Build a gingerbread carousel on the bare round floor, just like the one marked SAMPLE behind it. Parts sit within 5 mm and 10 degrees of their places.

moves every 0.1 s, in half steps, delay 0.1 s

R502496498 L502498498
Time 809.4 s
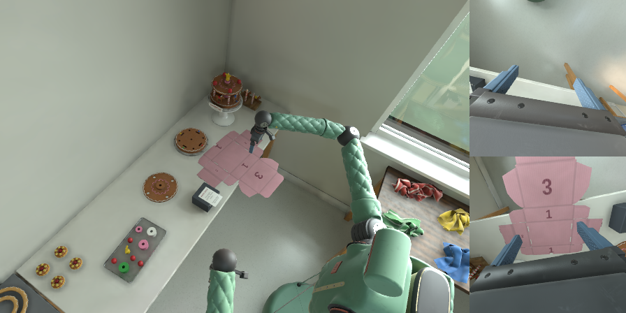C553 R582821508500600500452500412110e708785508 L536811323500600500452500412110e538774198

R502496496502512502500
R504494497501528506500
R507492495501546510500
R507490495502560512500
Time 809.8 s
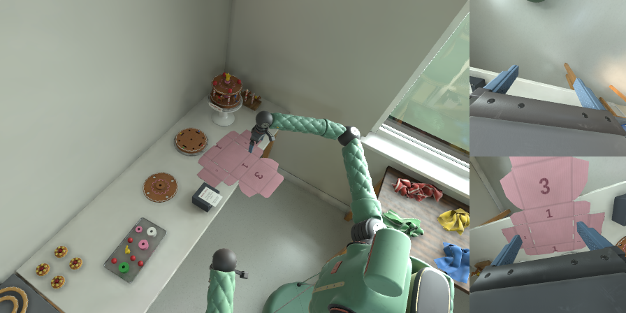C553 R582821508497600501440499420110e709785508 L536811323500600500452500412110e538774198

R509490493502566512500
R509490495502568512500e512498500
R509490495504568513500e510496499
R509490495506568513500e506494499
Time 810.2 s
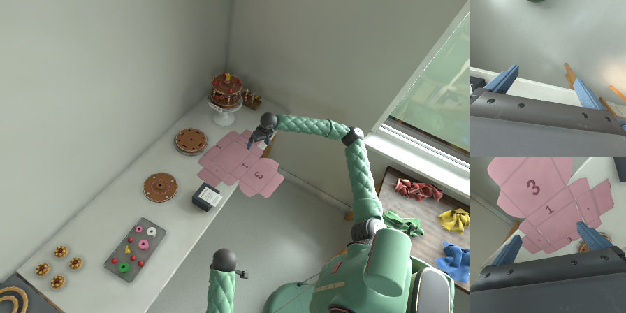C553 R584820507490599506410493456110e714786508 L536811323500600500452500412110e538774198

R511492495509570511500 L500498496
R512488498511568509500
R512488498511566507500
R512490498511568507500
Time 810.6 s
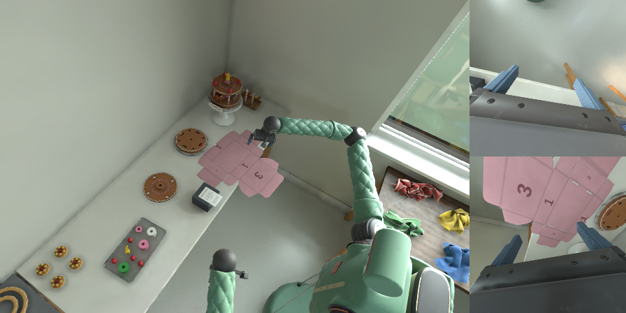C553 R586818507488598518401487504110e717785507 L536811323500600500452500412110e538774198

R510492497509562507500
R510492497507550505500
R506494497506530503500
R504494497504514502500
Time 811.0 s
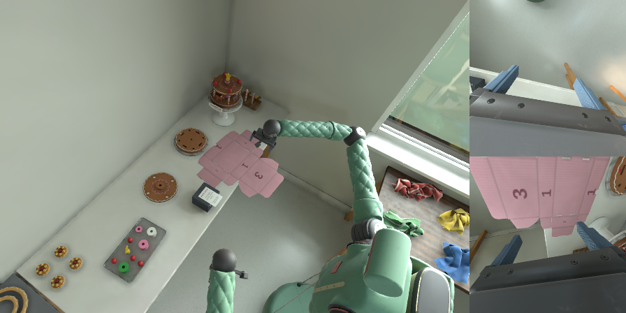C553 R588817507493596528411482541110e716784507 L536811323500600500452500412110e538774198

hold
R502496498
hold
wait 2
R500494496
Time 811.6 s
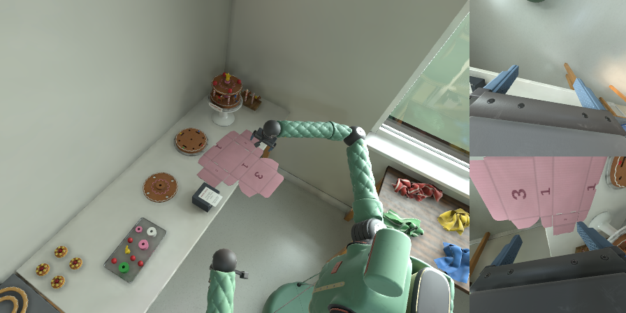C553 R588817507493595529412481544110e716784507 L536811323500600500452500412110e538774198

Re488490499
R502494496
hold
hold
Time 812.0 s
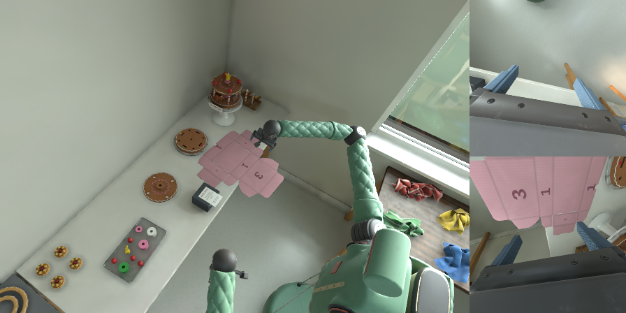C553 R588817506494595529412481544110e716783507 L536811323500600500452500412110e538774198

hold
R500492498e486498502 L500494498e495494507
R500484498e486490502 L500484498e495486507
R502476498e488478500 L502476498e495478507
R502468496e488470500 L502468498e495472507
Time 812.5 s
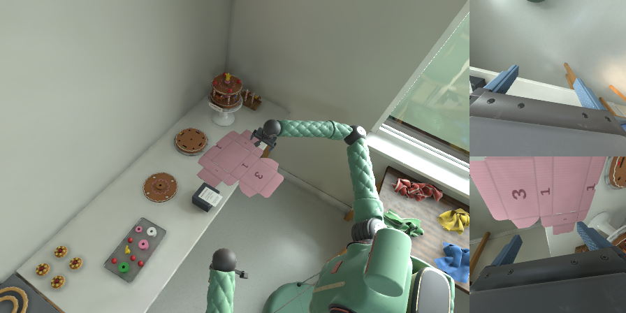C553 R588816506494595529412481544110e716782507 L536810323500600500452500412110e538773198

R502458496e486462500 L502460498e495466507
R500450496e484460500 L502452498e495462509
R500448498e484462500 L502450498e495462509
R500456498e486464500 L500458498e495466507
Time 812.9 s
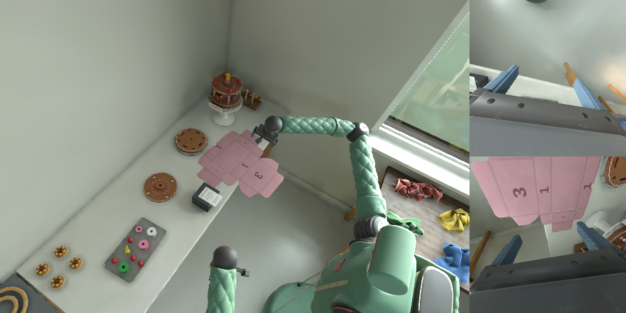C553 R588808506494595529412481544110e716775507 L536802323500600500452500412110e538765198

R502464498e488468500 L500466496e493470507
R502460498e488462500 L500462496e493464507
R502452498e486454500 L502452498e495456507
R502452498e486456500 L502454498e495458507
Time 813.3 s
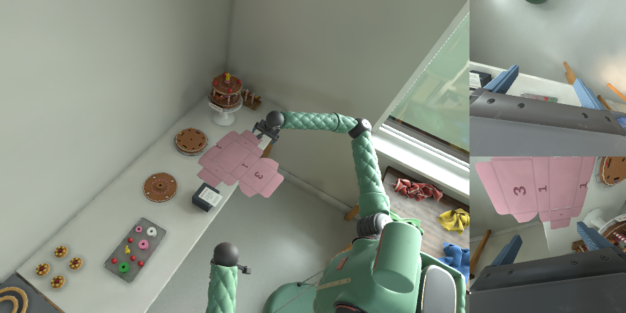C553 R588800506494595529412481544110e716767507 L536794323500600500452500412110e538758198

R502454496e486460500 L502456496e495462507
R500456498e486462500 L500458496e495462507
R500462498e486464500 L500462498e495464507
R502464498e486466500 L502462498e493468509
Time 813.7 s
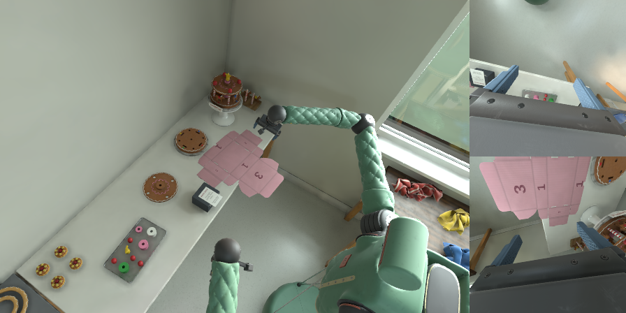C553 R588790506493595529412481544110e716758507 L536785323500600500452500412110e539749198

R502460496e486464500 L502460498e493466509
R502456496e486460500 L502458498e495462507
R502460496e486464500 L502462496e495464507
R502460498e486464500 L502462496e495464507
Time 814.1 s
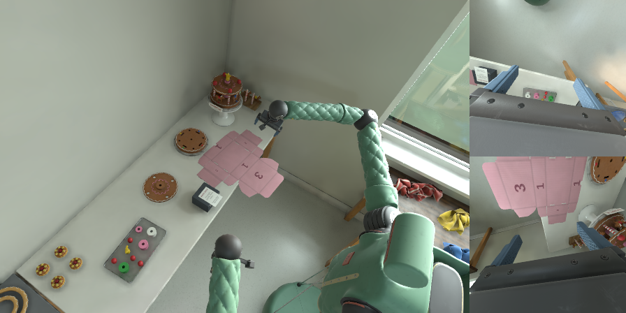C553 R588783506494595529412481544110e716751507 L536777323500600500452500412110e538741198

R500460498e484462500 L500460498e493466509
R500458498e484460500 L500458498e493464509
R500458498e486460500 L500460498e493462509
R502454498e486458500 L502456496e495458507
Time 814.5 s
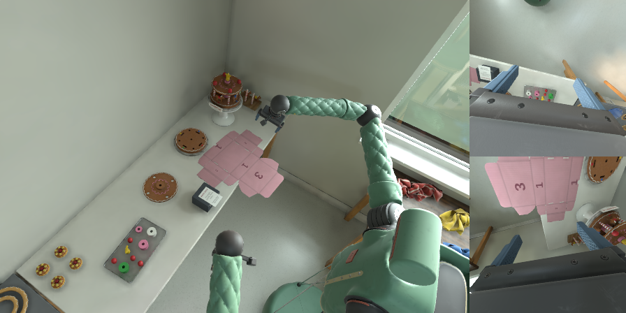C553 R588775506494595529412481544110e716743507 L536769323500600500452500412110e538733198

R502456496e486458500 L502456496e495460507
R502458496e486460500 L502460496e495462509
R502458496e484462500 L502460498e493464509
R500454498e484460500 L502456498e493462509
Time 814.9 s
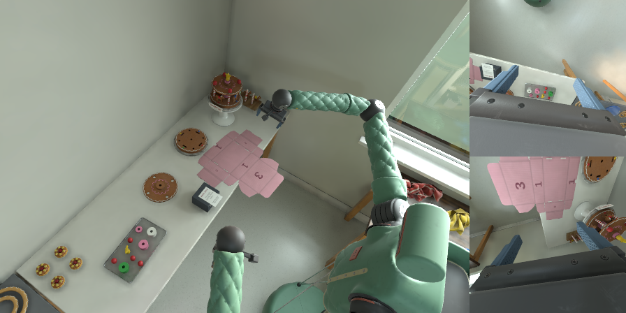C553 R588767506494595529412481544110e716734507 L536760323500600500452500412110e539724198

R500456498e484460500 L500456498e493460509
R502454498e484458500 L500456498e495458509
R502460496e486462500 L502460496e495464509
R502460496e484464500 L502460496e493466509
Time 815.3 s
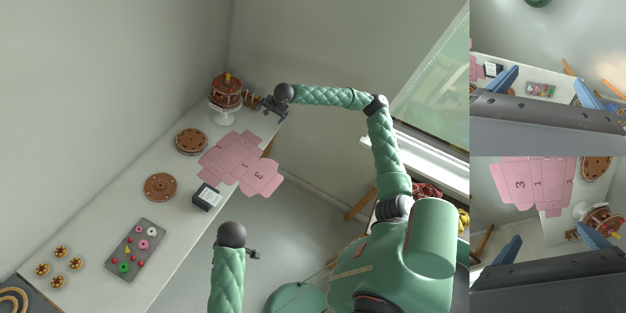C553 R588758507494595529412481544110e716726507 L536752323500600500452500412110e539716198

R502456496e484460502 L502458496e493462509
R502452498e484454500 L502454498e493456509
R502458496e484456500 L502458498e495458509
R500464496e484462500 L502464498e495464509
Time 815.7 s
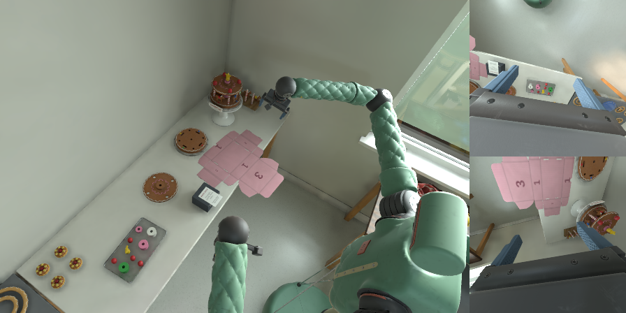C553 R588749506494595529412481544110e716717507 L536743323500600500452500412110e538707198

R500472496e484470502 L502474496e493472507
R500480498e484478502 L500482496e493482507
hold
hold
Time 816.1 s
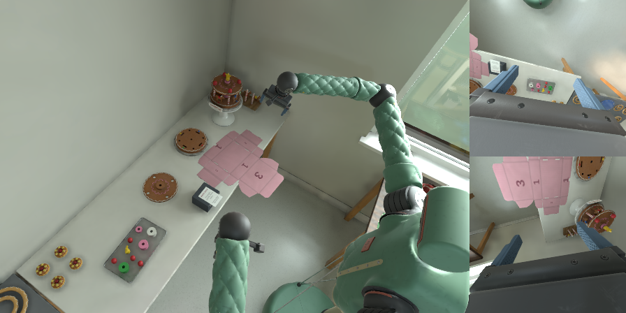C553 R588744506493595529412481544110e716710507 L536738323500600500452500412110e538701198

hold
hold
R502494496
hold
B501499500
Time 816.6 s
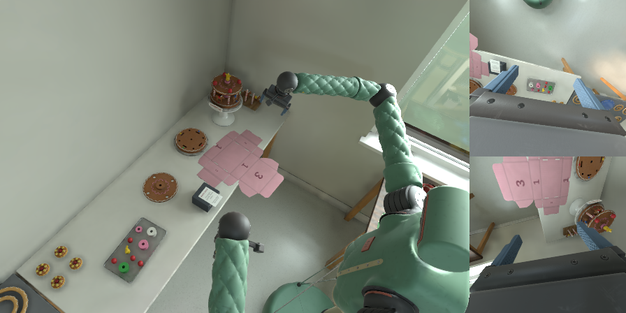C553 R588744506494595529412481544110e716710507 L536738323500600500452500412110e538701198

B504499500
B506498500
B509497500
B512495500
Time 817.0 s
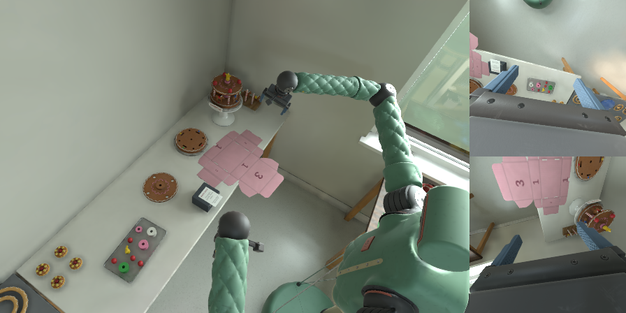C553 R587744507493595529412481544110e715710508 L535738324500600500452500412110e537701199

B515494500
B517493501
B519493501
B521492500
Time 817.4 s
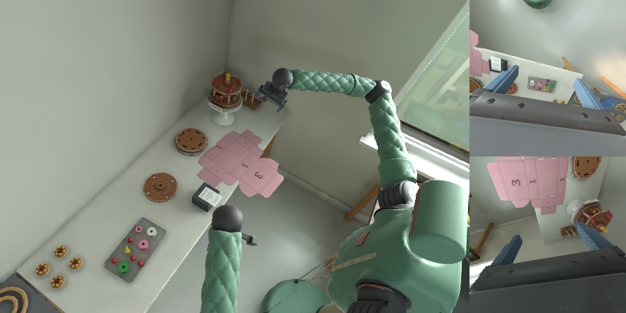C553 R583744512494595529412481544110e711710513 L531738329500600500452500412110e533701204

B523491500
B525490501
B528489501
B530488500
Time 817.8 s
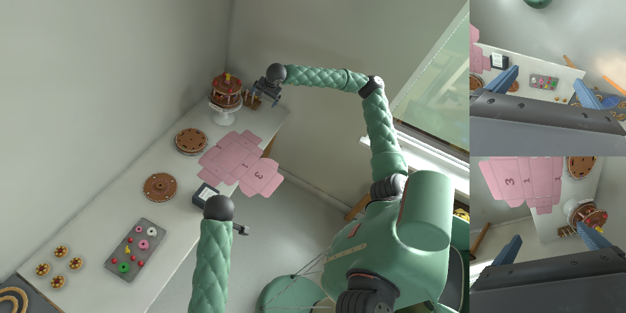C553 R576744520493595529412481544110e704710521 L524738336500600500452500412110e527701211

B531488500
B533487501
B533487501
B535486500
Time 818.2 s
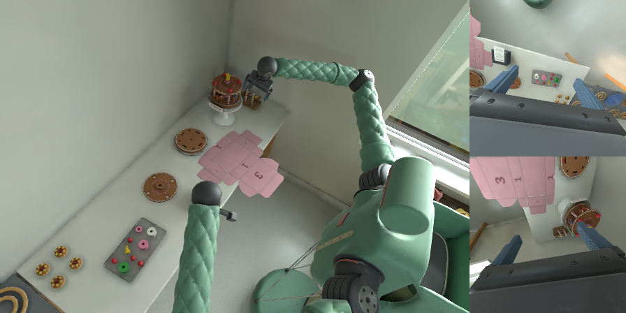C553 R567744531493595529412481543110e695710532 L515738347500600500452500412110e518701222

B536486500
B537486501
B537486501
B538485501
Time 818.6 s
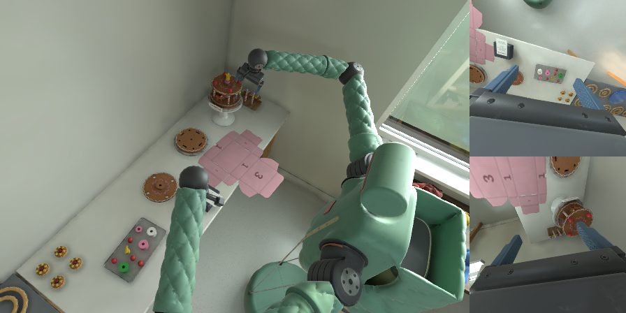C553 R555744544493595529412481543110e682710547 L504738360500600500452500412110e506701237

B538485501
B538485501
B537486500
B537486500
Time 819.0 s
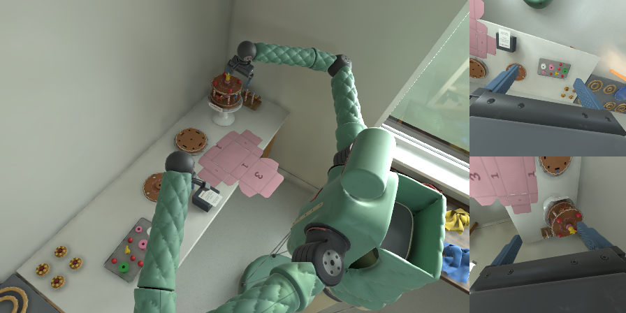C553 R544744556493595529412481543110e673710557 L494738372500600500452500412110e497701246

B537486501
B536486501
B534486501
B534486500
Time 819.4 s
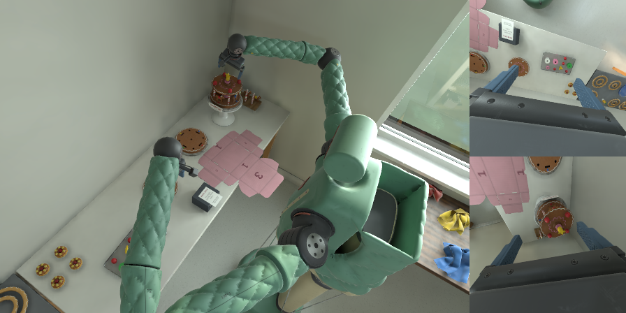C553 R534744568493595529412481543110e662710570 L483738384500600500453500412110e487701258

B532488500
B531488500
B529489501
B527489501
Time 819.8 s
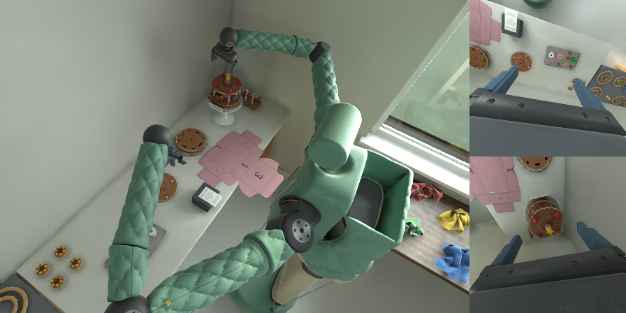C553 R524744579493595529412481543110e652710581 L474738395500600500453500412110e478701270

B526490501
B523491500
B521492500
B519493500
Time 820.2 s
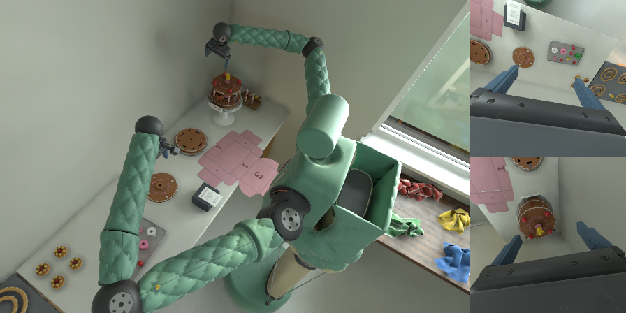C553 R516744588493595529412481543110e644710590 L466738404500600500453500412110e470701278

B516494501
B514494500
B512495500
B509497500
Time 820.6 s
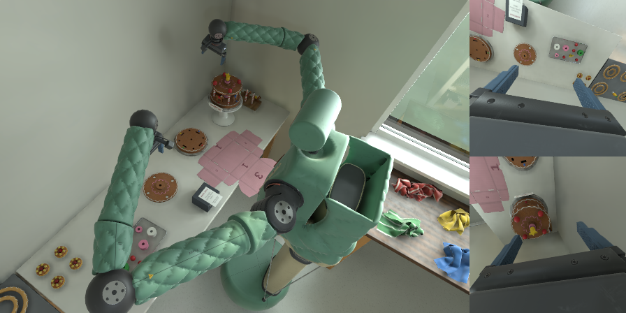C553 R511744593493595529412481543110e639710596 L461738409500600500453500412110e466701284

B506498501
B503498500
hold
hold
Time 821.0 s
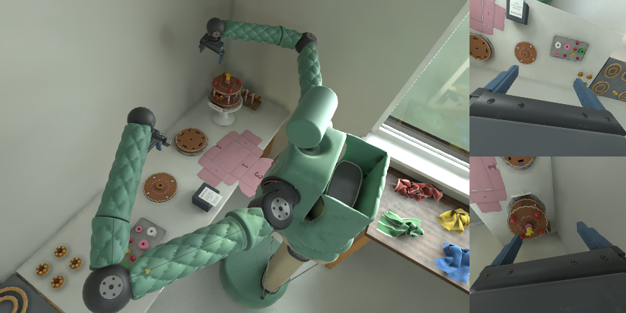C553 R509744596493595529412481543110e637710598 L459738412500600500453500412110e464701286

hold
hold
hold
L495526489500500500460
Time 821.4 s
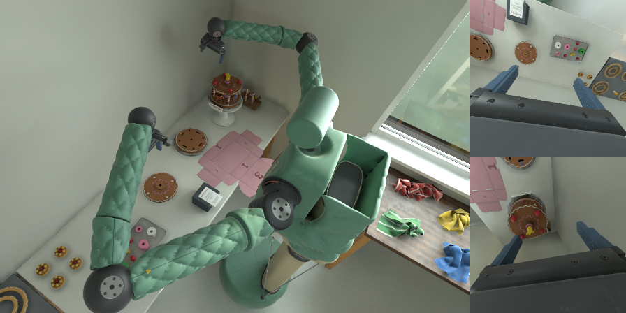C553 R509744596493595529412481543110e637710598 L459738411500600500453500412110e464701286

L493554479500500500460
L490580470500500500460
R503494494 L488592466500500500464e507540475
L487604462
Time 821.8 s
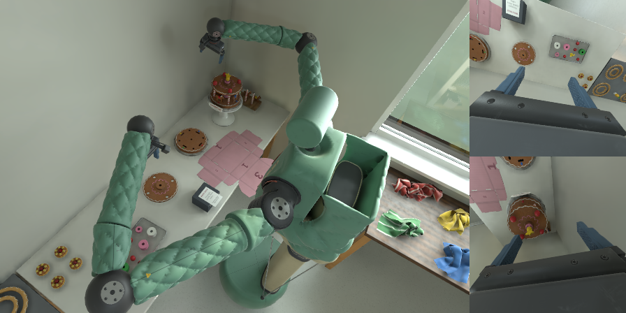C553 R509744596493595529412481543110e637710598 L458748409500600499453500412077e465706283

L486600464
L486604466
L486600468
L486602466e511534479
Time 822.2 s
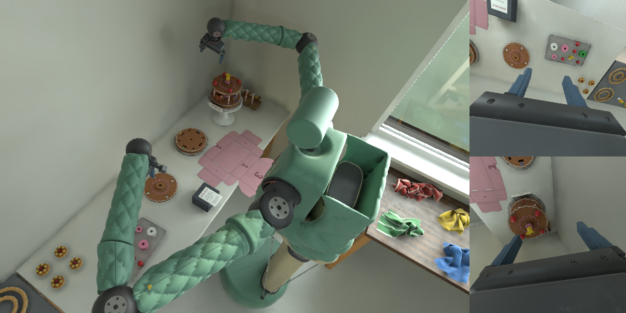C553 R509744596493595529412481543110e637710598 L454770402500600499453500412062e468716276

L486600466e510528481
L486602466
L486602466
L486600466
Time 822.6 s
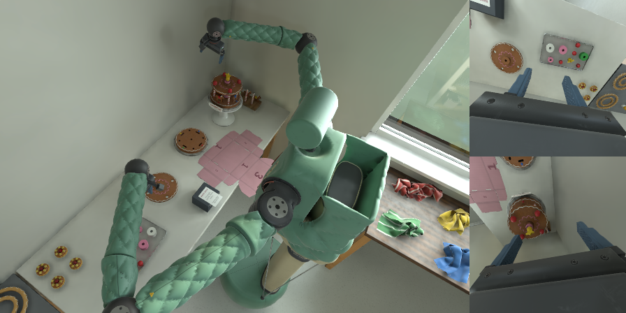C553 R509744596493595529412481543110e637711598 L451792395501600499453500412062e471723271

L486602466
L486602466e502524498
L486602466e500522498
L486600468502500502500e498522502
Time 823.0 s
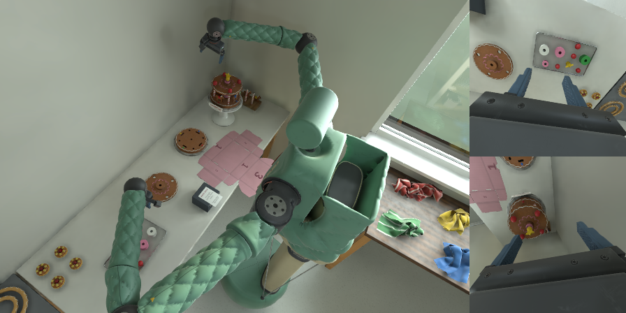C553 R509744596493595529412481543110e637711598 L448814388501600499453500412062e474730268

L488602466
L486600466
L486600468
L486602468
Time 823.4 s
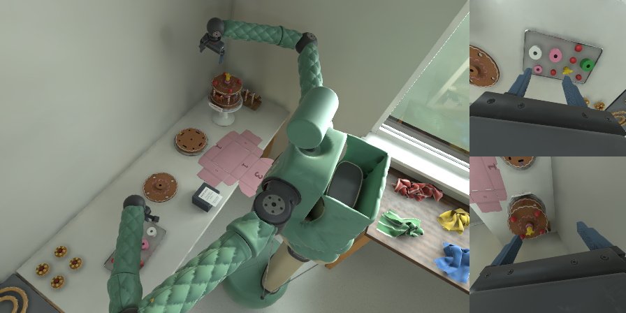C553 R509744596493595529412481543110e637710598 L445836381500600500453500412062e475735266

L488596470e483524522
L493580477
L496564485
L499534494
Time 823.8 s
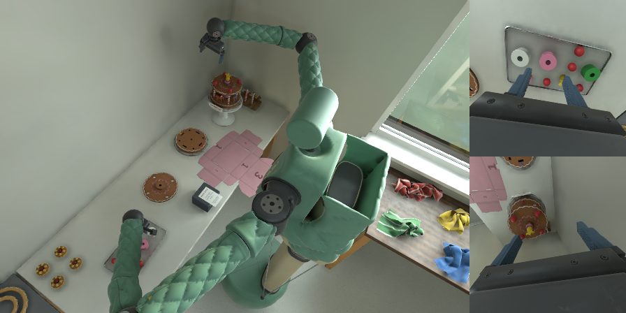C553 R509744595493595529412481543110e637710598 L442856375500600500453500412062e473740269

hold
hold
hold
hold
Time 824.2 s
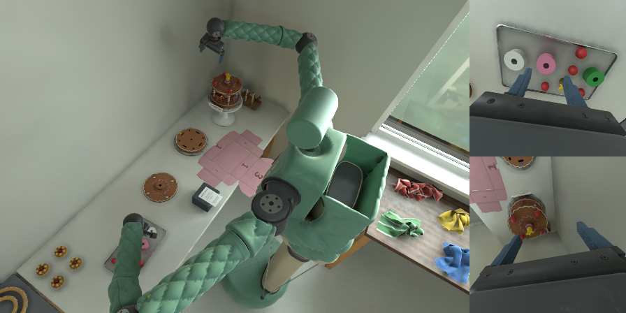C553 R509744595493595529412481543110e637710598 L441861374500600500453500412062e473742269

hold
L502496500
hold
hold
L502496498
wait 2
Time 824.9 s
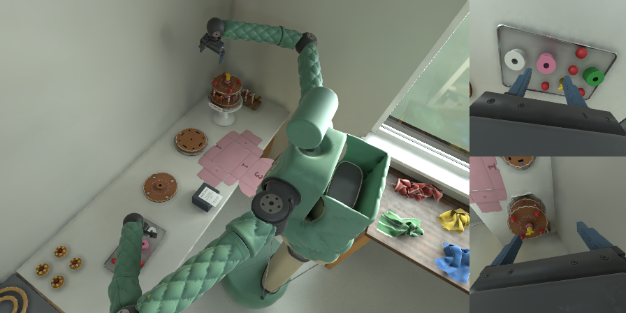C553 R509744596493595529412481543110e637710598 L441861374500600500453500412062e473742269

L508520501
L510542501
L510554501
L506550501e478520531
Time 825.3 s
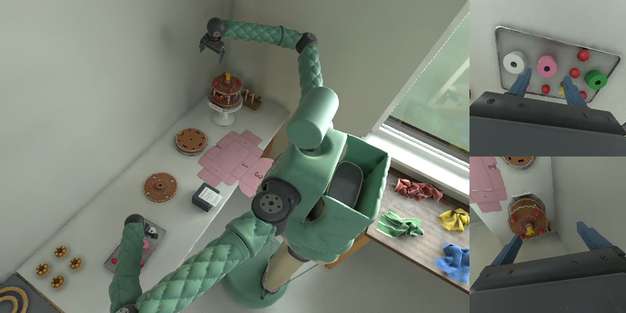C553 R509744596493595529412481543110e637710598 L442865375500600500453500412062e472743271

L504542500e480516528
L502528500500500500500e483512524
L504514499
hold
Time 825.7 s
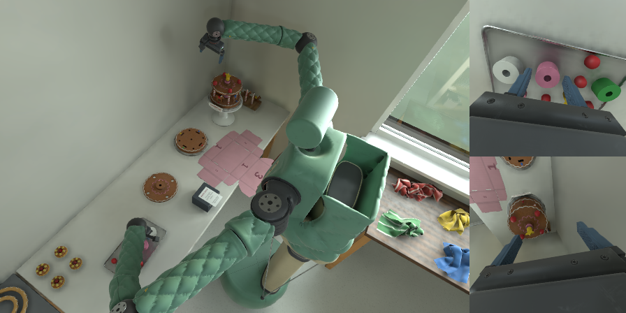C553 R509744596493595529412481543110e637710598 L443875375500600500453500412062e469746274

hold
hold
L502498500500500500480
hold
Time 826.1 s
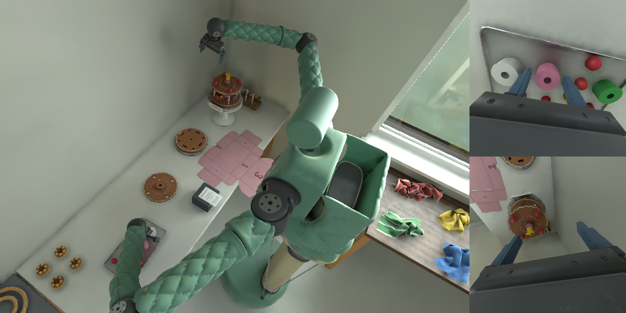C553 R509744595493595529412481543110e637710598 L443875375500600500453500412062e469747275

hold
hold
hold
L502498498500500500495
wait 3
L502470502
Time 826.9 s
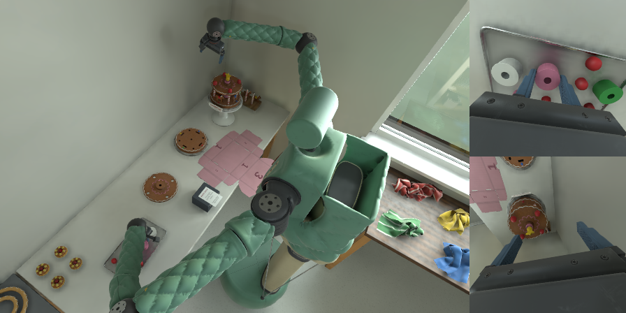C553 R509744596493595529412481543110e637710598 L443875375500600500453500412046e469747275

L503444508
L508434531
L515444554
L522462583e454500563
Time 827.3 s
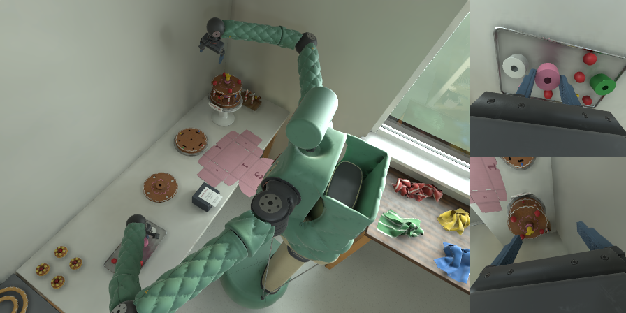C553 R509744595493595529412481543110e637710598 L443867378500600500453500412046e470744273

L526484598e443510584
L527494606e442518593
L529496604e446518596
L529494606
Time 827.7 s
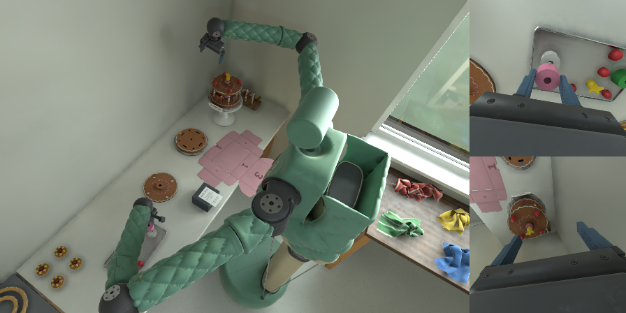C553 R509744596493595529412481543110e637710598 L448862397500600500453500412046e460746287

L529494606
L529494602e459524604
L529494604e460518608
L529496604e464516610
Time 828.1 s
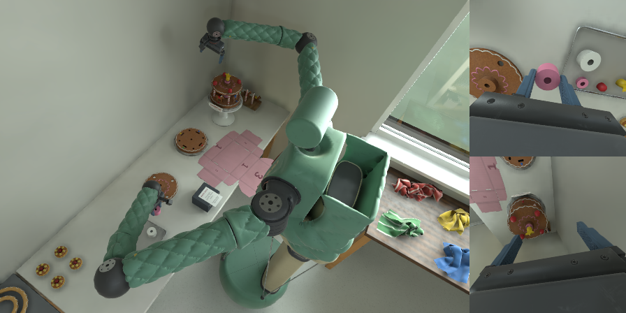C553 R509744596493595529412481543110e637710598 L454862420500600500453500412046e451750307

L527496604
L525494604
L527494602e482524609
L528496600e486520609
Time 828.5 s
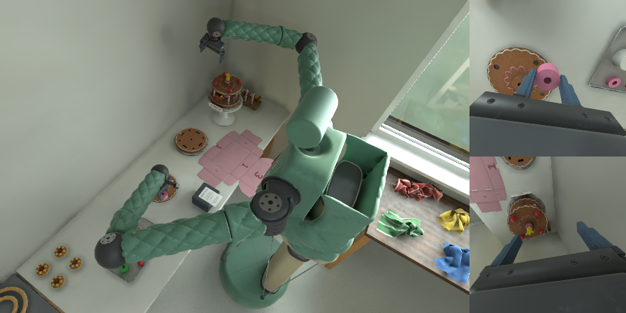C553 R509744596493595529412481543110e637710598 L459861443500600499453500412046e445753329

L527494604e490518614
L527494604e494516614
L527494606e499520617
L527494604e504520611
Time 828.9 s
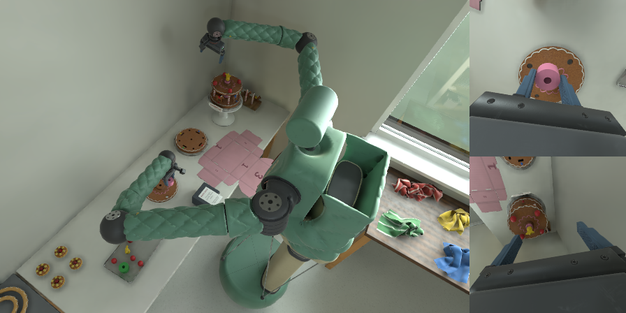C553 R509744596493595529412481543110e637710598 L465861465500600499453500412046e442756351

L527494604e509520608
L527494602e514518613
L529494604e518518611
L529494604e524520612
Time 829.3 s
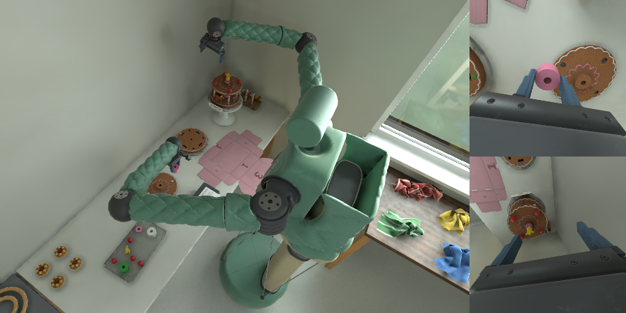C553 R509744596493595529412481543110e637710598 L471860490500600499453500412046e445759378

L527494602e528520610
L527494606e533518609
L527496604e537520605
L527494602e541516604
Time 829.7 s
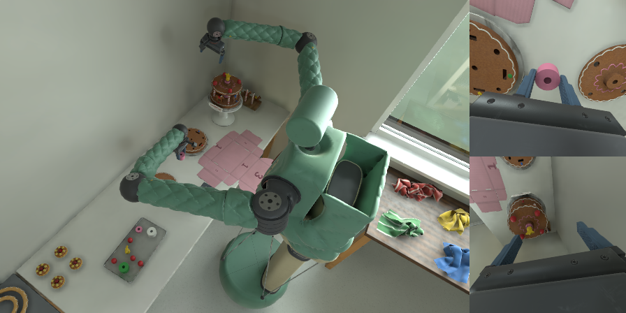C553 R509744596493595529412481543110e637710598 L476860510501600499453500412046e449761394

L527492602e547518607
L527492604e553518607
L527494602e559520606
L526494598e562516601
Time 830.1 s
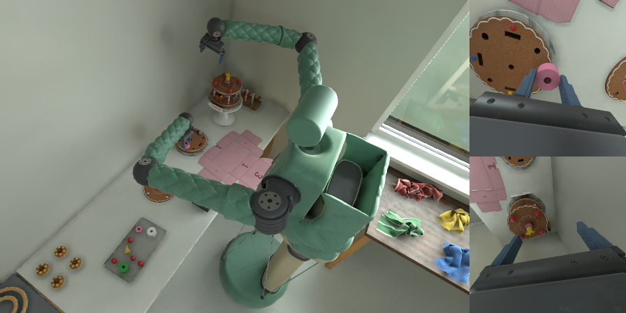C553 R509744596493595529412481543110e637710598 L481859532501600499453500412046e457764414

L523496588e563520593
L515510558e552524569
L508520531
L503516508
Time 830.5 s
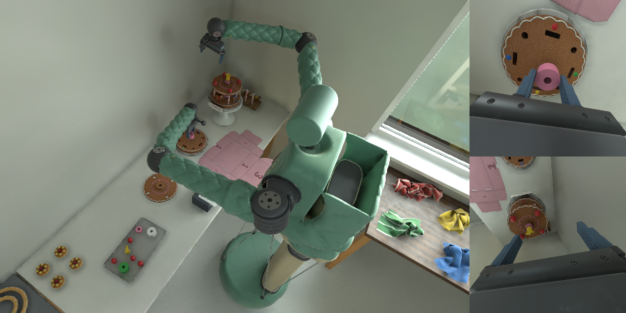C553 R509744596493595529412481543110e637710598 L486860551501600499453500412046e467766430

L500502498
hold
hold
hold
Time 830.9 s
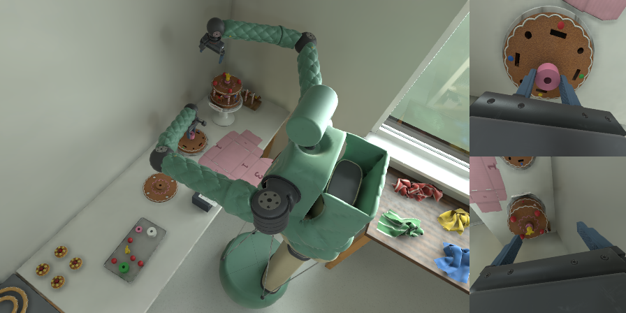C553 R509744596493595529412481543110e637710598 L486863552500600500453500412046e468767432

hold
hold
L500496496
L501496494
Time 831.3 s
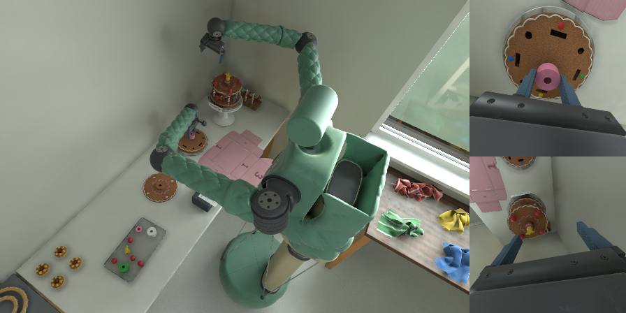C553 R509744596493595529412481543110e637710598 L486863552500600500453500412046e468767432

hold
hold
hold
L502506498
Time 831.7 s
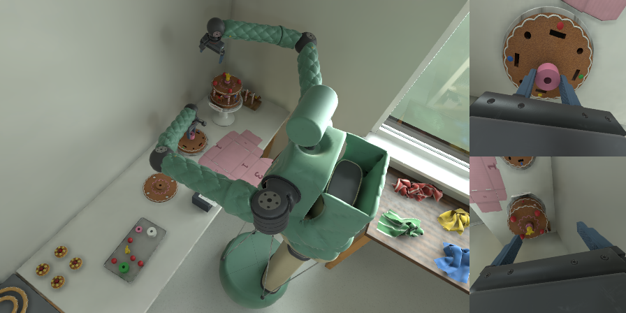C553 R509744596493595529412481543110e637710598 L486863552500600500453500412046e468767432

L504516497
L504516497
L502510496
L502506496
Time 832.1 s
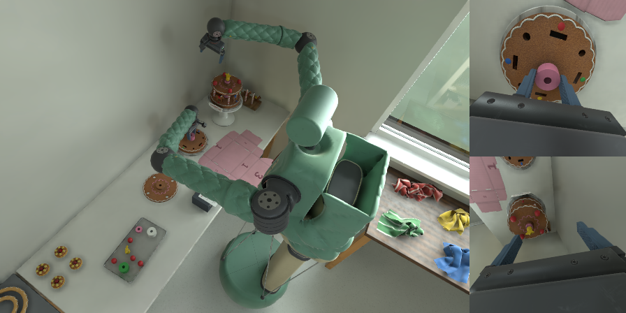C553 R509744596493595529412481543110e637710598 L486866552500600500453500412046e469769432

L502506496
L500504498
L500504498
hold
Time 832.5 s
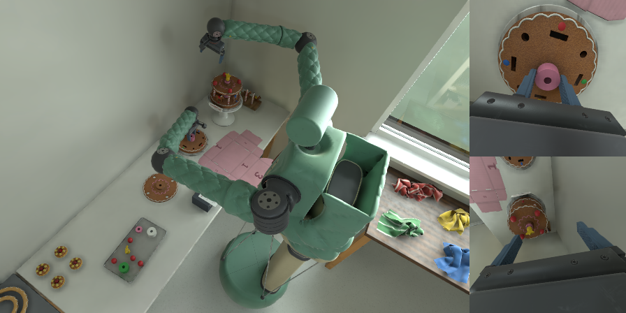C553 R509744596493595529412481543110e637710598 L486868552500600500453500412046e470771432

hold
hold
L500496496500500500517
hold
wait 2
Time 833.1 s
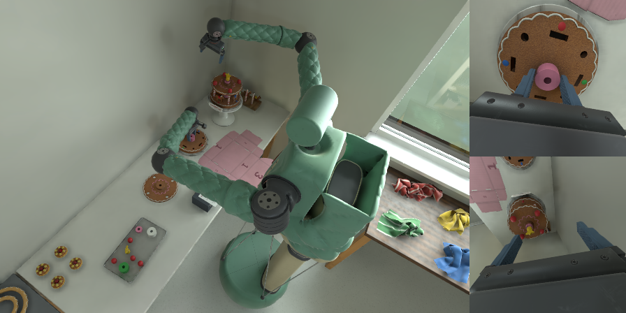C553 R509744596493595529412481543110e637710598 L486868551500600500453500412060e470771432

hold
hold
L501468494
L500440488e492472503
L492430465
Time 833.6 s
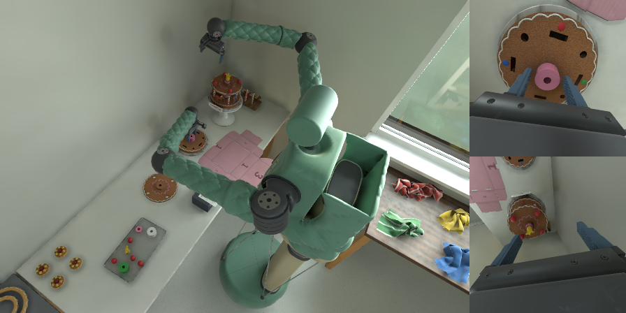C553 R509744596493595529412481543110e637710598 L487867551500600500453500412063e469770432

L488446438
L481470411
L477490394e456494420
L476502388e458494416
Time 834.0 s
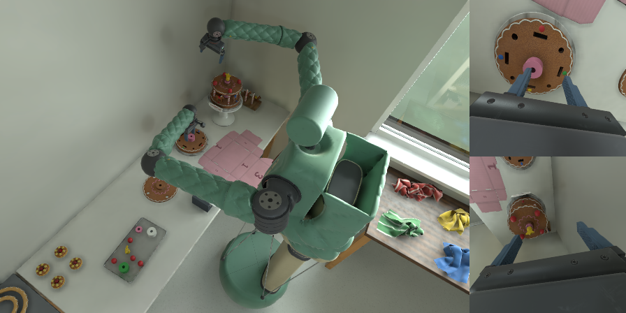C553 R509744596493595529412481543110e637710598 L484856540500600500453500412063e460763420

L474504386500500500500e462498417
L477506390e468504415
L476506388e471502412
L476504388e473500408
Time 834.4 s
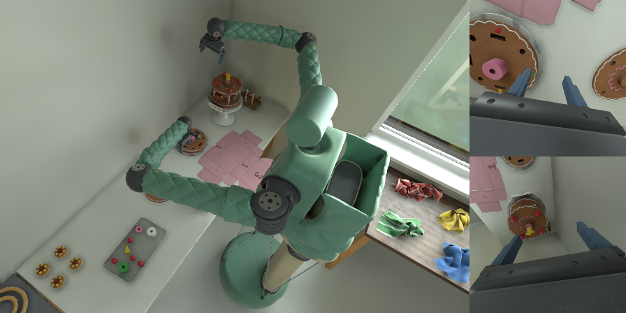C553 R509744596493595529412481543110e637710598 L479857517500600500453500412063e450761400

L476504386e477498410
L476504386e481498409
L476504388e485498409
L476506386e488498404
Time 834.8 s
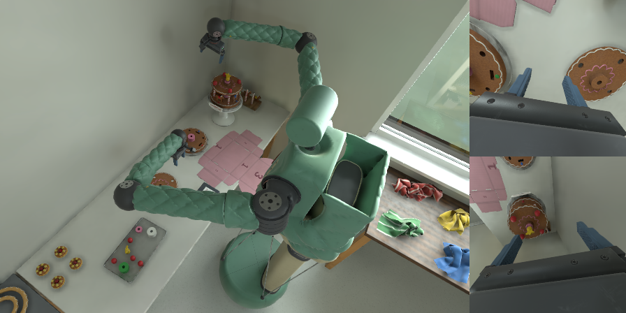C553 R509744596493595529412481543110e637710598 L473858494500600501453500412063e444759378

L476506386e492494406
L474504388e496492405
L476504390e500492407
L476504386e504494402
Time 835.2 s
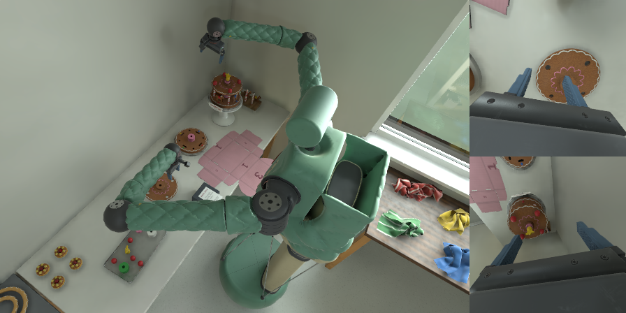C553 R509744596493595529412481543110e637710598 L468860471500600501453500412063e442756356

L476504386e508492404
L476504388e512490407
L476506390e515492409
L476504390e520490408
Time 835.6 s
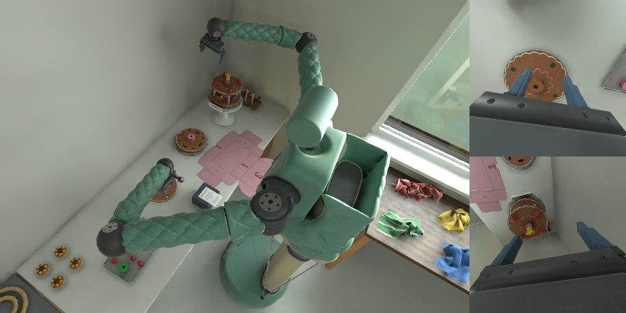C553 R509744596493595529412481543110e637710598 L463861447500600500453500412063e444754333

L476504388e524488408
L474504386e528488407
L476506388e532490409
L476506388e535490416
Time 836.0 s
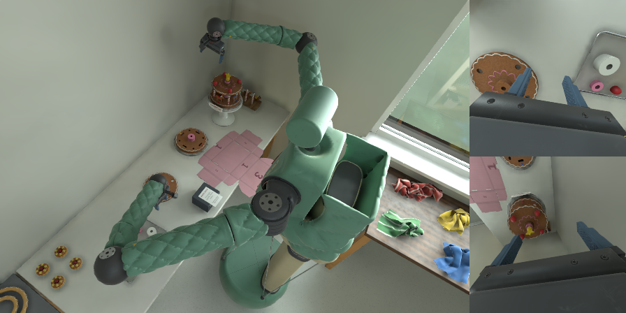C553 R509744596493595529412481543110e637710598 L457862424500600500453500412063e450750311

L476504390e537484416
L477504394e538486422
L482508405e534488436
L486518432e523500461
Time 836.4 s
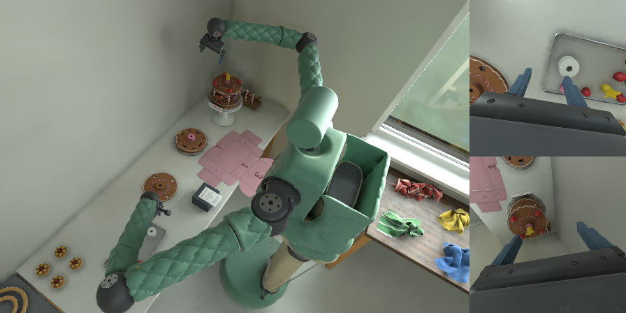C553 R509744596493595529412481543110e637710598 L452864401500600500453500412063e459747291

L491526461e507508491
L498518486e497510508
hold
L502498500
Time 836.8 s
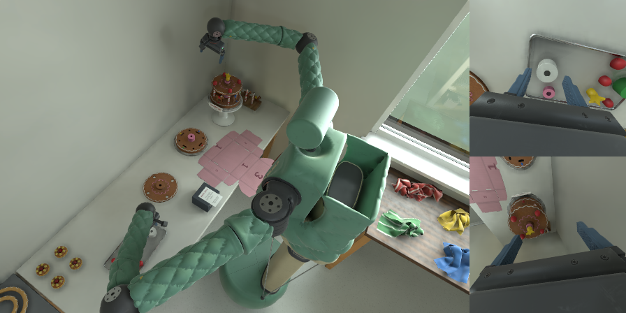C553 R509744596493595529412481543110e637710598 L450868392500600500453500412063e462747284

hold
hold
hold
L500516500
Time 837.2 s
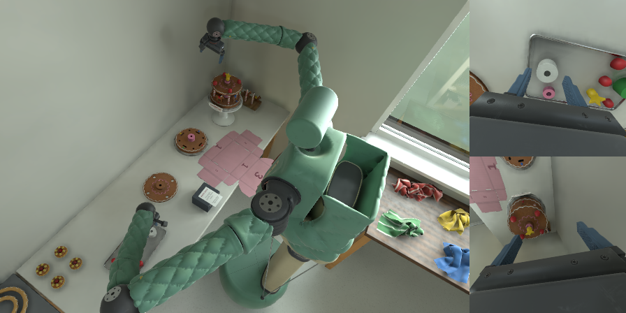C553 R509744596493595529412481543110e637710598 L450868392500600500453500412063e463747284

L500534500
L500536500
L502526500
L502512500
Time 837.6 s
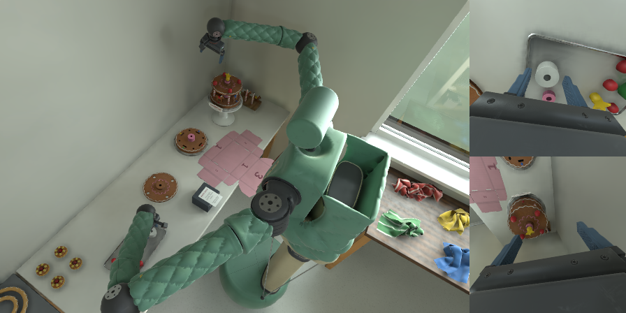C553 R509744596493595529412481543110e637710598 L450874392500600500453500412063e462750286

hold
hold
hold
L500498498500500500479
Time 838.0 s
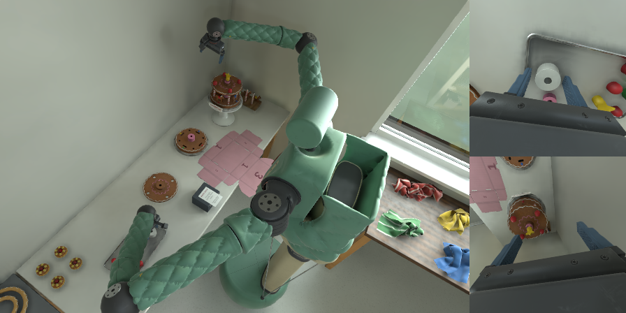C553 R509744596493595529412481543110e637710598 L450876392500600500453500412063e461751287

hold
hold
L502498498
hold
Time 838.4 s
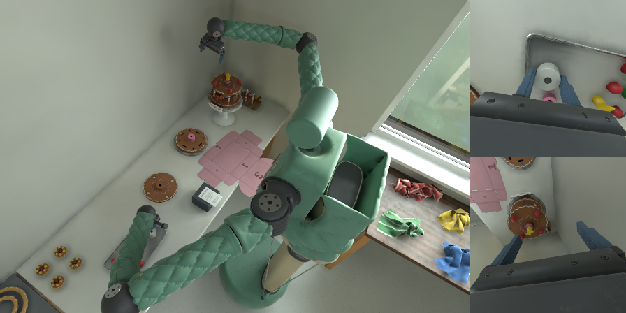C553 R509744596493595529412481543110e637710598 L450876392500600500453500412044e461751287

hold
L504470502
L505442511e496480501
L508436533e483478522
L515448560
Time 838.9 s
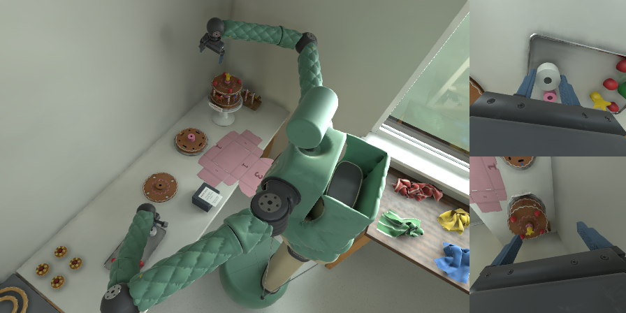C553 R509744596493595529412481543110e637710598 L450870393500600500453500412045e462749286

L521464589
L525480604
L528490610e452520607
L527492608e456516611
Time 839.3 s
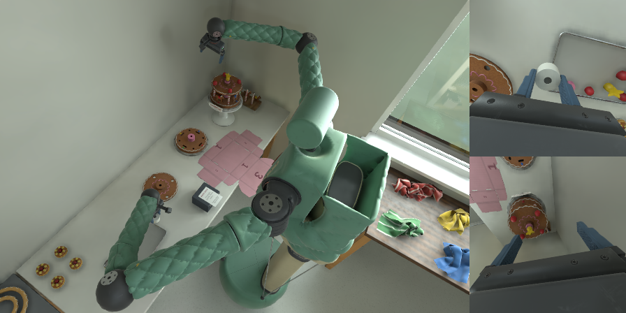C553 R509744596493595529412481543110e637710598 L454863410500600500453500412045e455749298

L526490610e459516616
L527490606e466516611
L527490604e472518609
L527490606e478522612
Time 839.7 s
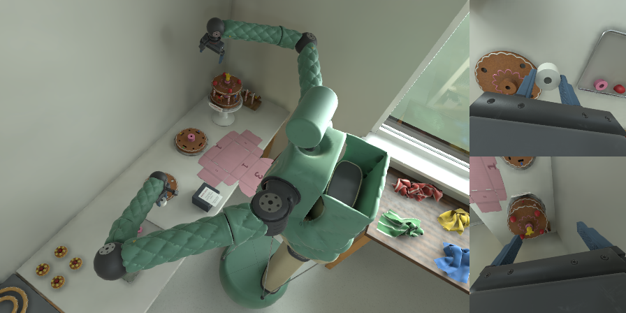C553 R509744596493595529412481543110e637710598 L459861433500600500453500412045e447751320

L527490608e482520615
L527490608e486516615
L525490608e491516616
L526490610e497520619
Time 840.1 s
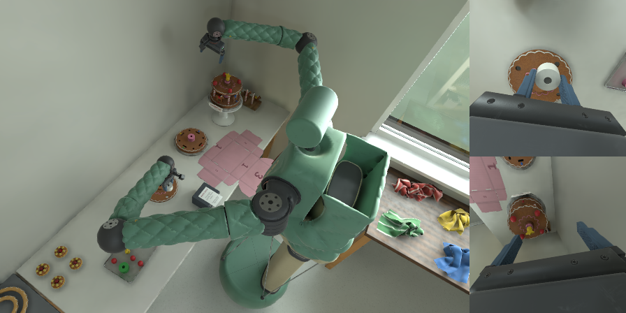C553 R509744596493595529412481543110e637710598 L464860456500600500453500412045e443754342

L527490608e502518615
L525490604e506516612
L527488608e512516616
L527488608e516518613
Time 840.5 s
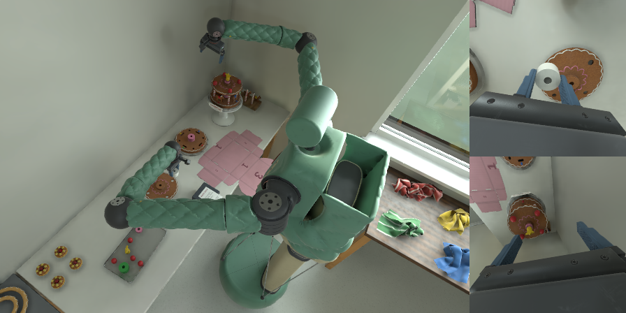C553 R509744596493595529412481543110e637710598 L470859479500600500453500412045e443757364

L525490606e521516609
L525490604e526518612
L527490604e530516611
L527490606e536516613
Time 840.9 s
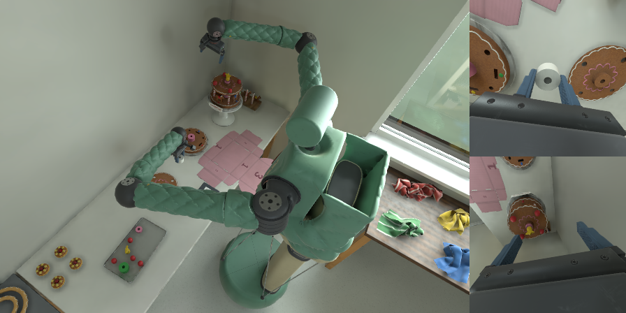C553 R509744596493595529412481543110e637710598 L475857503500600500453500412045e446759386

L526488610e542516614
L526488610e547514611
L527490606e551514607
L525490602
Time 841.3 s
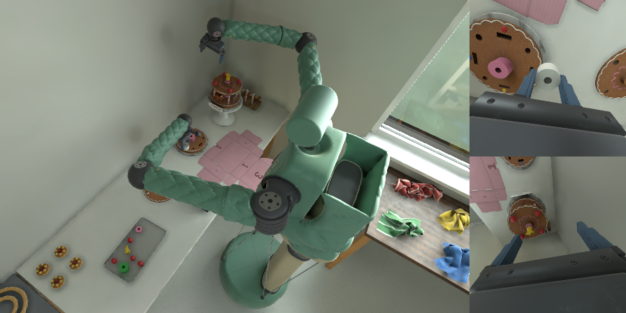C553 R509744596493595529412481543110e637710598 L480856526501600500453500412045e453761408

L524490598
L521492587
L515506560
L506518531e537518545
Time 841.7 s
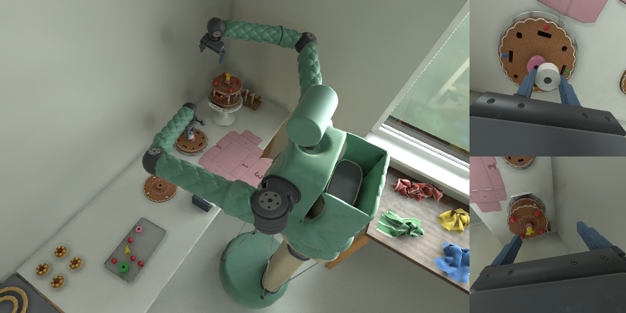C553 R509744596493595529412481543110e637710598 L485855548501600499453500412045e464763427

L503516510
hold
hold
hold
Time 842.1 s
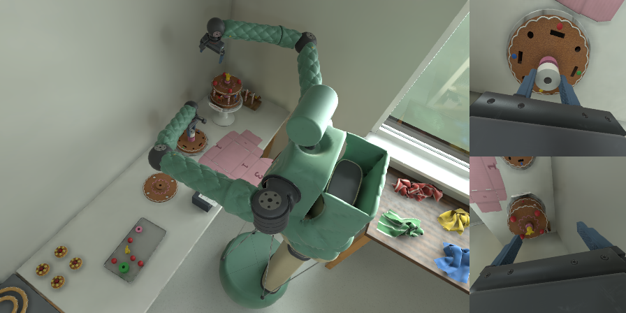C553 R509744596493595529412481543110e637710598 L486858552500600500453500412045e467764431

L500506496
L502516496
L502516496
L500508498
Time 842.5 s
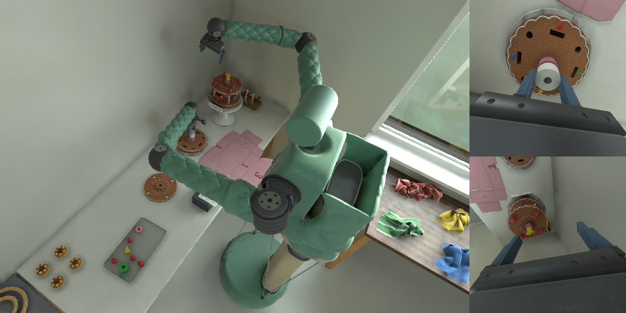C553 R509744596493595529412481543110e637710598 L486860552500600500453500412045e468766432

hold
hold
hold
hold
L500498496500500500518
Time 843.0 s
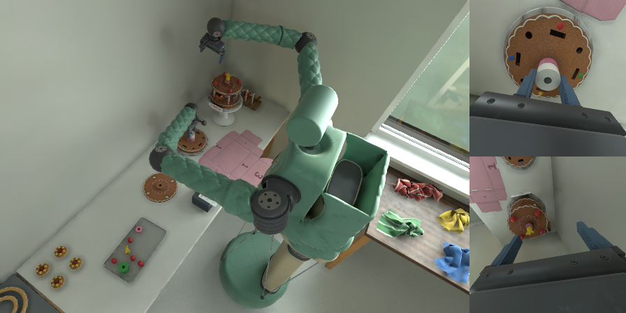C553 R509744596493595529412481543110e637710598 L486861552500600500453500412045e468766432

hold
hold
L502496498
hold
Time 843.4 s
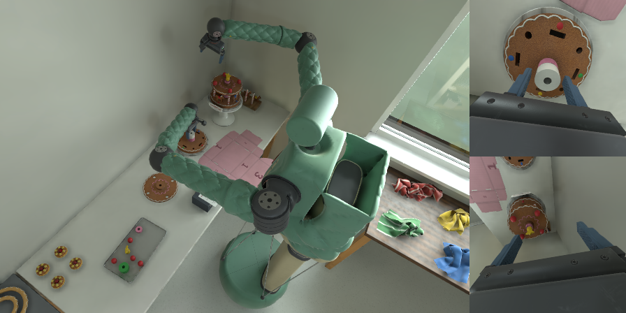C553 R509744596493595529412481543110e637710598 L486861552500600500453500412063e468767432

hold
hold
L499468494
L498440486
L491430463500504500500e475464477
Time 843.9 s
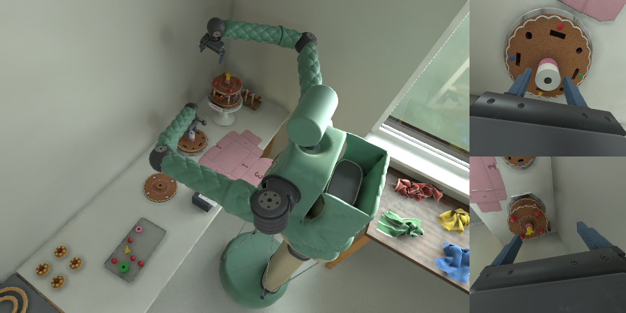C553 R509744596493595529412481543110e637710598 L486857552500600500453500412063e466764430

L486444438500508500500
L473466412500510500500
L471492396500510500500e457498422
L468504389500512500500e460498418
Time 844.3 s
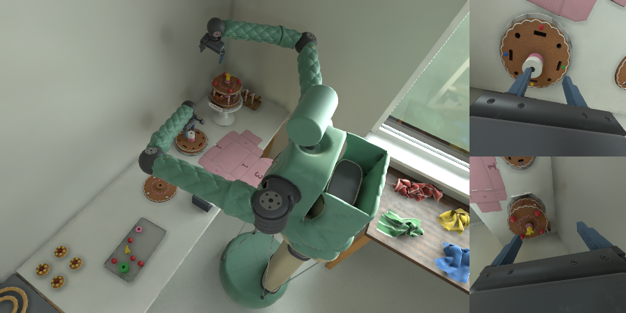C553 R509744596493595529412481543110e637710598 L483848540500600500449500414063e458758420

L466506385500512500500e462498415
L470506389500512500500e468502415
L470508389498512500500e473502414
L470508389498512500500e475500410
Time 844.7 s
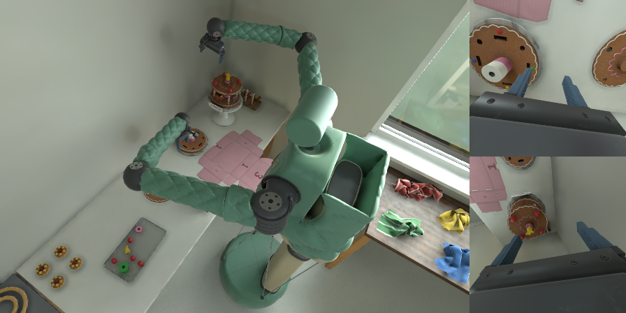C553 R509744596493595529412481543110e637710598 L476850517500600501442500419063e449756399

L468506385498512498500e477498406
L470506389500512498500e481498407
L466506387500512500500e485496407
L468506387500512500500e489494408
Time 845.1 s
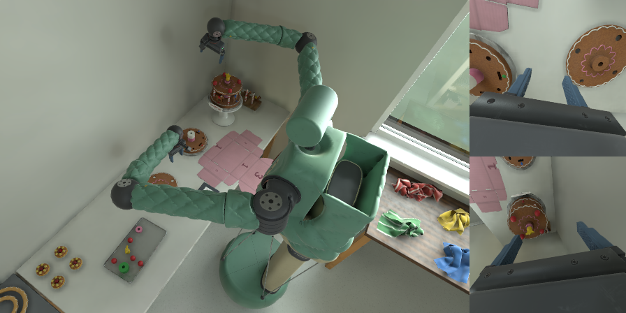C553 R509744596493595529412481543110e637710598 L469852494500600500435501424063e443754377

L468506387500512500500e493494408
L468506387500512500500e498496407
L468506387498512500500e501496409
L468506389498512500500e505494412
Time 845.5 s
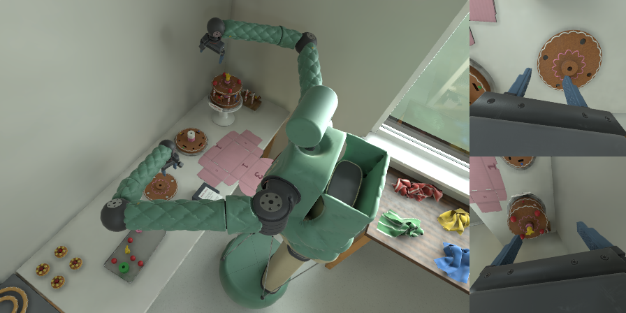C553 R509744596493595529412481543110e637710598 L461854468500600501427500431063e442751349

L468506389500512500500e508488406
L468508385500512500500e512488405
L468506387500512500500e516490407
L468506387500512500500e519490410
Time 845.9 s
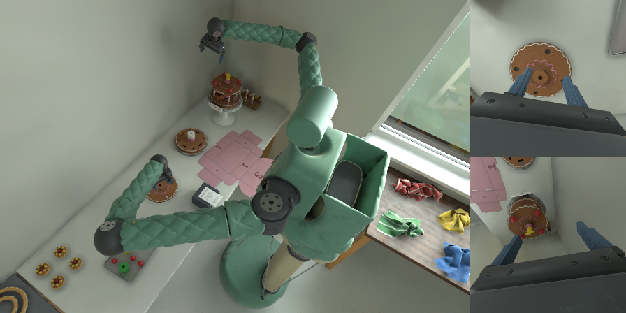C553 R509744596493595529412481543110e637710598 L455855448500600500422500437063e443749332

L468506387500512500500
L468506387498512500500
L468508387498512500500e531492415
L468508389500512500500e532488419
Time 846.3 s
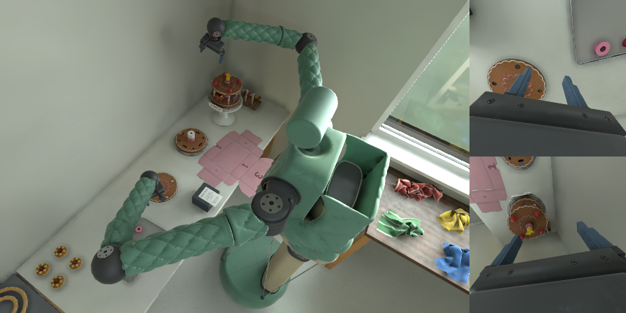C553 R509744596493595529412481543110e637711598 L448857425500600500417500444063e449746311

L468506387500512500500e537488418
L468506389500512500500e538492424
L470506389500512500500e539490428
L468508389500512500500e541490431
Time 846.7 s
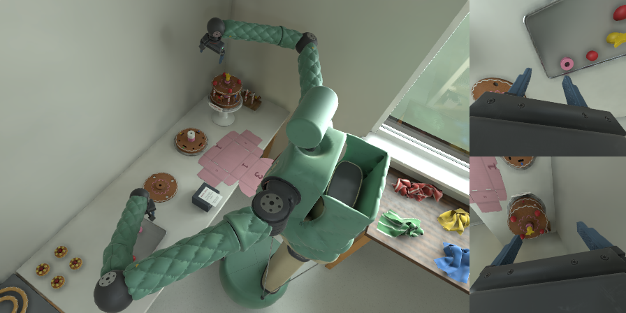C553 R509744596493595529412481543110e637710598 L441859402500600500412501452063e458743291

L468506389500510500500e540488439
L468506389500510502500
L470506389500512502500
L470508389498512500500
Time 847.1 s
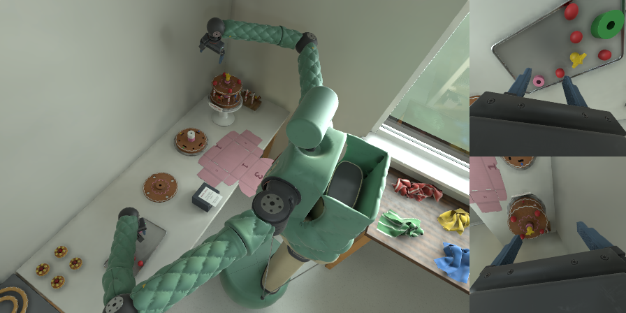C553 R509744596493595529412481543110e637710598 L434861378500600501409500459063e468740275

L469506391498512500500
L470506400500512500500
L475510410500510500500
L482522435e509496489
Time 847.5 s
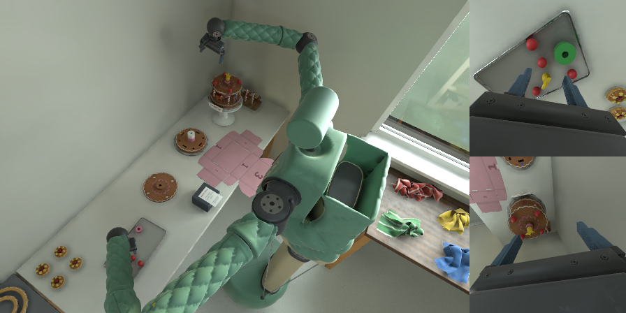C553 R509744595493595529412481543110e637710598 L428863356500600500405501468063e479739262

L490530465500504502500
L497520490
hold
hold
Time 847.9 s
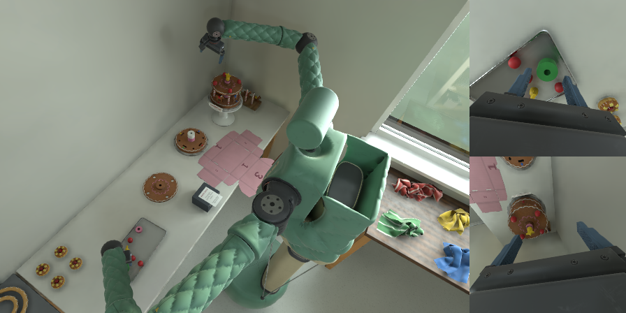C553 R509744595493595529412481543110e637710598 L425868346500600500404500471063e482739260

hold
hold
hold
hold
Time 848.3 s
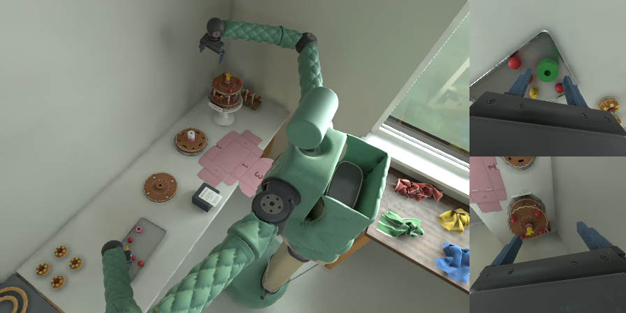C553 R509744595493595529412481543110e637710598 L425868346500600500404500471063e482739260

L502498502
hold
L502496502
hold
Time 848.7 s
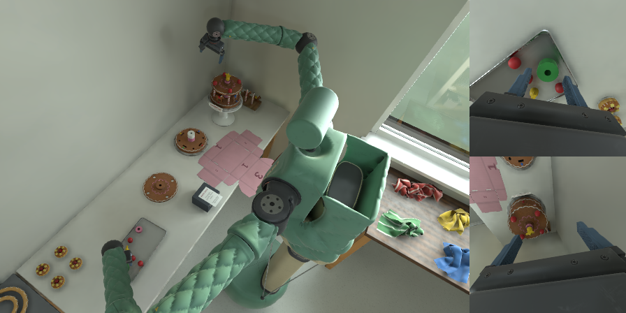C553 R509744595493595529412481543110e637710598 L425868347500600500404500471063e482739260

hold
L504514499
L502532498
L502536500
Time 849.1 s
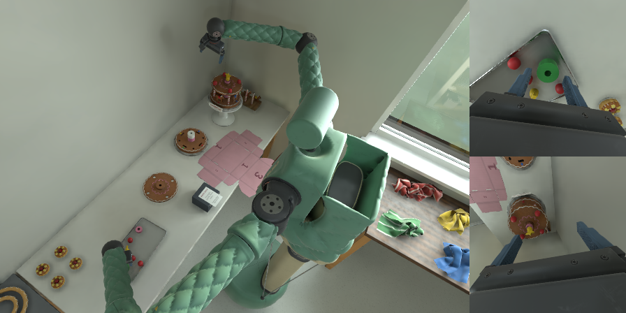C553 R509744595493595529412481543110e637710598 L425871346500600500404500471063e481739260

L500524500
L502512500
L502502500500500500500
hold
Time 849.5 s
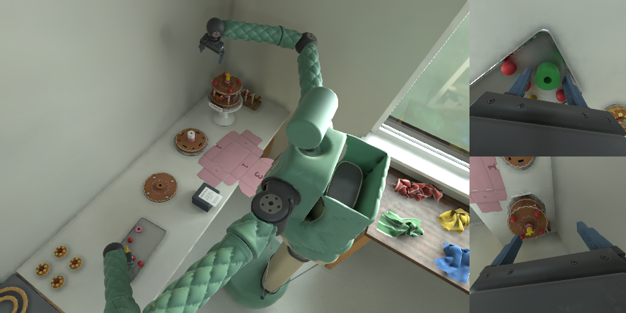C553 R509744595493595529412481543110e637710598 L425876347500600500404500471063e479742263

hold
L504496500500500500480
hold
hold
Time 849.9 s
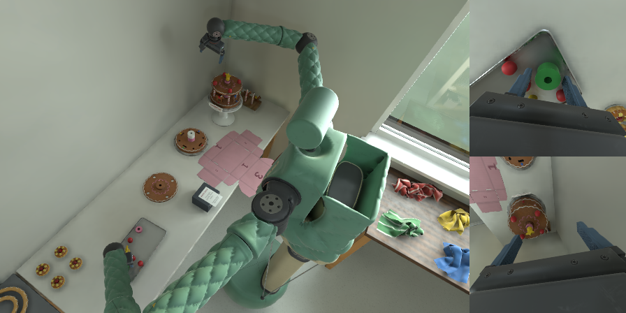C553 R509744595493595529412481543110e637710598 L425876347500600500404500471050e479742263

hold
hold
L502496500500500500497
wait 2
L502466502
L505436509
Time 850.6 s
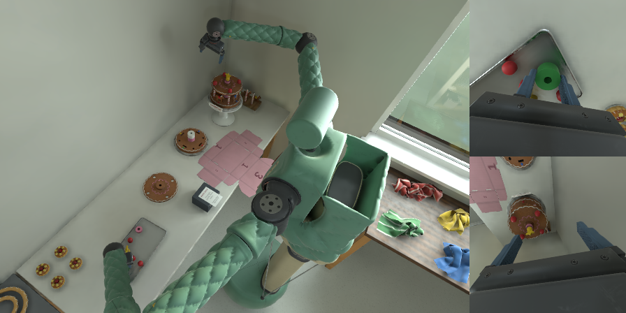C553 R509744595493595529412481543110e637710598 L425875347501600500404501471045e479742263

L512418532
L519422555e486486512
L526442584e461490539
L532468601
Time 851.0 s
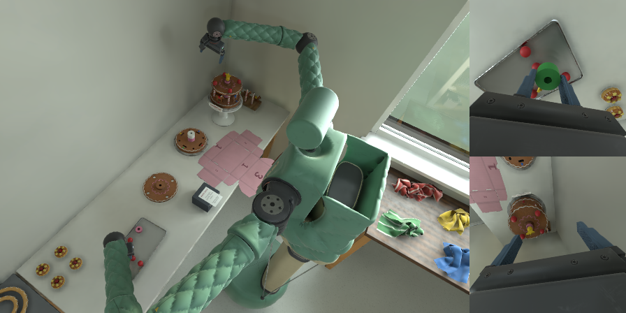C553 R509743595493595529412481543110e637710598 L427860355500600500404500471045e481738260

L534484611
L534488611
L535490609e435506583
L539490610
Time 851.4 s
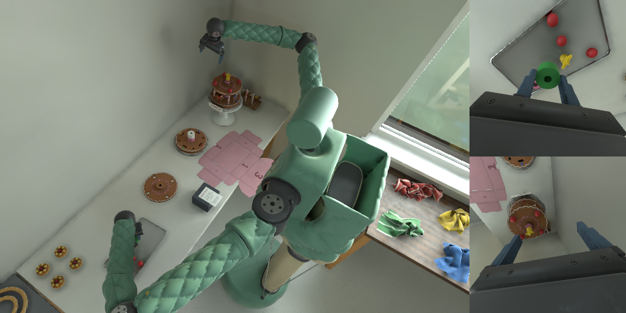C553 R509744596493595529412481543110e637710598 L435857381500600500404500471045e468739275

L537490607
L537490609
L535490609e443512600
L534490611e444508608
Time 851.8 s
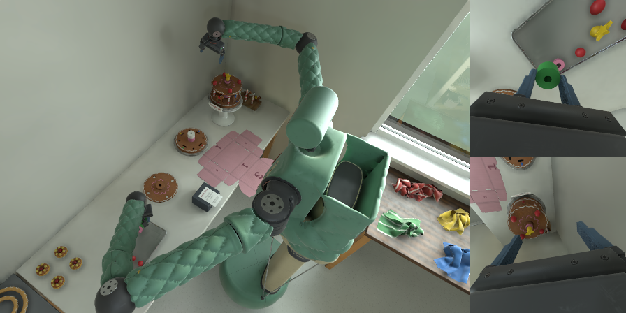C553 R509744596493595529412481543110e637710598 L441855401500600500404500471045e460741288

L535490609
L535490607
L535490607
L535490609e463512614
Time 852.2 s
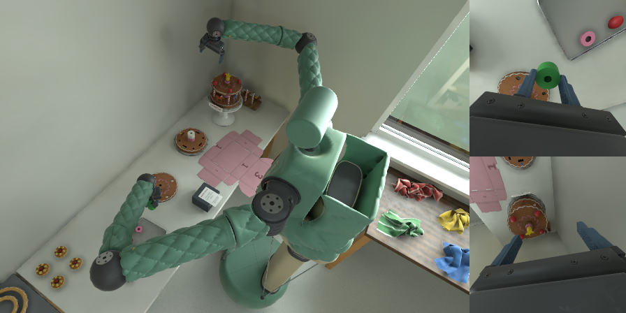C553 R509744596493595529412481543110e637711598 L448854424500600500404500471045e450743308

L533490605e469512617
L535490607e474512614
L535492605e480516612
L535490609e485518621
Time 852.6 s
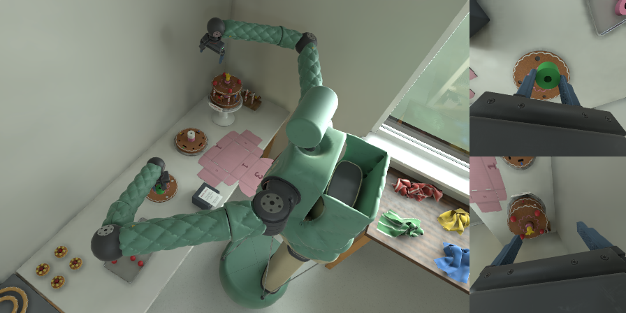C553 R509744596493595529412481543110e637710598 L455853448500600500404500471045e443745330

L533490607e490516614
L535490607e495520618
L535490607e499516617
L535490609e505518620
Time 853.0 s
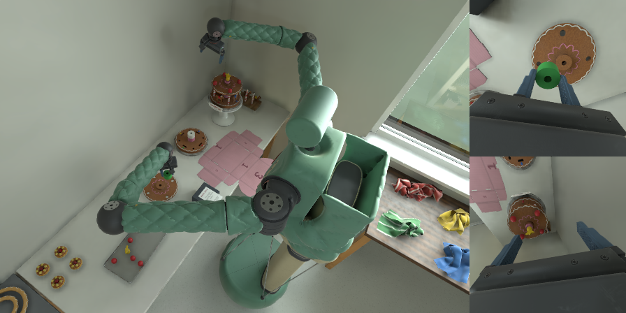C553 R509744596493595529412481543110e637710598 L462851471501600500404500471045e441747352

L535490609e510516616
L535490607e516520617
L533488605e520518613
L535490607e526520616
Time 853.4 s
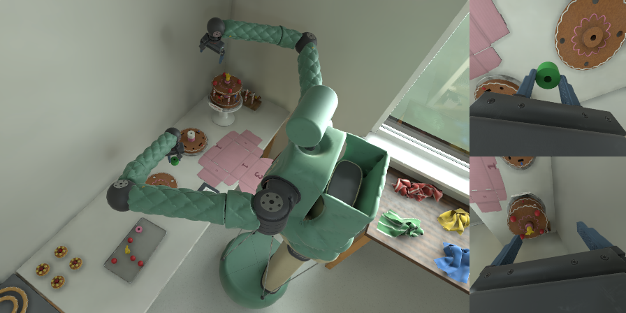C553 R509744596493595529412481543110e637710598 L469850494501600500404500471045e442749375

L535490609e530516615
L535490607e534516611
L533488605e540518612
L533488605e545518608
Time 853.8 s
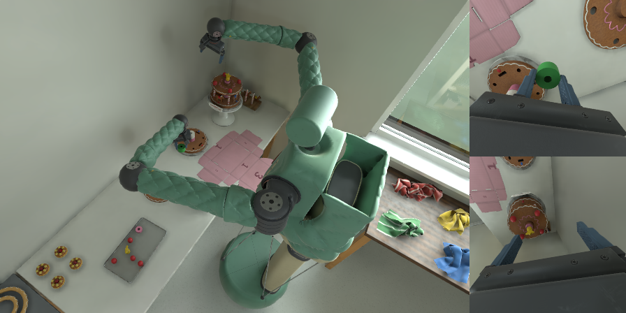C553 R509744596493595529412481543110e637710598 L476849517501600500404500471045e448751398

L535488607e552516615
L533490605
L533490603
L529494586
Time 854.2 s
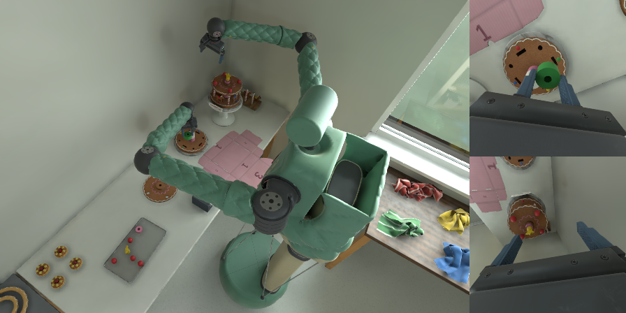C553 R509744596493595529412481543110e637710598 L483847540501600500404501471045e457753419

L521506561
L510518532e538524551
L503516508
hold
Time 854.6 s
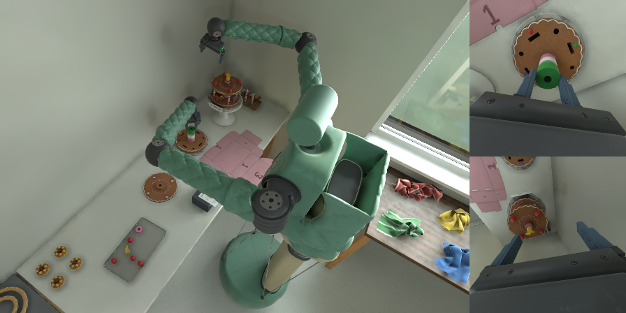C553 R509744596493595529412481543110e637710598 L486850552501600499404500471045e465756431

hold
hold
hold
hold
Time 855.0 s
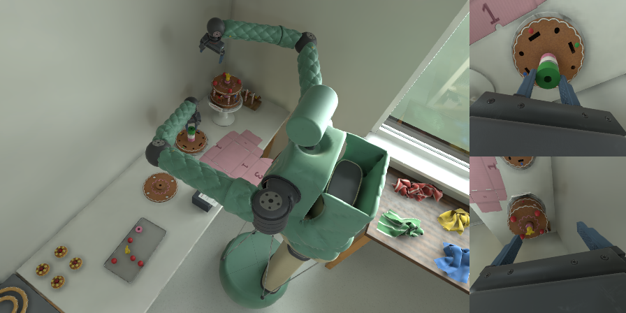C553 R509744596493595529412481543110e637710598 L486850552500600500404500471045e465757432

L500498496
L499498494
hold
hold
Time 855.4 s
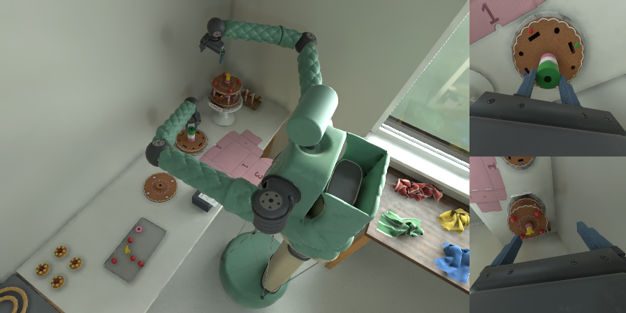C553 R509744596493595529412481543110e637710598 L486850552500600500404500471045e465757432

hold
hold
L502502498
L500508500
L500510498
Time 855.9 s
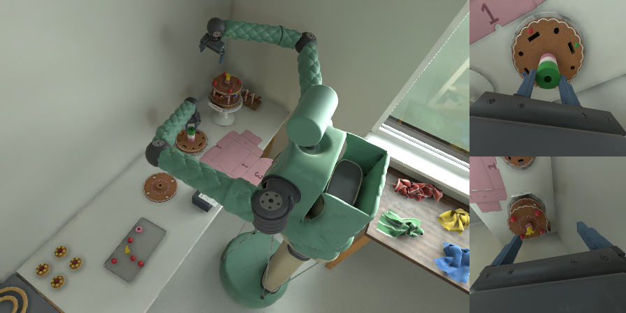C553 R509744596493595529412481543110e637710598 L486850552500600500404500471045e465757432

L500506498
L500504496
L500504496
hold
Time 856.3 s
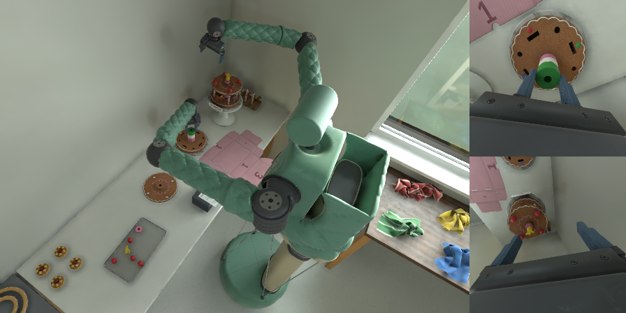C553 R509744596493595529412481543110e637710598 L486853552500600500404500471045e466758432

hold
hold
L500498496
L500492496
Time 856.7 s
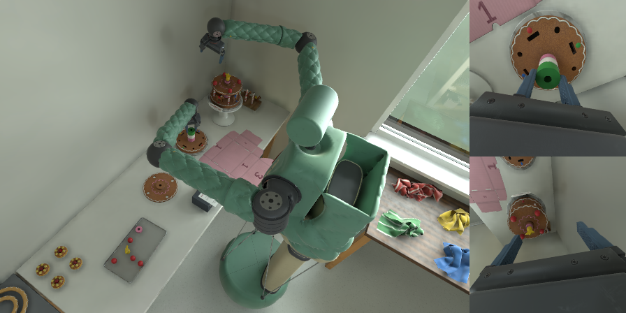C553 R509744596493595529412481543110e637710598 L486853552500600500404500471045e466759432

L502490496
L503492494
L503496494
L502500496
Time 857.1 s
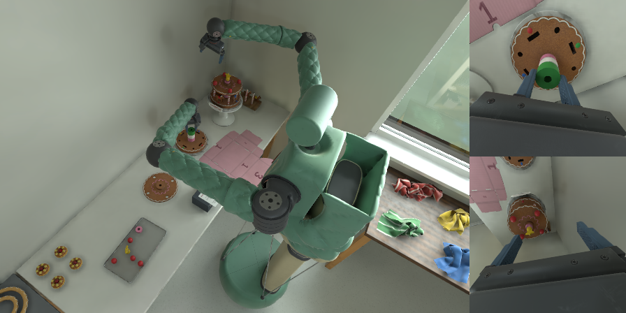C553 R509744596493595529412481543110e637710598 L486852552500600500404500471045e466758432

hold
hold
hold
L500498496500500500511
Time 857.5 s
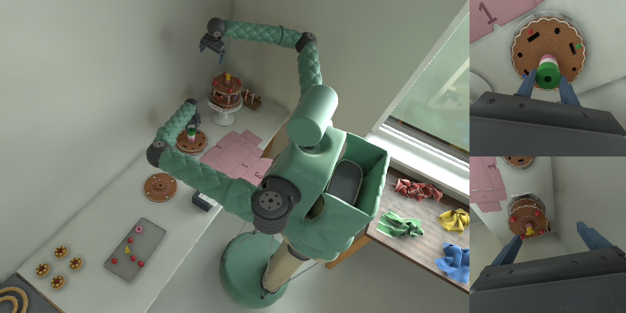C553 R509744596493595529412481543110e637710598 L486853552500600500404500471045e466759432

hold
hold
hold
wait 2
R516512514498500500460 L503468494
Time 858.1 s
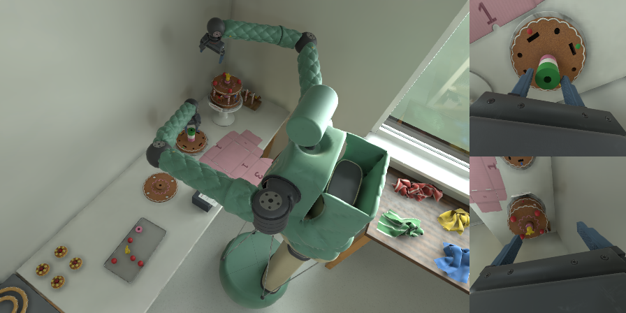C553 R509744596493595529412481543110e637710598 L486853552500600500404500471056e466759432

R532528534496500500460 L508442485e494476499
R548542552494500499460 L521436460e480466481
R557548560492500499460 L538452434e474474468
R560552564492500497460 L545460413
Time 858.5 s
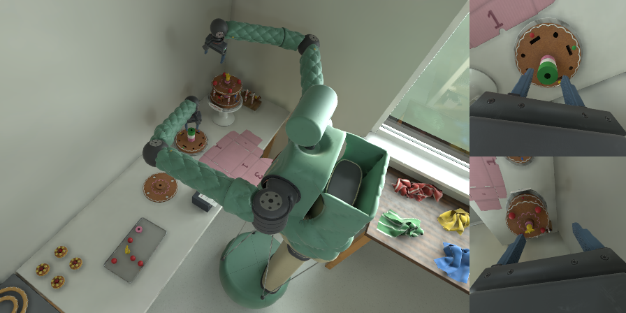C553 R514750603493596526412482543082e644713598 L488844548500600500404500471056e462753429

R557552564492498497463 L552468404
R556554566492498497500 L553470398
R558554566492500499500 L553472398e474486450
R558554568492500499500 L555472398e477484455
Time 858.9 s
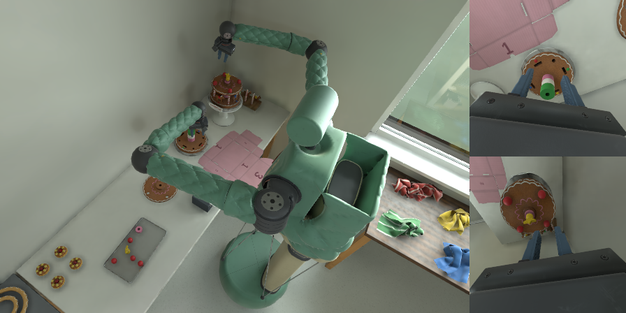C553 R527762617495598520411487543028e656720597 L499837530500600501404500471056e454748415

R560556568492500497500 L557472396e479486455
R558554566492500497500 L555472400
R560554568492500497500 L555470398
R559552564492498499500 L555472400
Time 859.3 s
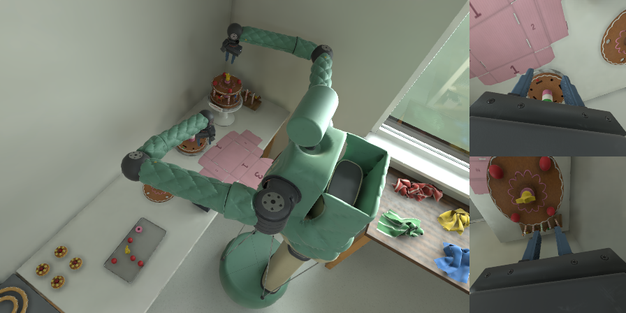C553 R539774632497599514411491544028e665724596 L510832509500600501404500471056e448743403

R560554566492498499500 L555472396e485486458
R558552566492500497500 L553472398
R558554566492500497500e494504499 L553470402
R558556566492500499500 L547476415
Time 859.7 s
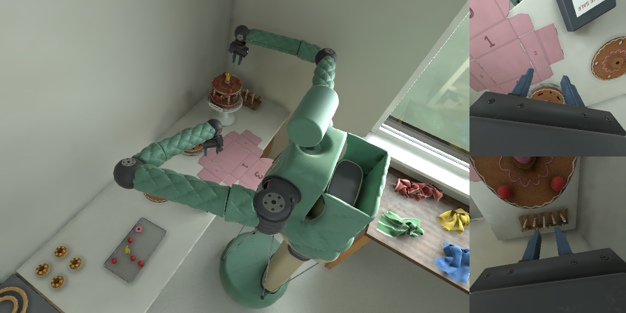C553 R551786646498600508410495544028e670728594 L521826489500600501404500471056e445740392

R555558561492500499500 L536482436
R548572552494500497500 L521490462
R539582545496500498500
R527590530
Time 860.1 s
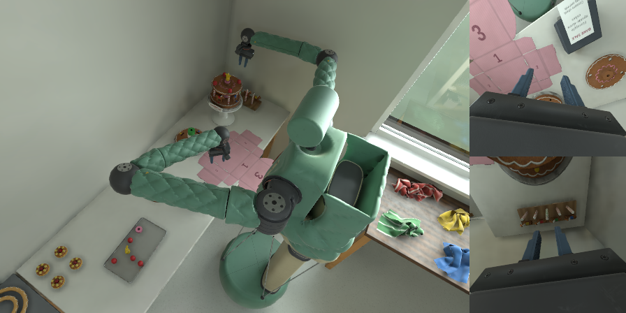C553 R562800660500600502410499544028e672729594 L529822475500600500404500471056e443739387

R518596516498500500500
R509604505e456516513
R504598499e450516514
R500580496
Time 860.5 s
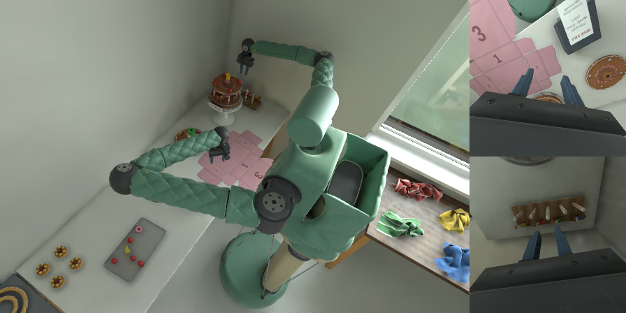C553 R566821665500600499410501544028e668732595 L529822475500600500404500471056e443739387

R502560496
R502530496
hold
hold
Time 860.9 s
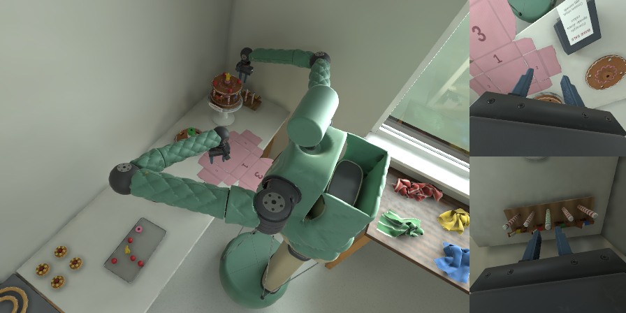C553 R567835665500600500410500544028e665735596 L529822475500600500404500471056e443739387

hold
R500496498
R500498498
R497506496
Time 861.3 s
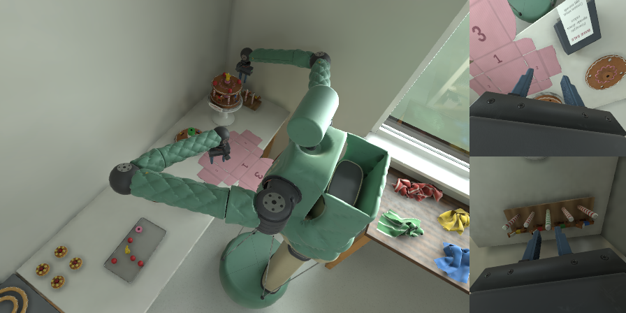C553 R567835665500600500410500544028e664735596 L529822475500600500404500471056e443739387

R495516493
R497528494
R501534494
R502530496
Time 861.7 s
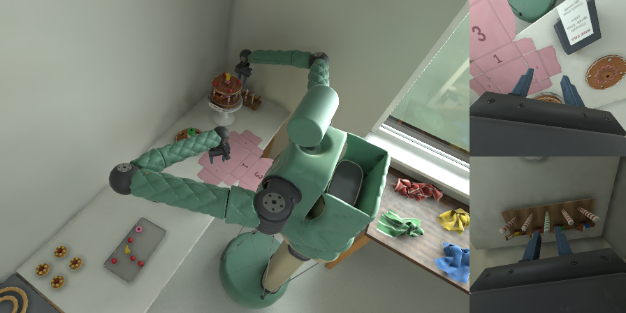C553 R566839665500600500410500544028e663736596 L529822475500600500404500471056e443739387

R502518498
R502508496
hold
hold
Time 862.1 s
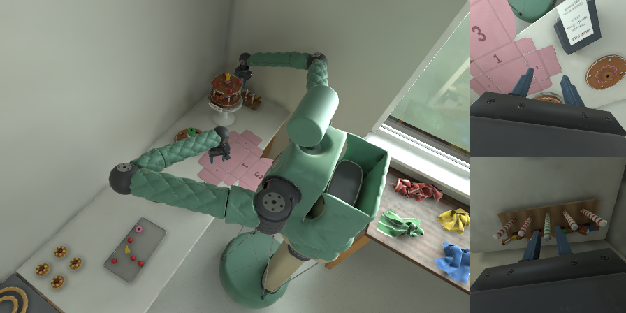C553 R566845665500600500410500544028e661737597 L529822475500600500404500471056e443739387

R500494498
R500494498500500500481
hold
hold
hold
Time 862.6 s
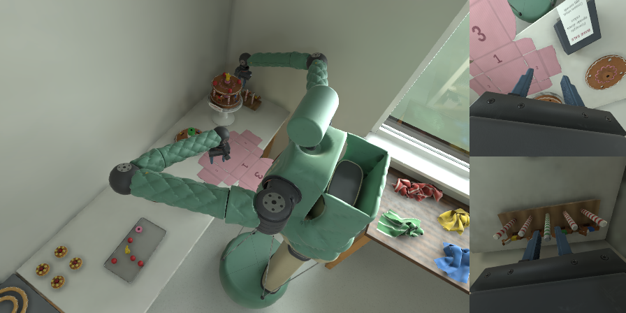C553 R566845665500600500410500544018e661737597 L529822475500600500404500471056e443739387

hold
hold
R502496496502500500497
hold
hold
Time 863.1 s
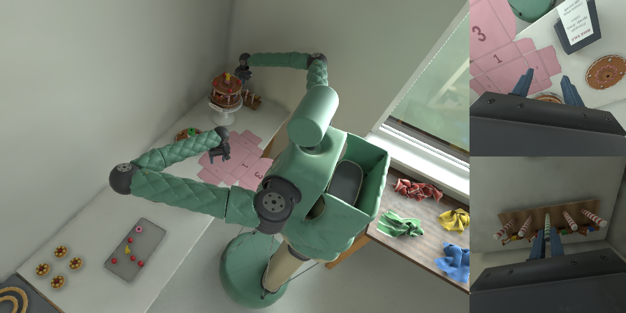C553 R566845665500600500410500544011e661737597 L529822475500600500404500471056e443739387

hold
R500466498
R500432498
R500400498500500500500
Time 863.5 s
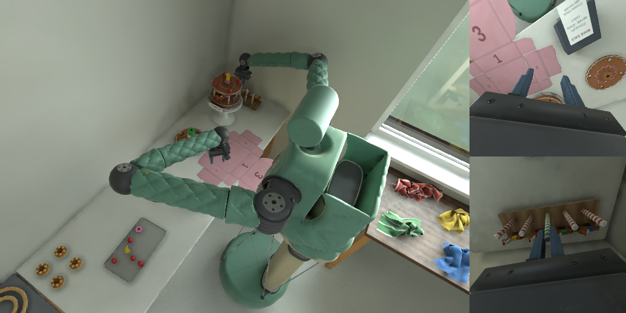C553 R566843665500600500410500544010e662737596 L529822475500600500404500471056e443739387

R503388494
R500378496e504478500
R502376496e502480500
R499380496e498482502
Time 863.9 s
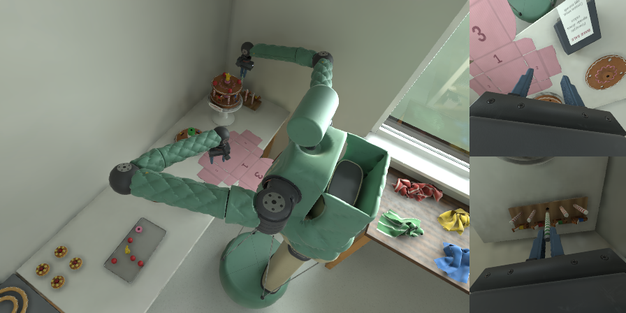C553 R566821665500600500410500544010e668732595 L529822475500600500404500471056e443739387

R501382494e496486500
R502384480e500484498
R507394459
R513420427
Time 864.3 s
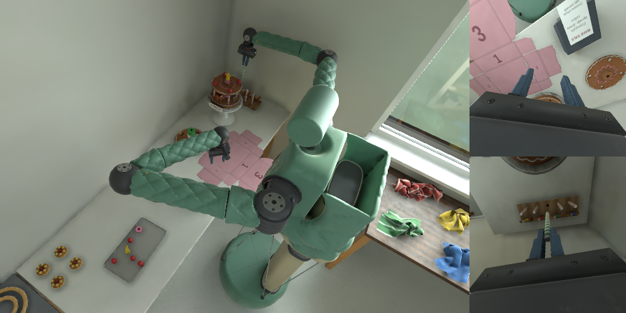C553 R566797663500600500410500544010e673729594 L529822475501600500404500471056e443739387

R518446404
R520476390
R519490383
R519500383
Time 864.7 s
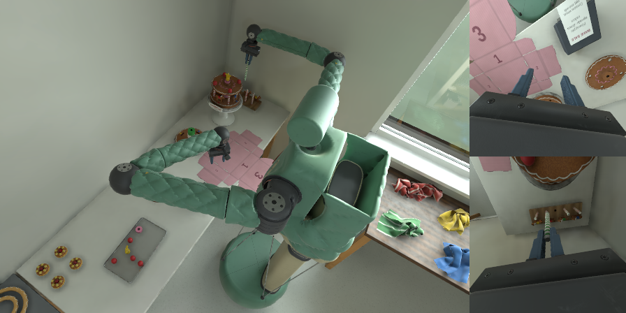C553 R569785645500600501410500544010e684729590 L529822475500600500404500471056e443739387

R519502379
R519500381
R519500379
R517500381
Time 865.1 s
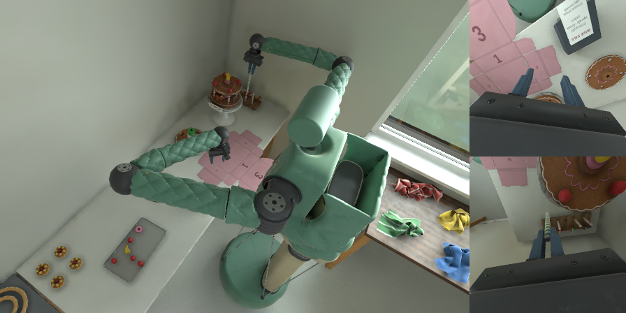C553 R573785622500600501410500544010e695731585 L529822475501600500404500471056e443739387

R513500379e518510488
R505500382e507508495
R493500382e492502503
R474500384e469492518
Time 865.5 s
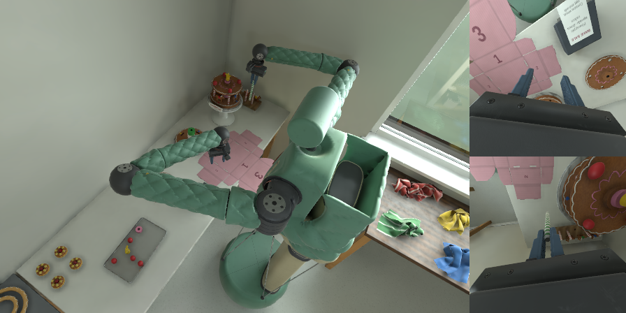C553 R576786598500600501410500544010e701733581 L529823475501600500404500471056e443739387

R455502390e446490529
R433502405
R417500419
R404498433
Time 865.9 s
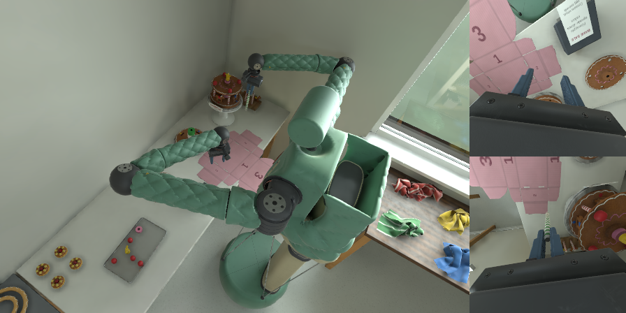C553 R567786576500600501410500544010e693731586 L529822475500600500404500471056e443739387

R396498449e369476546
R390498462e366472542
R387496470
R388496476
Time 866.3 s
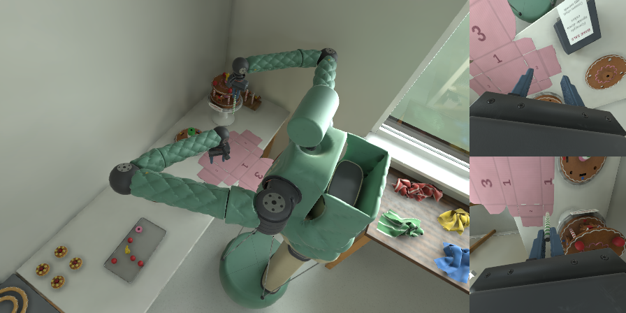C553 R545787565501600500410500544010e668726595 L528822475500600500404500471056e443739387

R390496476
R388498476
R390498476
R386500476e371490502
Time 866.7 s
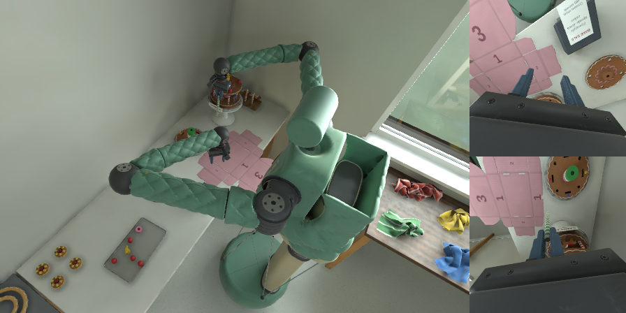C553 R522787561501600500410501544010e641723599 L529822475500600500404500471056e443739387

R388504476e370490494
R394522477
R410546481
R437572486
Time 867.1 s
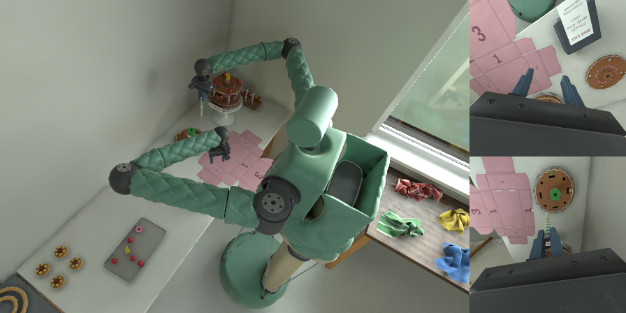C553 R498790556501600500410501544010e616721598 L529823475501600500404500471056e443739387

R467594492
R490588497e463538493
R500570498
R502534496
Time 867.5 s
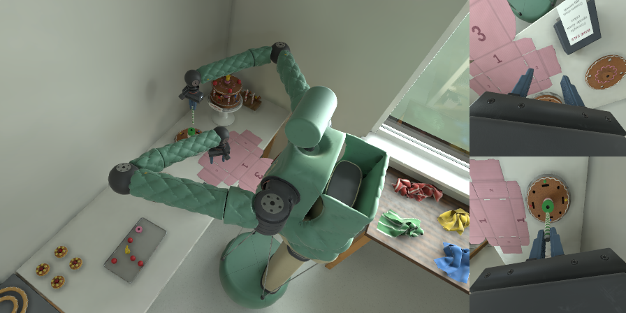C553 R488807555501600500410501544010e605727597 L529822475500600500404500471056e443739388

hold
R500496496
hold
R499498496
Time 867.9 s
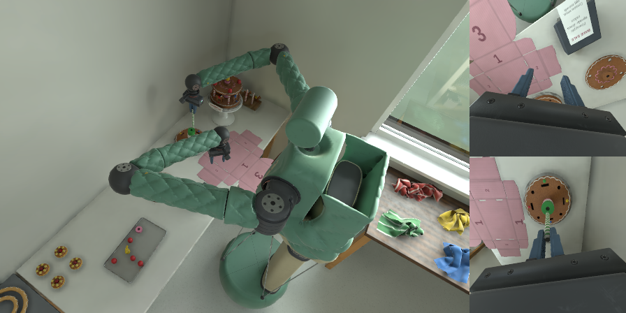C553 R489812554500600500410500544010e605729597 L529822475500600500404500471056e443739387

R495502491
R490506485
R490506485
R493502489
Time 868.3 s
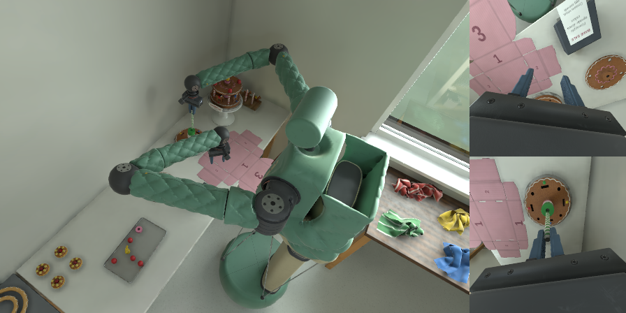C553 R487813553500600500410500544010e603730597 L529822475500600500404500471056e443739387

R499504494
R503506494
R502510496
R502514498
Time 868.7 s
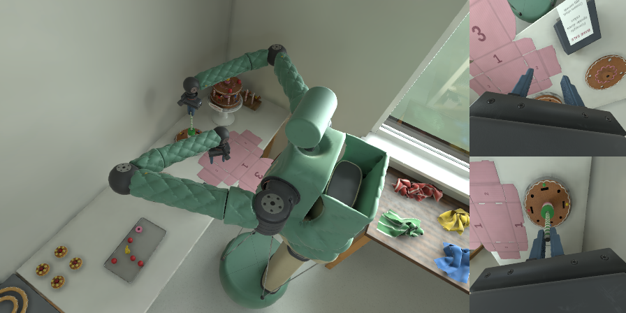C553 R486815552500600500410500544010e602731596 L529822475500600500404500471056e443739388

R500522498
R500528496
R500530496
R500532496
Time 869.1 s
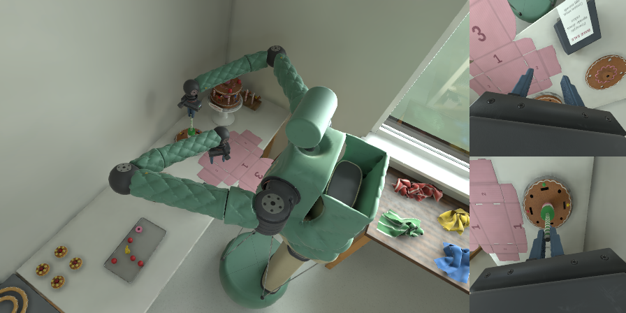C553 R486820552500600500410500544010e601733596 L529822475500600500404500471056e443739387

R500532496
R502532496e479516493
R502532496e479516493
R500532498e479518493
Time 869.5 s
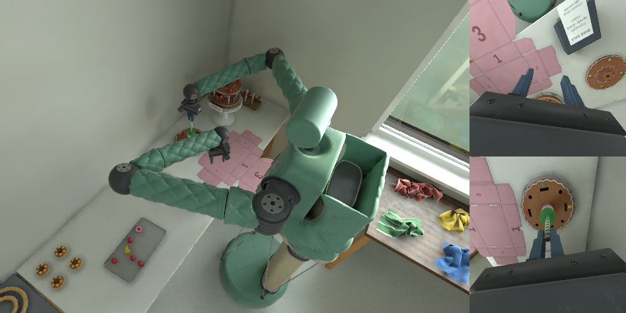C553 R486828552500600500410500544010e600736596 L529822475500600500404500471056e443739388

R502532498
R500528498
R502524496
R500518496
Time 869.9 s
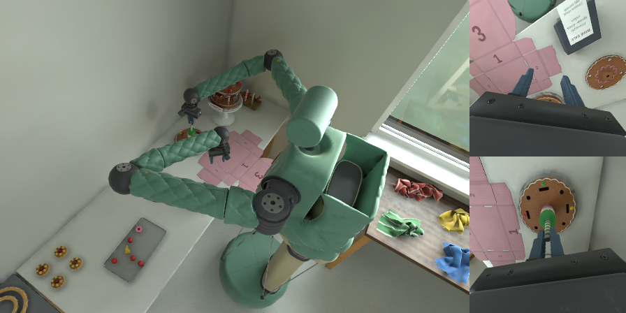C553 R486835552500600500410500544010e598739595 L529822475500600500404500471056e443739388

R500514496
R500514496
R502516498
R502518498
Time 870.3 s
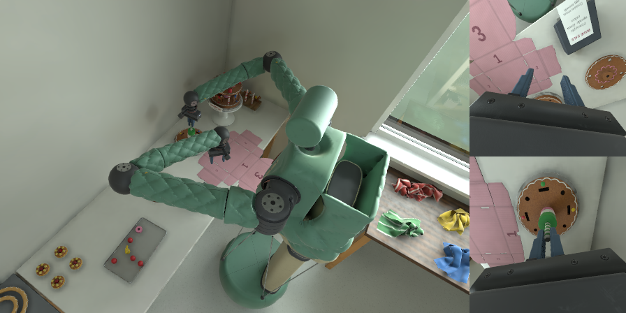C553 R486839552500600500410500544010e598741595 L529822475500600500404500471056e443739388

R502516496
R500512496
hold
hold
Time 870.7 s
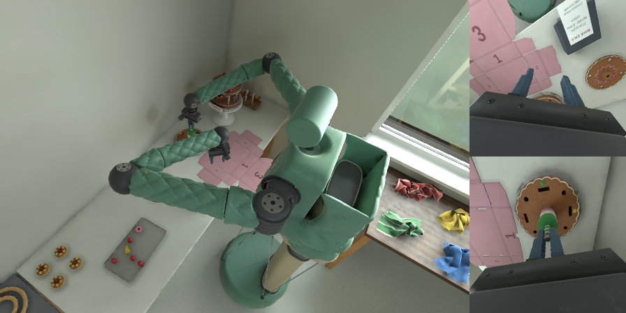C553 R486843552500600500410500544010e597743594 L529822475500600500404500471056e443739388

hold
R502498498500500500513
hold
hold
hold
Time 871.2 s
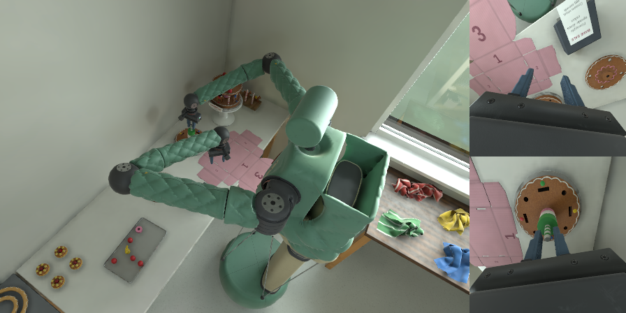C553 R486844552500600500410500544023e597743594 L529822475500600500404500471056e443739388

R500496496
hold
hold
hold
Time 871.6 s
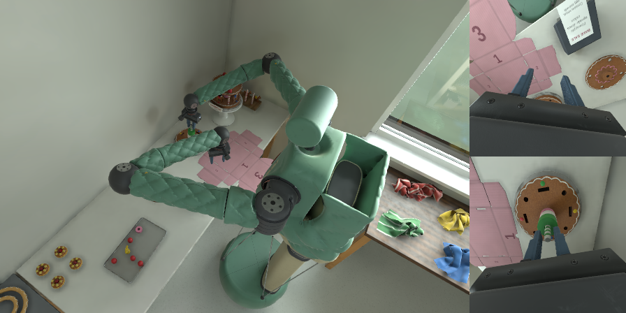C553 R486844552500600500410500544023e597743594 L529822475500600500404500471056e443739388

R500468498
R500436498e498474502
R500404498
R504392497
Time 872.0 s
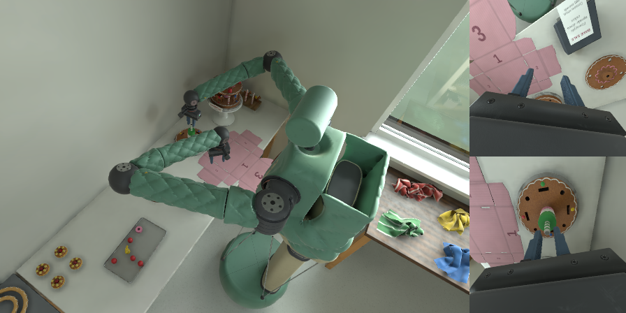C553 R486835552500600500410500544023e598740595 L529822475500600500404500471056e443739388

R518390500500504500500
R535398506500508500500
R563422514500514500500e559472513
R586444521500520498500e575478511
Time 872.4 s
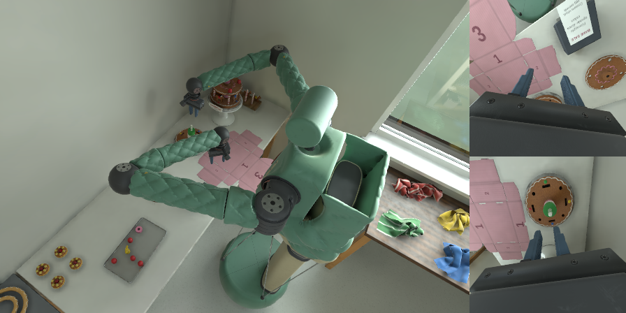C553 R491814553500600500412500547023e605732597 L529822475501600500404500471056e443739388

R602472525500524498500e589490511
R606490523500524500500
R610496526500526500500
R610500526500526498500
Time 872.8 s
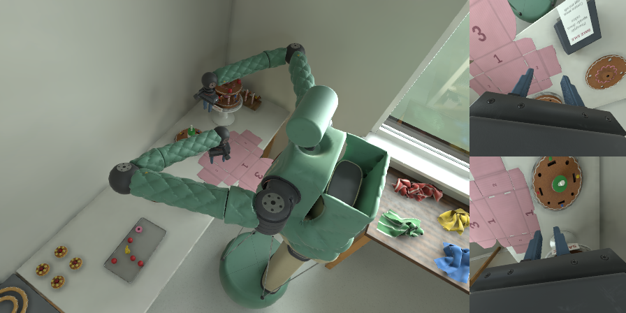C553 R512809559499600500421499561023e627728600 L529822475500600500404500471056e443739388

R608498526500526498500
R608498524500526500500
R608498524500526500500
R608498526500524500500
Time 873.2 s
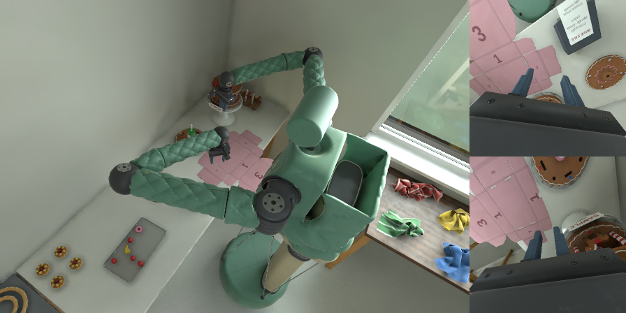C553 R538809566500600500436500577023e659731597 L529822475500600500404500471056e443739387

R608498526500524498500
R607498528500526498500
R604498537500528498500
R597498546500530500500
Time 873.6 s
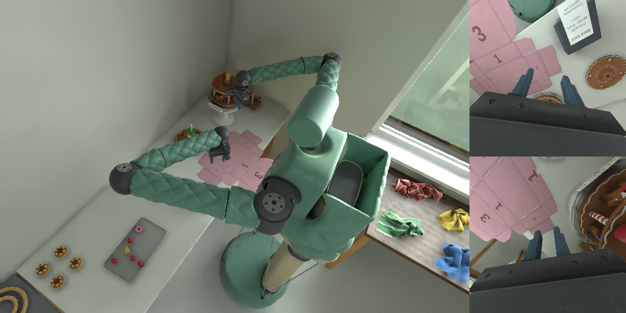C553 R558810571500600500450500586023e678732592 L529822475500600500404500471056e443739387

R591498562500532500500
R580498572500534500500
R562498586500536498500e548506472
R544500596500534498500e524508485
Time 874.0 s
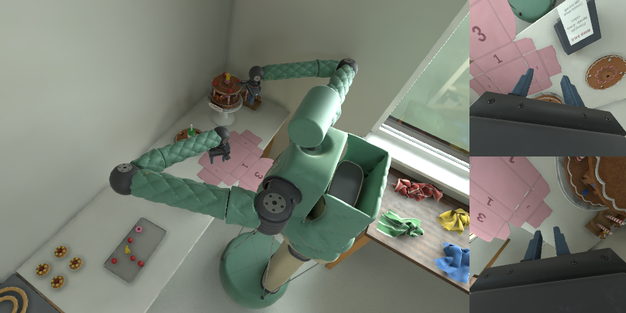C553 R576810586500600500472500596023e699732582 L529822475500600500404500471056e443739387

R523498604500532500500e500506498
R509498606500530500500
R492498608502530500500
R483498607502528500500
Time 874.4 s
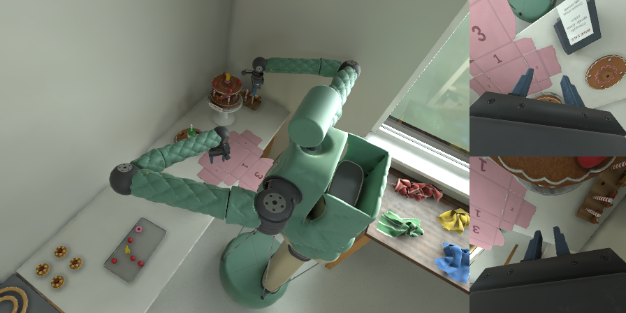C553 R580810608500600499495501600023e703733580 L529822475500600500404500471056e443739387

R479496604502526498500
R477496604502524498500
R477496606502524500500
R477496606502526500500
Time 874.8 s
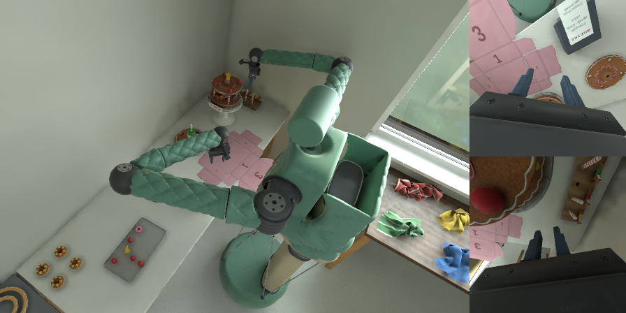C553 R575811631501600499514501599023e693732585 L529822475500600500404500471056e443739387

R475496606502526500500
R472496607502526500500
R475498606502526500500
R475500606502526500500e405496532
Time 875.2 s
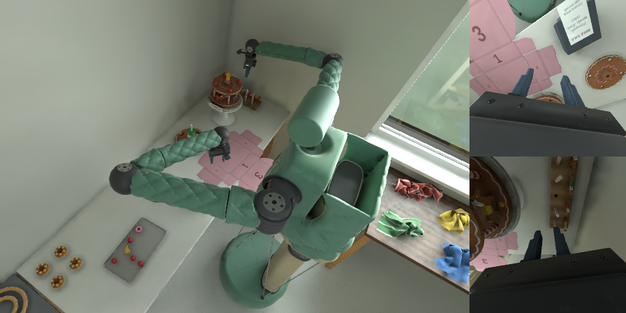C553 R570811654501600499533501595023e681731591 L529822475500600500404500471056e443739387

R475512602502524500500e401496530
R476528594502522500500
R483558572502518500500
R488582551504512500500
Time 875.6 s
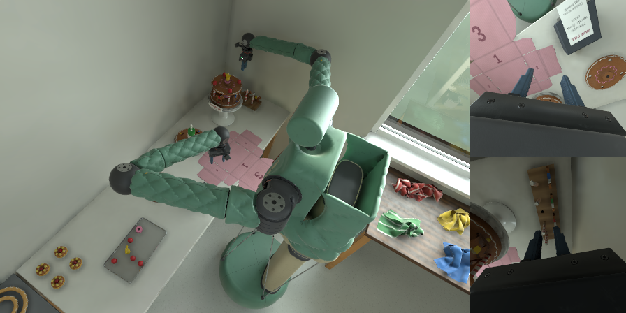C553 R565816675500600499548501587023e664731596 L529822475500600500404500471056e443739387

R495598524504506500500
R499606506502502500500 L502498496
R500610496
R500604496e433542506
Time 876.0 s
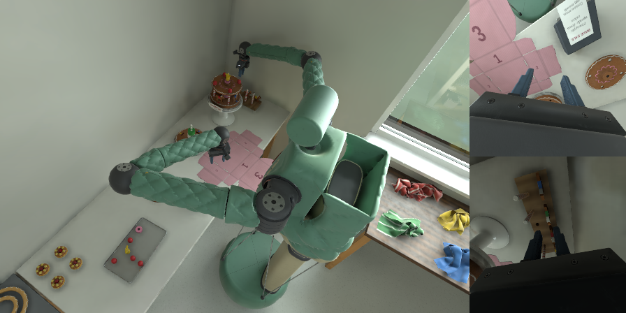C553 R564841681500600499552500585023e651738598 L529822475500600500404500471056e443739387

R500586496e437538504
R500564496
R503532494
R502506496
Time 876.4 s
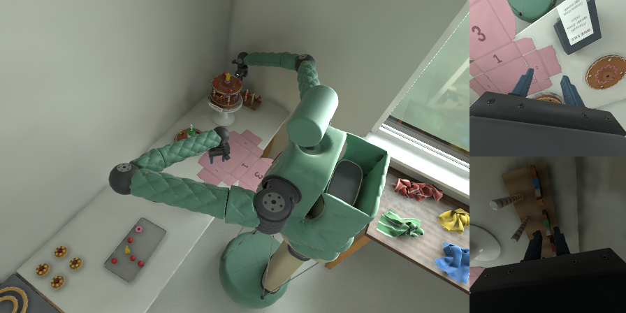C553 R564855681500600500552500585023e646742599 L529823475501600500404500471056e443739387

hold
hold
R500496496
hold
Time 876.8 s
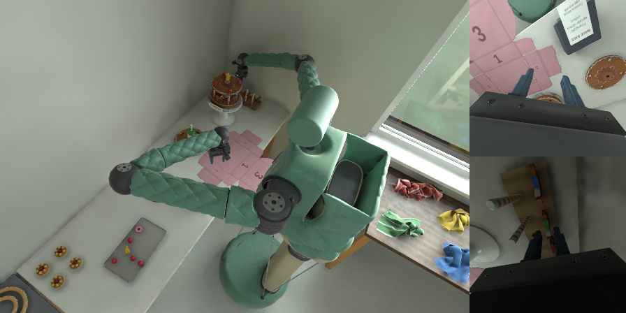C553 R564855680500600500552500585023e645743599 L529822475500600500404500471056e443739387

hold
R500494496
hold
hold
hold
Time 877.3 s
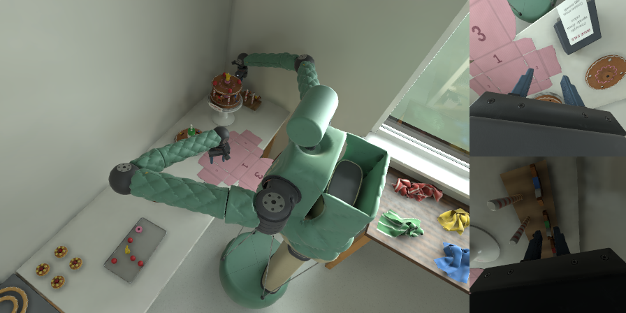C553 R564856680500600500552500585023e645743599 L529822475500600500404500471056e443739387

R500510496
R500526496
R500536496
R500534496
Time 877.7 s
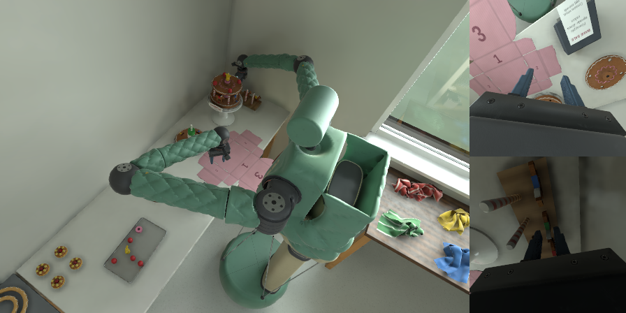C553 R564860680500600500552500586023e644744599 L529822475500600500404500471056e443739387

R502528496
R502518496
R500508496
hold
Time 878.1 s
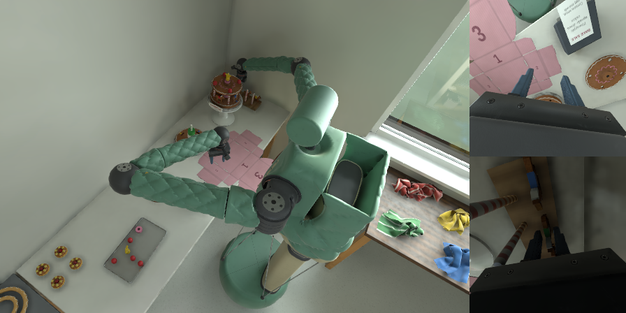C553 R564866680500600500552500585023e641748598 L529822475500600500404500471056e443739387

hold
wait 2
R502494496
R502492496
hold
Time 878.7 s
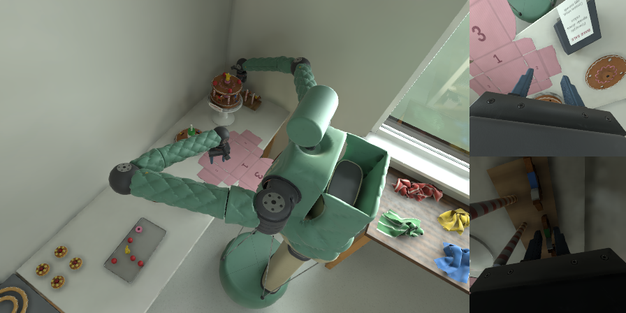C553 R564866680500600500552500585023e641748598 L529822475500600500404500471056e443739387

hold
hold
R502494498500500500483
hold
hold
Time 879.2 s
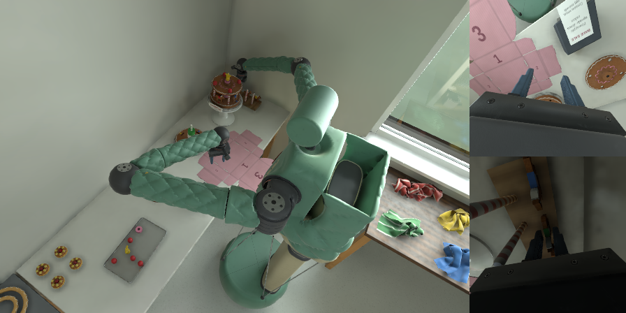C553 R564866680500600500552500585009e641748598 L529822475500600500404500471056e443739387

R500496496
hold
R500496496500500500497
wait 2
R500466496
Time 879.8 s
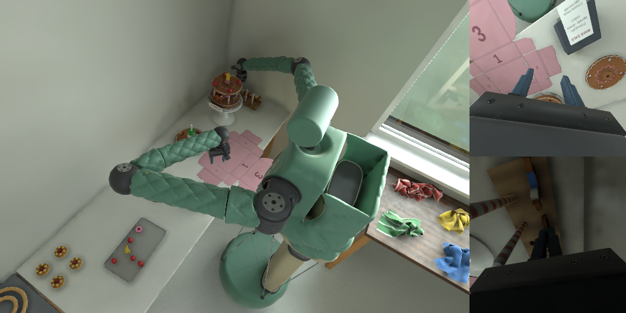C553 R564866680500600500552500585006e641748598 L529822475500600500404500471056e443739387

R500434496
R502402498
R502390496e512468501
R502380496e510462501
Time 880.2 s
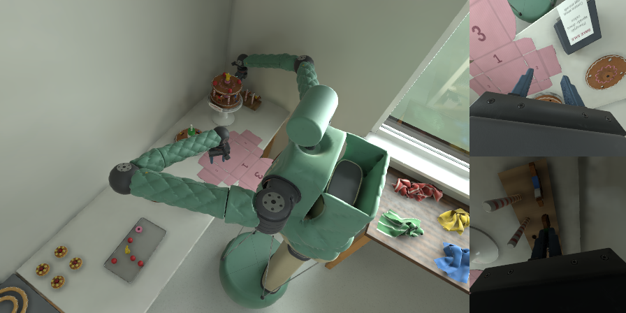C553 R564855680500600500552500585006e646743598 L529823475501600500404500471056e443739387

R500380496
R500384496
R501386492
R507390479
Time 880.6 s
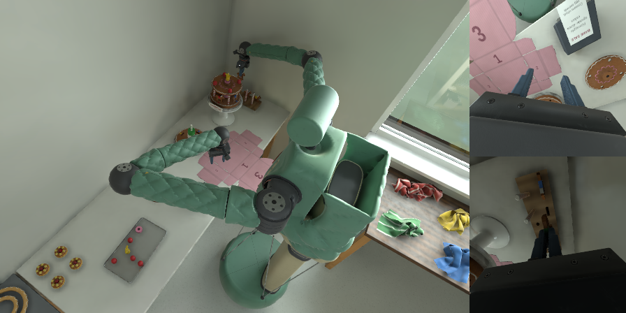C553 R564831680500600500552500586006e654735598 L529822475500600500404500471056e443739387

R509400457
R517424430
R522448406
R526474392500500500500
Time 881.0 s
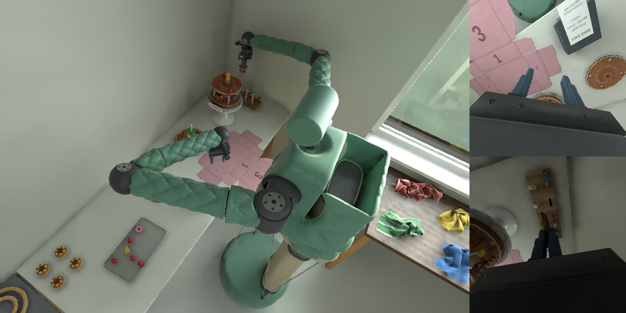C553 R566811672500600500552500585006e666730596 L529823475501600500404500471056e443739387

R524490386
R524500386
R523502384
R524500386
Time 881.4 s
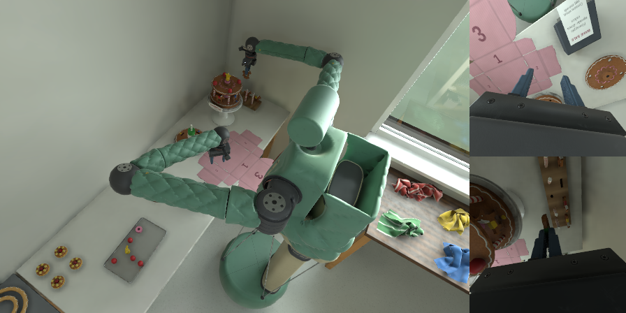C553 R571808650500600501552499585006e682731590 L529822475500600500404500471056e443739387

R525500382
R525500384
R525500382e537508478
R524500386e533508480
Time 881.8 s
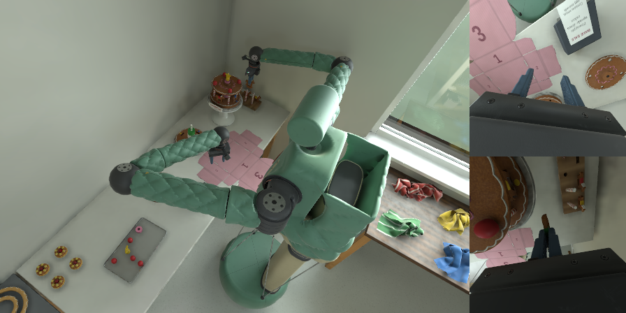C553 R576808627500600501552499585006e695731585 L529822475501600500404500471056e443739387

R524500388e531508482
R522500386e524502485
R521500384e520504486
R510498386e509506493
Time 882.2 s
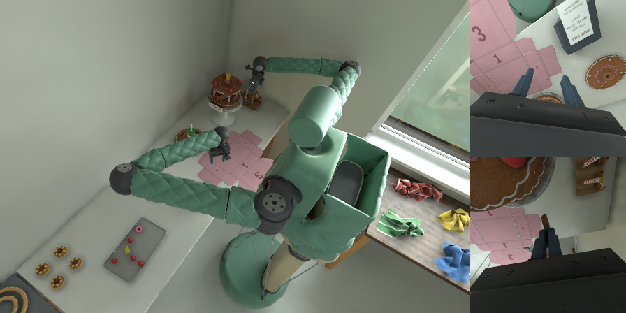C553 R581809603500600501552499585006e704733579 L529822475500600500404500471056e443739387

R498498387
R478498388
R461500394
R440500402498498500500
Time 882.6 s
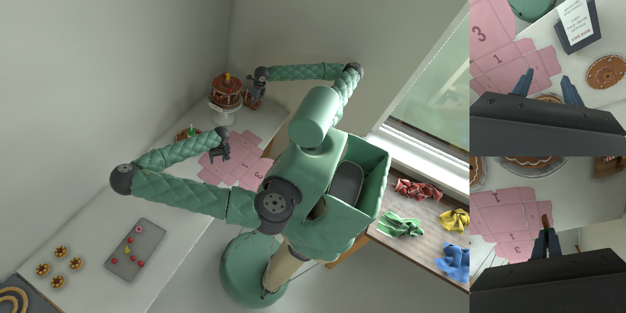C553 R581809580500600501552500585006e705733578 L529822475500600500404500471056e443739387

R428498416
R414498431
R405498442500500500500
R397498453e363490551 Le501504504
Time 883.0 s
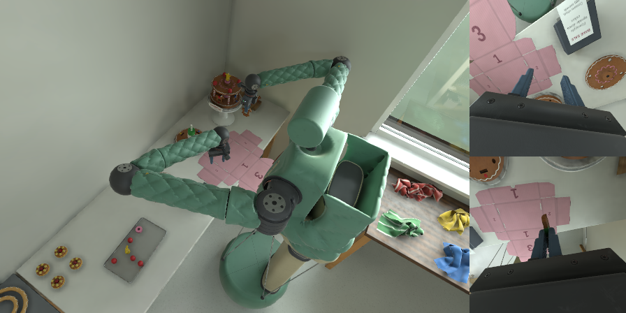C553 R566809563500600500551500586006e687732588 L528823475501600500404500471056e443739387

R398496463e364488543
R394496464e361488535
R393498466e364494527
R393498468e363494519
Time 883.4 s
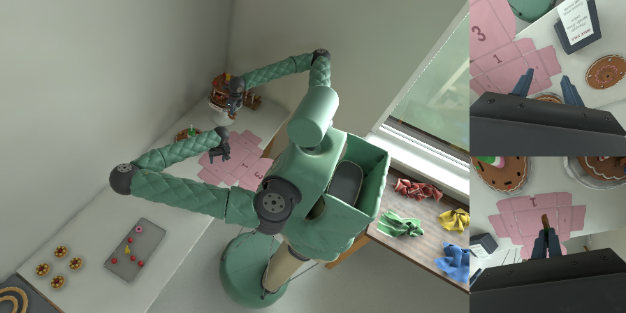C553 R544810555501600500551500586006e660730597 L529823475500600500404500471056e443739387

R395498469
R391496466
R391496466
R391496466
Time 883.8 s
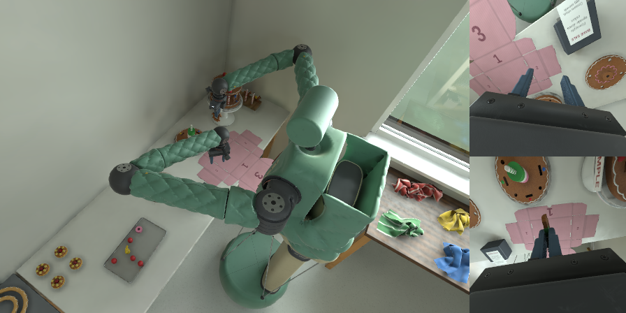C553 R521810548501600500551500586006e633729600 L529823475500600500404500471056e443739387

R395498469e375496486
R393498466
R393502468
R399522469
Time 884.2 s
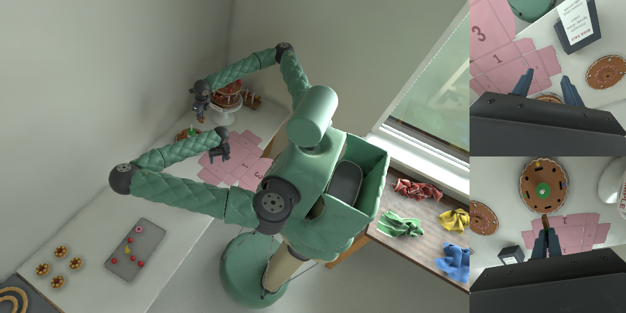C553 R498810542501600500551500586006e608728598 L529822475500600500404500471056e443739387

R409542472500498502500
R436572480
R463594487e442550479
R489606495e460552483
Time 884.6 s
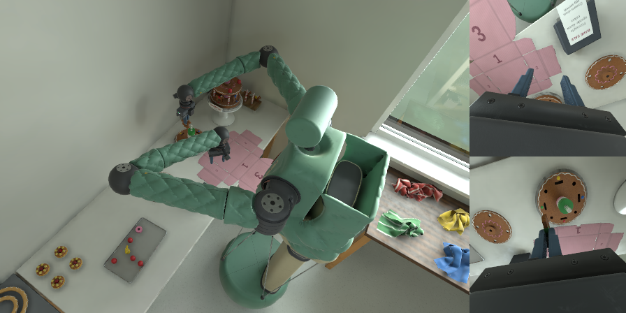C553 R479819537501600499551500586006e589733592 L528823475500600500404500471056e444739388

R499608496e466552484
R502610498
R502604498
R502590496
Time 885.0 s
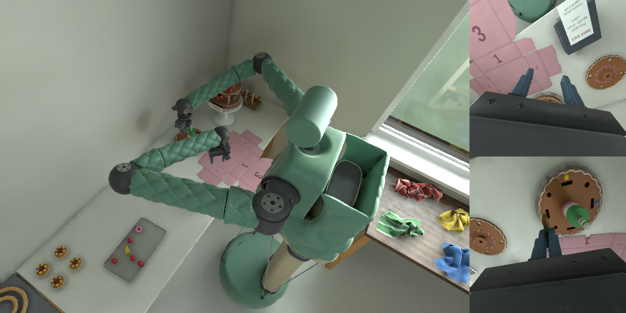C553 R477842536500600500551500586006e583743590 L529822475500600500404500471056e444739388

R500566496
R500534496
hold
R502494498
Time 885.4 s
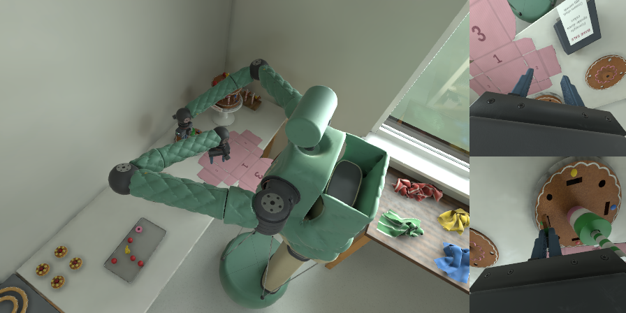C553 R477858536500600500550500586006e581751588 L528823475500600500404500471056e443739388

hold
hold
hold
R500498498
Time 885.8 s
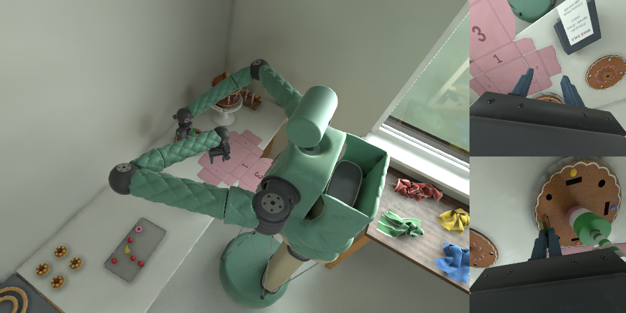C553 R477858536500600500551500586006e581751588 L529822475500600500404500471056e444739388

hold
R500498498
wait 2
R502502496
R503508494
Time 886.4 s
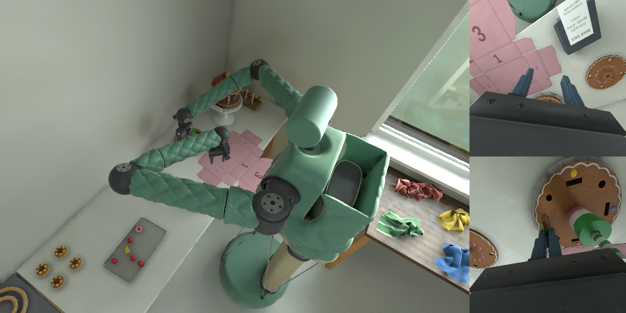C553 R477858536500600500551500586006e581751588 L529822475500600500404500471056e444739388

R502512496
R500512496
R500510498
R502510498
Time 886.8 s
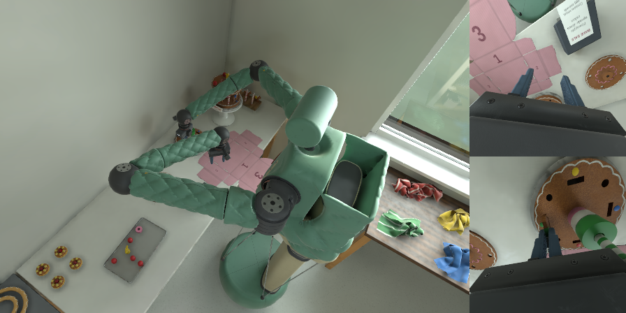C553 R477861536500600500551500586006e581752588 L529822475500600500404500471056e444739388

R502510498
R502508498
R500506498
R500502498
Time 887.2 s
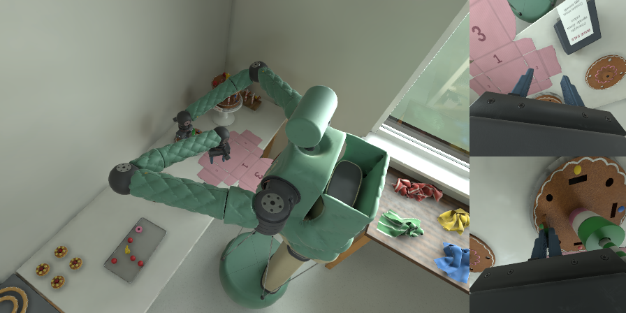C553 R478863536500600500551500586006e580754587 L529822475500600500404500471056e444739388

R500500496
hold
hold
R500498498500500500518
hold
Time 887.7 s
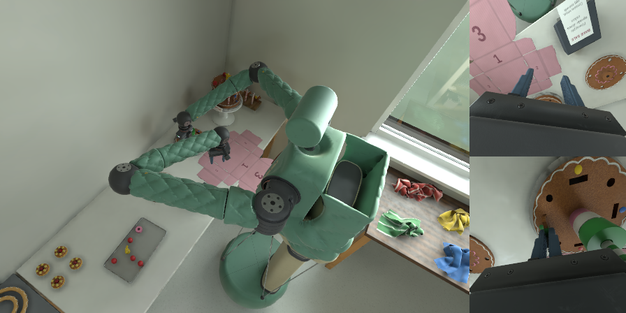C553 R477864536500600500551500586006e580754587 L529822475500600500404500471056e444739388

hold
hold
hold
hold
R502466496e490484499
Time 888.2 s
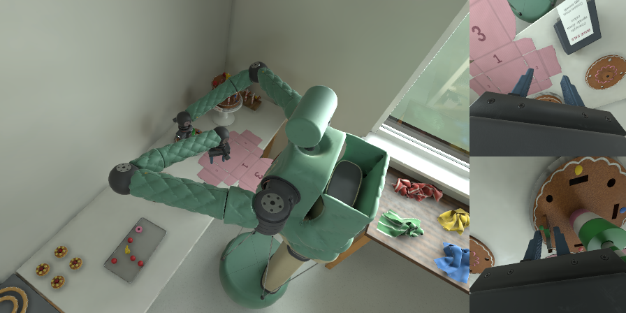C553 R477864536500600499551500586024e580754587 L529823475500600500404500471056e444739388

R504434497
R512406500
R532402500
R558412503
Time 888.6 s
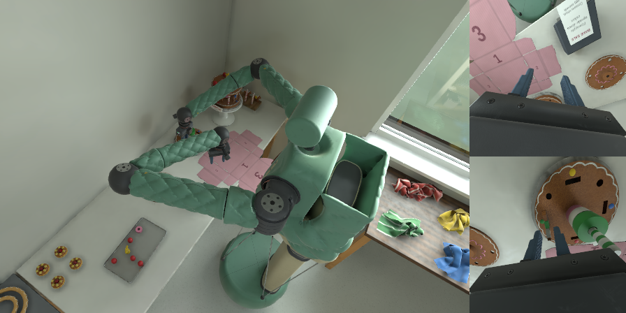C553 R478853536500600500551500586024e583748589 L529823475501600500404500471056e444739388

R584438507
R604468507500502498500e576484524
R614486508e586488523
R616498509e590496519
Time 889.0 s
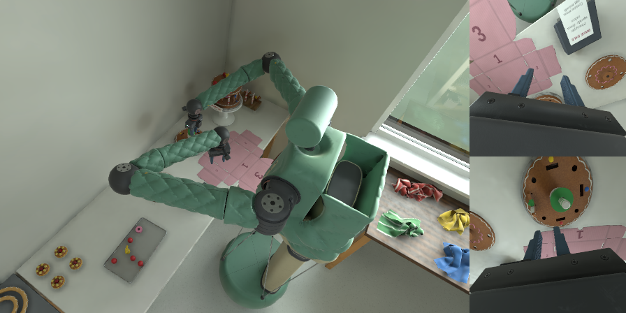C553 R494840538500600500551500586024e599741595 L529822475500600500404500471056e444739388

R614500508e593500516
R612500506e591498511
R614498506
R616498509
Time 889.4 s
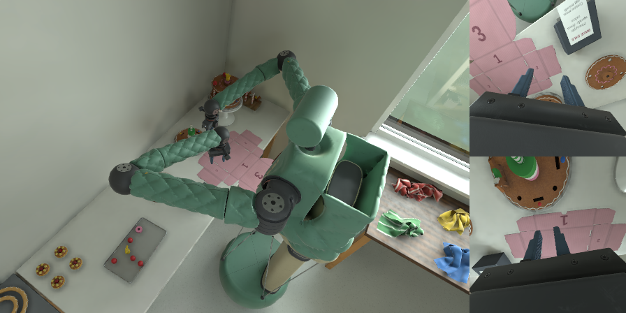C553 R518840540500600500551500586024e620739599 L529823475500600500404500471056e443739387

R618498509
R614498508
R612498510e608494489
R611500512e607490483
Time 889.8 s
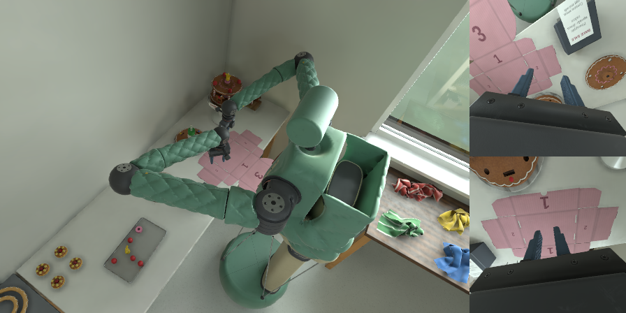C553 R542840542500600500551500586024e646739599 L529822475500600500404500471056e443739387

R615500514
R610498524
R608500536
R598500553
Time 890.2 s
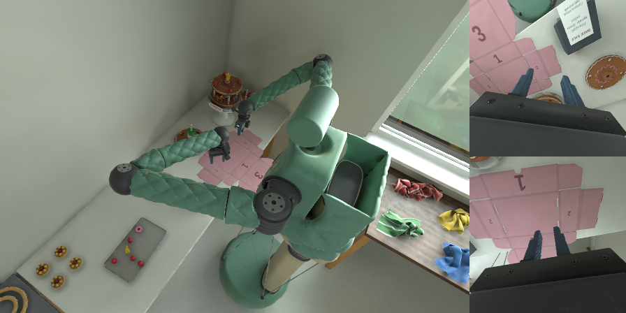C553 R566840546500600500551500586024e672737594 L529822475500600500404500471056e443739387

R590498568
R576498582
R563498591e572492459
R546498600e550498470
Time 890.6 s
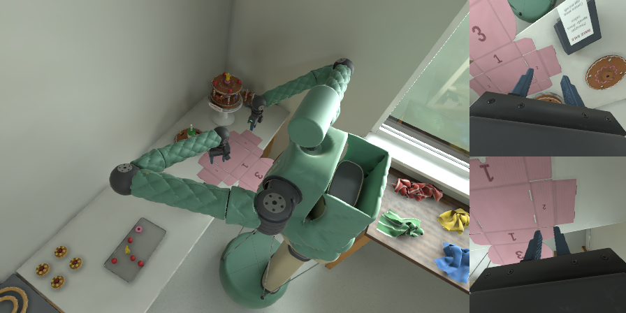C553 R585841560500600500551500586024e697733583 L529822475500600500404500471056e443739387

R533498605e531500482
R523500610e511502491
R515498609502502500500e498502502
R510496612
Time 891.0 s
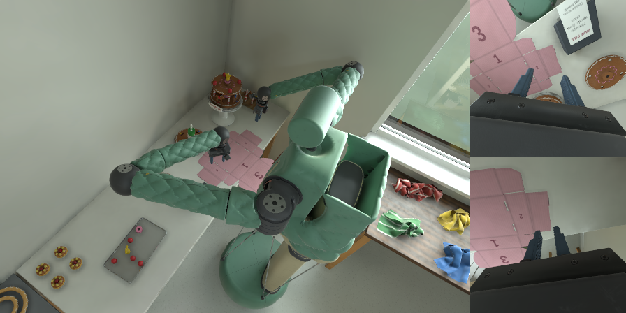C553 R592841583500600499551501586024e707733577 L529823475500600500404500471056e443740387

R510498610
R510498610
R510498612
R510496614
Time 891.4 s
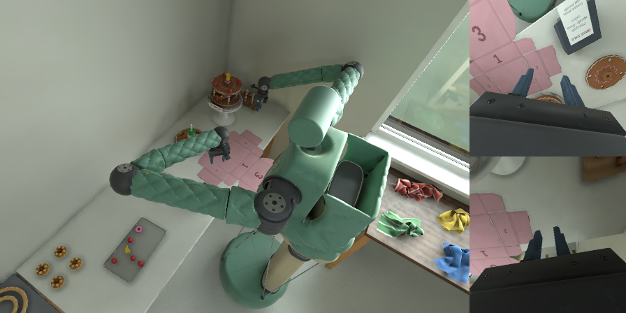C553 R595842610500600500552500586024e705732579 L529822475500600500404500471056e443739387

R510496612
R508496610
R508498610
R510500610
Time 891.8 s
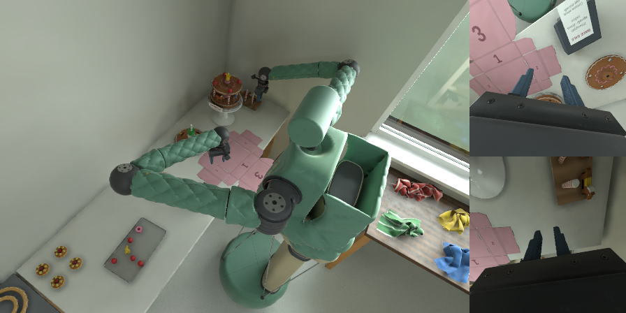C553 R596842631500600499552500586024e700732581 L529822475500600500404500471056e443739387

R509502606
R508520594
R507542571
R505558541
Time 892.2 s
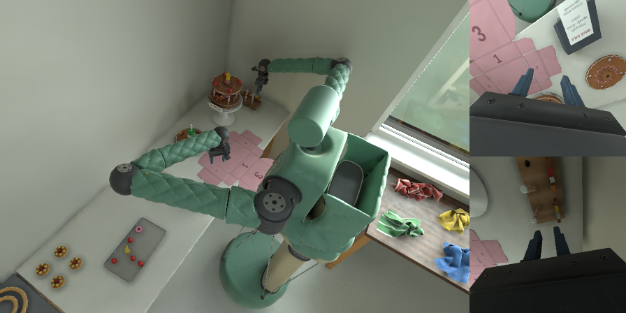C553 R598844653500600499552501585024e691733586 L529822475500600500404500471056e443739386

R502556516
R502532502
R502506496e474502513
R503496494
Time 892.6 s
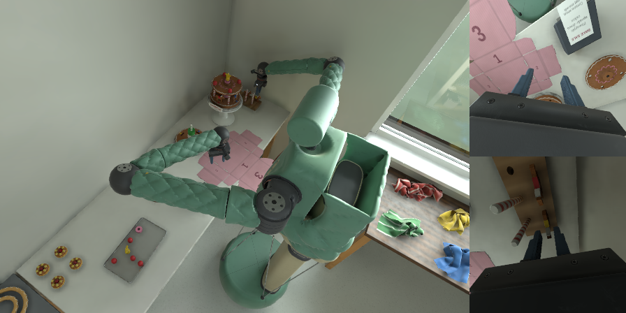C553 R598855660500600500552500585024e684736589 L529823475500600500404500471056e443739386

hold
hold
R500512496
R500528496
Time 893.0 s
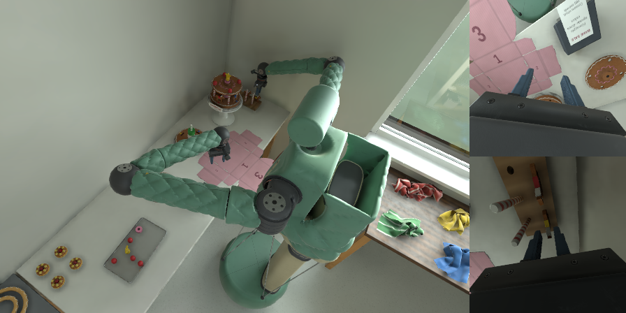C553 R598855660500600500552500585024e683735590 L529822475500600500404500471056e443739386

R500538496
R500536498
R500528496
R502518496
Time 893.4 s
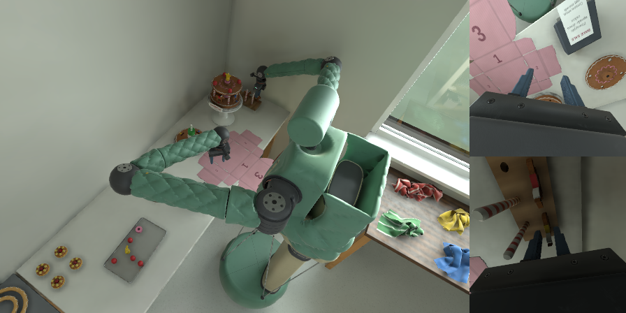C553 R598863659500600500552500585024e680737591 L529823475500600500404500471056e443739386

R502506496
hold
hold
hold
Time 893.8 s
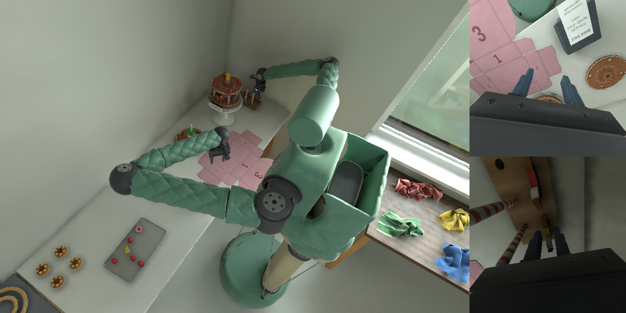C553 R598866659500600500552500585024e679737591 L529822475500600500404500471056e443739386

R500496498500500500483
hold
hold
hold
R500496496500500500497
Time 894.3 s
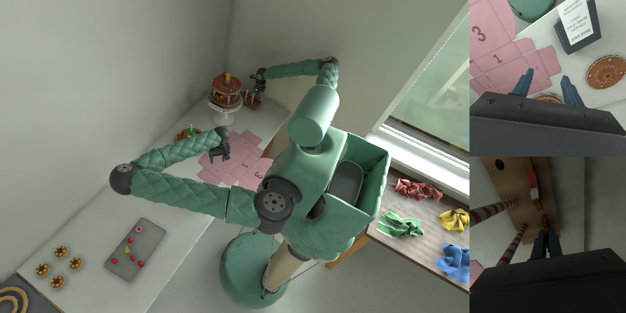C553 R598866659500600500552500585007e679738591 L529822475500600500404500471056e443739386

hold
hold
hold
R502464498
R502430498
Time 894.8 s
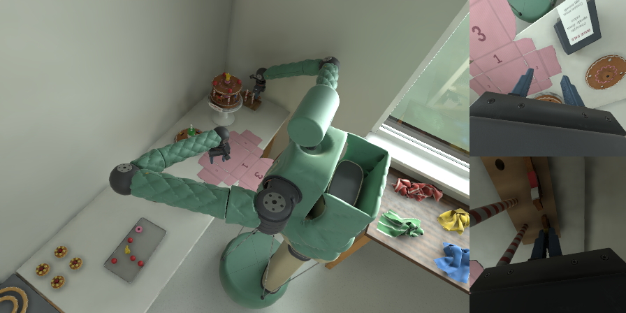C553 R598866659500600500552500585006e679738591 L529822475500600500404500471056e443739386

R502402496
R501388494
R500382496
R500380498
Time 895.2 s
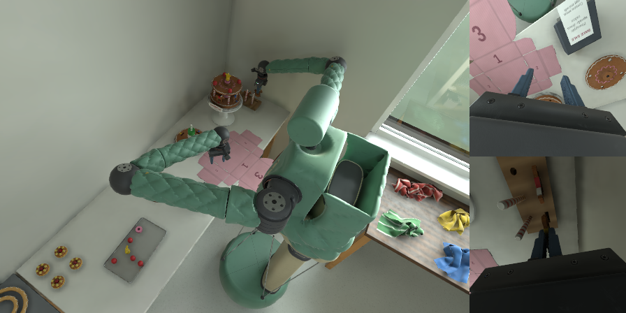C553 R598848659500600500552500585006e688734588 L529822475500600500404500471056e443739386

R499382496
R497384492500502500500e513498492
R491392473500508500500e513502492
R484404452500512500500e511502491
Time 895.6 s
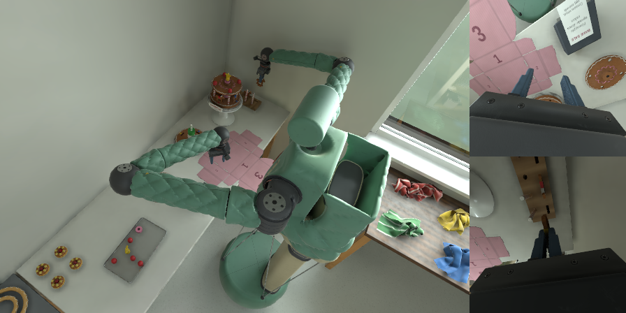C553 R598824659500600500552500585006e695732584 L529823475500600500404500471056e443739386

R474428422500518500500e509500493
R466460403500524500500e505502495
R461484390498526500500e500504500
R460496388498526500500
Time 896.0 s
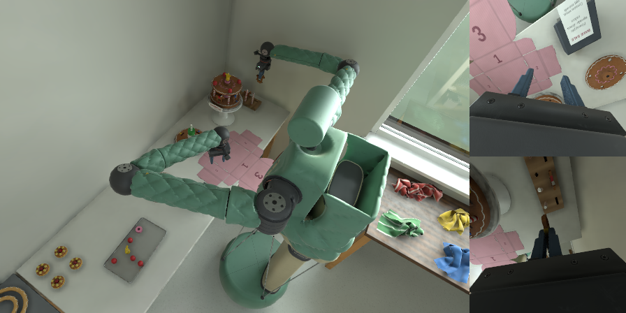C553 R593809645500600501563500578006e702732581 L529822475500600500404500471056e443739386

R460504388498528500500
R460504388500528500500
R460500388500528500500
R458500386498528500500
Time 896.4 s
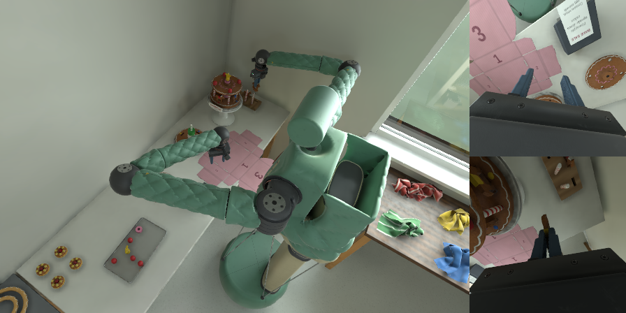C553 R583810619500600501579499562006e702732580 L529823475500600500404500471056e443739387

R457500390498526500500
R455500392498528500500
R449500395500528502500
R440500400500530502500
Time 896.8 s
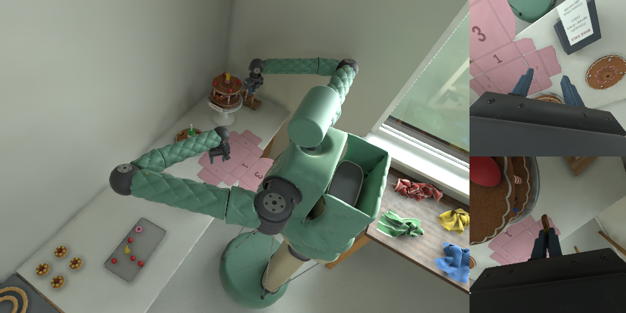C553 R574810596500600500590500544006e696732584 L529822475500600500404500471056e443739387

R431502409500530500500
R420500415498532500500e400502546
R409500424498532500500e385496548
R405500438500532500500e380494543
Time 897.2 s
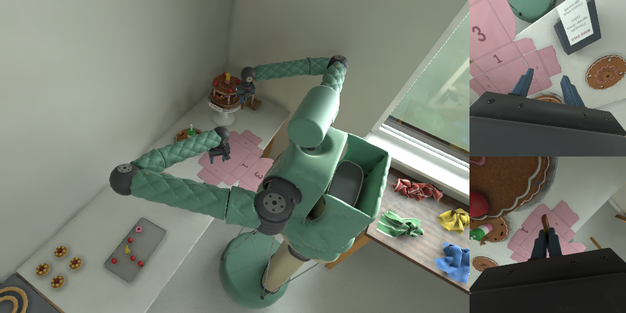C553 R561811580500600500596500526006e684732590 L529822475500600500404500471056e443739387

R398500447500530500500e368496540
R395500457500530500500e369498532
R391498468500530502500e368496526
R390498478500528502500
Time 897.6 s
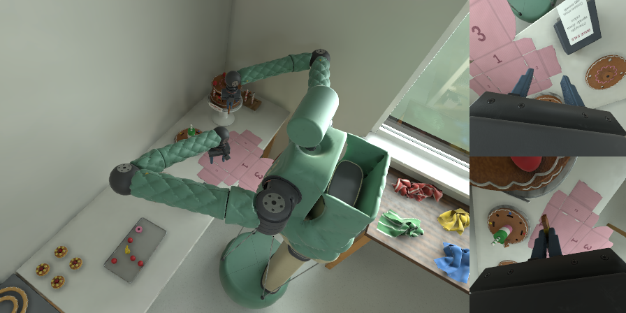C553 R536812568501600500600499501006e653730598 L528822475501600500404500471056e443739387

R385500482500528500500
R385500484500528500500
R387500484502526502500
R387498486502526502500e374502494
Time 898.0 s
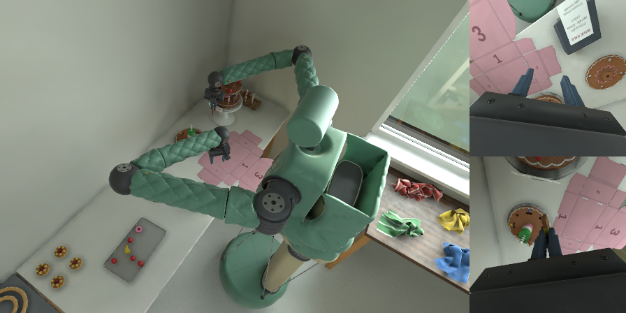C553 R515813565501600499599499483006e634731600 L529822475500600500404500471056e443739387

R387498486500528500500e373502488
R385498486500528500500e371506482
R389510484502526502500e378510479
R395526485502524502500 Le500504500
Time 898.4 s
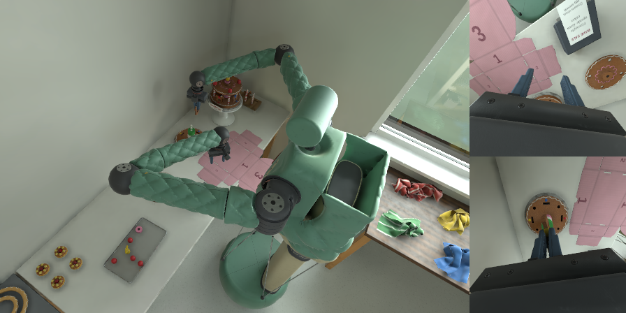C553 R491813563501600499593499464006e609731598 L529822475500600500404500471056e443739387

R415556489502520502500e403536474
R438576492500516502500
R472606495
R490606499
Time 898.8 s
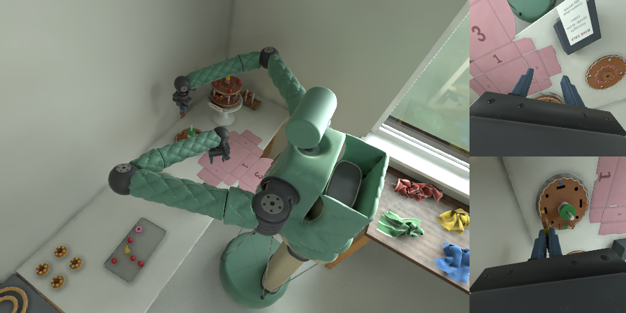C553 R472825560501600500587499450006e591736593 L529823475501600500404500471056e443740388

R502614498
R502610496502500500500e466556480
R502596496e468546480
R500568496
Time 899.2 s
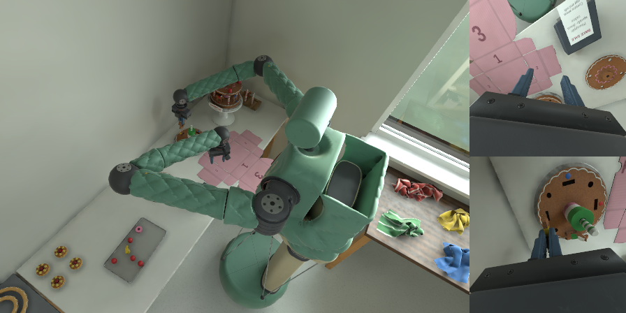C553 R471849561500600500586499449006e585747590 L529822475500600500404500471056e443739388

R502536496
R502508498
hold
hold
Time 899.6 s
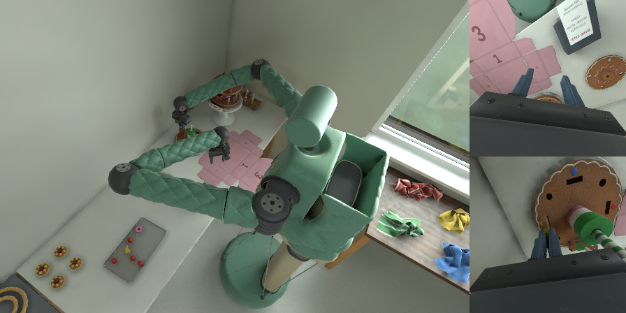C553 R470858560500600500586500449006e583751589 L528823475501600500404500471056e443739388

hold
hold
R500508498
R500518498
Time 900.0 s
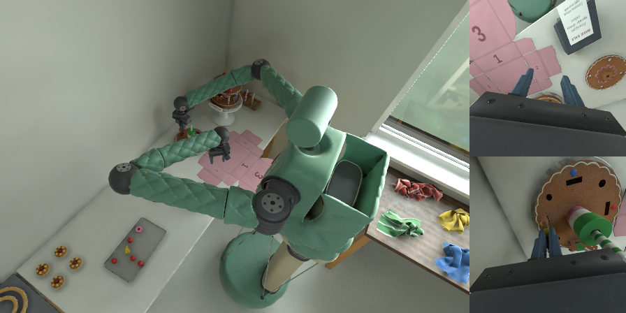C553 R471858560500600500586500449006e583751589 L529822475500600500404500471056e443739388

R500520498
R500514496
R500510496
R502508498
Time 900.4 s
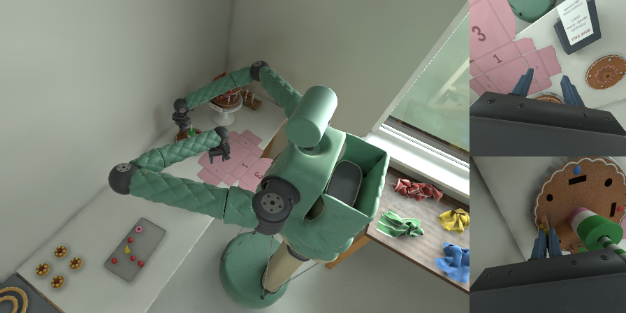C553 R471863560500600500586500449006e583753588 L529823475500600500404500471056e443739388

R502504498
R502502498
R500500498
hold
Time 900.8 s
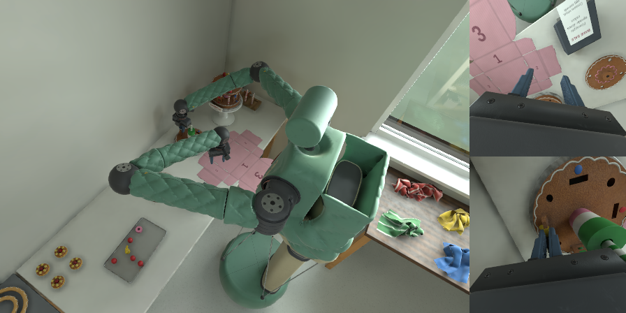C553 R471864560500600500586500449006e582754588 L529822475500600500404500471056e443739388

hold
hold
R502498496500500500518
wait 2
R500496498
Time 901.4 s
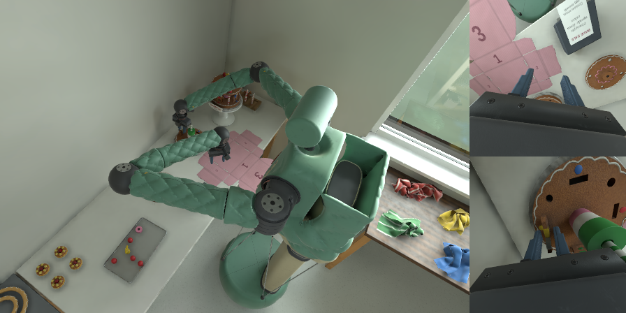C553 R471865560500600500586500449024e582754588 L529823475500600500404500471056e443739388

hold
hold
hold
R500464498
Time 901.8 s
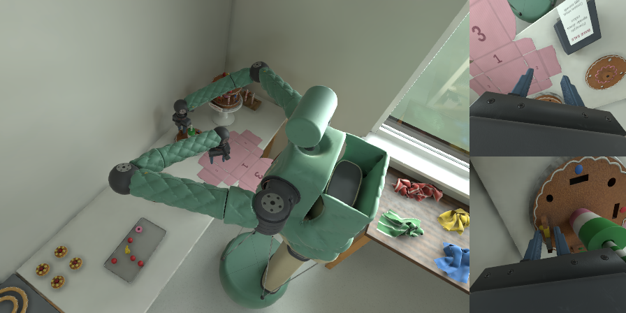C553 R471865561500600500586500449024e582754588 L529822475500600500404500471056e443739388

R500432498
R500402498
R502388496e507454509
R502380498e505446509
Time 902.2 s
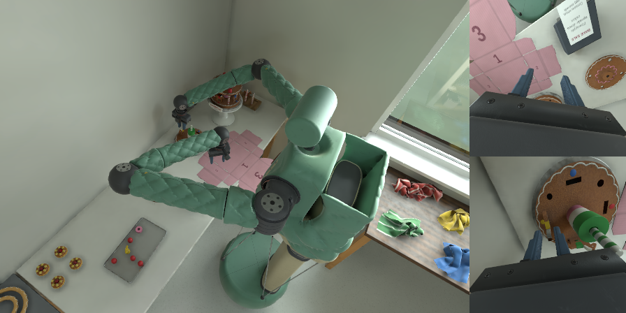C553 R470853560500600500586500449024e585749590 L529823475500600500404500471056e443739388

R504382497
R514384498500498500500
R531388498500494500500
R561412498500486500500
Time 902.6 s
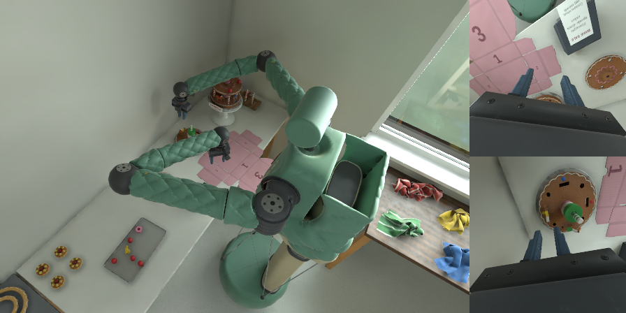C553 R472829561500600500586500450024e590738593 L529822475501600500404500471056e443739388

R589438499500482498500
R607464501500478498500e582482520
R613482500500476498500
R617494501500476500500
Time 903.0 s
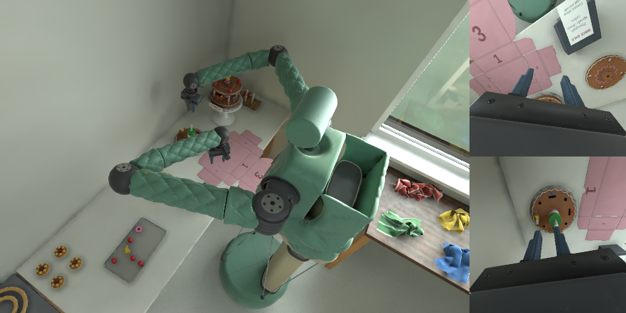C553 R488815561500600500592500461024e607731597 L529822475500600500404500471056e443739388

R619494501500476500500
R619494501498476498500e602498507
R619494499498474498500
R615494498500476498500
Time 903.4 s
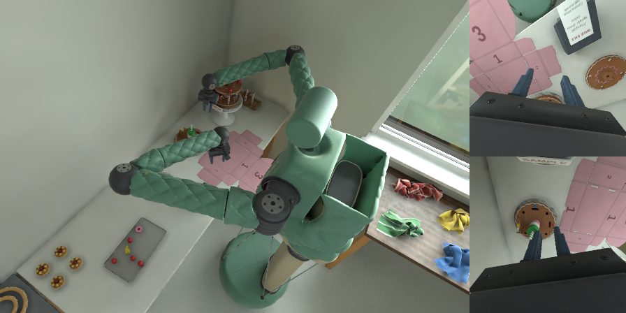C553 R513814562500600500597500478024e631731600 L529822475501600500404500471056e443739387

R619496501500476498500
R617492503500476500500
R615492502500474500500
R618494511500472498500
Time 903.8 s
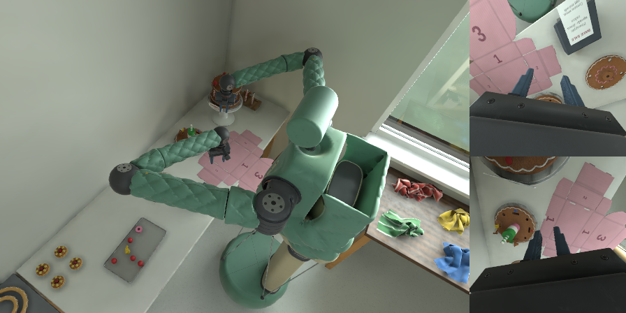C553 R537813563500600500600500495024e655731598 L529822475500600500404500471056e443739387

R612492522500472498500
R604492537500472500500
R600492555500470500500
R586492573500468500500
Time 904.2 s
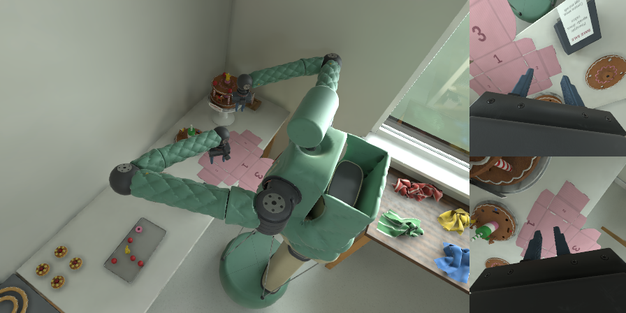C553 R563812569499600500598500518024e689732588 L529822475500600500404500471056e443739387

R570492587500468498500
R551492595500468498500
R537492605500470500500
R523492610500472500500
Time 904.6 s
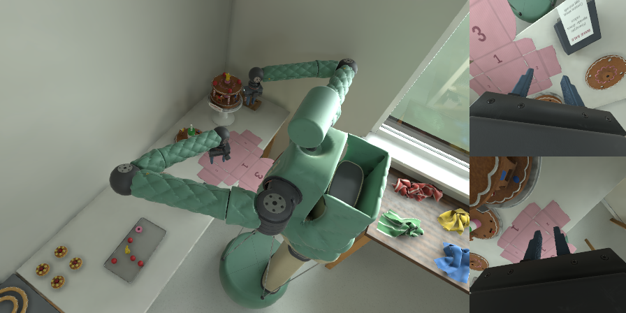C553 R575811586500600500593500538024e699732582 L529822475500600500404500471056e443739387

R512492610502474500500e487506506 Le501500504
R508492614502476500500
R506490614502476500500
R506492610502476500500
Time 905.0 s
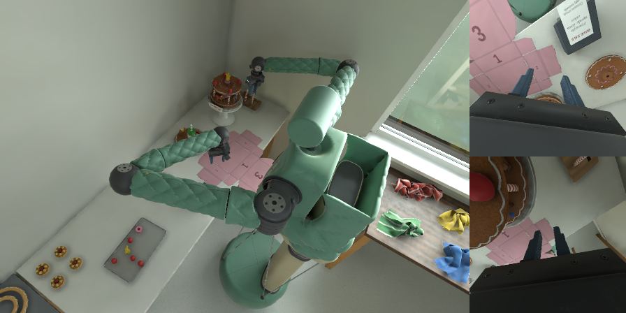C553 R579810610500600499583501555024e701732581 L529823475500600500404500471056e443739387

R506492612502476500500
R506492610502476500500
R506490614502476498500
R504492613502476500500
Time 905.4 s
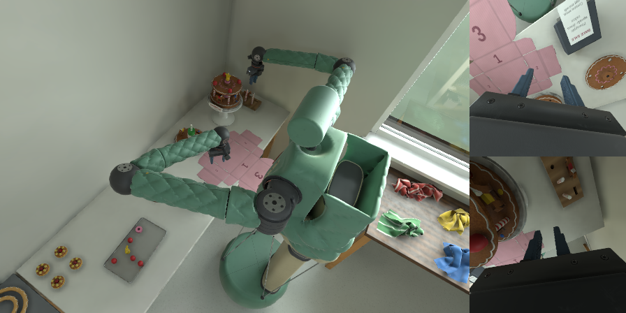C553 R580810634500600499573501569024e695732584 L529822475500600500404500471056e443739387

R504496609502476500500
R506510610502476500500
R504530597502478500500e428500531
R503560571502484500500e430504529
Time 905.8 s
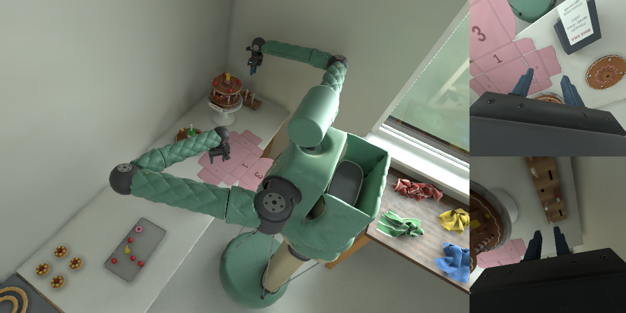C553 R581810658500600499559501581024e686732589 L529822475500600500404500471056e443739387

R502588545502490500500e432508528
R502606518
R501608504502498500500
R500612496
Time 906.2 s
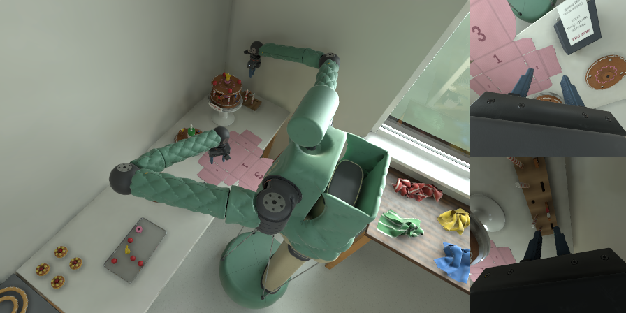C553 R581827670500600499552501585024e676733593 L529823475500600500404500471056e443739387

R502608496
R500592496
R500570496
R499534496
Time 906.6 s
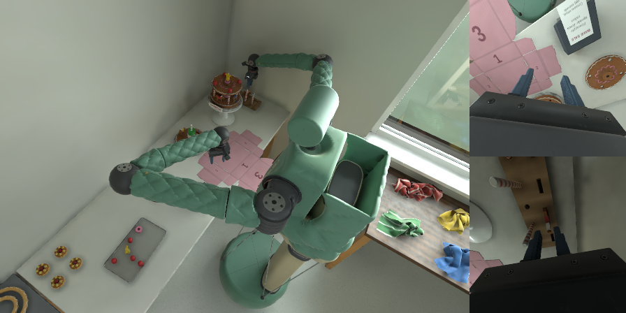C553 R581850670500600499552500585024e668737595 L529822475500600500404500471056e443739387

R502508496
hold
hold
hold
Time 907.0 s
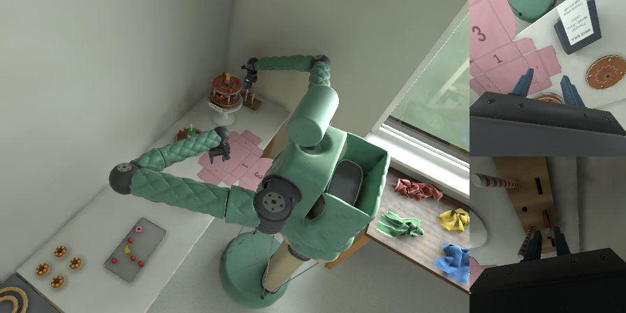C553 R581855670500600500552500585024e666739595 L529822475500600500404500471056e443739387

hold
R500512496
R500528496e459510509
R500536496e452512510
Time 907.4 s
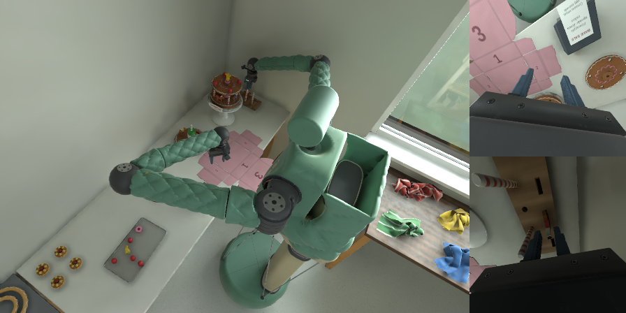C553 R581856670500600500552500585024e666739595 L529822475500600500404500471056e443739387

R500532498e457520509
R502526496
R502518496
R500506496
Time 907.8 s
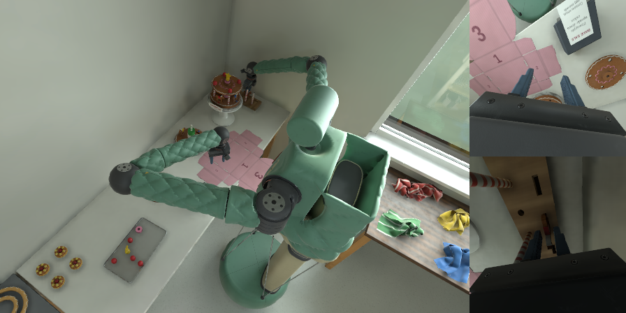C553 R581865670500600500552500585024e662741596 L529823475501600500404500471056e443739387

hold
R500496496
hold
R500496498500500500482
hold
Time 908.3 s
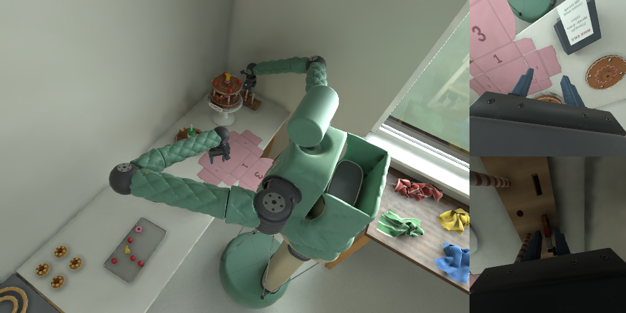C553 R581866670500600500552500585024e661742596 L529822475500600500404500471056e443739387

hold
hold
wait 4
R502494496
hold
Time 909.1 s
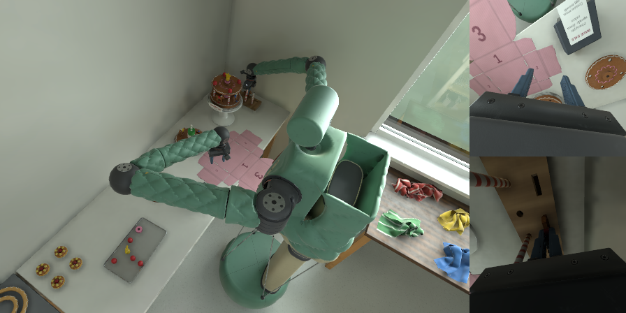C553 R581866670500600500552500585007e661742596 L529822475500600500404500471056e443739387

hold
R500494496
hold
R500490496
R500466496
R500434498
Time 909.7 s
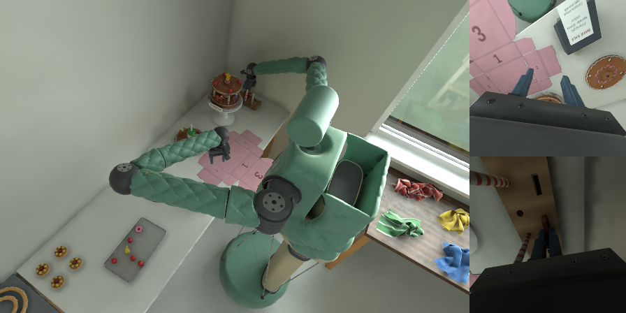C553 R581866670500600500552500585007e661741596 L529822475500600500404500471056e443739387

R502406496
R502390496
R500380496
R500382496
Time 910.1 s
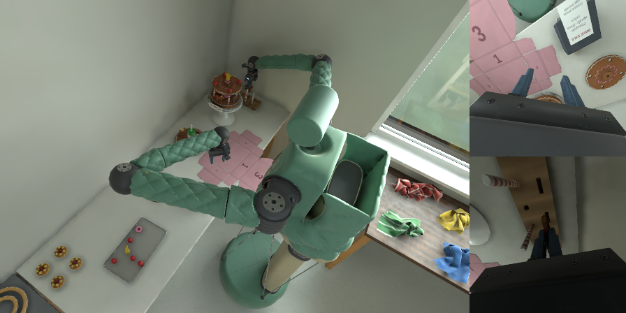C553 R581849670500600500552500585007e669737595 L529822475500600500404500471056e443739387

R501384492500498498500
R500386484500496498500
R501400458500490500500
R503420430500484500500
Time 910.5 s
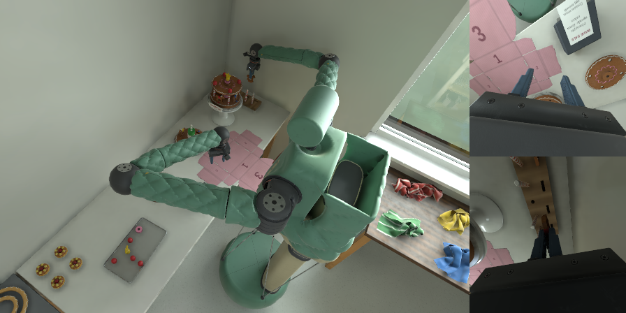C553 R581825668500600500551499586007e678733592 L529822475500600500404500471056e443739386

R506450406498478500500
R506474392498474500500
R505492384498470500500
R503498383500470500500
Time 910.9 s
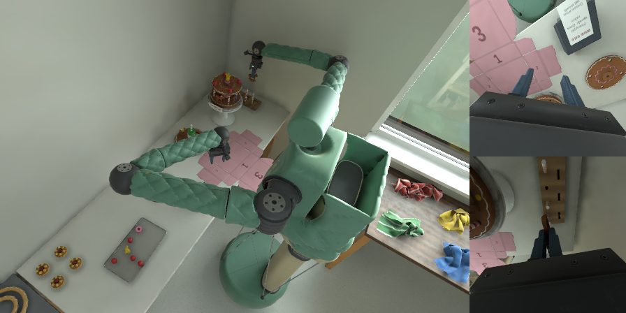C553 R582814651500600500538500593007e690732587 L529822475500600500404500471056e443739387

R503502381500470500500
R503502381498472500500e526506487 Le503504506
R503500381498472500500e522508487
R501500383498470500500e517506490
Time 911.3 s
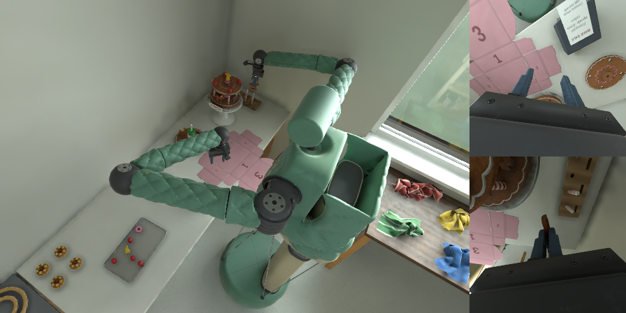C553 R583814627500600501517499599007e699732582 L529822475501600500404500471056e443739387

R497502381498468500500e509502495
R488500386498468500500
R478500388498468500500
R465500391498468500500
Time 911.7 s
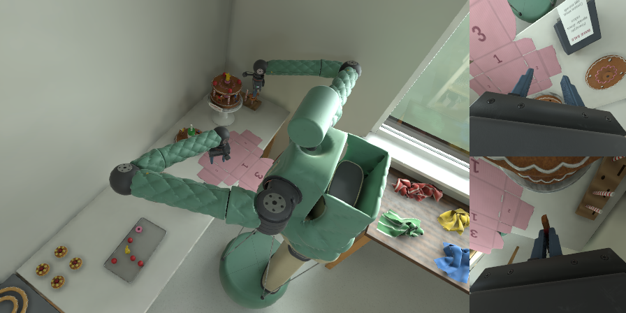C553 R582814603500600501495499600007e704733580 L529822475500600500404500471056e443739387

R453500395500468500500
R442500402500466500500
R429500408498466500500
R419498419498466500500
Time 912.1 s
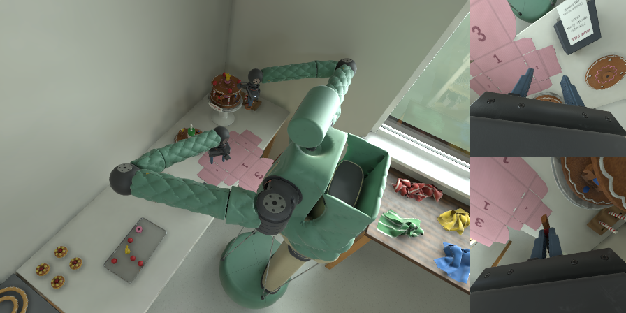C553 R572815582500600501471499596007e696732584 L529822475500600500404500471056e443739387

R412498427500468500500e385500550
R407498436500470502500e377494545
R402498443500470502500
R400498449500470500500
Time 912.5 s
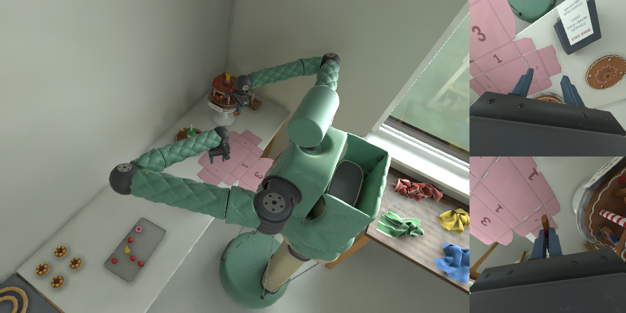C553 R554815567500600500449500586007e674732593 L529822475500600500404500471056e443739387

R400498449500472500500
R397498451500472500500
R397498451500472502500e363496513 Le501504504
R399500451500472502500
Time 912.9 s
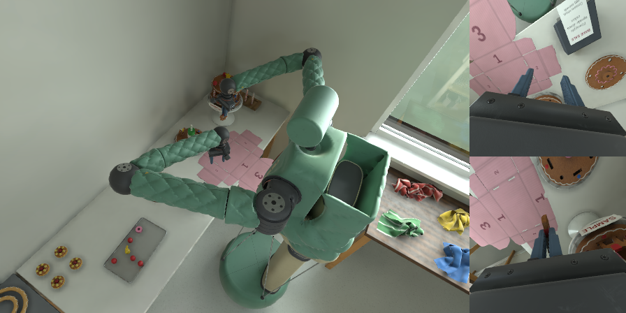C553 R532816556501600500432500573007e647732599 L529823475500600500404500471056e443739387

R399504451500470502500
R405518454500472500500
R420546460500478500500
R439572468500484500500e407532488
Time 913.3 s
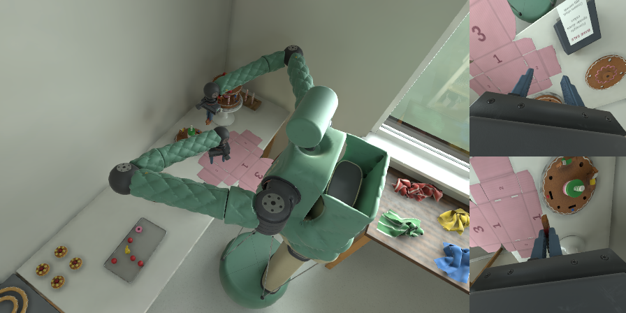C553 R509819546500600500417500556007e617733599 L529822475500600500404500471056e443739387

R464596481500490502500e429540487
R485604492e455544490
R500610496500498502500
R504606497
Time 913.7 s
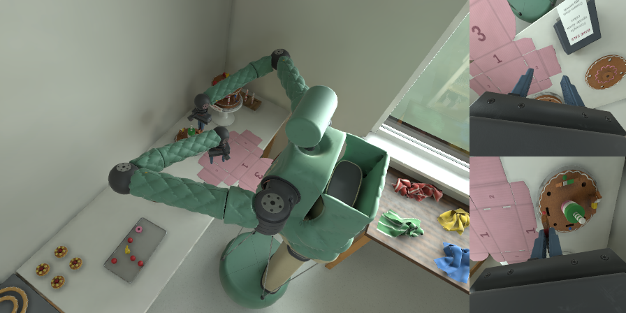C553 R502837543500600500414500551007e608739597 L528823475500600500404500471056e443739388

R504590499
R500568496
R500534498
hold
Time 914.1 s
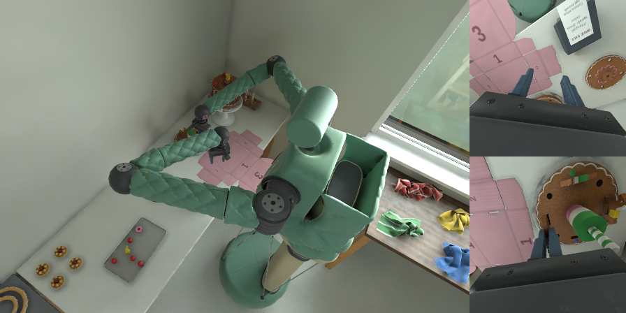C553 R502856543500600500414500550007e604748596 L529822475500600500404500471056e443739388

hold
hold
R500508498
R500520498e479508493
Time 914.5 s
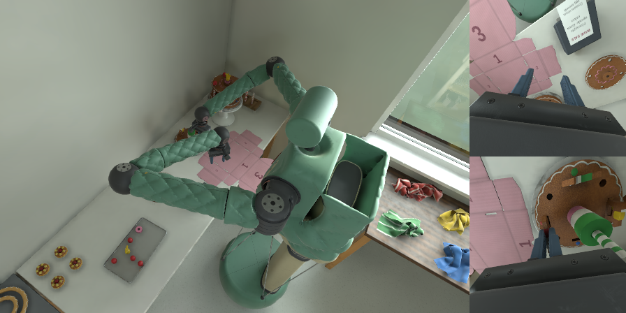C553 R502858543500600500414500550007e604749596 L529822475500600500404500471056e443739388

R502522498e481510494
R500514498
R502510496
R500506496
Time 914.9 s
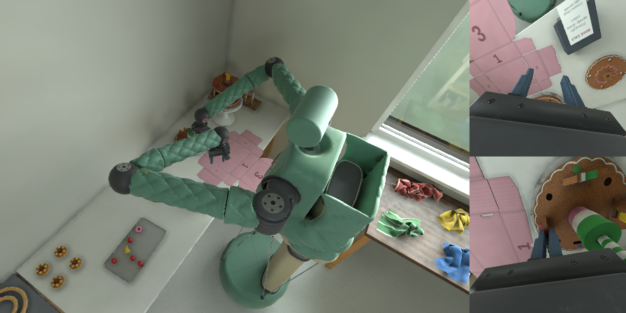C553 R502863543500600500414500551007e603750595 L529823475500600500404500471056e443739388

R502506496
R500504498
hold
hold
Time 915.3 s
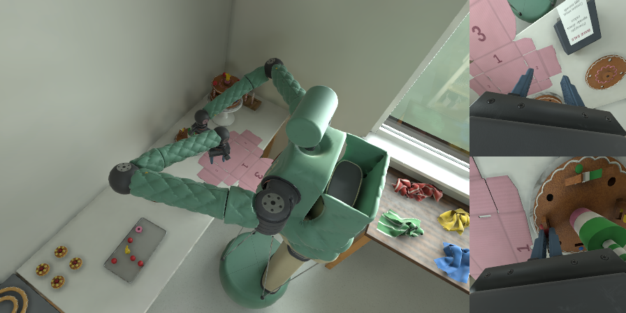C553 R502864543500600500414500550007e602751595 L529822475500600500404500471056e443739388

hold
R502496496500500500517
hold
hold
R500496498
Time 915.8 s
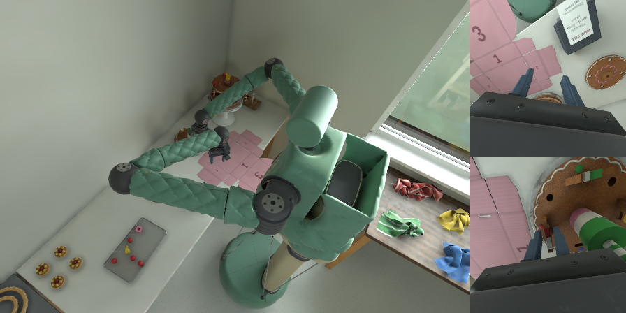C553 R502864543500600499414500550024e602751595 L529822475500600500404500471056e443739388

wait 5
R500498498
hold
hold
hold
R502498496e482498496
Re472478497
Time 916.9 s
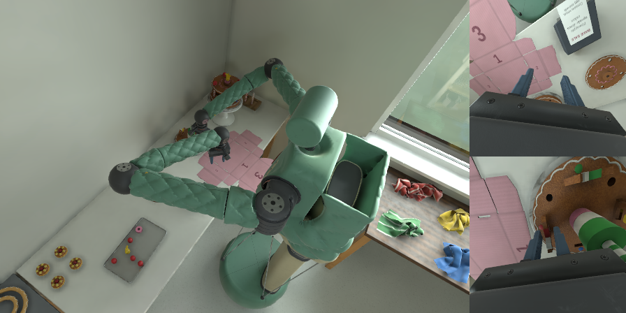C553 R502865543500600499414500550024e602751595 L529822475500600500404500471056e443739388

Re466470496
Re466466496
Re463468493
Re467470494
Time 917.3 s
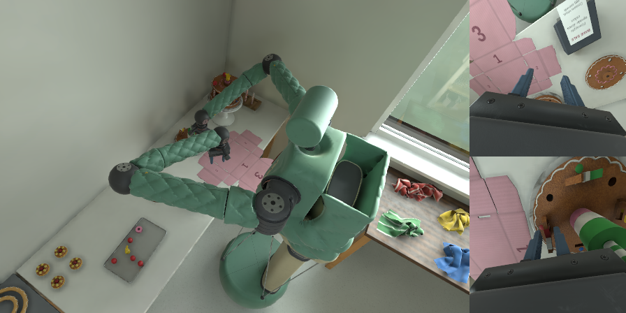C553 R502865543500600499414500551024e598745595 L529822475500600500404500471056e443739388

hold
hold
hold
R500466498
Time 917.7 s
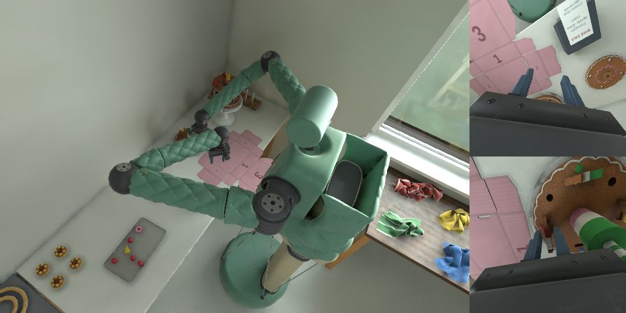C553 R502865543500600499414500550024e595740594 L529822475500600500404500471056e443739388

R500434498
R500402496
R502390496e515454506 Le500506498
R500382496e514450504
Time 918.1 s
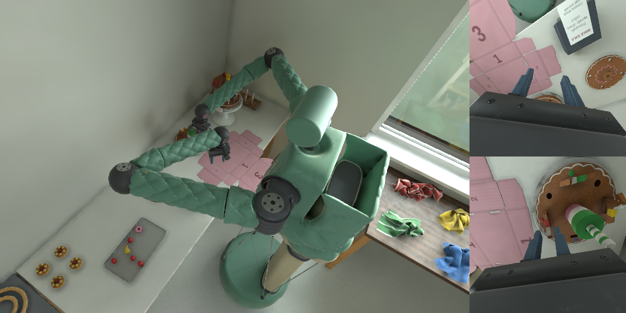C553 R502850543500600499414500550024e599735596 L529823475500600500404500471056e443739388

R500384496e516452504 Le500502500
R502384498500502498500
R512386503500504498500
R528396516500508500500
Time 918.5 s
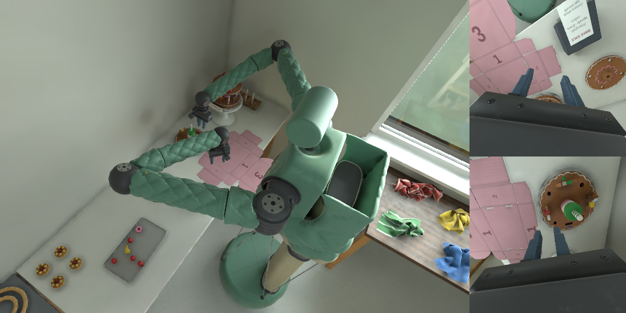C553 R503826543500600500414500551024e605724597 L529823475501600500404500471056e443739388

R553414531500514500500e571472509
R575442544500518500500e590484509
R590466552500522498500
R598488557500526498500
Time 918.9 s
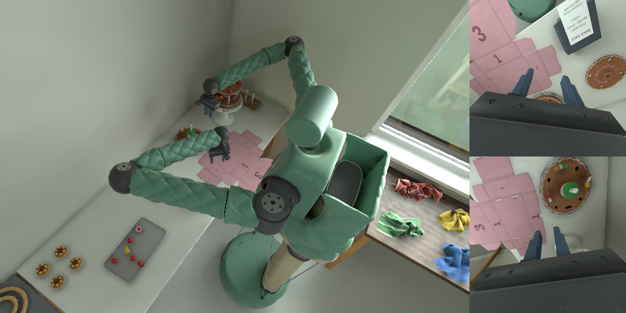C553 R514811551499600500420500560024e623718599 L529822475500600500404500471056e443738388

R597496559500526498500
R597496559502526500500
R597496559502526500500
R597494559500526498500
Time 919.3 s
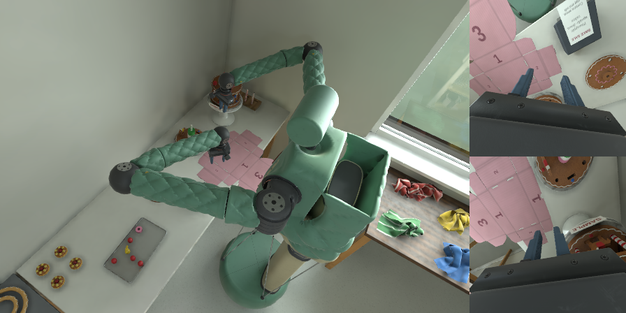C553 R535810564499600500433500574024e649722599 L529823475500600500404500471056e443738387

R596494556500526498500
R597496559502526500500
R595496558502526500500
R593496564500528498500
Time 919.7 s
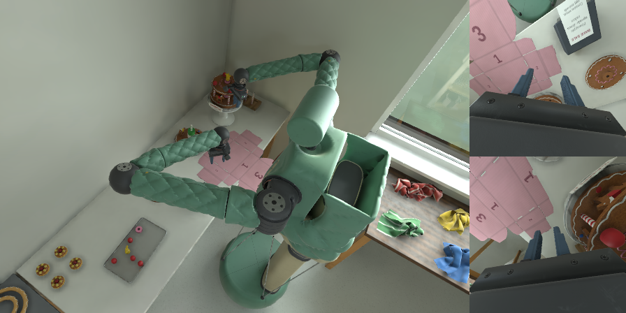C553 R555810576499600500448499585024e675728593 L529822475500600500404500471056e443738387

R586494571500528498500
R574494582500530500500e567524466
R563496589500530500500e548524472
R548496601500532500500e526516485
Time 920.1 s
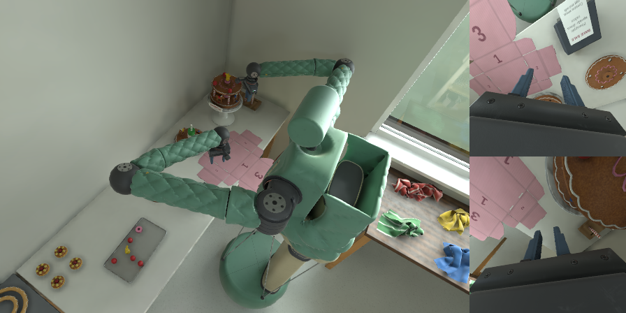C553 R572809593500600500467500595024e695733584 L529823475500600500404500471056e443739387

R529492606502534500500
R511496606502532498500
R494496608502530498500
R476494608502530500500
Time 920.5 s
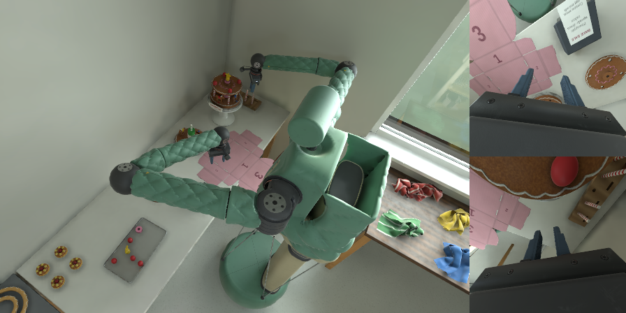C553 R577809616500600500490500600024e699735582 L529823475500600500404500471056e443739387

R464492606502528500500
R459494604502526500500
R457494601502526500500
R453494601502526500500
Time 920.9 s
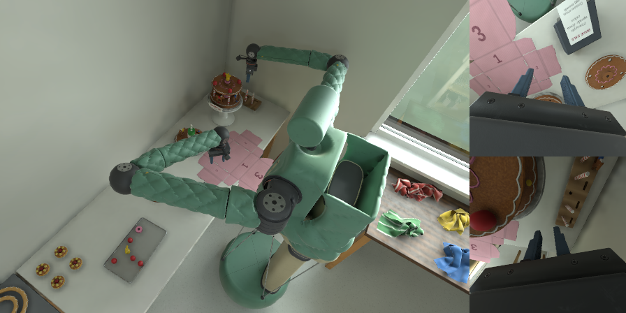C553 R570809639500600500511500599024e688731588 L529823475500600500404500471056e443739387

R451492603502526500500e389470536
R451494601502526500500e387470534
R453490603502526500500e377474533
R455494599502524500500e373482528
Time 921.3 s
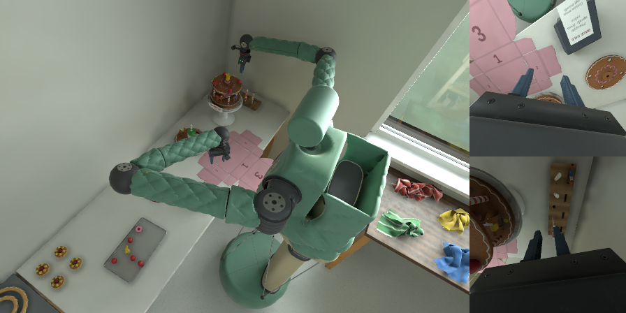C553 R561808661500600499529500596024e669726595 L529822475500600500404500471056e443739387

R453498601502524500500
R456512593502524500500
R459534586502522500500
R469564567504518500500
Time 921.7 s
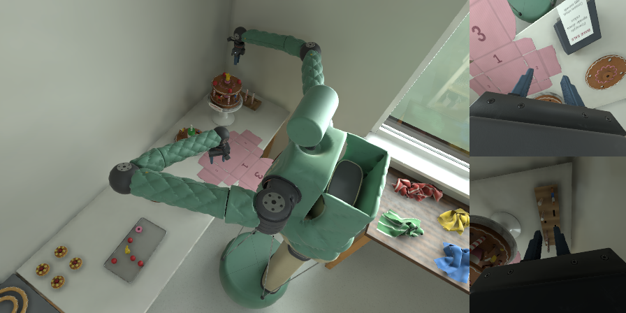C553 R551811682500600499546501589024e647723599 L529822475500600500404500471056e443738387

R481588540504510500500
R492602517502504500500
R498608502
R501612494e420568494
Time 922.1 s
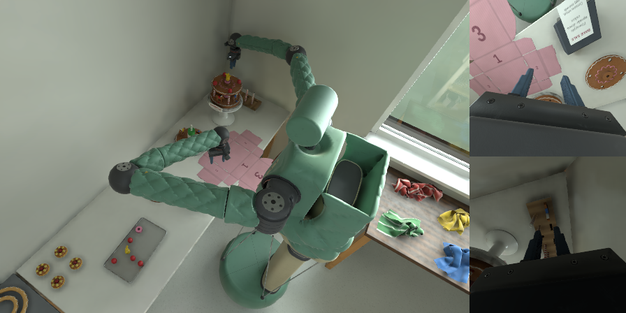C553 R547830691500600500552500585024e630731600 L529823475500600500404500471056e443738387

R503610494
R500590496
R502564496
R503534494
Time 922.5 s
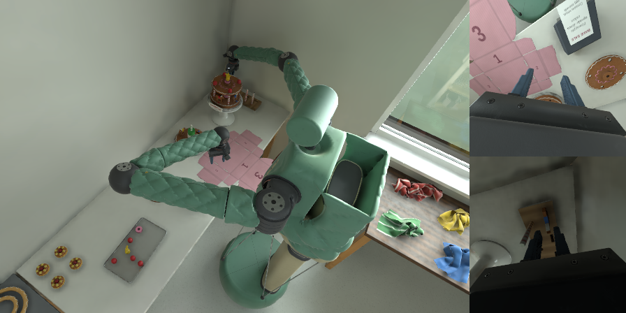C553 R547852691500600500552500585024e621742599 L529822475500600500404500471056e443738387

R503506494
hold
hold
R499510496
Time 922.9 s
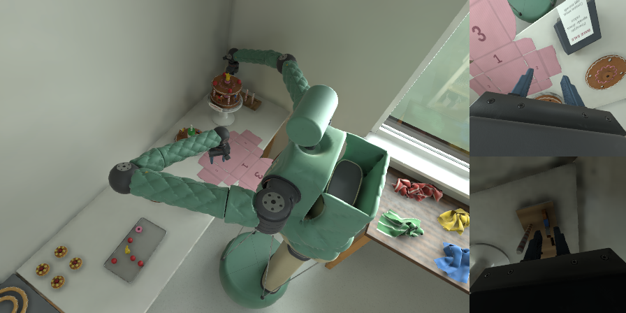C553 R548855691500600500552500585024e619745598 L529822475500600500404500471056e443738387

R497528494
R499536494
R502534496
R503526494
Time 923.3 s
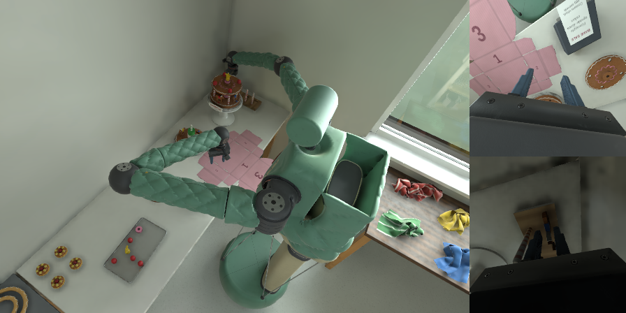C553 R547861691500600500552500585024e616749597 L528823475501600500404500471056e443738387

R503518494
R505506495
R503498494
hold
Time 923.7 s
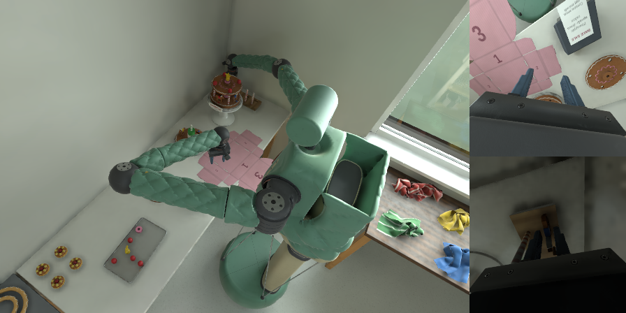C553 R547866690500600500552500585024e614752597 L529822475500600500404500471056e443738387

hold
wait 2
R502492496
R502490496
hold
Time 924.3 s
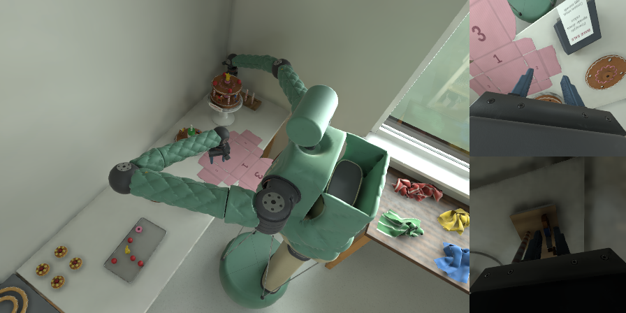C553 R547866690500600500552500585024e614752597 L529823475500600500404500471056e443738387

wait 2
R501494494500500500483
hold
R502492496
R502492496
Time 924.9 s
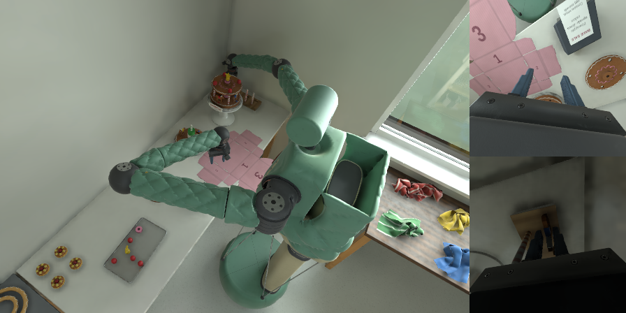C553 R547865690500600500552500585007e614752597 L529822475500600500404500471056e443738387

hold
hold
R502492496500500500497
hold
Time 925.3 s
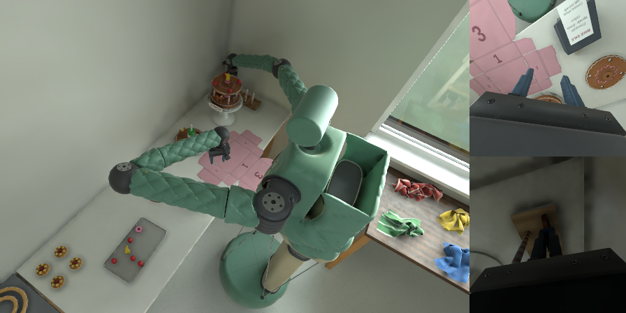C553 R547865690500600500552500585007e614752597 L529822475500600500404500471056e443738387

hold
hold
R501464494
R501432494
R502402496
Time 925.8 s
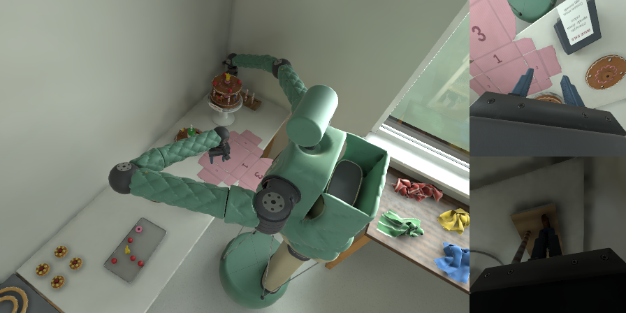C553 R547862690500600500552500585006e617748598 L529823475501600500404500471056e443738387

R502388496
R502380496e503456504
R502380496e500452502
R499382496e498460500
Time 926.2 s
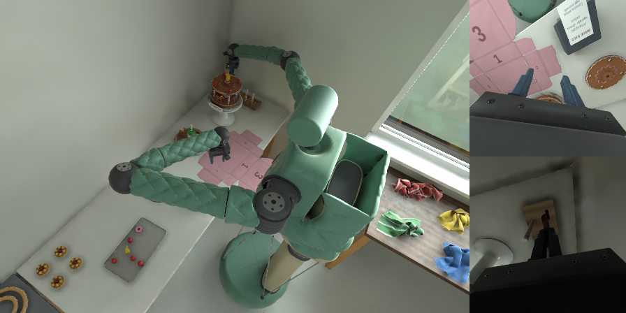C553 R547842690500600500552500585006e624738599 L529822475500600500404500471056e443738387

R500384498e496466500
R500382496
R502380496
R502380496
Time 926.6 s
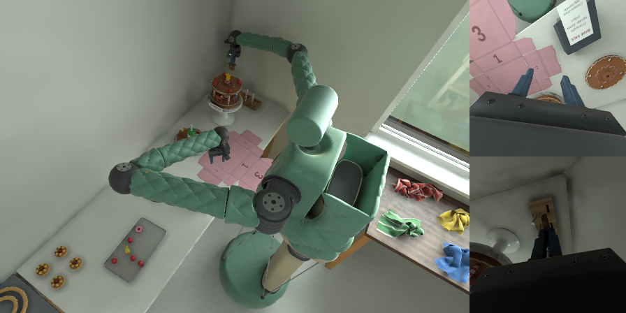C553 R547819691500600500552500585006e631727600 L528822475501600500404500471056e443738387

R503384494
R498382486
R491390473500498498500
R478406447500492500500e494468497
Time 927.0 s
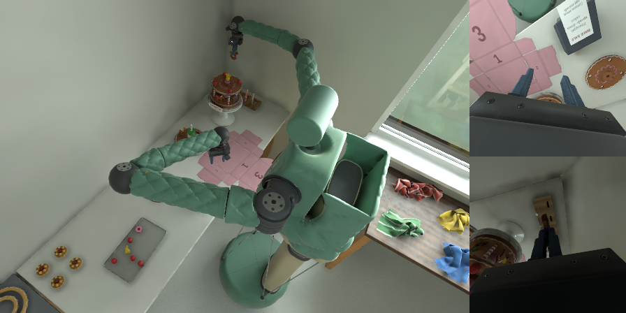C553 R547795690500600500552500585006e637719599 L529822475500600500404500471056e443738387

R470426422500488500500
R464454405500488500500
R459474396500486500500
R457486392500484500500
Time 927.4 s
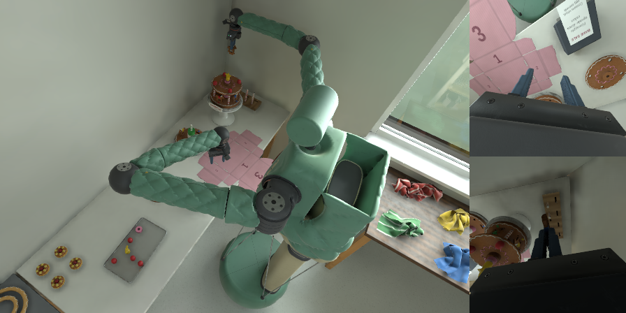C553 R540779673500600501545499589006e645714598 L529822475500600500404500471056e443738387

R457490392498484500500e488494500
R457492394498484500500e480492501
R455490392498484500500e478494501
R457490392500480500500e476492501
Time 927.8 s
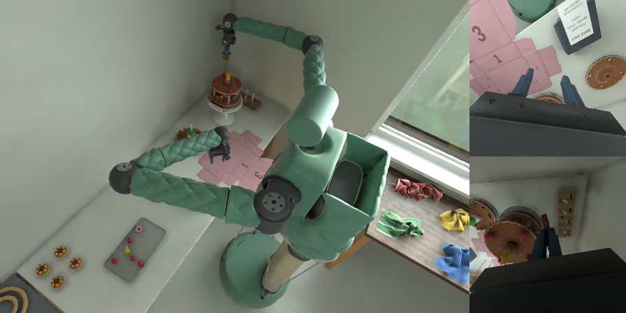C553 R532778654500600501535499594006e647713598 L529822475500600500404500471056e443738387

R457490392500474500500
R459490396498458500500
R460490402498444500500
R465492413498434500500
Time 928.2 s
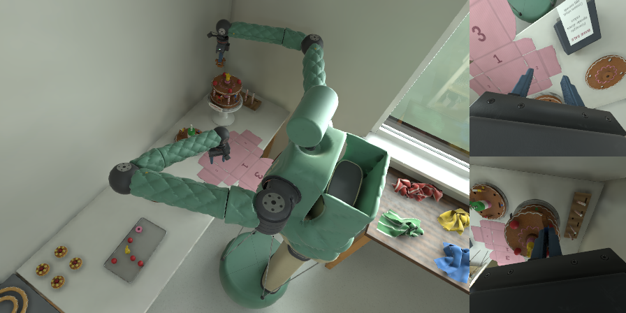C553 R523776632500600501515499599006e645711598 L529822475500600500404500471056e443739387

R471492426498432500500e464492501
R476494434498430500500e464490501
R477492441500432500500e464494501
R479492443500430500500e464496501
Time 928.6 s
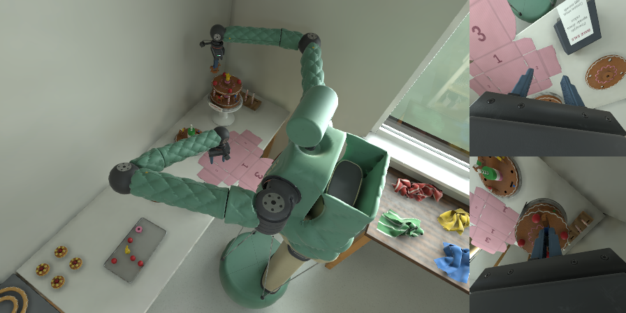C553 R516776617500600500467500595006e642710598 L529822475500600500404500471056e443738387

R479492443500430500500e462496501
R481492445498432500500e462496501
R479492445498432500500e462498501
R479492445500432500500e460500501
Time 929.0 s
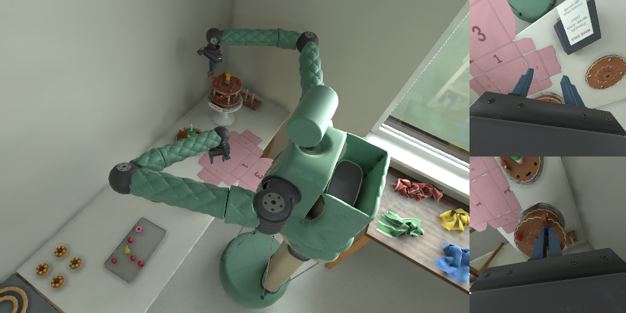C553 R511775605500600500425500566006e638709598 L529822475500600500404500471056e443738387

R479492445500432502500e464494499
R479492445500430500500
R481492445500432500500
R479494445500432500500
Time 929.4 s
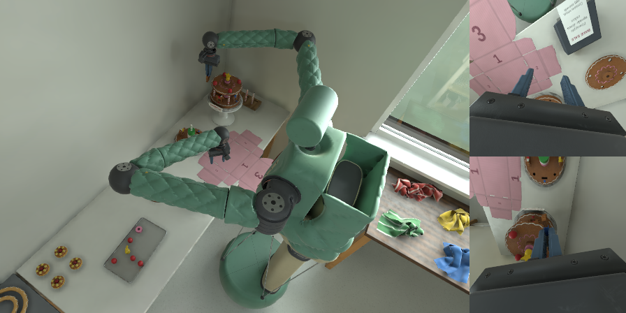C553 R506774593500600500401500516006e632707598 L529822475500600500404500471056e443738387

R479494445498430500500
R479492445498430500500e456496498
R479496445500430500500e456492496
R479500445500432500500
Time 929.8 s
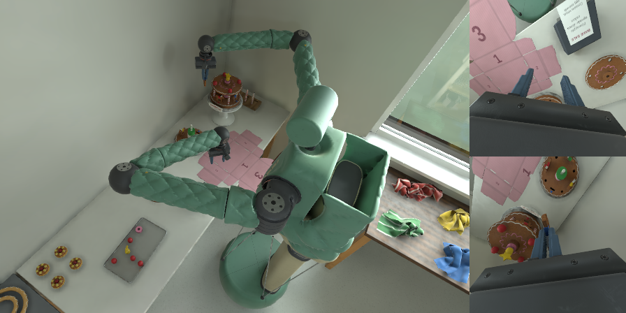C553 R502773584500600500404500472006e628707598 L529822475500600500404500471056e443738387

R481510443500432500500
R481522445500434500500
R482540451500438500500e454512498
R487570462500452500500e454520498
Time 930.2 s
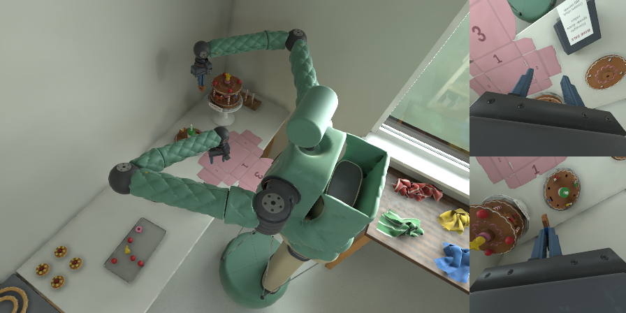C553 R497776573500600500429500430006e621707597 L529822475500600500404500471056e443739387

R491594473500468500500e460534501
R498608486500484500500e464542501
R501610494
R502610498
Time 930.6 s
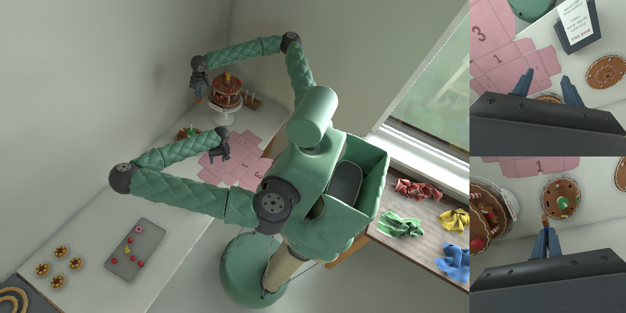C553 R495795567501600500449500414006e615712598 L529822475500600500404500471056e443738388

R502608496
R502606496e462544497
R502608496e460542495
R500606498e460546495
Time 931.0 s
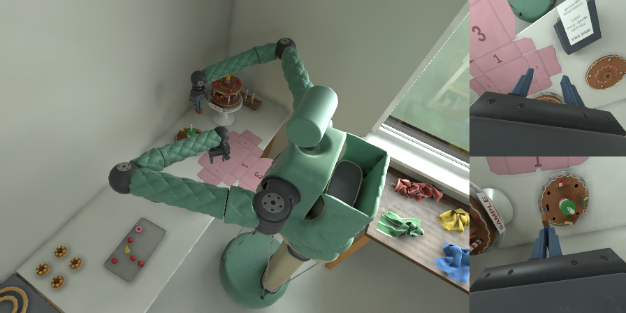C553 R495819567501600500449500414006e611722598 L529822475500600500404500471056e443738388

R500610498e460554495
R502606498e459550493 Le500496500
R504610497e461558491
R502588496e461552489
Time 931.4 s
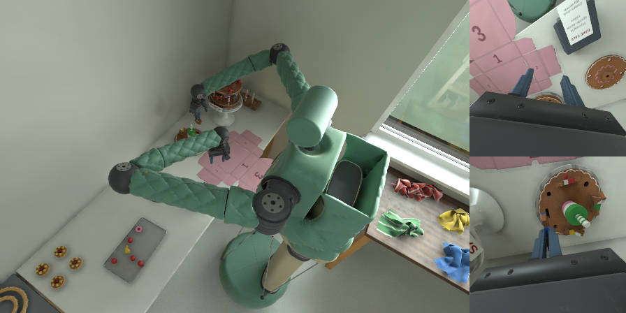C553 R495842567501600500449500414006e605730597 L529823475500600500404500471056e443738388

R500564496e467538490 Le500504500
R500534498e473522493
hold
hold
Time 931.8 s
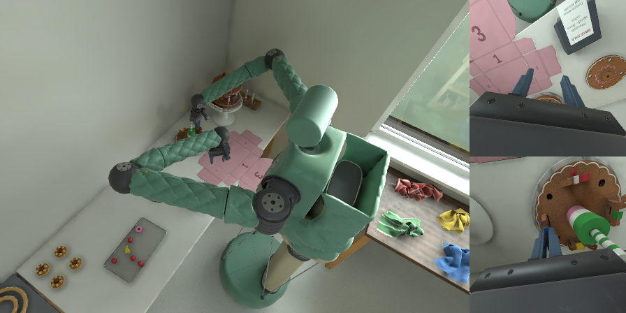C553 R495858567501600500449500414006e601738596 L529823475501600500404500471056e443739388

hold
hold
hold
R502498498
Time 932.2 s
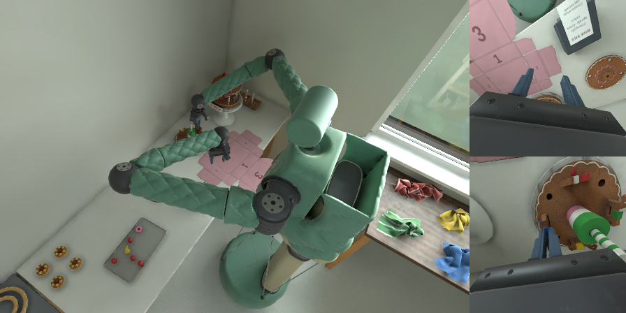C553 R495857567500600500449500414006e601737596 L529822475500600500404500471056e443738388

hold
hold
R500498496
hold
hold
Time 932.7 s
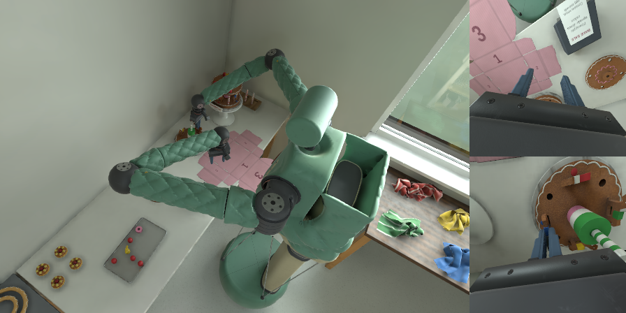C553 R495858567500600500449500414006e601737596 L529822475500600500404500471056e443738388

R500504498
R500514498
R500516498
R500512498
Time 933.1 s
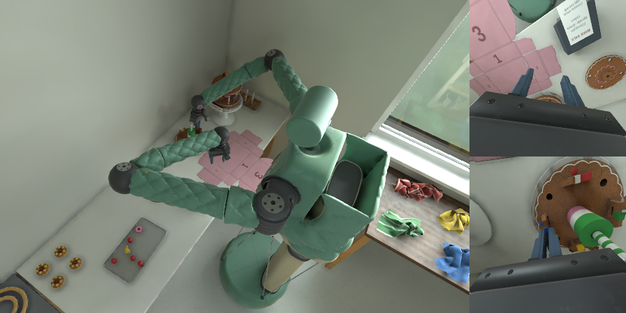C553 R495859567500600500449500414006e600738596 L529822475500600500404500471056e443738388

R502508498
R502508496
R502506498
R500504498
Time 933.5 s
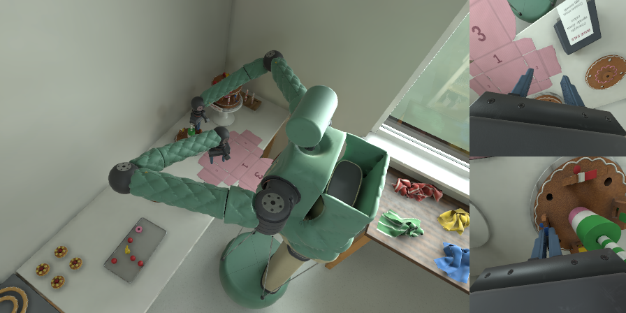C553 R495862567500600500449500414006e599740595 L529822475500600500404500471056e443738388

hold
hold
R502496496
hold
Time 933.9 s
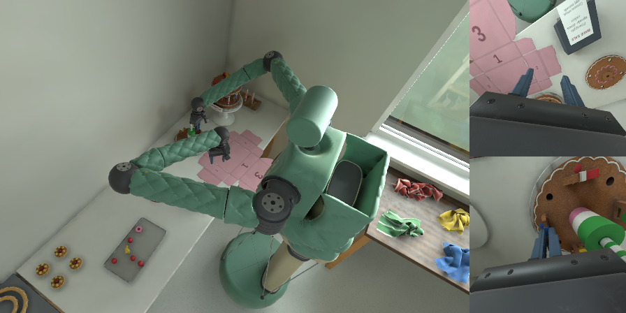C553 R495863568500600500449500414006e599740595 L529822475500600500404500471056e443738388

hold
hold
R500498498
R500500498
hold
hold
R502500496500500500522
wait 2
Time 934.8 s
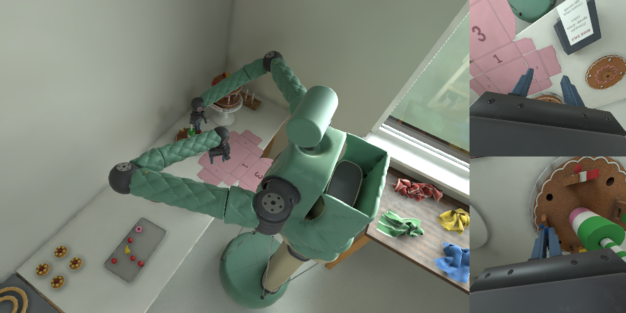C553 R495863567501600500449500414006e599741595 L529822475500600500404500471056e443738388

R500498498
hold
hold
hold
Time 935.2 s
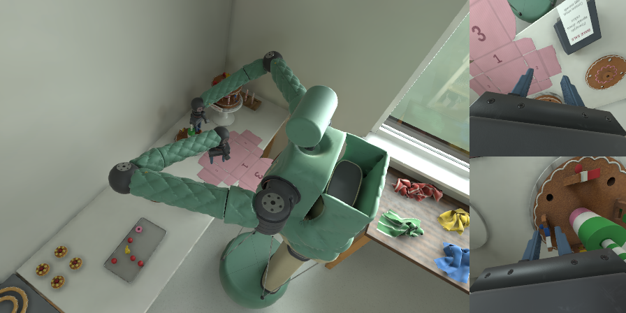C553 R495864567501600500449500414028e599741595 L529823475501600500404500471056e443738388

hold
hold
R500466498
R500434498
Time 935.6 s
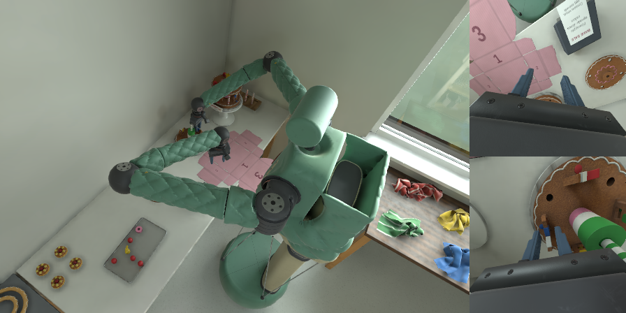C553 R495864567501600500449500414028e599741595 L529822475500600500404500471056e443738388

R500404496e513460506
R502392496e515454506
R500380496
R502384498
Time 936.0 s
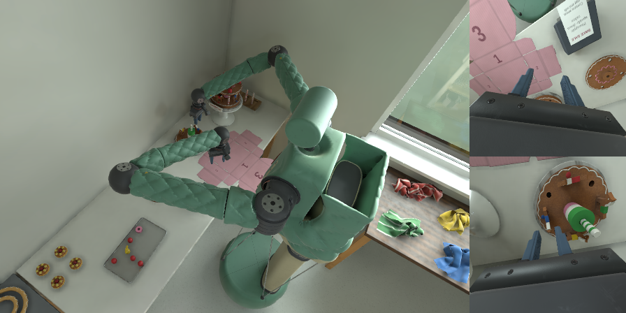C553 R495844567500600500449500414028e604732597 L529823475500600500404500471056e443739388

R504384499500502500500
R512388498500504500500e522460503
R536398499500514500500e542466505
R564416500500526500500e560472505
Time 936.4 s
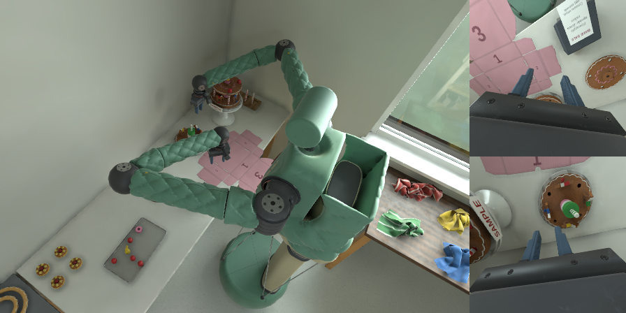C553 R497820567500600500447500415028e612723598 L529822475501600500404500471056e443739388

R592446504500536498500e582490506
R606468505500542498500
R612486504500544500500
R616494505500546500500
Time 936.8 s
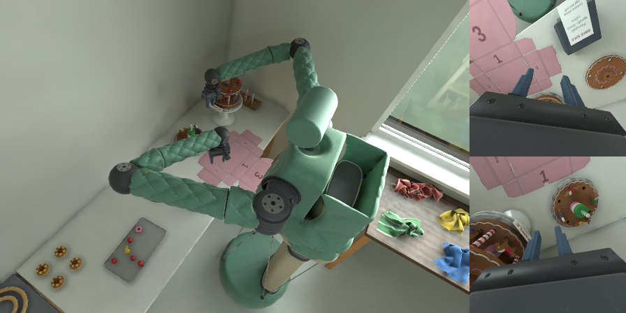C553 R516810569500600500427500432028e631720599 L529822475500600500404500471056e443739388

R612496504500546500500
R612496504500546498500e606516487
R612496504500544498500
R612496510500546500500
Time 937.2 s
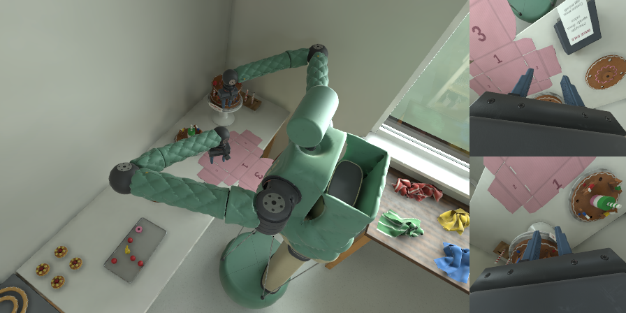C553 R540810570500600500408500460028e657724597 L529822475500600500404500471056e443738387

R610498520500550500500
R609496534500556500500
R598494551500558498500
R587496565500560498500
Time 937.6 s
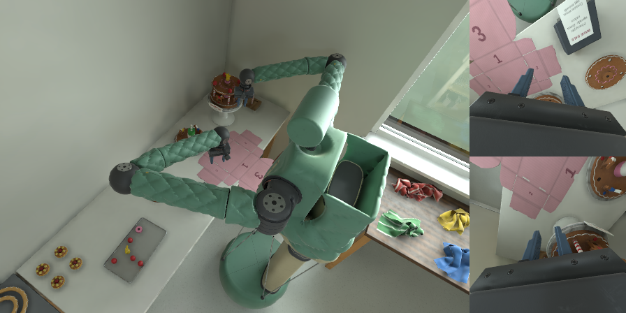C553 R563810576499600500400499497028e684731590 L529822475500600500404500471056e443738387

R570496581500562500500
R555496594500560500500e546518473
R536494601500556500500e517512490
R523494608500552500500e498502502
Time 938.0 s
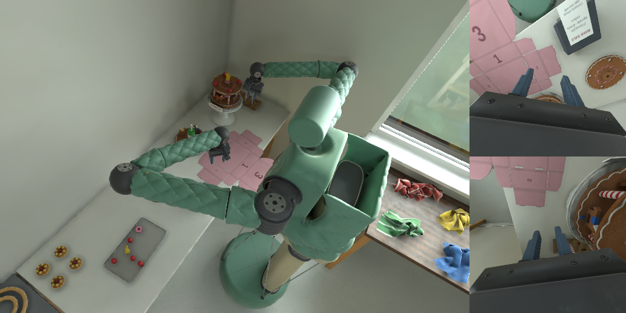C553 R577809594500600500408500540028e701735581 L529822475500600500404500471056e443738387

R512496610500550498500e478492513
R502496609502546498500
R498494611502546500500
R498494611502546500500
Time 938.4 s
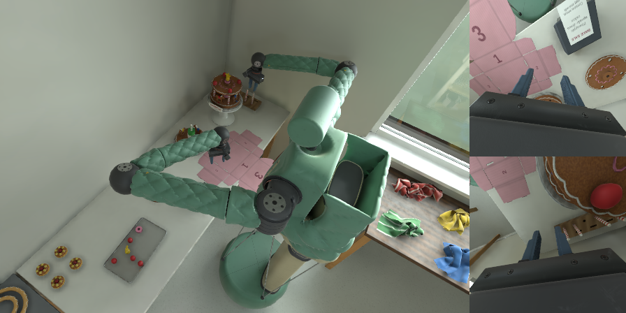C553 R579809618500600500428500570028e700735582 L529823475500600500404500471056e443739387

R498492611502544500500
R498496611502544500500
R499512605502544500500
R498530595502540500500
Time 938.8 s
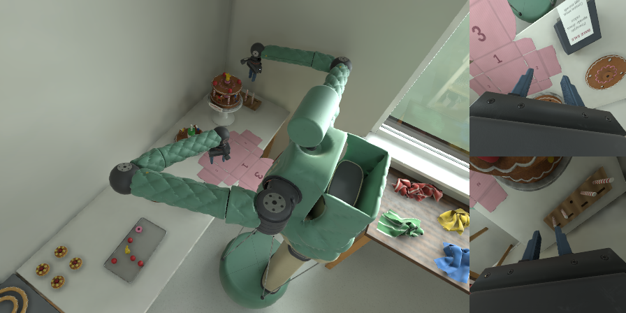C553 R578810642500600499455501589028e692732586 L529822475500600500404500471056e443738387

R497558574502530500500
R498584548502520500500
R501602522502510500500e436496524 Le501506506
R501606506
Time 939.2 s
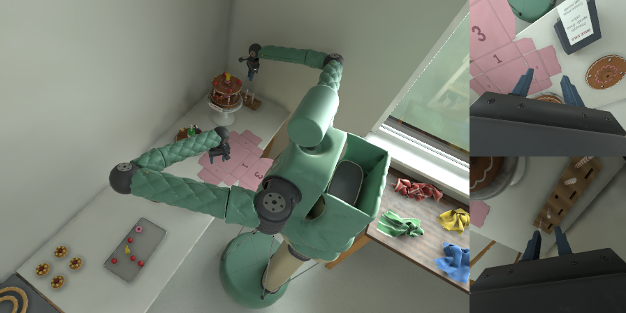C553 R578827657500600499475501597028e680731591 L529823475500600500404500471056e443739387

R498586498
R503568494
R501534494
R502510496
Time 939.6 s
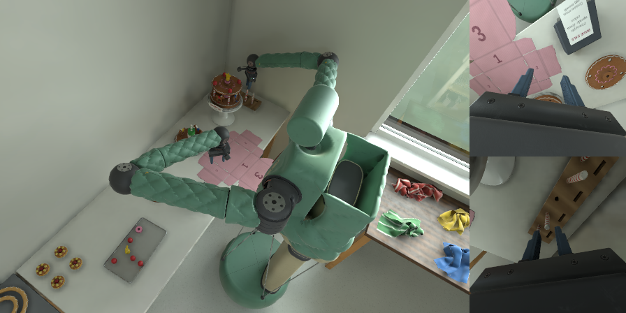C553 R578842658500600500475500597028e675732593 L529822475500600500404500471056e443739387

hold
hold
hold
hold
hold
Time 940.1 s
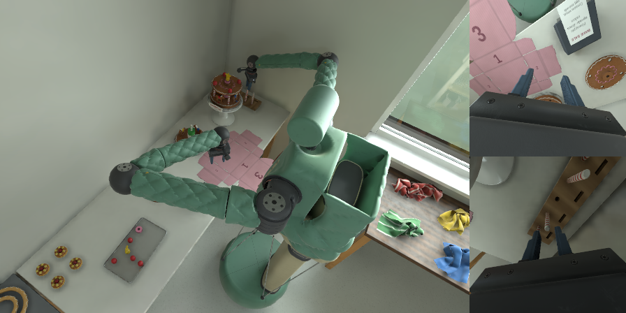C553 R578842658500600500474500597028e674732593 L529822475500600500404500471056e443739387

R500494496
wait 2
R500496496
hold
R500508496
R502530496
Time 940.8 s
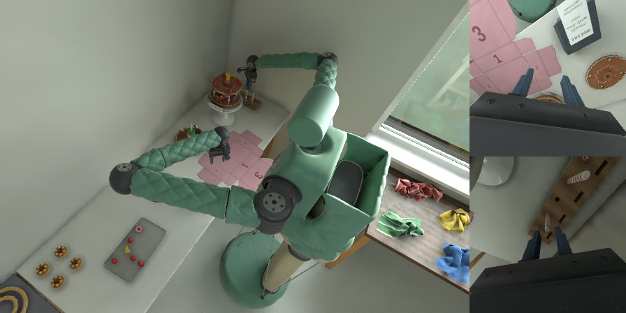C553 R578842657500600500474500597028e674732593 L529822475500600500404500471056e443739387

R502542496
R500540496
R500526496
hold
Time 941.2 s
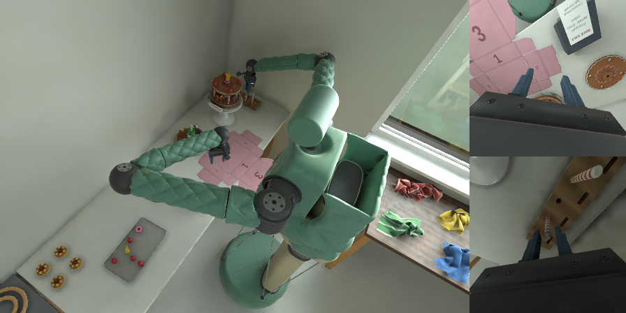C553 R578852657500600500474500597028e670733594 L529823475500600500404500471056e443739387

hold
hold
hold
R500496496500500500480
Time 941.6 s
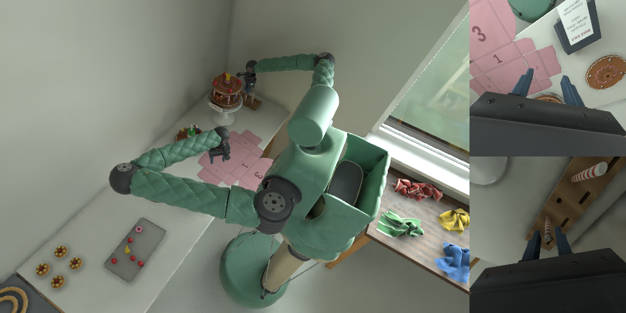C553 R578852657500600500474500597028e670734594 L529822475500600500404500471056e443739387

hold
R500496498
hold
hold
hold
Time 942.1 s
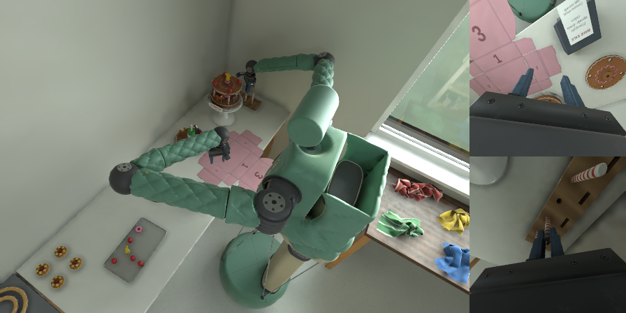C553 R578852657500600500474500597011e670734594 L529823475500600500404500471056e443739387

R502464496
R502430496
R502400496
R501386494
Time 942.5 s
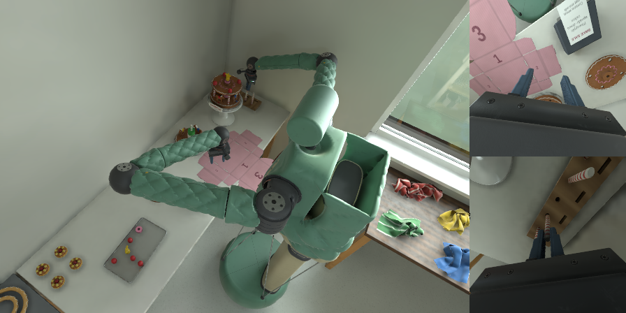C553 R578843657500600500474500597011e674733593 L529823475500600500404500471056e443739387

R500378496
R500380496
R500382496
R499382496
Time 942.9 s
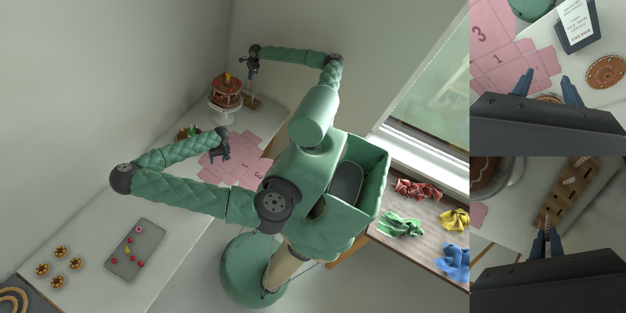C553 R578819657500600500474500597011e682731590 L529822475500600500404500471056e443739387

R499388480
R497394457
R497420425
R494448403
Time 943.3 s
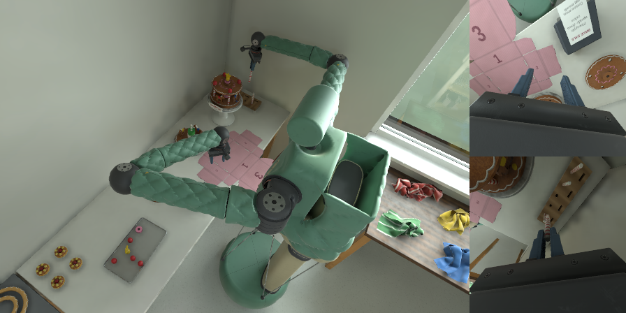C553 R577795649500600500474500597011e689731587 L529823475501600500404500471056e443739387

R492476386
R491492382
R491500380
R491500380e511508493
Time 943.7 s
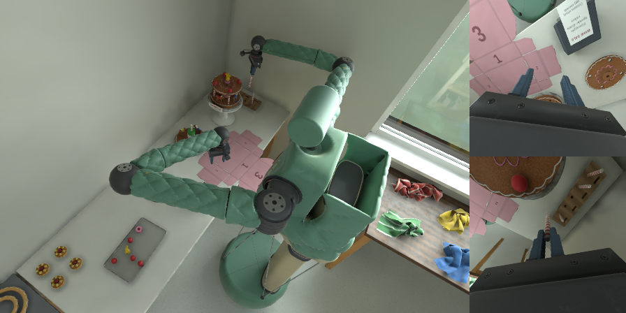C553 R576792629500600501474499597011e695732585 L529822475500600500404500471056e443739387

R491500378e507510495
R493500380e502506496
R493500380e496502500
R491500380e491500505
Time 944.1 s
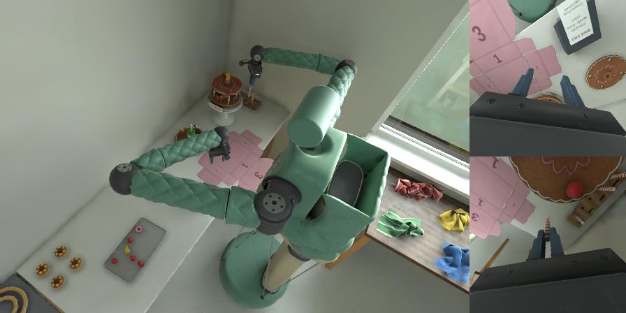C553 R574793604500600501474499597011e699734582 L529822475500600500404500471056e443739387

R485500379
R478500384
R466500387
R453500393
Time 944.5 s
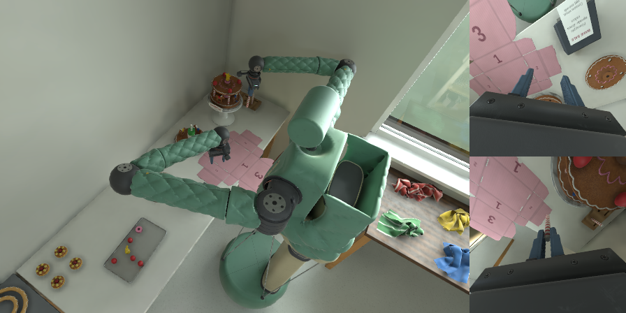C553 R570793580500600501474499597011e698733583 L529822475500600500404500471056e443739387

R438500401
R424500414e390472545
R408498430e371464546
R400496445e362462541
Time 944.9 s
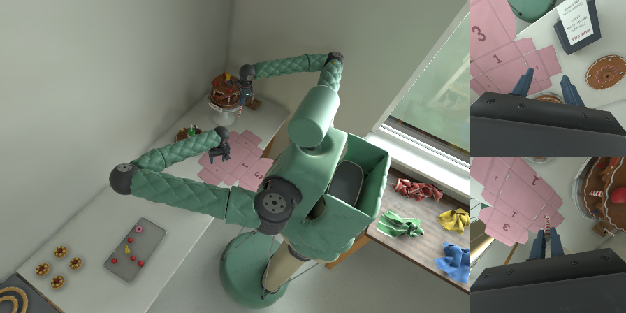C553 R556794561500600500474500597011e681729591 L529822475500600500404500471056e443739387

R390498460
R391498472
R389498482
R387496486e368478512
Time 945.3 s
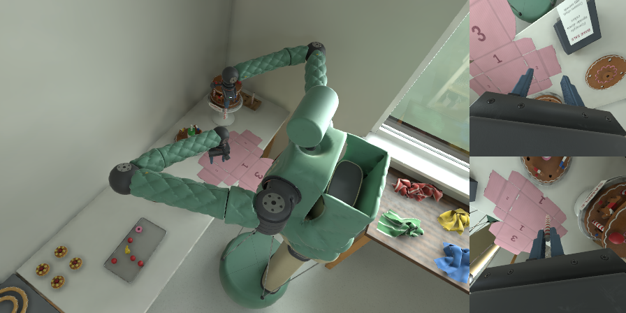C553 R533794554500600500474500597011e653722598 L528823475501600500404500471056e443739387

R388496490e371478504
R384496490e367482497
R387498488e374490492
R384496490e376496489
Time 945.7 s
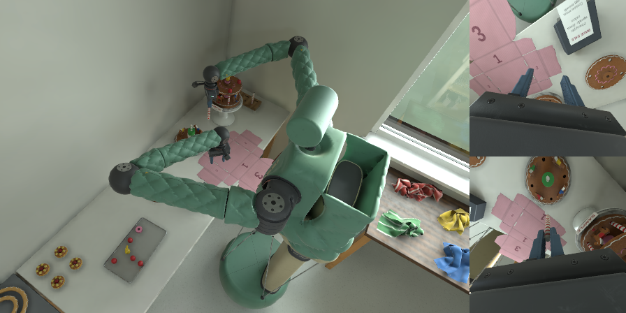C553 R508794552500600500474500597011e627717599 L529823475500600500404500471056e443739387

R388498490e383498483
R390502490e382500477
R390514490e382508473
R399532489
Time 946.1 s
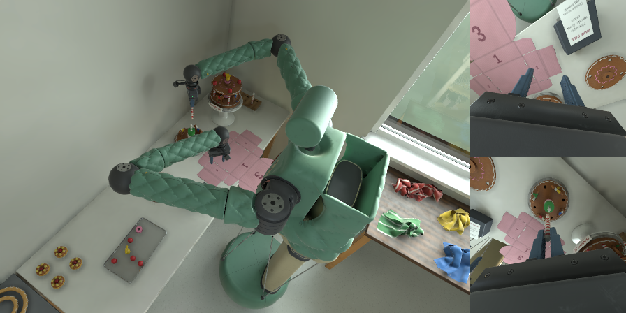C553 R484795550500600500474500597011e603715596 L529823475500600500404500471056e443739388

R424564493
R452590494
R480608498e451554486
R496614500
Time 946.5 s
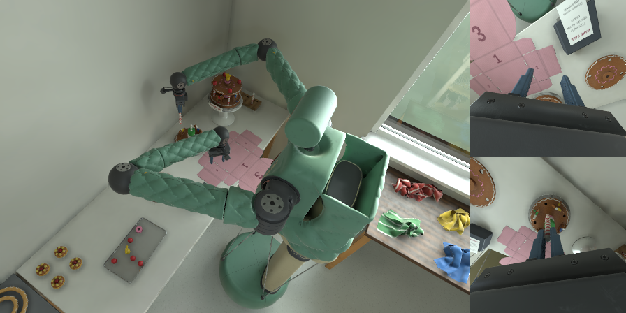C553 R469810549500600500474500597011e586721591 L528823475501600500404500471056e444739388

R504616499
R504608499
R502592498
R502572496e469538486
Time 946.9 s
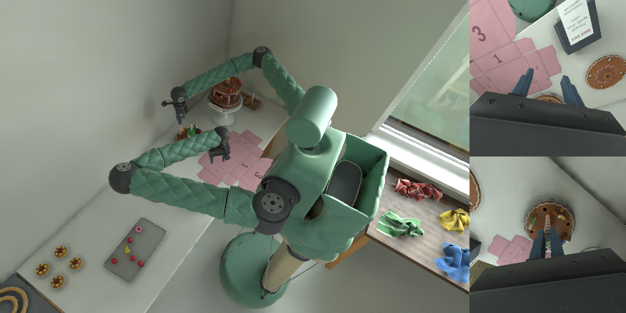C553 R469834549500600500474500597011e582732590 L529822475500600500404500471056e444739388

R500536496e477524489
Re483516492
hold
hold
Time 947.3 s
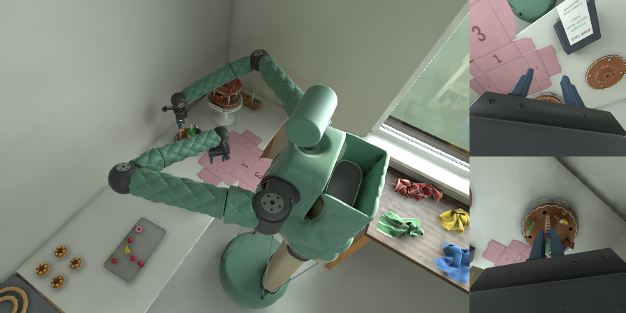C553 R469842549500600500474500597011e579736589 L528822475500600500404500471056e443738388

R502498498
hold
R497500494
R492504485
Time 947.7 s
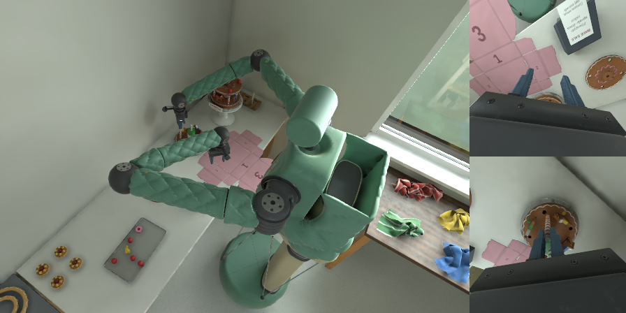C553 R469842549500600500474500597011e579736589 L529822475500600500404500471056e444739388

R490506481
R492502487
R495502491
R500506496
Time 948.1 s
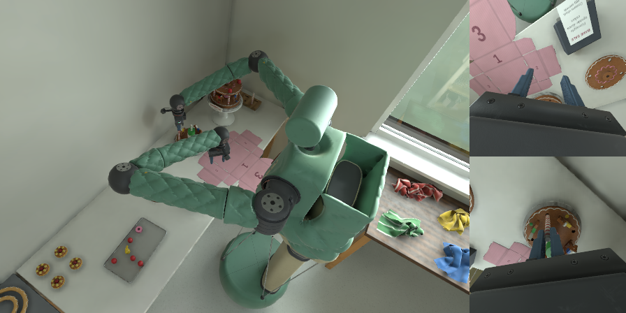C553 R467843547500600500474500597011e577737588 L528823475501600500404500471056e444739388

R502508496
R500508498
R500512496
R502518496
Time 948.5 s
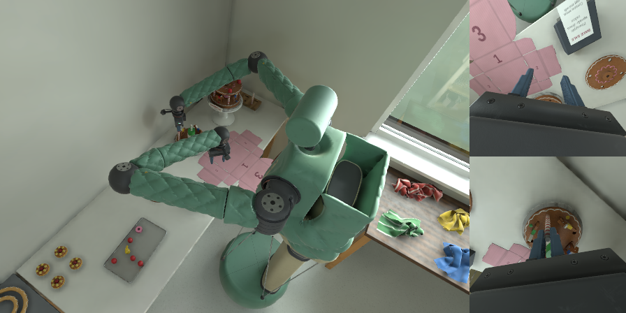C553 R467846547500600500474500597011e576739587 L529822475500600500404500471056e444739388

R502520496
R502516498
R500508498
hold
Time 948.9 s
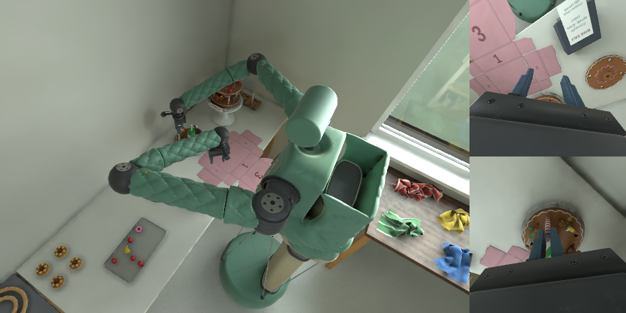C553 R467850547500600500474500597011e576741587 L529823475500600500404500471056e444739388

hold
hold
R502498498500500500517
hold
hold
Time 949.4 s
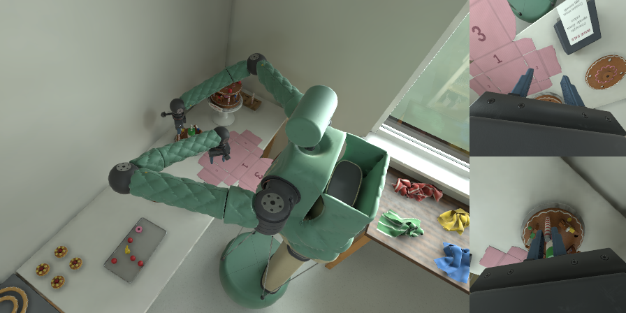C553 R467851547500600500474500597026e576741587 L529822475500600500404500471056e444739388

hold
hold
hold
R500466496
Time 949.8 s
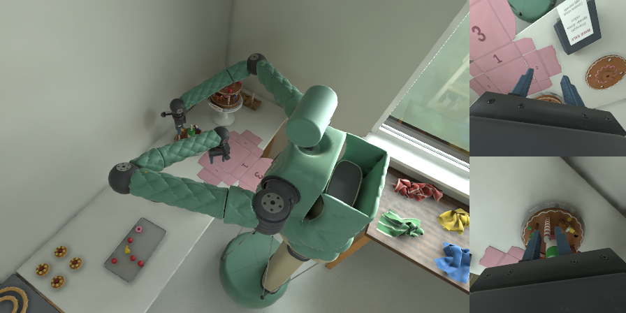C553 R467851547500600500474500597028e576741587 L529822475500600500404500471056e444739388

R500432496e494474499
R500404498e498458502
R502392496
R502386496
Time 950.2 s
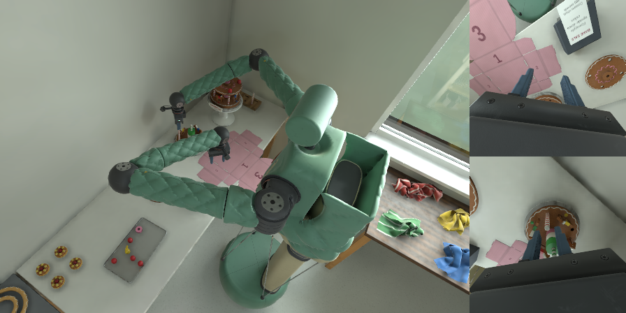C553 R467837547500600500474500597028e578735588 L529822475500600500404500471056e444738388

R500380496
R500382498e504454500
R502384500e500454498
R509386511e510460501
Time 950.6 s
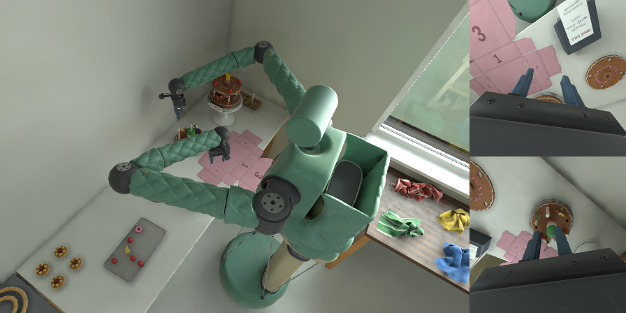C553 R467813547499600500474500597028e582724590 L529823475501600500404500471056e444739388

R519394525e520464504
R534418551500498500500
R545440574500496500500
R555466592500494500500
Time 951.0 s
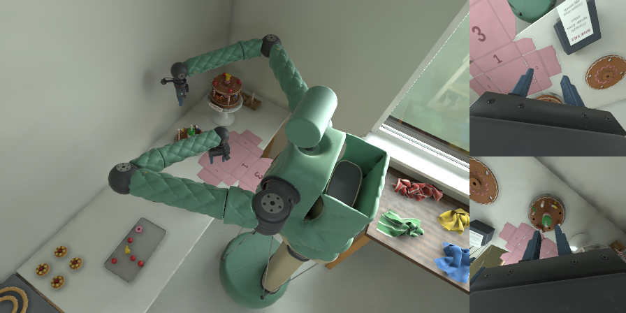C553 R472793555500600500473500596028e590715592 L529822475501600500404501471056e444739388

R556486596500494498500e555504515
R557496594500494498500
R555494594502494500500
R557492594502494500500
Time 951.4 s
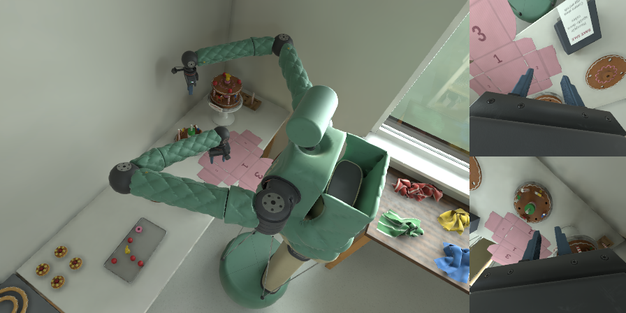C553 R484791575500600500469500595028e606715596 L529822475500600500404500471056e443739388

R558492596502494500500
R557492594500494500500e546506506
R556494596
R556492598500496500500
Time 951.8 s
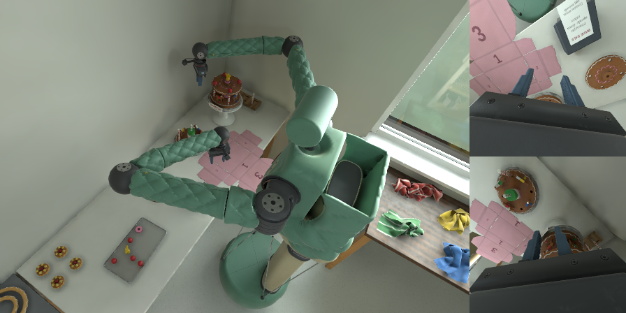C553 R495790596500600500465500594028e621717599 L529822475500600500404500471056e443739387

R558494596502494498500
R557492592502494498500
R557492594500494500500e524508501
R557492594500494500500e518502500
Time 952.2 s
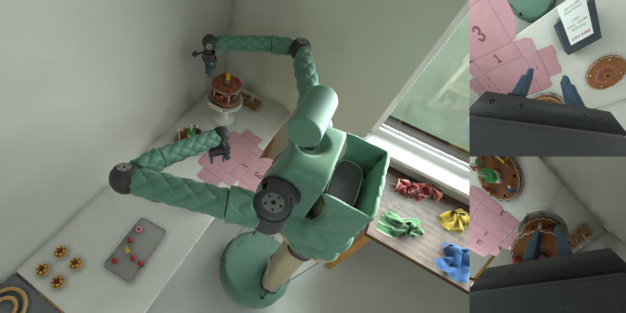C553 R507789617500600500462500592028e632719599 L529822475500600500404500471056e443739387

R557492594502494500500
R555492594502494500500
R558494596
R558494596500494500500
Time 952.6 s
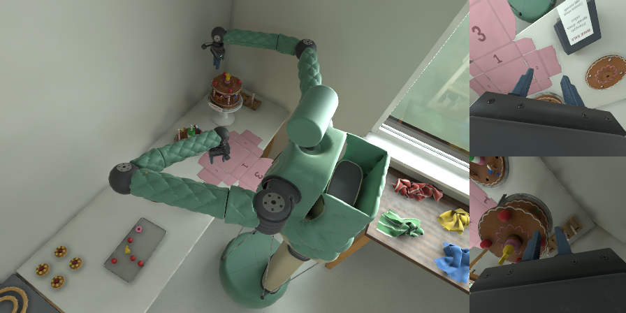C553 R519788638500600500458500591028e640720599 L529822475500600500404500471056e443739387

R559494594500494500500e492500501
R557492594502494500500
R556490596502494500500
R557502594
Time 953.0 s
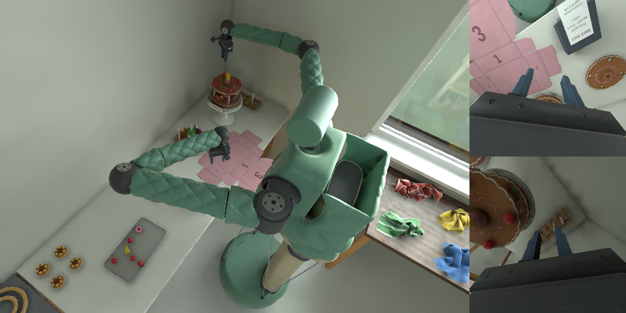C553 R531788659500600500454500589028e644721599 L529823475500600500404500471056e443739387

R554520587502496500500
R543550572502496500500
R530574550502496498500
R517596526e451530504
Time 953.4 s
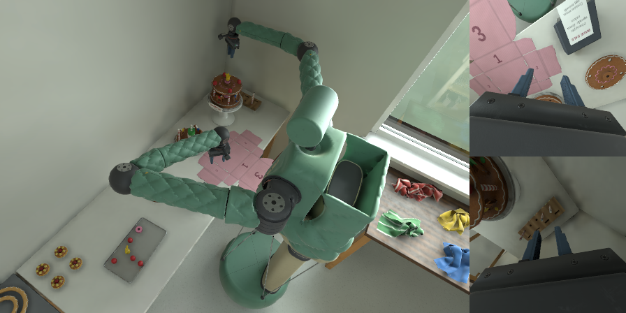C553 R541795676500600500451500587028e643723599 L529822475500600500404500471056e443739387

R507604507e455534502
R502606496e456538500
R503610494e445544503
R500610496
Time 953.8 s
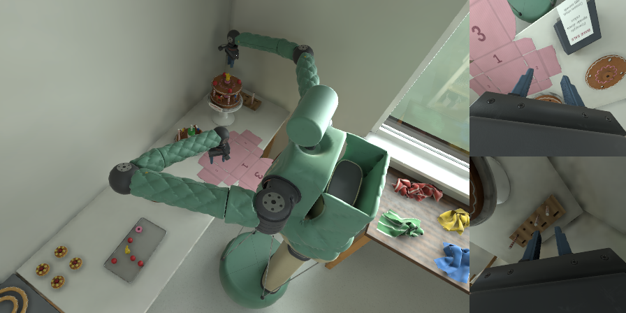C553 R542818679500600500451500587028e639729600 L529823475500600500404500471056e443739387

R500604498
R502588496
R502564496
R502534496
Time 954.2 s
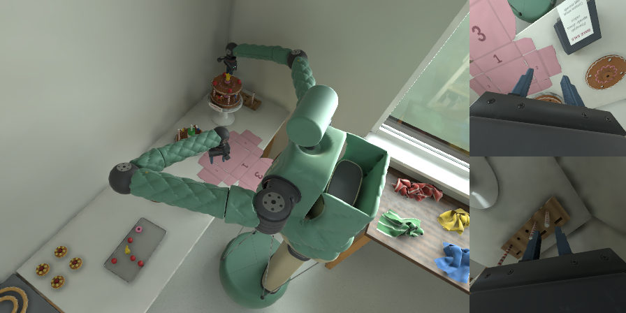C553 R542840679501600500451500587028e633737600 L529823475500600500404500471056e443739387

hold
hold
hold
hold
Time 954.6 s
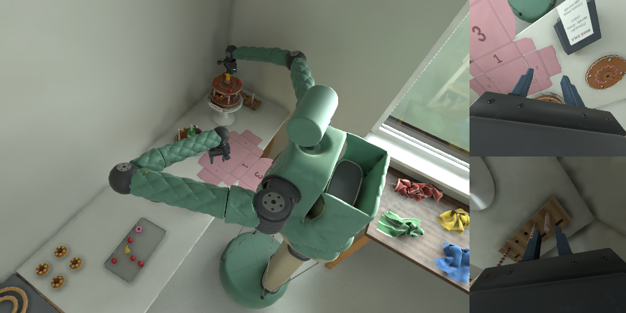C553 R543842679500600500451500587028e632739599 L529822475500600500404500471056e443739387

R500496496
R502508496
R504530497
R504540497
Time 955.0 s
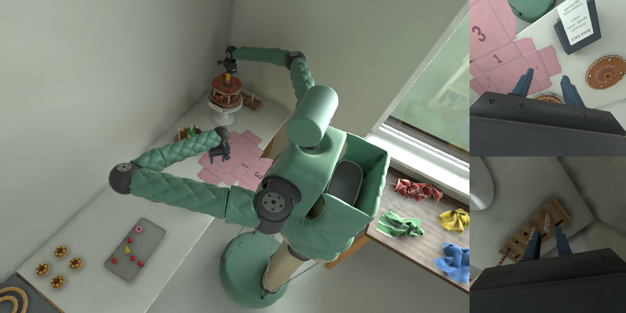C553 R543844679500600500451500587028e632740599 L529822475500600500404500471056e443739387

R503538494
R502524496
hold
R502496496
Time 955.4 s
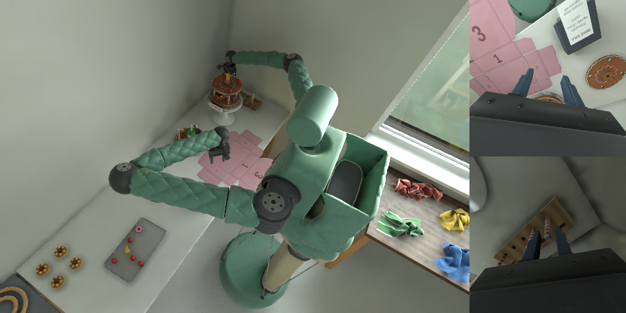C553 R543852679500600500451500587028e629744599 L529823475500600500404500471056e443739387

hold
hold
hold
R500496496500500500481
hold
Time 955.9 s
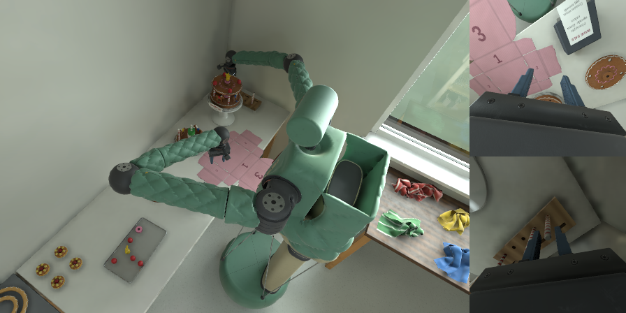C553 R543852679500600500451500587028e629744599 L529822475500600500404500471056e443739387

hold
hold
hold
hold
R502494496500500500497
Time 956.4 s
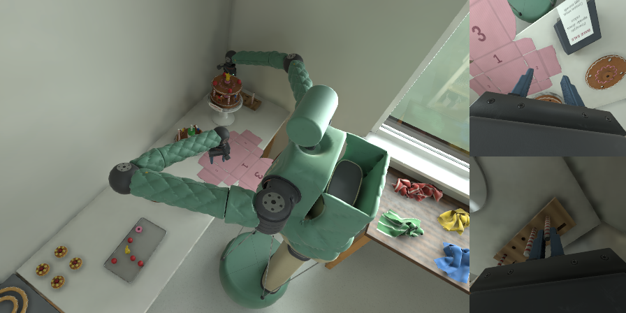C553 R543852679500600500451500587011e629744599 L529822475500600500404500471056e443739387

hold
R504494497
hold
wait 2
R502464496
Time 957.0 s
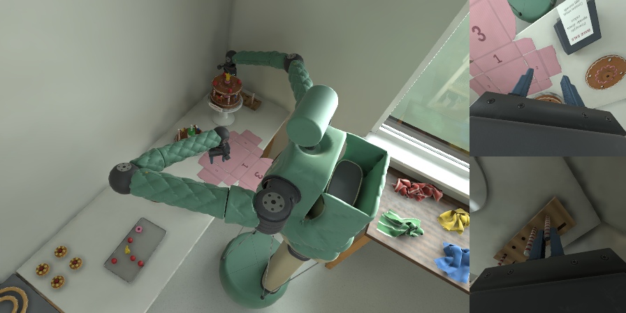C553 R543852679500600500451500587011e630744599 L529822475500600500404500471056e443739387

R502430496e490478501
R502398498
R500384496
R502378496
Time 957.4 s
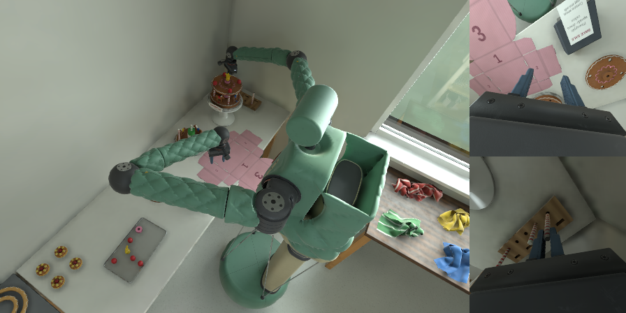C553 R543841679500600500451500587011e634738600 L529822475500600500404500471056e443739387

R500378496
R500380496
R500380496
R503380490e494466499
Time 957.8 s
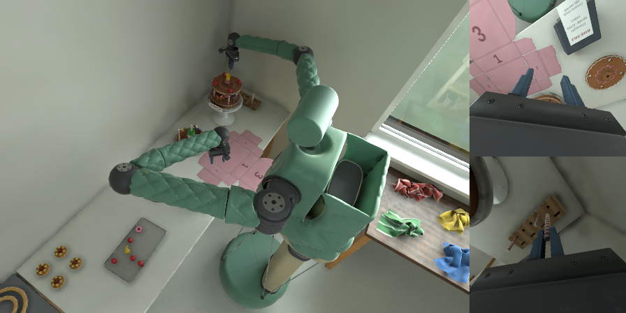C553 R543816679500600500451500587011e640730600 L529822475500600500404500471056e443739387

R510386481
R522402456
R537424432
R547454413
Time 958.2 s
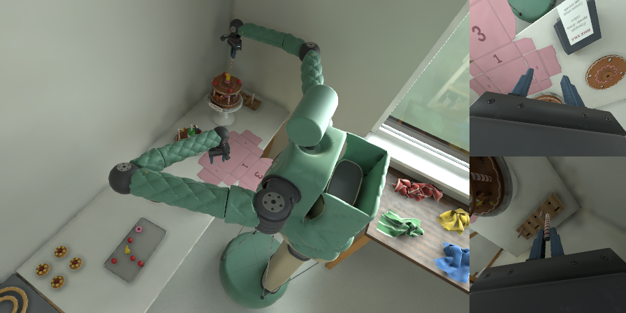C553 R545794675500600500451500587011e649723599 L529823475501600500404501471056e443739387

R553480402
R554496394
R554502392
R554502392
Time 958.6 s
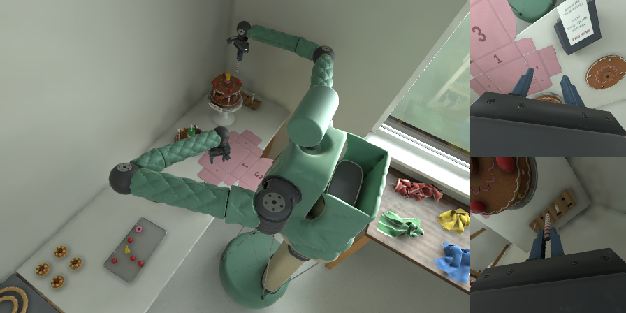C553 R556788656500600501451499587011e668725595 L529822475500600500404500471056e443739387

R554502392
R554502394
R556504392
R556504392
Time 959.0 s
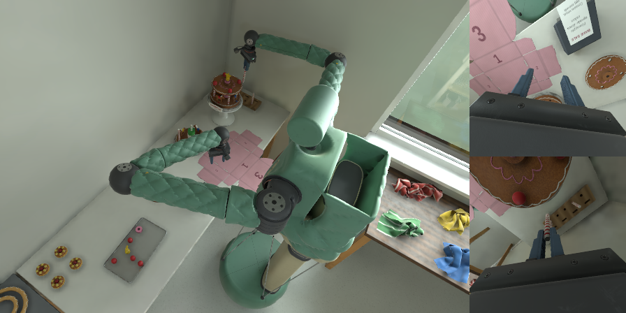C553 R567788634500600501451499587011e686729589 L529822475501600500404500471056e443739387

R554502392e558520469
R552502392e552522468
R546502391e546522472
R535502385
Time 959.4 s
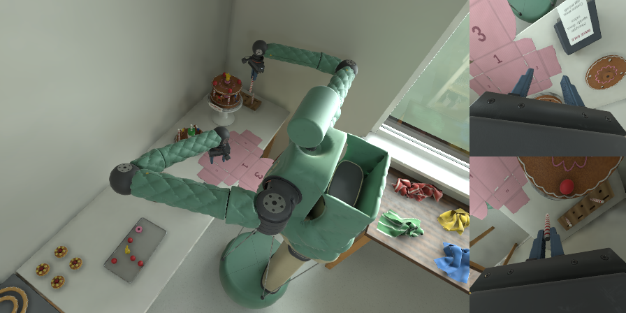C553 R579789610500600501451499587011e704735579 L529822475500600500404500471056e443739387

R521504384
R501504383
R478504384
R452504397
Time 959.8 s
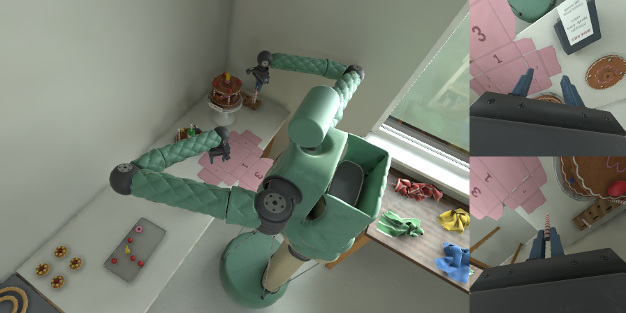C553 R583790589500600501451499587011e708736576 L529822475500600500404500471056e443739387

R431504405
R416502417
R408500430
R399500439
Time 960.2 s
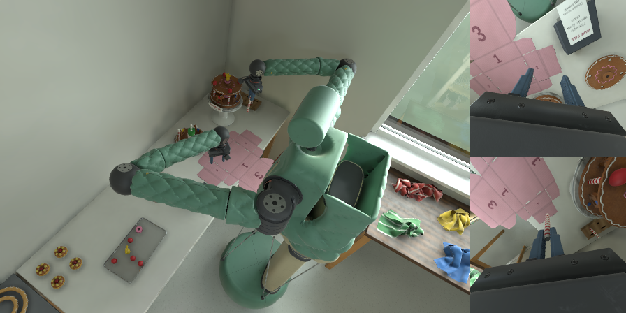C553 R570792570501600501451500587011e695732585 L528823475500600500404500471056e443739387

R398500445e369468550
R398498447e366466544
R398498447e361468535
R398500447e363472529
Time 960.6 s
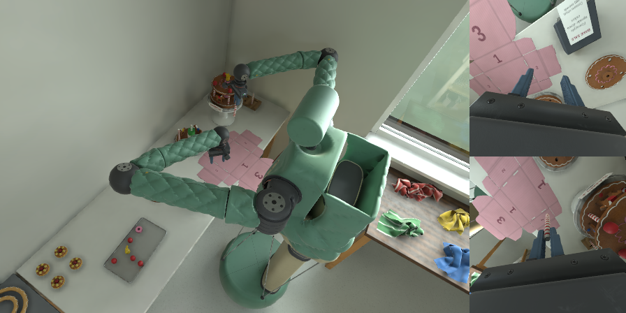C553 R548792559501600500451500587011e668725595 L528822475500600500404500471056e443738387

R398498449e359472519
R398498449
R396502447
R398498447
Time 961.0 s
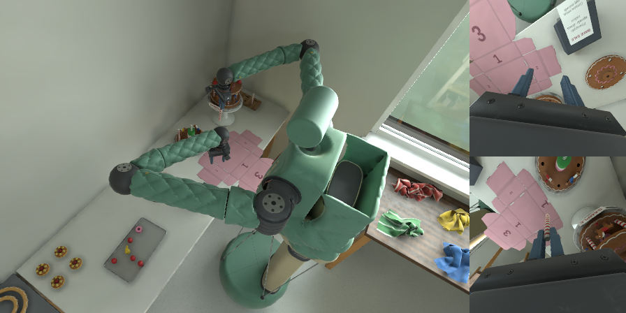C553 R526793548501600500451500587011e640720599 L529823475501600500404500471056e443739387

R400504447
R404522450e373498488
R413542455e381508483
R438572468e411526487
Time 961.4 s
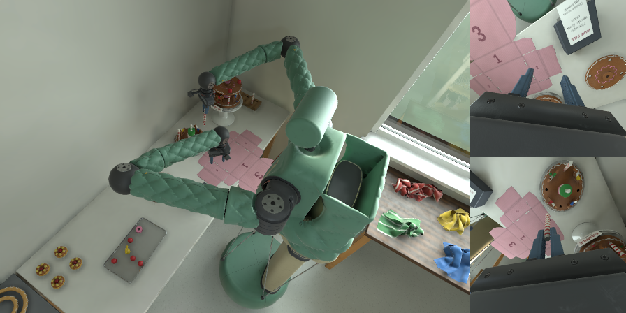C553 R505795538501600500451500587011e613717598 L529822475500600500404500471056e443739387

R462596479e435546490
R485608492e455552492
R499608496e467552494
R504614499e472558495 Le499504496
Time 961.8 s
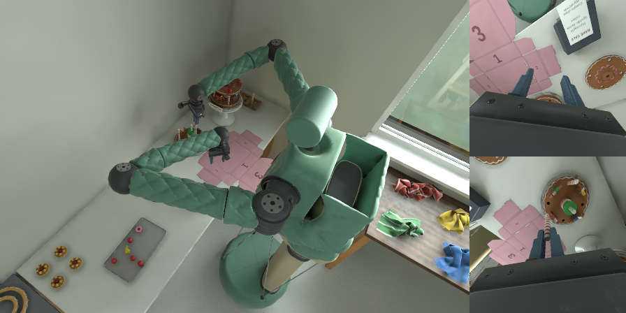C553 R495814533501600500451500587011e599724595 L528822475500600500404500471056e444738388

R502606496e473558493
R500590496e471552490
R500568496e479534493
R502538498e485526494
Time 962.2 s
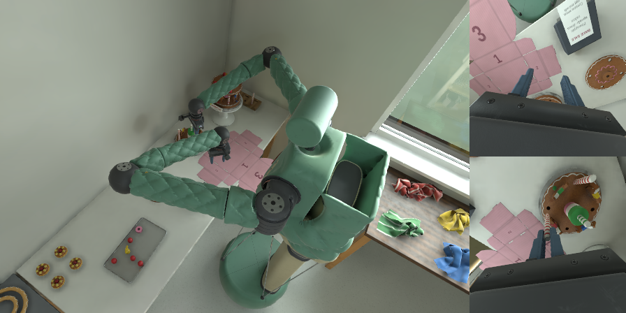C553 R495837533501600500451500587011e595734594 L529822475500600500404500471056e443738388

R500508498e490512497
hold
hold
R491500495
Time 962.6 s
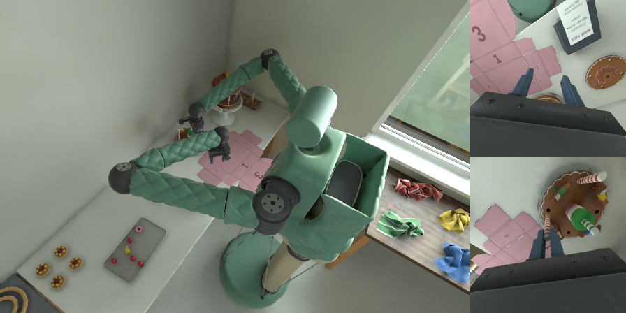C553 R495842533500600500451500587011e594737594 L529823475500600500404500471056e443739388

R481506494
R481506494
R488502497
R496504498
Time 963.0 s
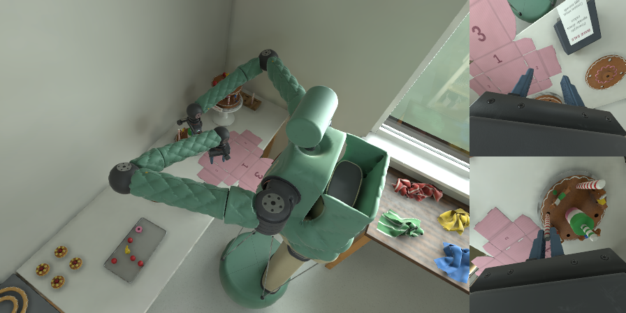C553 R492843533500600500451500587011e590738593 L528823475501600500404500471056e443738388

R500506498
R502510496
R502510496
R500514496
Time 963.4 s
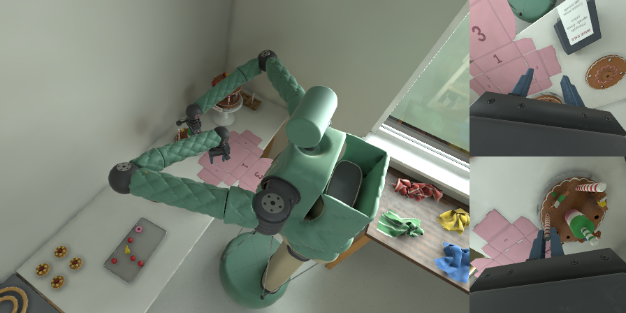C553 R491845533500600500451500587011e590739593 L529822475500600500404500471056e444738388

R500520498
R500524498
R502526498500500500500
R502524498
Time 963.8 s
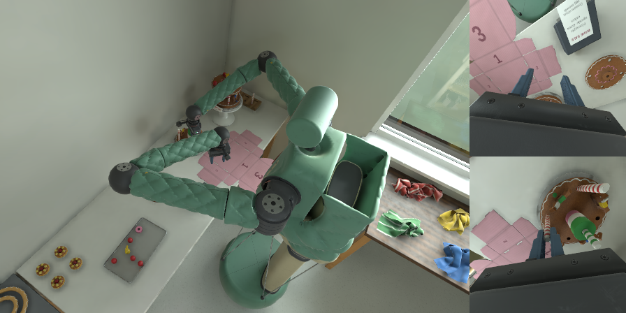C553 R491847533500600500451500587012e590740592 L529822475500600500404500471056e443738388

hold
hold
hold
R504496499
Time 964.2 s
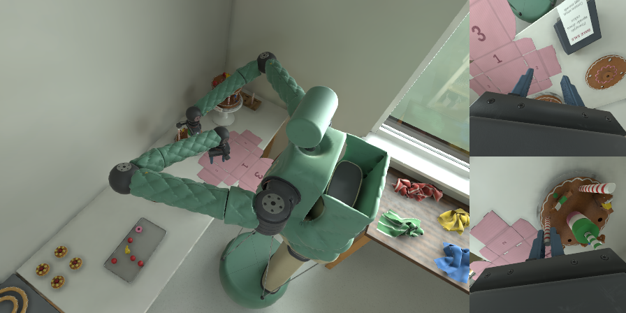C553 R491849533500600499450501587011e589741592 L529823475500600500404500471056e443739388

R504490499
R502488498
R500488498
hold
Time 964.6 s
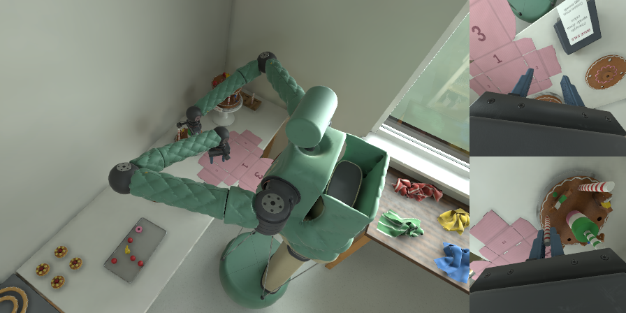C553 R491849533500600500451500587011e590741593 L529823475501600500404500471056e443739388

hold
hold
hold
hold
R500500498
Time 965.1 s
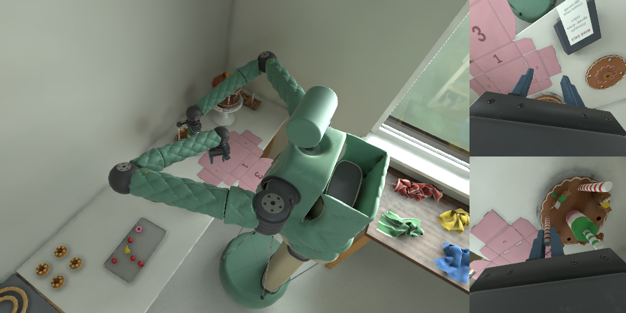C553 R491848533500600500451500587011e590740593 L529822475500600500404500471056e443738388

hold
R500498498
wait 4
R502498496
R504500497
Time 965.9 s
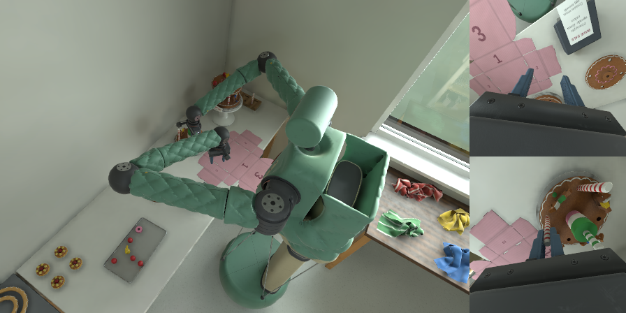C553 R491848533500600500451500587011e590741593 L529822475500600500404500471056e443738388

R502502496
R502504498e485504494
R500506498
hold
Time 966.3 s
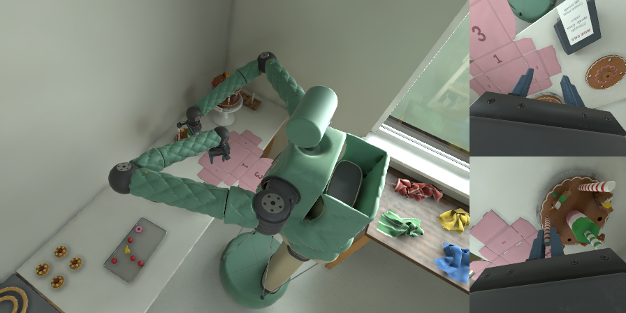C553 R492849533500600500451500587011e590741592 L529822475500600500404500471056e443738388

R502500496
hold
hold
R500506498
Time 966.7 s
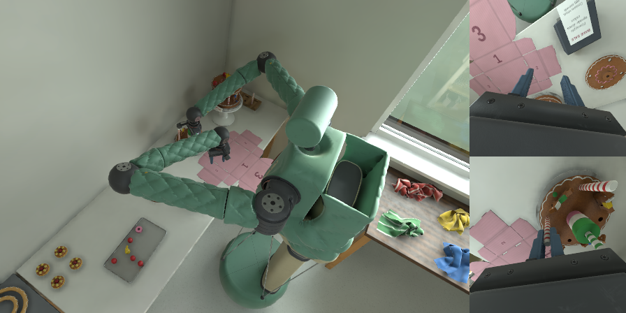C553 R492850533500600500451500587011e589741592 L529823475500600500404500471056e443738388

R500516498
R500518496
R500514496
R502508496
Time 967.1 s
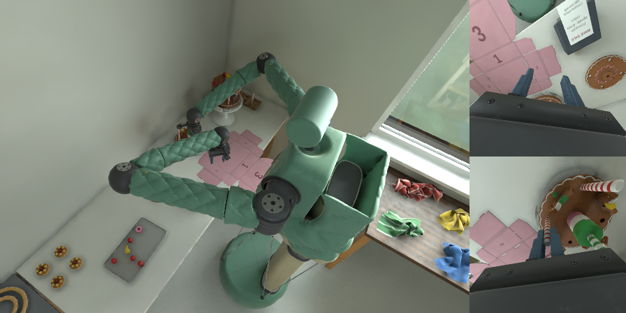C553 R491853533500600500451500587011e589742592 L529822475500600500404500471056e443738388

hold
hold
hold
R502498498500500500517
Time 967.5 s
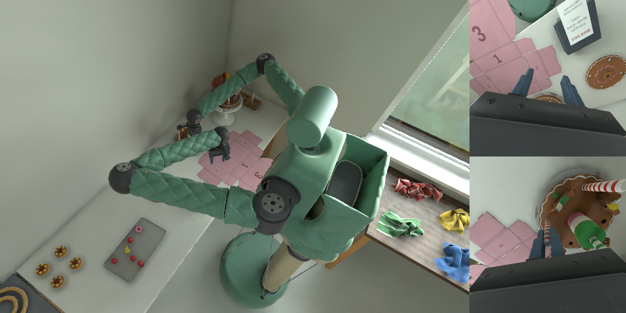C553 R492854533500600500451500587011e589743592 L529822475500600500404500471056e443738388

hold
hold
R500498498
hold
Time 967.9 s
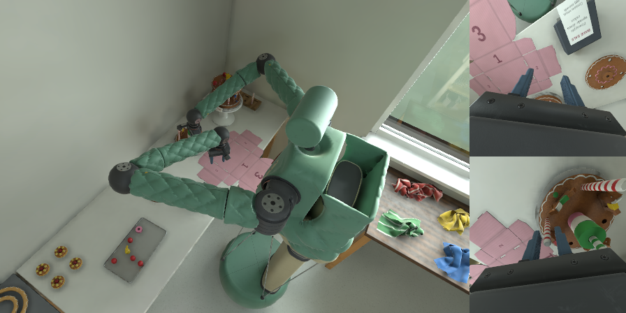C553 R492855533500600500451500587028e589743592 L529823475500600500404500471056e443738388

hold
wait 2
R500468496
R502434498
R510406501e515458508
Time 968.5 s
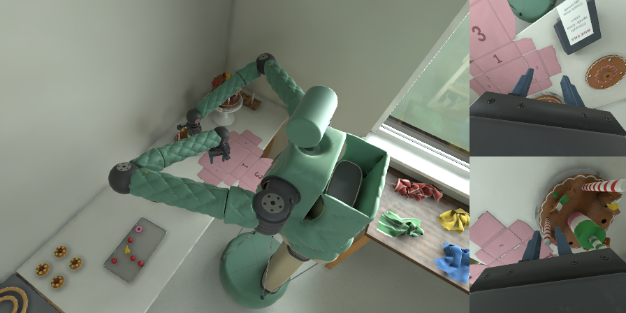C553 R492853533500600500451500587028e589742592 L529823475500600500404500471056e443738388

R522394505e527448511
R545402514
R567414525
R589442533
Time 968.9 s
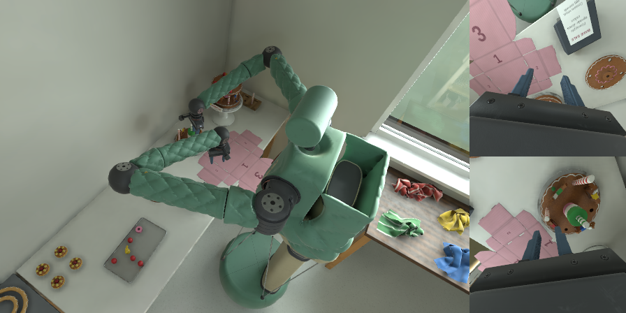C553 R496833535499600500451500587028e598732595 L529822475501600500404500471056e444738388

R598460539
R604474539
R604476539e610494508 Le500504498
R606476540e617492503
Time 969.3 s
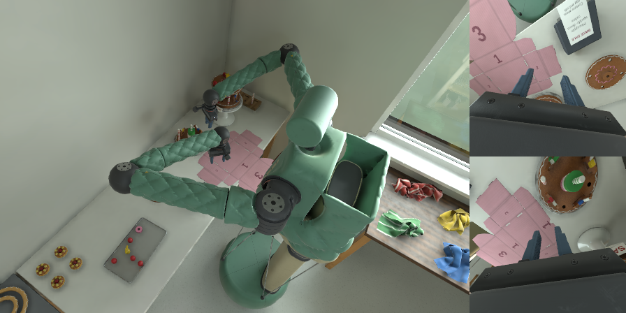C553 R515824543499600500450500587028e622729599 L529822475500600500404500471056e444738388

R602476539
R602476541
R601478543
R600476551
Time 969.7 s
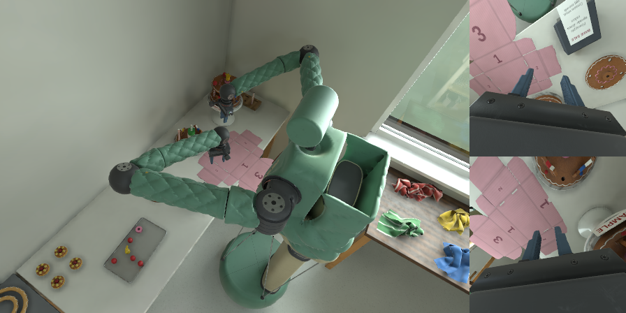C553 R537819552499600500450500587028e649728599 L529822475500600500404500471056e443738387

R596474556
R591472564
R582474571
R575474580
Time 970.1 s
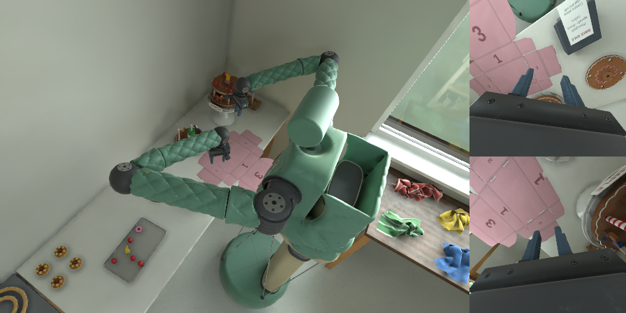C553 R557814564499600500450500587028e678731592 L529822475500600500404500471056e443738387

R566474583
R559474590
R552474597e546510473
R544474602e531512482
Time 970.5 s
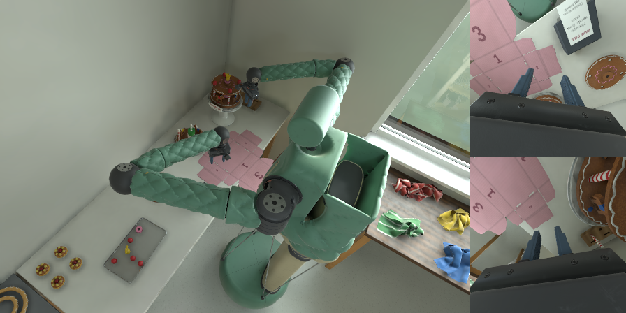C553 R572809582499600500451500587028e697733584 L529822475500600500404500471056e443738387

R537474605e515510490
R531474607
R525476604
R523476604
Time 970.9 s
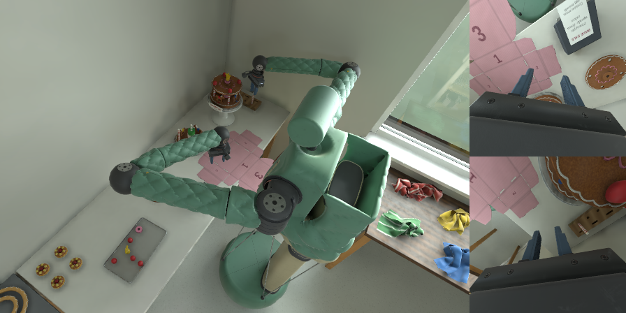C553 R580805605500600499451500587028e703735580 L529822475500600500404500471056e443738387

R525474606
R525476604
R525478606
R522494599
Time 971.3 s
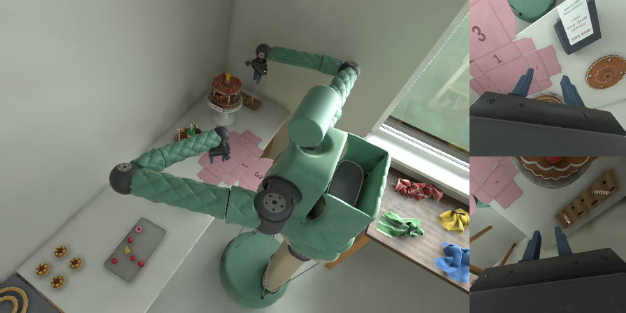C553 R585800628500600499451501587028e702734580 L529823475500600500404500471056e443738387

R521516593
R517552571
R511582544
R506600519
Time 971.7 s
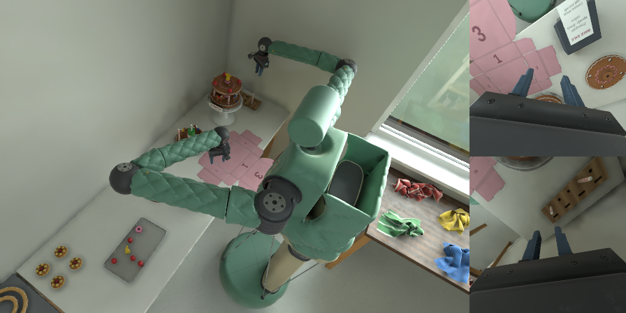C553 R589804647500600499451501587028e698732583 L529822475500600500404500471056e443738387

R502608502
R500610496
R500608496
R502590496
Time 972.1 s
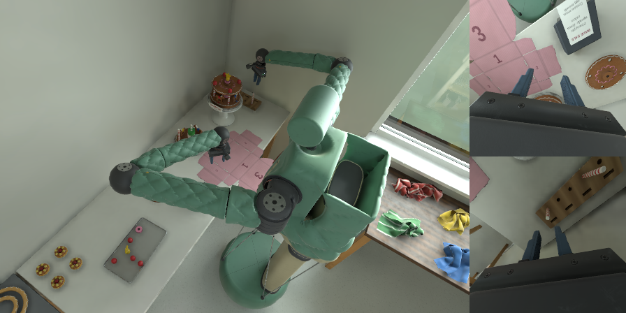C553 R589827650500600500450500587028e692733586 L529822475500600500404500471056e443738387

R500564496
R502534496
hold
hold
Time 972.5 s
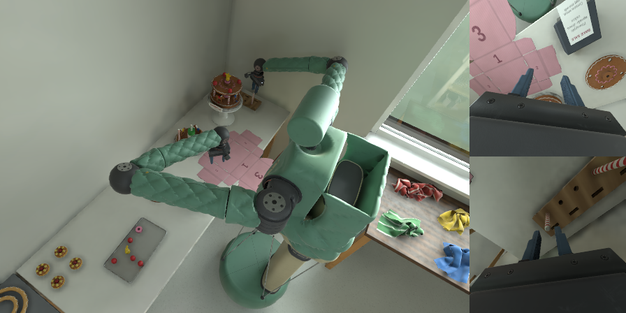C553 R590843650500600500451500587028e688734588 L529823475500600500404500471056e443738387

R500494496
hold
hold
R500518498
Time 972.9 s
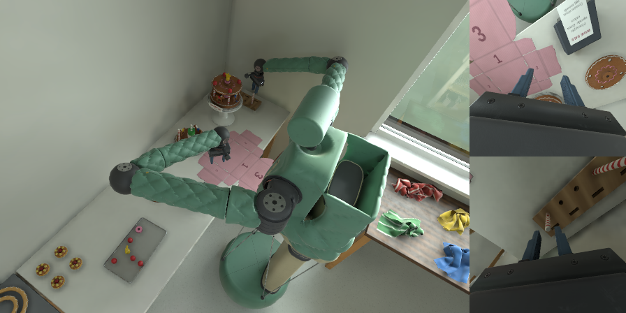C553 R590843650500600500451500587028e688734588 L529822475500600500404500471056e443738387

R500540496
R500544496
R502532498
R502516496
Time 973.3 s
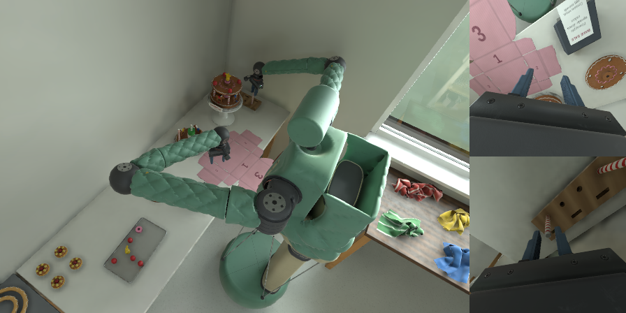C553 R589850650500600500451500587028e685735589 L529823475500600500404500471056e443738387

hold
hold
hold
R500496498
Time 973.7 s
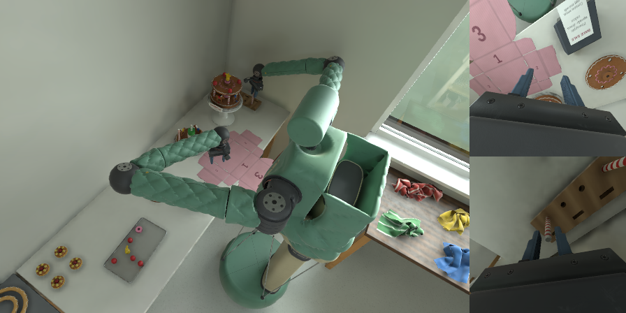C553 R590852650500600500451500587028e684735590 L529822475500600500404500471056e443738387

hold
R500496498
R500494498
hold
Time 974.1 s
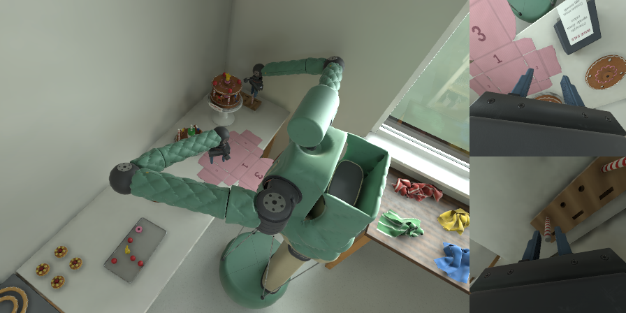C553 R589852650500600500451500587028e684735590 L529823475500600500404500471056e443738387

hold
hold
R500496496500500500481
hold
hold
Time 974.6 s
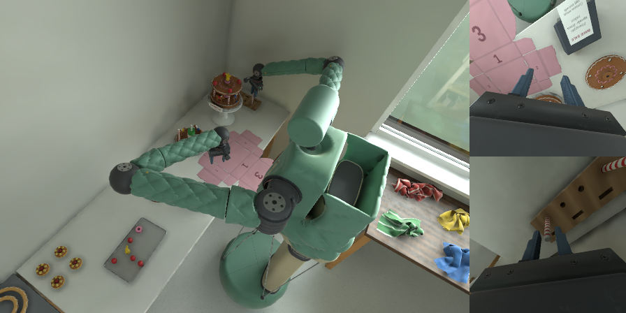C553 R589852650500600500451500587028e684735590 L529822475500600500404500471056e443738387

hold
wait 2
R500496498500500500497
hold
hold
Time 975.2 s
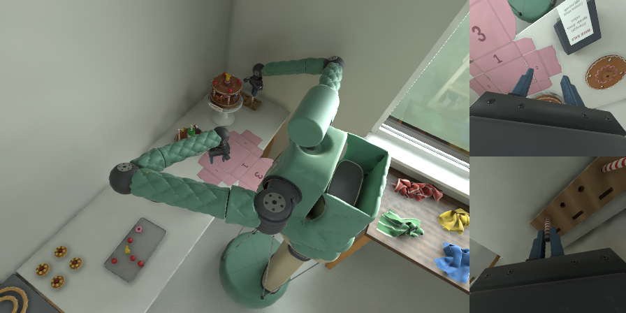C553 R589852650500600500451500587011e684735590 L529822475500600500404500471056e443738387

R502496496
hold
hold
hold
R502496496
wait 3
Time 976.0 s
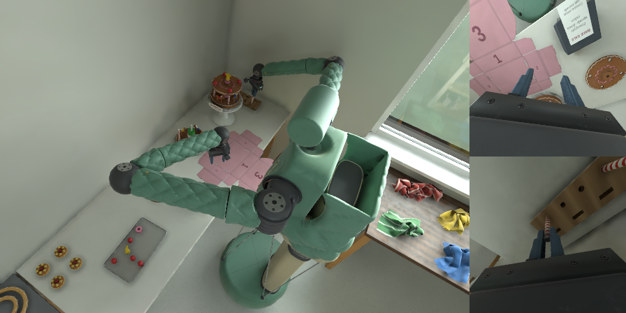C553 R589852650500600500451500587011e684735590 L529822475500600500404500471056e443738387

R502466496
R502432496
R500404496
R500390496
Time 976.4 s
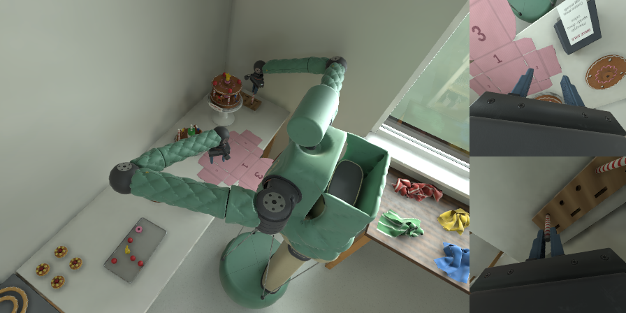C553 R590844650500600500450500587011e687734588 L529823475500600500404500471056e443738387

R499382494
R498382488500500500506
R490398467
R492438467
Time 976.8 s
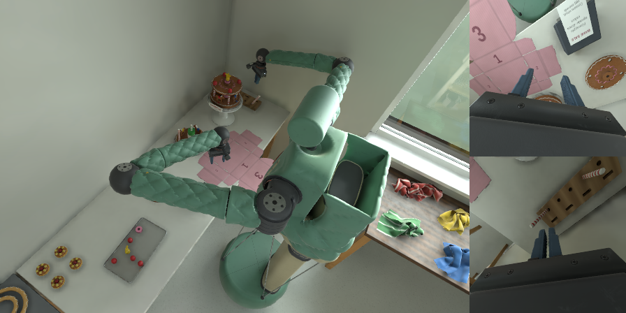C553 R589820648500600500450500587006e694732585 L529822475500600500404500471056e443738387

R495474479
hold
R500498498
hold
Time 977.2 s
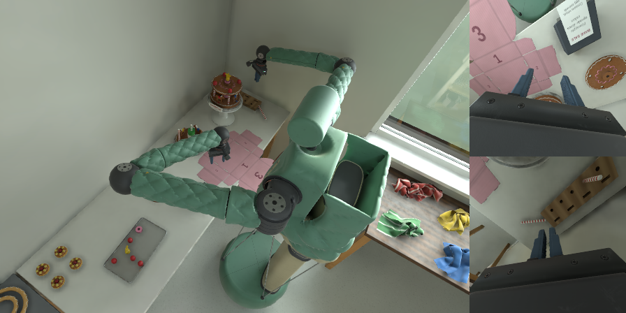C553 R588815645500600500450500587008e697731584 L529823475500600500404500471056e443738387

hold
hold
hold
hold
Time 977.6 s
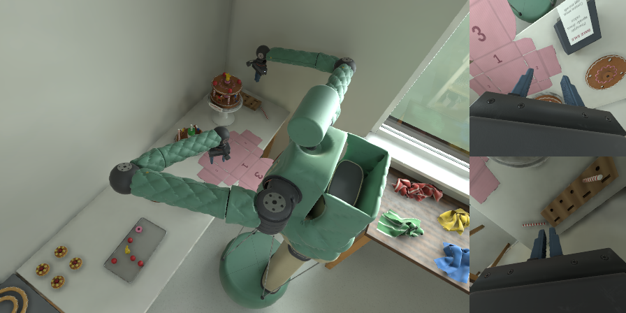C553 R588815645500600500450500587008e697731584 L529822475500600500404500471056e443738387

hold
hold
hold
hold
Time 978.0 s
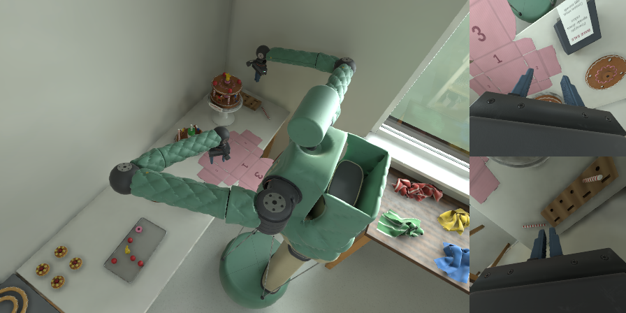C553 R588815645500600500450500587008e697731584 L529822475500600500404500471056e443738387

R510480487494502515518
R519464474488506533500
R529458463484514546500
R530462455483522554500
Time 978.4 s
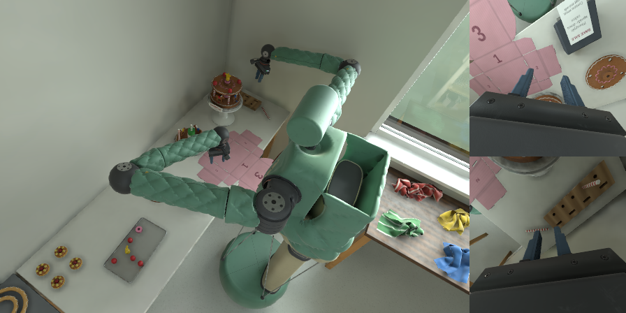C553 R590811642485599494453498588026e703731580 L529823475501600500404501471056e443738387

R528476451481528554500
R522492452479534552500e572516441
R516506456480540546500e561522445
R513516457477546541500e555526446
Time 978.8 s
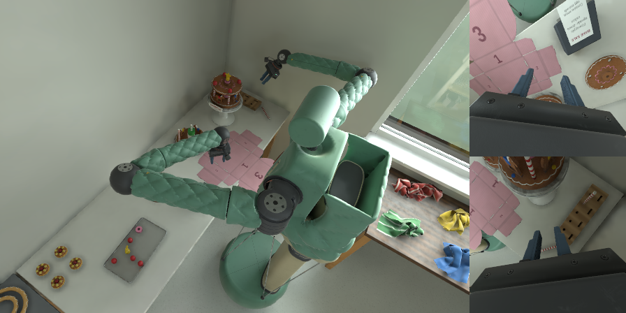C553 R595808633448585490475497597026e722732566 L529822475500600500404500471056e443738387

R515526458475548537500
R515530460473550535500
R515534462472552531500
R516536466472552527500
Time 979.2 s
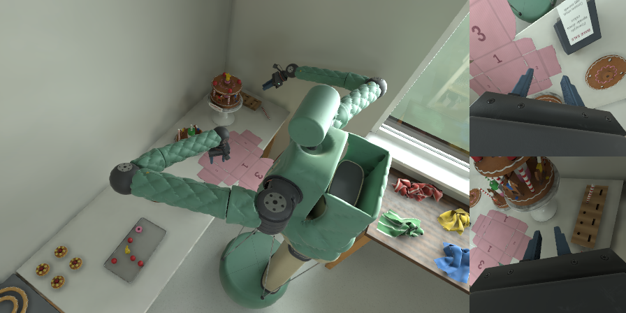C553 R598814625426567498509512599026e734737554 L529823475500600500404500471056e443738387

R518542470473552525500
R522546472473552523500
R527550477473554521500
R534552482474556517500
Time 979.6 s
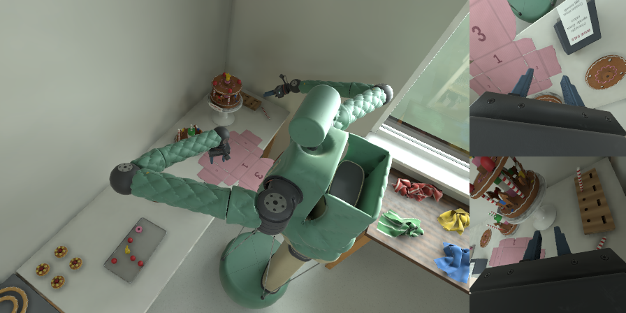C553 R602824619418555517541536584026e741739545 L529822475500600500404500471056e443738387

R542554489478556511500
R549556498485556508500
R550558506492550501500
R551558514499546492500
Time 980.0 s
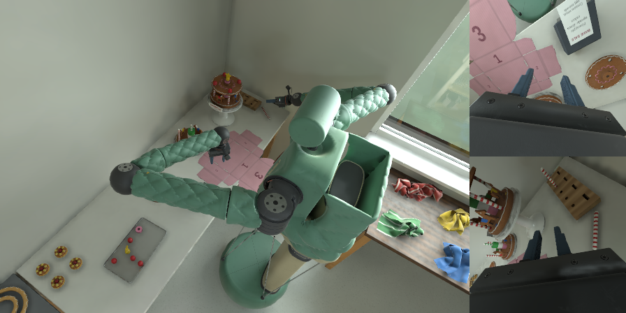C553 R611836618425552541566551555026e743737542 L529822475500600500404500471056e443738387

R544556520504536484500
R535558523509528477500
R525560523512522471500
R516562520514516466500
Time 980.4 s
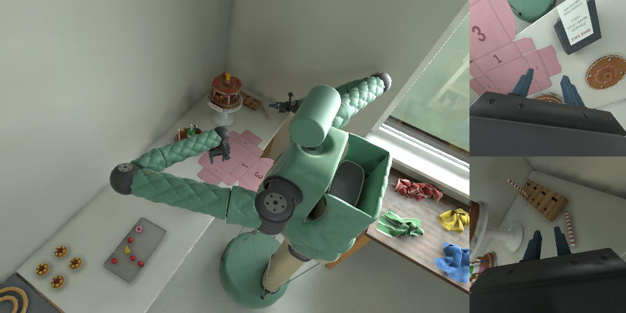C553 R620849623445558559583540539026e734727553 L529823475500600500404500471056e443738387

R506568515515508460500
R499570508513502457500
R492566501509500461500
R490554497506498467500
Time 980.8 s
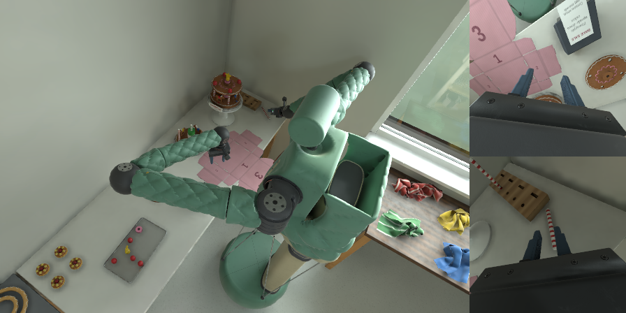C553 R621864626465565568592512536026e717726570 L529823475500600500404500471056e443738387

R493528495504498480500
hold
hold
hold
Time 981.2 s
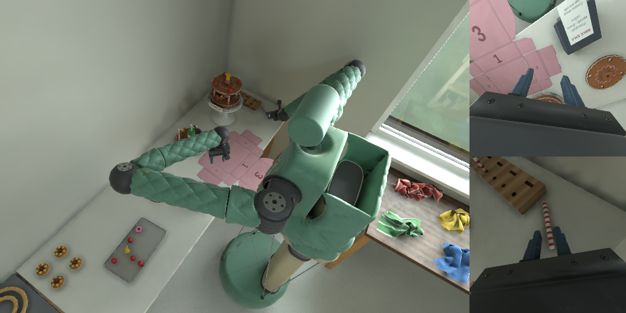C553 R620870626472567569593500537026e707729577 L529823475500600500404500471056e443738387

hold
hold
R498498500
R498498502
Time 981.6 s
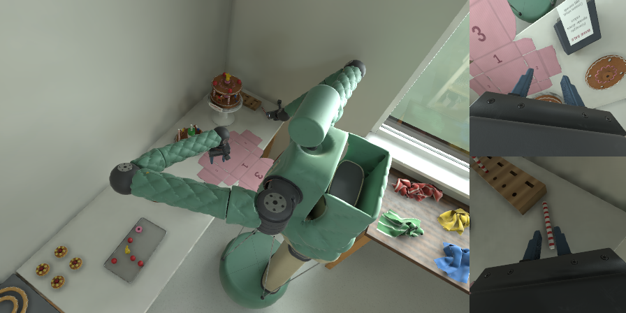C553 R620870626472567569593500537026e707729577 L529822475500600500404500471056e443738387

R500496500
hold
hold
hold
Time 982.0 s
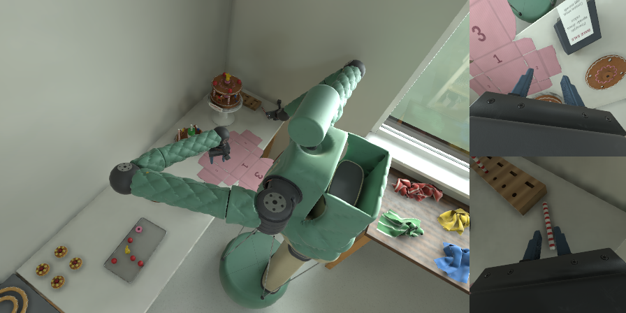C553 R620870626472567569593500537026e707729577 L529822475500600500404500471056e443738387

R502510498
R502522496
R500528496
R499526496
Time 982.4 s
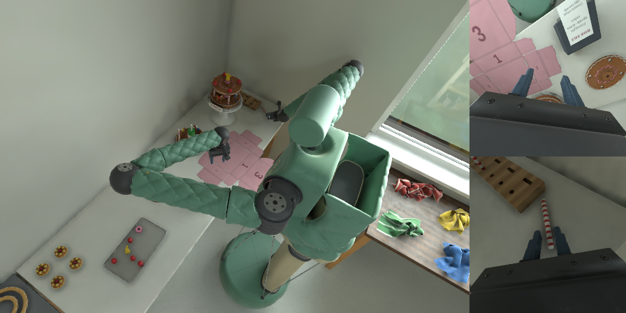C553 R620873626472567569593500537026e705730579 L529822475500600500404500471056e443738387

R500520498
R502512498
R502504496
hold
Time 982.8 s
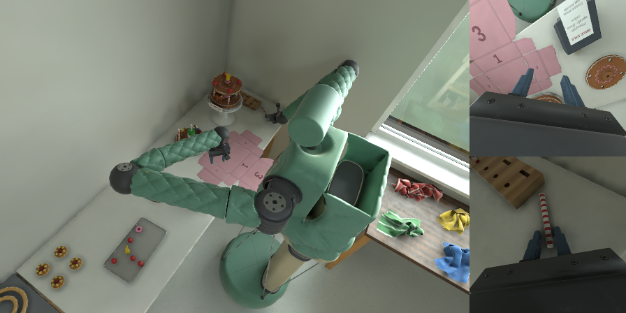C553 R620878626472567569593500538026e701733581 L529823475500600500404500471056e443738387

hold
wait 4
R502496496
hold
hold
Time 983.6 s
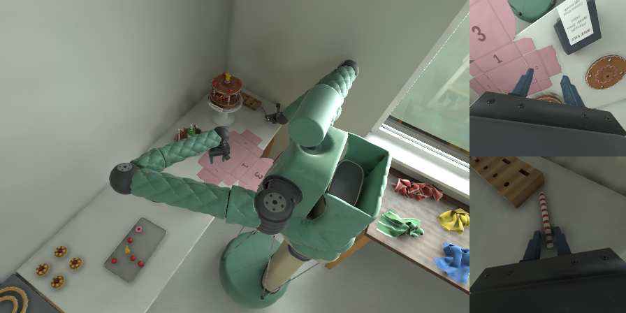C553 R620878626472567569593500537026e701733581 L529822475500600500404500471056e443738387

hold
R500496498500500500483
hold
hold
hold
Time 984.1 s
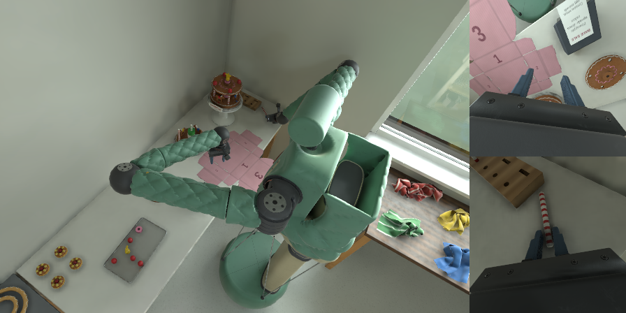C553 R620878626472567569593500537011e701733581 L529822475500600500404500471056e443738387

hold
hold
R500496498500500500497
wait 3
R500466496
R499434492498502500500
R491412477492512503500
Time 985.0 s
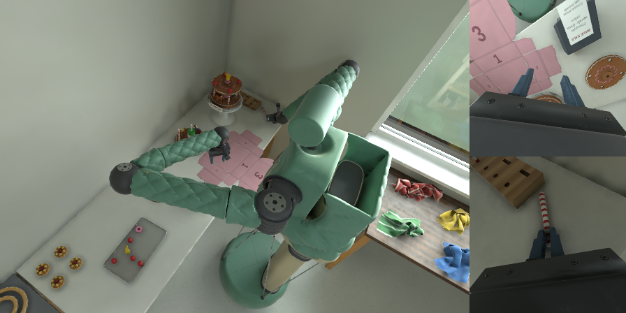C553 R620876626472567569593500538010e703732580 L529823475500600500404500471056e443738387

R477408459485522504500
R462424437477534507500
R450448419469544508500
R443470408463550507500
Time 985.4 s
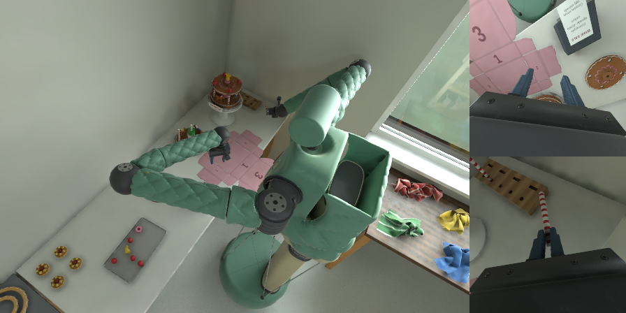C553 R615859618480573565597506523010e712725574 L529822475500600500404500471056e443738387

R438482401461554507500
R436486399461556509500e447534534
R436486401463554509500
R432484403464554512500
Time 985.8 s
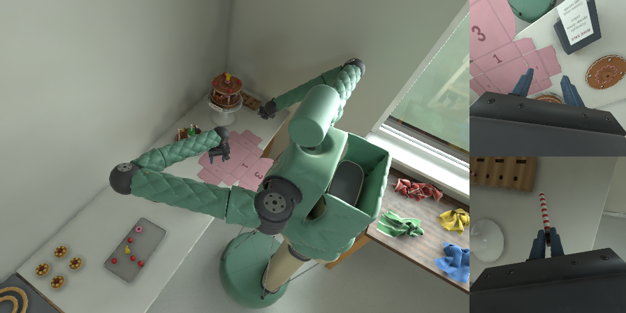C553 R603854599497588547598512482010e705729579 L528823475501600500404500471056e443738387

R423482404464556516500
R416482411465558520500
R408480418467558522500
R400482429470556527500
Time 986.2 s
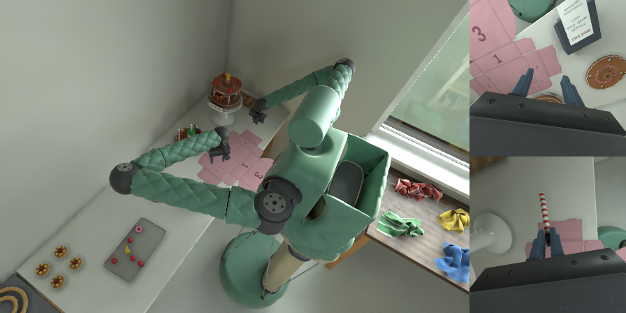C553 R588851579501597523581513443010e695733585 L529822475500600500404500471056e443738387

R393480438474558529500
R392480448480556532500
R389478456483556536500e436516524
R383476465487556539500e434514524
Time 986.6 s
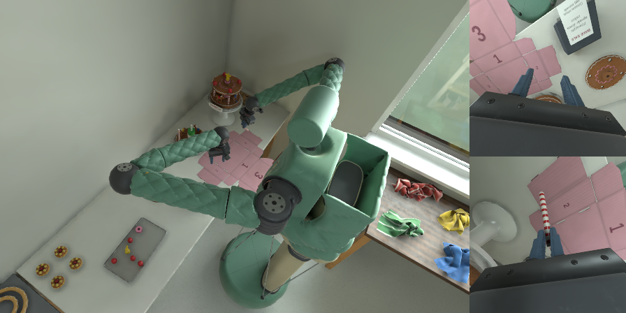C553 R566847566487599507549512413010e683737590 L529823475500600500404500471056e443739387

R382474477489554539500
R381478483493554539500
R381478487495554540500
R382476489497554540500
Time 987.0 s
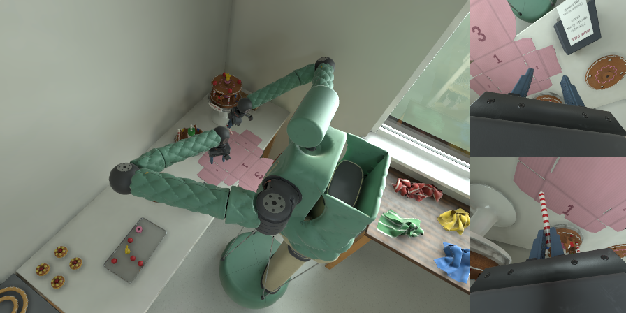C553 R541843561463593509507512401010e670741594 L529822475500600500404500471056e443738387

R382476489497554540500
R390480490497550538500
R406488492498544534500e414546507
R440508496499530522500
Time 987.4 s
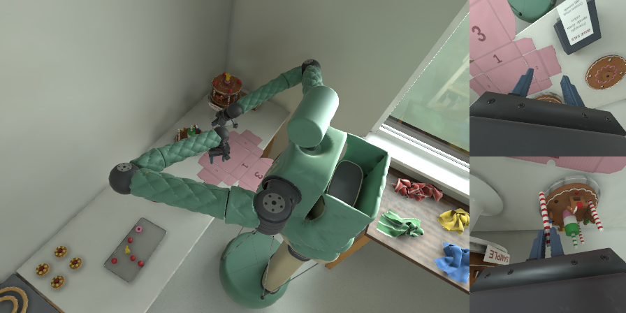C553 R517839559446581523467505406010e653750597 L529823475500600500404500471056e443738387

R470526496500516512500
R490524497
hold
hold
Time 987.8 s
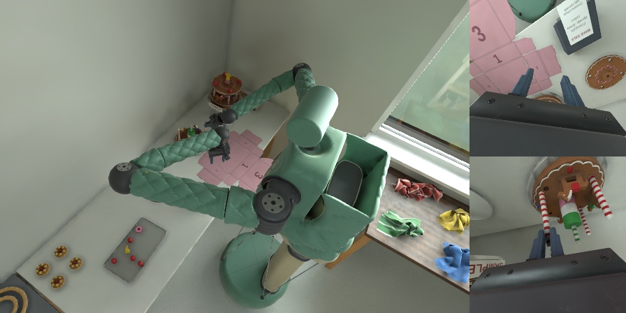C553 R508843559441575531453500412010e645756597 L529823475500600500404500471056e443738388

hold
R491502489
R484506484
R486506484
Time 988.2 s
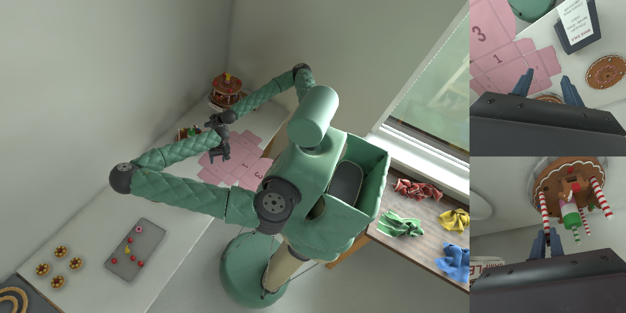C553 R508843558441575531453500412010e644757597 L529822475500600500404500471056e443738387

R493502491
R499504494
R502506496
R502506496
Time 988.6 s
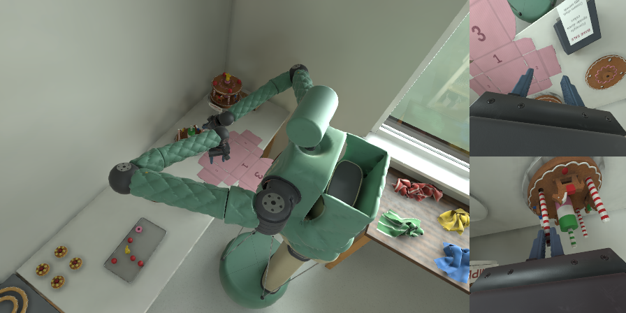C553 R505845556441575531453500412010e641758596 L528823475501600500404500471056e443738388

hold
hold
hold
R500502498
R500508498
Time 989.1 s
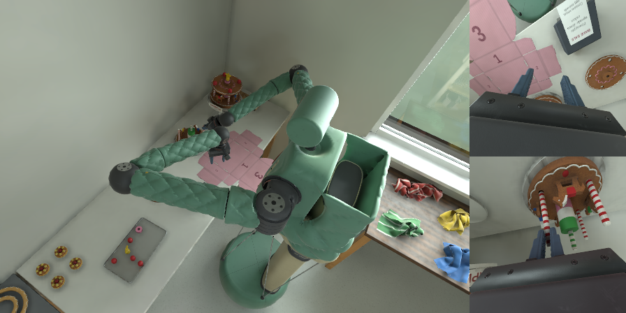C553 R505846556441575531453500412010e640759596 L529822475500600500404500471056e443738387

R502514496
R502518496
R500516498
R500512498
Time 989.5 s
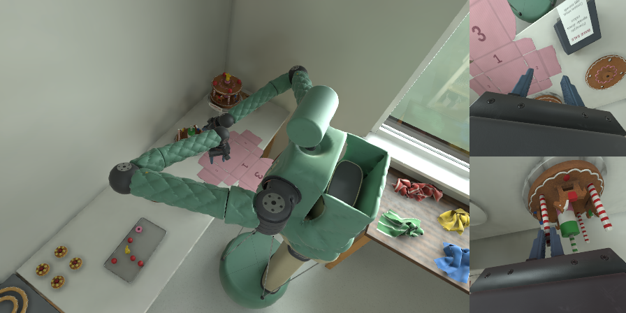C553 R506849556441575531453500412010e640761596 L529822475500600500404500471056e443738387

R502506496
hold
R502498498
hold
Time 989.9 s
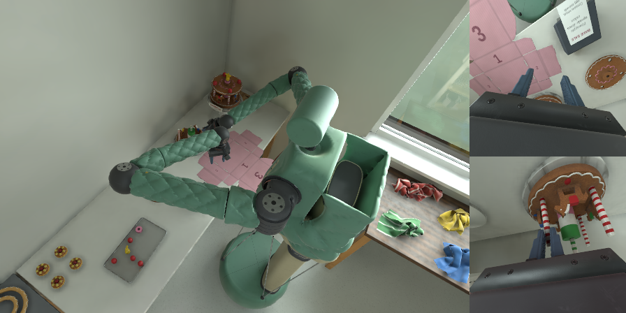C553 R505851556441574531453500412010e640762596 L529822475500600500404500471056e443738387

R500498498500500500517
hold
hold
hold
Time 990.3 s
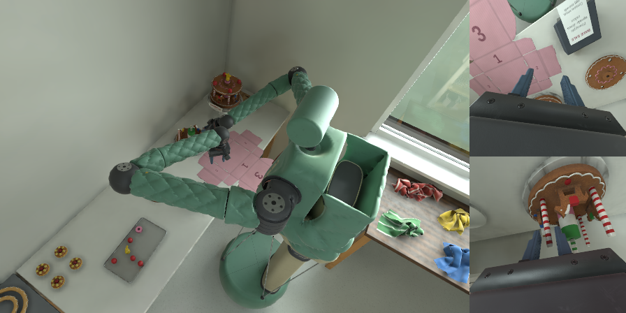C553 R505852556441574531453500412027e640762596 L529823475500600500404500471056e443738387

hold
hold
hold
hold
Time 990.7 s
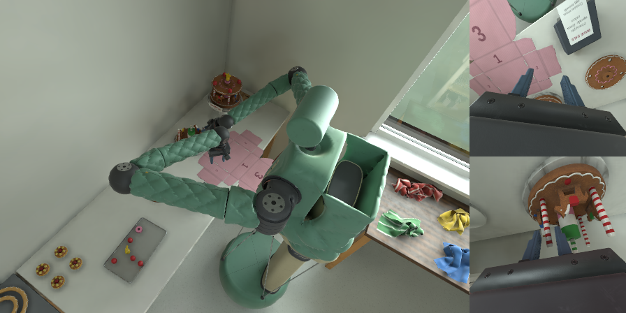C553 R505852556441574531453500412027e640762596 L529822475500600500404500471056e443738387

hold
hold
hold
hold
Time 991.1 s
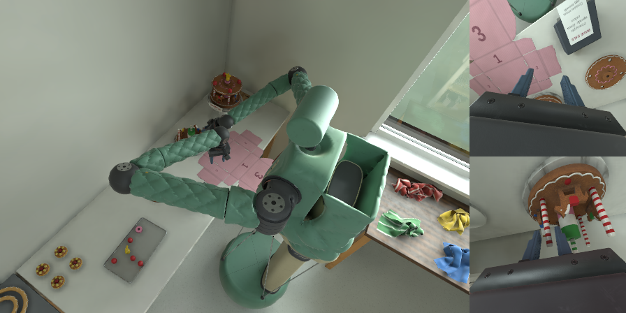C553 R505852556441574531453500412027e640762596 L529822475500600500404500471056e443738387

hold
hold
hold
hold
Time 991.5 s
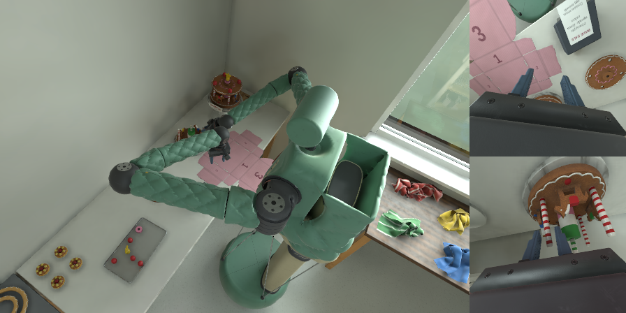C553 R505852556441574531453500412027e640762596 L529822475500600500404500471056e443738387

hold
hold
hold
R502466498e496484503
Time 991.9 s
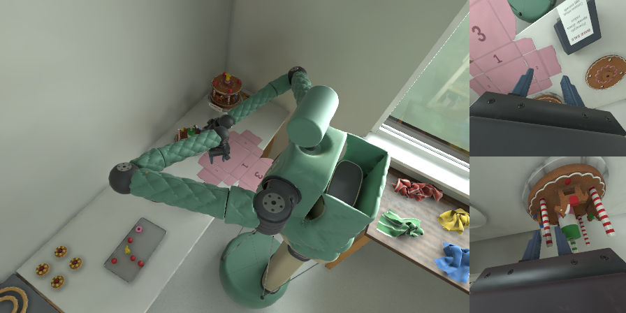C553 R505852556441574531453500412027e640762596 L529822475500600500404500471056e443738387

R502434498e501470506
R500406496e507464507
R500392496e511460507
R500380498e515454508
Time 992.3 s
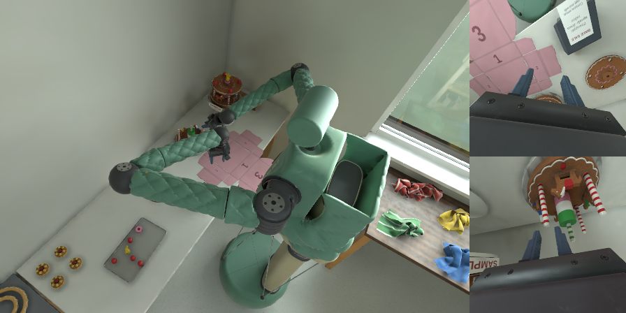C553 R505837556441574531453500411027e642756597 L529823475500600500404500471056e443738387

R500384498e511458505
R498384500e509460505
R497384506
R495392526499500496500
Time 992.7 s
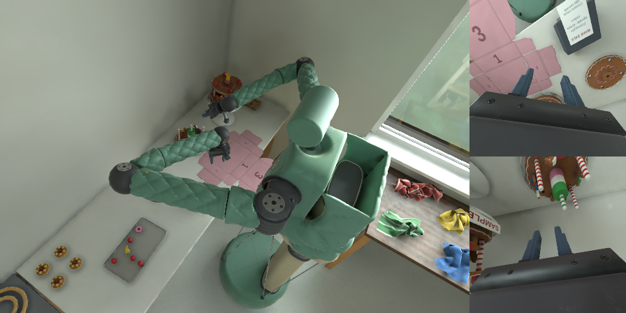C553 R505814557441574531453500411027e646747598 L529823475500600500404500471056e443738387

R492406551497500494500
R486432577495500489500
R482458595494500487500
R481474604492502487500e494478503
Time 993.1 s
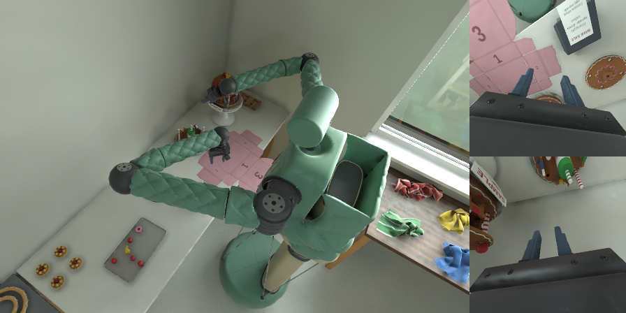C553 R503797569445579529454500411027e650739598 L529822475500600500404500471056e443738387

R480484608492502487500
R481486606494500485500
R485486605494500485500
R491486604494500485500
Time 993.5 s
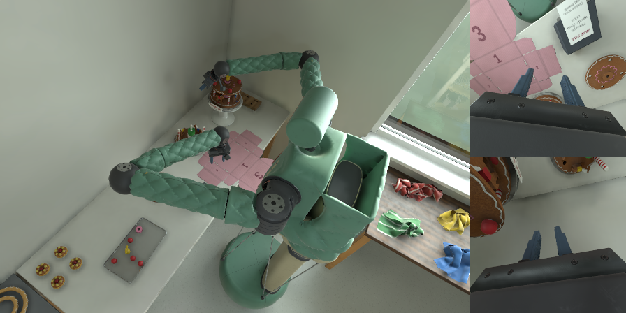C553 R499794593454586524453500412027e649736599 L529822475500600500404500471056e443739387

R499486607494500485500
R511484606492500485500
R521484607492500485500e473492503
R535484603492500483500e482490502
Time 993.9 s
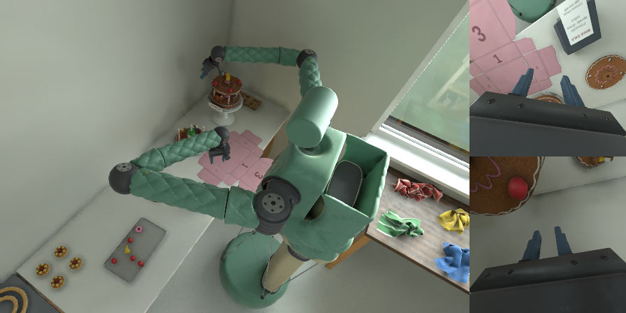C553 R499792616464591518453499411027e646735599 L529822475500600500404500471056e443739387

R546484599492502483500e482492502
R559486592492502483500
R568484585494500485500
R579484578494500485500
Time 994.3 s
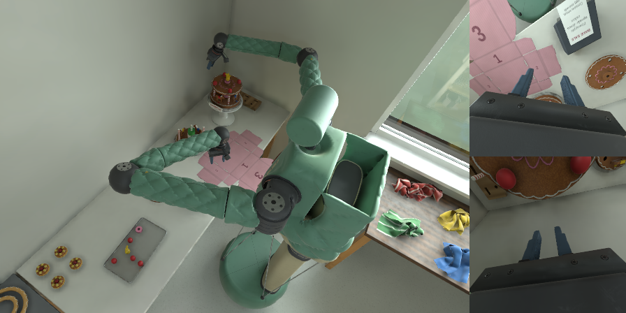C553 R509790637475596512453499412027e646732599 L529822475500600500404500471056e443738387

R585484575494500485500
R590484568494500485500e506492501
R596484567494500485500
R593484560494500485500
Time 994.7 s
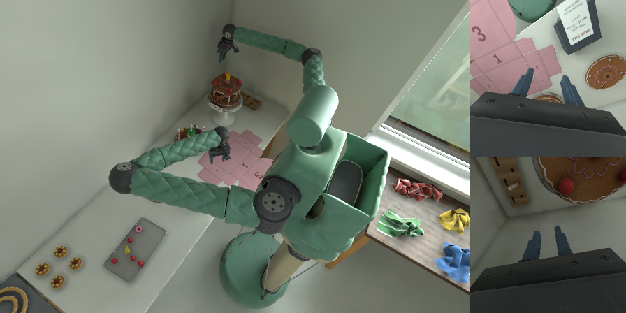C553 R527787653485599507453500411027e652731598 L529822475500600500404500471056e443738387

R597490563492502485500
R589504560494500485500
R582524555496500487500
R563556540495500489500
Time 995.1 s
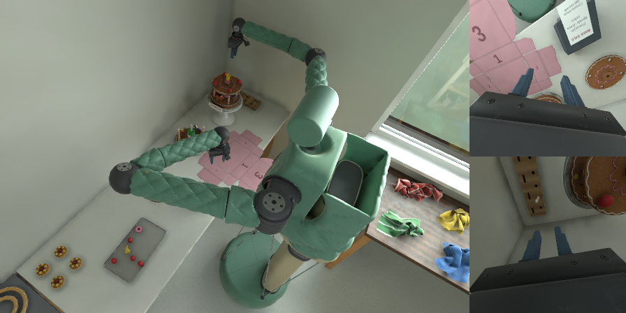C553 R546788667496600502454500411027e657731598 L529822475500600500404500471056e443738387

R543584526e477516505
R519600508
R508606501500500498500
R502610496
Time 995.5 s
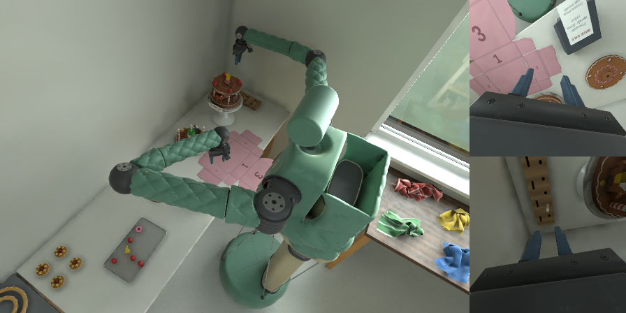C553 R554806672500600500453499412027e658733597 L529823475500600500404500471056e443738387

R500612496
R500608496
R500604496e451534504
R502590496
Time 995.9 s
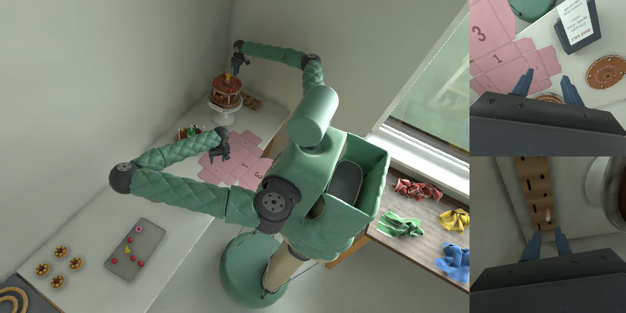C553 R554830672501600499453500412027e654740598 L529822475500600500404500471056e443738387

R500566496
R502534496
hold
hold
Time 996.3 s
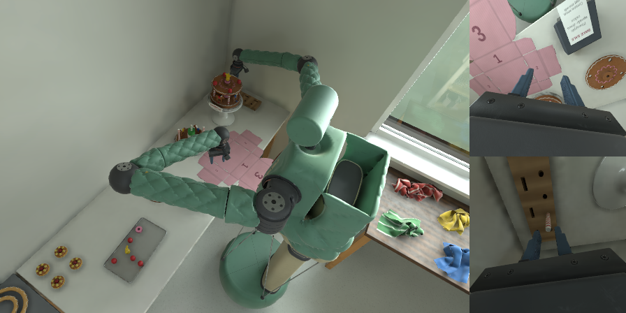C553 R554843672500600499453500412027e650744598 L529823475500600500404500471056e443738387

R500494496
hold
hold
R500518498
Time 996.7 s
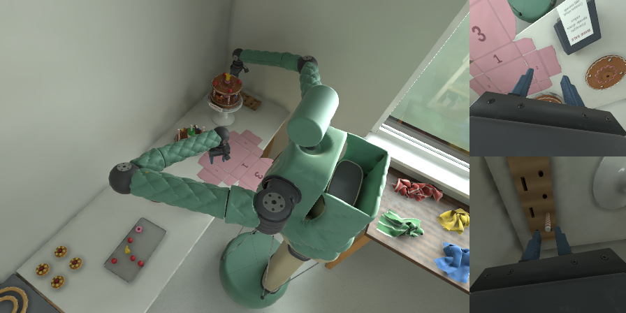C553 R554843672500600500453500412027e650744598 L529822475500600500404500471056e443738387

R500540496
R500544496
R500532496
R502516496
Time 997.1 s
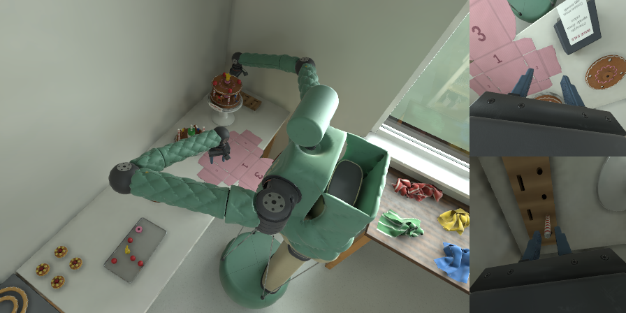C553 R554852672500600499454500411027e647747598 L529823475500600500404500471056e443738387

hold
hold
hold
hold
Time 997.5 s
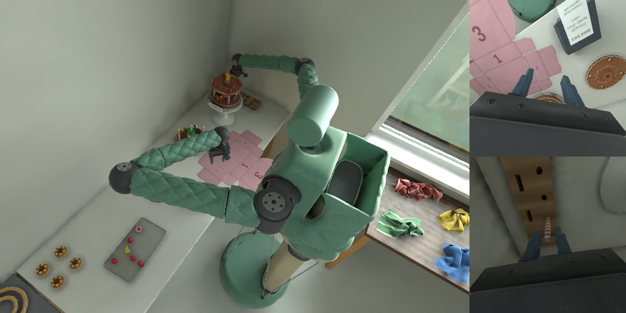C553 R554852672500600500453500412027e647748598 L529822475500600500404500471056e443738387

hold
R500494496
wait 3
R500494496502500500481
hold
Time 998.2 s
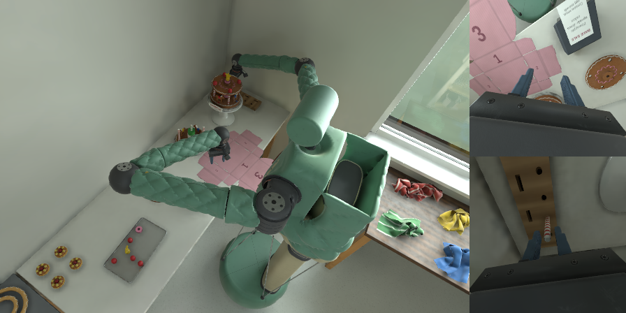C553 R554852671500600500453500412027e647748598 L529822475500600500404500471056e443738387

R502496498
R502496498
hold
R500496496500500500497
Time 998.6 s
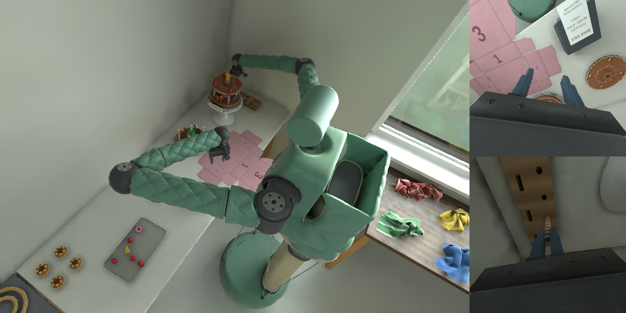C553 R554852671500600500453500412011e647748598 L529822475500600500404500471056e443738387

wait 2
R500466496
R500432498e492484503
R502400498e500474504
R500388496e502474502
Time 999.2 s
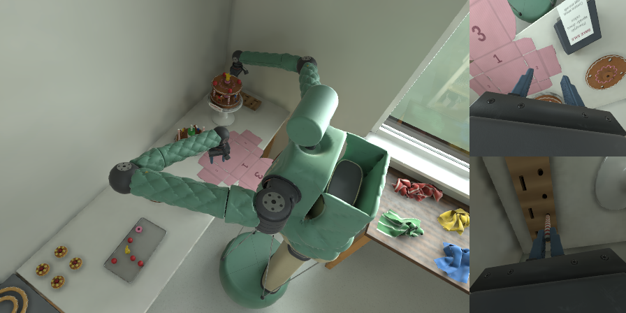C553 R554844672500600500453500412011e649745598 L529823475500600500404500471056e443738387

R502378496e506474501
R500380496e496476503
R495378493e492478503
R485382488e483482504
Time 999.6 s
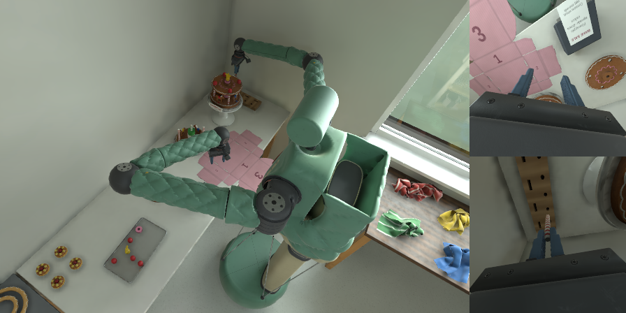C553 R554819671500600500453500412011e655738598 L529822475500600500404500471056e443738387

R469392474e475482505
R450408462
R430426449
R417448441
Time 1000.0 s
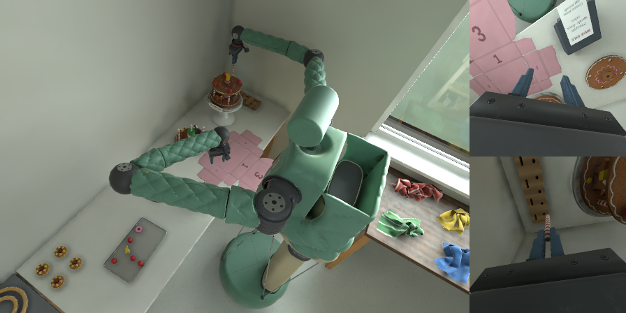C553 R546798666500600500453500412011e655733598 L529822475500600500404500471056e443739387

R411470436
R406480434
R410486432e421498506
R409488426
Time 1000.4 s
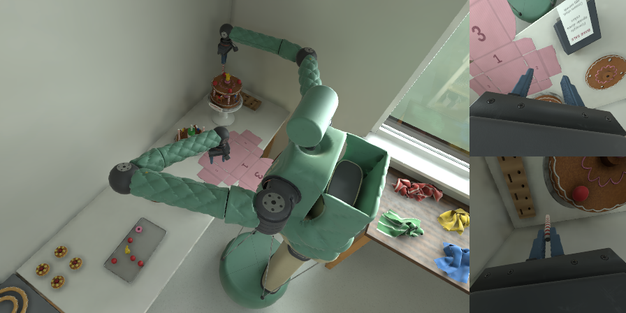C553 R527793653500600500453500412011e645732599 L529823475501600500404500471056e443738387

R415488423
R418494415
R423496410e428506499
R431498409e434502498
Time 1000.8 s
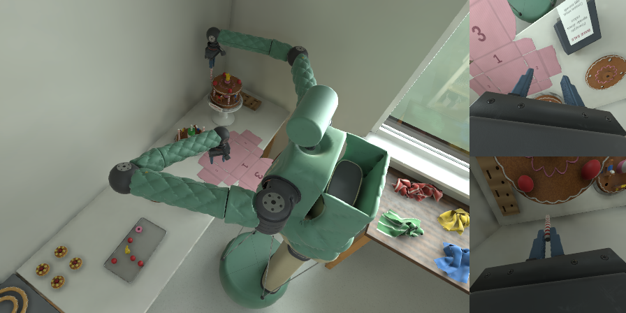C553 R508792637500600500453500412011e632732600 L529822475500600500404500471056e443738387

R438502403e438508496
R444506398e438512496
R451510393e446512495
R457512392e444510495
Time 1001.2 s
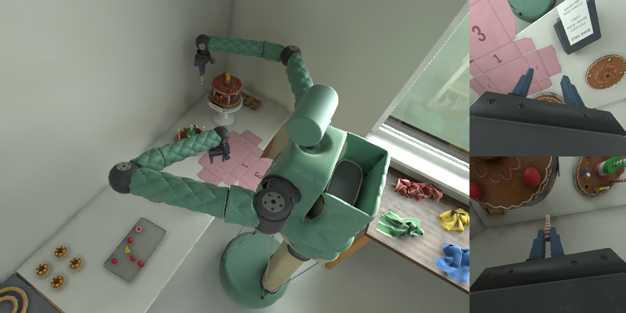C553 R495794617500600500453501412010e623732599 L529823475500600500404500471056e443738387

R461512390
R465516391
R469526391
R471536398e445520491
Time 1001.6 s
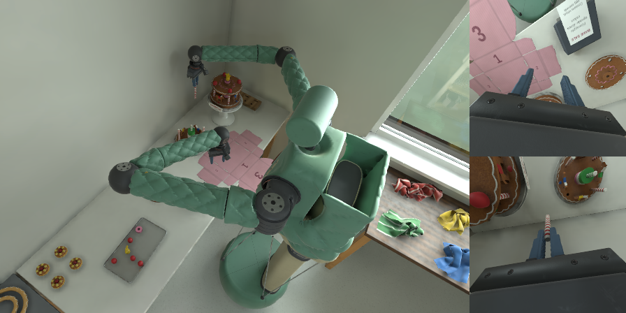C553 R487798594500600500453500412010e615734599 L529822475500600500404500471056e443738387

R474556406e443528489
R477574423e451532490
R487592446
R494606467
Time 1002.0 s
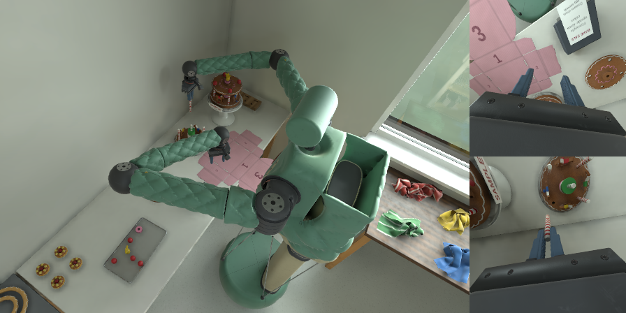C553 R482812577500600500453500411010e607738597 L529823475500600500404500471056e443738388

R496608483
R501606494e469550486
R502590498e475542487
R502568496e477532489
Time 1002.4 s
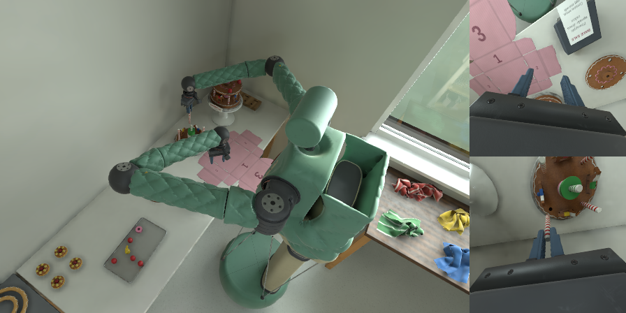C553 R481836574500600500453500412010e603749595 L529822475500600500404500471056e443738388

R500538496
hold
R500494498
hold
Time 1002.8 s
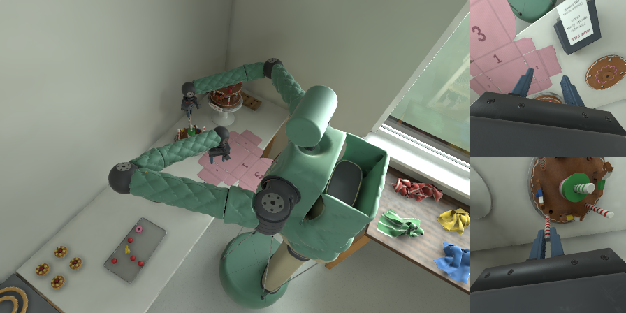C553 R481842574500600500453500412010e602751595 L529822475500600500404500471056e443738388

hold
hold
R502500486
R501506476
R501506478
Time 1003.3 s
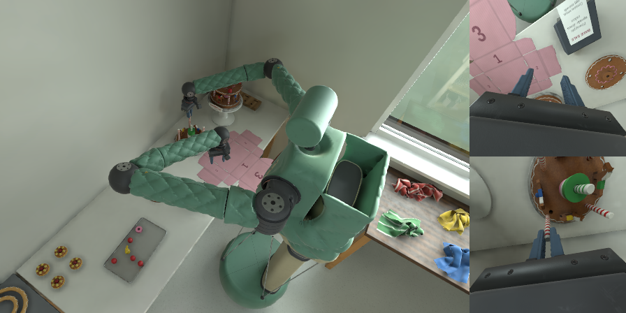C553 R481842573500600500453500412010e602751595 L529822475500600500404500471056e443738388

R500502486
R501502492
R502506496
R502510498
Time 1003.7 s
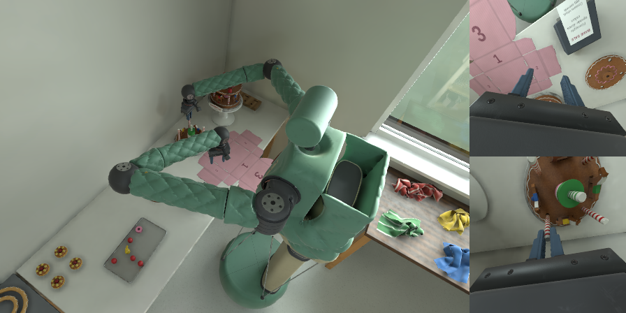C553 R481844570500600500453500411010e601753594 L529822475500600500404500471056e443738388

R500512498
R500516496
R500518496
R500516496
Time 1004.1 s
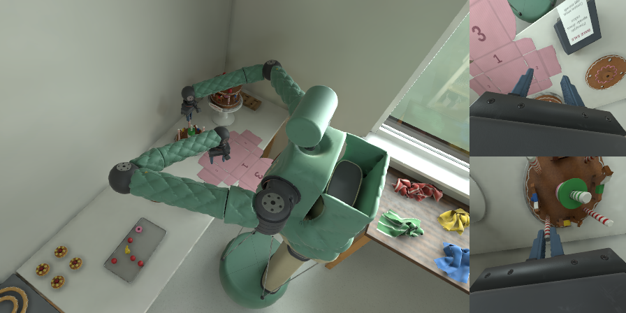C553 R481847570500600500453500412010e600754594 L529822475500600500404500471056e443738388

R500510498
R502504498
hold
hold
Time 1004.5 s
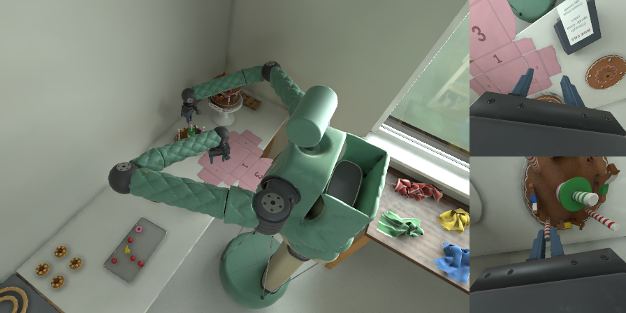C553 R481850570500600500453500412010e600756593 L529822475500600500404500471056e443738388

hold
R500498498500500500540
R500498498500500500540
R500496496500500500540
R500496496500500500535
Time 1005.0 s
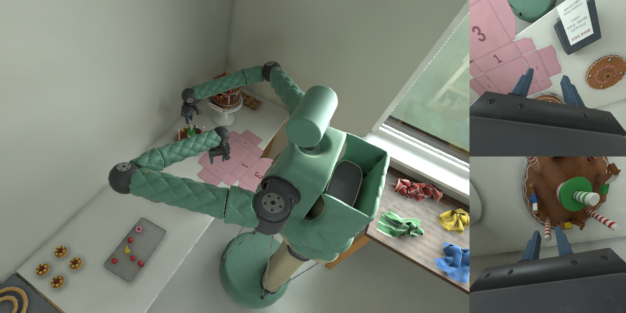C553 R481851571500600500453500412040e600756593 L529822475500600500404500471056e443738388

hold
hold
hold
hold
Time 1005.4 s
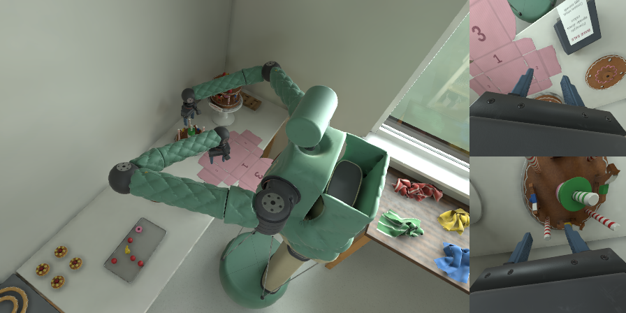C553 R481850570500600500453500412064e600756593 L529822475500600500404500471056e443738388

hold
hold
R502466498e488490499 L477512493500500500509
R502434498e494474503 L449528490
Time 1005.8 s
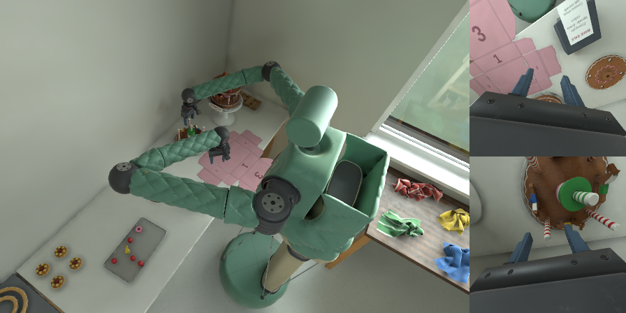C553 R481850570500600500453500412064e600756593 L528823475500600500404500471056e443738388

R500402498e499464506 L423540484
R503394494e503464506 L416546481
R506380497 L405552482
R517386494 L405554484
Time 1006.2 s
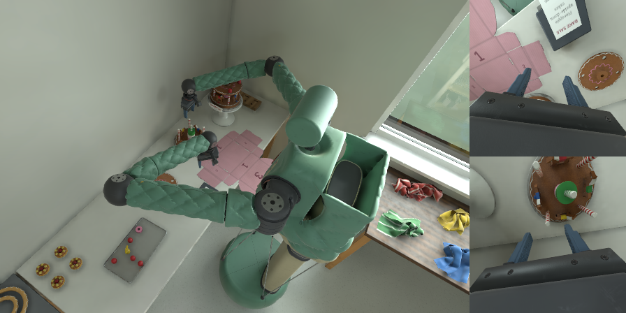C553 R481830570500600500453500412064e603748595 L512832472501600500404501471065e442741376

R543402495 L405552484
R569422495 L407552484e498516453
R594450494e573478511 L409550483e499512462
R608474491e587484511 L405550484
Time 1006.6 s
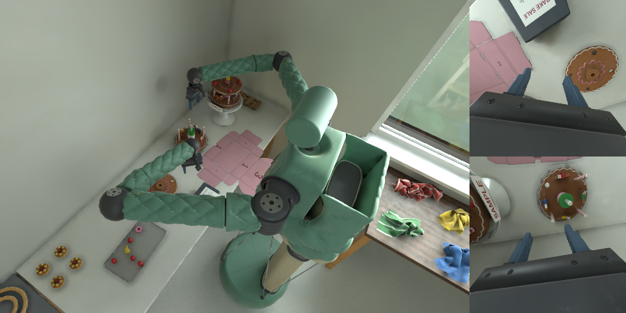C553 R492812570500600500453500412064e613740598 L492844470501600500404501471065e441744364

R616490490 L404552482
R616496488 L404554482
R612498488 L405552482
R614500490 L404554482e503522488
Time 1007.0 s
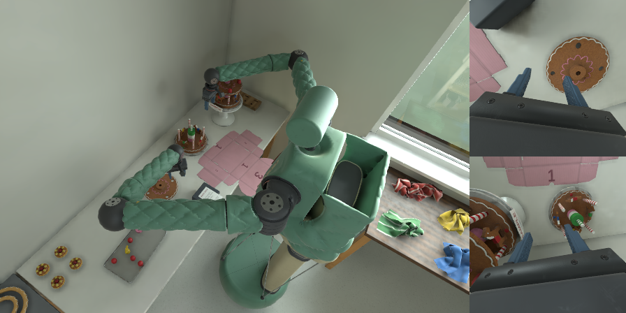C553 R515810568500600500453500411064e634738600 L472855466501600500404501471065e441748356

R616498490 L407550484e503518492
R616496490 L415548485e504522500
R614498488 L441546489
R614498490 L467542492
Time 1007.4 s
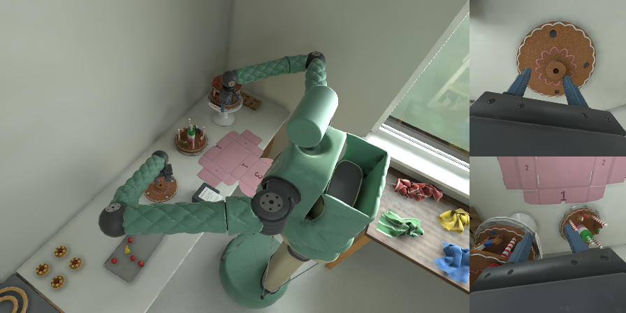C553 R539810567500600500453500412064e658736597 L453866463501600500404501471065e442751352

R616498490 L486526496
R614496490 L496508498
R612496490
R610502490
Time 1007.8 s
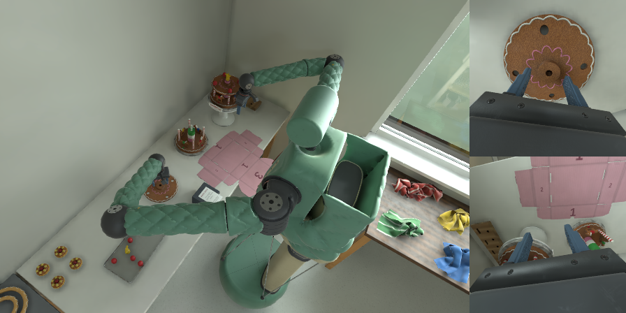C553 R566810565500600500453500412064e689732588 L451871463501600500404501471065e442755352

R596520490
R578538492e558492469
R547552494e524504487 Le501508508
R522554499
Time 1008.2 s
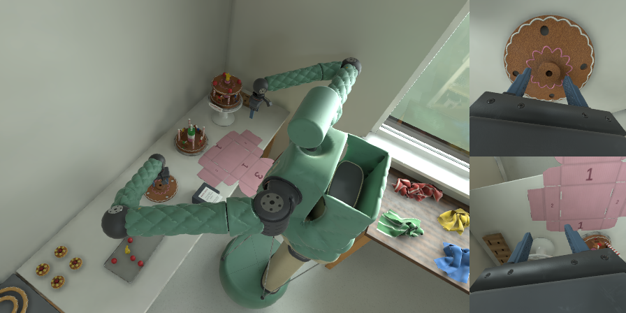C553 R582818564500600500453500412064e703729580 L451871463501600500404500471065e442755352

R504532499
hold
hold
hold
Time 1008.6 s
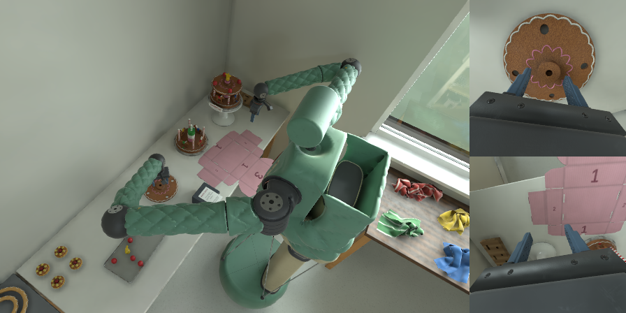C553 R583823564500600500453500412064e703730580 L450871463501600500404501471065e442755352

R502496496
hold
hold
R500500498
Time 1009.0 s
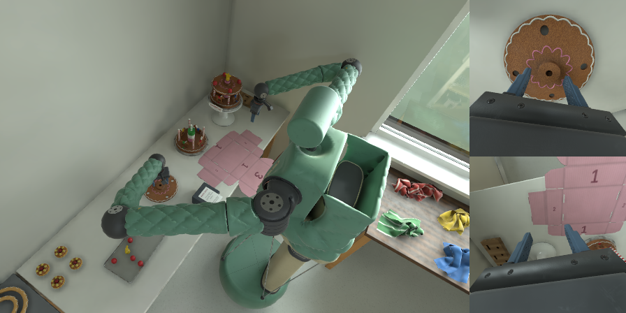C553 R583822564500600500453500412064e703730580 L451871463500600500404500471065e442755352

hold
hold
hold
L500514496
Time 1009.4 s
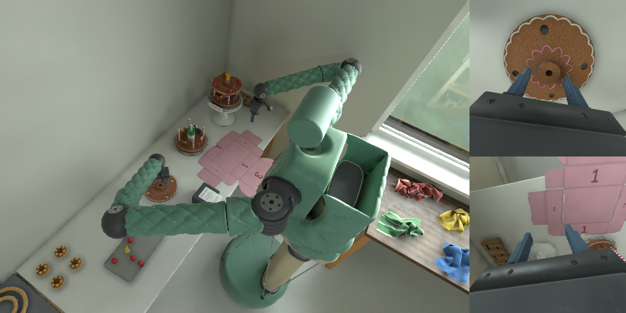C553 R583823564500600500453500412064e703730580 L451871463501600500404500471065e442755352

R500496498 L498528498e503520521
L498532498e503518521
L498522500
hold
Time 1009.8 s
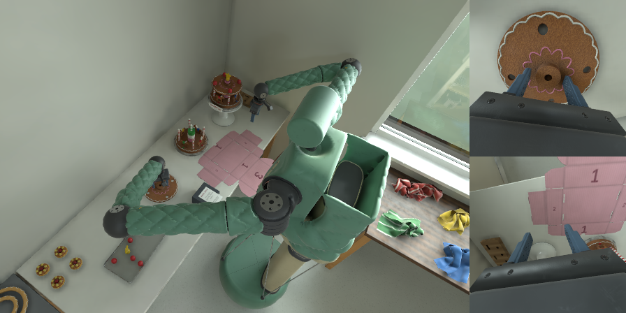C553 R583823564500600500453500412064e703729580 L450877463501600500404500471065e443758354

L502502496
hold
hold
L502498498500500500479
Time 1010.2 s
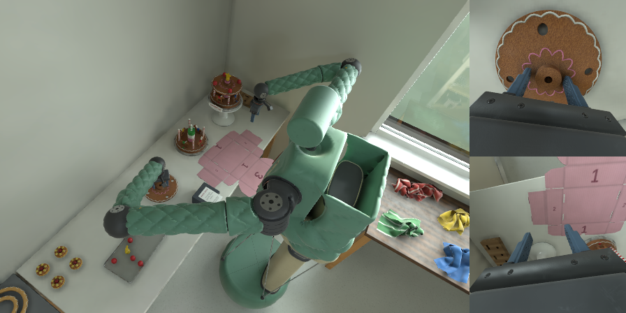C553 R583823564500600500453500412064e703729580 L450878463500600500404500471065e443758354

hold
L500498498
hold
hold
L500496498502500500495
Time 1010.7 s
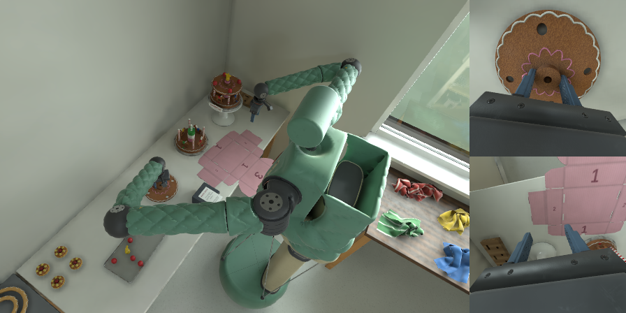C553 R583823564500600500453500412064e703729580 L450878463500600500404500471047e443758354

hold
L500496498500500500500
hold
L502492498
L502470498
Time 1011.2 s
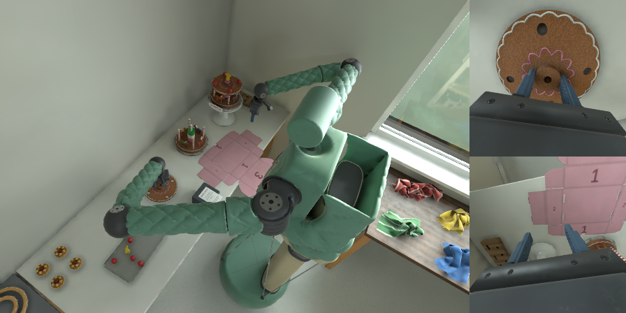C553 R583823564500600500453500412064e703729580 L450878463500600500404500471047e443758354

L502440498
L509412507e492458499
L518400516500504500500e491450509
L536406533500506500500e493458527
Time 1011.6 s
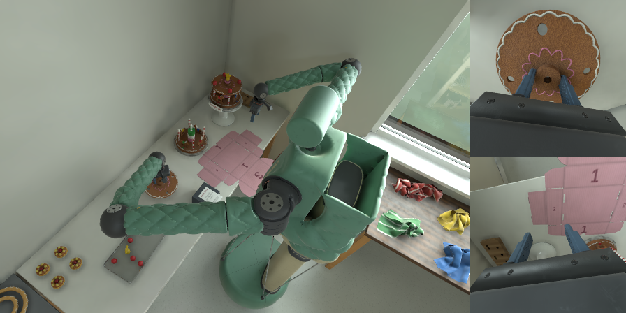C553 R583823564500600500453500412064e703729580 L451865464500600500404500471047e442753352

L552422549500508500500e496472550
L565440563500510500500e498480566
L568456569500510500500e502494581
L574464572500512500500e505500587
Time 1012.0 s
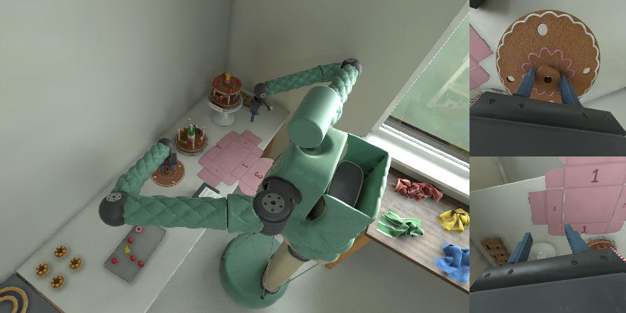C553 R583823564500600500453500412064e703729580 L462850476500600500403500477047e441745359

L574468570500512500500e507496588
L576466572502512500500e511494592
L574464572502512498500e515500593
L574466570500510498500e517498591
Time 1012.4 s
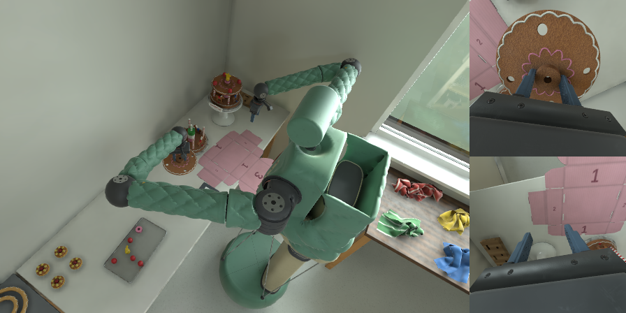C553 R583823564500600500453500411064e703730580 L478844491500600500401500486047e442743376

L576466572500510500500
L572466571500512500500
L572466571502512500500
L574466570502512500500e532498595
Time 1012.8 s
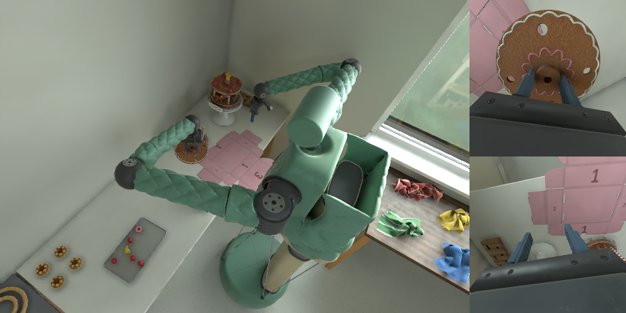C553 R583823564500600500453500412064e703730580 L493837507501600499400501494047e445742394

L576466570502512500500e536494597
L576464572500512500500e540492598
L574466570500510500500
L566468565502510500500
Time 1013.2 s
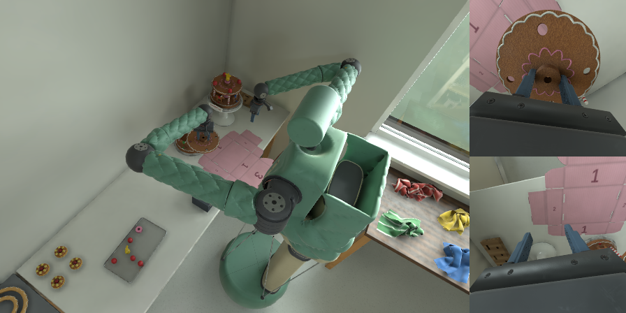C553 R583823564500600500453500412064e702730580 L509831523500600500400500503047e452740412

L556478553502508500500
L540496535500506500500
L522514517500504500500
L509514505
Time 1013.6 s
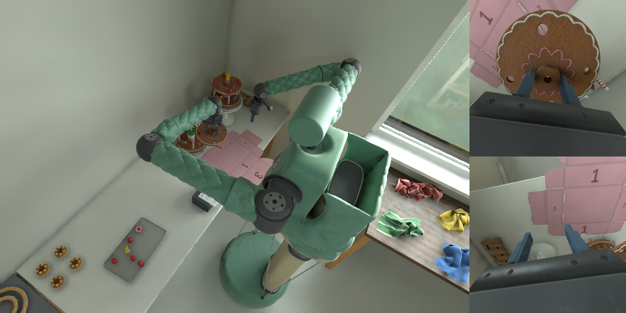C553 R583823564500600500453500412064e702730580 L519829533500600500400500508047e459740425

hold
hold
hold
L474496511e507502511
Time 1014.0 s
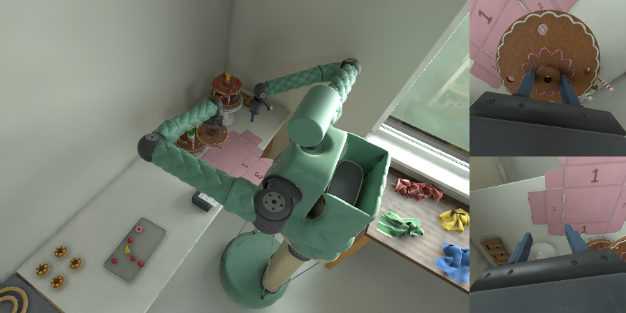C553 R583823564500600500453500412064e702730580 L519830534500600500400500508047e460742427

L446498528e507502511
L422500541e510510515
L414500546e510514513
L412500545e515514522
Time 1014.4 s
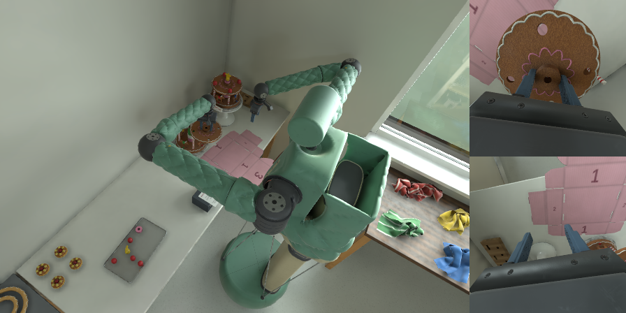C553 R583823564500600500453500412064e702730580 L507831541501600500400501509047e460741427

L414500546e517518522
L424498541e519518525
L440498531e519514527
L464496518e516512520
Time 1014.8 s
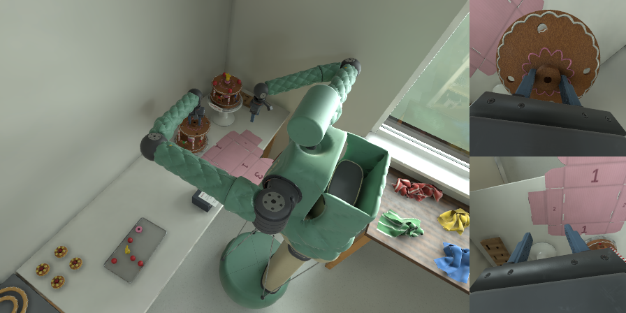C553 R583823564500600500453500412064e702729580 L490832550501600500400501508047e462743430

L483498506e514508520
L496504500e512512516
L500510498
L502514496
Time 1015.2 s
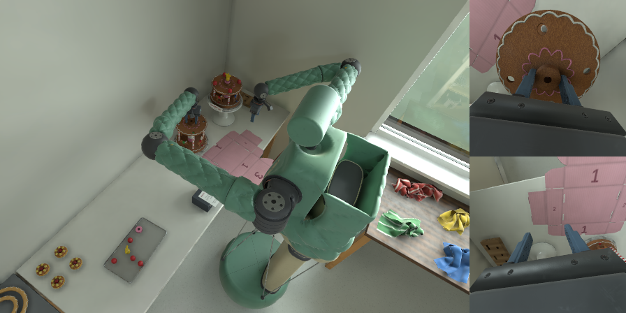C553 R583823564500600500453500412064e703730580 L486833552500600500400500508047e462744431

L502514496
L502516496
L500520496
L500522498
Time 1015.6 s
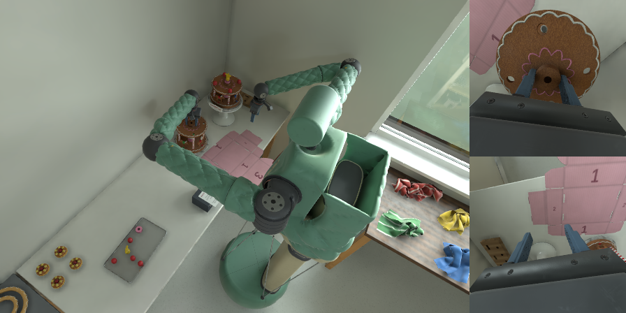C553 R583823564500600500453500412064e702730580 L487837552500600500400500508047e463746431

L500520498
L502518496
L502514496
L502514496
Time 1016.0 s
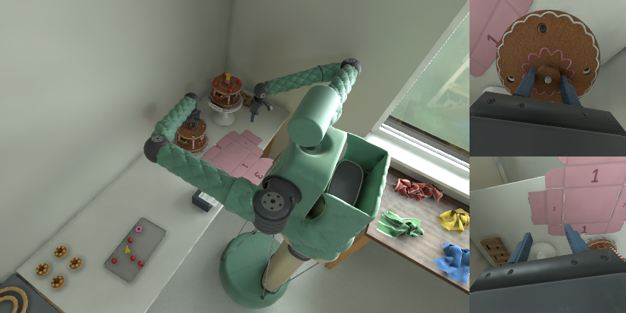C553 R583823564500600500453500412064e703730580 L486842552500600500400500508047e464750432

L500516498e516516518
L500516498e516516518
L500512498e514516514
L500506496e512516514
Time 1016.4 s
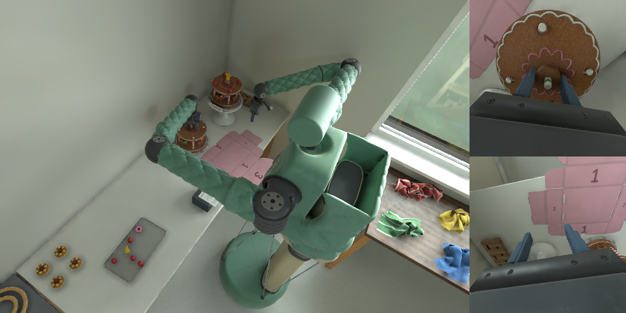C553 R583823564500600500453500412064e702730580 L486846552500600500400500509047e465752432

L500500496e512514514
Le512510516
hold
L500498496500500500510
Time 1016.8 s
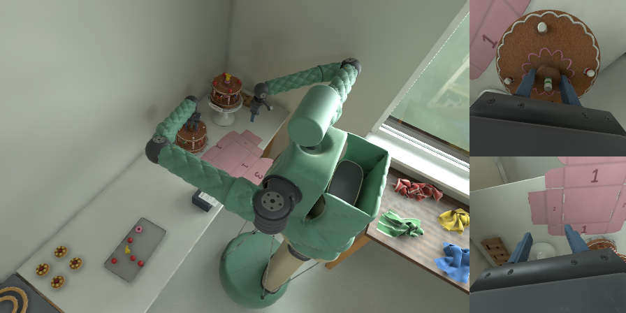C553 R583823564500600500453500412064e702730580 L486847552500600500400500508047e465752433

hold
hold
hold
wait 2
L501470494
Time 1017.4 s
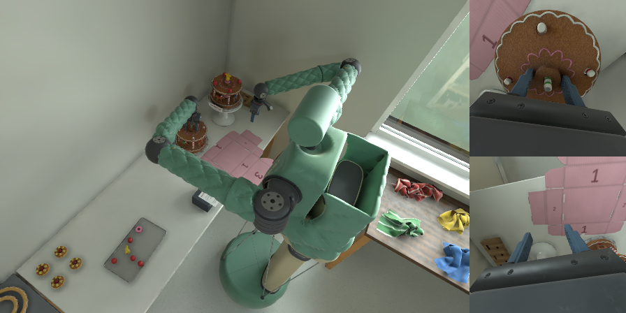C553 R583823564500600500453500412064e702730580 L486847552500600500400500508057e465752433

L498444488500498500500
L490442467500494500500
L483460443500492500500e473478460
L472484418500488500500e465486443
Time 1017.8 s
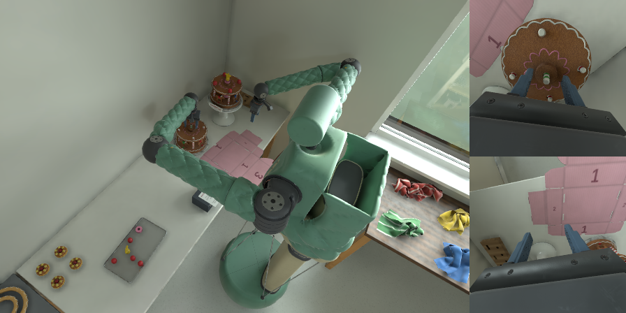C553 R583823564500600500453500412064e702730580 L486839549500600500400500507057e462748429

L468500403500486500500e461498427
L465510395500486500500e461502423
L465512395500486500500e464506417
L467510397500486498500e468506417
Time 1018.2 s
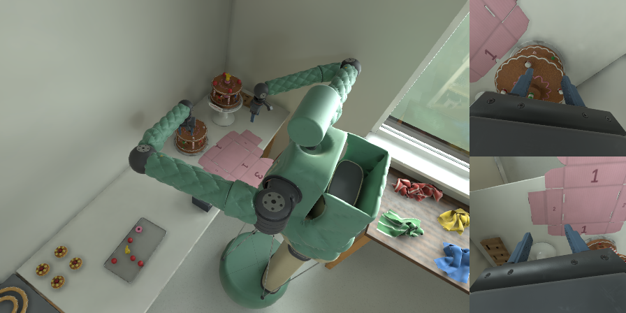C553 R583823564500600500453500412064e702730580 L479839530500600500400500497057e452745412

L467512395498484498500e472506418
L465512393498484500500e474504416
L467510397500486500500e478504417
L465512393500486500500e481504413
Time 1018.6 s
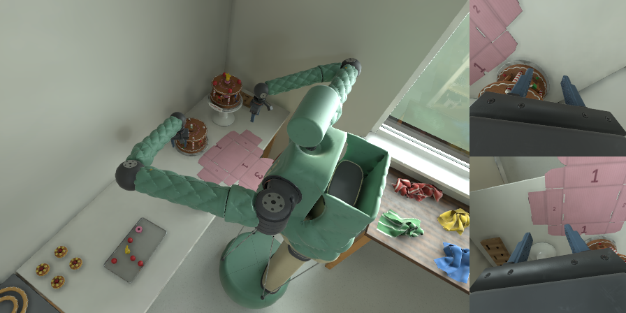C553 R583823564500600500453500412064e703730580 L472842509500600500401500486057e445744392

L465510393500486500500e485502413
L463510393498484500500e489504414
L465510395498484500500e491502410
L465514393500484500500e495506411
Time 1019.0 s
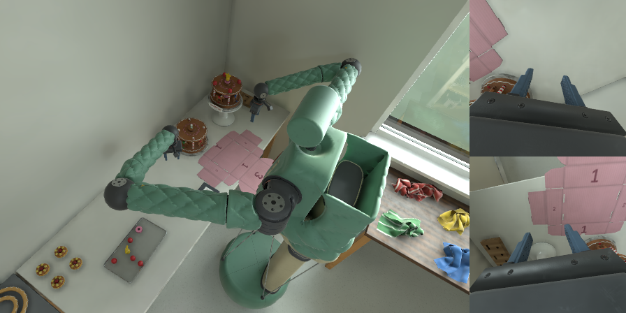C553 R583823564500600500453500412064e703729580 L464844487500600500403500476057e441743371

L467512397500486500500e499506413
L467510397500486500500e501500409
L465510397500486500500e505500412
L467512395498486500500e509504414
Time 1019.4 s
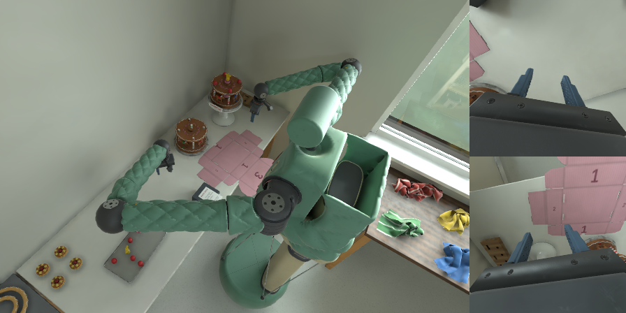C553 R583823564500600500453500412064e703730580 L457847465500600500406500465057e441743349

L465512393498484500500e513504413
L465512393500484500500e516500407
L465510395500486500500e519500414
L467512397500486500500e522502418
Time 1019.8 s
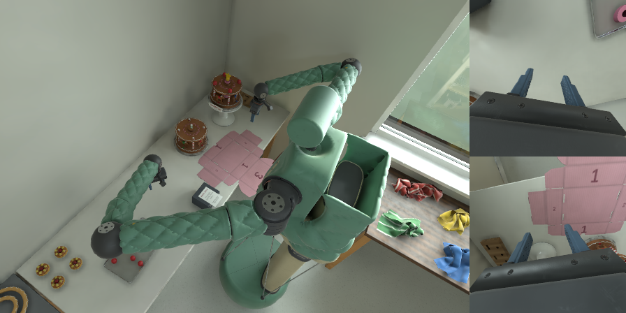C553 R583823564500600500453500412064e703730580 L449850444500600500411500455057e444742328

L465512395500484500500e524496420
L463514393500484500500
L463512395500486500500
L465510395500486500500
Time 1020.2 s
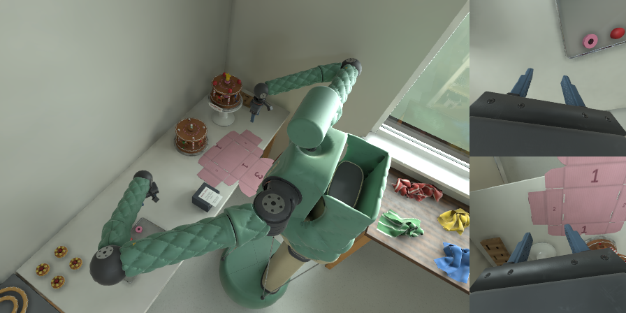C553 R583823564500600500453500412064e703730580 L442854422500600500416500446057e449742309

L468514399500486500500e530496435
L471530410500488500500
L475548428500490500500
L485558456
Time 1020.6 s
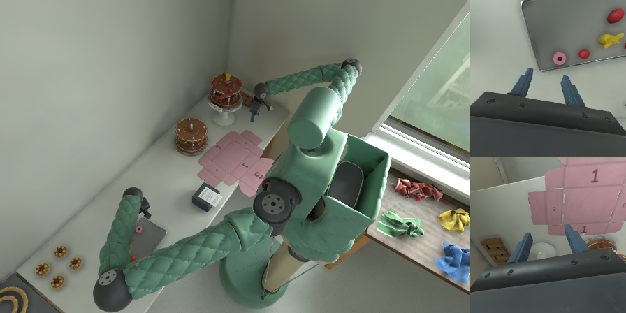C553 R583823564500600500453500412064e703730580 L435857402500600501422501438057e457741293

L495554479500496500500
L501532494
L502512498
hold
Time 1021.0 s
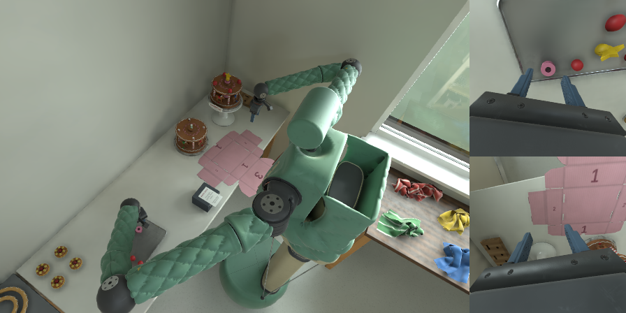C553 R583823564500600500453500412064e703730580 L433868396501600500424501435057e458746291

hold
L500520498500500502491
L500544498e489520527
L500548498e488522529
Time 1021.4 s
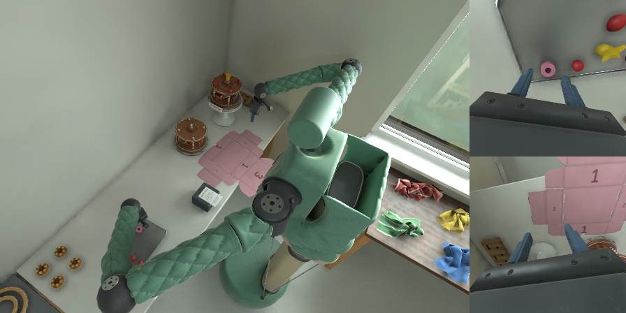C553 R583823564500600500453500412064e703730580 L433870396500600500424500435051e458747292

L500536498e491518523
L502520496e494512515
L502504496500500500500
L502496498
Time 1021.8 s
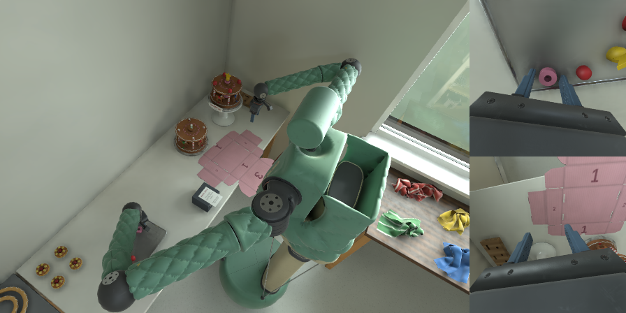C553 R583823564500600500453500412064e703730580 L433878396500600500424500435048e457750295

hold
L500498498500500500482
hold
hold
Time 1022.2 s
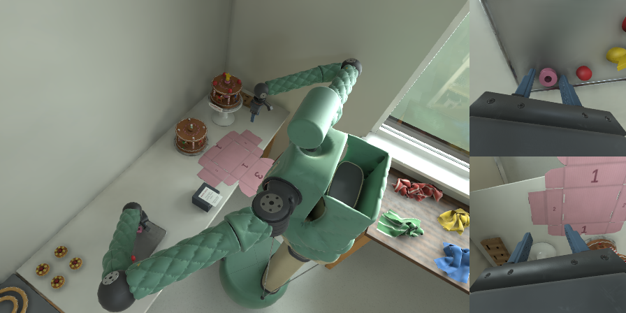C553 R583823564500600500453500412064e703730580 L433878396500600500424500435048e456750295

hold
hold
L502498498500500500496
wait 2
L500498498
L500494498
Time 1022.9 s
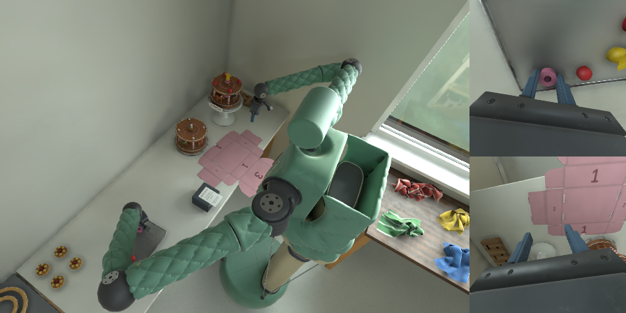C553 R583823564500600500453500412064e703730580 L433878396500600500424500435034e456750295

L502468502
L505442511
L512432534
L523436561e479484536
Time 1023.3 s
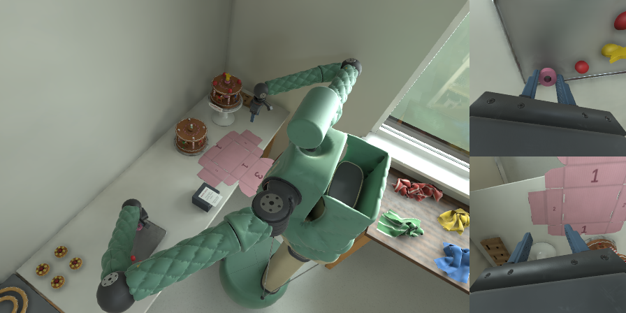C553 R583823564500600500453500412064e703730580 L433870398500600500424500435034e457748294

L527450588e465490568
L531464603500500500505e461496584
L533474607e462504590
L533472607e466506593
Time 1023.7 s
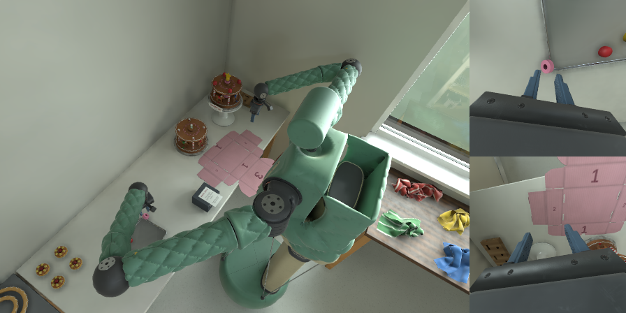C553 R583823564500600500453500412064e703730580 L439861416500600500424500435029e451745304

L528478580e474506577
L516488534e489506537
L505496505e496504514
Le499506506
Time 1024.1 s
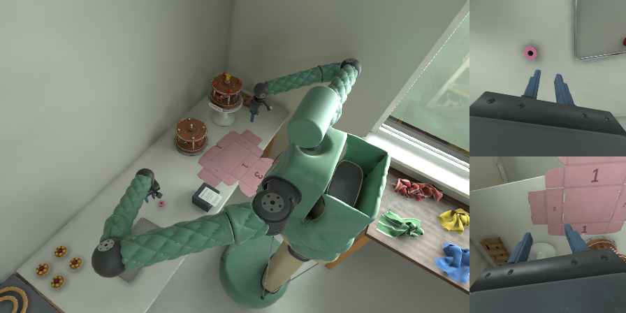C553 R583823564500600500454500411064e703730580 L443858430500600499424500435029e447746317

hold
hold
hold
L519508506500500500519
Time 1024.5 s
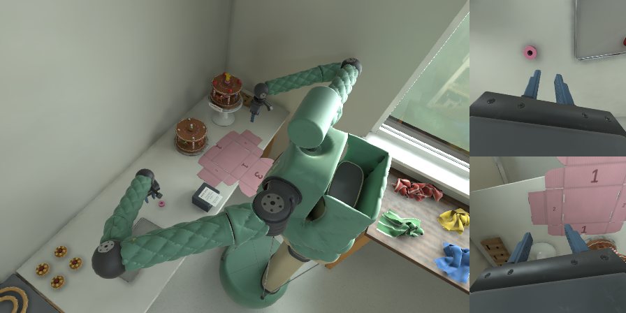C553 R583823564500600500453500412064e703729580 L443858430500600500424500435029e447746317

L539518513
L552530517
L554534519
R500496496 L543538513
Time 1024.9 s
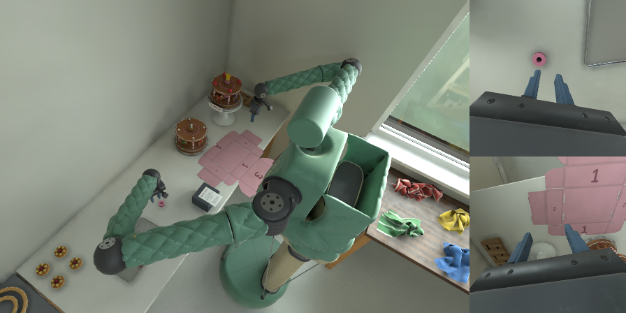C553 R583823564500600500453500412064e703729580 L451863434500600500424500435029e446749321

L523534507e497522528
L508522499
hold
L502498498
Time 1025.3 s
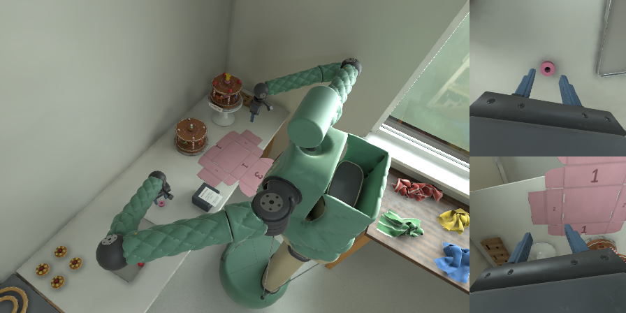C553 R583823564500600500453500411064e702729580 L456869435500600499424500435048e446753325

hold
hold
hold
L500522498
L500544498
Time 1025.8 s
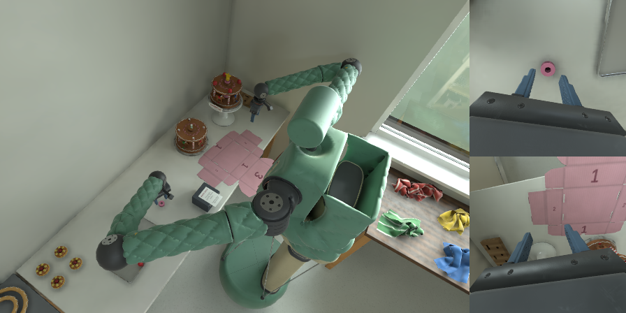C553 R583823564500600500453500412064e703729580 L456869435500600500424500435048e446754325

L500548498
L498534498502500502500
L500518496
hold
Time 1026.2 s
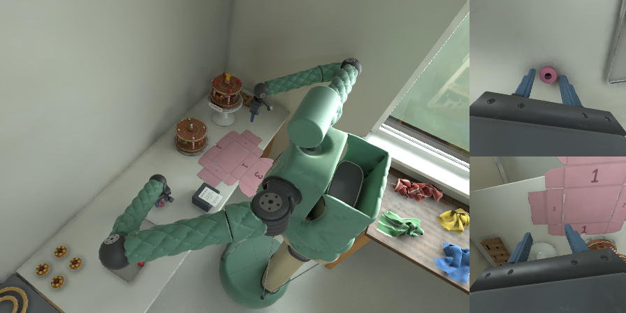C553 R583823564500600500453500412064e702729580 L455878436500600500424500435048e446759327

L500498498500500500500
L500496498e496496514
hold
hold
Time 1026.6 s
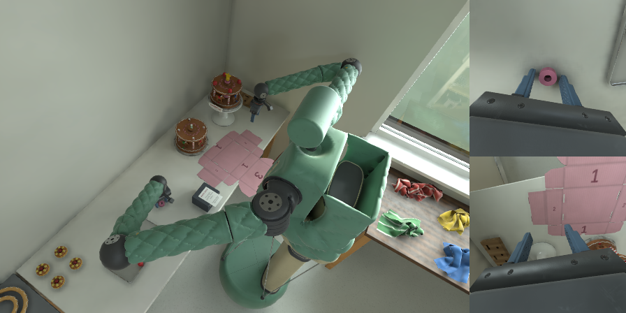C553 R583823564500600500453500412064e703729580 L456879436500600500424500435048e446759327

hold
hold
L502498498500500500482
hold
L500498498
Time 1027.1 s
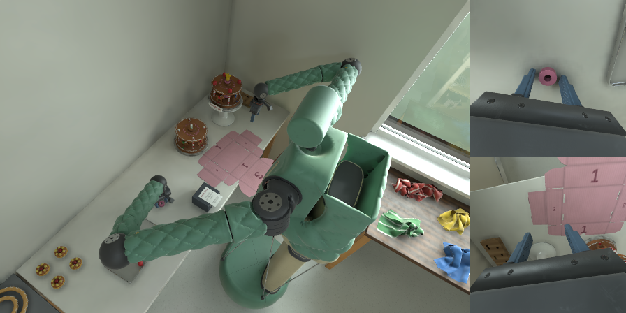C553 R583823564500600500453500412064e702729580 L456879436500600500424500435048e446758327

hold
hold
hold
L502498496500500500496
hold
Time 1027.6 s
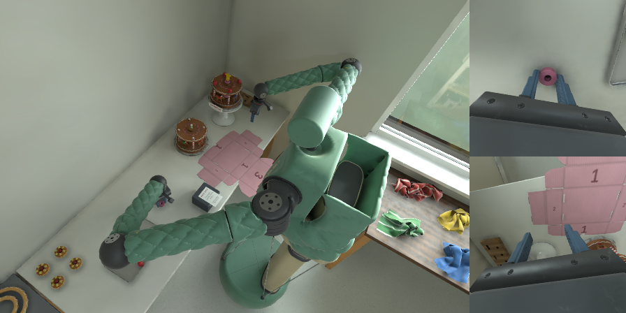C553 R583823564500600500453500412064e702729580 L455879436500600500424500435034e446758328

L500498498
L500498498
hold
L502482500
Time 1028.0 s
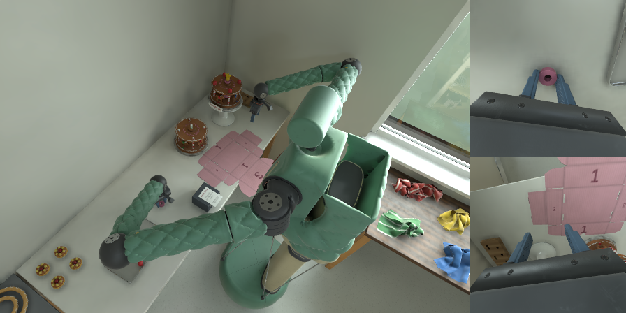C553 R583823564500600500453500412064e702729580 L456879436500600500424500435034e446759328

L502456502
L504432519
L511422544e488472535
L515430570e482474562
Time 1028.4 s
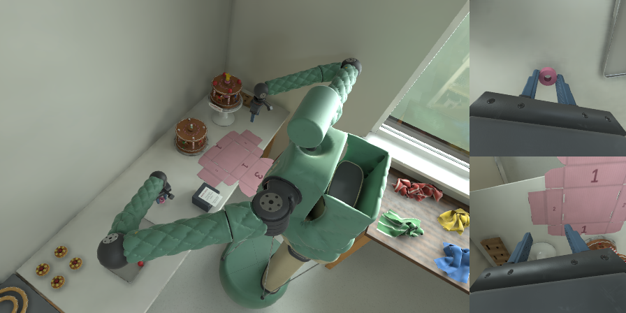C553 R583823564500600500453500412064e703729580 L456869439500600500424500435034e446755327

L521448589e483490587
L522462599e486500597
L523464604e489500601
L524464600e493500600
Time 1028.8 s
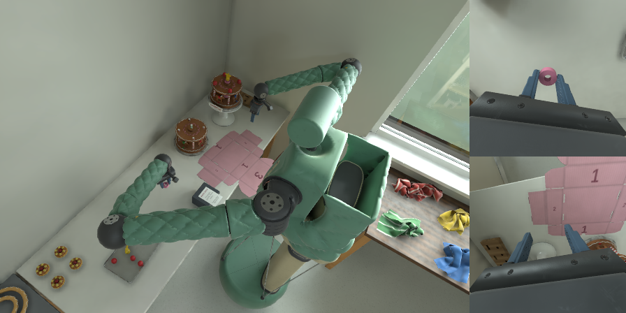C553 R583823564500600500453500412064e702729580 L460859458500600499424500435034e442752342

L522462599502500500500e497502600
L524464600e500498599
L524464600e505500605
L523462602e509498608
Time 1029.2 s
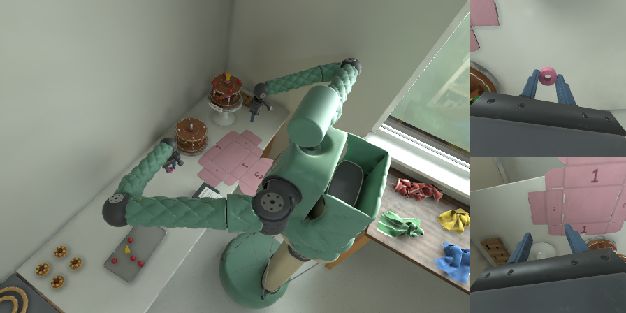C553 R583823564500600500453500411064e702729580 L465852480500600500424500435034e441751361

L524464600e513500606
L524466600e516498601
L522464599
L522462601
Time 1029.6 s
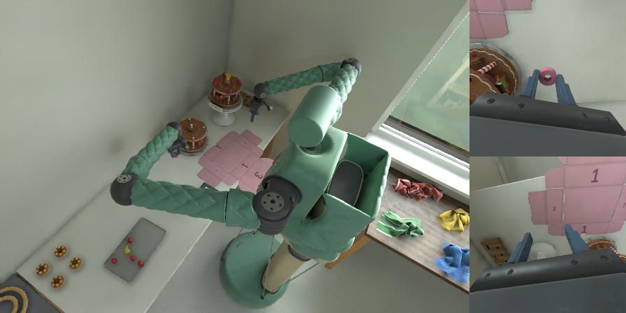C553 R583823564500600500453500412064e702729580 L469845502500600500424500435034e443749381

L522464598
L524462600e533496605
L523462602e537492605
L522462599e541496604
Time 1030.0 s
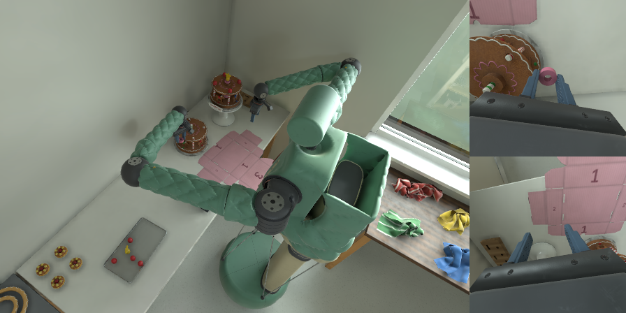C553 R583823564500600500453500412064e702729580 L474838523500600500424500435034e448748401

L524464600e547502605
L523466594e550500601
L521468587
L514484564
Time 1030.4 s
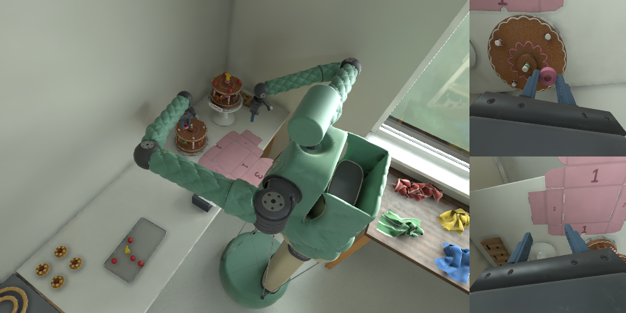C553 R583823564500600500453500412064e702729580 L479831545500600500424500435034e457746421

L509504537
L504514515
L502508502
hold
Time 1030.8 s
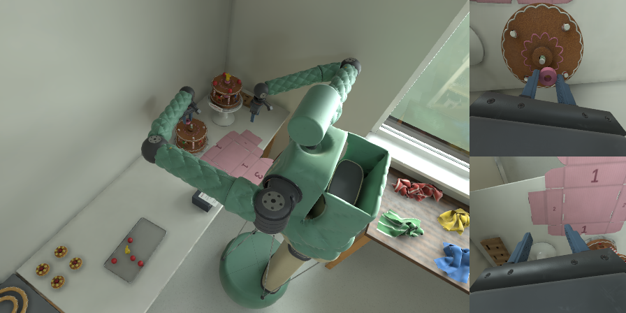C553 R583823564500600500453500412064e702729580 L480832553500600500424500435034e462748429

hold
hold
L521502495
L535506492
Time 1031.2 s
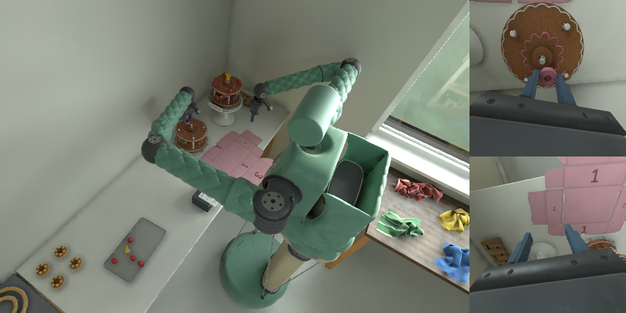C553 R583823564500600500453500412064e702729580 L480832553500600500424500435034e462748430

L533506492
L519502494e512504518
L509504495
L504506497
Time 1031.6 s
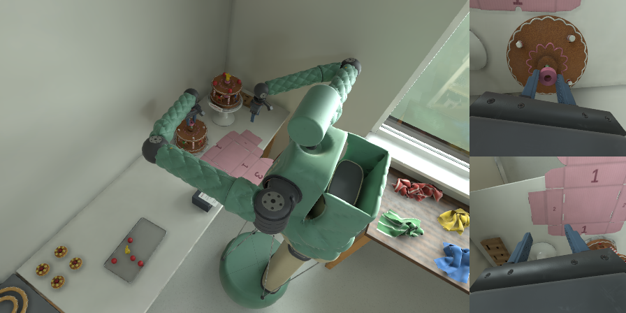C553 R583823564500600500453500412064e702729580 L486834552500600500424500435034e462749430

L502510496
L500512496
L500516498
L500520498
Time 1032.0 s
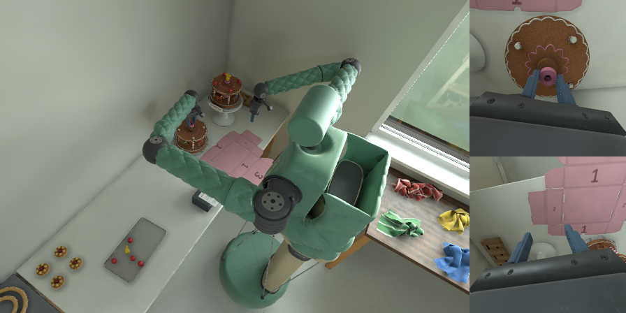C553 R583823564500600500453500412064e702729580 L486837552500600500424500435034e463750430

L500518496
L500516496
L502514496
L502508498
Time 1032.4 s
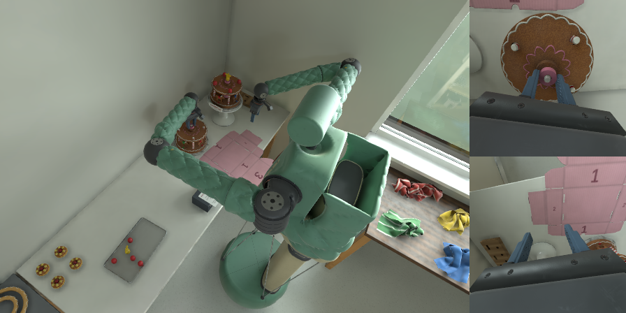C553 R583823564500600500453500412064e702729580 L486842552500600500424500435034e463753430

L500502498
hold
hold
L500498496500500500510
hold
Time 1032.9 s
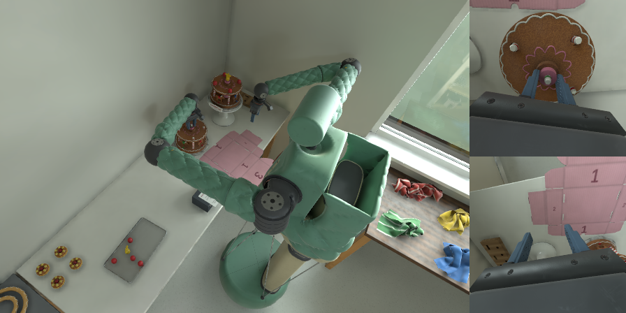C553 R583823564500600500453500412064e702729580 L486843552500600500424500435034e464754431

hold
hold
hold
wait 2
L501470494
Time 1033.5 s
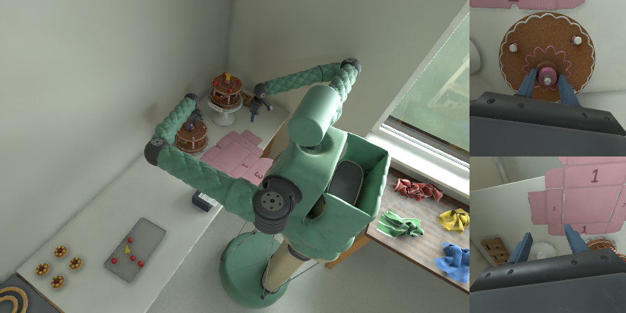C553 R583823564500600500453500412064e702729580 L486843552500600500424500435044e464754431

L498444486e496476501
L489444462e482472482
L480462437e471480458
L469486413e463494439
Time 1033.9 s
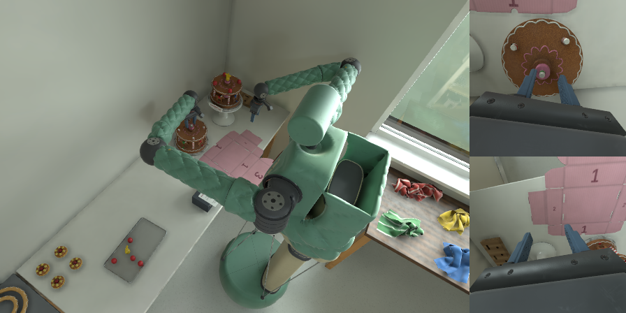C553 R583823564500600500453500411064e702729580 L485835547500600500424500435044e461748427

L462500399e460502420
L463510393e462506417
L461510390e465504413
L465512393e470504418
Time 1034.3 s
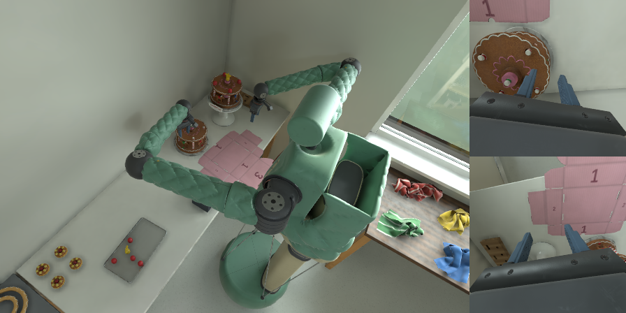C553 R583822564500600500453500412064e702729580 L477835527500600501424500435044e451746409

L463510391e473504414
L463510391e475502410
L461510392e479502411
L461510392e483502409
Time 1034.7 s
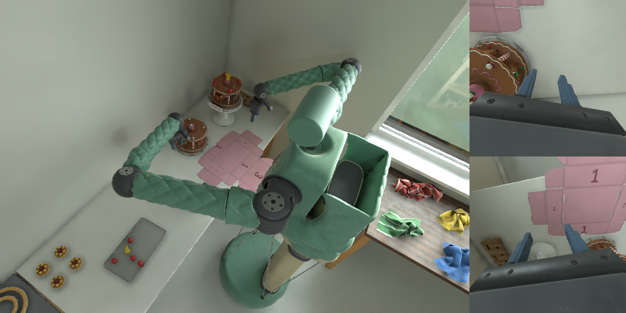C553 R583823564500600500453500412064e703729580 L469838504500600500424500435044e444745388

L461508392e487502410
L461510390e490500404
L463512391e494498406
L465510395e497496409
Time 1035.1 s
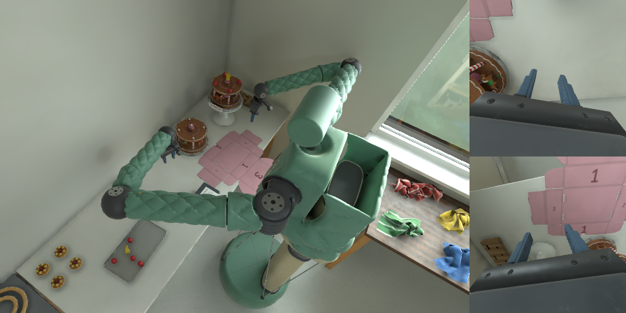C553 R583823564500600500453500412064e702729580 L461840482500600501424500435044e441745366

L463510393e502500407
L463510395e505500410
L463512393e509502410
L461510390e513500411
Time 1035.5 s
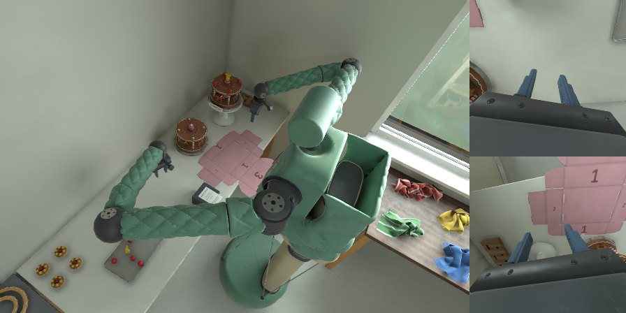C553 R583823564500600500453500412064e703729580 L453843460500600500424500435044e441744344

L461510390e516494407
L461510392e519496412
L465510395e523500414
L463510393e527498413
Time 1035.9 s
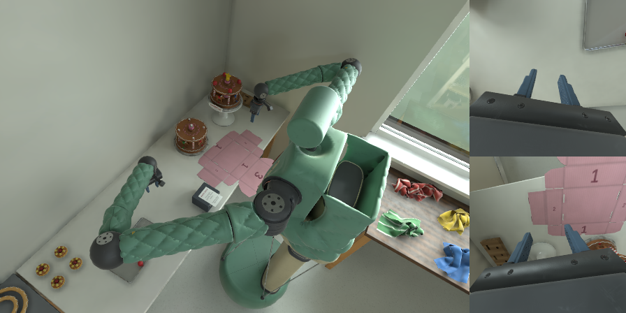C553 R583823564500600500453500412064e703729580 L445846437500600500424500435044e445742323

L461512390e529494417
L461510392e530494421
L463510395e531496427
L463510393e536498426
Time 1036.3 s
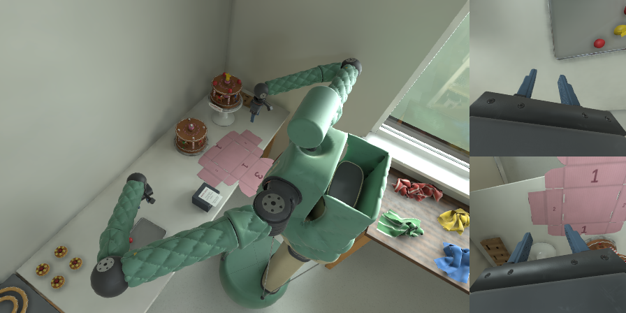C553 R583823564500600500453500412064e703729580 L437848415500600500424500435044e452741303

L463512391e537498430
L463516393e536496436
L464522399
L469546411
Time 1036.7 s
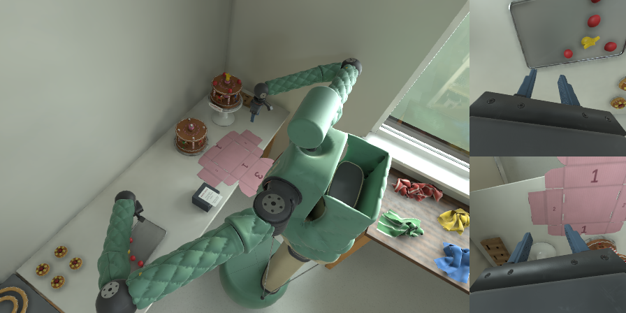C553 R583822564500600500453500412064e703729580 L429852393500600500424500435044e460740286

L476566431
L485572460
L494562483
L500536498e487512521
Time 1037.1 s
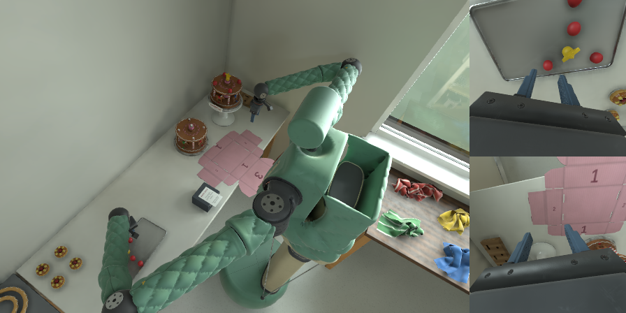C553 R583822564500600500453500412064e702729580 L424865381500600500424500435044e465743280

L502510498
hold
hold
hold
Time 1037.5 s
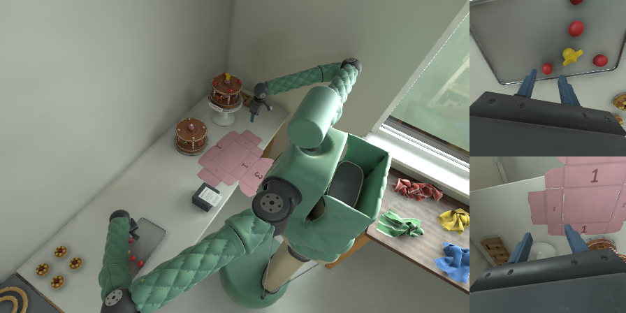C553 R583823564500600500453500411064e702729580 L424868381500600500424500435044e464744282

hold
L500498500
L500500500
L500498500
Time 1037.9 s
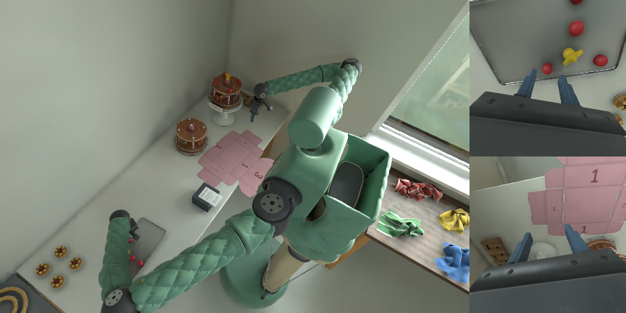C553 R583823564500600500453500412064e702729580 L424868381500600500424500435044e464744282

hold
hold
L502498498
L502512498500500500496
L502534498
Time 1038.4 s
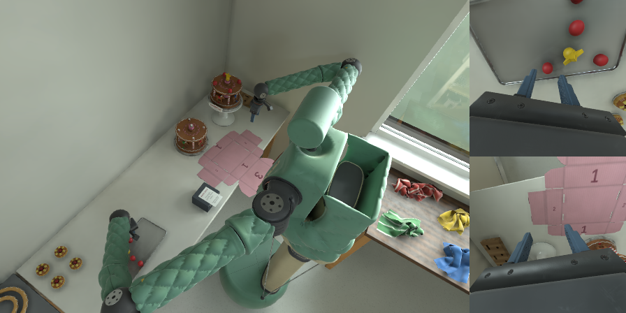C553 R583823564500600500453500412064e702729580 L424868381500600500424500435044e464744282

L502546498
L502542498
L500528498
L502510498
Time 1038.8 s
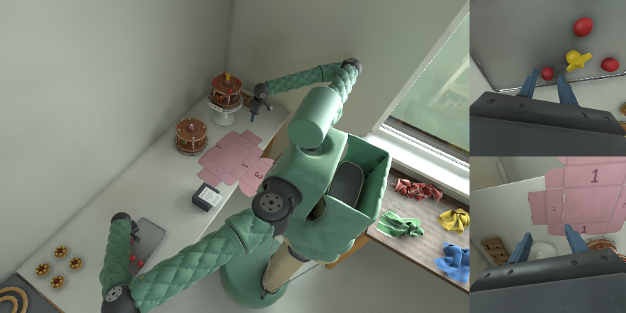C553 R583823564500600500453500412064e702729580 L424876381500600500424500435040e462748285

hold
hold
hold
L500498500500500502480
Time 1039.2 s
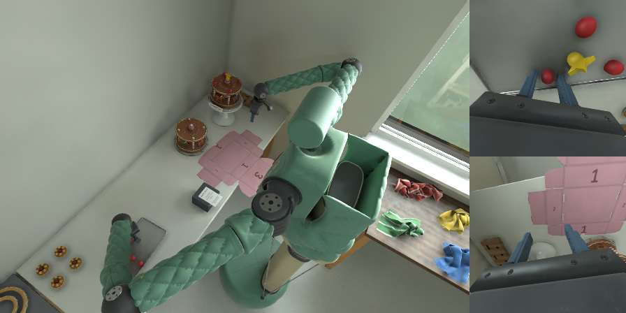C553 R583823564500600500453500412064e702729580 L425878381500600500424500435040e462749285

hold
hold
hold
hold
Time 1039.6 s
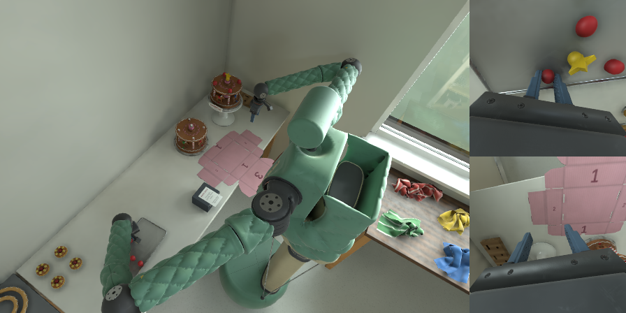C553 R583823564500600500453500412064e702729580 L424878381499600500424499435024e462749285

hold
L502498498500500500496
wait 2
L502468502e496486503
L505440509
L510430533
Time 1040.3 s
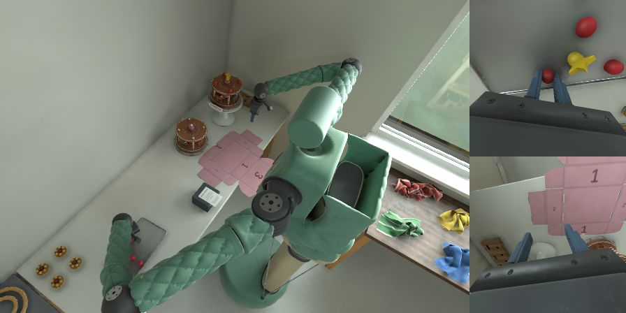C553 R583823564500600500453500412064e702729580 L425876381499600500424499435024e462748285

L519442561
L525458588e464498558
L529472602e456500577
L531478607
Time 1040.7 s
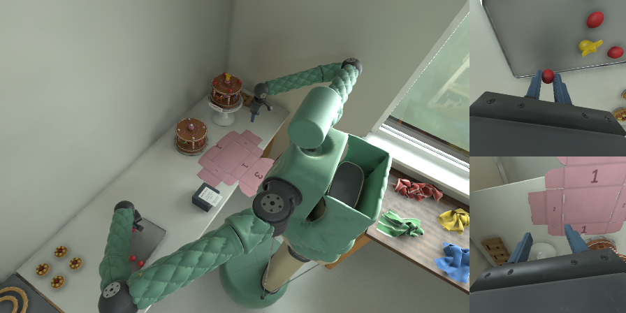C553 R583822564500600500453500412064e702729580 L428864393499600500424499435024e459745289

L531480607
L531480605e463512588
L531480603e464508592
L531478607e466506596
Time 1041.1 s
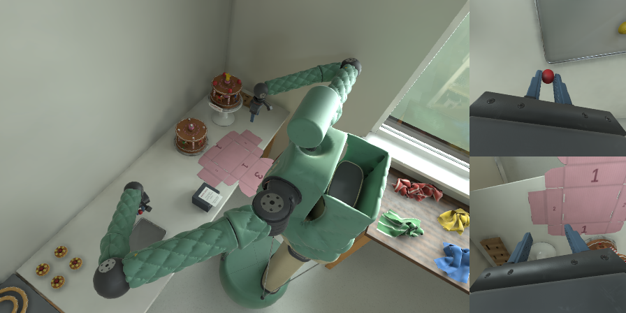C553 R583823564500600500453500412064e702729580 L435860419499600499424499435024e449746310

L531480607502500498500e469510599
L529480604e473508599
L529480604
L531478607
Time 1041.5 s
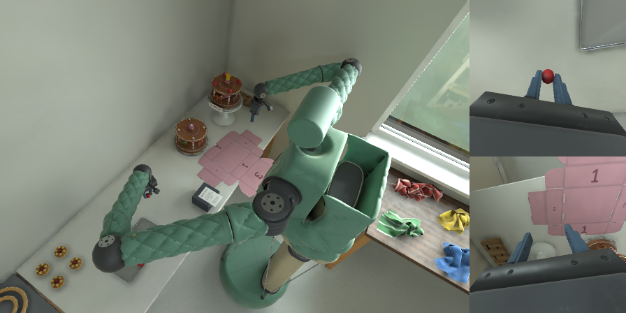C553 R583823564500600500453500412064e703729580 L440857439500600500424500435024e445747324

L531480605
L531478609e488508611
L531480605e492504614
L529478602e496504610
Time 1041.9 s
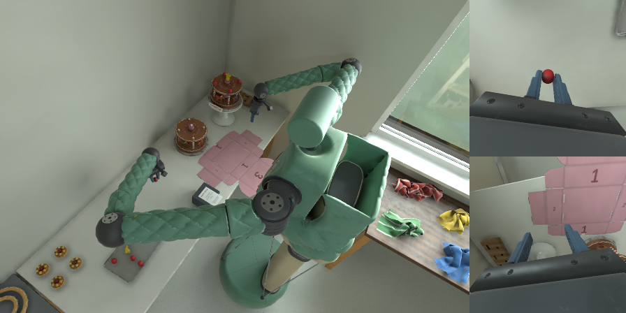C553 R583823564500600500453500412064e703729580 L446853462500600500424500435024e442749345

L531478607e502512615
L529478606e506510612
L531478605e510508610
L531478605e515508609
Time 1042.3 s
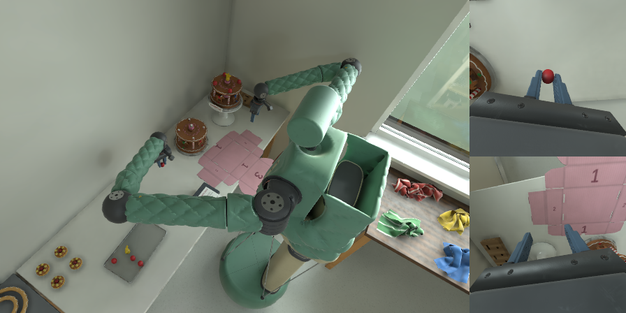C553 R583823564500600500453500412064e703729580 L452849485500600500424500435024e441749366

L529478602e520512613
L531478605e524510612
L531478607e530508617
L529480604e534510613
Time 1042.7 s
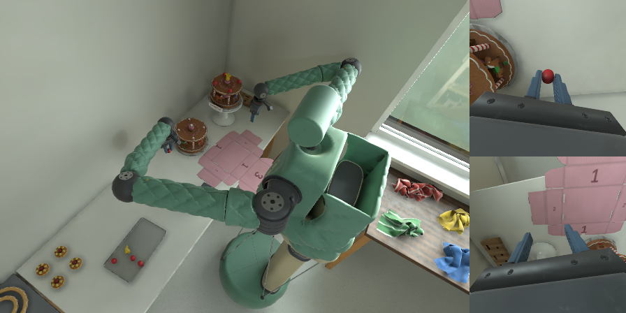C553 R583823564500600500453500412064e702729580 L459845508500600500424500435024e445749388

L529478602e538510612
L531478603e544510612
L531478605502500502500e551510611
L531478605e556510612
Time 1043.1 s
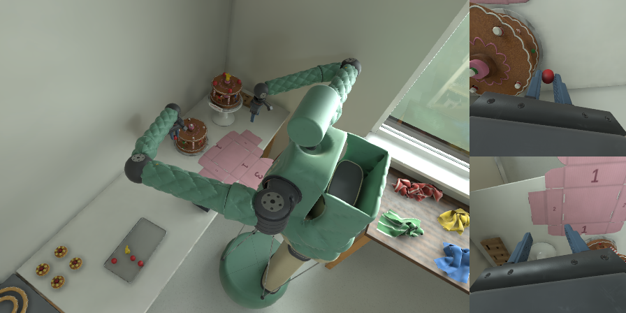C553 R583823564500600500453500412064e702729580 L465841530500600500424500435024e452750409

L531478605e564512617
L531478605e570512614
L529480602e577512610
L526484594e580512605
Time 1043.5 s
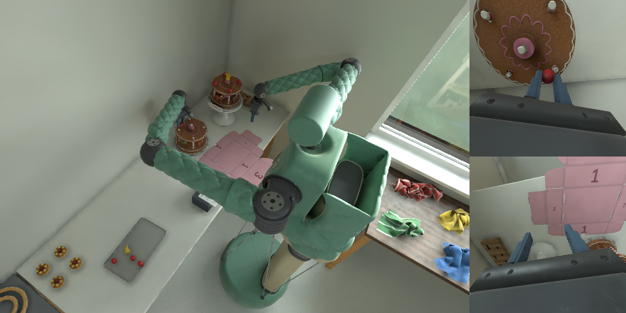C553 R583823564500600500453500412064e702729580 L471838553500600500424500435024e463750430

L524490580e579518595
L516510550e565524573
L509526523
L501522504
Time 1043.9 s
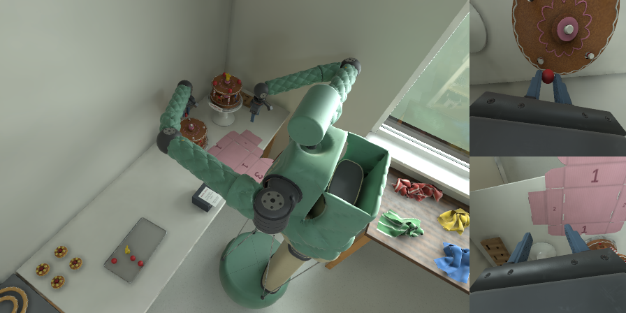C553 R583823564500600500453500412064e702729580 L476837571500600500424500435024e475752446

hold
hold
hold
hold
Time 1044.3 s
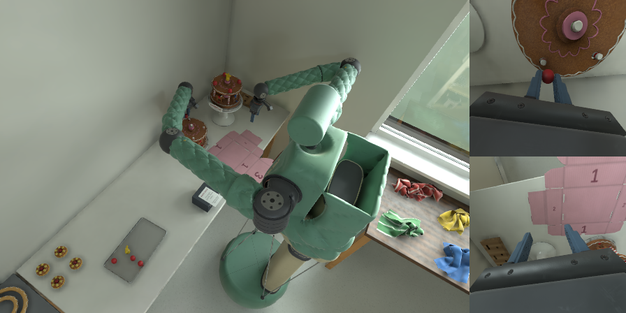C553 R583823564500600500453500412064e702729580 L476840572500600500424500435024e477753447

hold
hold
hold
hold
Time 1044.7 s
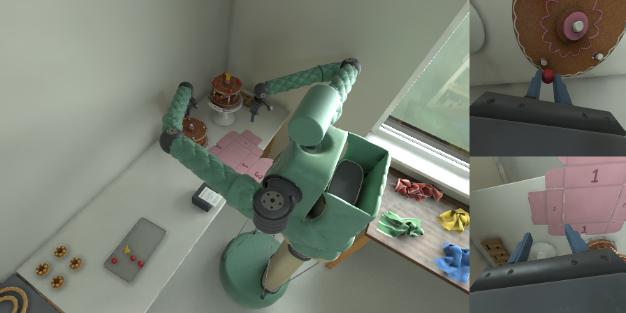C553 R583823564500600500453500412064e702729580 L476840572500600500424500435024e477754447

L517500492
L530504490
L527504491
L517502494
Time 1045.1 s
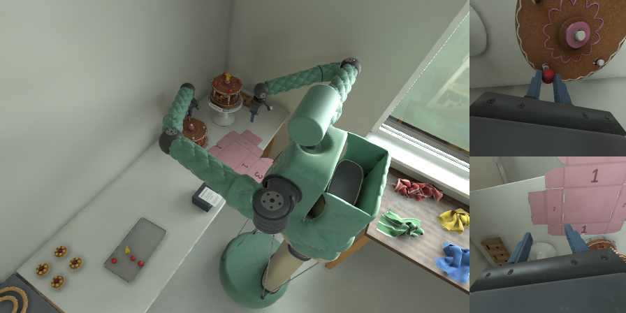C553 R583823564500600500453500412064e702729580 L480841571499600501424500435024e476754447

L507504495
L502508496
L500510496
L502510496
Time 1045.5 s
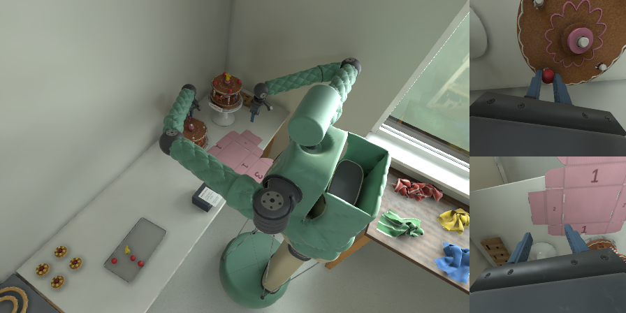C553 R583823564500600500453500412064e702729580 L481843571500600500424500435024e477755447

L500508496
L500508498
hold
hold
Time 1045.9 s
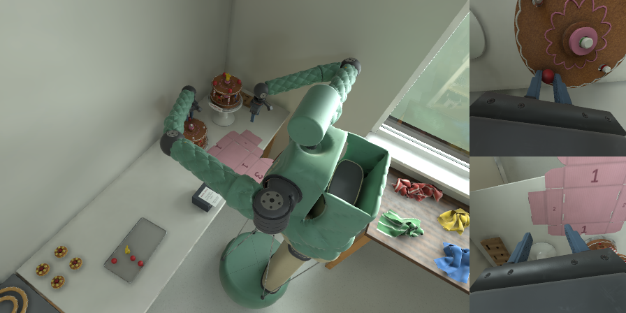C553 R583823564500600500453500412064e702729580 L481846571500600500424500435024e477757447

hold
L502496496500500500516
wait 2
L500496496
hold
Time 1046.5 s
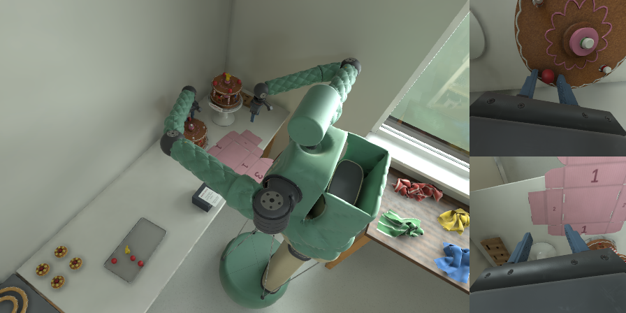C553 R583823564500600500453500412064e702729580 L481846571500600500424500435040e477757447

hold
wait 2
L501468494e509486511
L498440486
L491430461
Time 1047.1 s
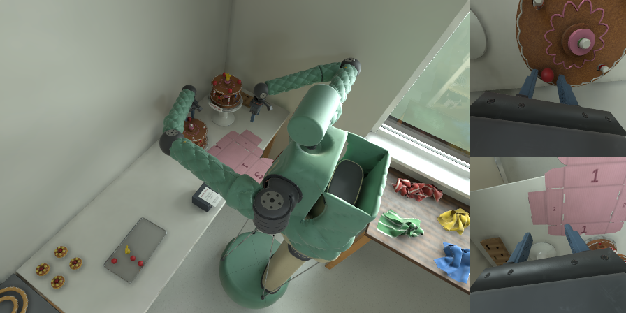C553 R583823564500600500453500412064e702729580 L481842570499600500424500435040e477756447

L488446434
L479466409e446484433
L475488392e445490427
L474498384e446494419
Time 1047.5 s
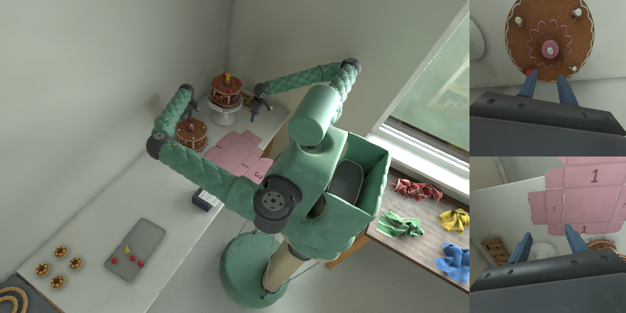C553 R583823564500600500453500412064e702729580 L478833556499600501424500435040e466748435

L476500384e450500413
L476500386e456502416
L476500388e460500414
L476502384e463498411
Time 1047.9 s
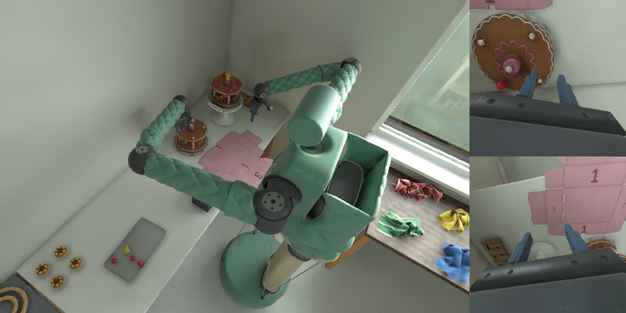C553 R583823564500600500453500412064e702729580 L472833533499600501424500435040e453745414

L475500382e467498409
L474498384e471498408
L474500384e475496408
L476500386
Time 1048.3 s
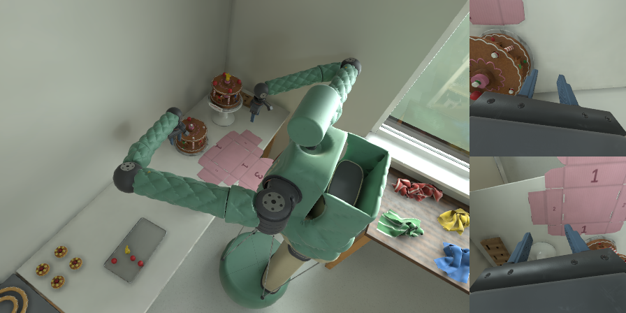C553 R583823564500600500453500412064e702729580 L467833509499600501424500435040e445743391

L474500384
L474500384
L476500386e492496404
L476498386e496490407
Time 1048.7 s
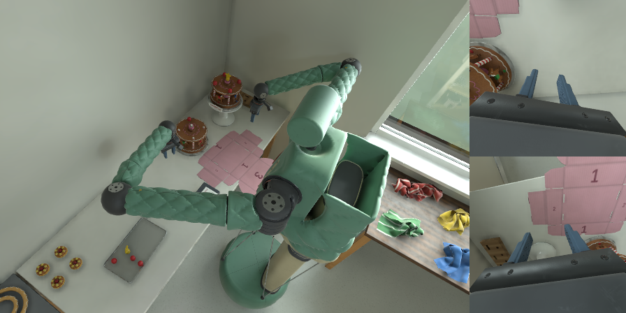C553 R583823564500600500453500412064e703729580 L461834486499600501424500435040e441742368

L474498386e500490405
L476498388e504492404
L476498388
L476500388
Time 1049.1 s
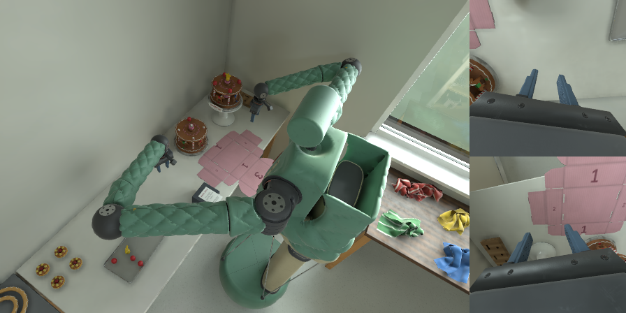C553 R583823564500600500453500412064e703729580 L456834462499600501424500435040e441739345

L474500384e519498400
L476500388e522492406
Re489504507 L476498388e526492405
L476500388e530494405
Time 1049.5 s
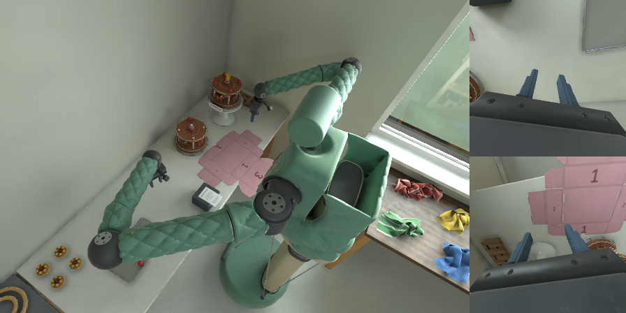C553 R583822564500600500453500412064e702729580 L451834439500600501424500435040e445738321

L476500386e534492404
Re489502507 L474498386
L474498386
L476498388
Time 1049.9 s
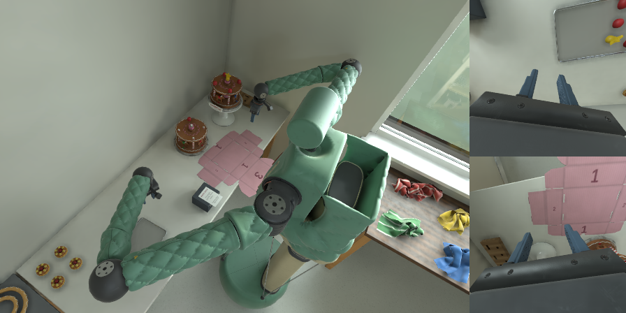C553 R583822564500600500453500412064e703730580 L445834415500600501424500435040e453735299

L478504386
L476500388
L474500388
L474498386
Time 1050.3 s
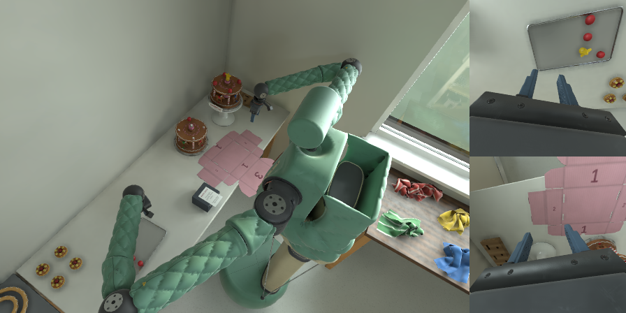C553 R583823564500600500453500412064e703729580 L440835392500600501424500435040e465735278

L474502386e559496431
L475514392e554494440
L478530399
L484558417
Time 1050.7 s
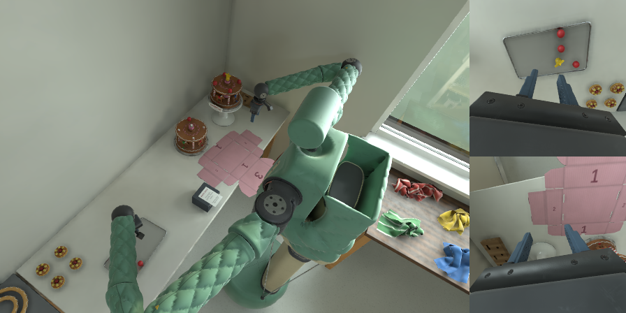C553 R583822564500600500453500412064e702729580 L435837369500600501424500435040e479734262

L489584444
L494602471
L497606490e463526540
L500588498e463520540
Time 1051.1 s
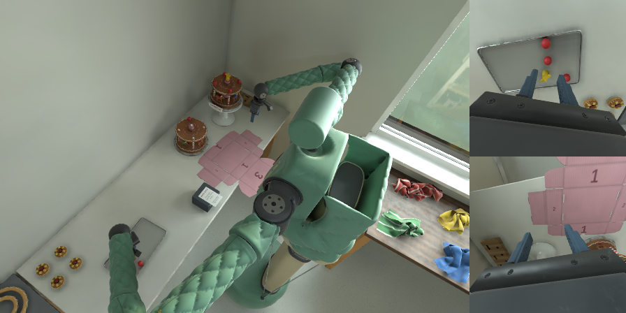C553 R583822564500600500453500412064e702729581 L433856358500600500424500435040e482737259

L502566500
L504534500
L502510498
L502496498
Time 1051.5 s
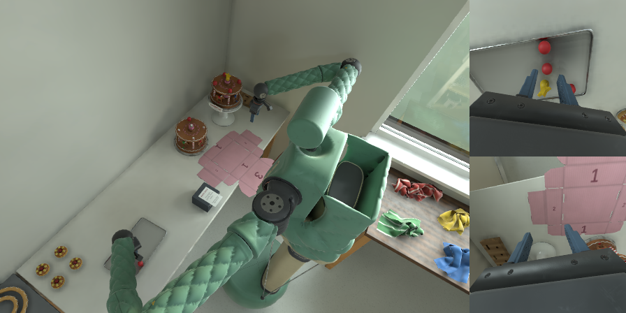C553 R583823564500600500453500411064e702729580 L432868358500600500424500435040e477741264

hold
hold
hold
L500498502
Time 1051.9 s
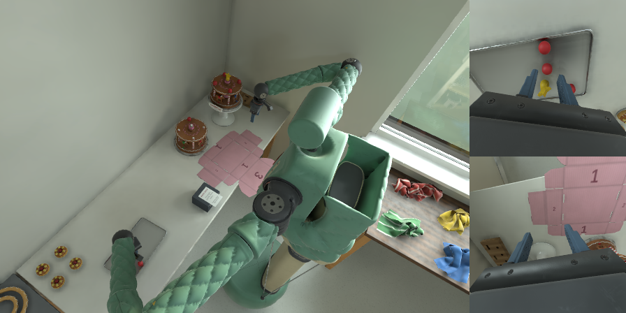C553 R583823564500600500453500412064e702729580 L432868358500600500424500435040e477741264

L500498502
hold
hold
L502522500
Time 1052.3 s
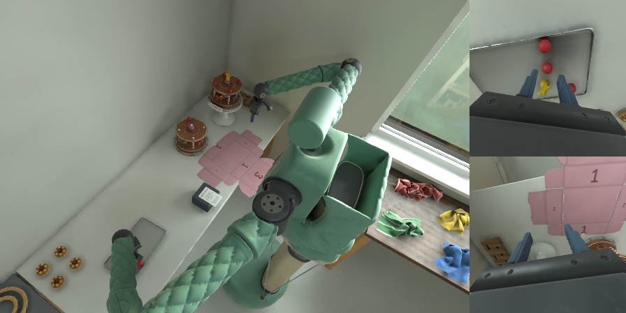C553 R583823564500600500453500412064e702729580 L432868359500600500424500435040e477741265

L502544500
L502548500
L500536498
L500520498
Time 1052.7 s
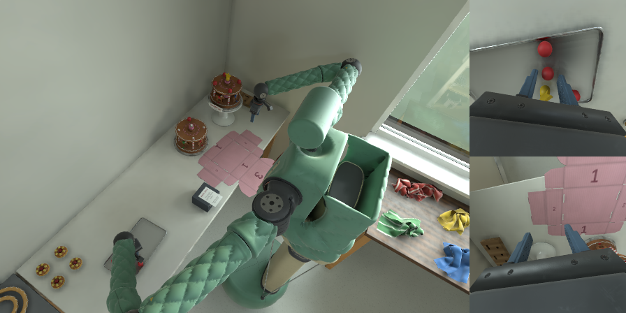C553 R583823564500600500453500412064e702729580 L432876359500600500424500435040e475744267

hold
hold
hold
hold
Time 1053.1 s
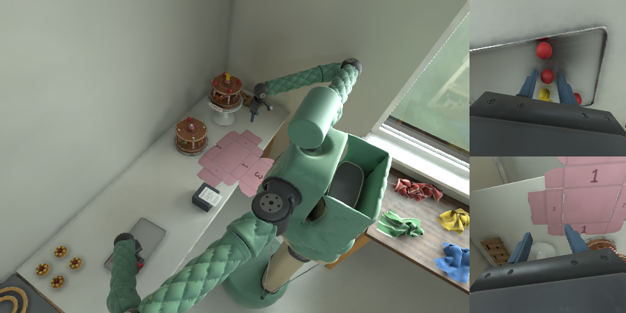C553 R583822564500600500453500412064e702729580 L432878359500600500424500435040e474745268

hold
L502498500500500500481
hold
hold
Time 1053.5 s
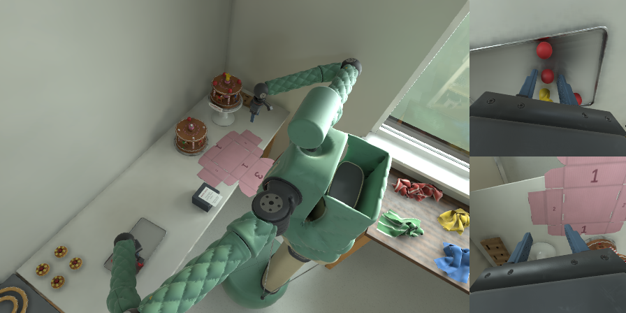C553 R583823564500600500453500412064e702729580 L432878359500600500424500435040e474745268

hold
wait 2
L500498498500500500496
hold
hold
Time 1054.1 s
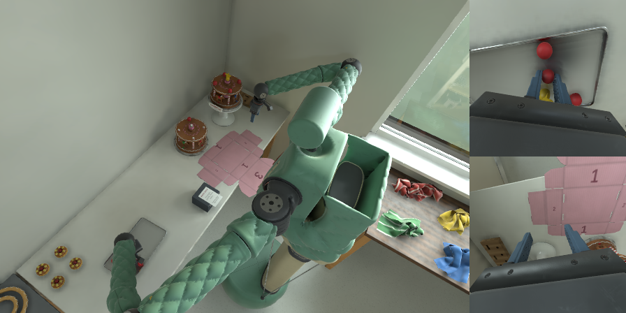C553 R583823564500600500453500412064e702729580 L432878359500600500424500435023e474745268

hold
hold
hold
L504498499
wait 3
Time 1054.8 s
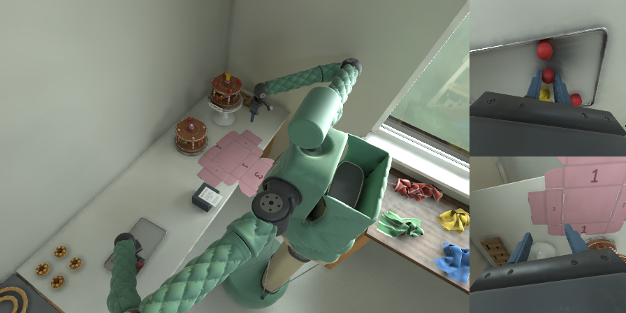C553 R583823564500600500453500412064e702729580 L433878359500600500424500435023e474745268

L502468500
L503436506
L511412526e503474494
L520414549
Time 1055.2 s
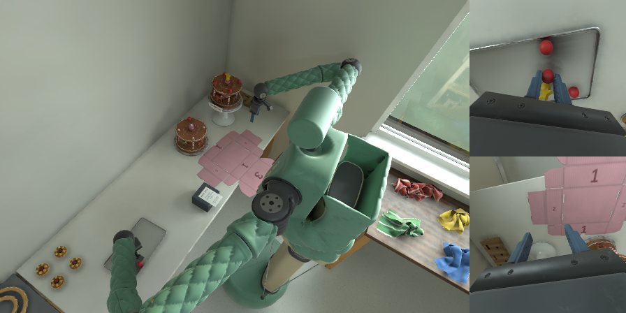C553 R583823564500600500453500412064e702729580 L433870360500600500424500435023e476743266

L529432576
L534456595
L535474603e445506568
L537482607e442508575
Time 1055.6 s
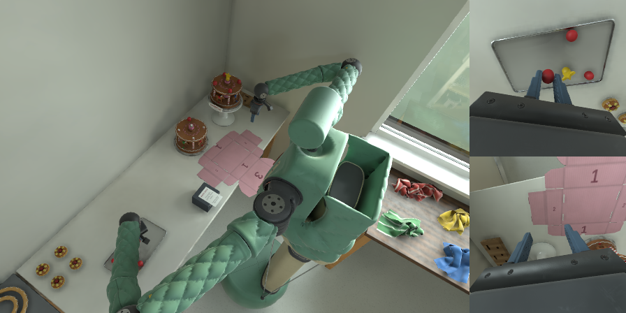C553 R583823564500600500453500412064e702729580 L439858377500600500424500435023e472740270

L539484606e444510580
L541484606e442510590
L539484606
L539484606
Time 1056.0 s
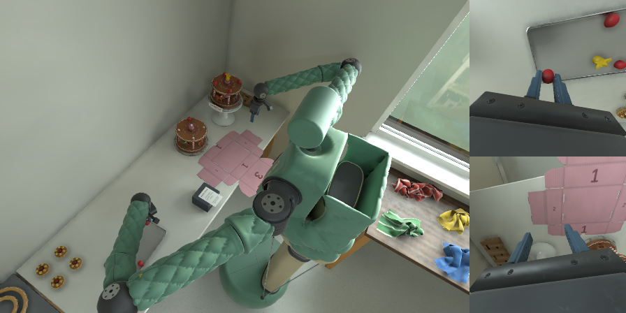C553 R583823564500600500453500412064e702729580 L446855399500600500424500435023e461741285

L539486606e451514599
L537486605e453508603
L535484603
L537484605
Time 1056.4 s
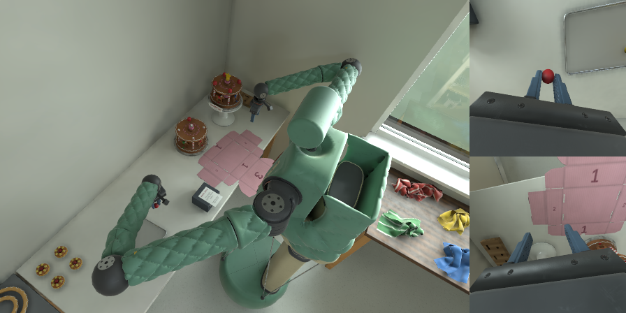C553 R583823564500600500453500412064e702729580 L454852422500600500424500435023e451744305

L539484604
L539484604e472512611
L537484605e475508616
L537484605e481510619
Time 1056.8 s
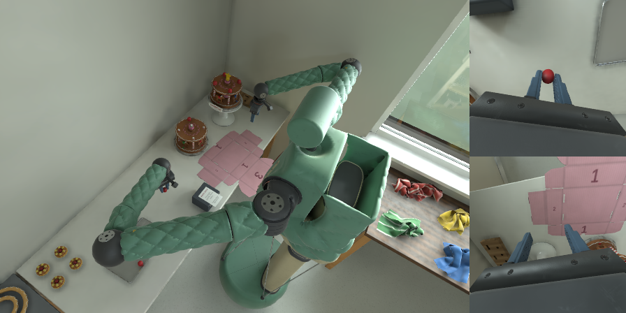C553 R583823564500600500453500412064e703730580 L462849445500600500424500435023e445746326

L537486603e486510613
L537484605e491512618
L535484603e496512612
L538484601e502512615
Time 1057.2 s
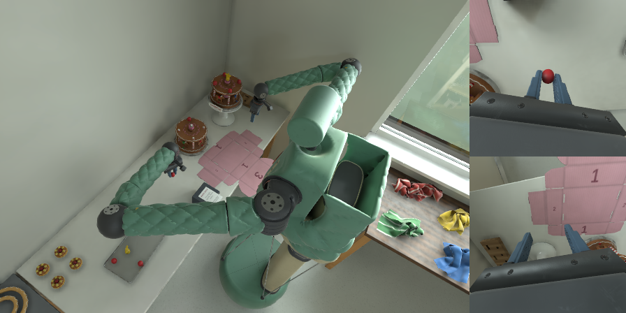C553 R583823564500600500453500412064e702729580 L469846468500600500424500435023e441748349

L537484603e506510616
L539484606e511512618
L537484605e516512615
L537482605e520512611
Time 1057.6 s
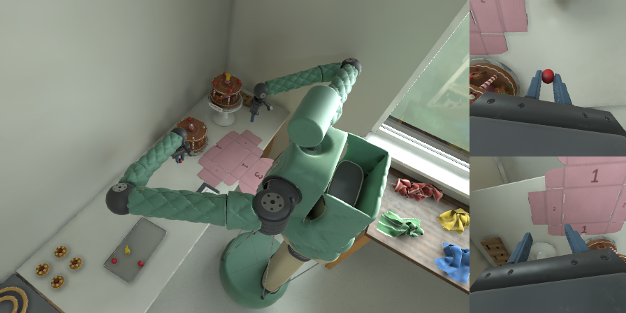C553 R583823564500600500453500412064e702729580 L477844490500600500424500435023e442749372

L539482606e526512614
L539484604e530508613
L537484605e536506615
L535484603
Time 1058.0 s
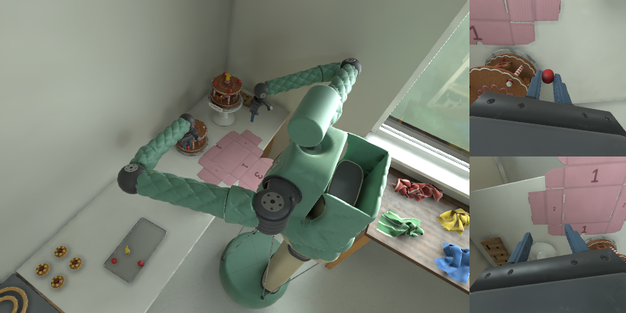C553 R583823564500600500453500412064e702729580 L485841513500600500424500435023e447750394

L537482603
L538484601
L537484603e555508608
L536484599e559504606
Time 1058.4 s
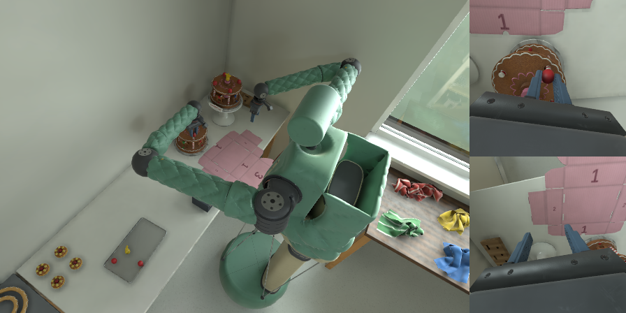C553 R583823564500600500453500412064e702729580 L492838535500600500424500435023e455752415

L536484597e564508603
L532492585e561512588
L521510555
L511522528
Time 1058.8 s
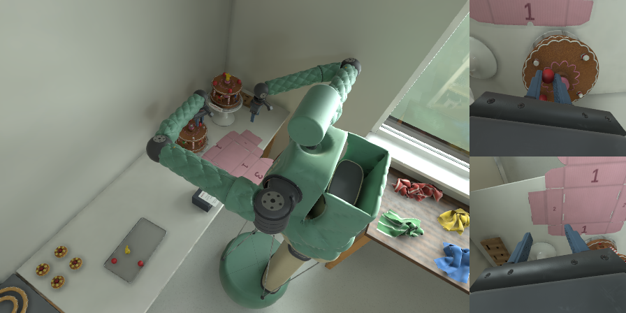C553 R583823564500600500453500412064e702729580 L499837555500600500424500435023e466752434

L503518506
L500504500
hold
hold
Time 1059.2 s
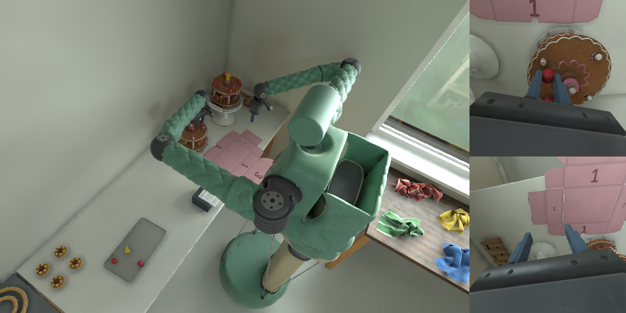C553 R583823564500600500453500412064e702729581 L500840558500600500424500435023e469754437

hold
hold
hold
L501496494
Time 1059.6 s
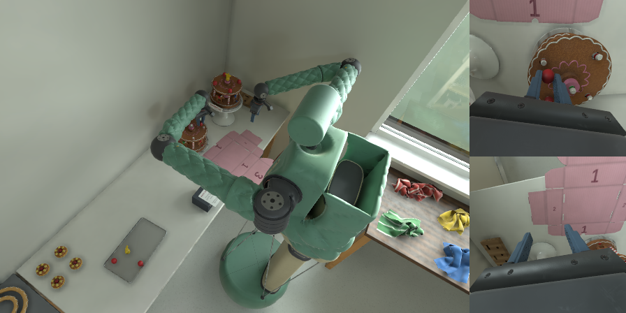C553 R583823564500600500453500412064e702729580 L500840558500600500424500435023e469754438

hold
hold
hold
hold
L515502496
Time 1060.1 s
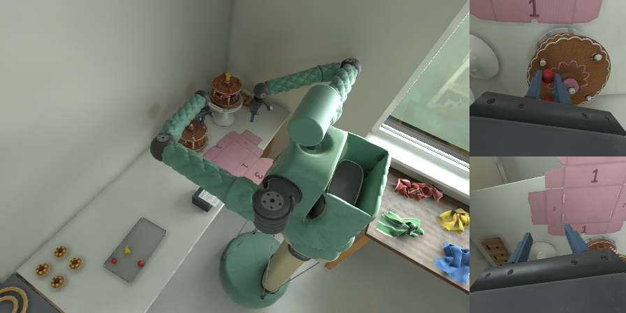C553 R583823564500600500453500412064e702729580 L500840557500600500424500435023e469754437

L527506493
L527506493
L517502496
L508504497
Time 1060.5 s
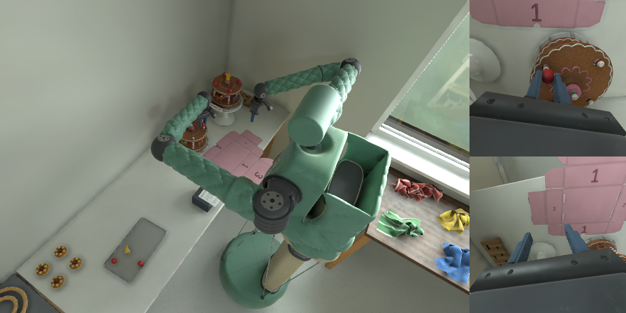C553 R583823564500600500453500412064e702729580 L504842557500600500424500435023e469755438

L504508497
L500510496
L500510498
L500510498
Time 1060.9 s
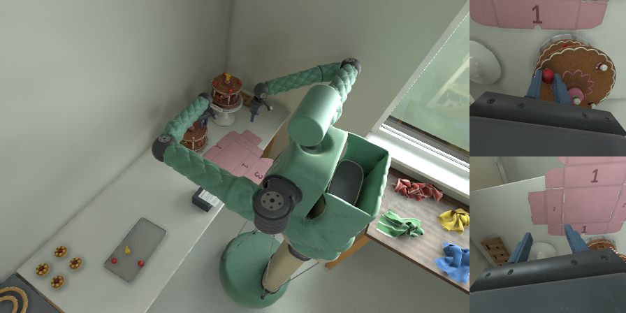C553 R583823564500600500453500412064e702729580 L505844557500600500424500435023e470757438

L502508496
L500504496
hold
hold
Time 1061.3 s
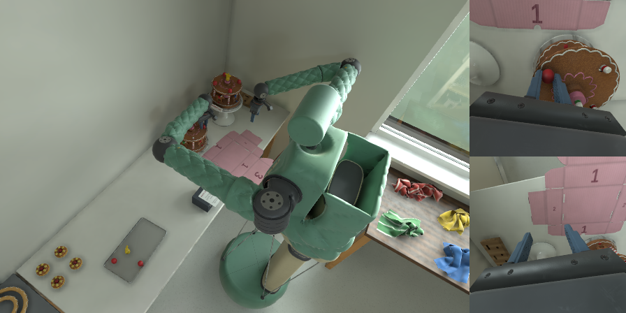C553 R583823564500600500453500412064e702729580 L504846557500600500424500435024e470758438

hold
L500498498500500500516
hold
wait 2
L502496496
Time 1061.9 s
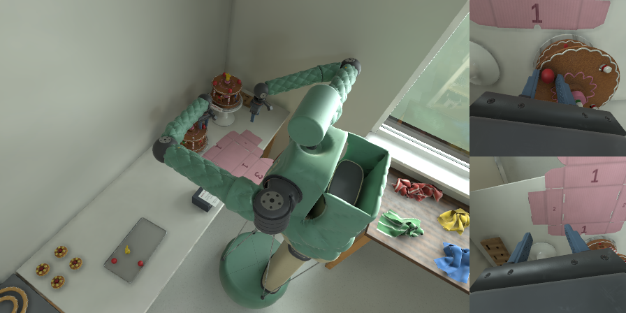C553 R583823564500600500453500412064e702729580 L504846557500600500424500435040e470758438

hold
hold
hold
L499466494e503486508
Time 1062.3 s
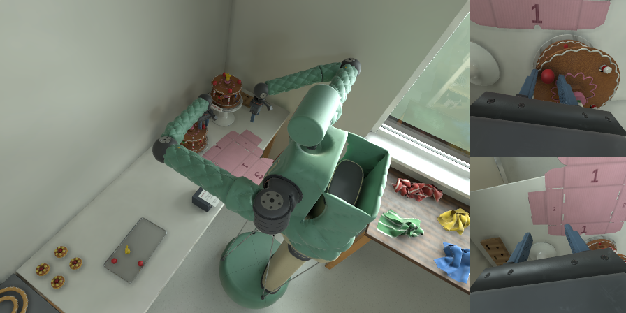C553 R583823564500600500453500412064e702729580 L505846557500600500424500435040e470758438

L498438488e494466503
L490430465
L486448438
L475474412
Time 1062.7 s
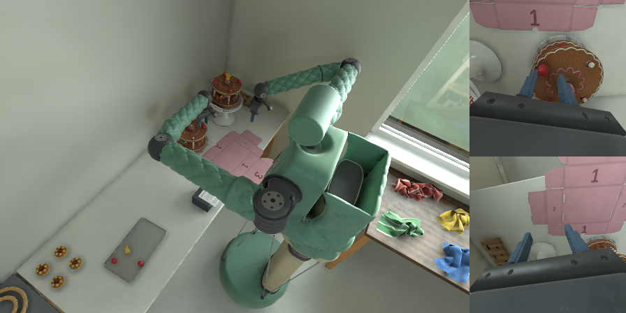C553 R583823564500600500453500412064e702729580 L503836552499600500424500435040e467752435

L469498395e455498428
L466512387e454502418
L468514389e460506418
L468518387e461508410
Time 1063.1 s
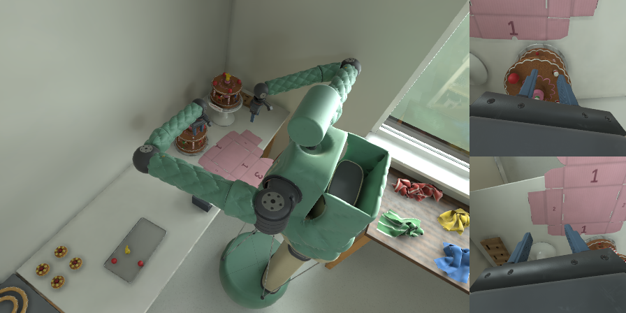C553 R583823564500600500453500412064e702729580 L497835531500600501424500435040e456749418

L470516387e466504415
L468514387e469502411
L468512389
L468516389
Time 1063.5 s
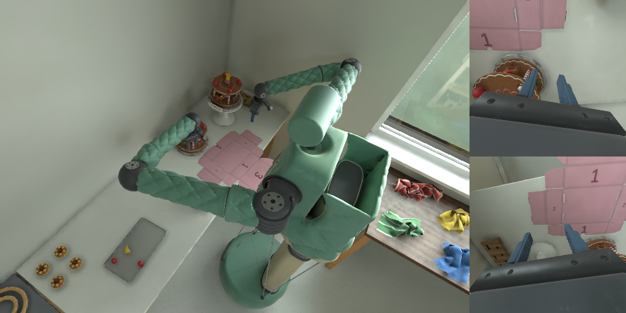C553 R583823564500600500453500412064e702729580 L490839508500600501424500435040e447749397

L468518387e481504409
L470514389e483496407
L469514391
L468516387
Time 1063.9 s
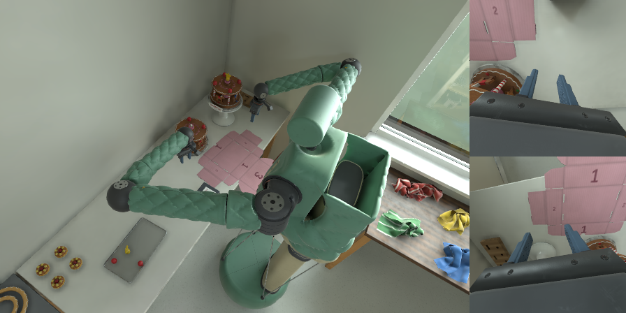C553 R583823564500600500453500412064e702729580 L483843485500600501424500435040e442749374

L468514389e496500401
L468516387e500496401
L468516387e505496400
L468516389e509496400
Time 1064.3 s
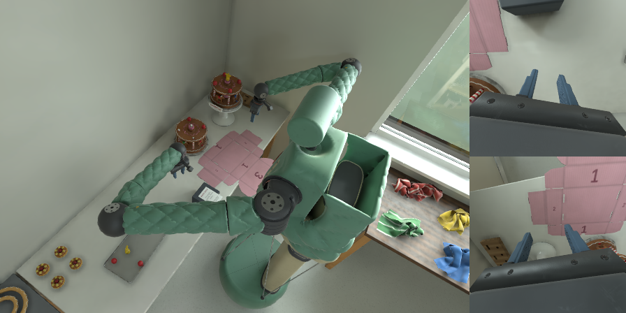C553 R583823564500600500453500412064e702729580 L476847462500600501424500435040e441748351

L468514389e513494397
L468514389e519498398
L468516387e523496398
L470518387e527494401
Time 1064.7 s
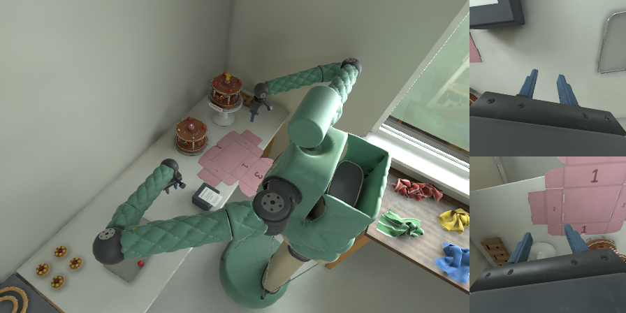C553 R583823564500600500453500412064e703729580 L469851436500600500424500435040e446746321

L467514391e530490403
L470516389e534490406
L470516389e538490408
L468516389
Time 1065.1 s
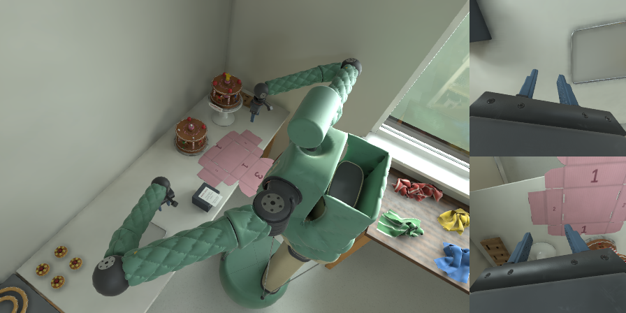C553 R583823564500600500453500412064e703729580 L463854416500600500424500435040e451745305

L468514389
L470516389
L468516389e550488420
L466516387e552486426
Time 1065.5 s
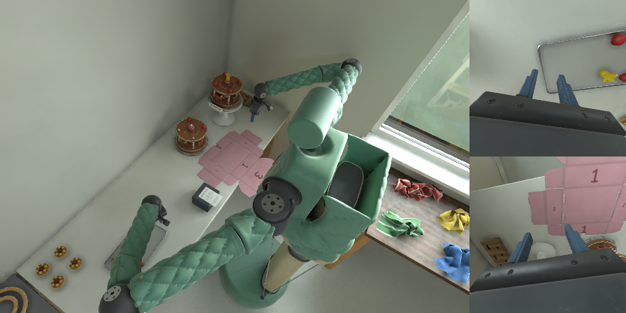C553 R583823564500600500453500412064e703730580 L456858393500600500424500435040e462743284

L468516389e551484432
L469516391
L469516391
L469516393
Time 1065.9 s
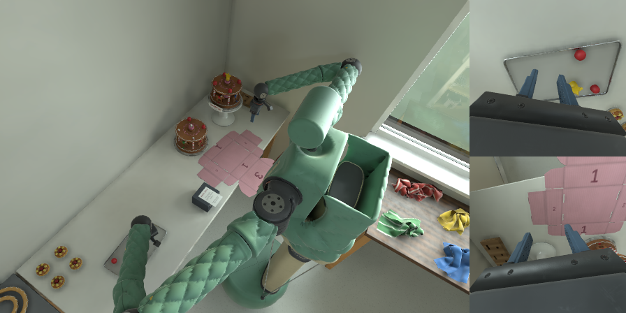C553 R583823564500600500453500412064e702729580 L449862370500600500424500435040e474740267

L472514404
L481522429
L491530461
L496522485
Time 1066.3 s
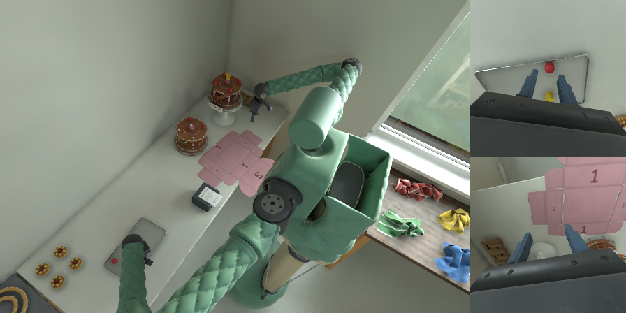C553 R583822563500600500453500412064e702729580 L444866352500600501424500435040e485739257

hold
hold
hold
hold
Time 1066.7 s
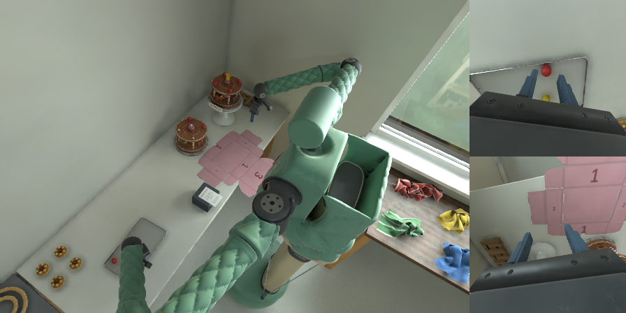C553 R583823564500600500453500411064e702729581 L443868351500600500424500435040e485740257

hold
hold
hold
L502498500
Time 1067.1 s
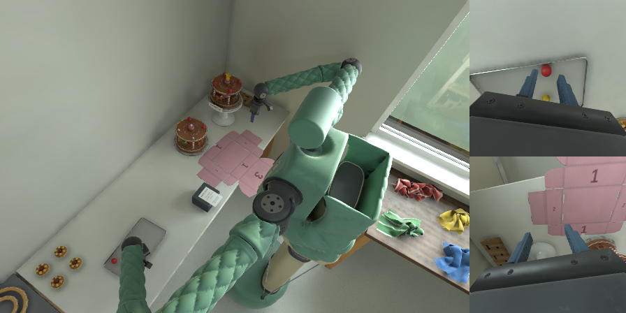C553 R583822564500600500453500412064e702729581 L443868351500600500424500435040e485740257

hold
hold
hold
L500518504
L497540508e468514532
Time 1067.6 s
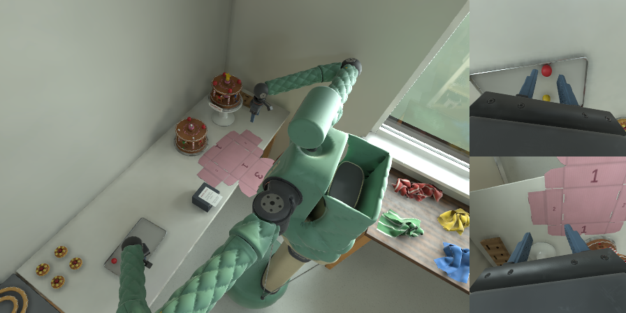C553 R583822564500600500453500412064e702729581 L444869351500600500424500435040e485740257

L497546506e465514536
L498532504
L502516498
L504504499
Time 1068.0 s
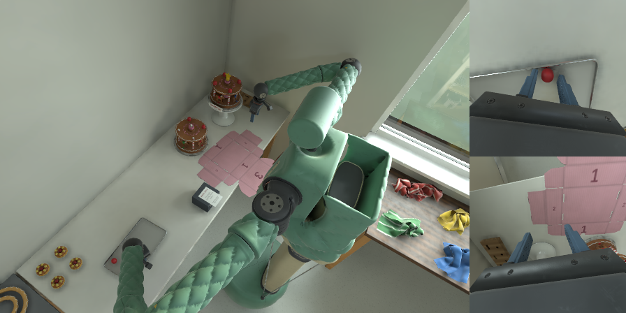C553 R582823564500600500453500411064e702729581 L443877353500600500424500435040e480742262

hold
hold
L500498500500500500481
hold
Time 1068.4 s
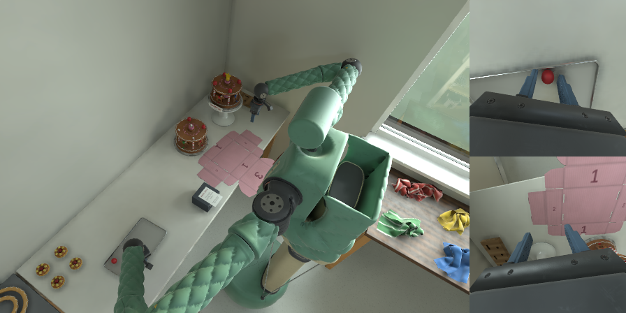C553 R583822564500600500453500412064e702729580 L443877352500600500424500435040e480742262

hold
hold
hold
hold
L502498498500500500496
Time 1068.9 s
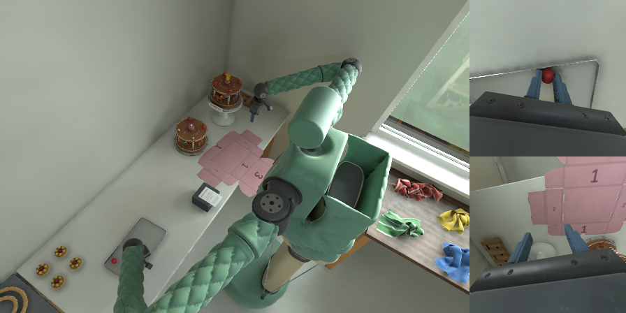C553 R583823564500600500453500412064e702729580 L443877353500600500424500435023e480742262

hold
hold
L501470504
L502442512
L506432535
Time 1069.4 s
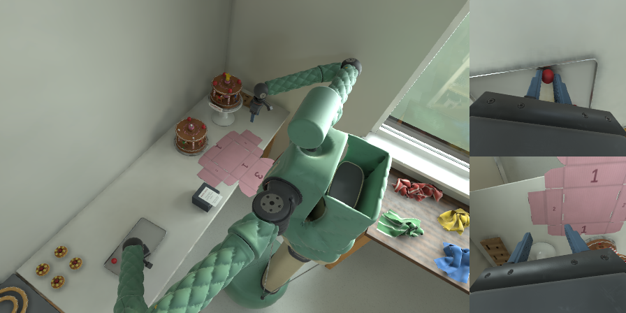C553 R583823564500600500453500412064e702729580 L443874353500600500424500435023e480742262

L511442560
L511458588
L511472604e437504569
L512482610e429506584
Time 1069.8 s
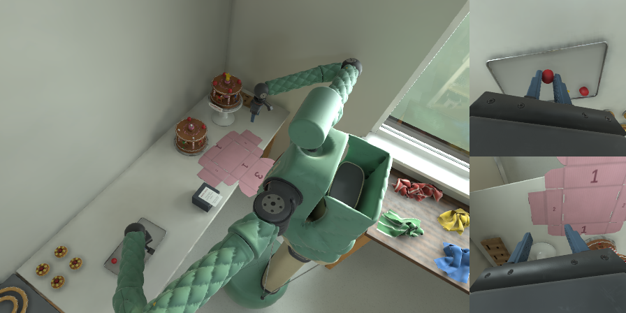C553 R583822564500600500453500412064e702729580 L445863368500600500424500435023e478740264

L510480610e433506586
L513480608e439510585
L515480607e440508591
L515482605
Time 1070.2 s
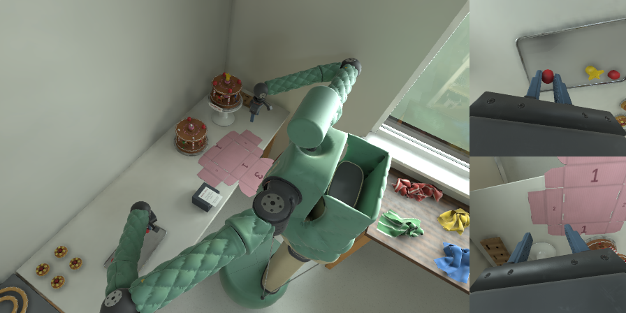C553 R583823564500600500453500411064e702729580 L447860391500600500424500435023e464741281

L513480608
L513482608
L513482608e453506605
L513480606
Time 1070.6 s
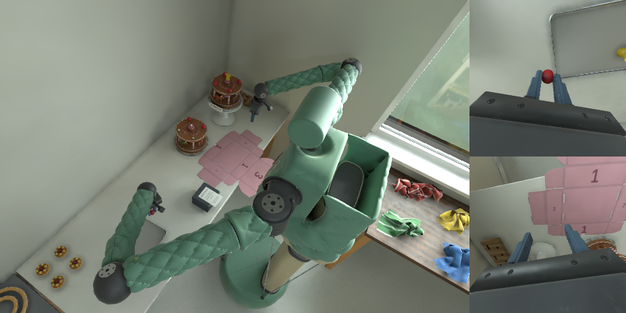C553 R583823564500600500453500412064e702729580 L449857414500600500424500435023e454744299

L513478608
L513482606
L513480606e472508611
L513480608e474502610
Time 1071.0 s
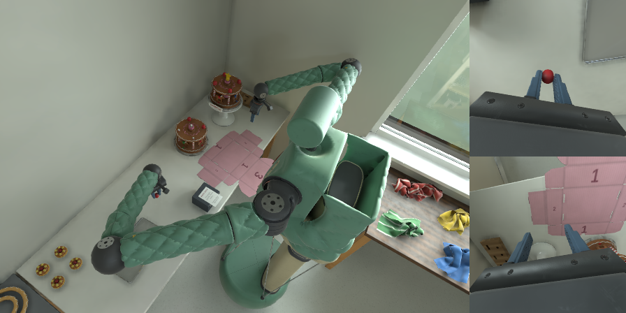C553 R583823564500600500453500412064e703730580 L452853438500600500424500435023e446745320

L511480608e480506610
L511482606e486512611
L513478608e490508614
L513480608e494506614
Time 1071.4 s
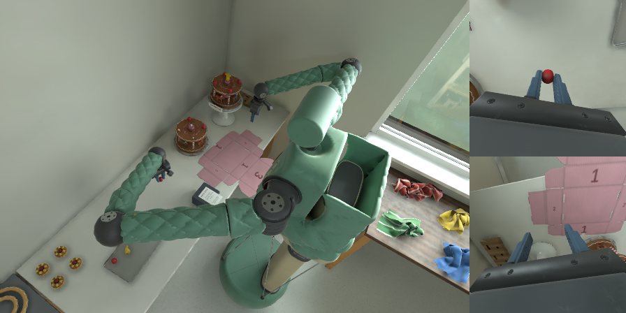C553 R583823564500600500453500412064e703729580 L454849461500600500424500435023e442745342

L513482606e498506611
L513480604e503506607
L513480608e508510612
L513478608e512510610
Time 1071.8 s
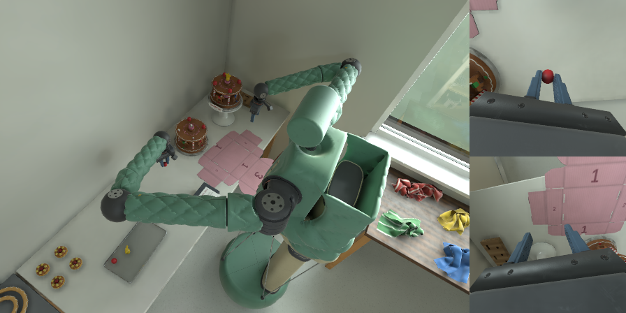C553 R583823564500600500453500412064e703729580 L456846484500600500424500435023e441746363

L513478608e518512615
L513480606e521510607
L511480608e526508612
L513480606e531510609
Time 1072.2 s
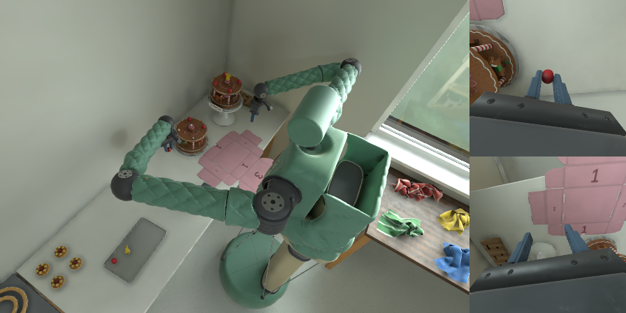C553 R583823564500600500453500412064e703729580 L458842507500600500424500435023e444747385

L513478606e536510611
L513480604e542510614
L511480604e547508609
L510482598
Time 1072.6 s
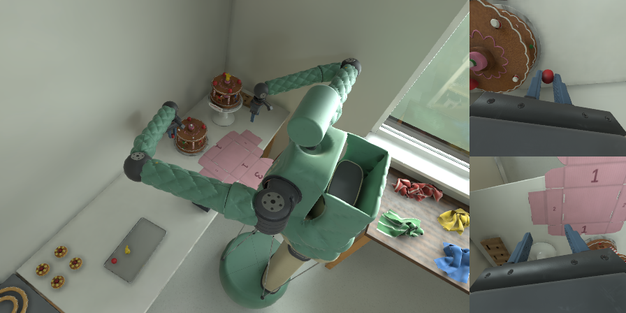C553 R583823564500600500453500412064e703729580 L461839530500600499424500435023e450747406

L511486586
L509502558
L504516531
L499514508
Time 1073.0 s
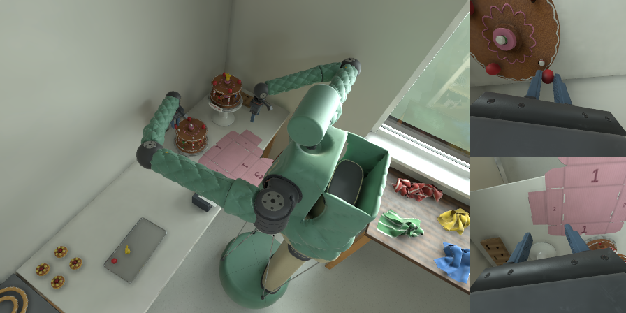C553 R583823564500600500453500412064e702729580 L463838547500600499424500435023e458749423

hold
hold
hold
hold
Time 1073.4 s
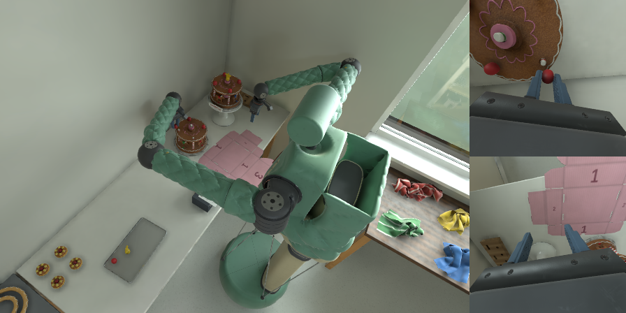C553 R583823564500600500453500412064e702729580 L462840547500600500424500435023e459750424

hold
hold
hold
L501496494
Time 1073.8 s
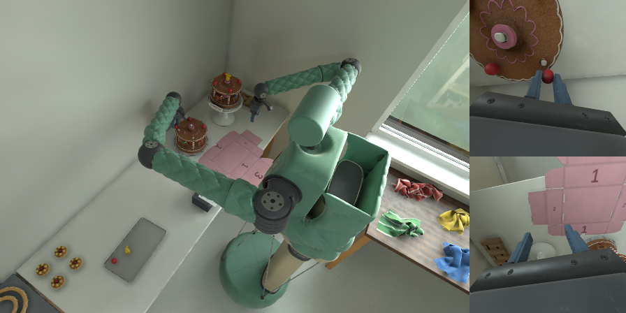C553 R583823564500600500453500412064e702729580 L462840548500600500424500435023e459750424

hold
hold
hold
L517502496
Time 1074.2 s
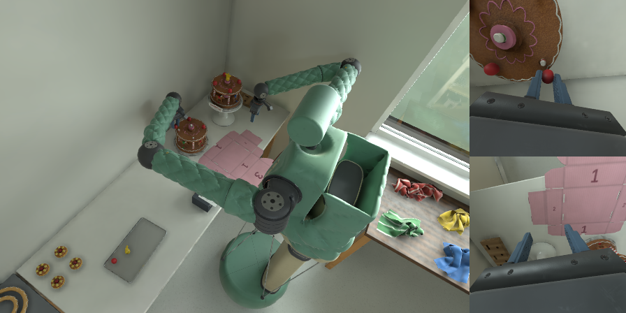C553 R583823564500600500453500412064e702729580 L462840547500600500424500435023e459750424

L529506494
L529506492e510506515
L517502494
L506502497
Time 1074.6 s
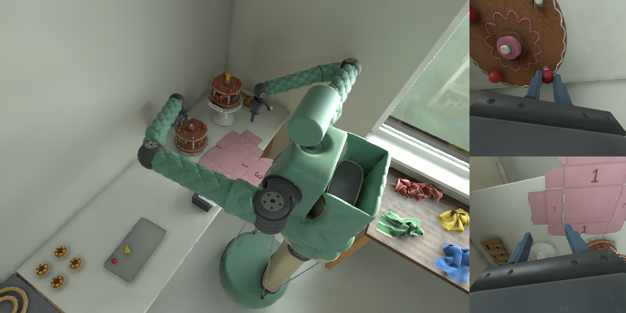C553 R583823564500600500453500412064e702729580 L467841546500600500424500435023e459750424

L502506496
L500510496
L500512496
L500510498
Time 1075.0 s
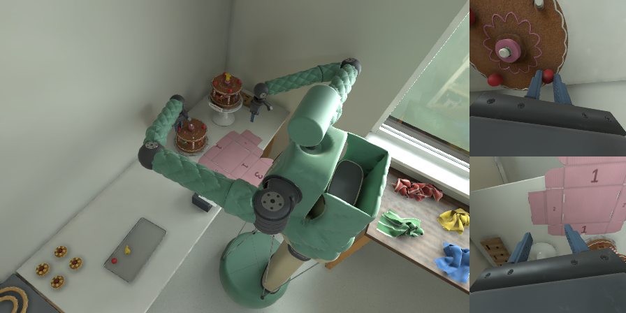C553 R583823564500600500453500412064e702729580 L467844546500600500424500435023e459751424

L502508498
L502504496
hold
hold
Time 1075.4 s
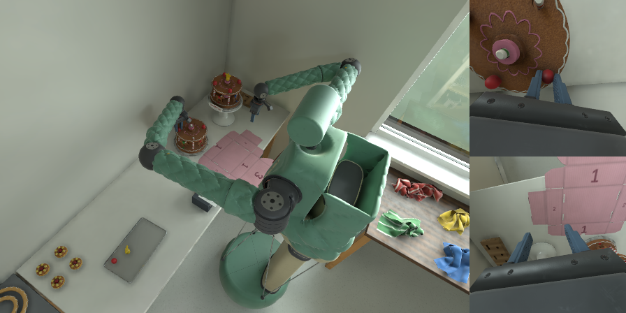C553 R583823564500600500453500412064e702729580 L467845546500600500424500435023e460753424

hold
L500498498500500500516
hold
hold
hold
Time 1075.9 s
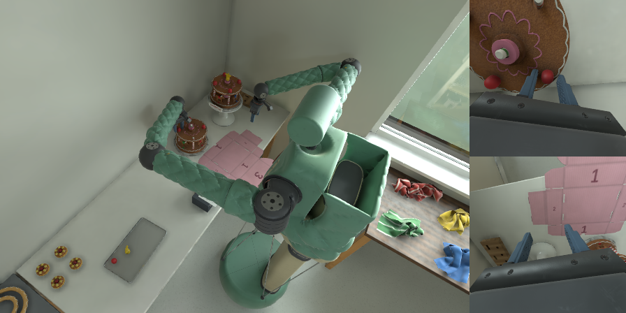C553 R583823564500600500453500412064e702729580 L467846547500600500424500435039e460753425

hold
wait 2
L501468494
L498440486
L490432465e482468480
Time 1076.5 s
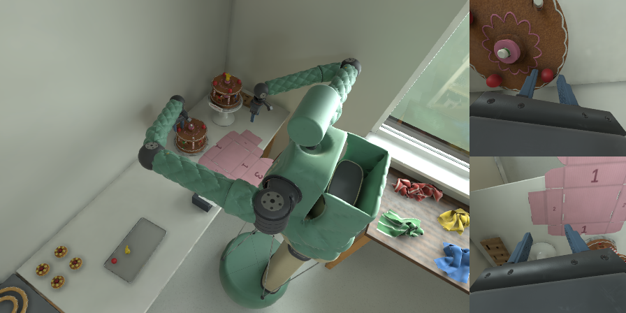C553 R583823564500600500453500412064e702729580 L467842546500600500424500435039e459752424

L484450437e473472458
L476478414e468486437
L471500398e466502421
L468512389e467504413
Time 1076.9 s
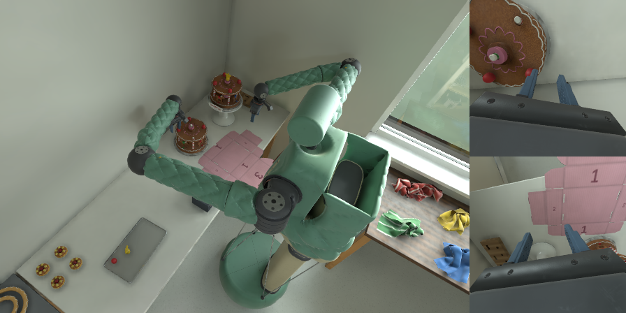C553 R583823564500600500453500412064e702729580 L463834532500600500424500435039e452745412

L470516389e471504414
L470516389e475506414
L471516392e479508413
L470516389e481506409
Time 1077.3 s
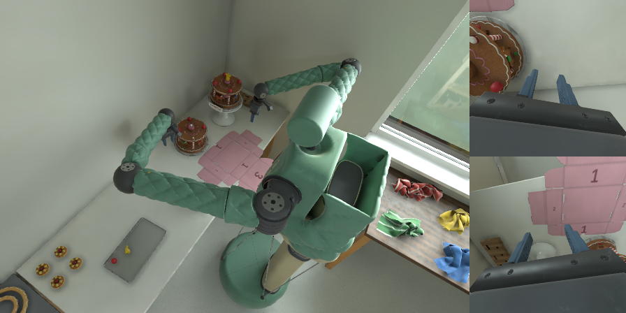C553 R583822564500600500453500412064e703729580 L457838510500600500424500435039e445744391

L470516389e485506411
L468514387e489506412
L470514389e493504414
L468516389e495502411
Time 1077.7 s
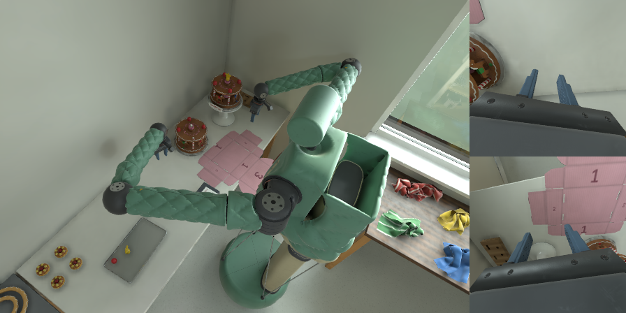C553 R583822564500600500453500412064e703729580 L450842487500600500424500435039e441744370

L469516391e499502411
L470516389e503504410
L470516389e507504414
L469516391e509502412
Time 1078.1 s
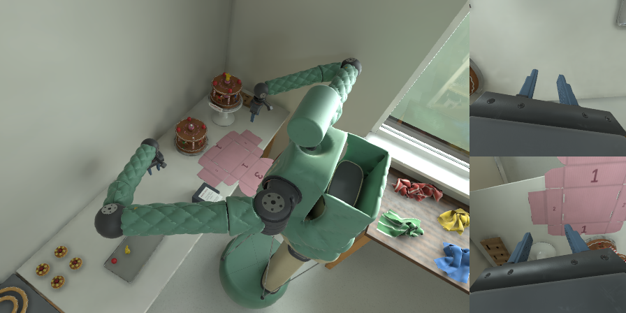C553 R583823564500600500453500412064e703729580 L443845464500600500424500435039e441743348

L468514387e513504411
L470514389e517504415
L468516387e518496418
L469518391
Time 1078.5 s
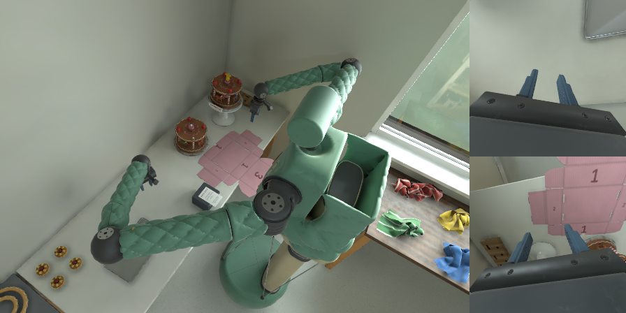C553 R583822564500600500453500412064e703729580 L437849441500600500424500435039e444743327

L468516389
L469514391
L470516389e530498423
L470516389e529492433
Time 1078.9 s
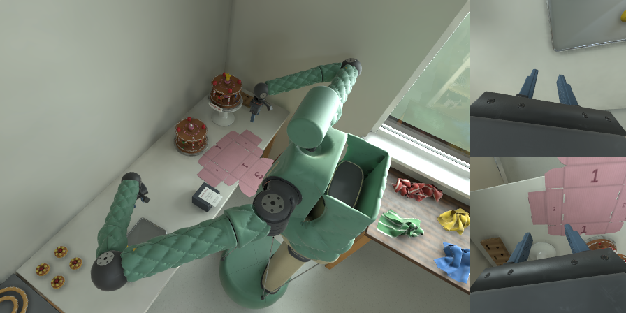C553 R583823564500600500453500412064e703730580 L430853418500600500424500435039e450743308

L468516387
L470516389
L470518389
L470516389e536496440
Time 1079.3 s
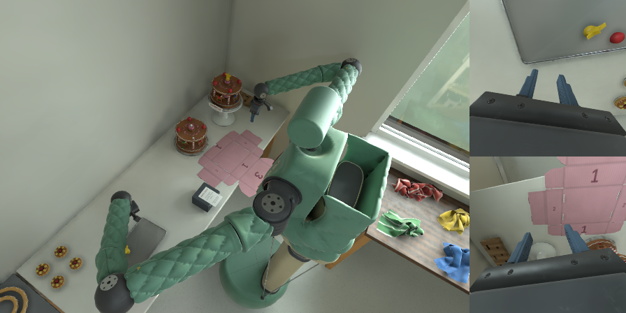C553 R583823564500600500453500412064e703729580 L423857395500600500424500435039e458742291

L468516387e535492444
L467516391e535494448
L470518389e534498452
L471516398
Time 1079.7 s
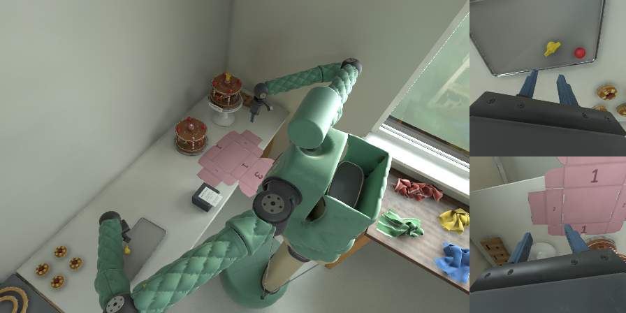C553 R583823564500600500453500412064e702729580 L416861372500600500424500435039e466741277

L473516408
L482526433
L492534465
L498524488
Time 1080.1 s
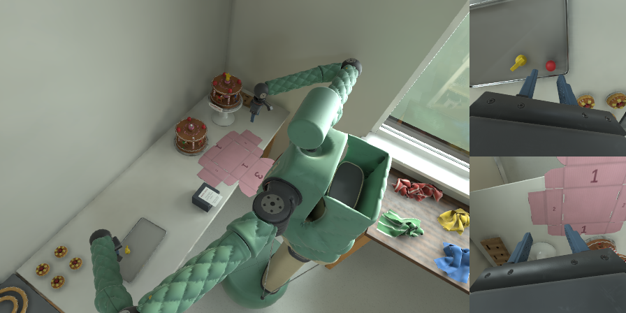C553 R583822564500600500453500412064e703730580 L412866356500600500424500435039e473741269

hold
hold
hold
hold
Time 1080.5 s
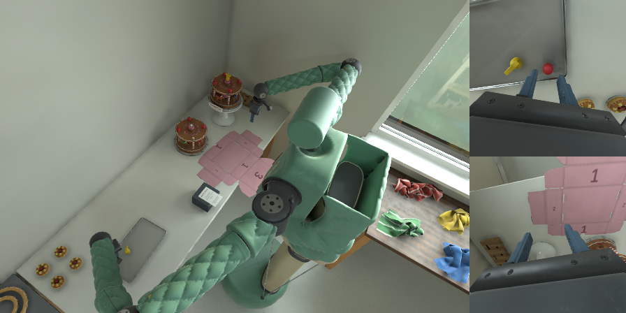C553 R583823564500600500453500411064e702730580 L411868355500600500424500435039e473742270

hold
L502498500
L502498502
hold
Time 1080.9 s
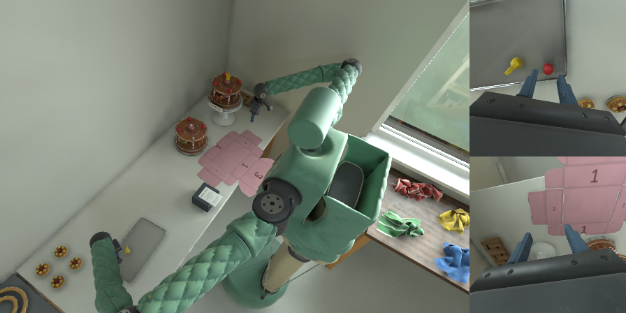C553 R583822564500600500453500412064e702730580 L411868355500600500424500435039e473742270

hold
hold
L500520498
L499544496
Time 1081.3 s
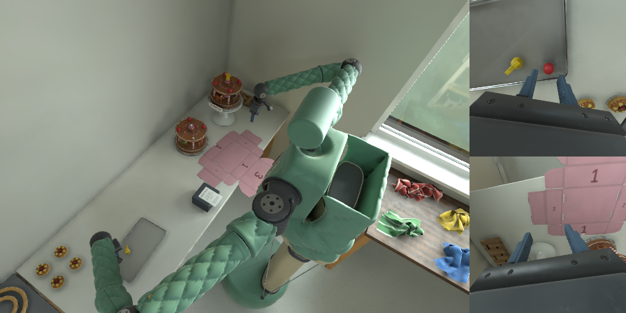C553 R583823564500600500453500412064e702730580 L411868355500600500424500435039e473742270

L499548496e480518528
L500538498e483512524
L500518500
hold
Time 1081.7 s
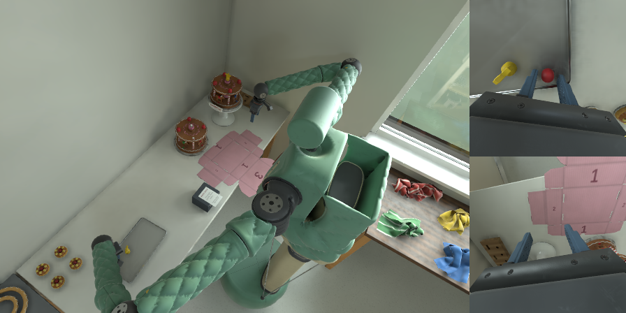C553 R583823564500600500453500412064e702729580 L411878355500600500424500435039e470745273

L502496498
hold
L502498498500500500481
hold
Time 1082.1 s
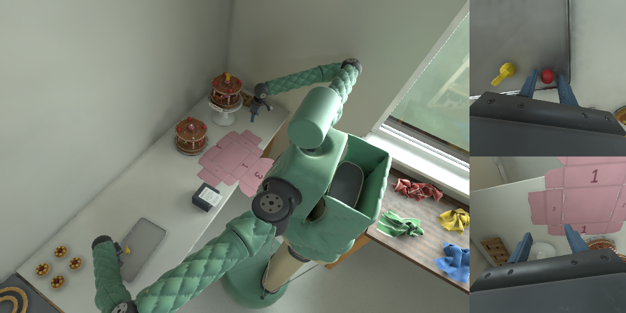C553 R583822564500600500453500412064e703729580 L411878354500600500424500435039e470745274

L502498500
hold
hold
hold
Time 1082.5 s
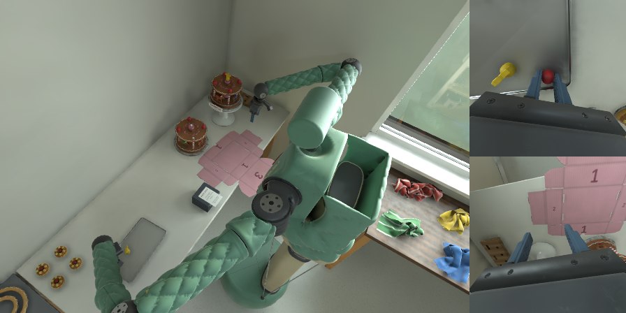C553 R583823564500600500453500412064e702729580 L411878355500600500424500435024e470745274

L502496498500500502495
hold
hold
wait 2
L502470502
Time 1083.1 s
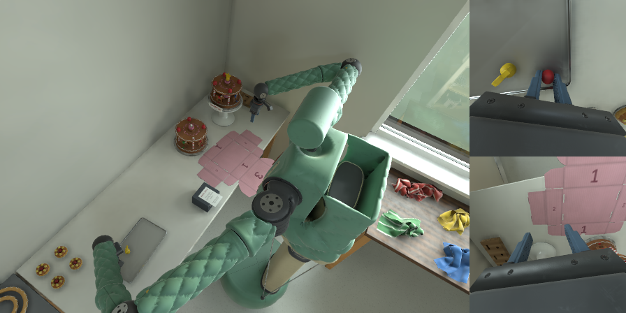C553 R583822564500600500453500412064e702729580 L411878354499600500424499435023e470745273

L505440509
L515422528
L526426554e491482509
L537448577e474488531
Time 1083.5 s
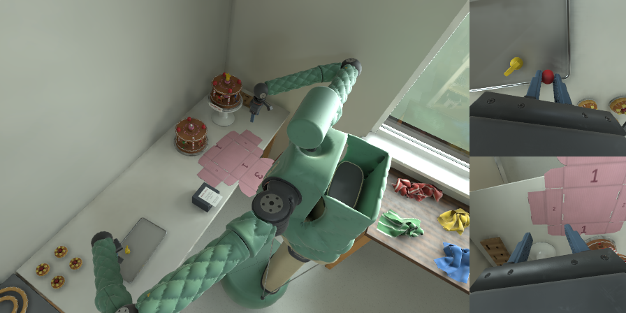C553 R583822564500600500453500412064e702729580 L412868357499600500424499435023e472742271

L540468596
L544480602500500498500
L543480604
L546482600e455504567
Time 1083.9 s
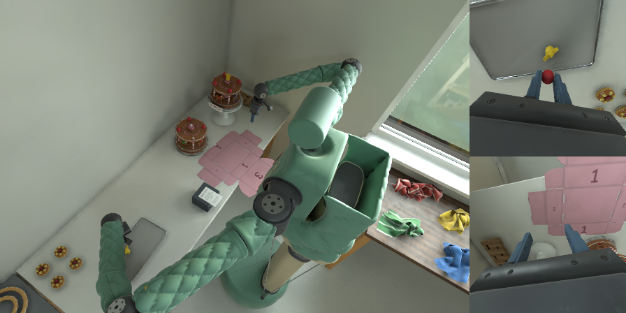C553 R583823564500600500453500412064e702729580 L420861376500600500424499435023e467741277

L546482600
L546480600
L548482603
L546482602e457508585
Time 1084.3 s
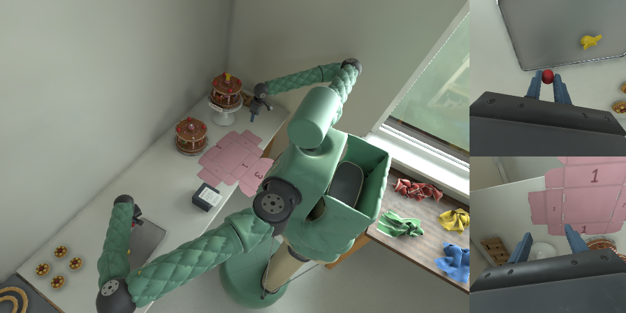C553 R583823564500600500453500412064e703729580 L429857397500600500424500435023e459742289

L544484600e459504586
L542482598e463506586
L544484598e464508592
L544482598
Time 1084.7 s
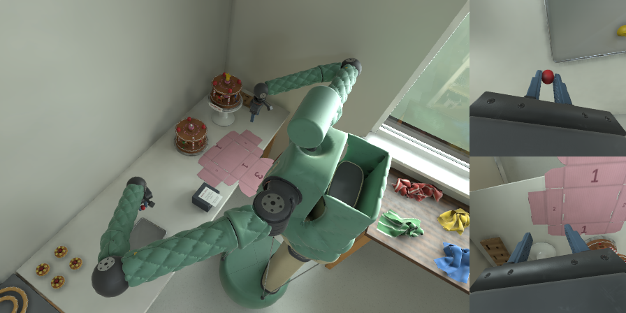C553 R583823564500600500453500412064e702729580 L438854419500600500424500435023e451743306

L544480600
L544480598
L546482600e477510606
L546482600e479504604
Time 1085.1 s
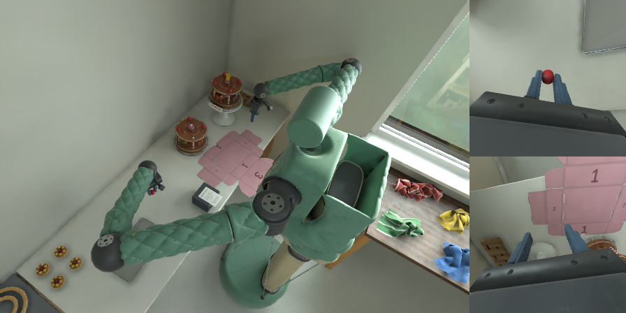C553 R583823564500600500453500412064e703729580 L447851440500600500424500435023e445745324

L544482600e484508609
L544482600e489510605
L544482598e492508608
L542482596e497508606
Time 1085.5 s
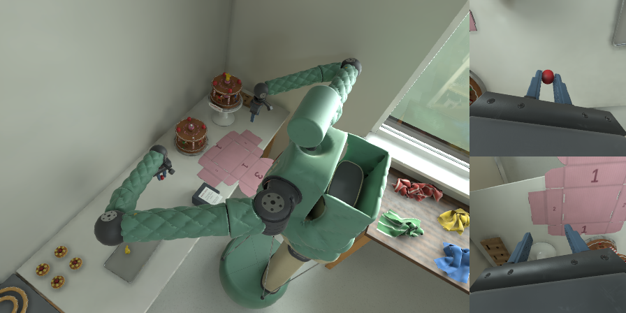C553 R583823564500600500453500412064e703729580 L456847462500600500424500435023e441746345

L542480598e501510605
L542480598e506512610
L544484596e511512608
L544482600e514508611
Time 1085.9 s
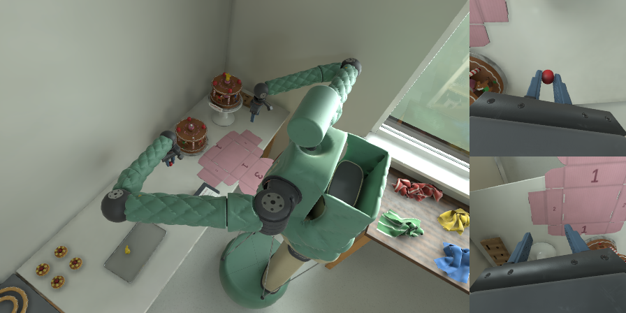C553 R583823564500600500453500412064e703729580 L465844483500600500424500435023e441747366

L544482598e519506609
L544480598
L544480596
L544482598e533508609
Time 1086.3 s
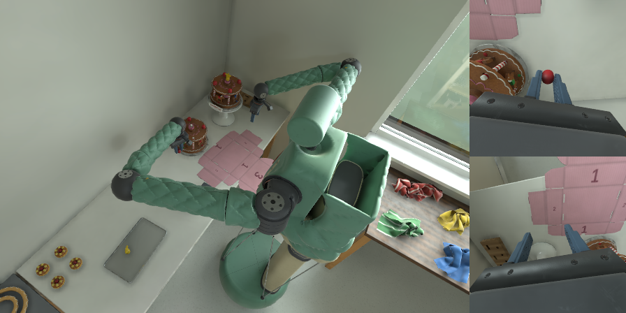C553 R583823564500600500453500412064e702729580 L474841505500600500424500435023e444747388

L542482596
L541482592
L536488581
L525502556
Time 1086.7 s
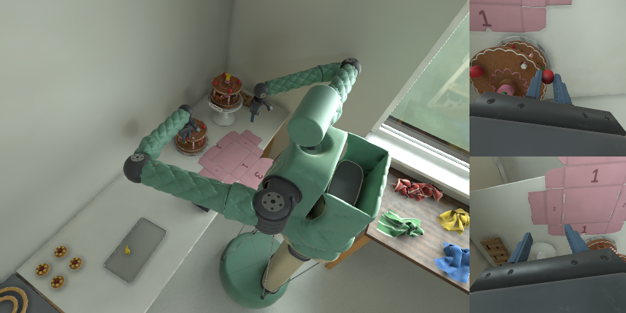C553 R583823564500600500453500412064e702729580 L484838528500600499424500435023e453749412

L513514528
L505514507
Le508502515
hold
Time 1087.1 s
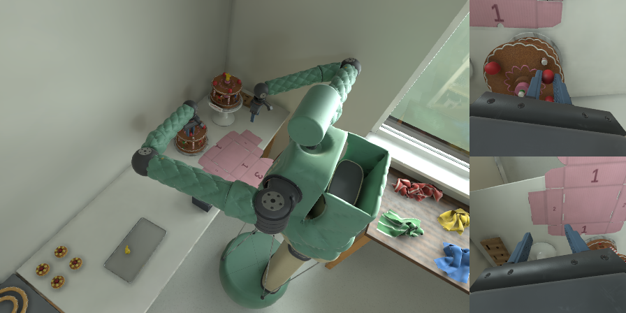C553 R583823564500600500453500412064e702729580 L486840534500600500424500435023e455751415

hold
hold
hold
hold
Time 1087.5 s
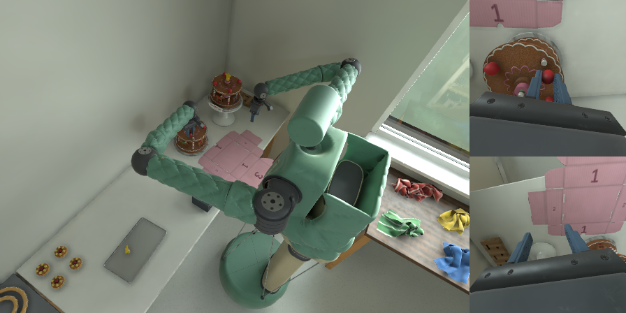C553 R583823564500600500453500412064e702729580 L486840534500600500424500435023e455750416

L499496496
hold
L500496496
hold
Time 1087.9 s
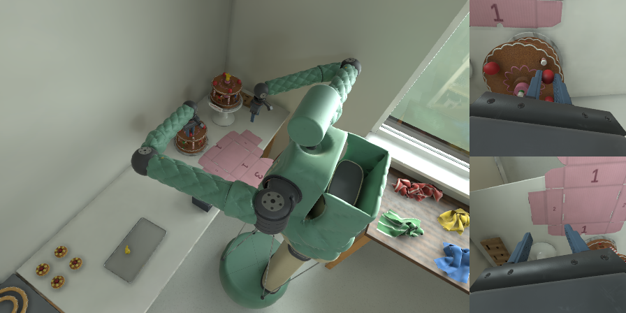C553 R583823564500600500453500412064e702729580 L486840534500600500424500435023e455750416

hold
L517502494
L529506492
L527506491
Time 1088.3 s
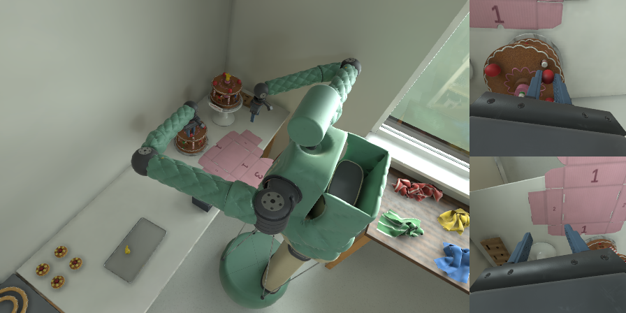C553 R583823564500600500453500412064e702729580 L488841534500600500424500435023e455750416

L517502492
L509504495
L502508496
L500512498
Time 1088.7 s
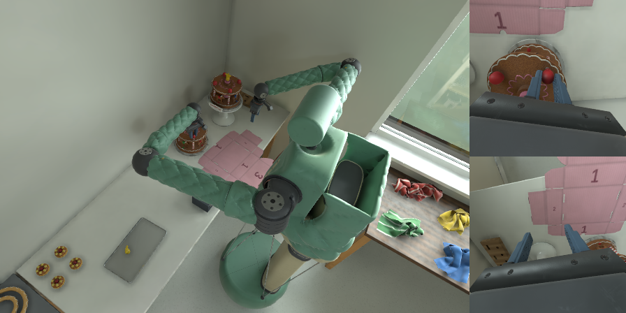C553 R583823564500600500453500412064e702729580 L491842533500600500424500435023e455751416

L500512498
L502510496
L502508496
hold
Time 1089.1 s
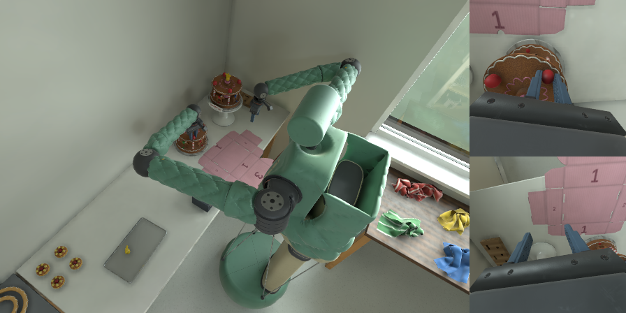C553 R583823564500600500453500412064e702729580 L491845533500600500424500435023e456753416

hold
hold
L500498498500500500510
hold
hold
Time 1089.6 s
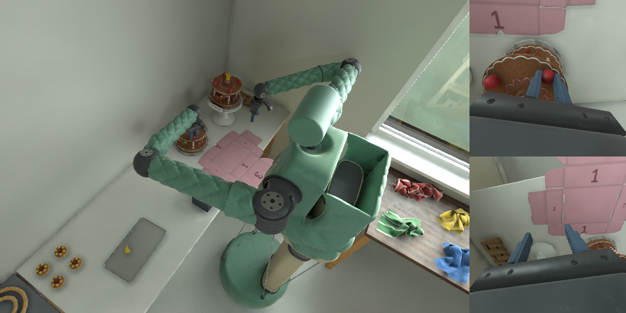C553 R583823564500600500453500412064e702729580 L491846533500600500424500435024e456754416

hold
hold
hold
L501466494
L498438486e492468497
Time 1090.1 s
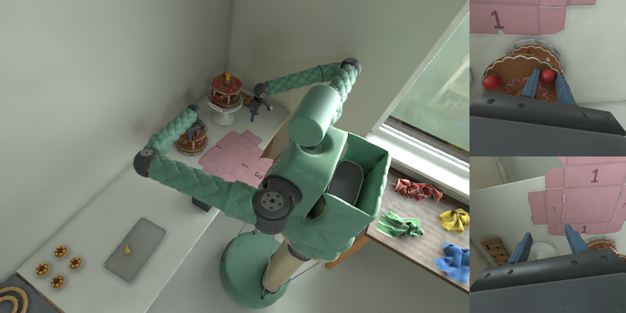C553 R583823564500600500453500412064e702729580 L491846533500600500424500435034e456754416

L486432464502504500500
L477448441500508500500
L466474415500510500500
L460500398500510500500e470494420
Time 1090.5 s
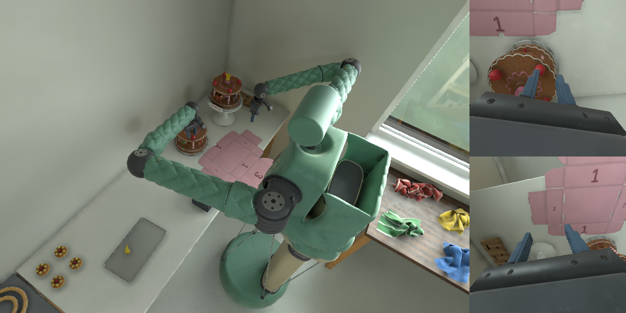C553 R583823564500600500453500412064e702730580 L488834526500600500422500437034e451746409

L457514390500512500500e471498412
L457514392500512500500e475500410
L459516392498512500500e479502411
L459514392498512500500e483500411
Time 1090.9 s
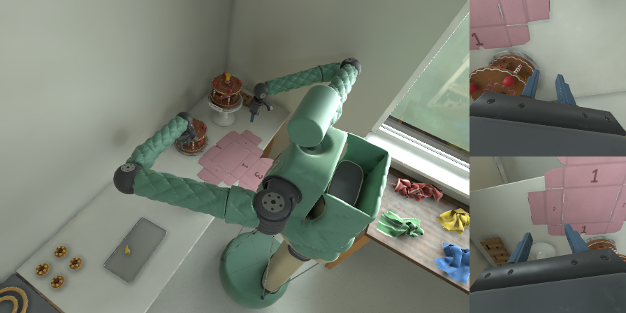C553 R583823564500600500453500412064e702729580 L480836505500600501417500444034e444745388

L459514392500512500500e486500405
L457516390500512500500e490502404
L457514390500512500500e494500404
L459516392498512500500e498500407
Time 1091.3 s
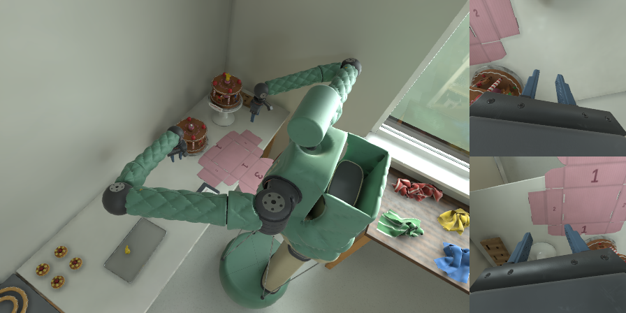C553 R583823564500600500453500412064e703729580 L471840483499600501413500451034e441744366

L457516392498512500500e502502405
L457516392500512500500e506498406
L457516390500512500500e510498404
L457514390500512500500e514496407
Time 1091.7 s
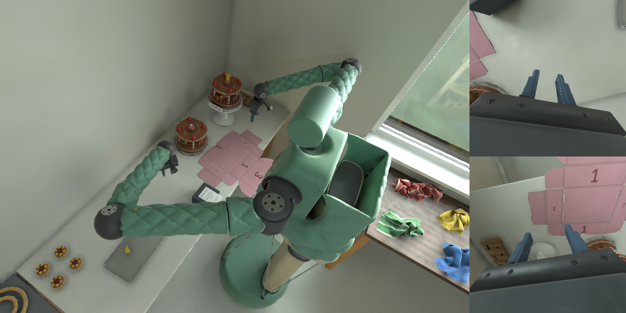C553 R583823564500600500453500412064e703729580 L462844460500600500409500459034e441743344

L459514392500512500500e517498409
L457516390500512500500e521498410
L459516392500512500500e523494414
L457516390500512500500e527496417
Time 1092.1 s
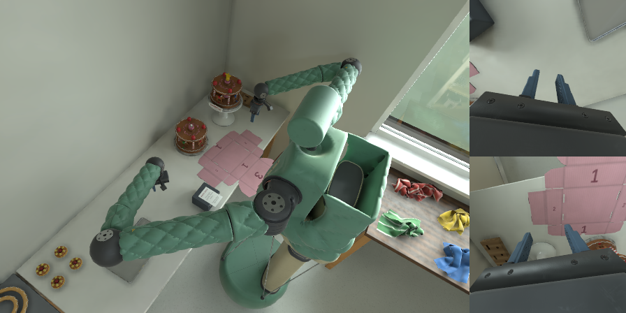C553 R583823564500600500453500412064e702729580 L453847438500600500405500468034e445741322

L457516392500512500500e528494419
L455514390500512500500
L459514394500510500500
L457514392498510500500
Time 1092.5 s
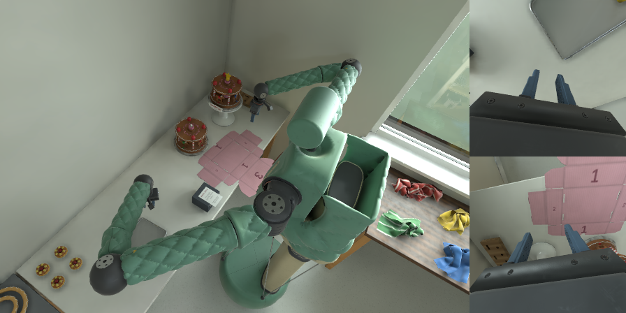C553 R583823564500600500453500412064e703730580 L444851415500600501403500476034e452739302

L459516394498512502500e534494436
L457516390500512502500e538492434
L457516392500512500500e538494440
L459516392500512500500e539500442
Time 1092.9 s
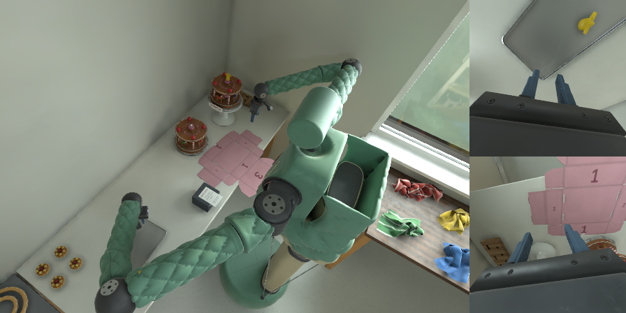C553 R583823564500600500453500412064e703730580 L435854393499600500401500484034e461738285

L461516396500512500500e537498448
L464516405500510500500
L474522436500508500500
L485528460
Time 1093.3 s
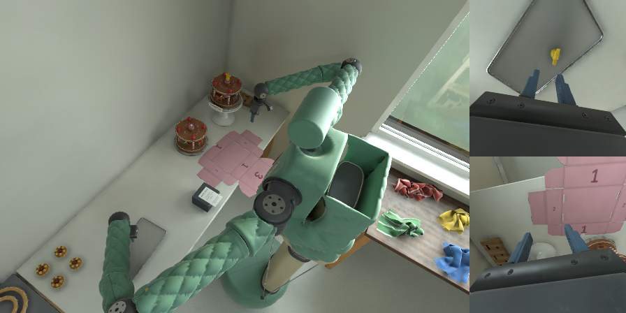C553 R583823564500600500453500412064e703730580 L426858372500600500400500493034e470738273

L494520485
hold
L502498500
hold
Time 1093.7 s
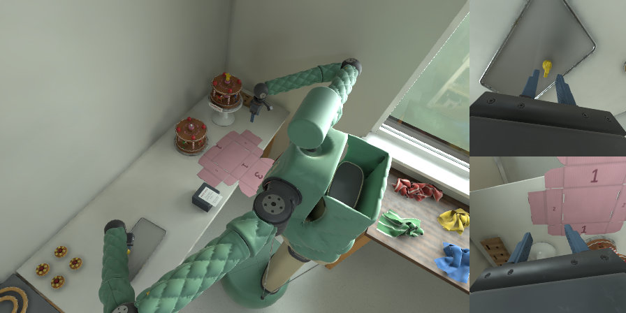C553 R583823564500600500453500412064e702730580 L424863367500600500400500495034e471739271

hold
hold
hold
L502500500
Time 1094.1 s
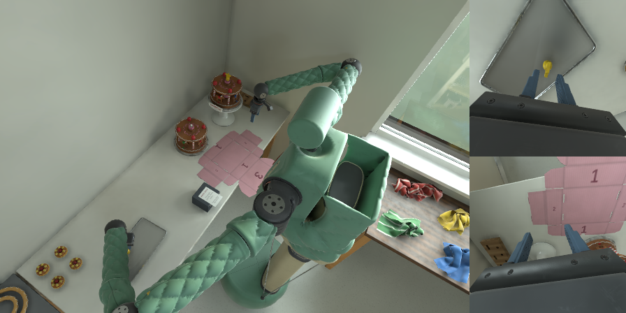C553 R583822564500600500453500412064e702730580 L424863367500600500400500494034e471739271

hold
hold
hold
L502512498500502500493
L500528498500504500500
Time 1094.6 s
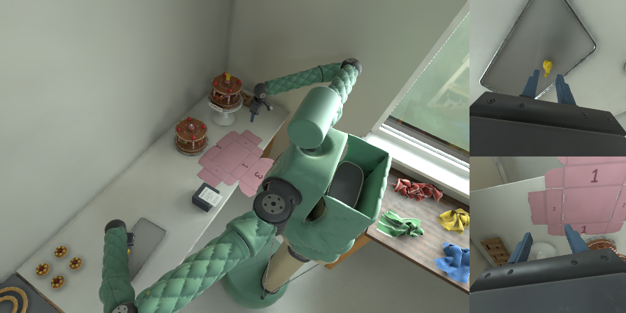C553 R583823564500600500453500412064e702730580 L424863367500600500400500494034e471739271

L500536500
L502536500
L502530498e483508524
L500520498e485504520
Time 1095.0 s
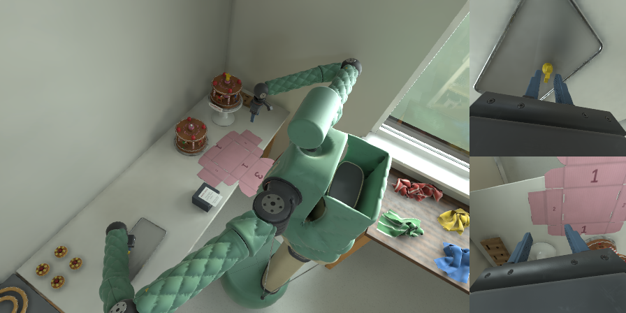C553 R583823564500600500453500412064e702730580 L424870367500600500400500496027e469742274

Le490502513
hold
L502496498
hold
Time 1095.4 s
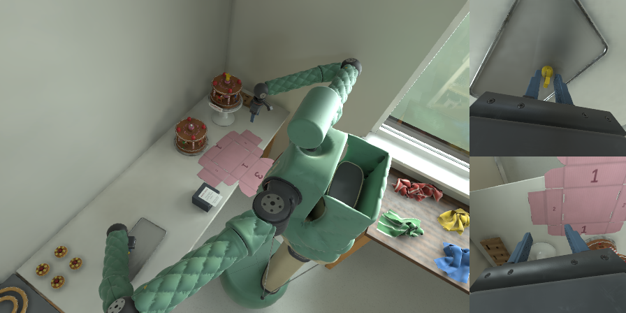C553 R583823564500600500453500412064e702729580 L424873367500600500400500496027e468742275

L502498500500500502481
hold
hold
hold
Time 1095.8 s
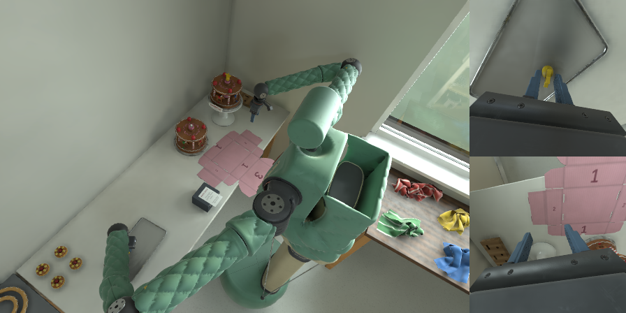C553 R583823564500600500453500412064e702729580 L424873367499600500400499496023e468742276

L502498498500500500497
hold
hold
hold
L502468502
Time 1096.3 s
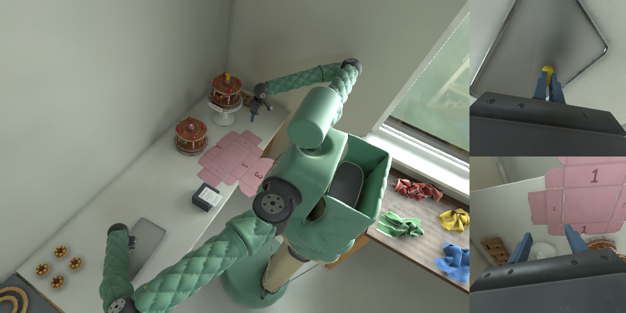C553 R583823564500600500453500412064e702729580 L424873367499600500400499496008e468742276

L505440511500502500500
L512430534500504500500
L521440559500506500500
L526456584500506500500e464494548
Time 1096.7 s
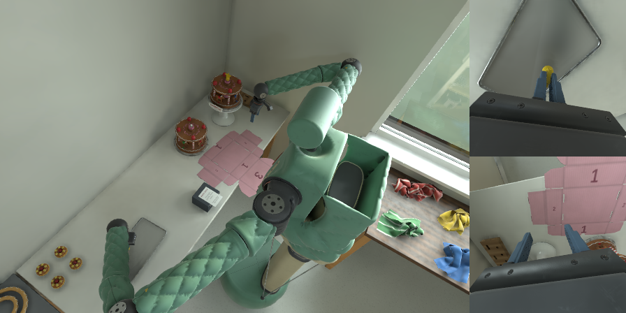C553 R583822564500600500453500412064e702729580 L425864370499600500400499498008e469739274

L532470599500508498500e451494568
L533476605500510500500
L535476607500510500500
L535478603500508500500
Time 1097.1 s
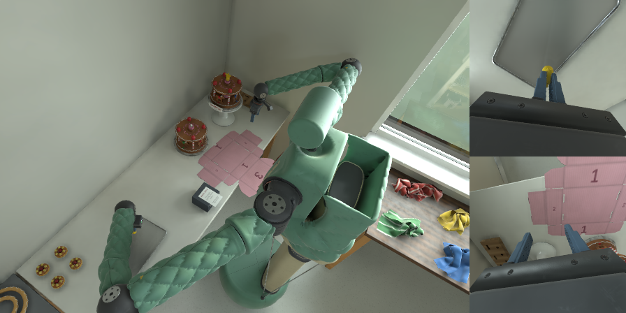C553 R583823564500600500453500412064e702729581 L431856390500600500400500504008e461738285

L535476603502508500500e455504585
L535476603502510500500e454496595
L534476601500510500500
L533476605500510500500
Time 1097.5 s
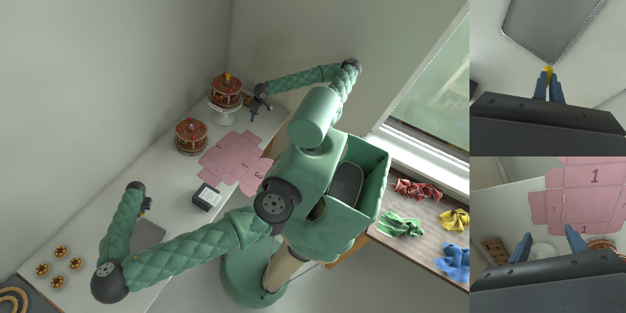C553 R583823564500600500453500412064e703730580 L438852412499600500400499510008e452738301

L533476605500510498500
L534476601502508498500e469500599
L536476601502508500500
L533476603500510500500
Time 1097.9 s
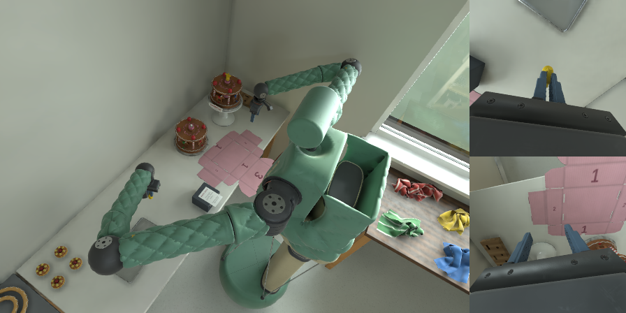C553 R583823564500600500453500412064e703730580 L446847438500600500402500517008e444738325

L533476603500510500500
L533476605502510500500e484500611
L533478603502508500500e488496611
L534476601500508500500
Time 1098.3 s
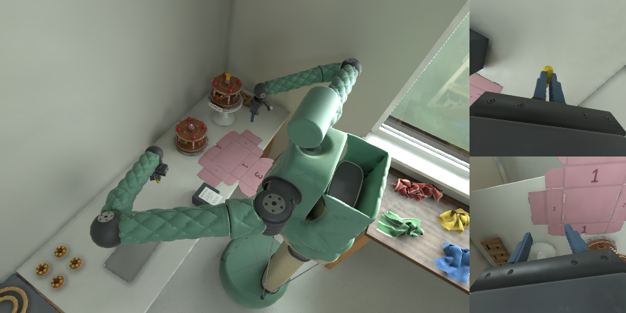C553 R583823564500600500453500412064e703730580 L452843457500600500403500524008e441738341

L535476603500510500500
L533476603502510500500
L533476605502510500500e506502612
L534476601500508502500e510500610
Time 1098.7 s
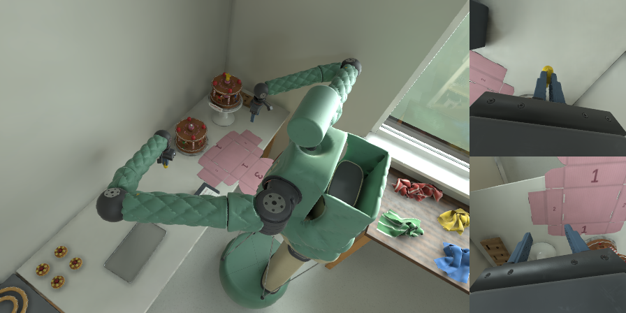C553 R583823564500600500453500412064e703729580 L459839480500600500405500530008e440738363

L535474603500508502500e516504615
L534476601502510500500e519504607
L532476601502510500500e524506610
L534474601502508500500e529508608
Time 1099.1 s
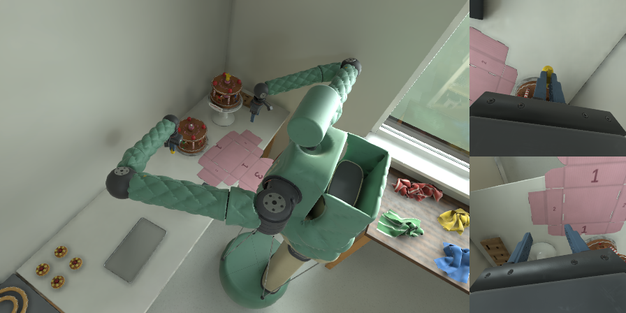C553 R583823564500600500453500412064e703729580 L466835502500600500407500536008e443737384

L535474603500508500500e534508611
L534476601502510500500e538506612
L533476603502510500500
L531476603502510500500
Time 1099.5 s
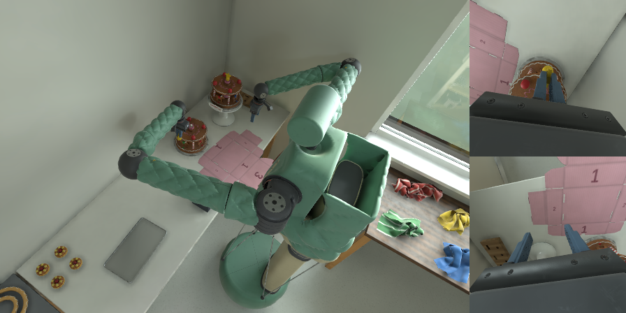C553 R583823564500600500453500412064e702729580 L473830524500600500409500542008e449737405

L534476601500508500500
L532476595500508500500e557508606
L528482582502508502500e555506594
L519498557e544516568
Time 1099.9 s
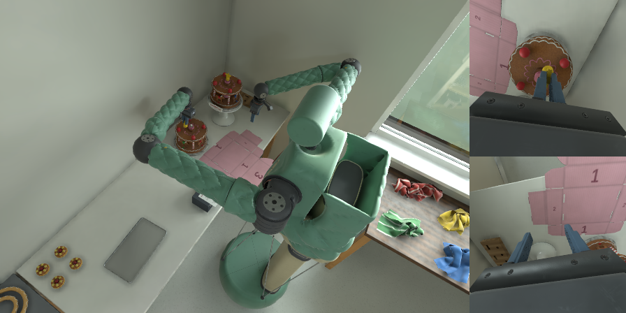C553 R583823564500600500453500412064e703730580 L479826546500600499412501548008e458738425

L511514528502502500500e531526544
L503514508
hold
hold
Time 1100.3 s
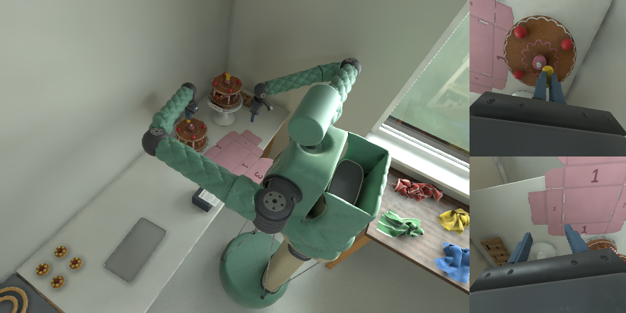C553 R583823564500600500453500412064e702729580 L482828555500600500414500550008e463740433

hold
hold
hold
L500496496
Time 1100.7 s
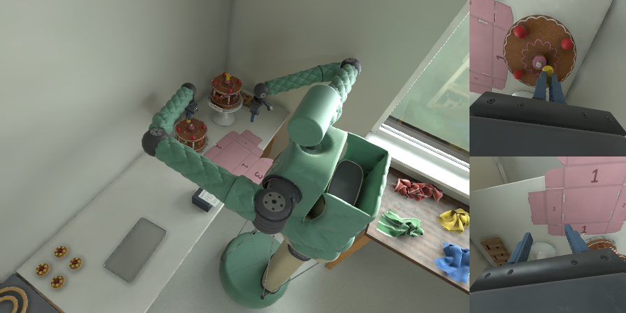C553 R583823564500600500453500412064e702729580 L482828555500600500414500550008e463740433

L501496494
hold
hold
hold
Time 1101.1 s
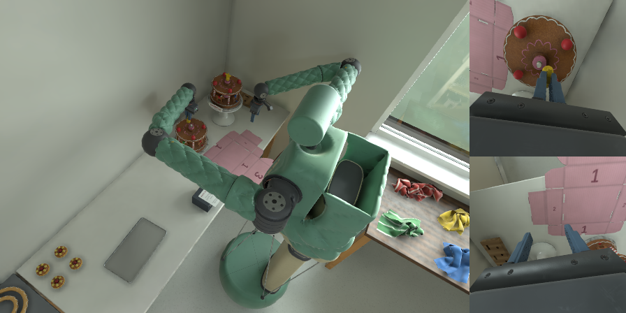C553 R583823564500600500453500412064e702729580 L482828555500600500414500550008e463740432

hold
L515502490
L529506481
L527506481
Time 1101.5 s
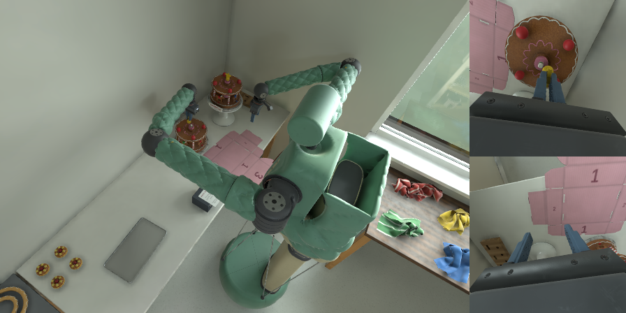C553 R583823564500600500453500412064e702729580 L484828554500600500414500550008e463740432

L516502488
L507504493
L502508496
L500510498
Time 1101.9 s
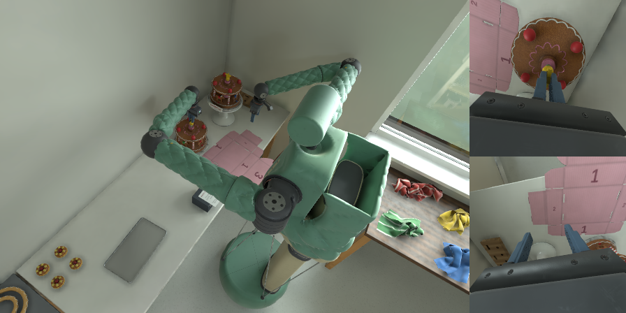C553 R583823564500600500453500412064e702729580 L487830552500600500414500550008e462741431

L500510498
L500510496
L500508496
hold
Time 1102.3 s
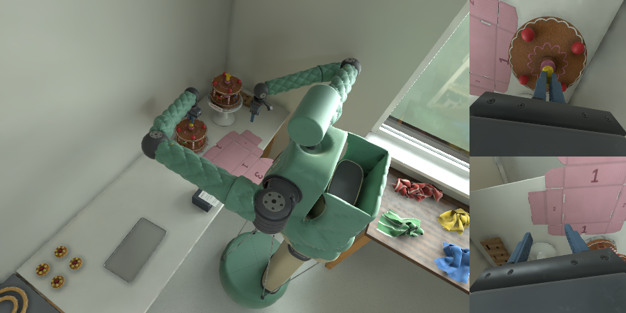C553 R583823564500600500453500412064e702729580 L486833552500600500414500550008e462743431

L502500496
hold
hold
L500498498500500500510
hold
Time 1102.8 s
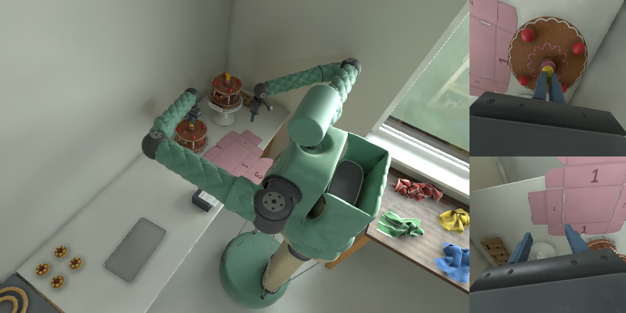C553 R583823564500600500453500412064e702729580 L486833552500600500414500550008e463743431

hold
L502496496
hold
hold
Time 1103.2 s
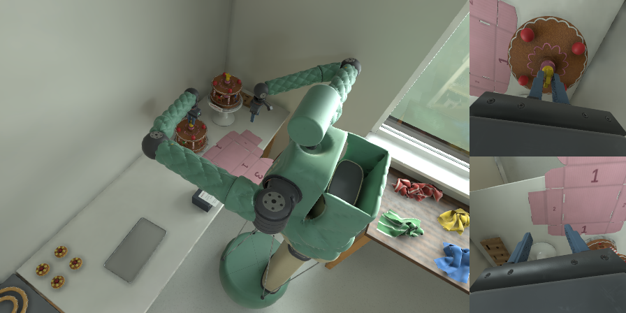C553 R583823564500600500453500412064e702729580 L486834552500600500414500550018e463743431

hold
R500496496500500500540 L501472494500500500540e506488513
R500496496500500500540 L503450488500500500540
R502496498500500500540 L510442469500500500540
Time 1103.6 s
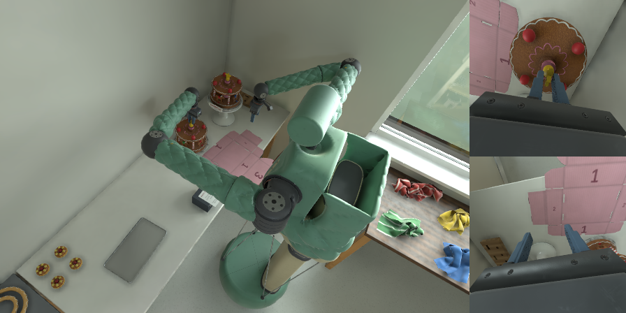C553 R583823564500600500453500412065e702730580 L487830552500600500414500550018e462742431

R502496496500500500535 L519454446500500500540
L528472423500500500540
L534484407500500500540e472486450
R500498498e489500507 L536494404500500500531e472488448
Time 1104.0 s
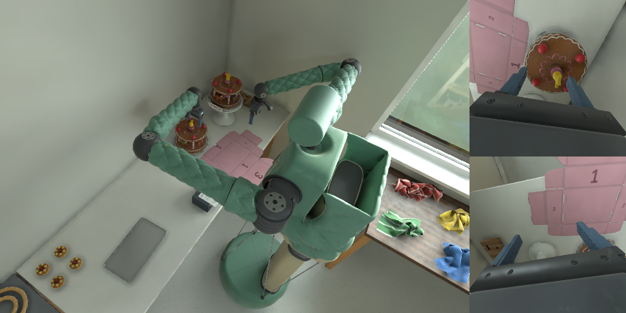C553 R583822564500600499453500412109e702730580 L491823540500600500414499550090e457735423

L536494404e474490448
L539498402
L537490402
L537492400
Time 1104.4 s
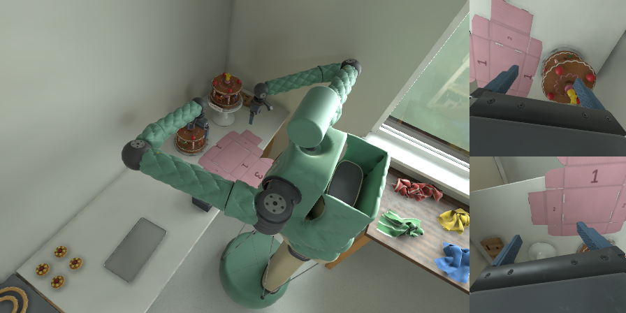C553 R583823564500600499453500412109e703730580 L499822520499600501414499550110e450732410

L537494400e482496449
L537494400e482494447
L534494406e486494454
L528498425
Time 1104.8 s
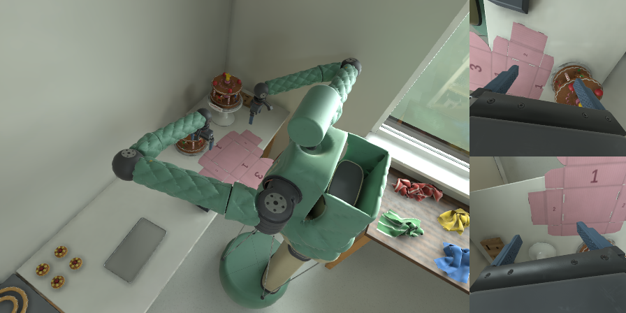C553 R583823564500600499453500412109e702729580 L506821499499600501414499550110e445729396

L521498448
L512498471
hold
hold
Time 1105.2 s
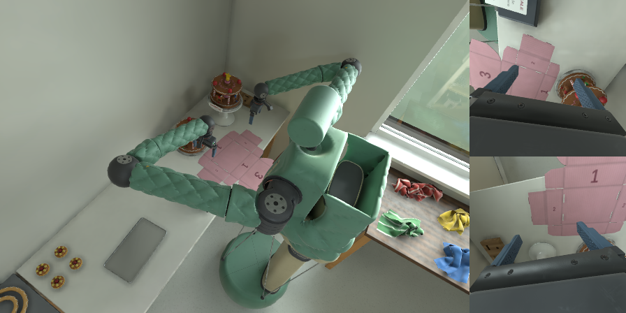C553 R583823564500600499453500412109e702729580 L510821490500600500414499550110e444729389

hold
hold
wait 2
R500494496
hold
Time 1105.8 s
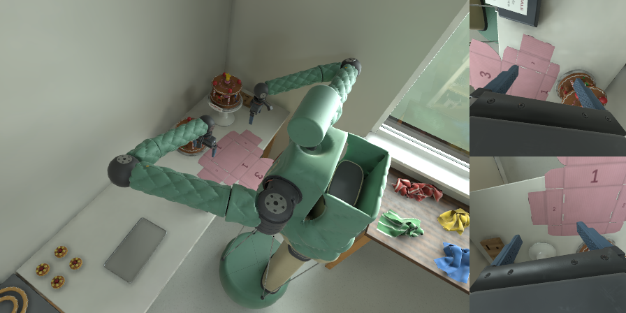C553 R583823564500600499453500412109e702729580 L510821490500600500414500550110e444729389

R500496496
hold
hold
hold
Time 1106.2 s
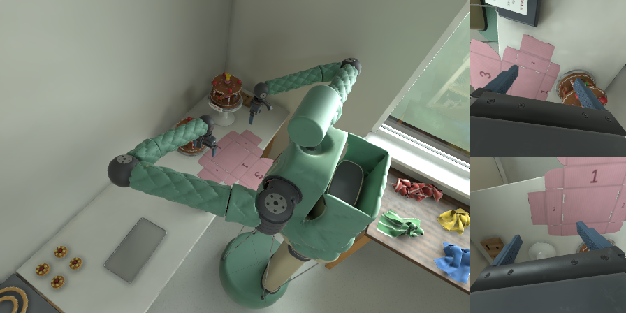C553 R583822564500600499453500412109e702729580 L510821490500600500414500550110e444729389

hold
hold
hold
hold
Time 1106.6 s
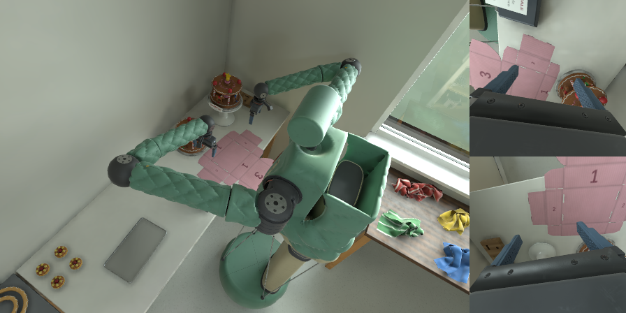C553 R583822564500600499453500412109e702729580 L510821490500600500414500550110e444729389

done
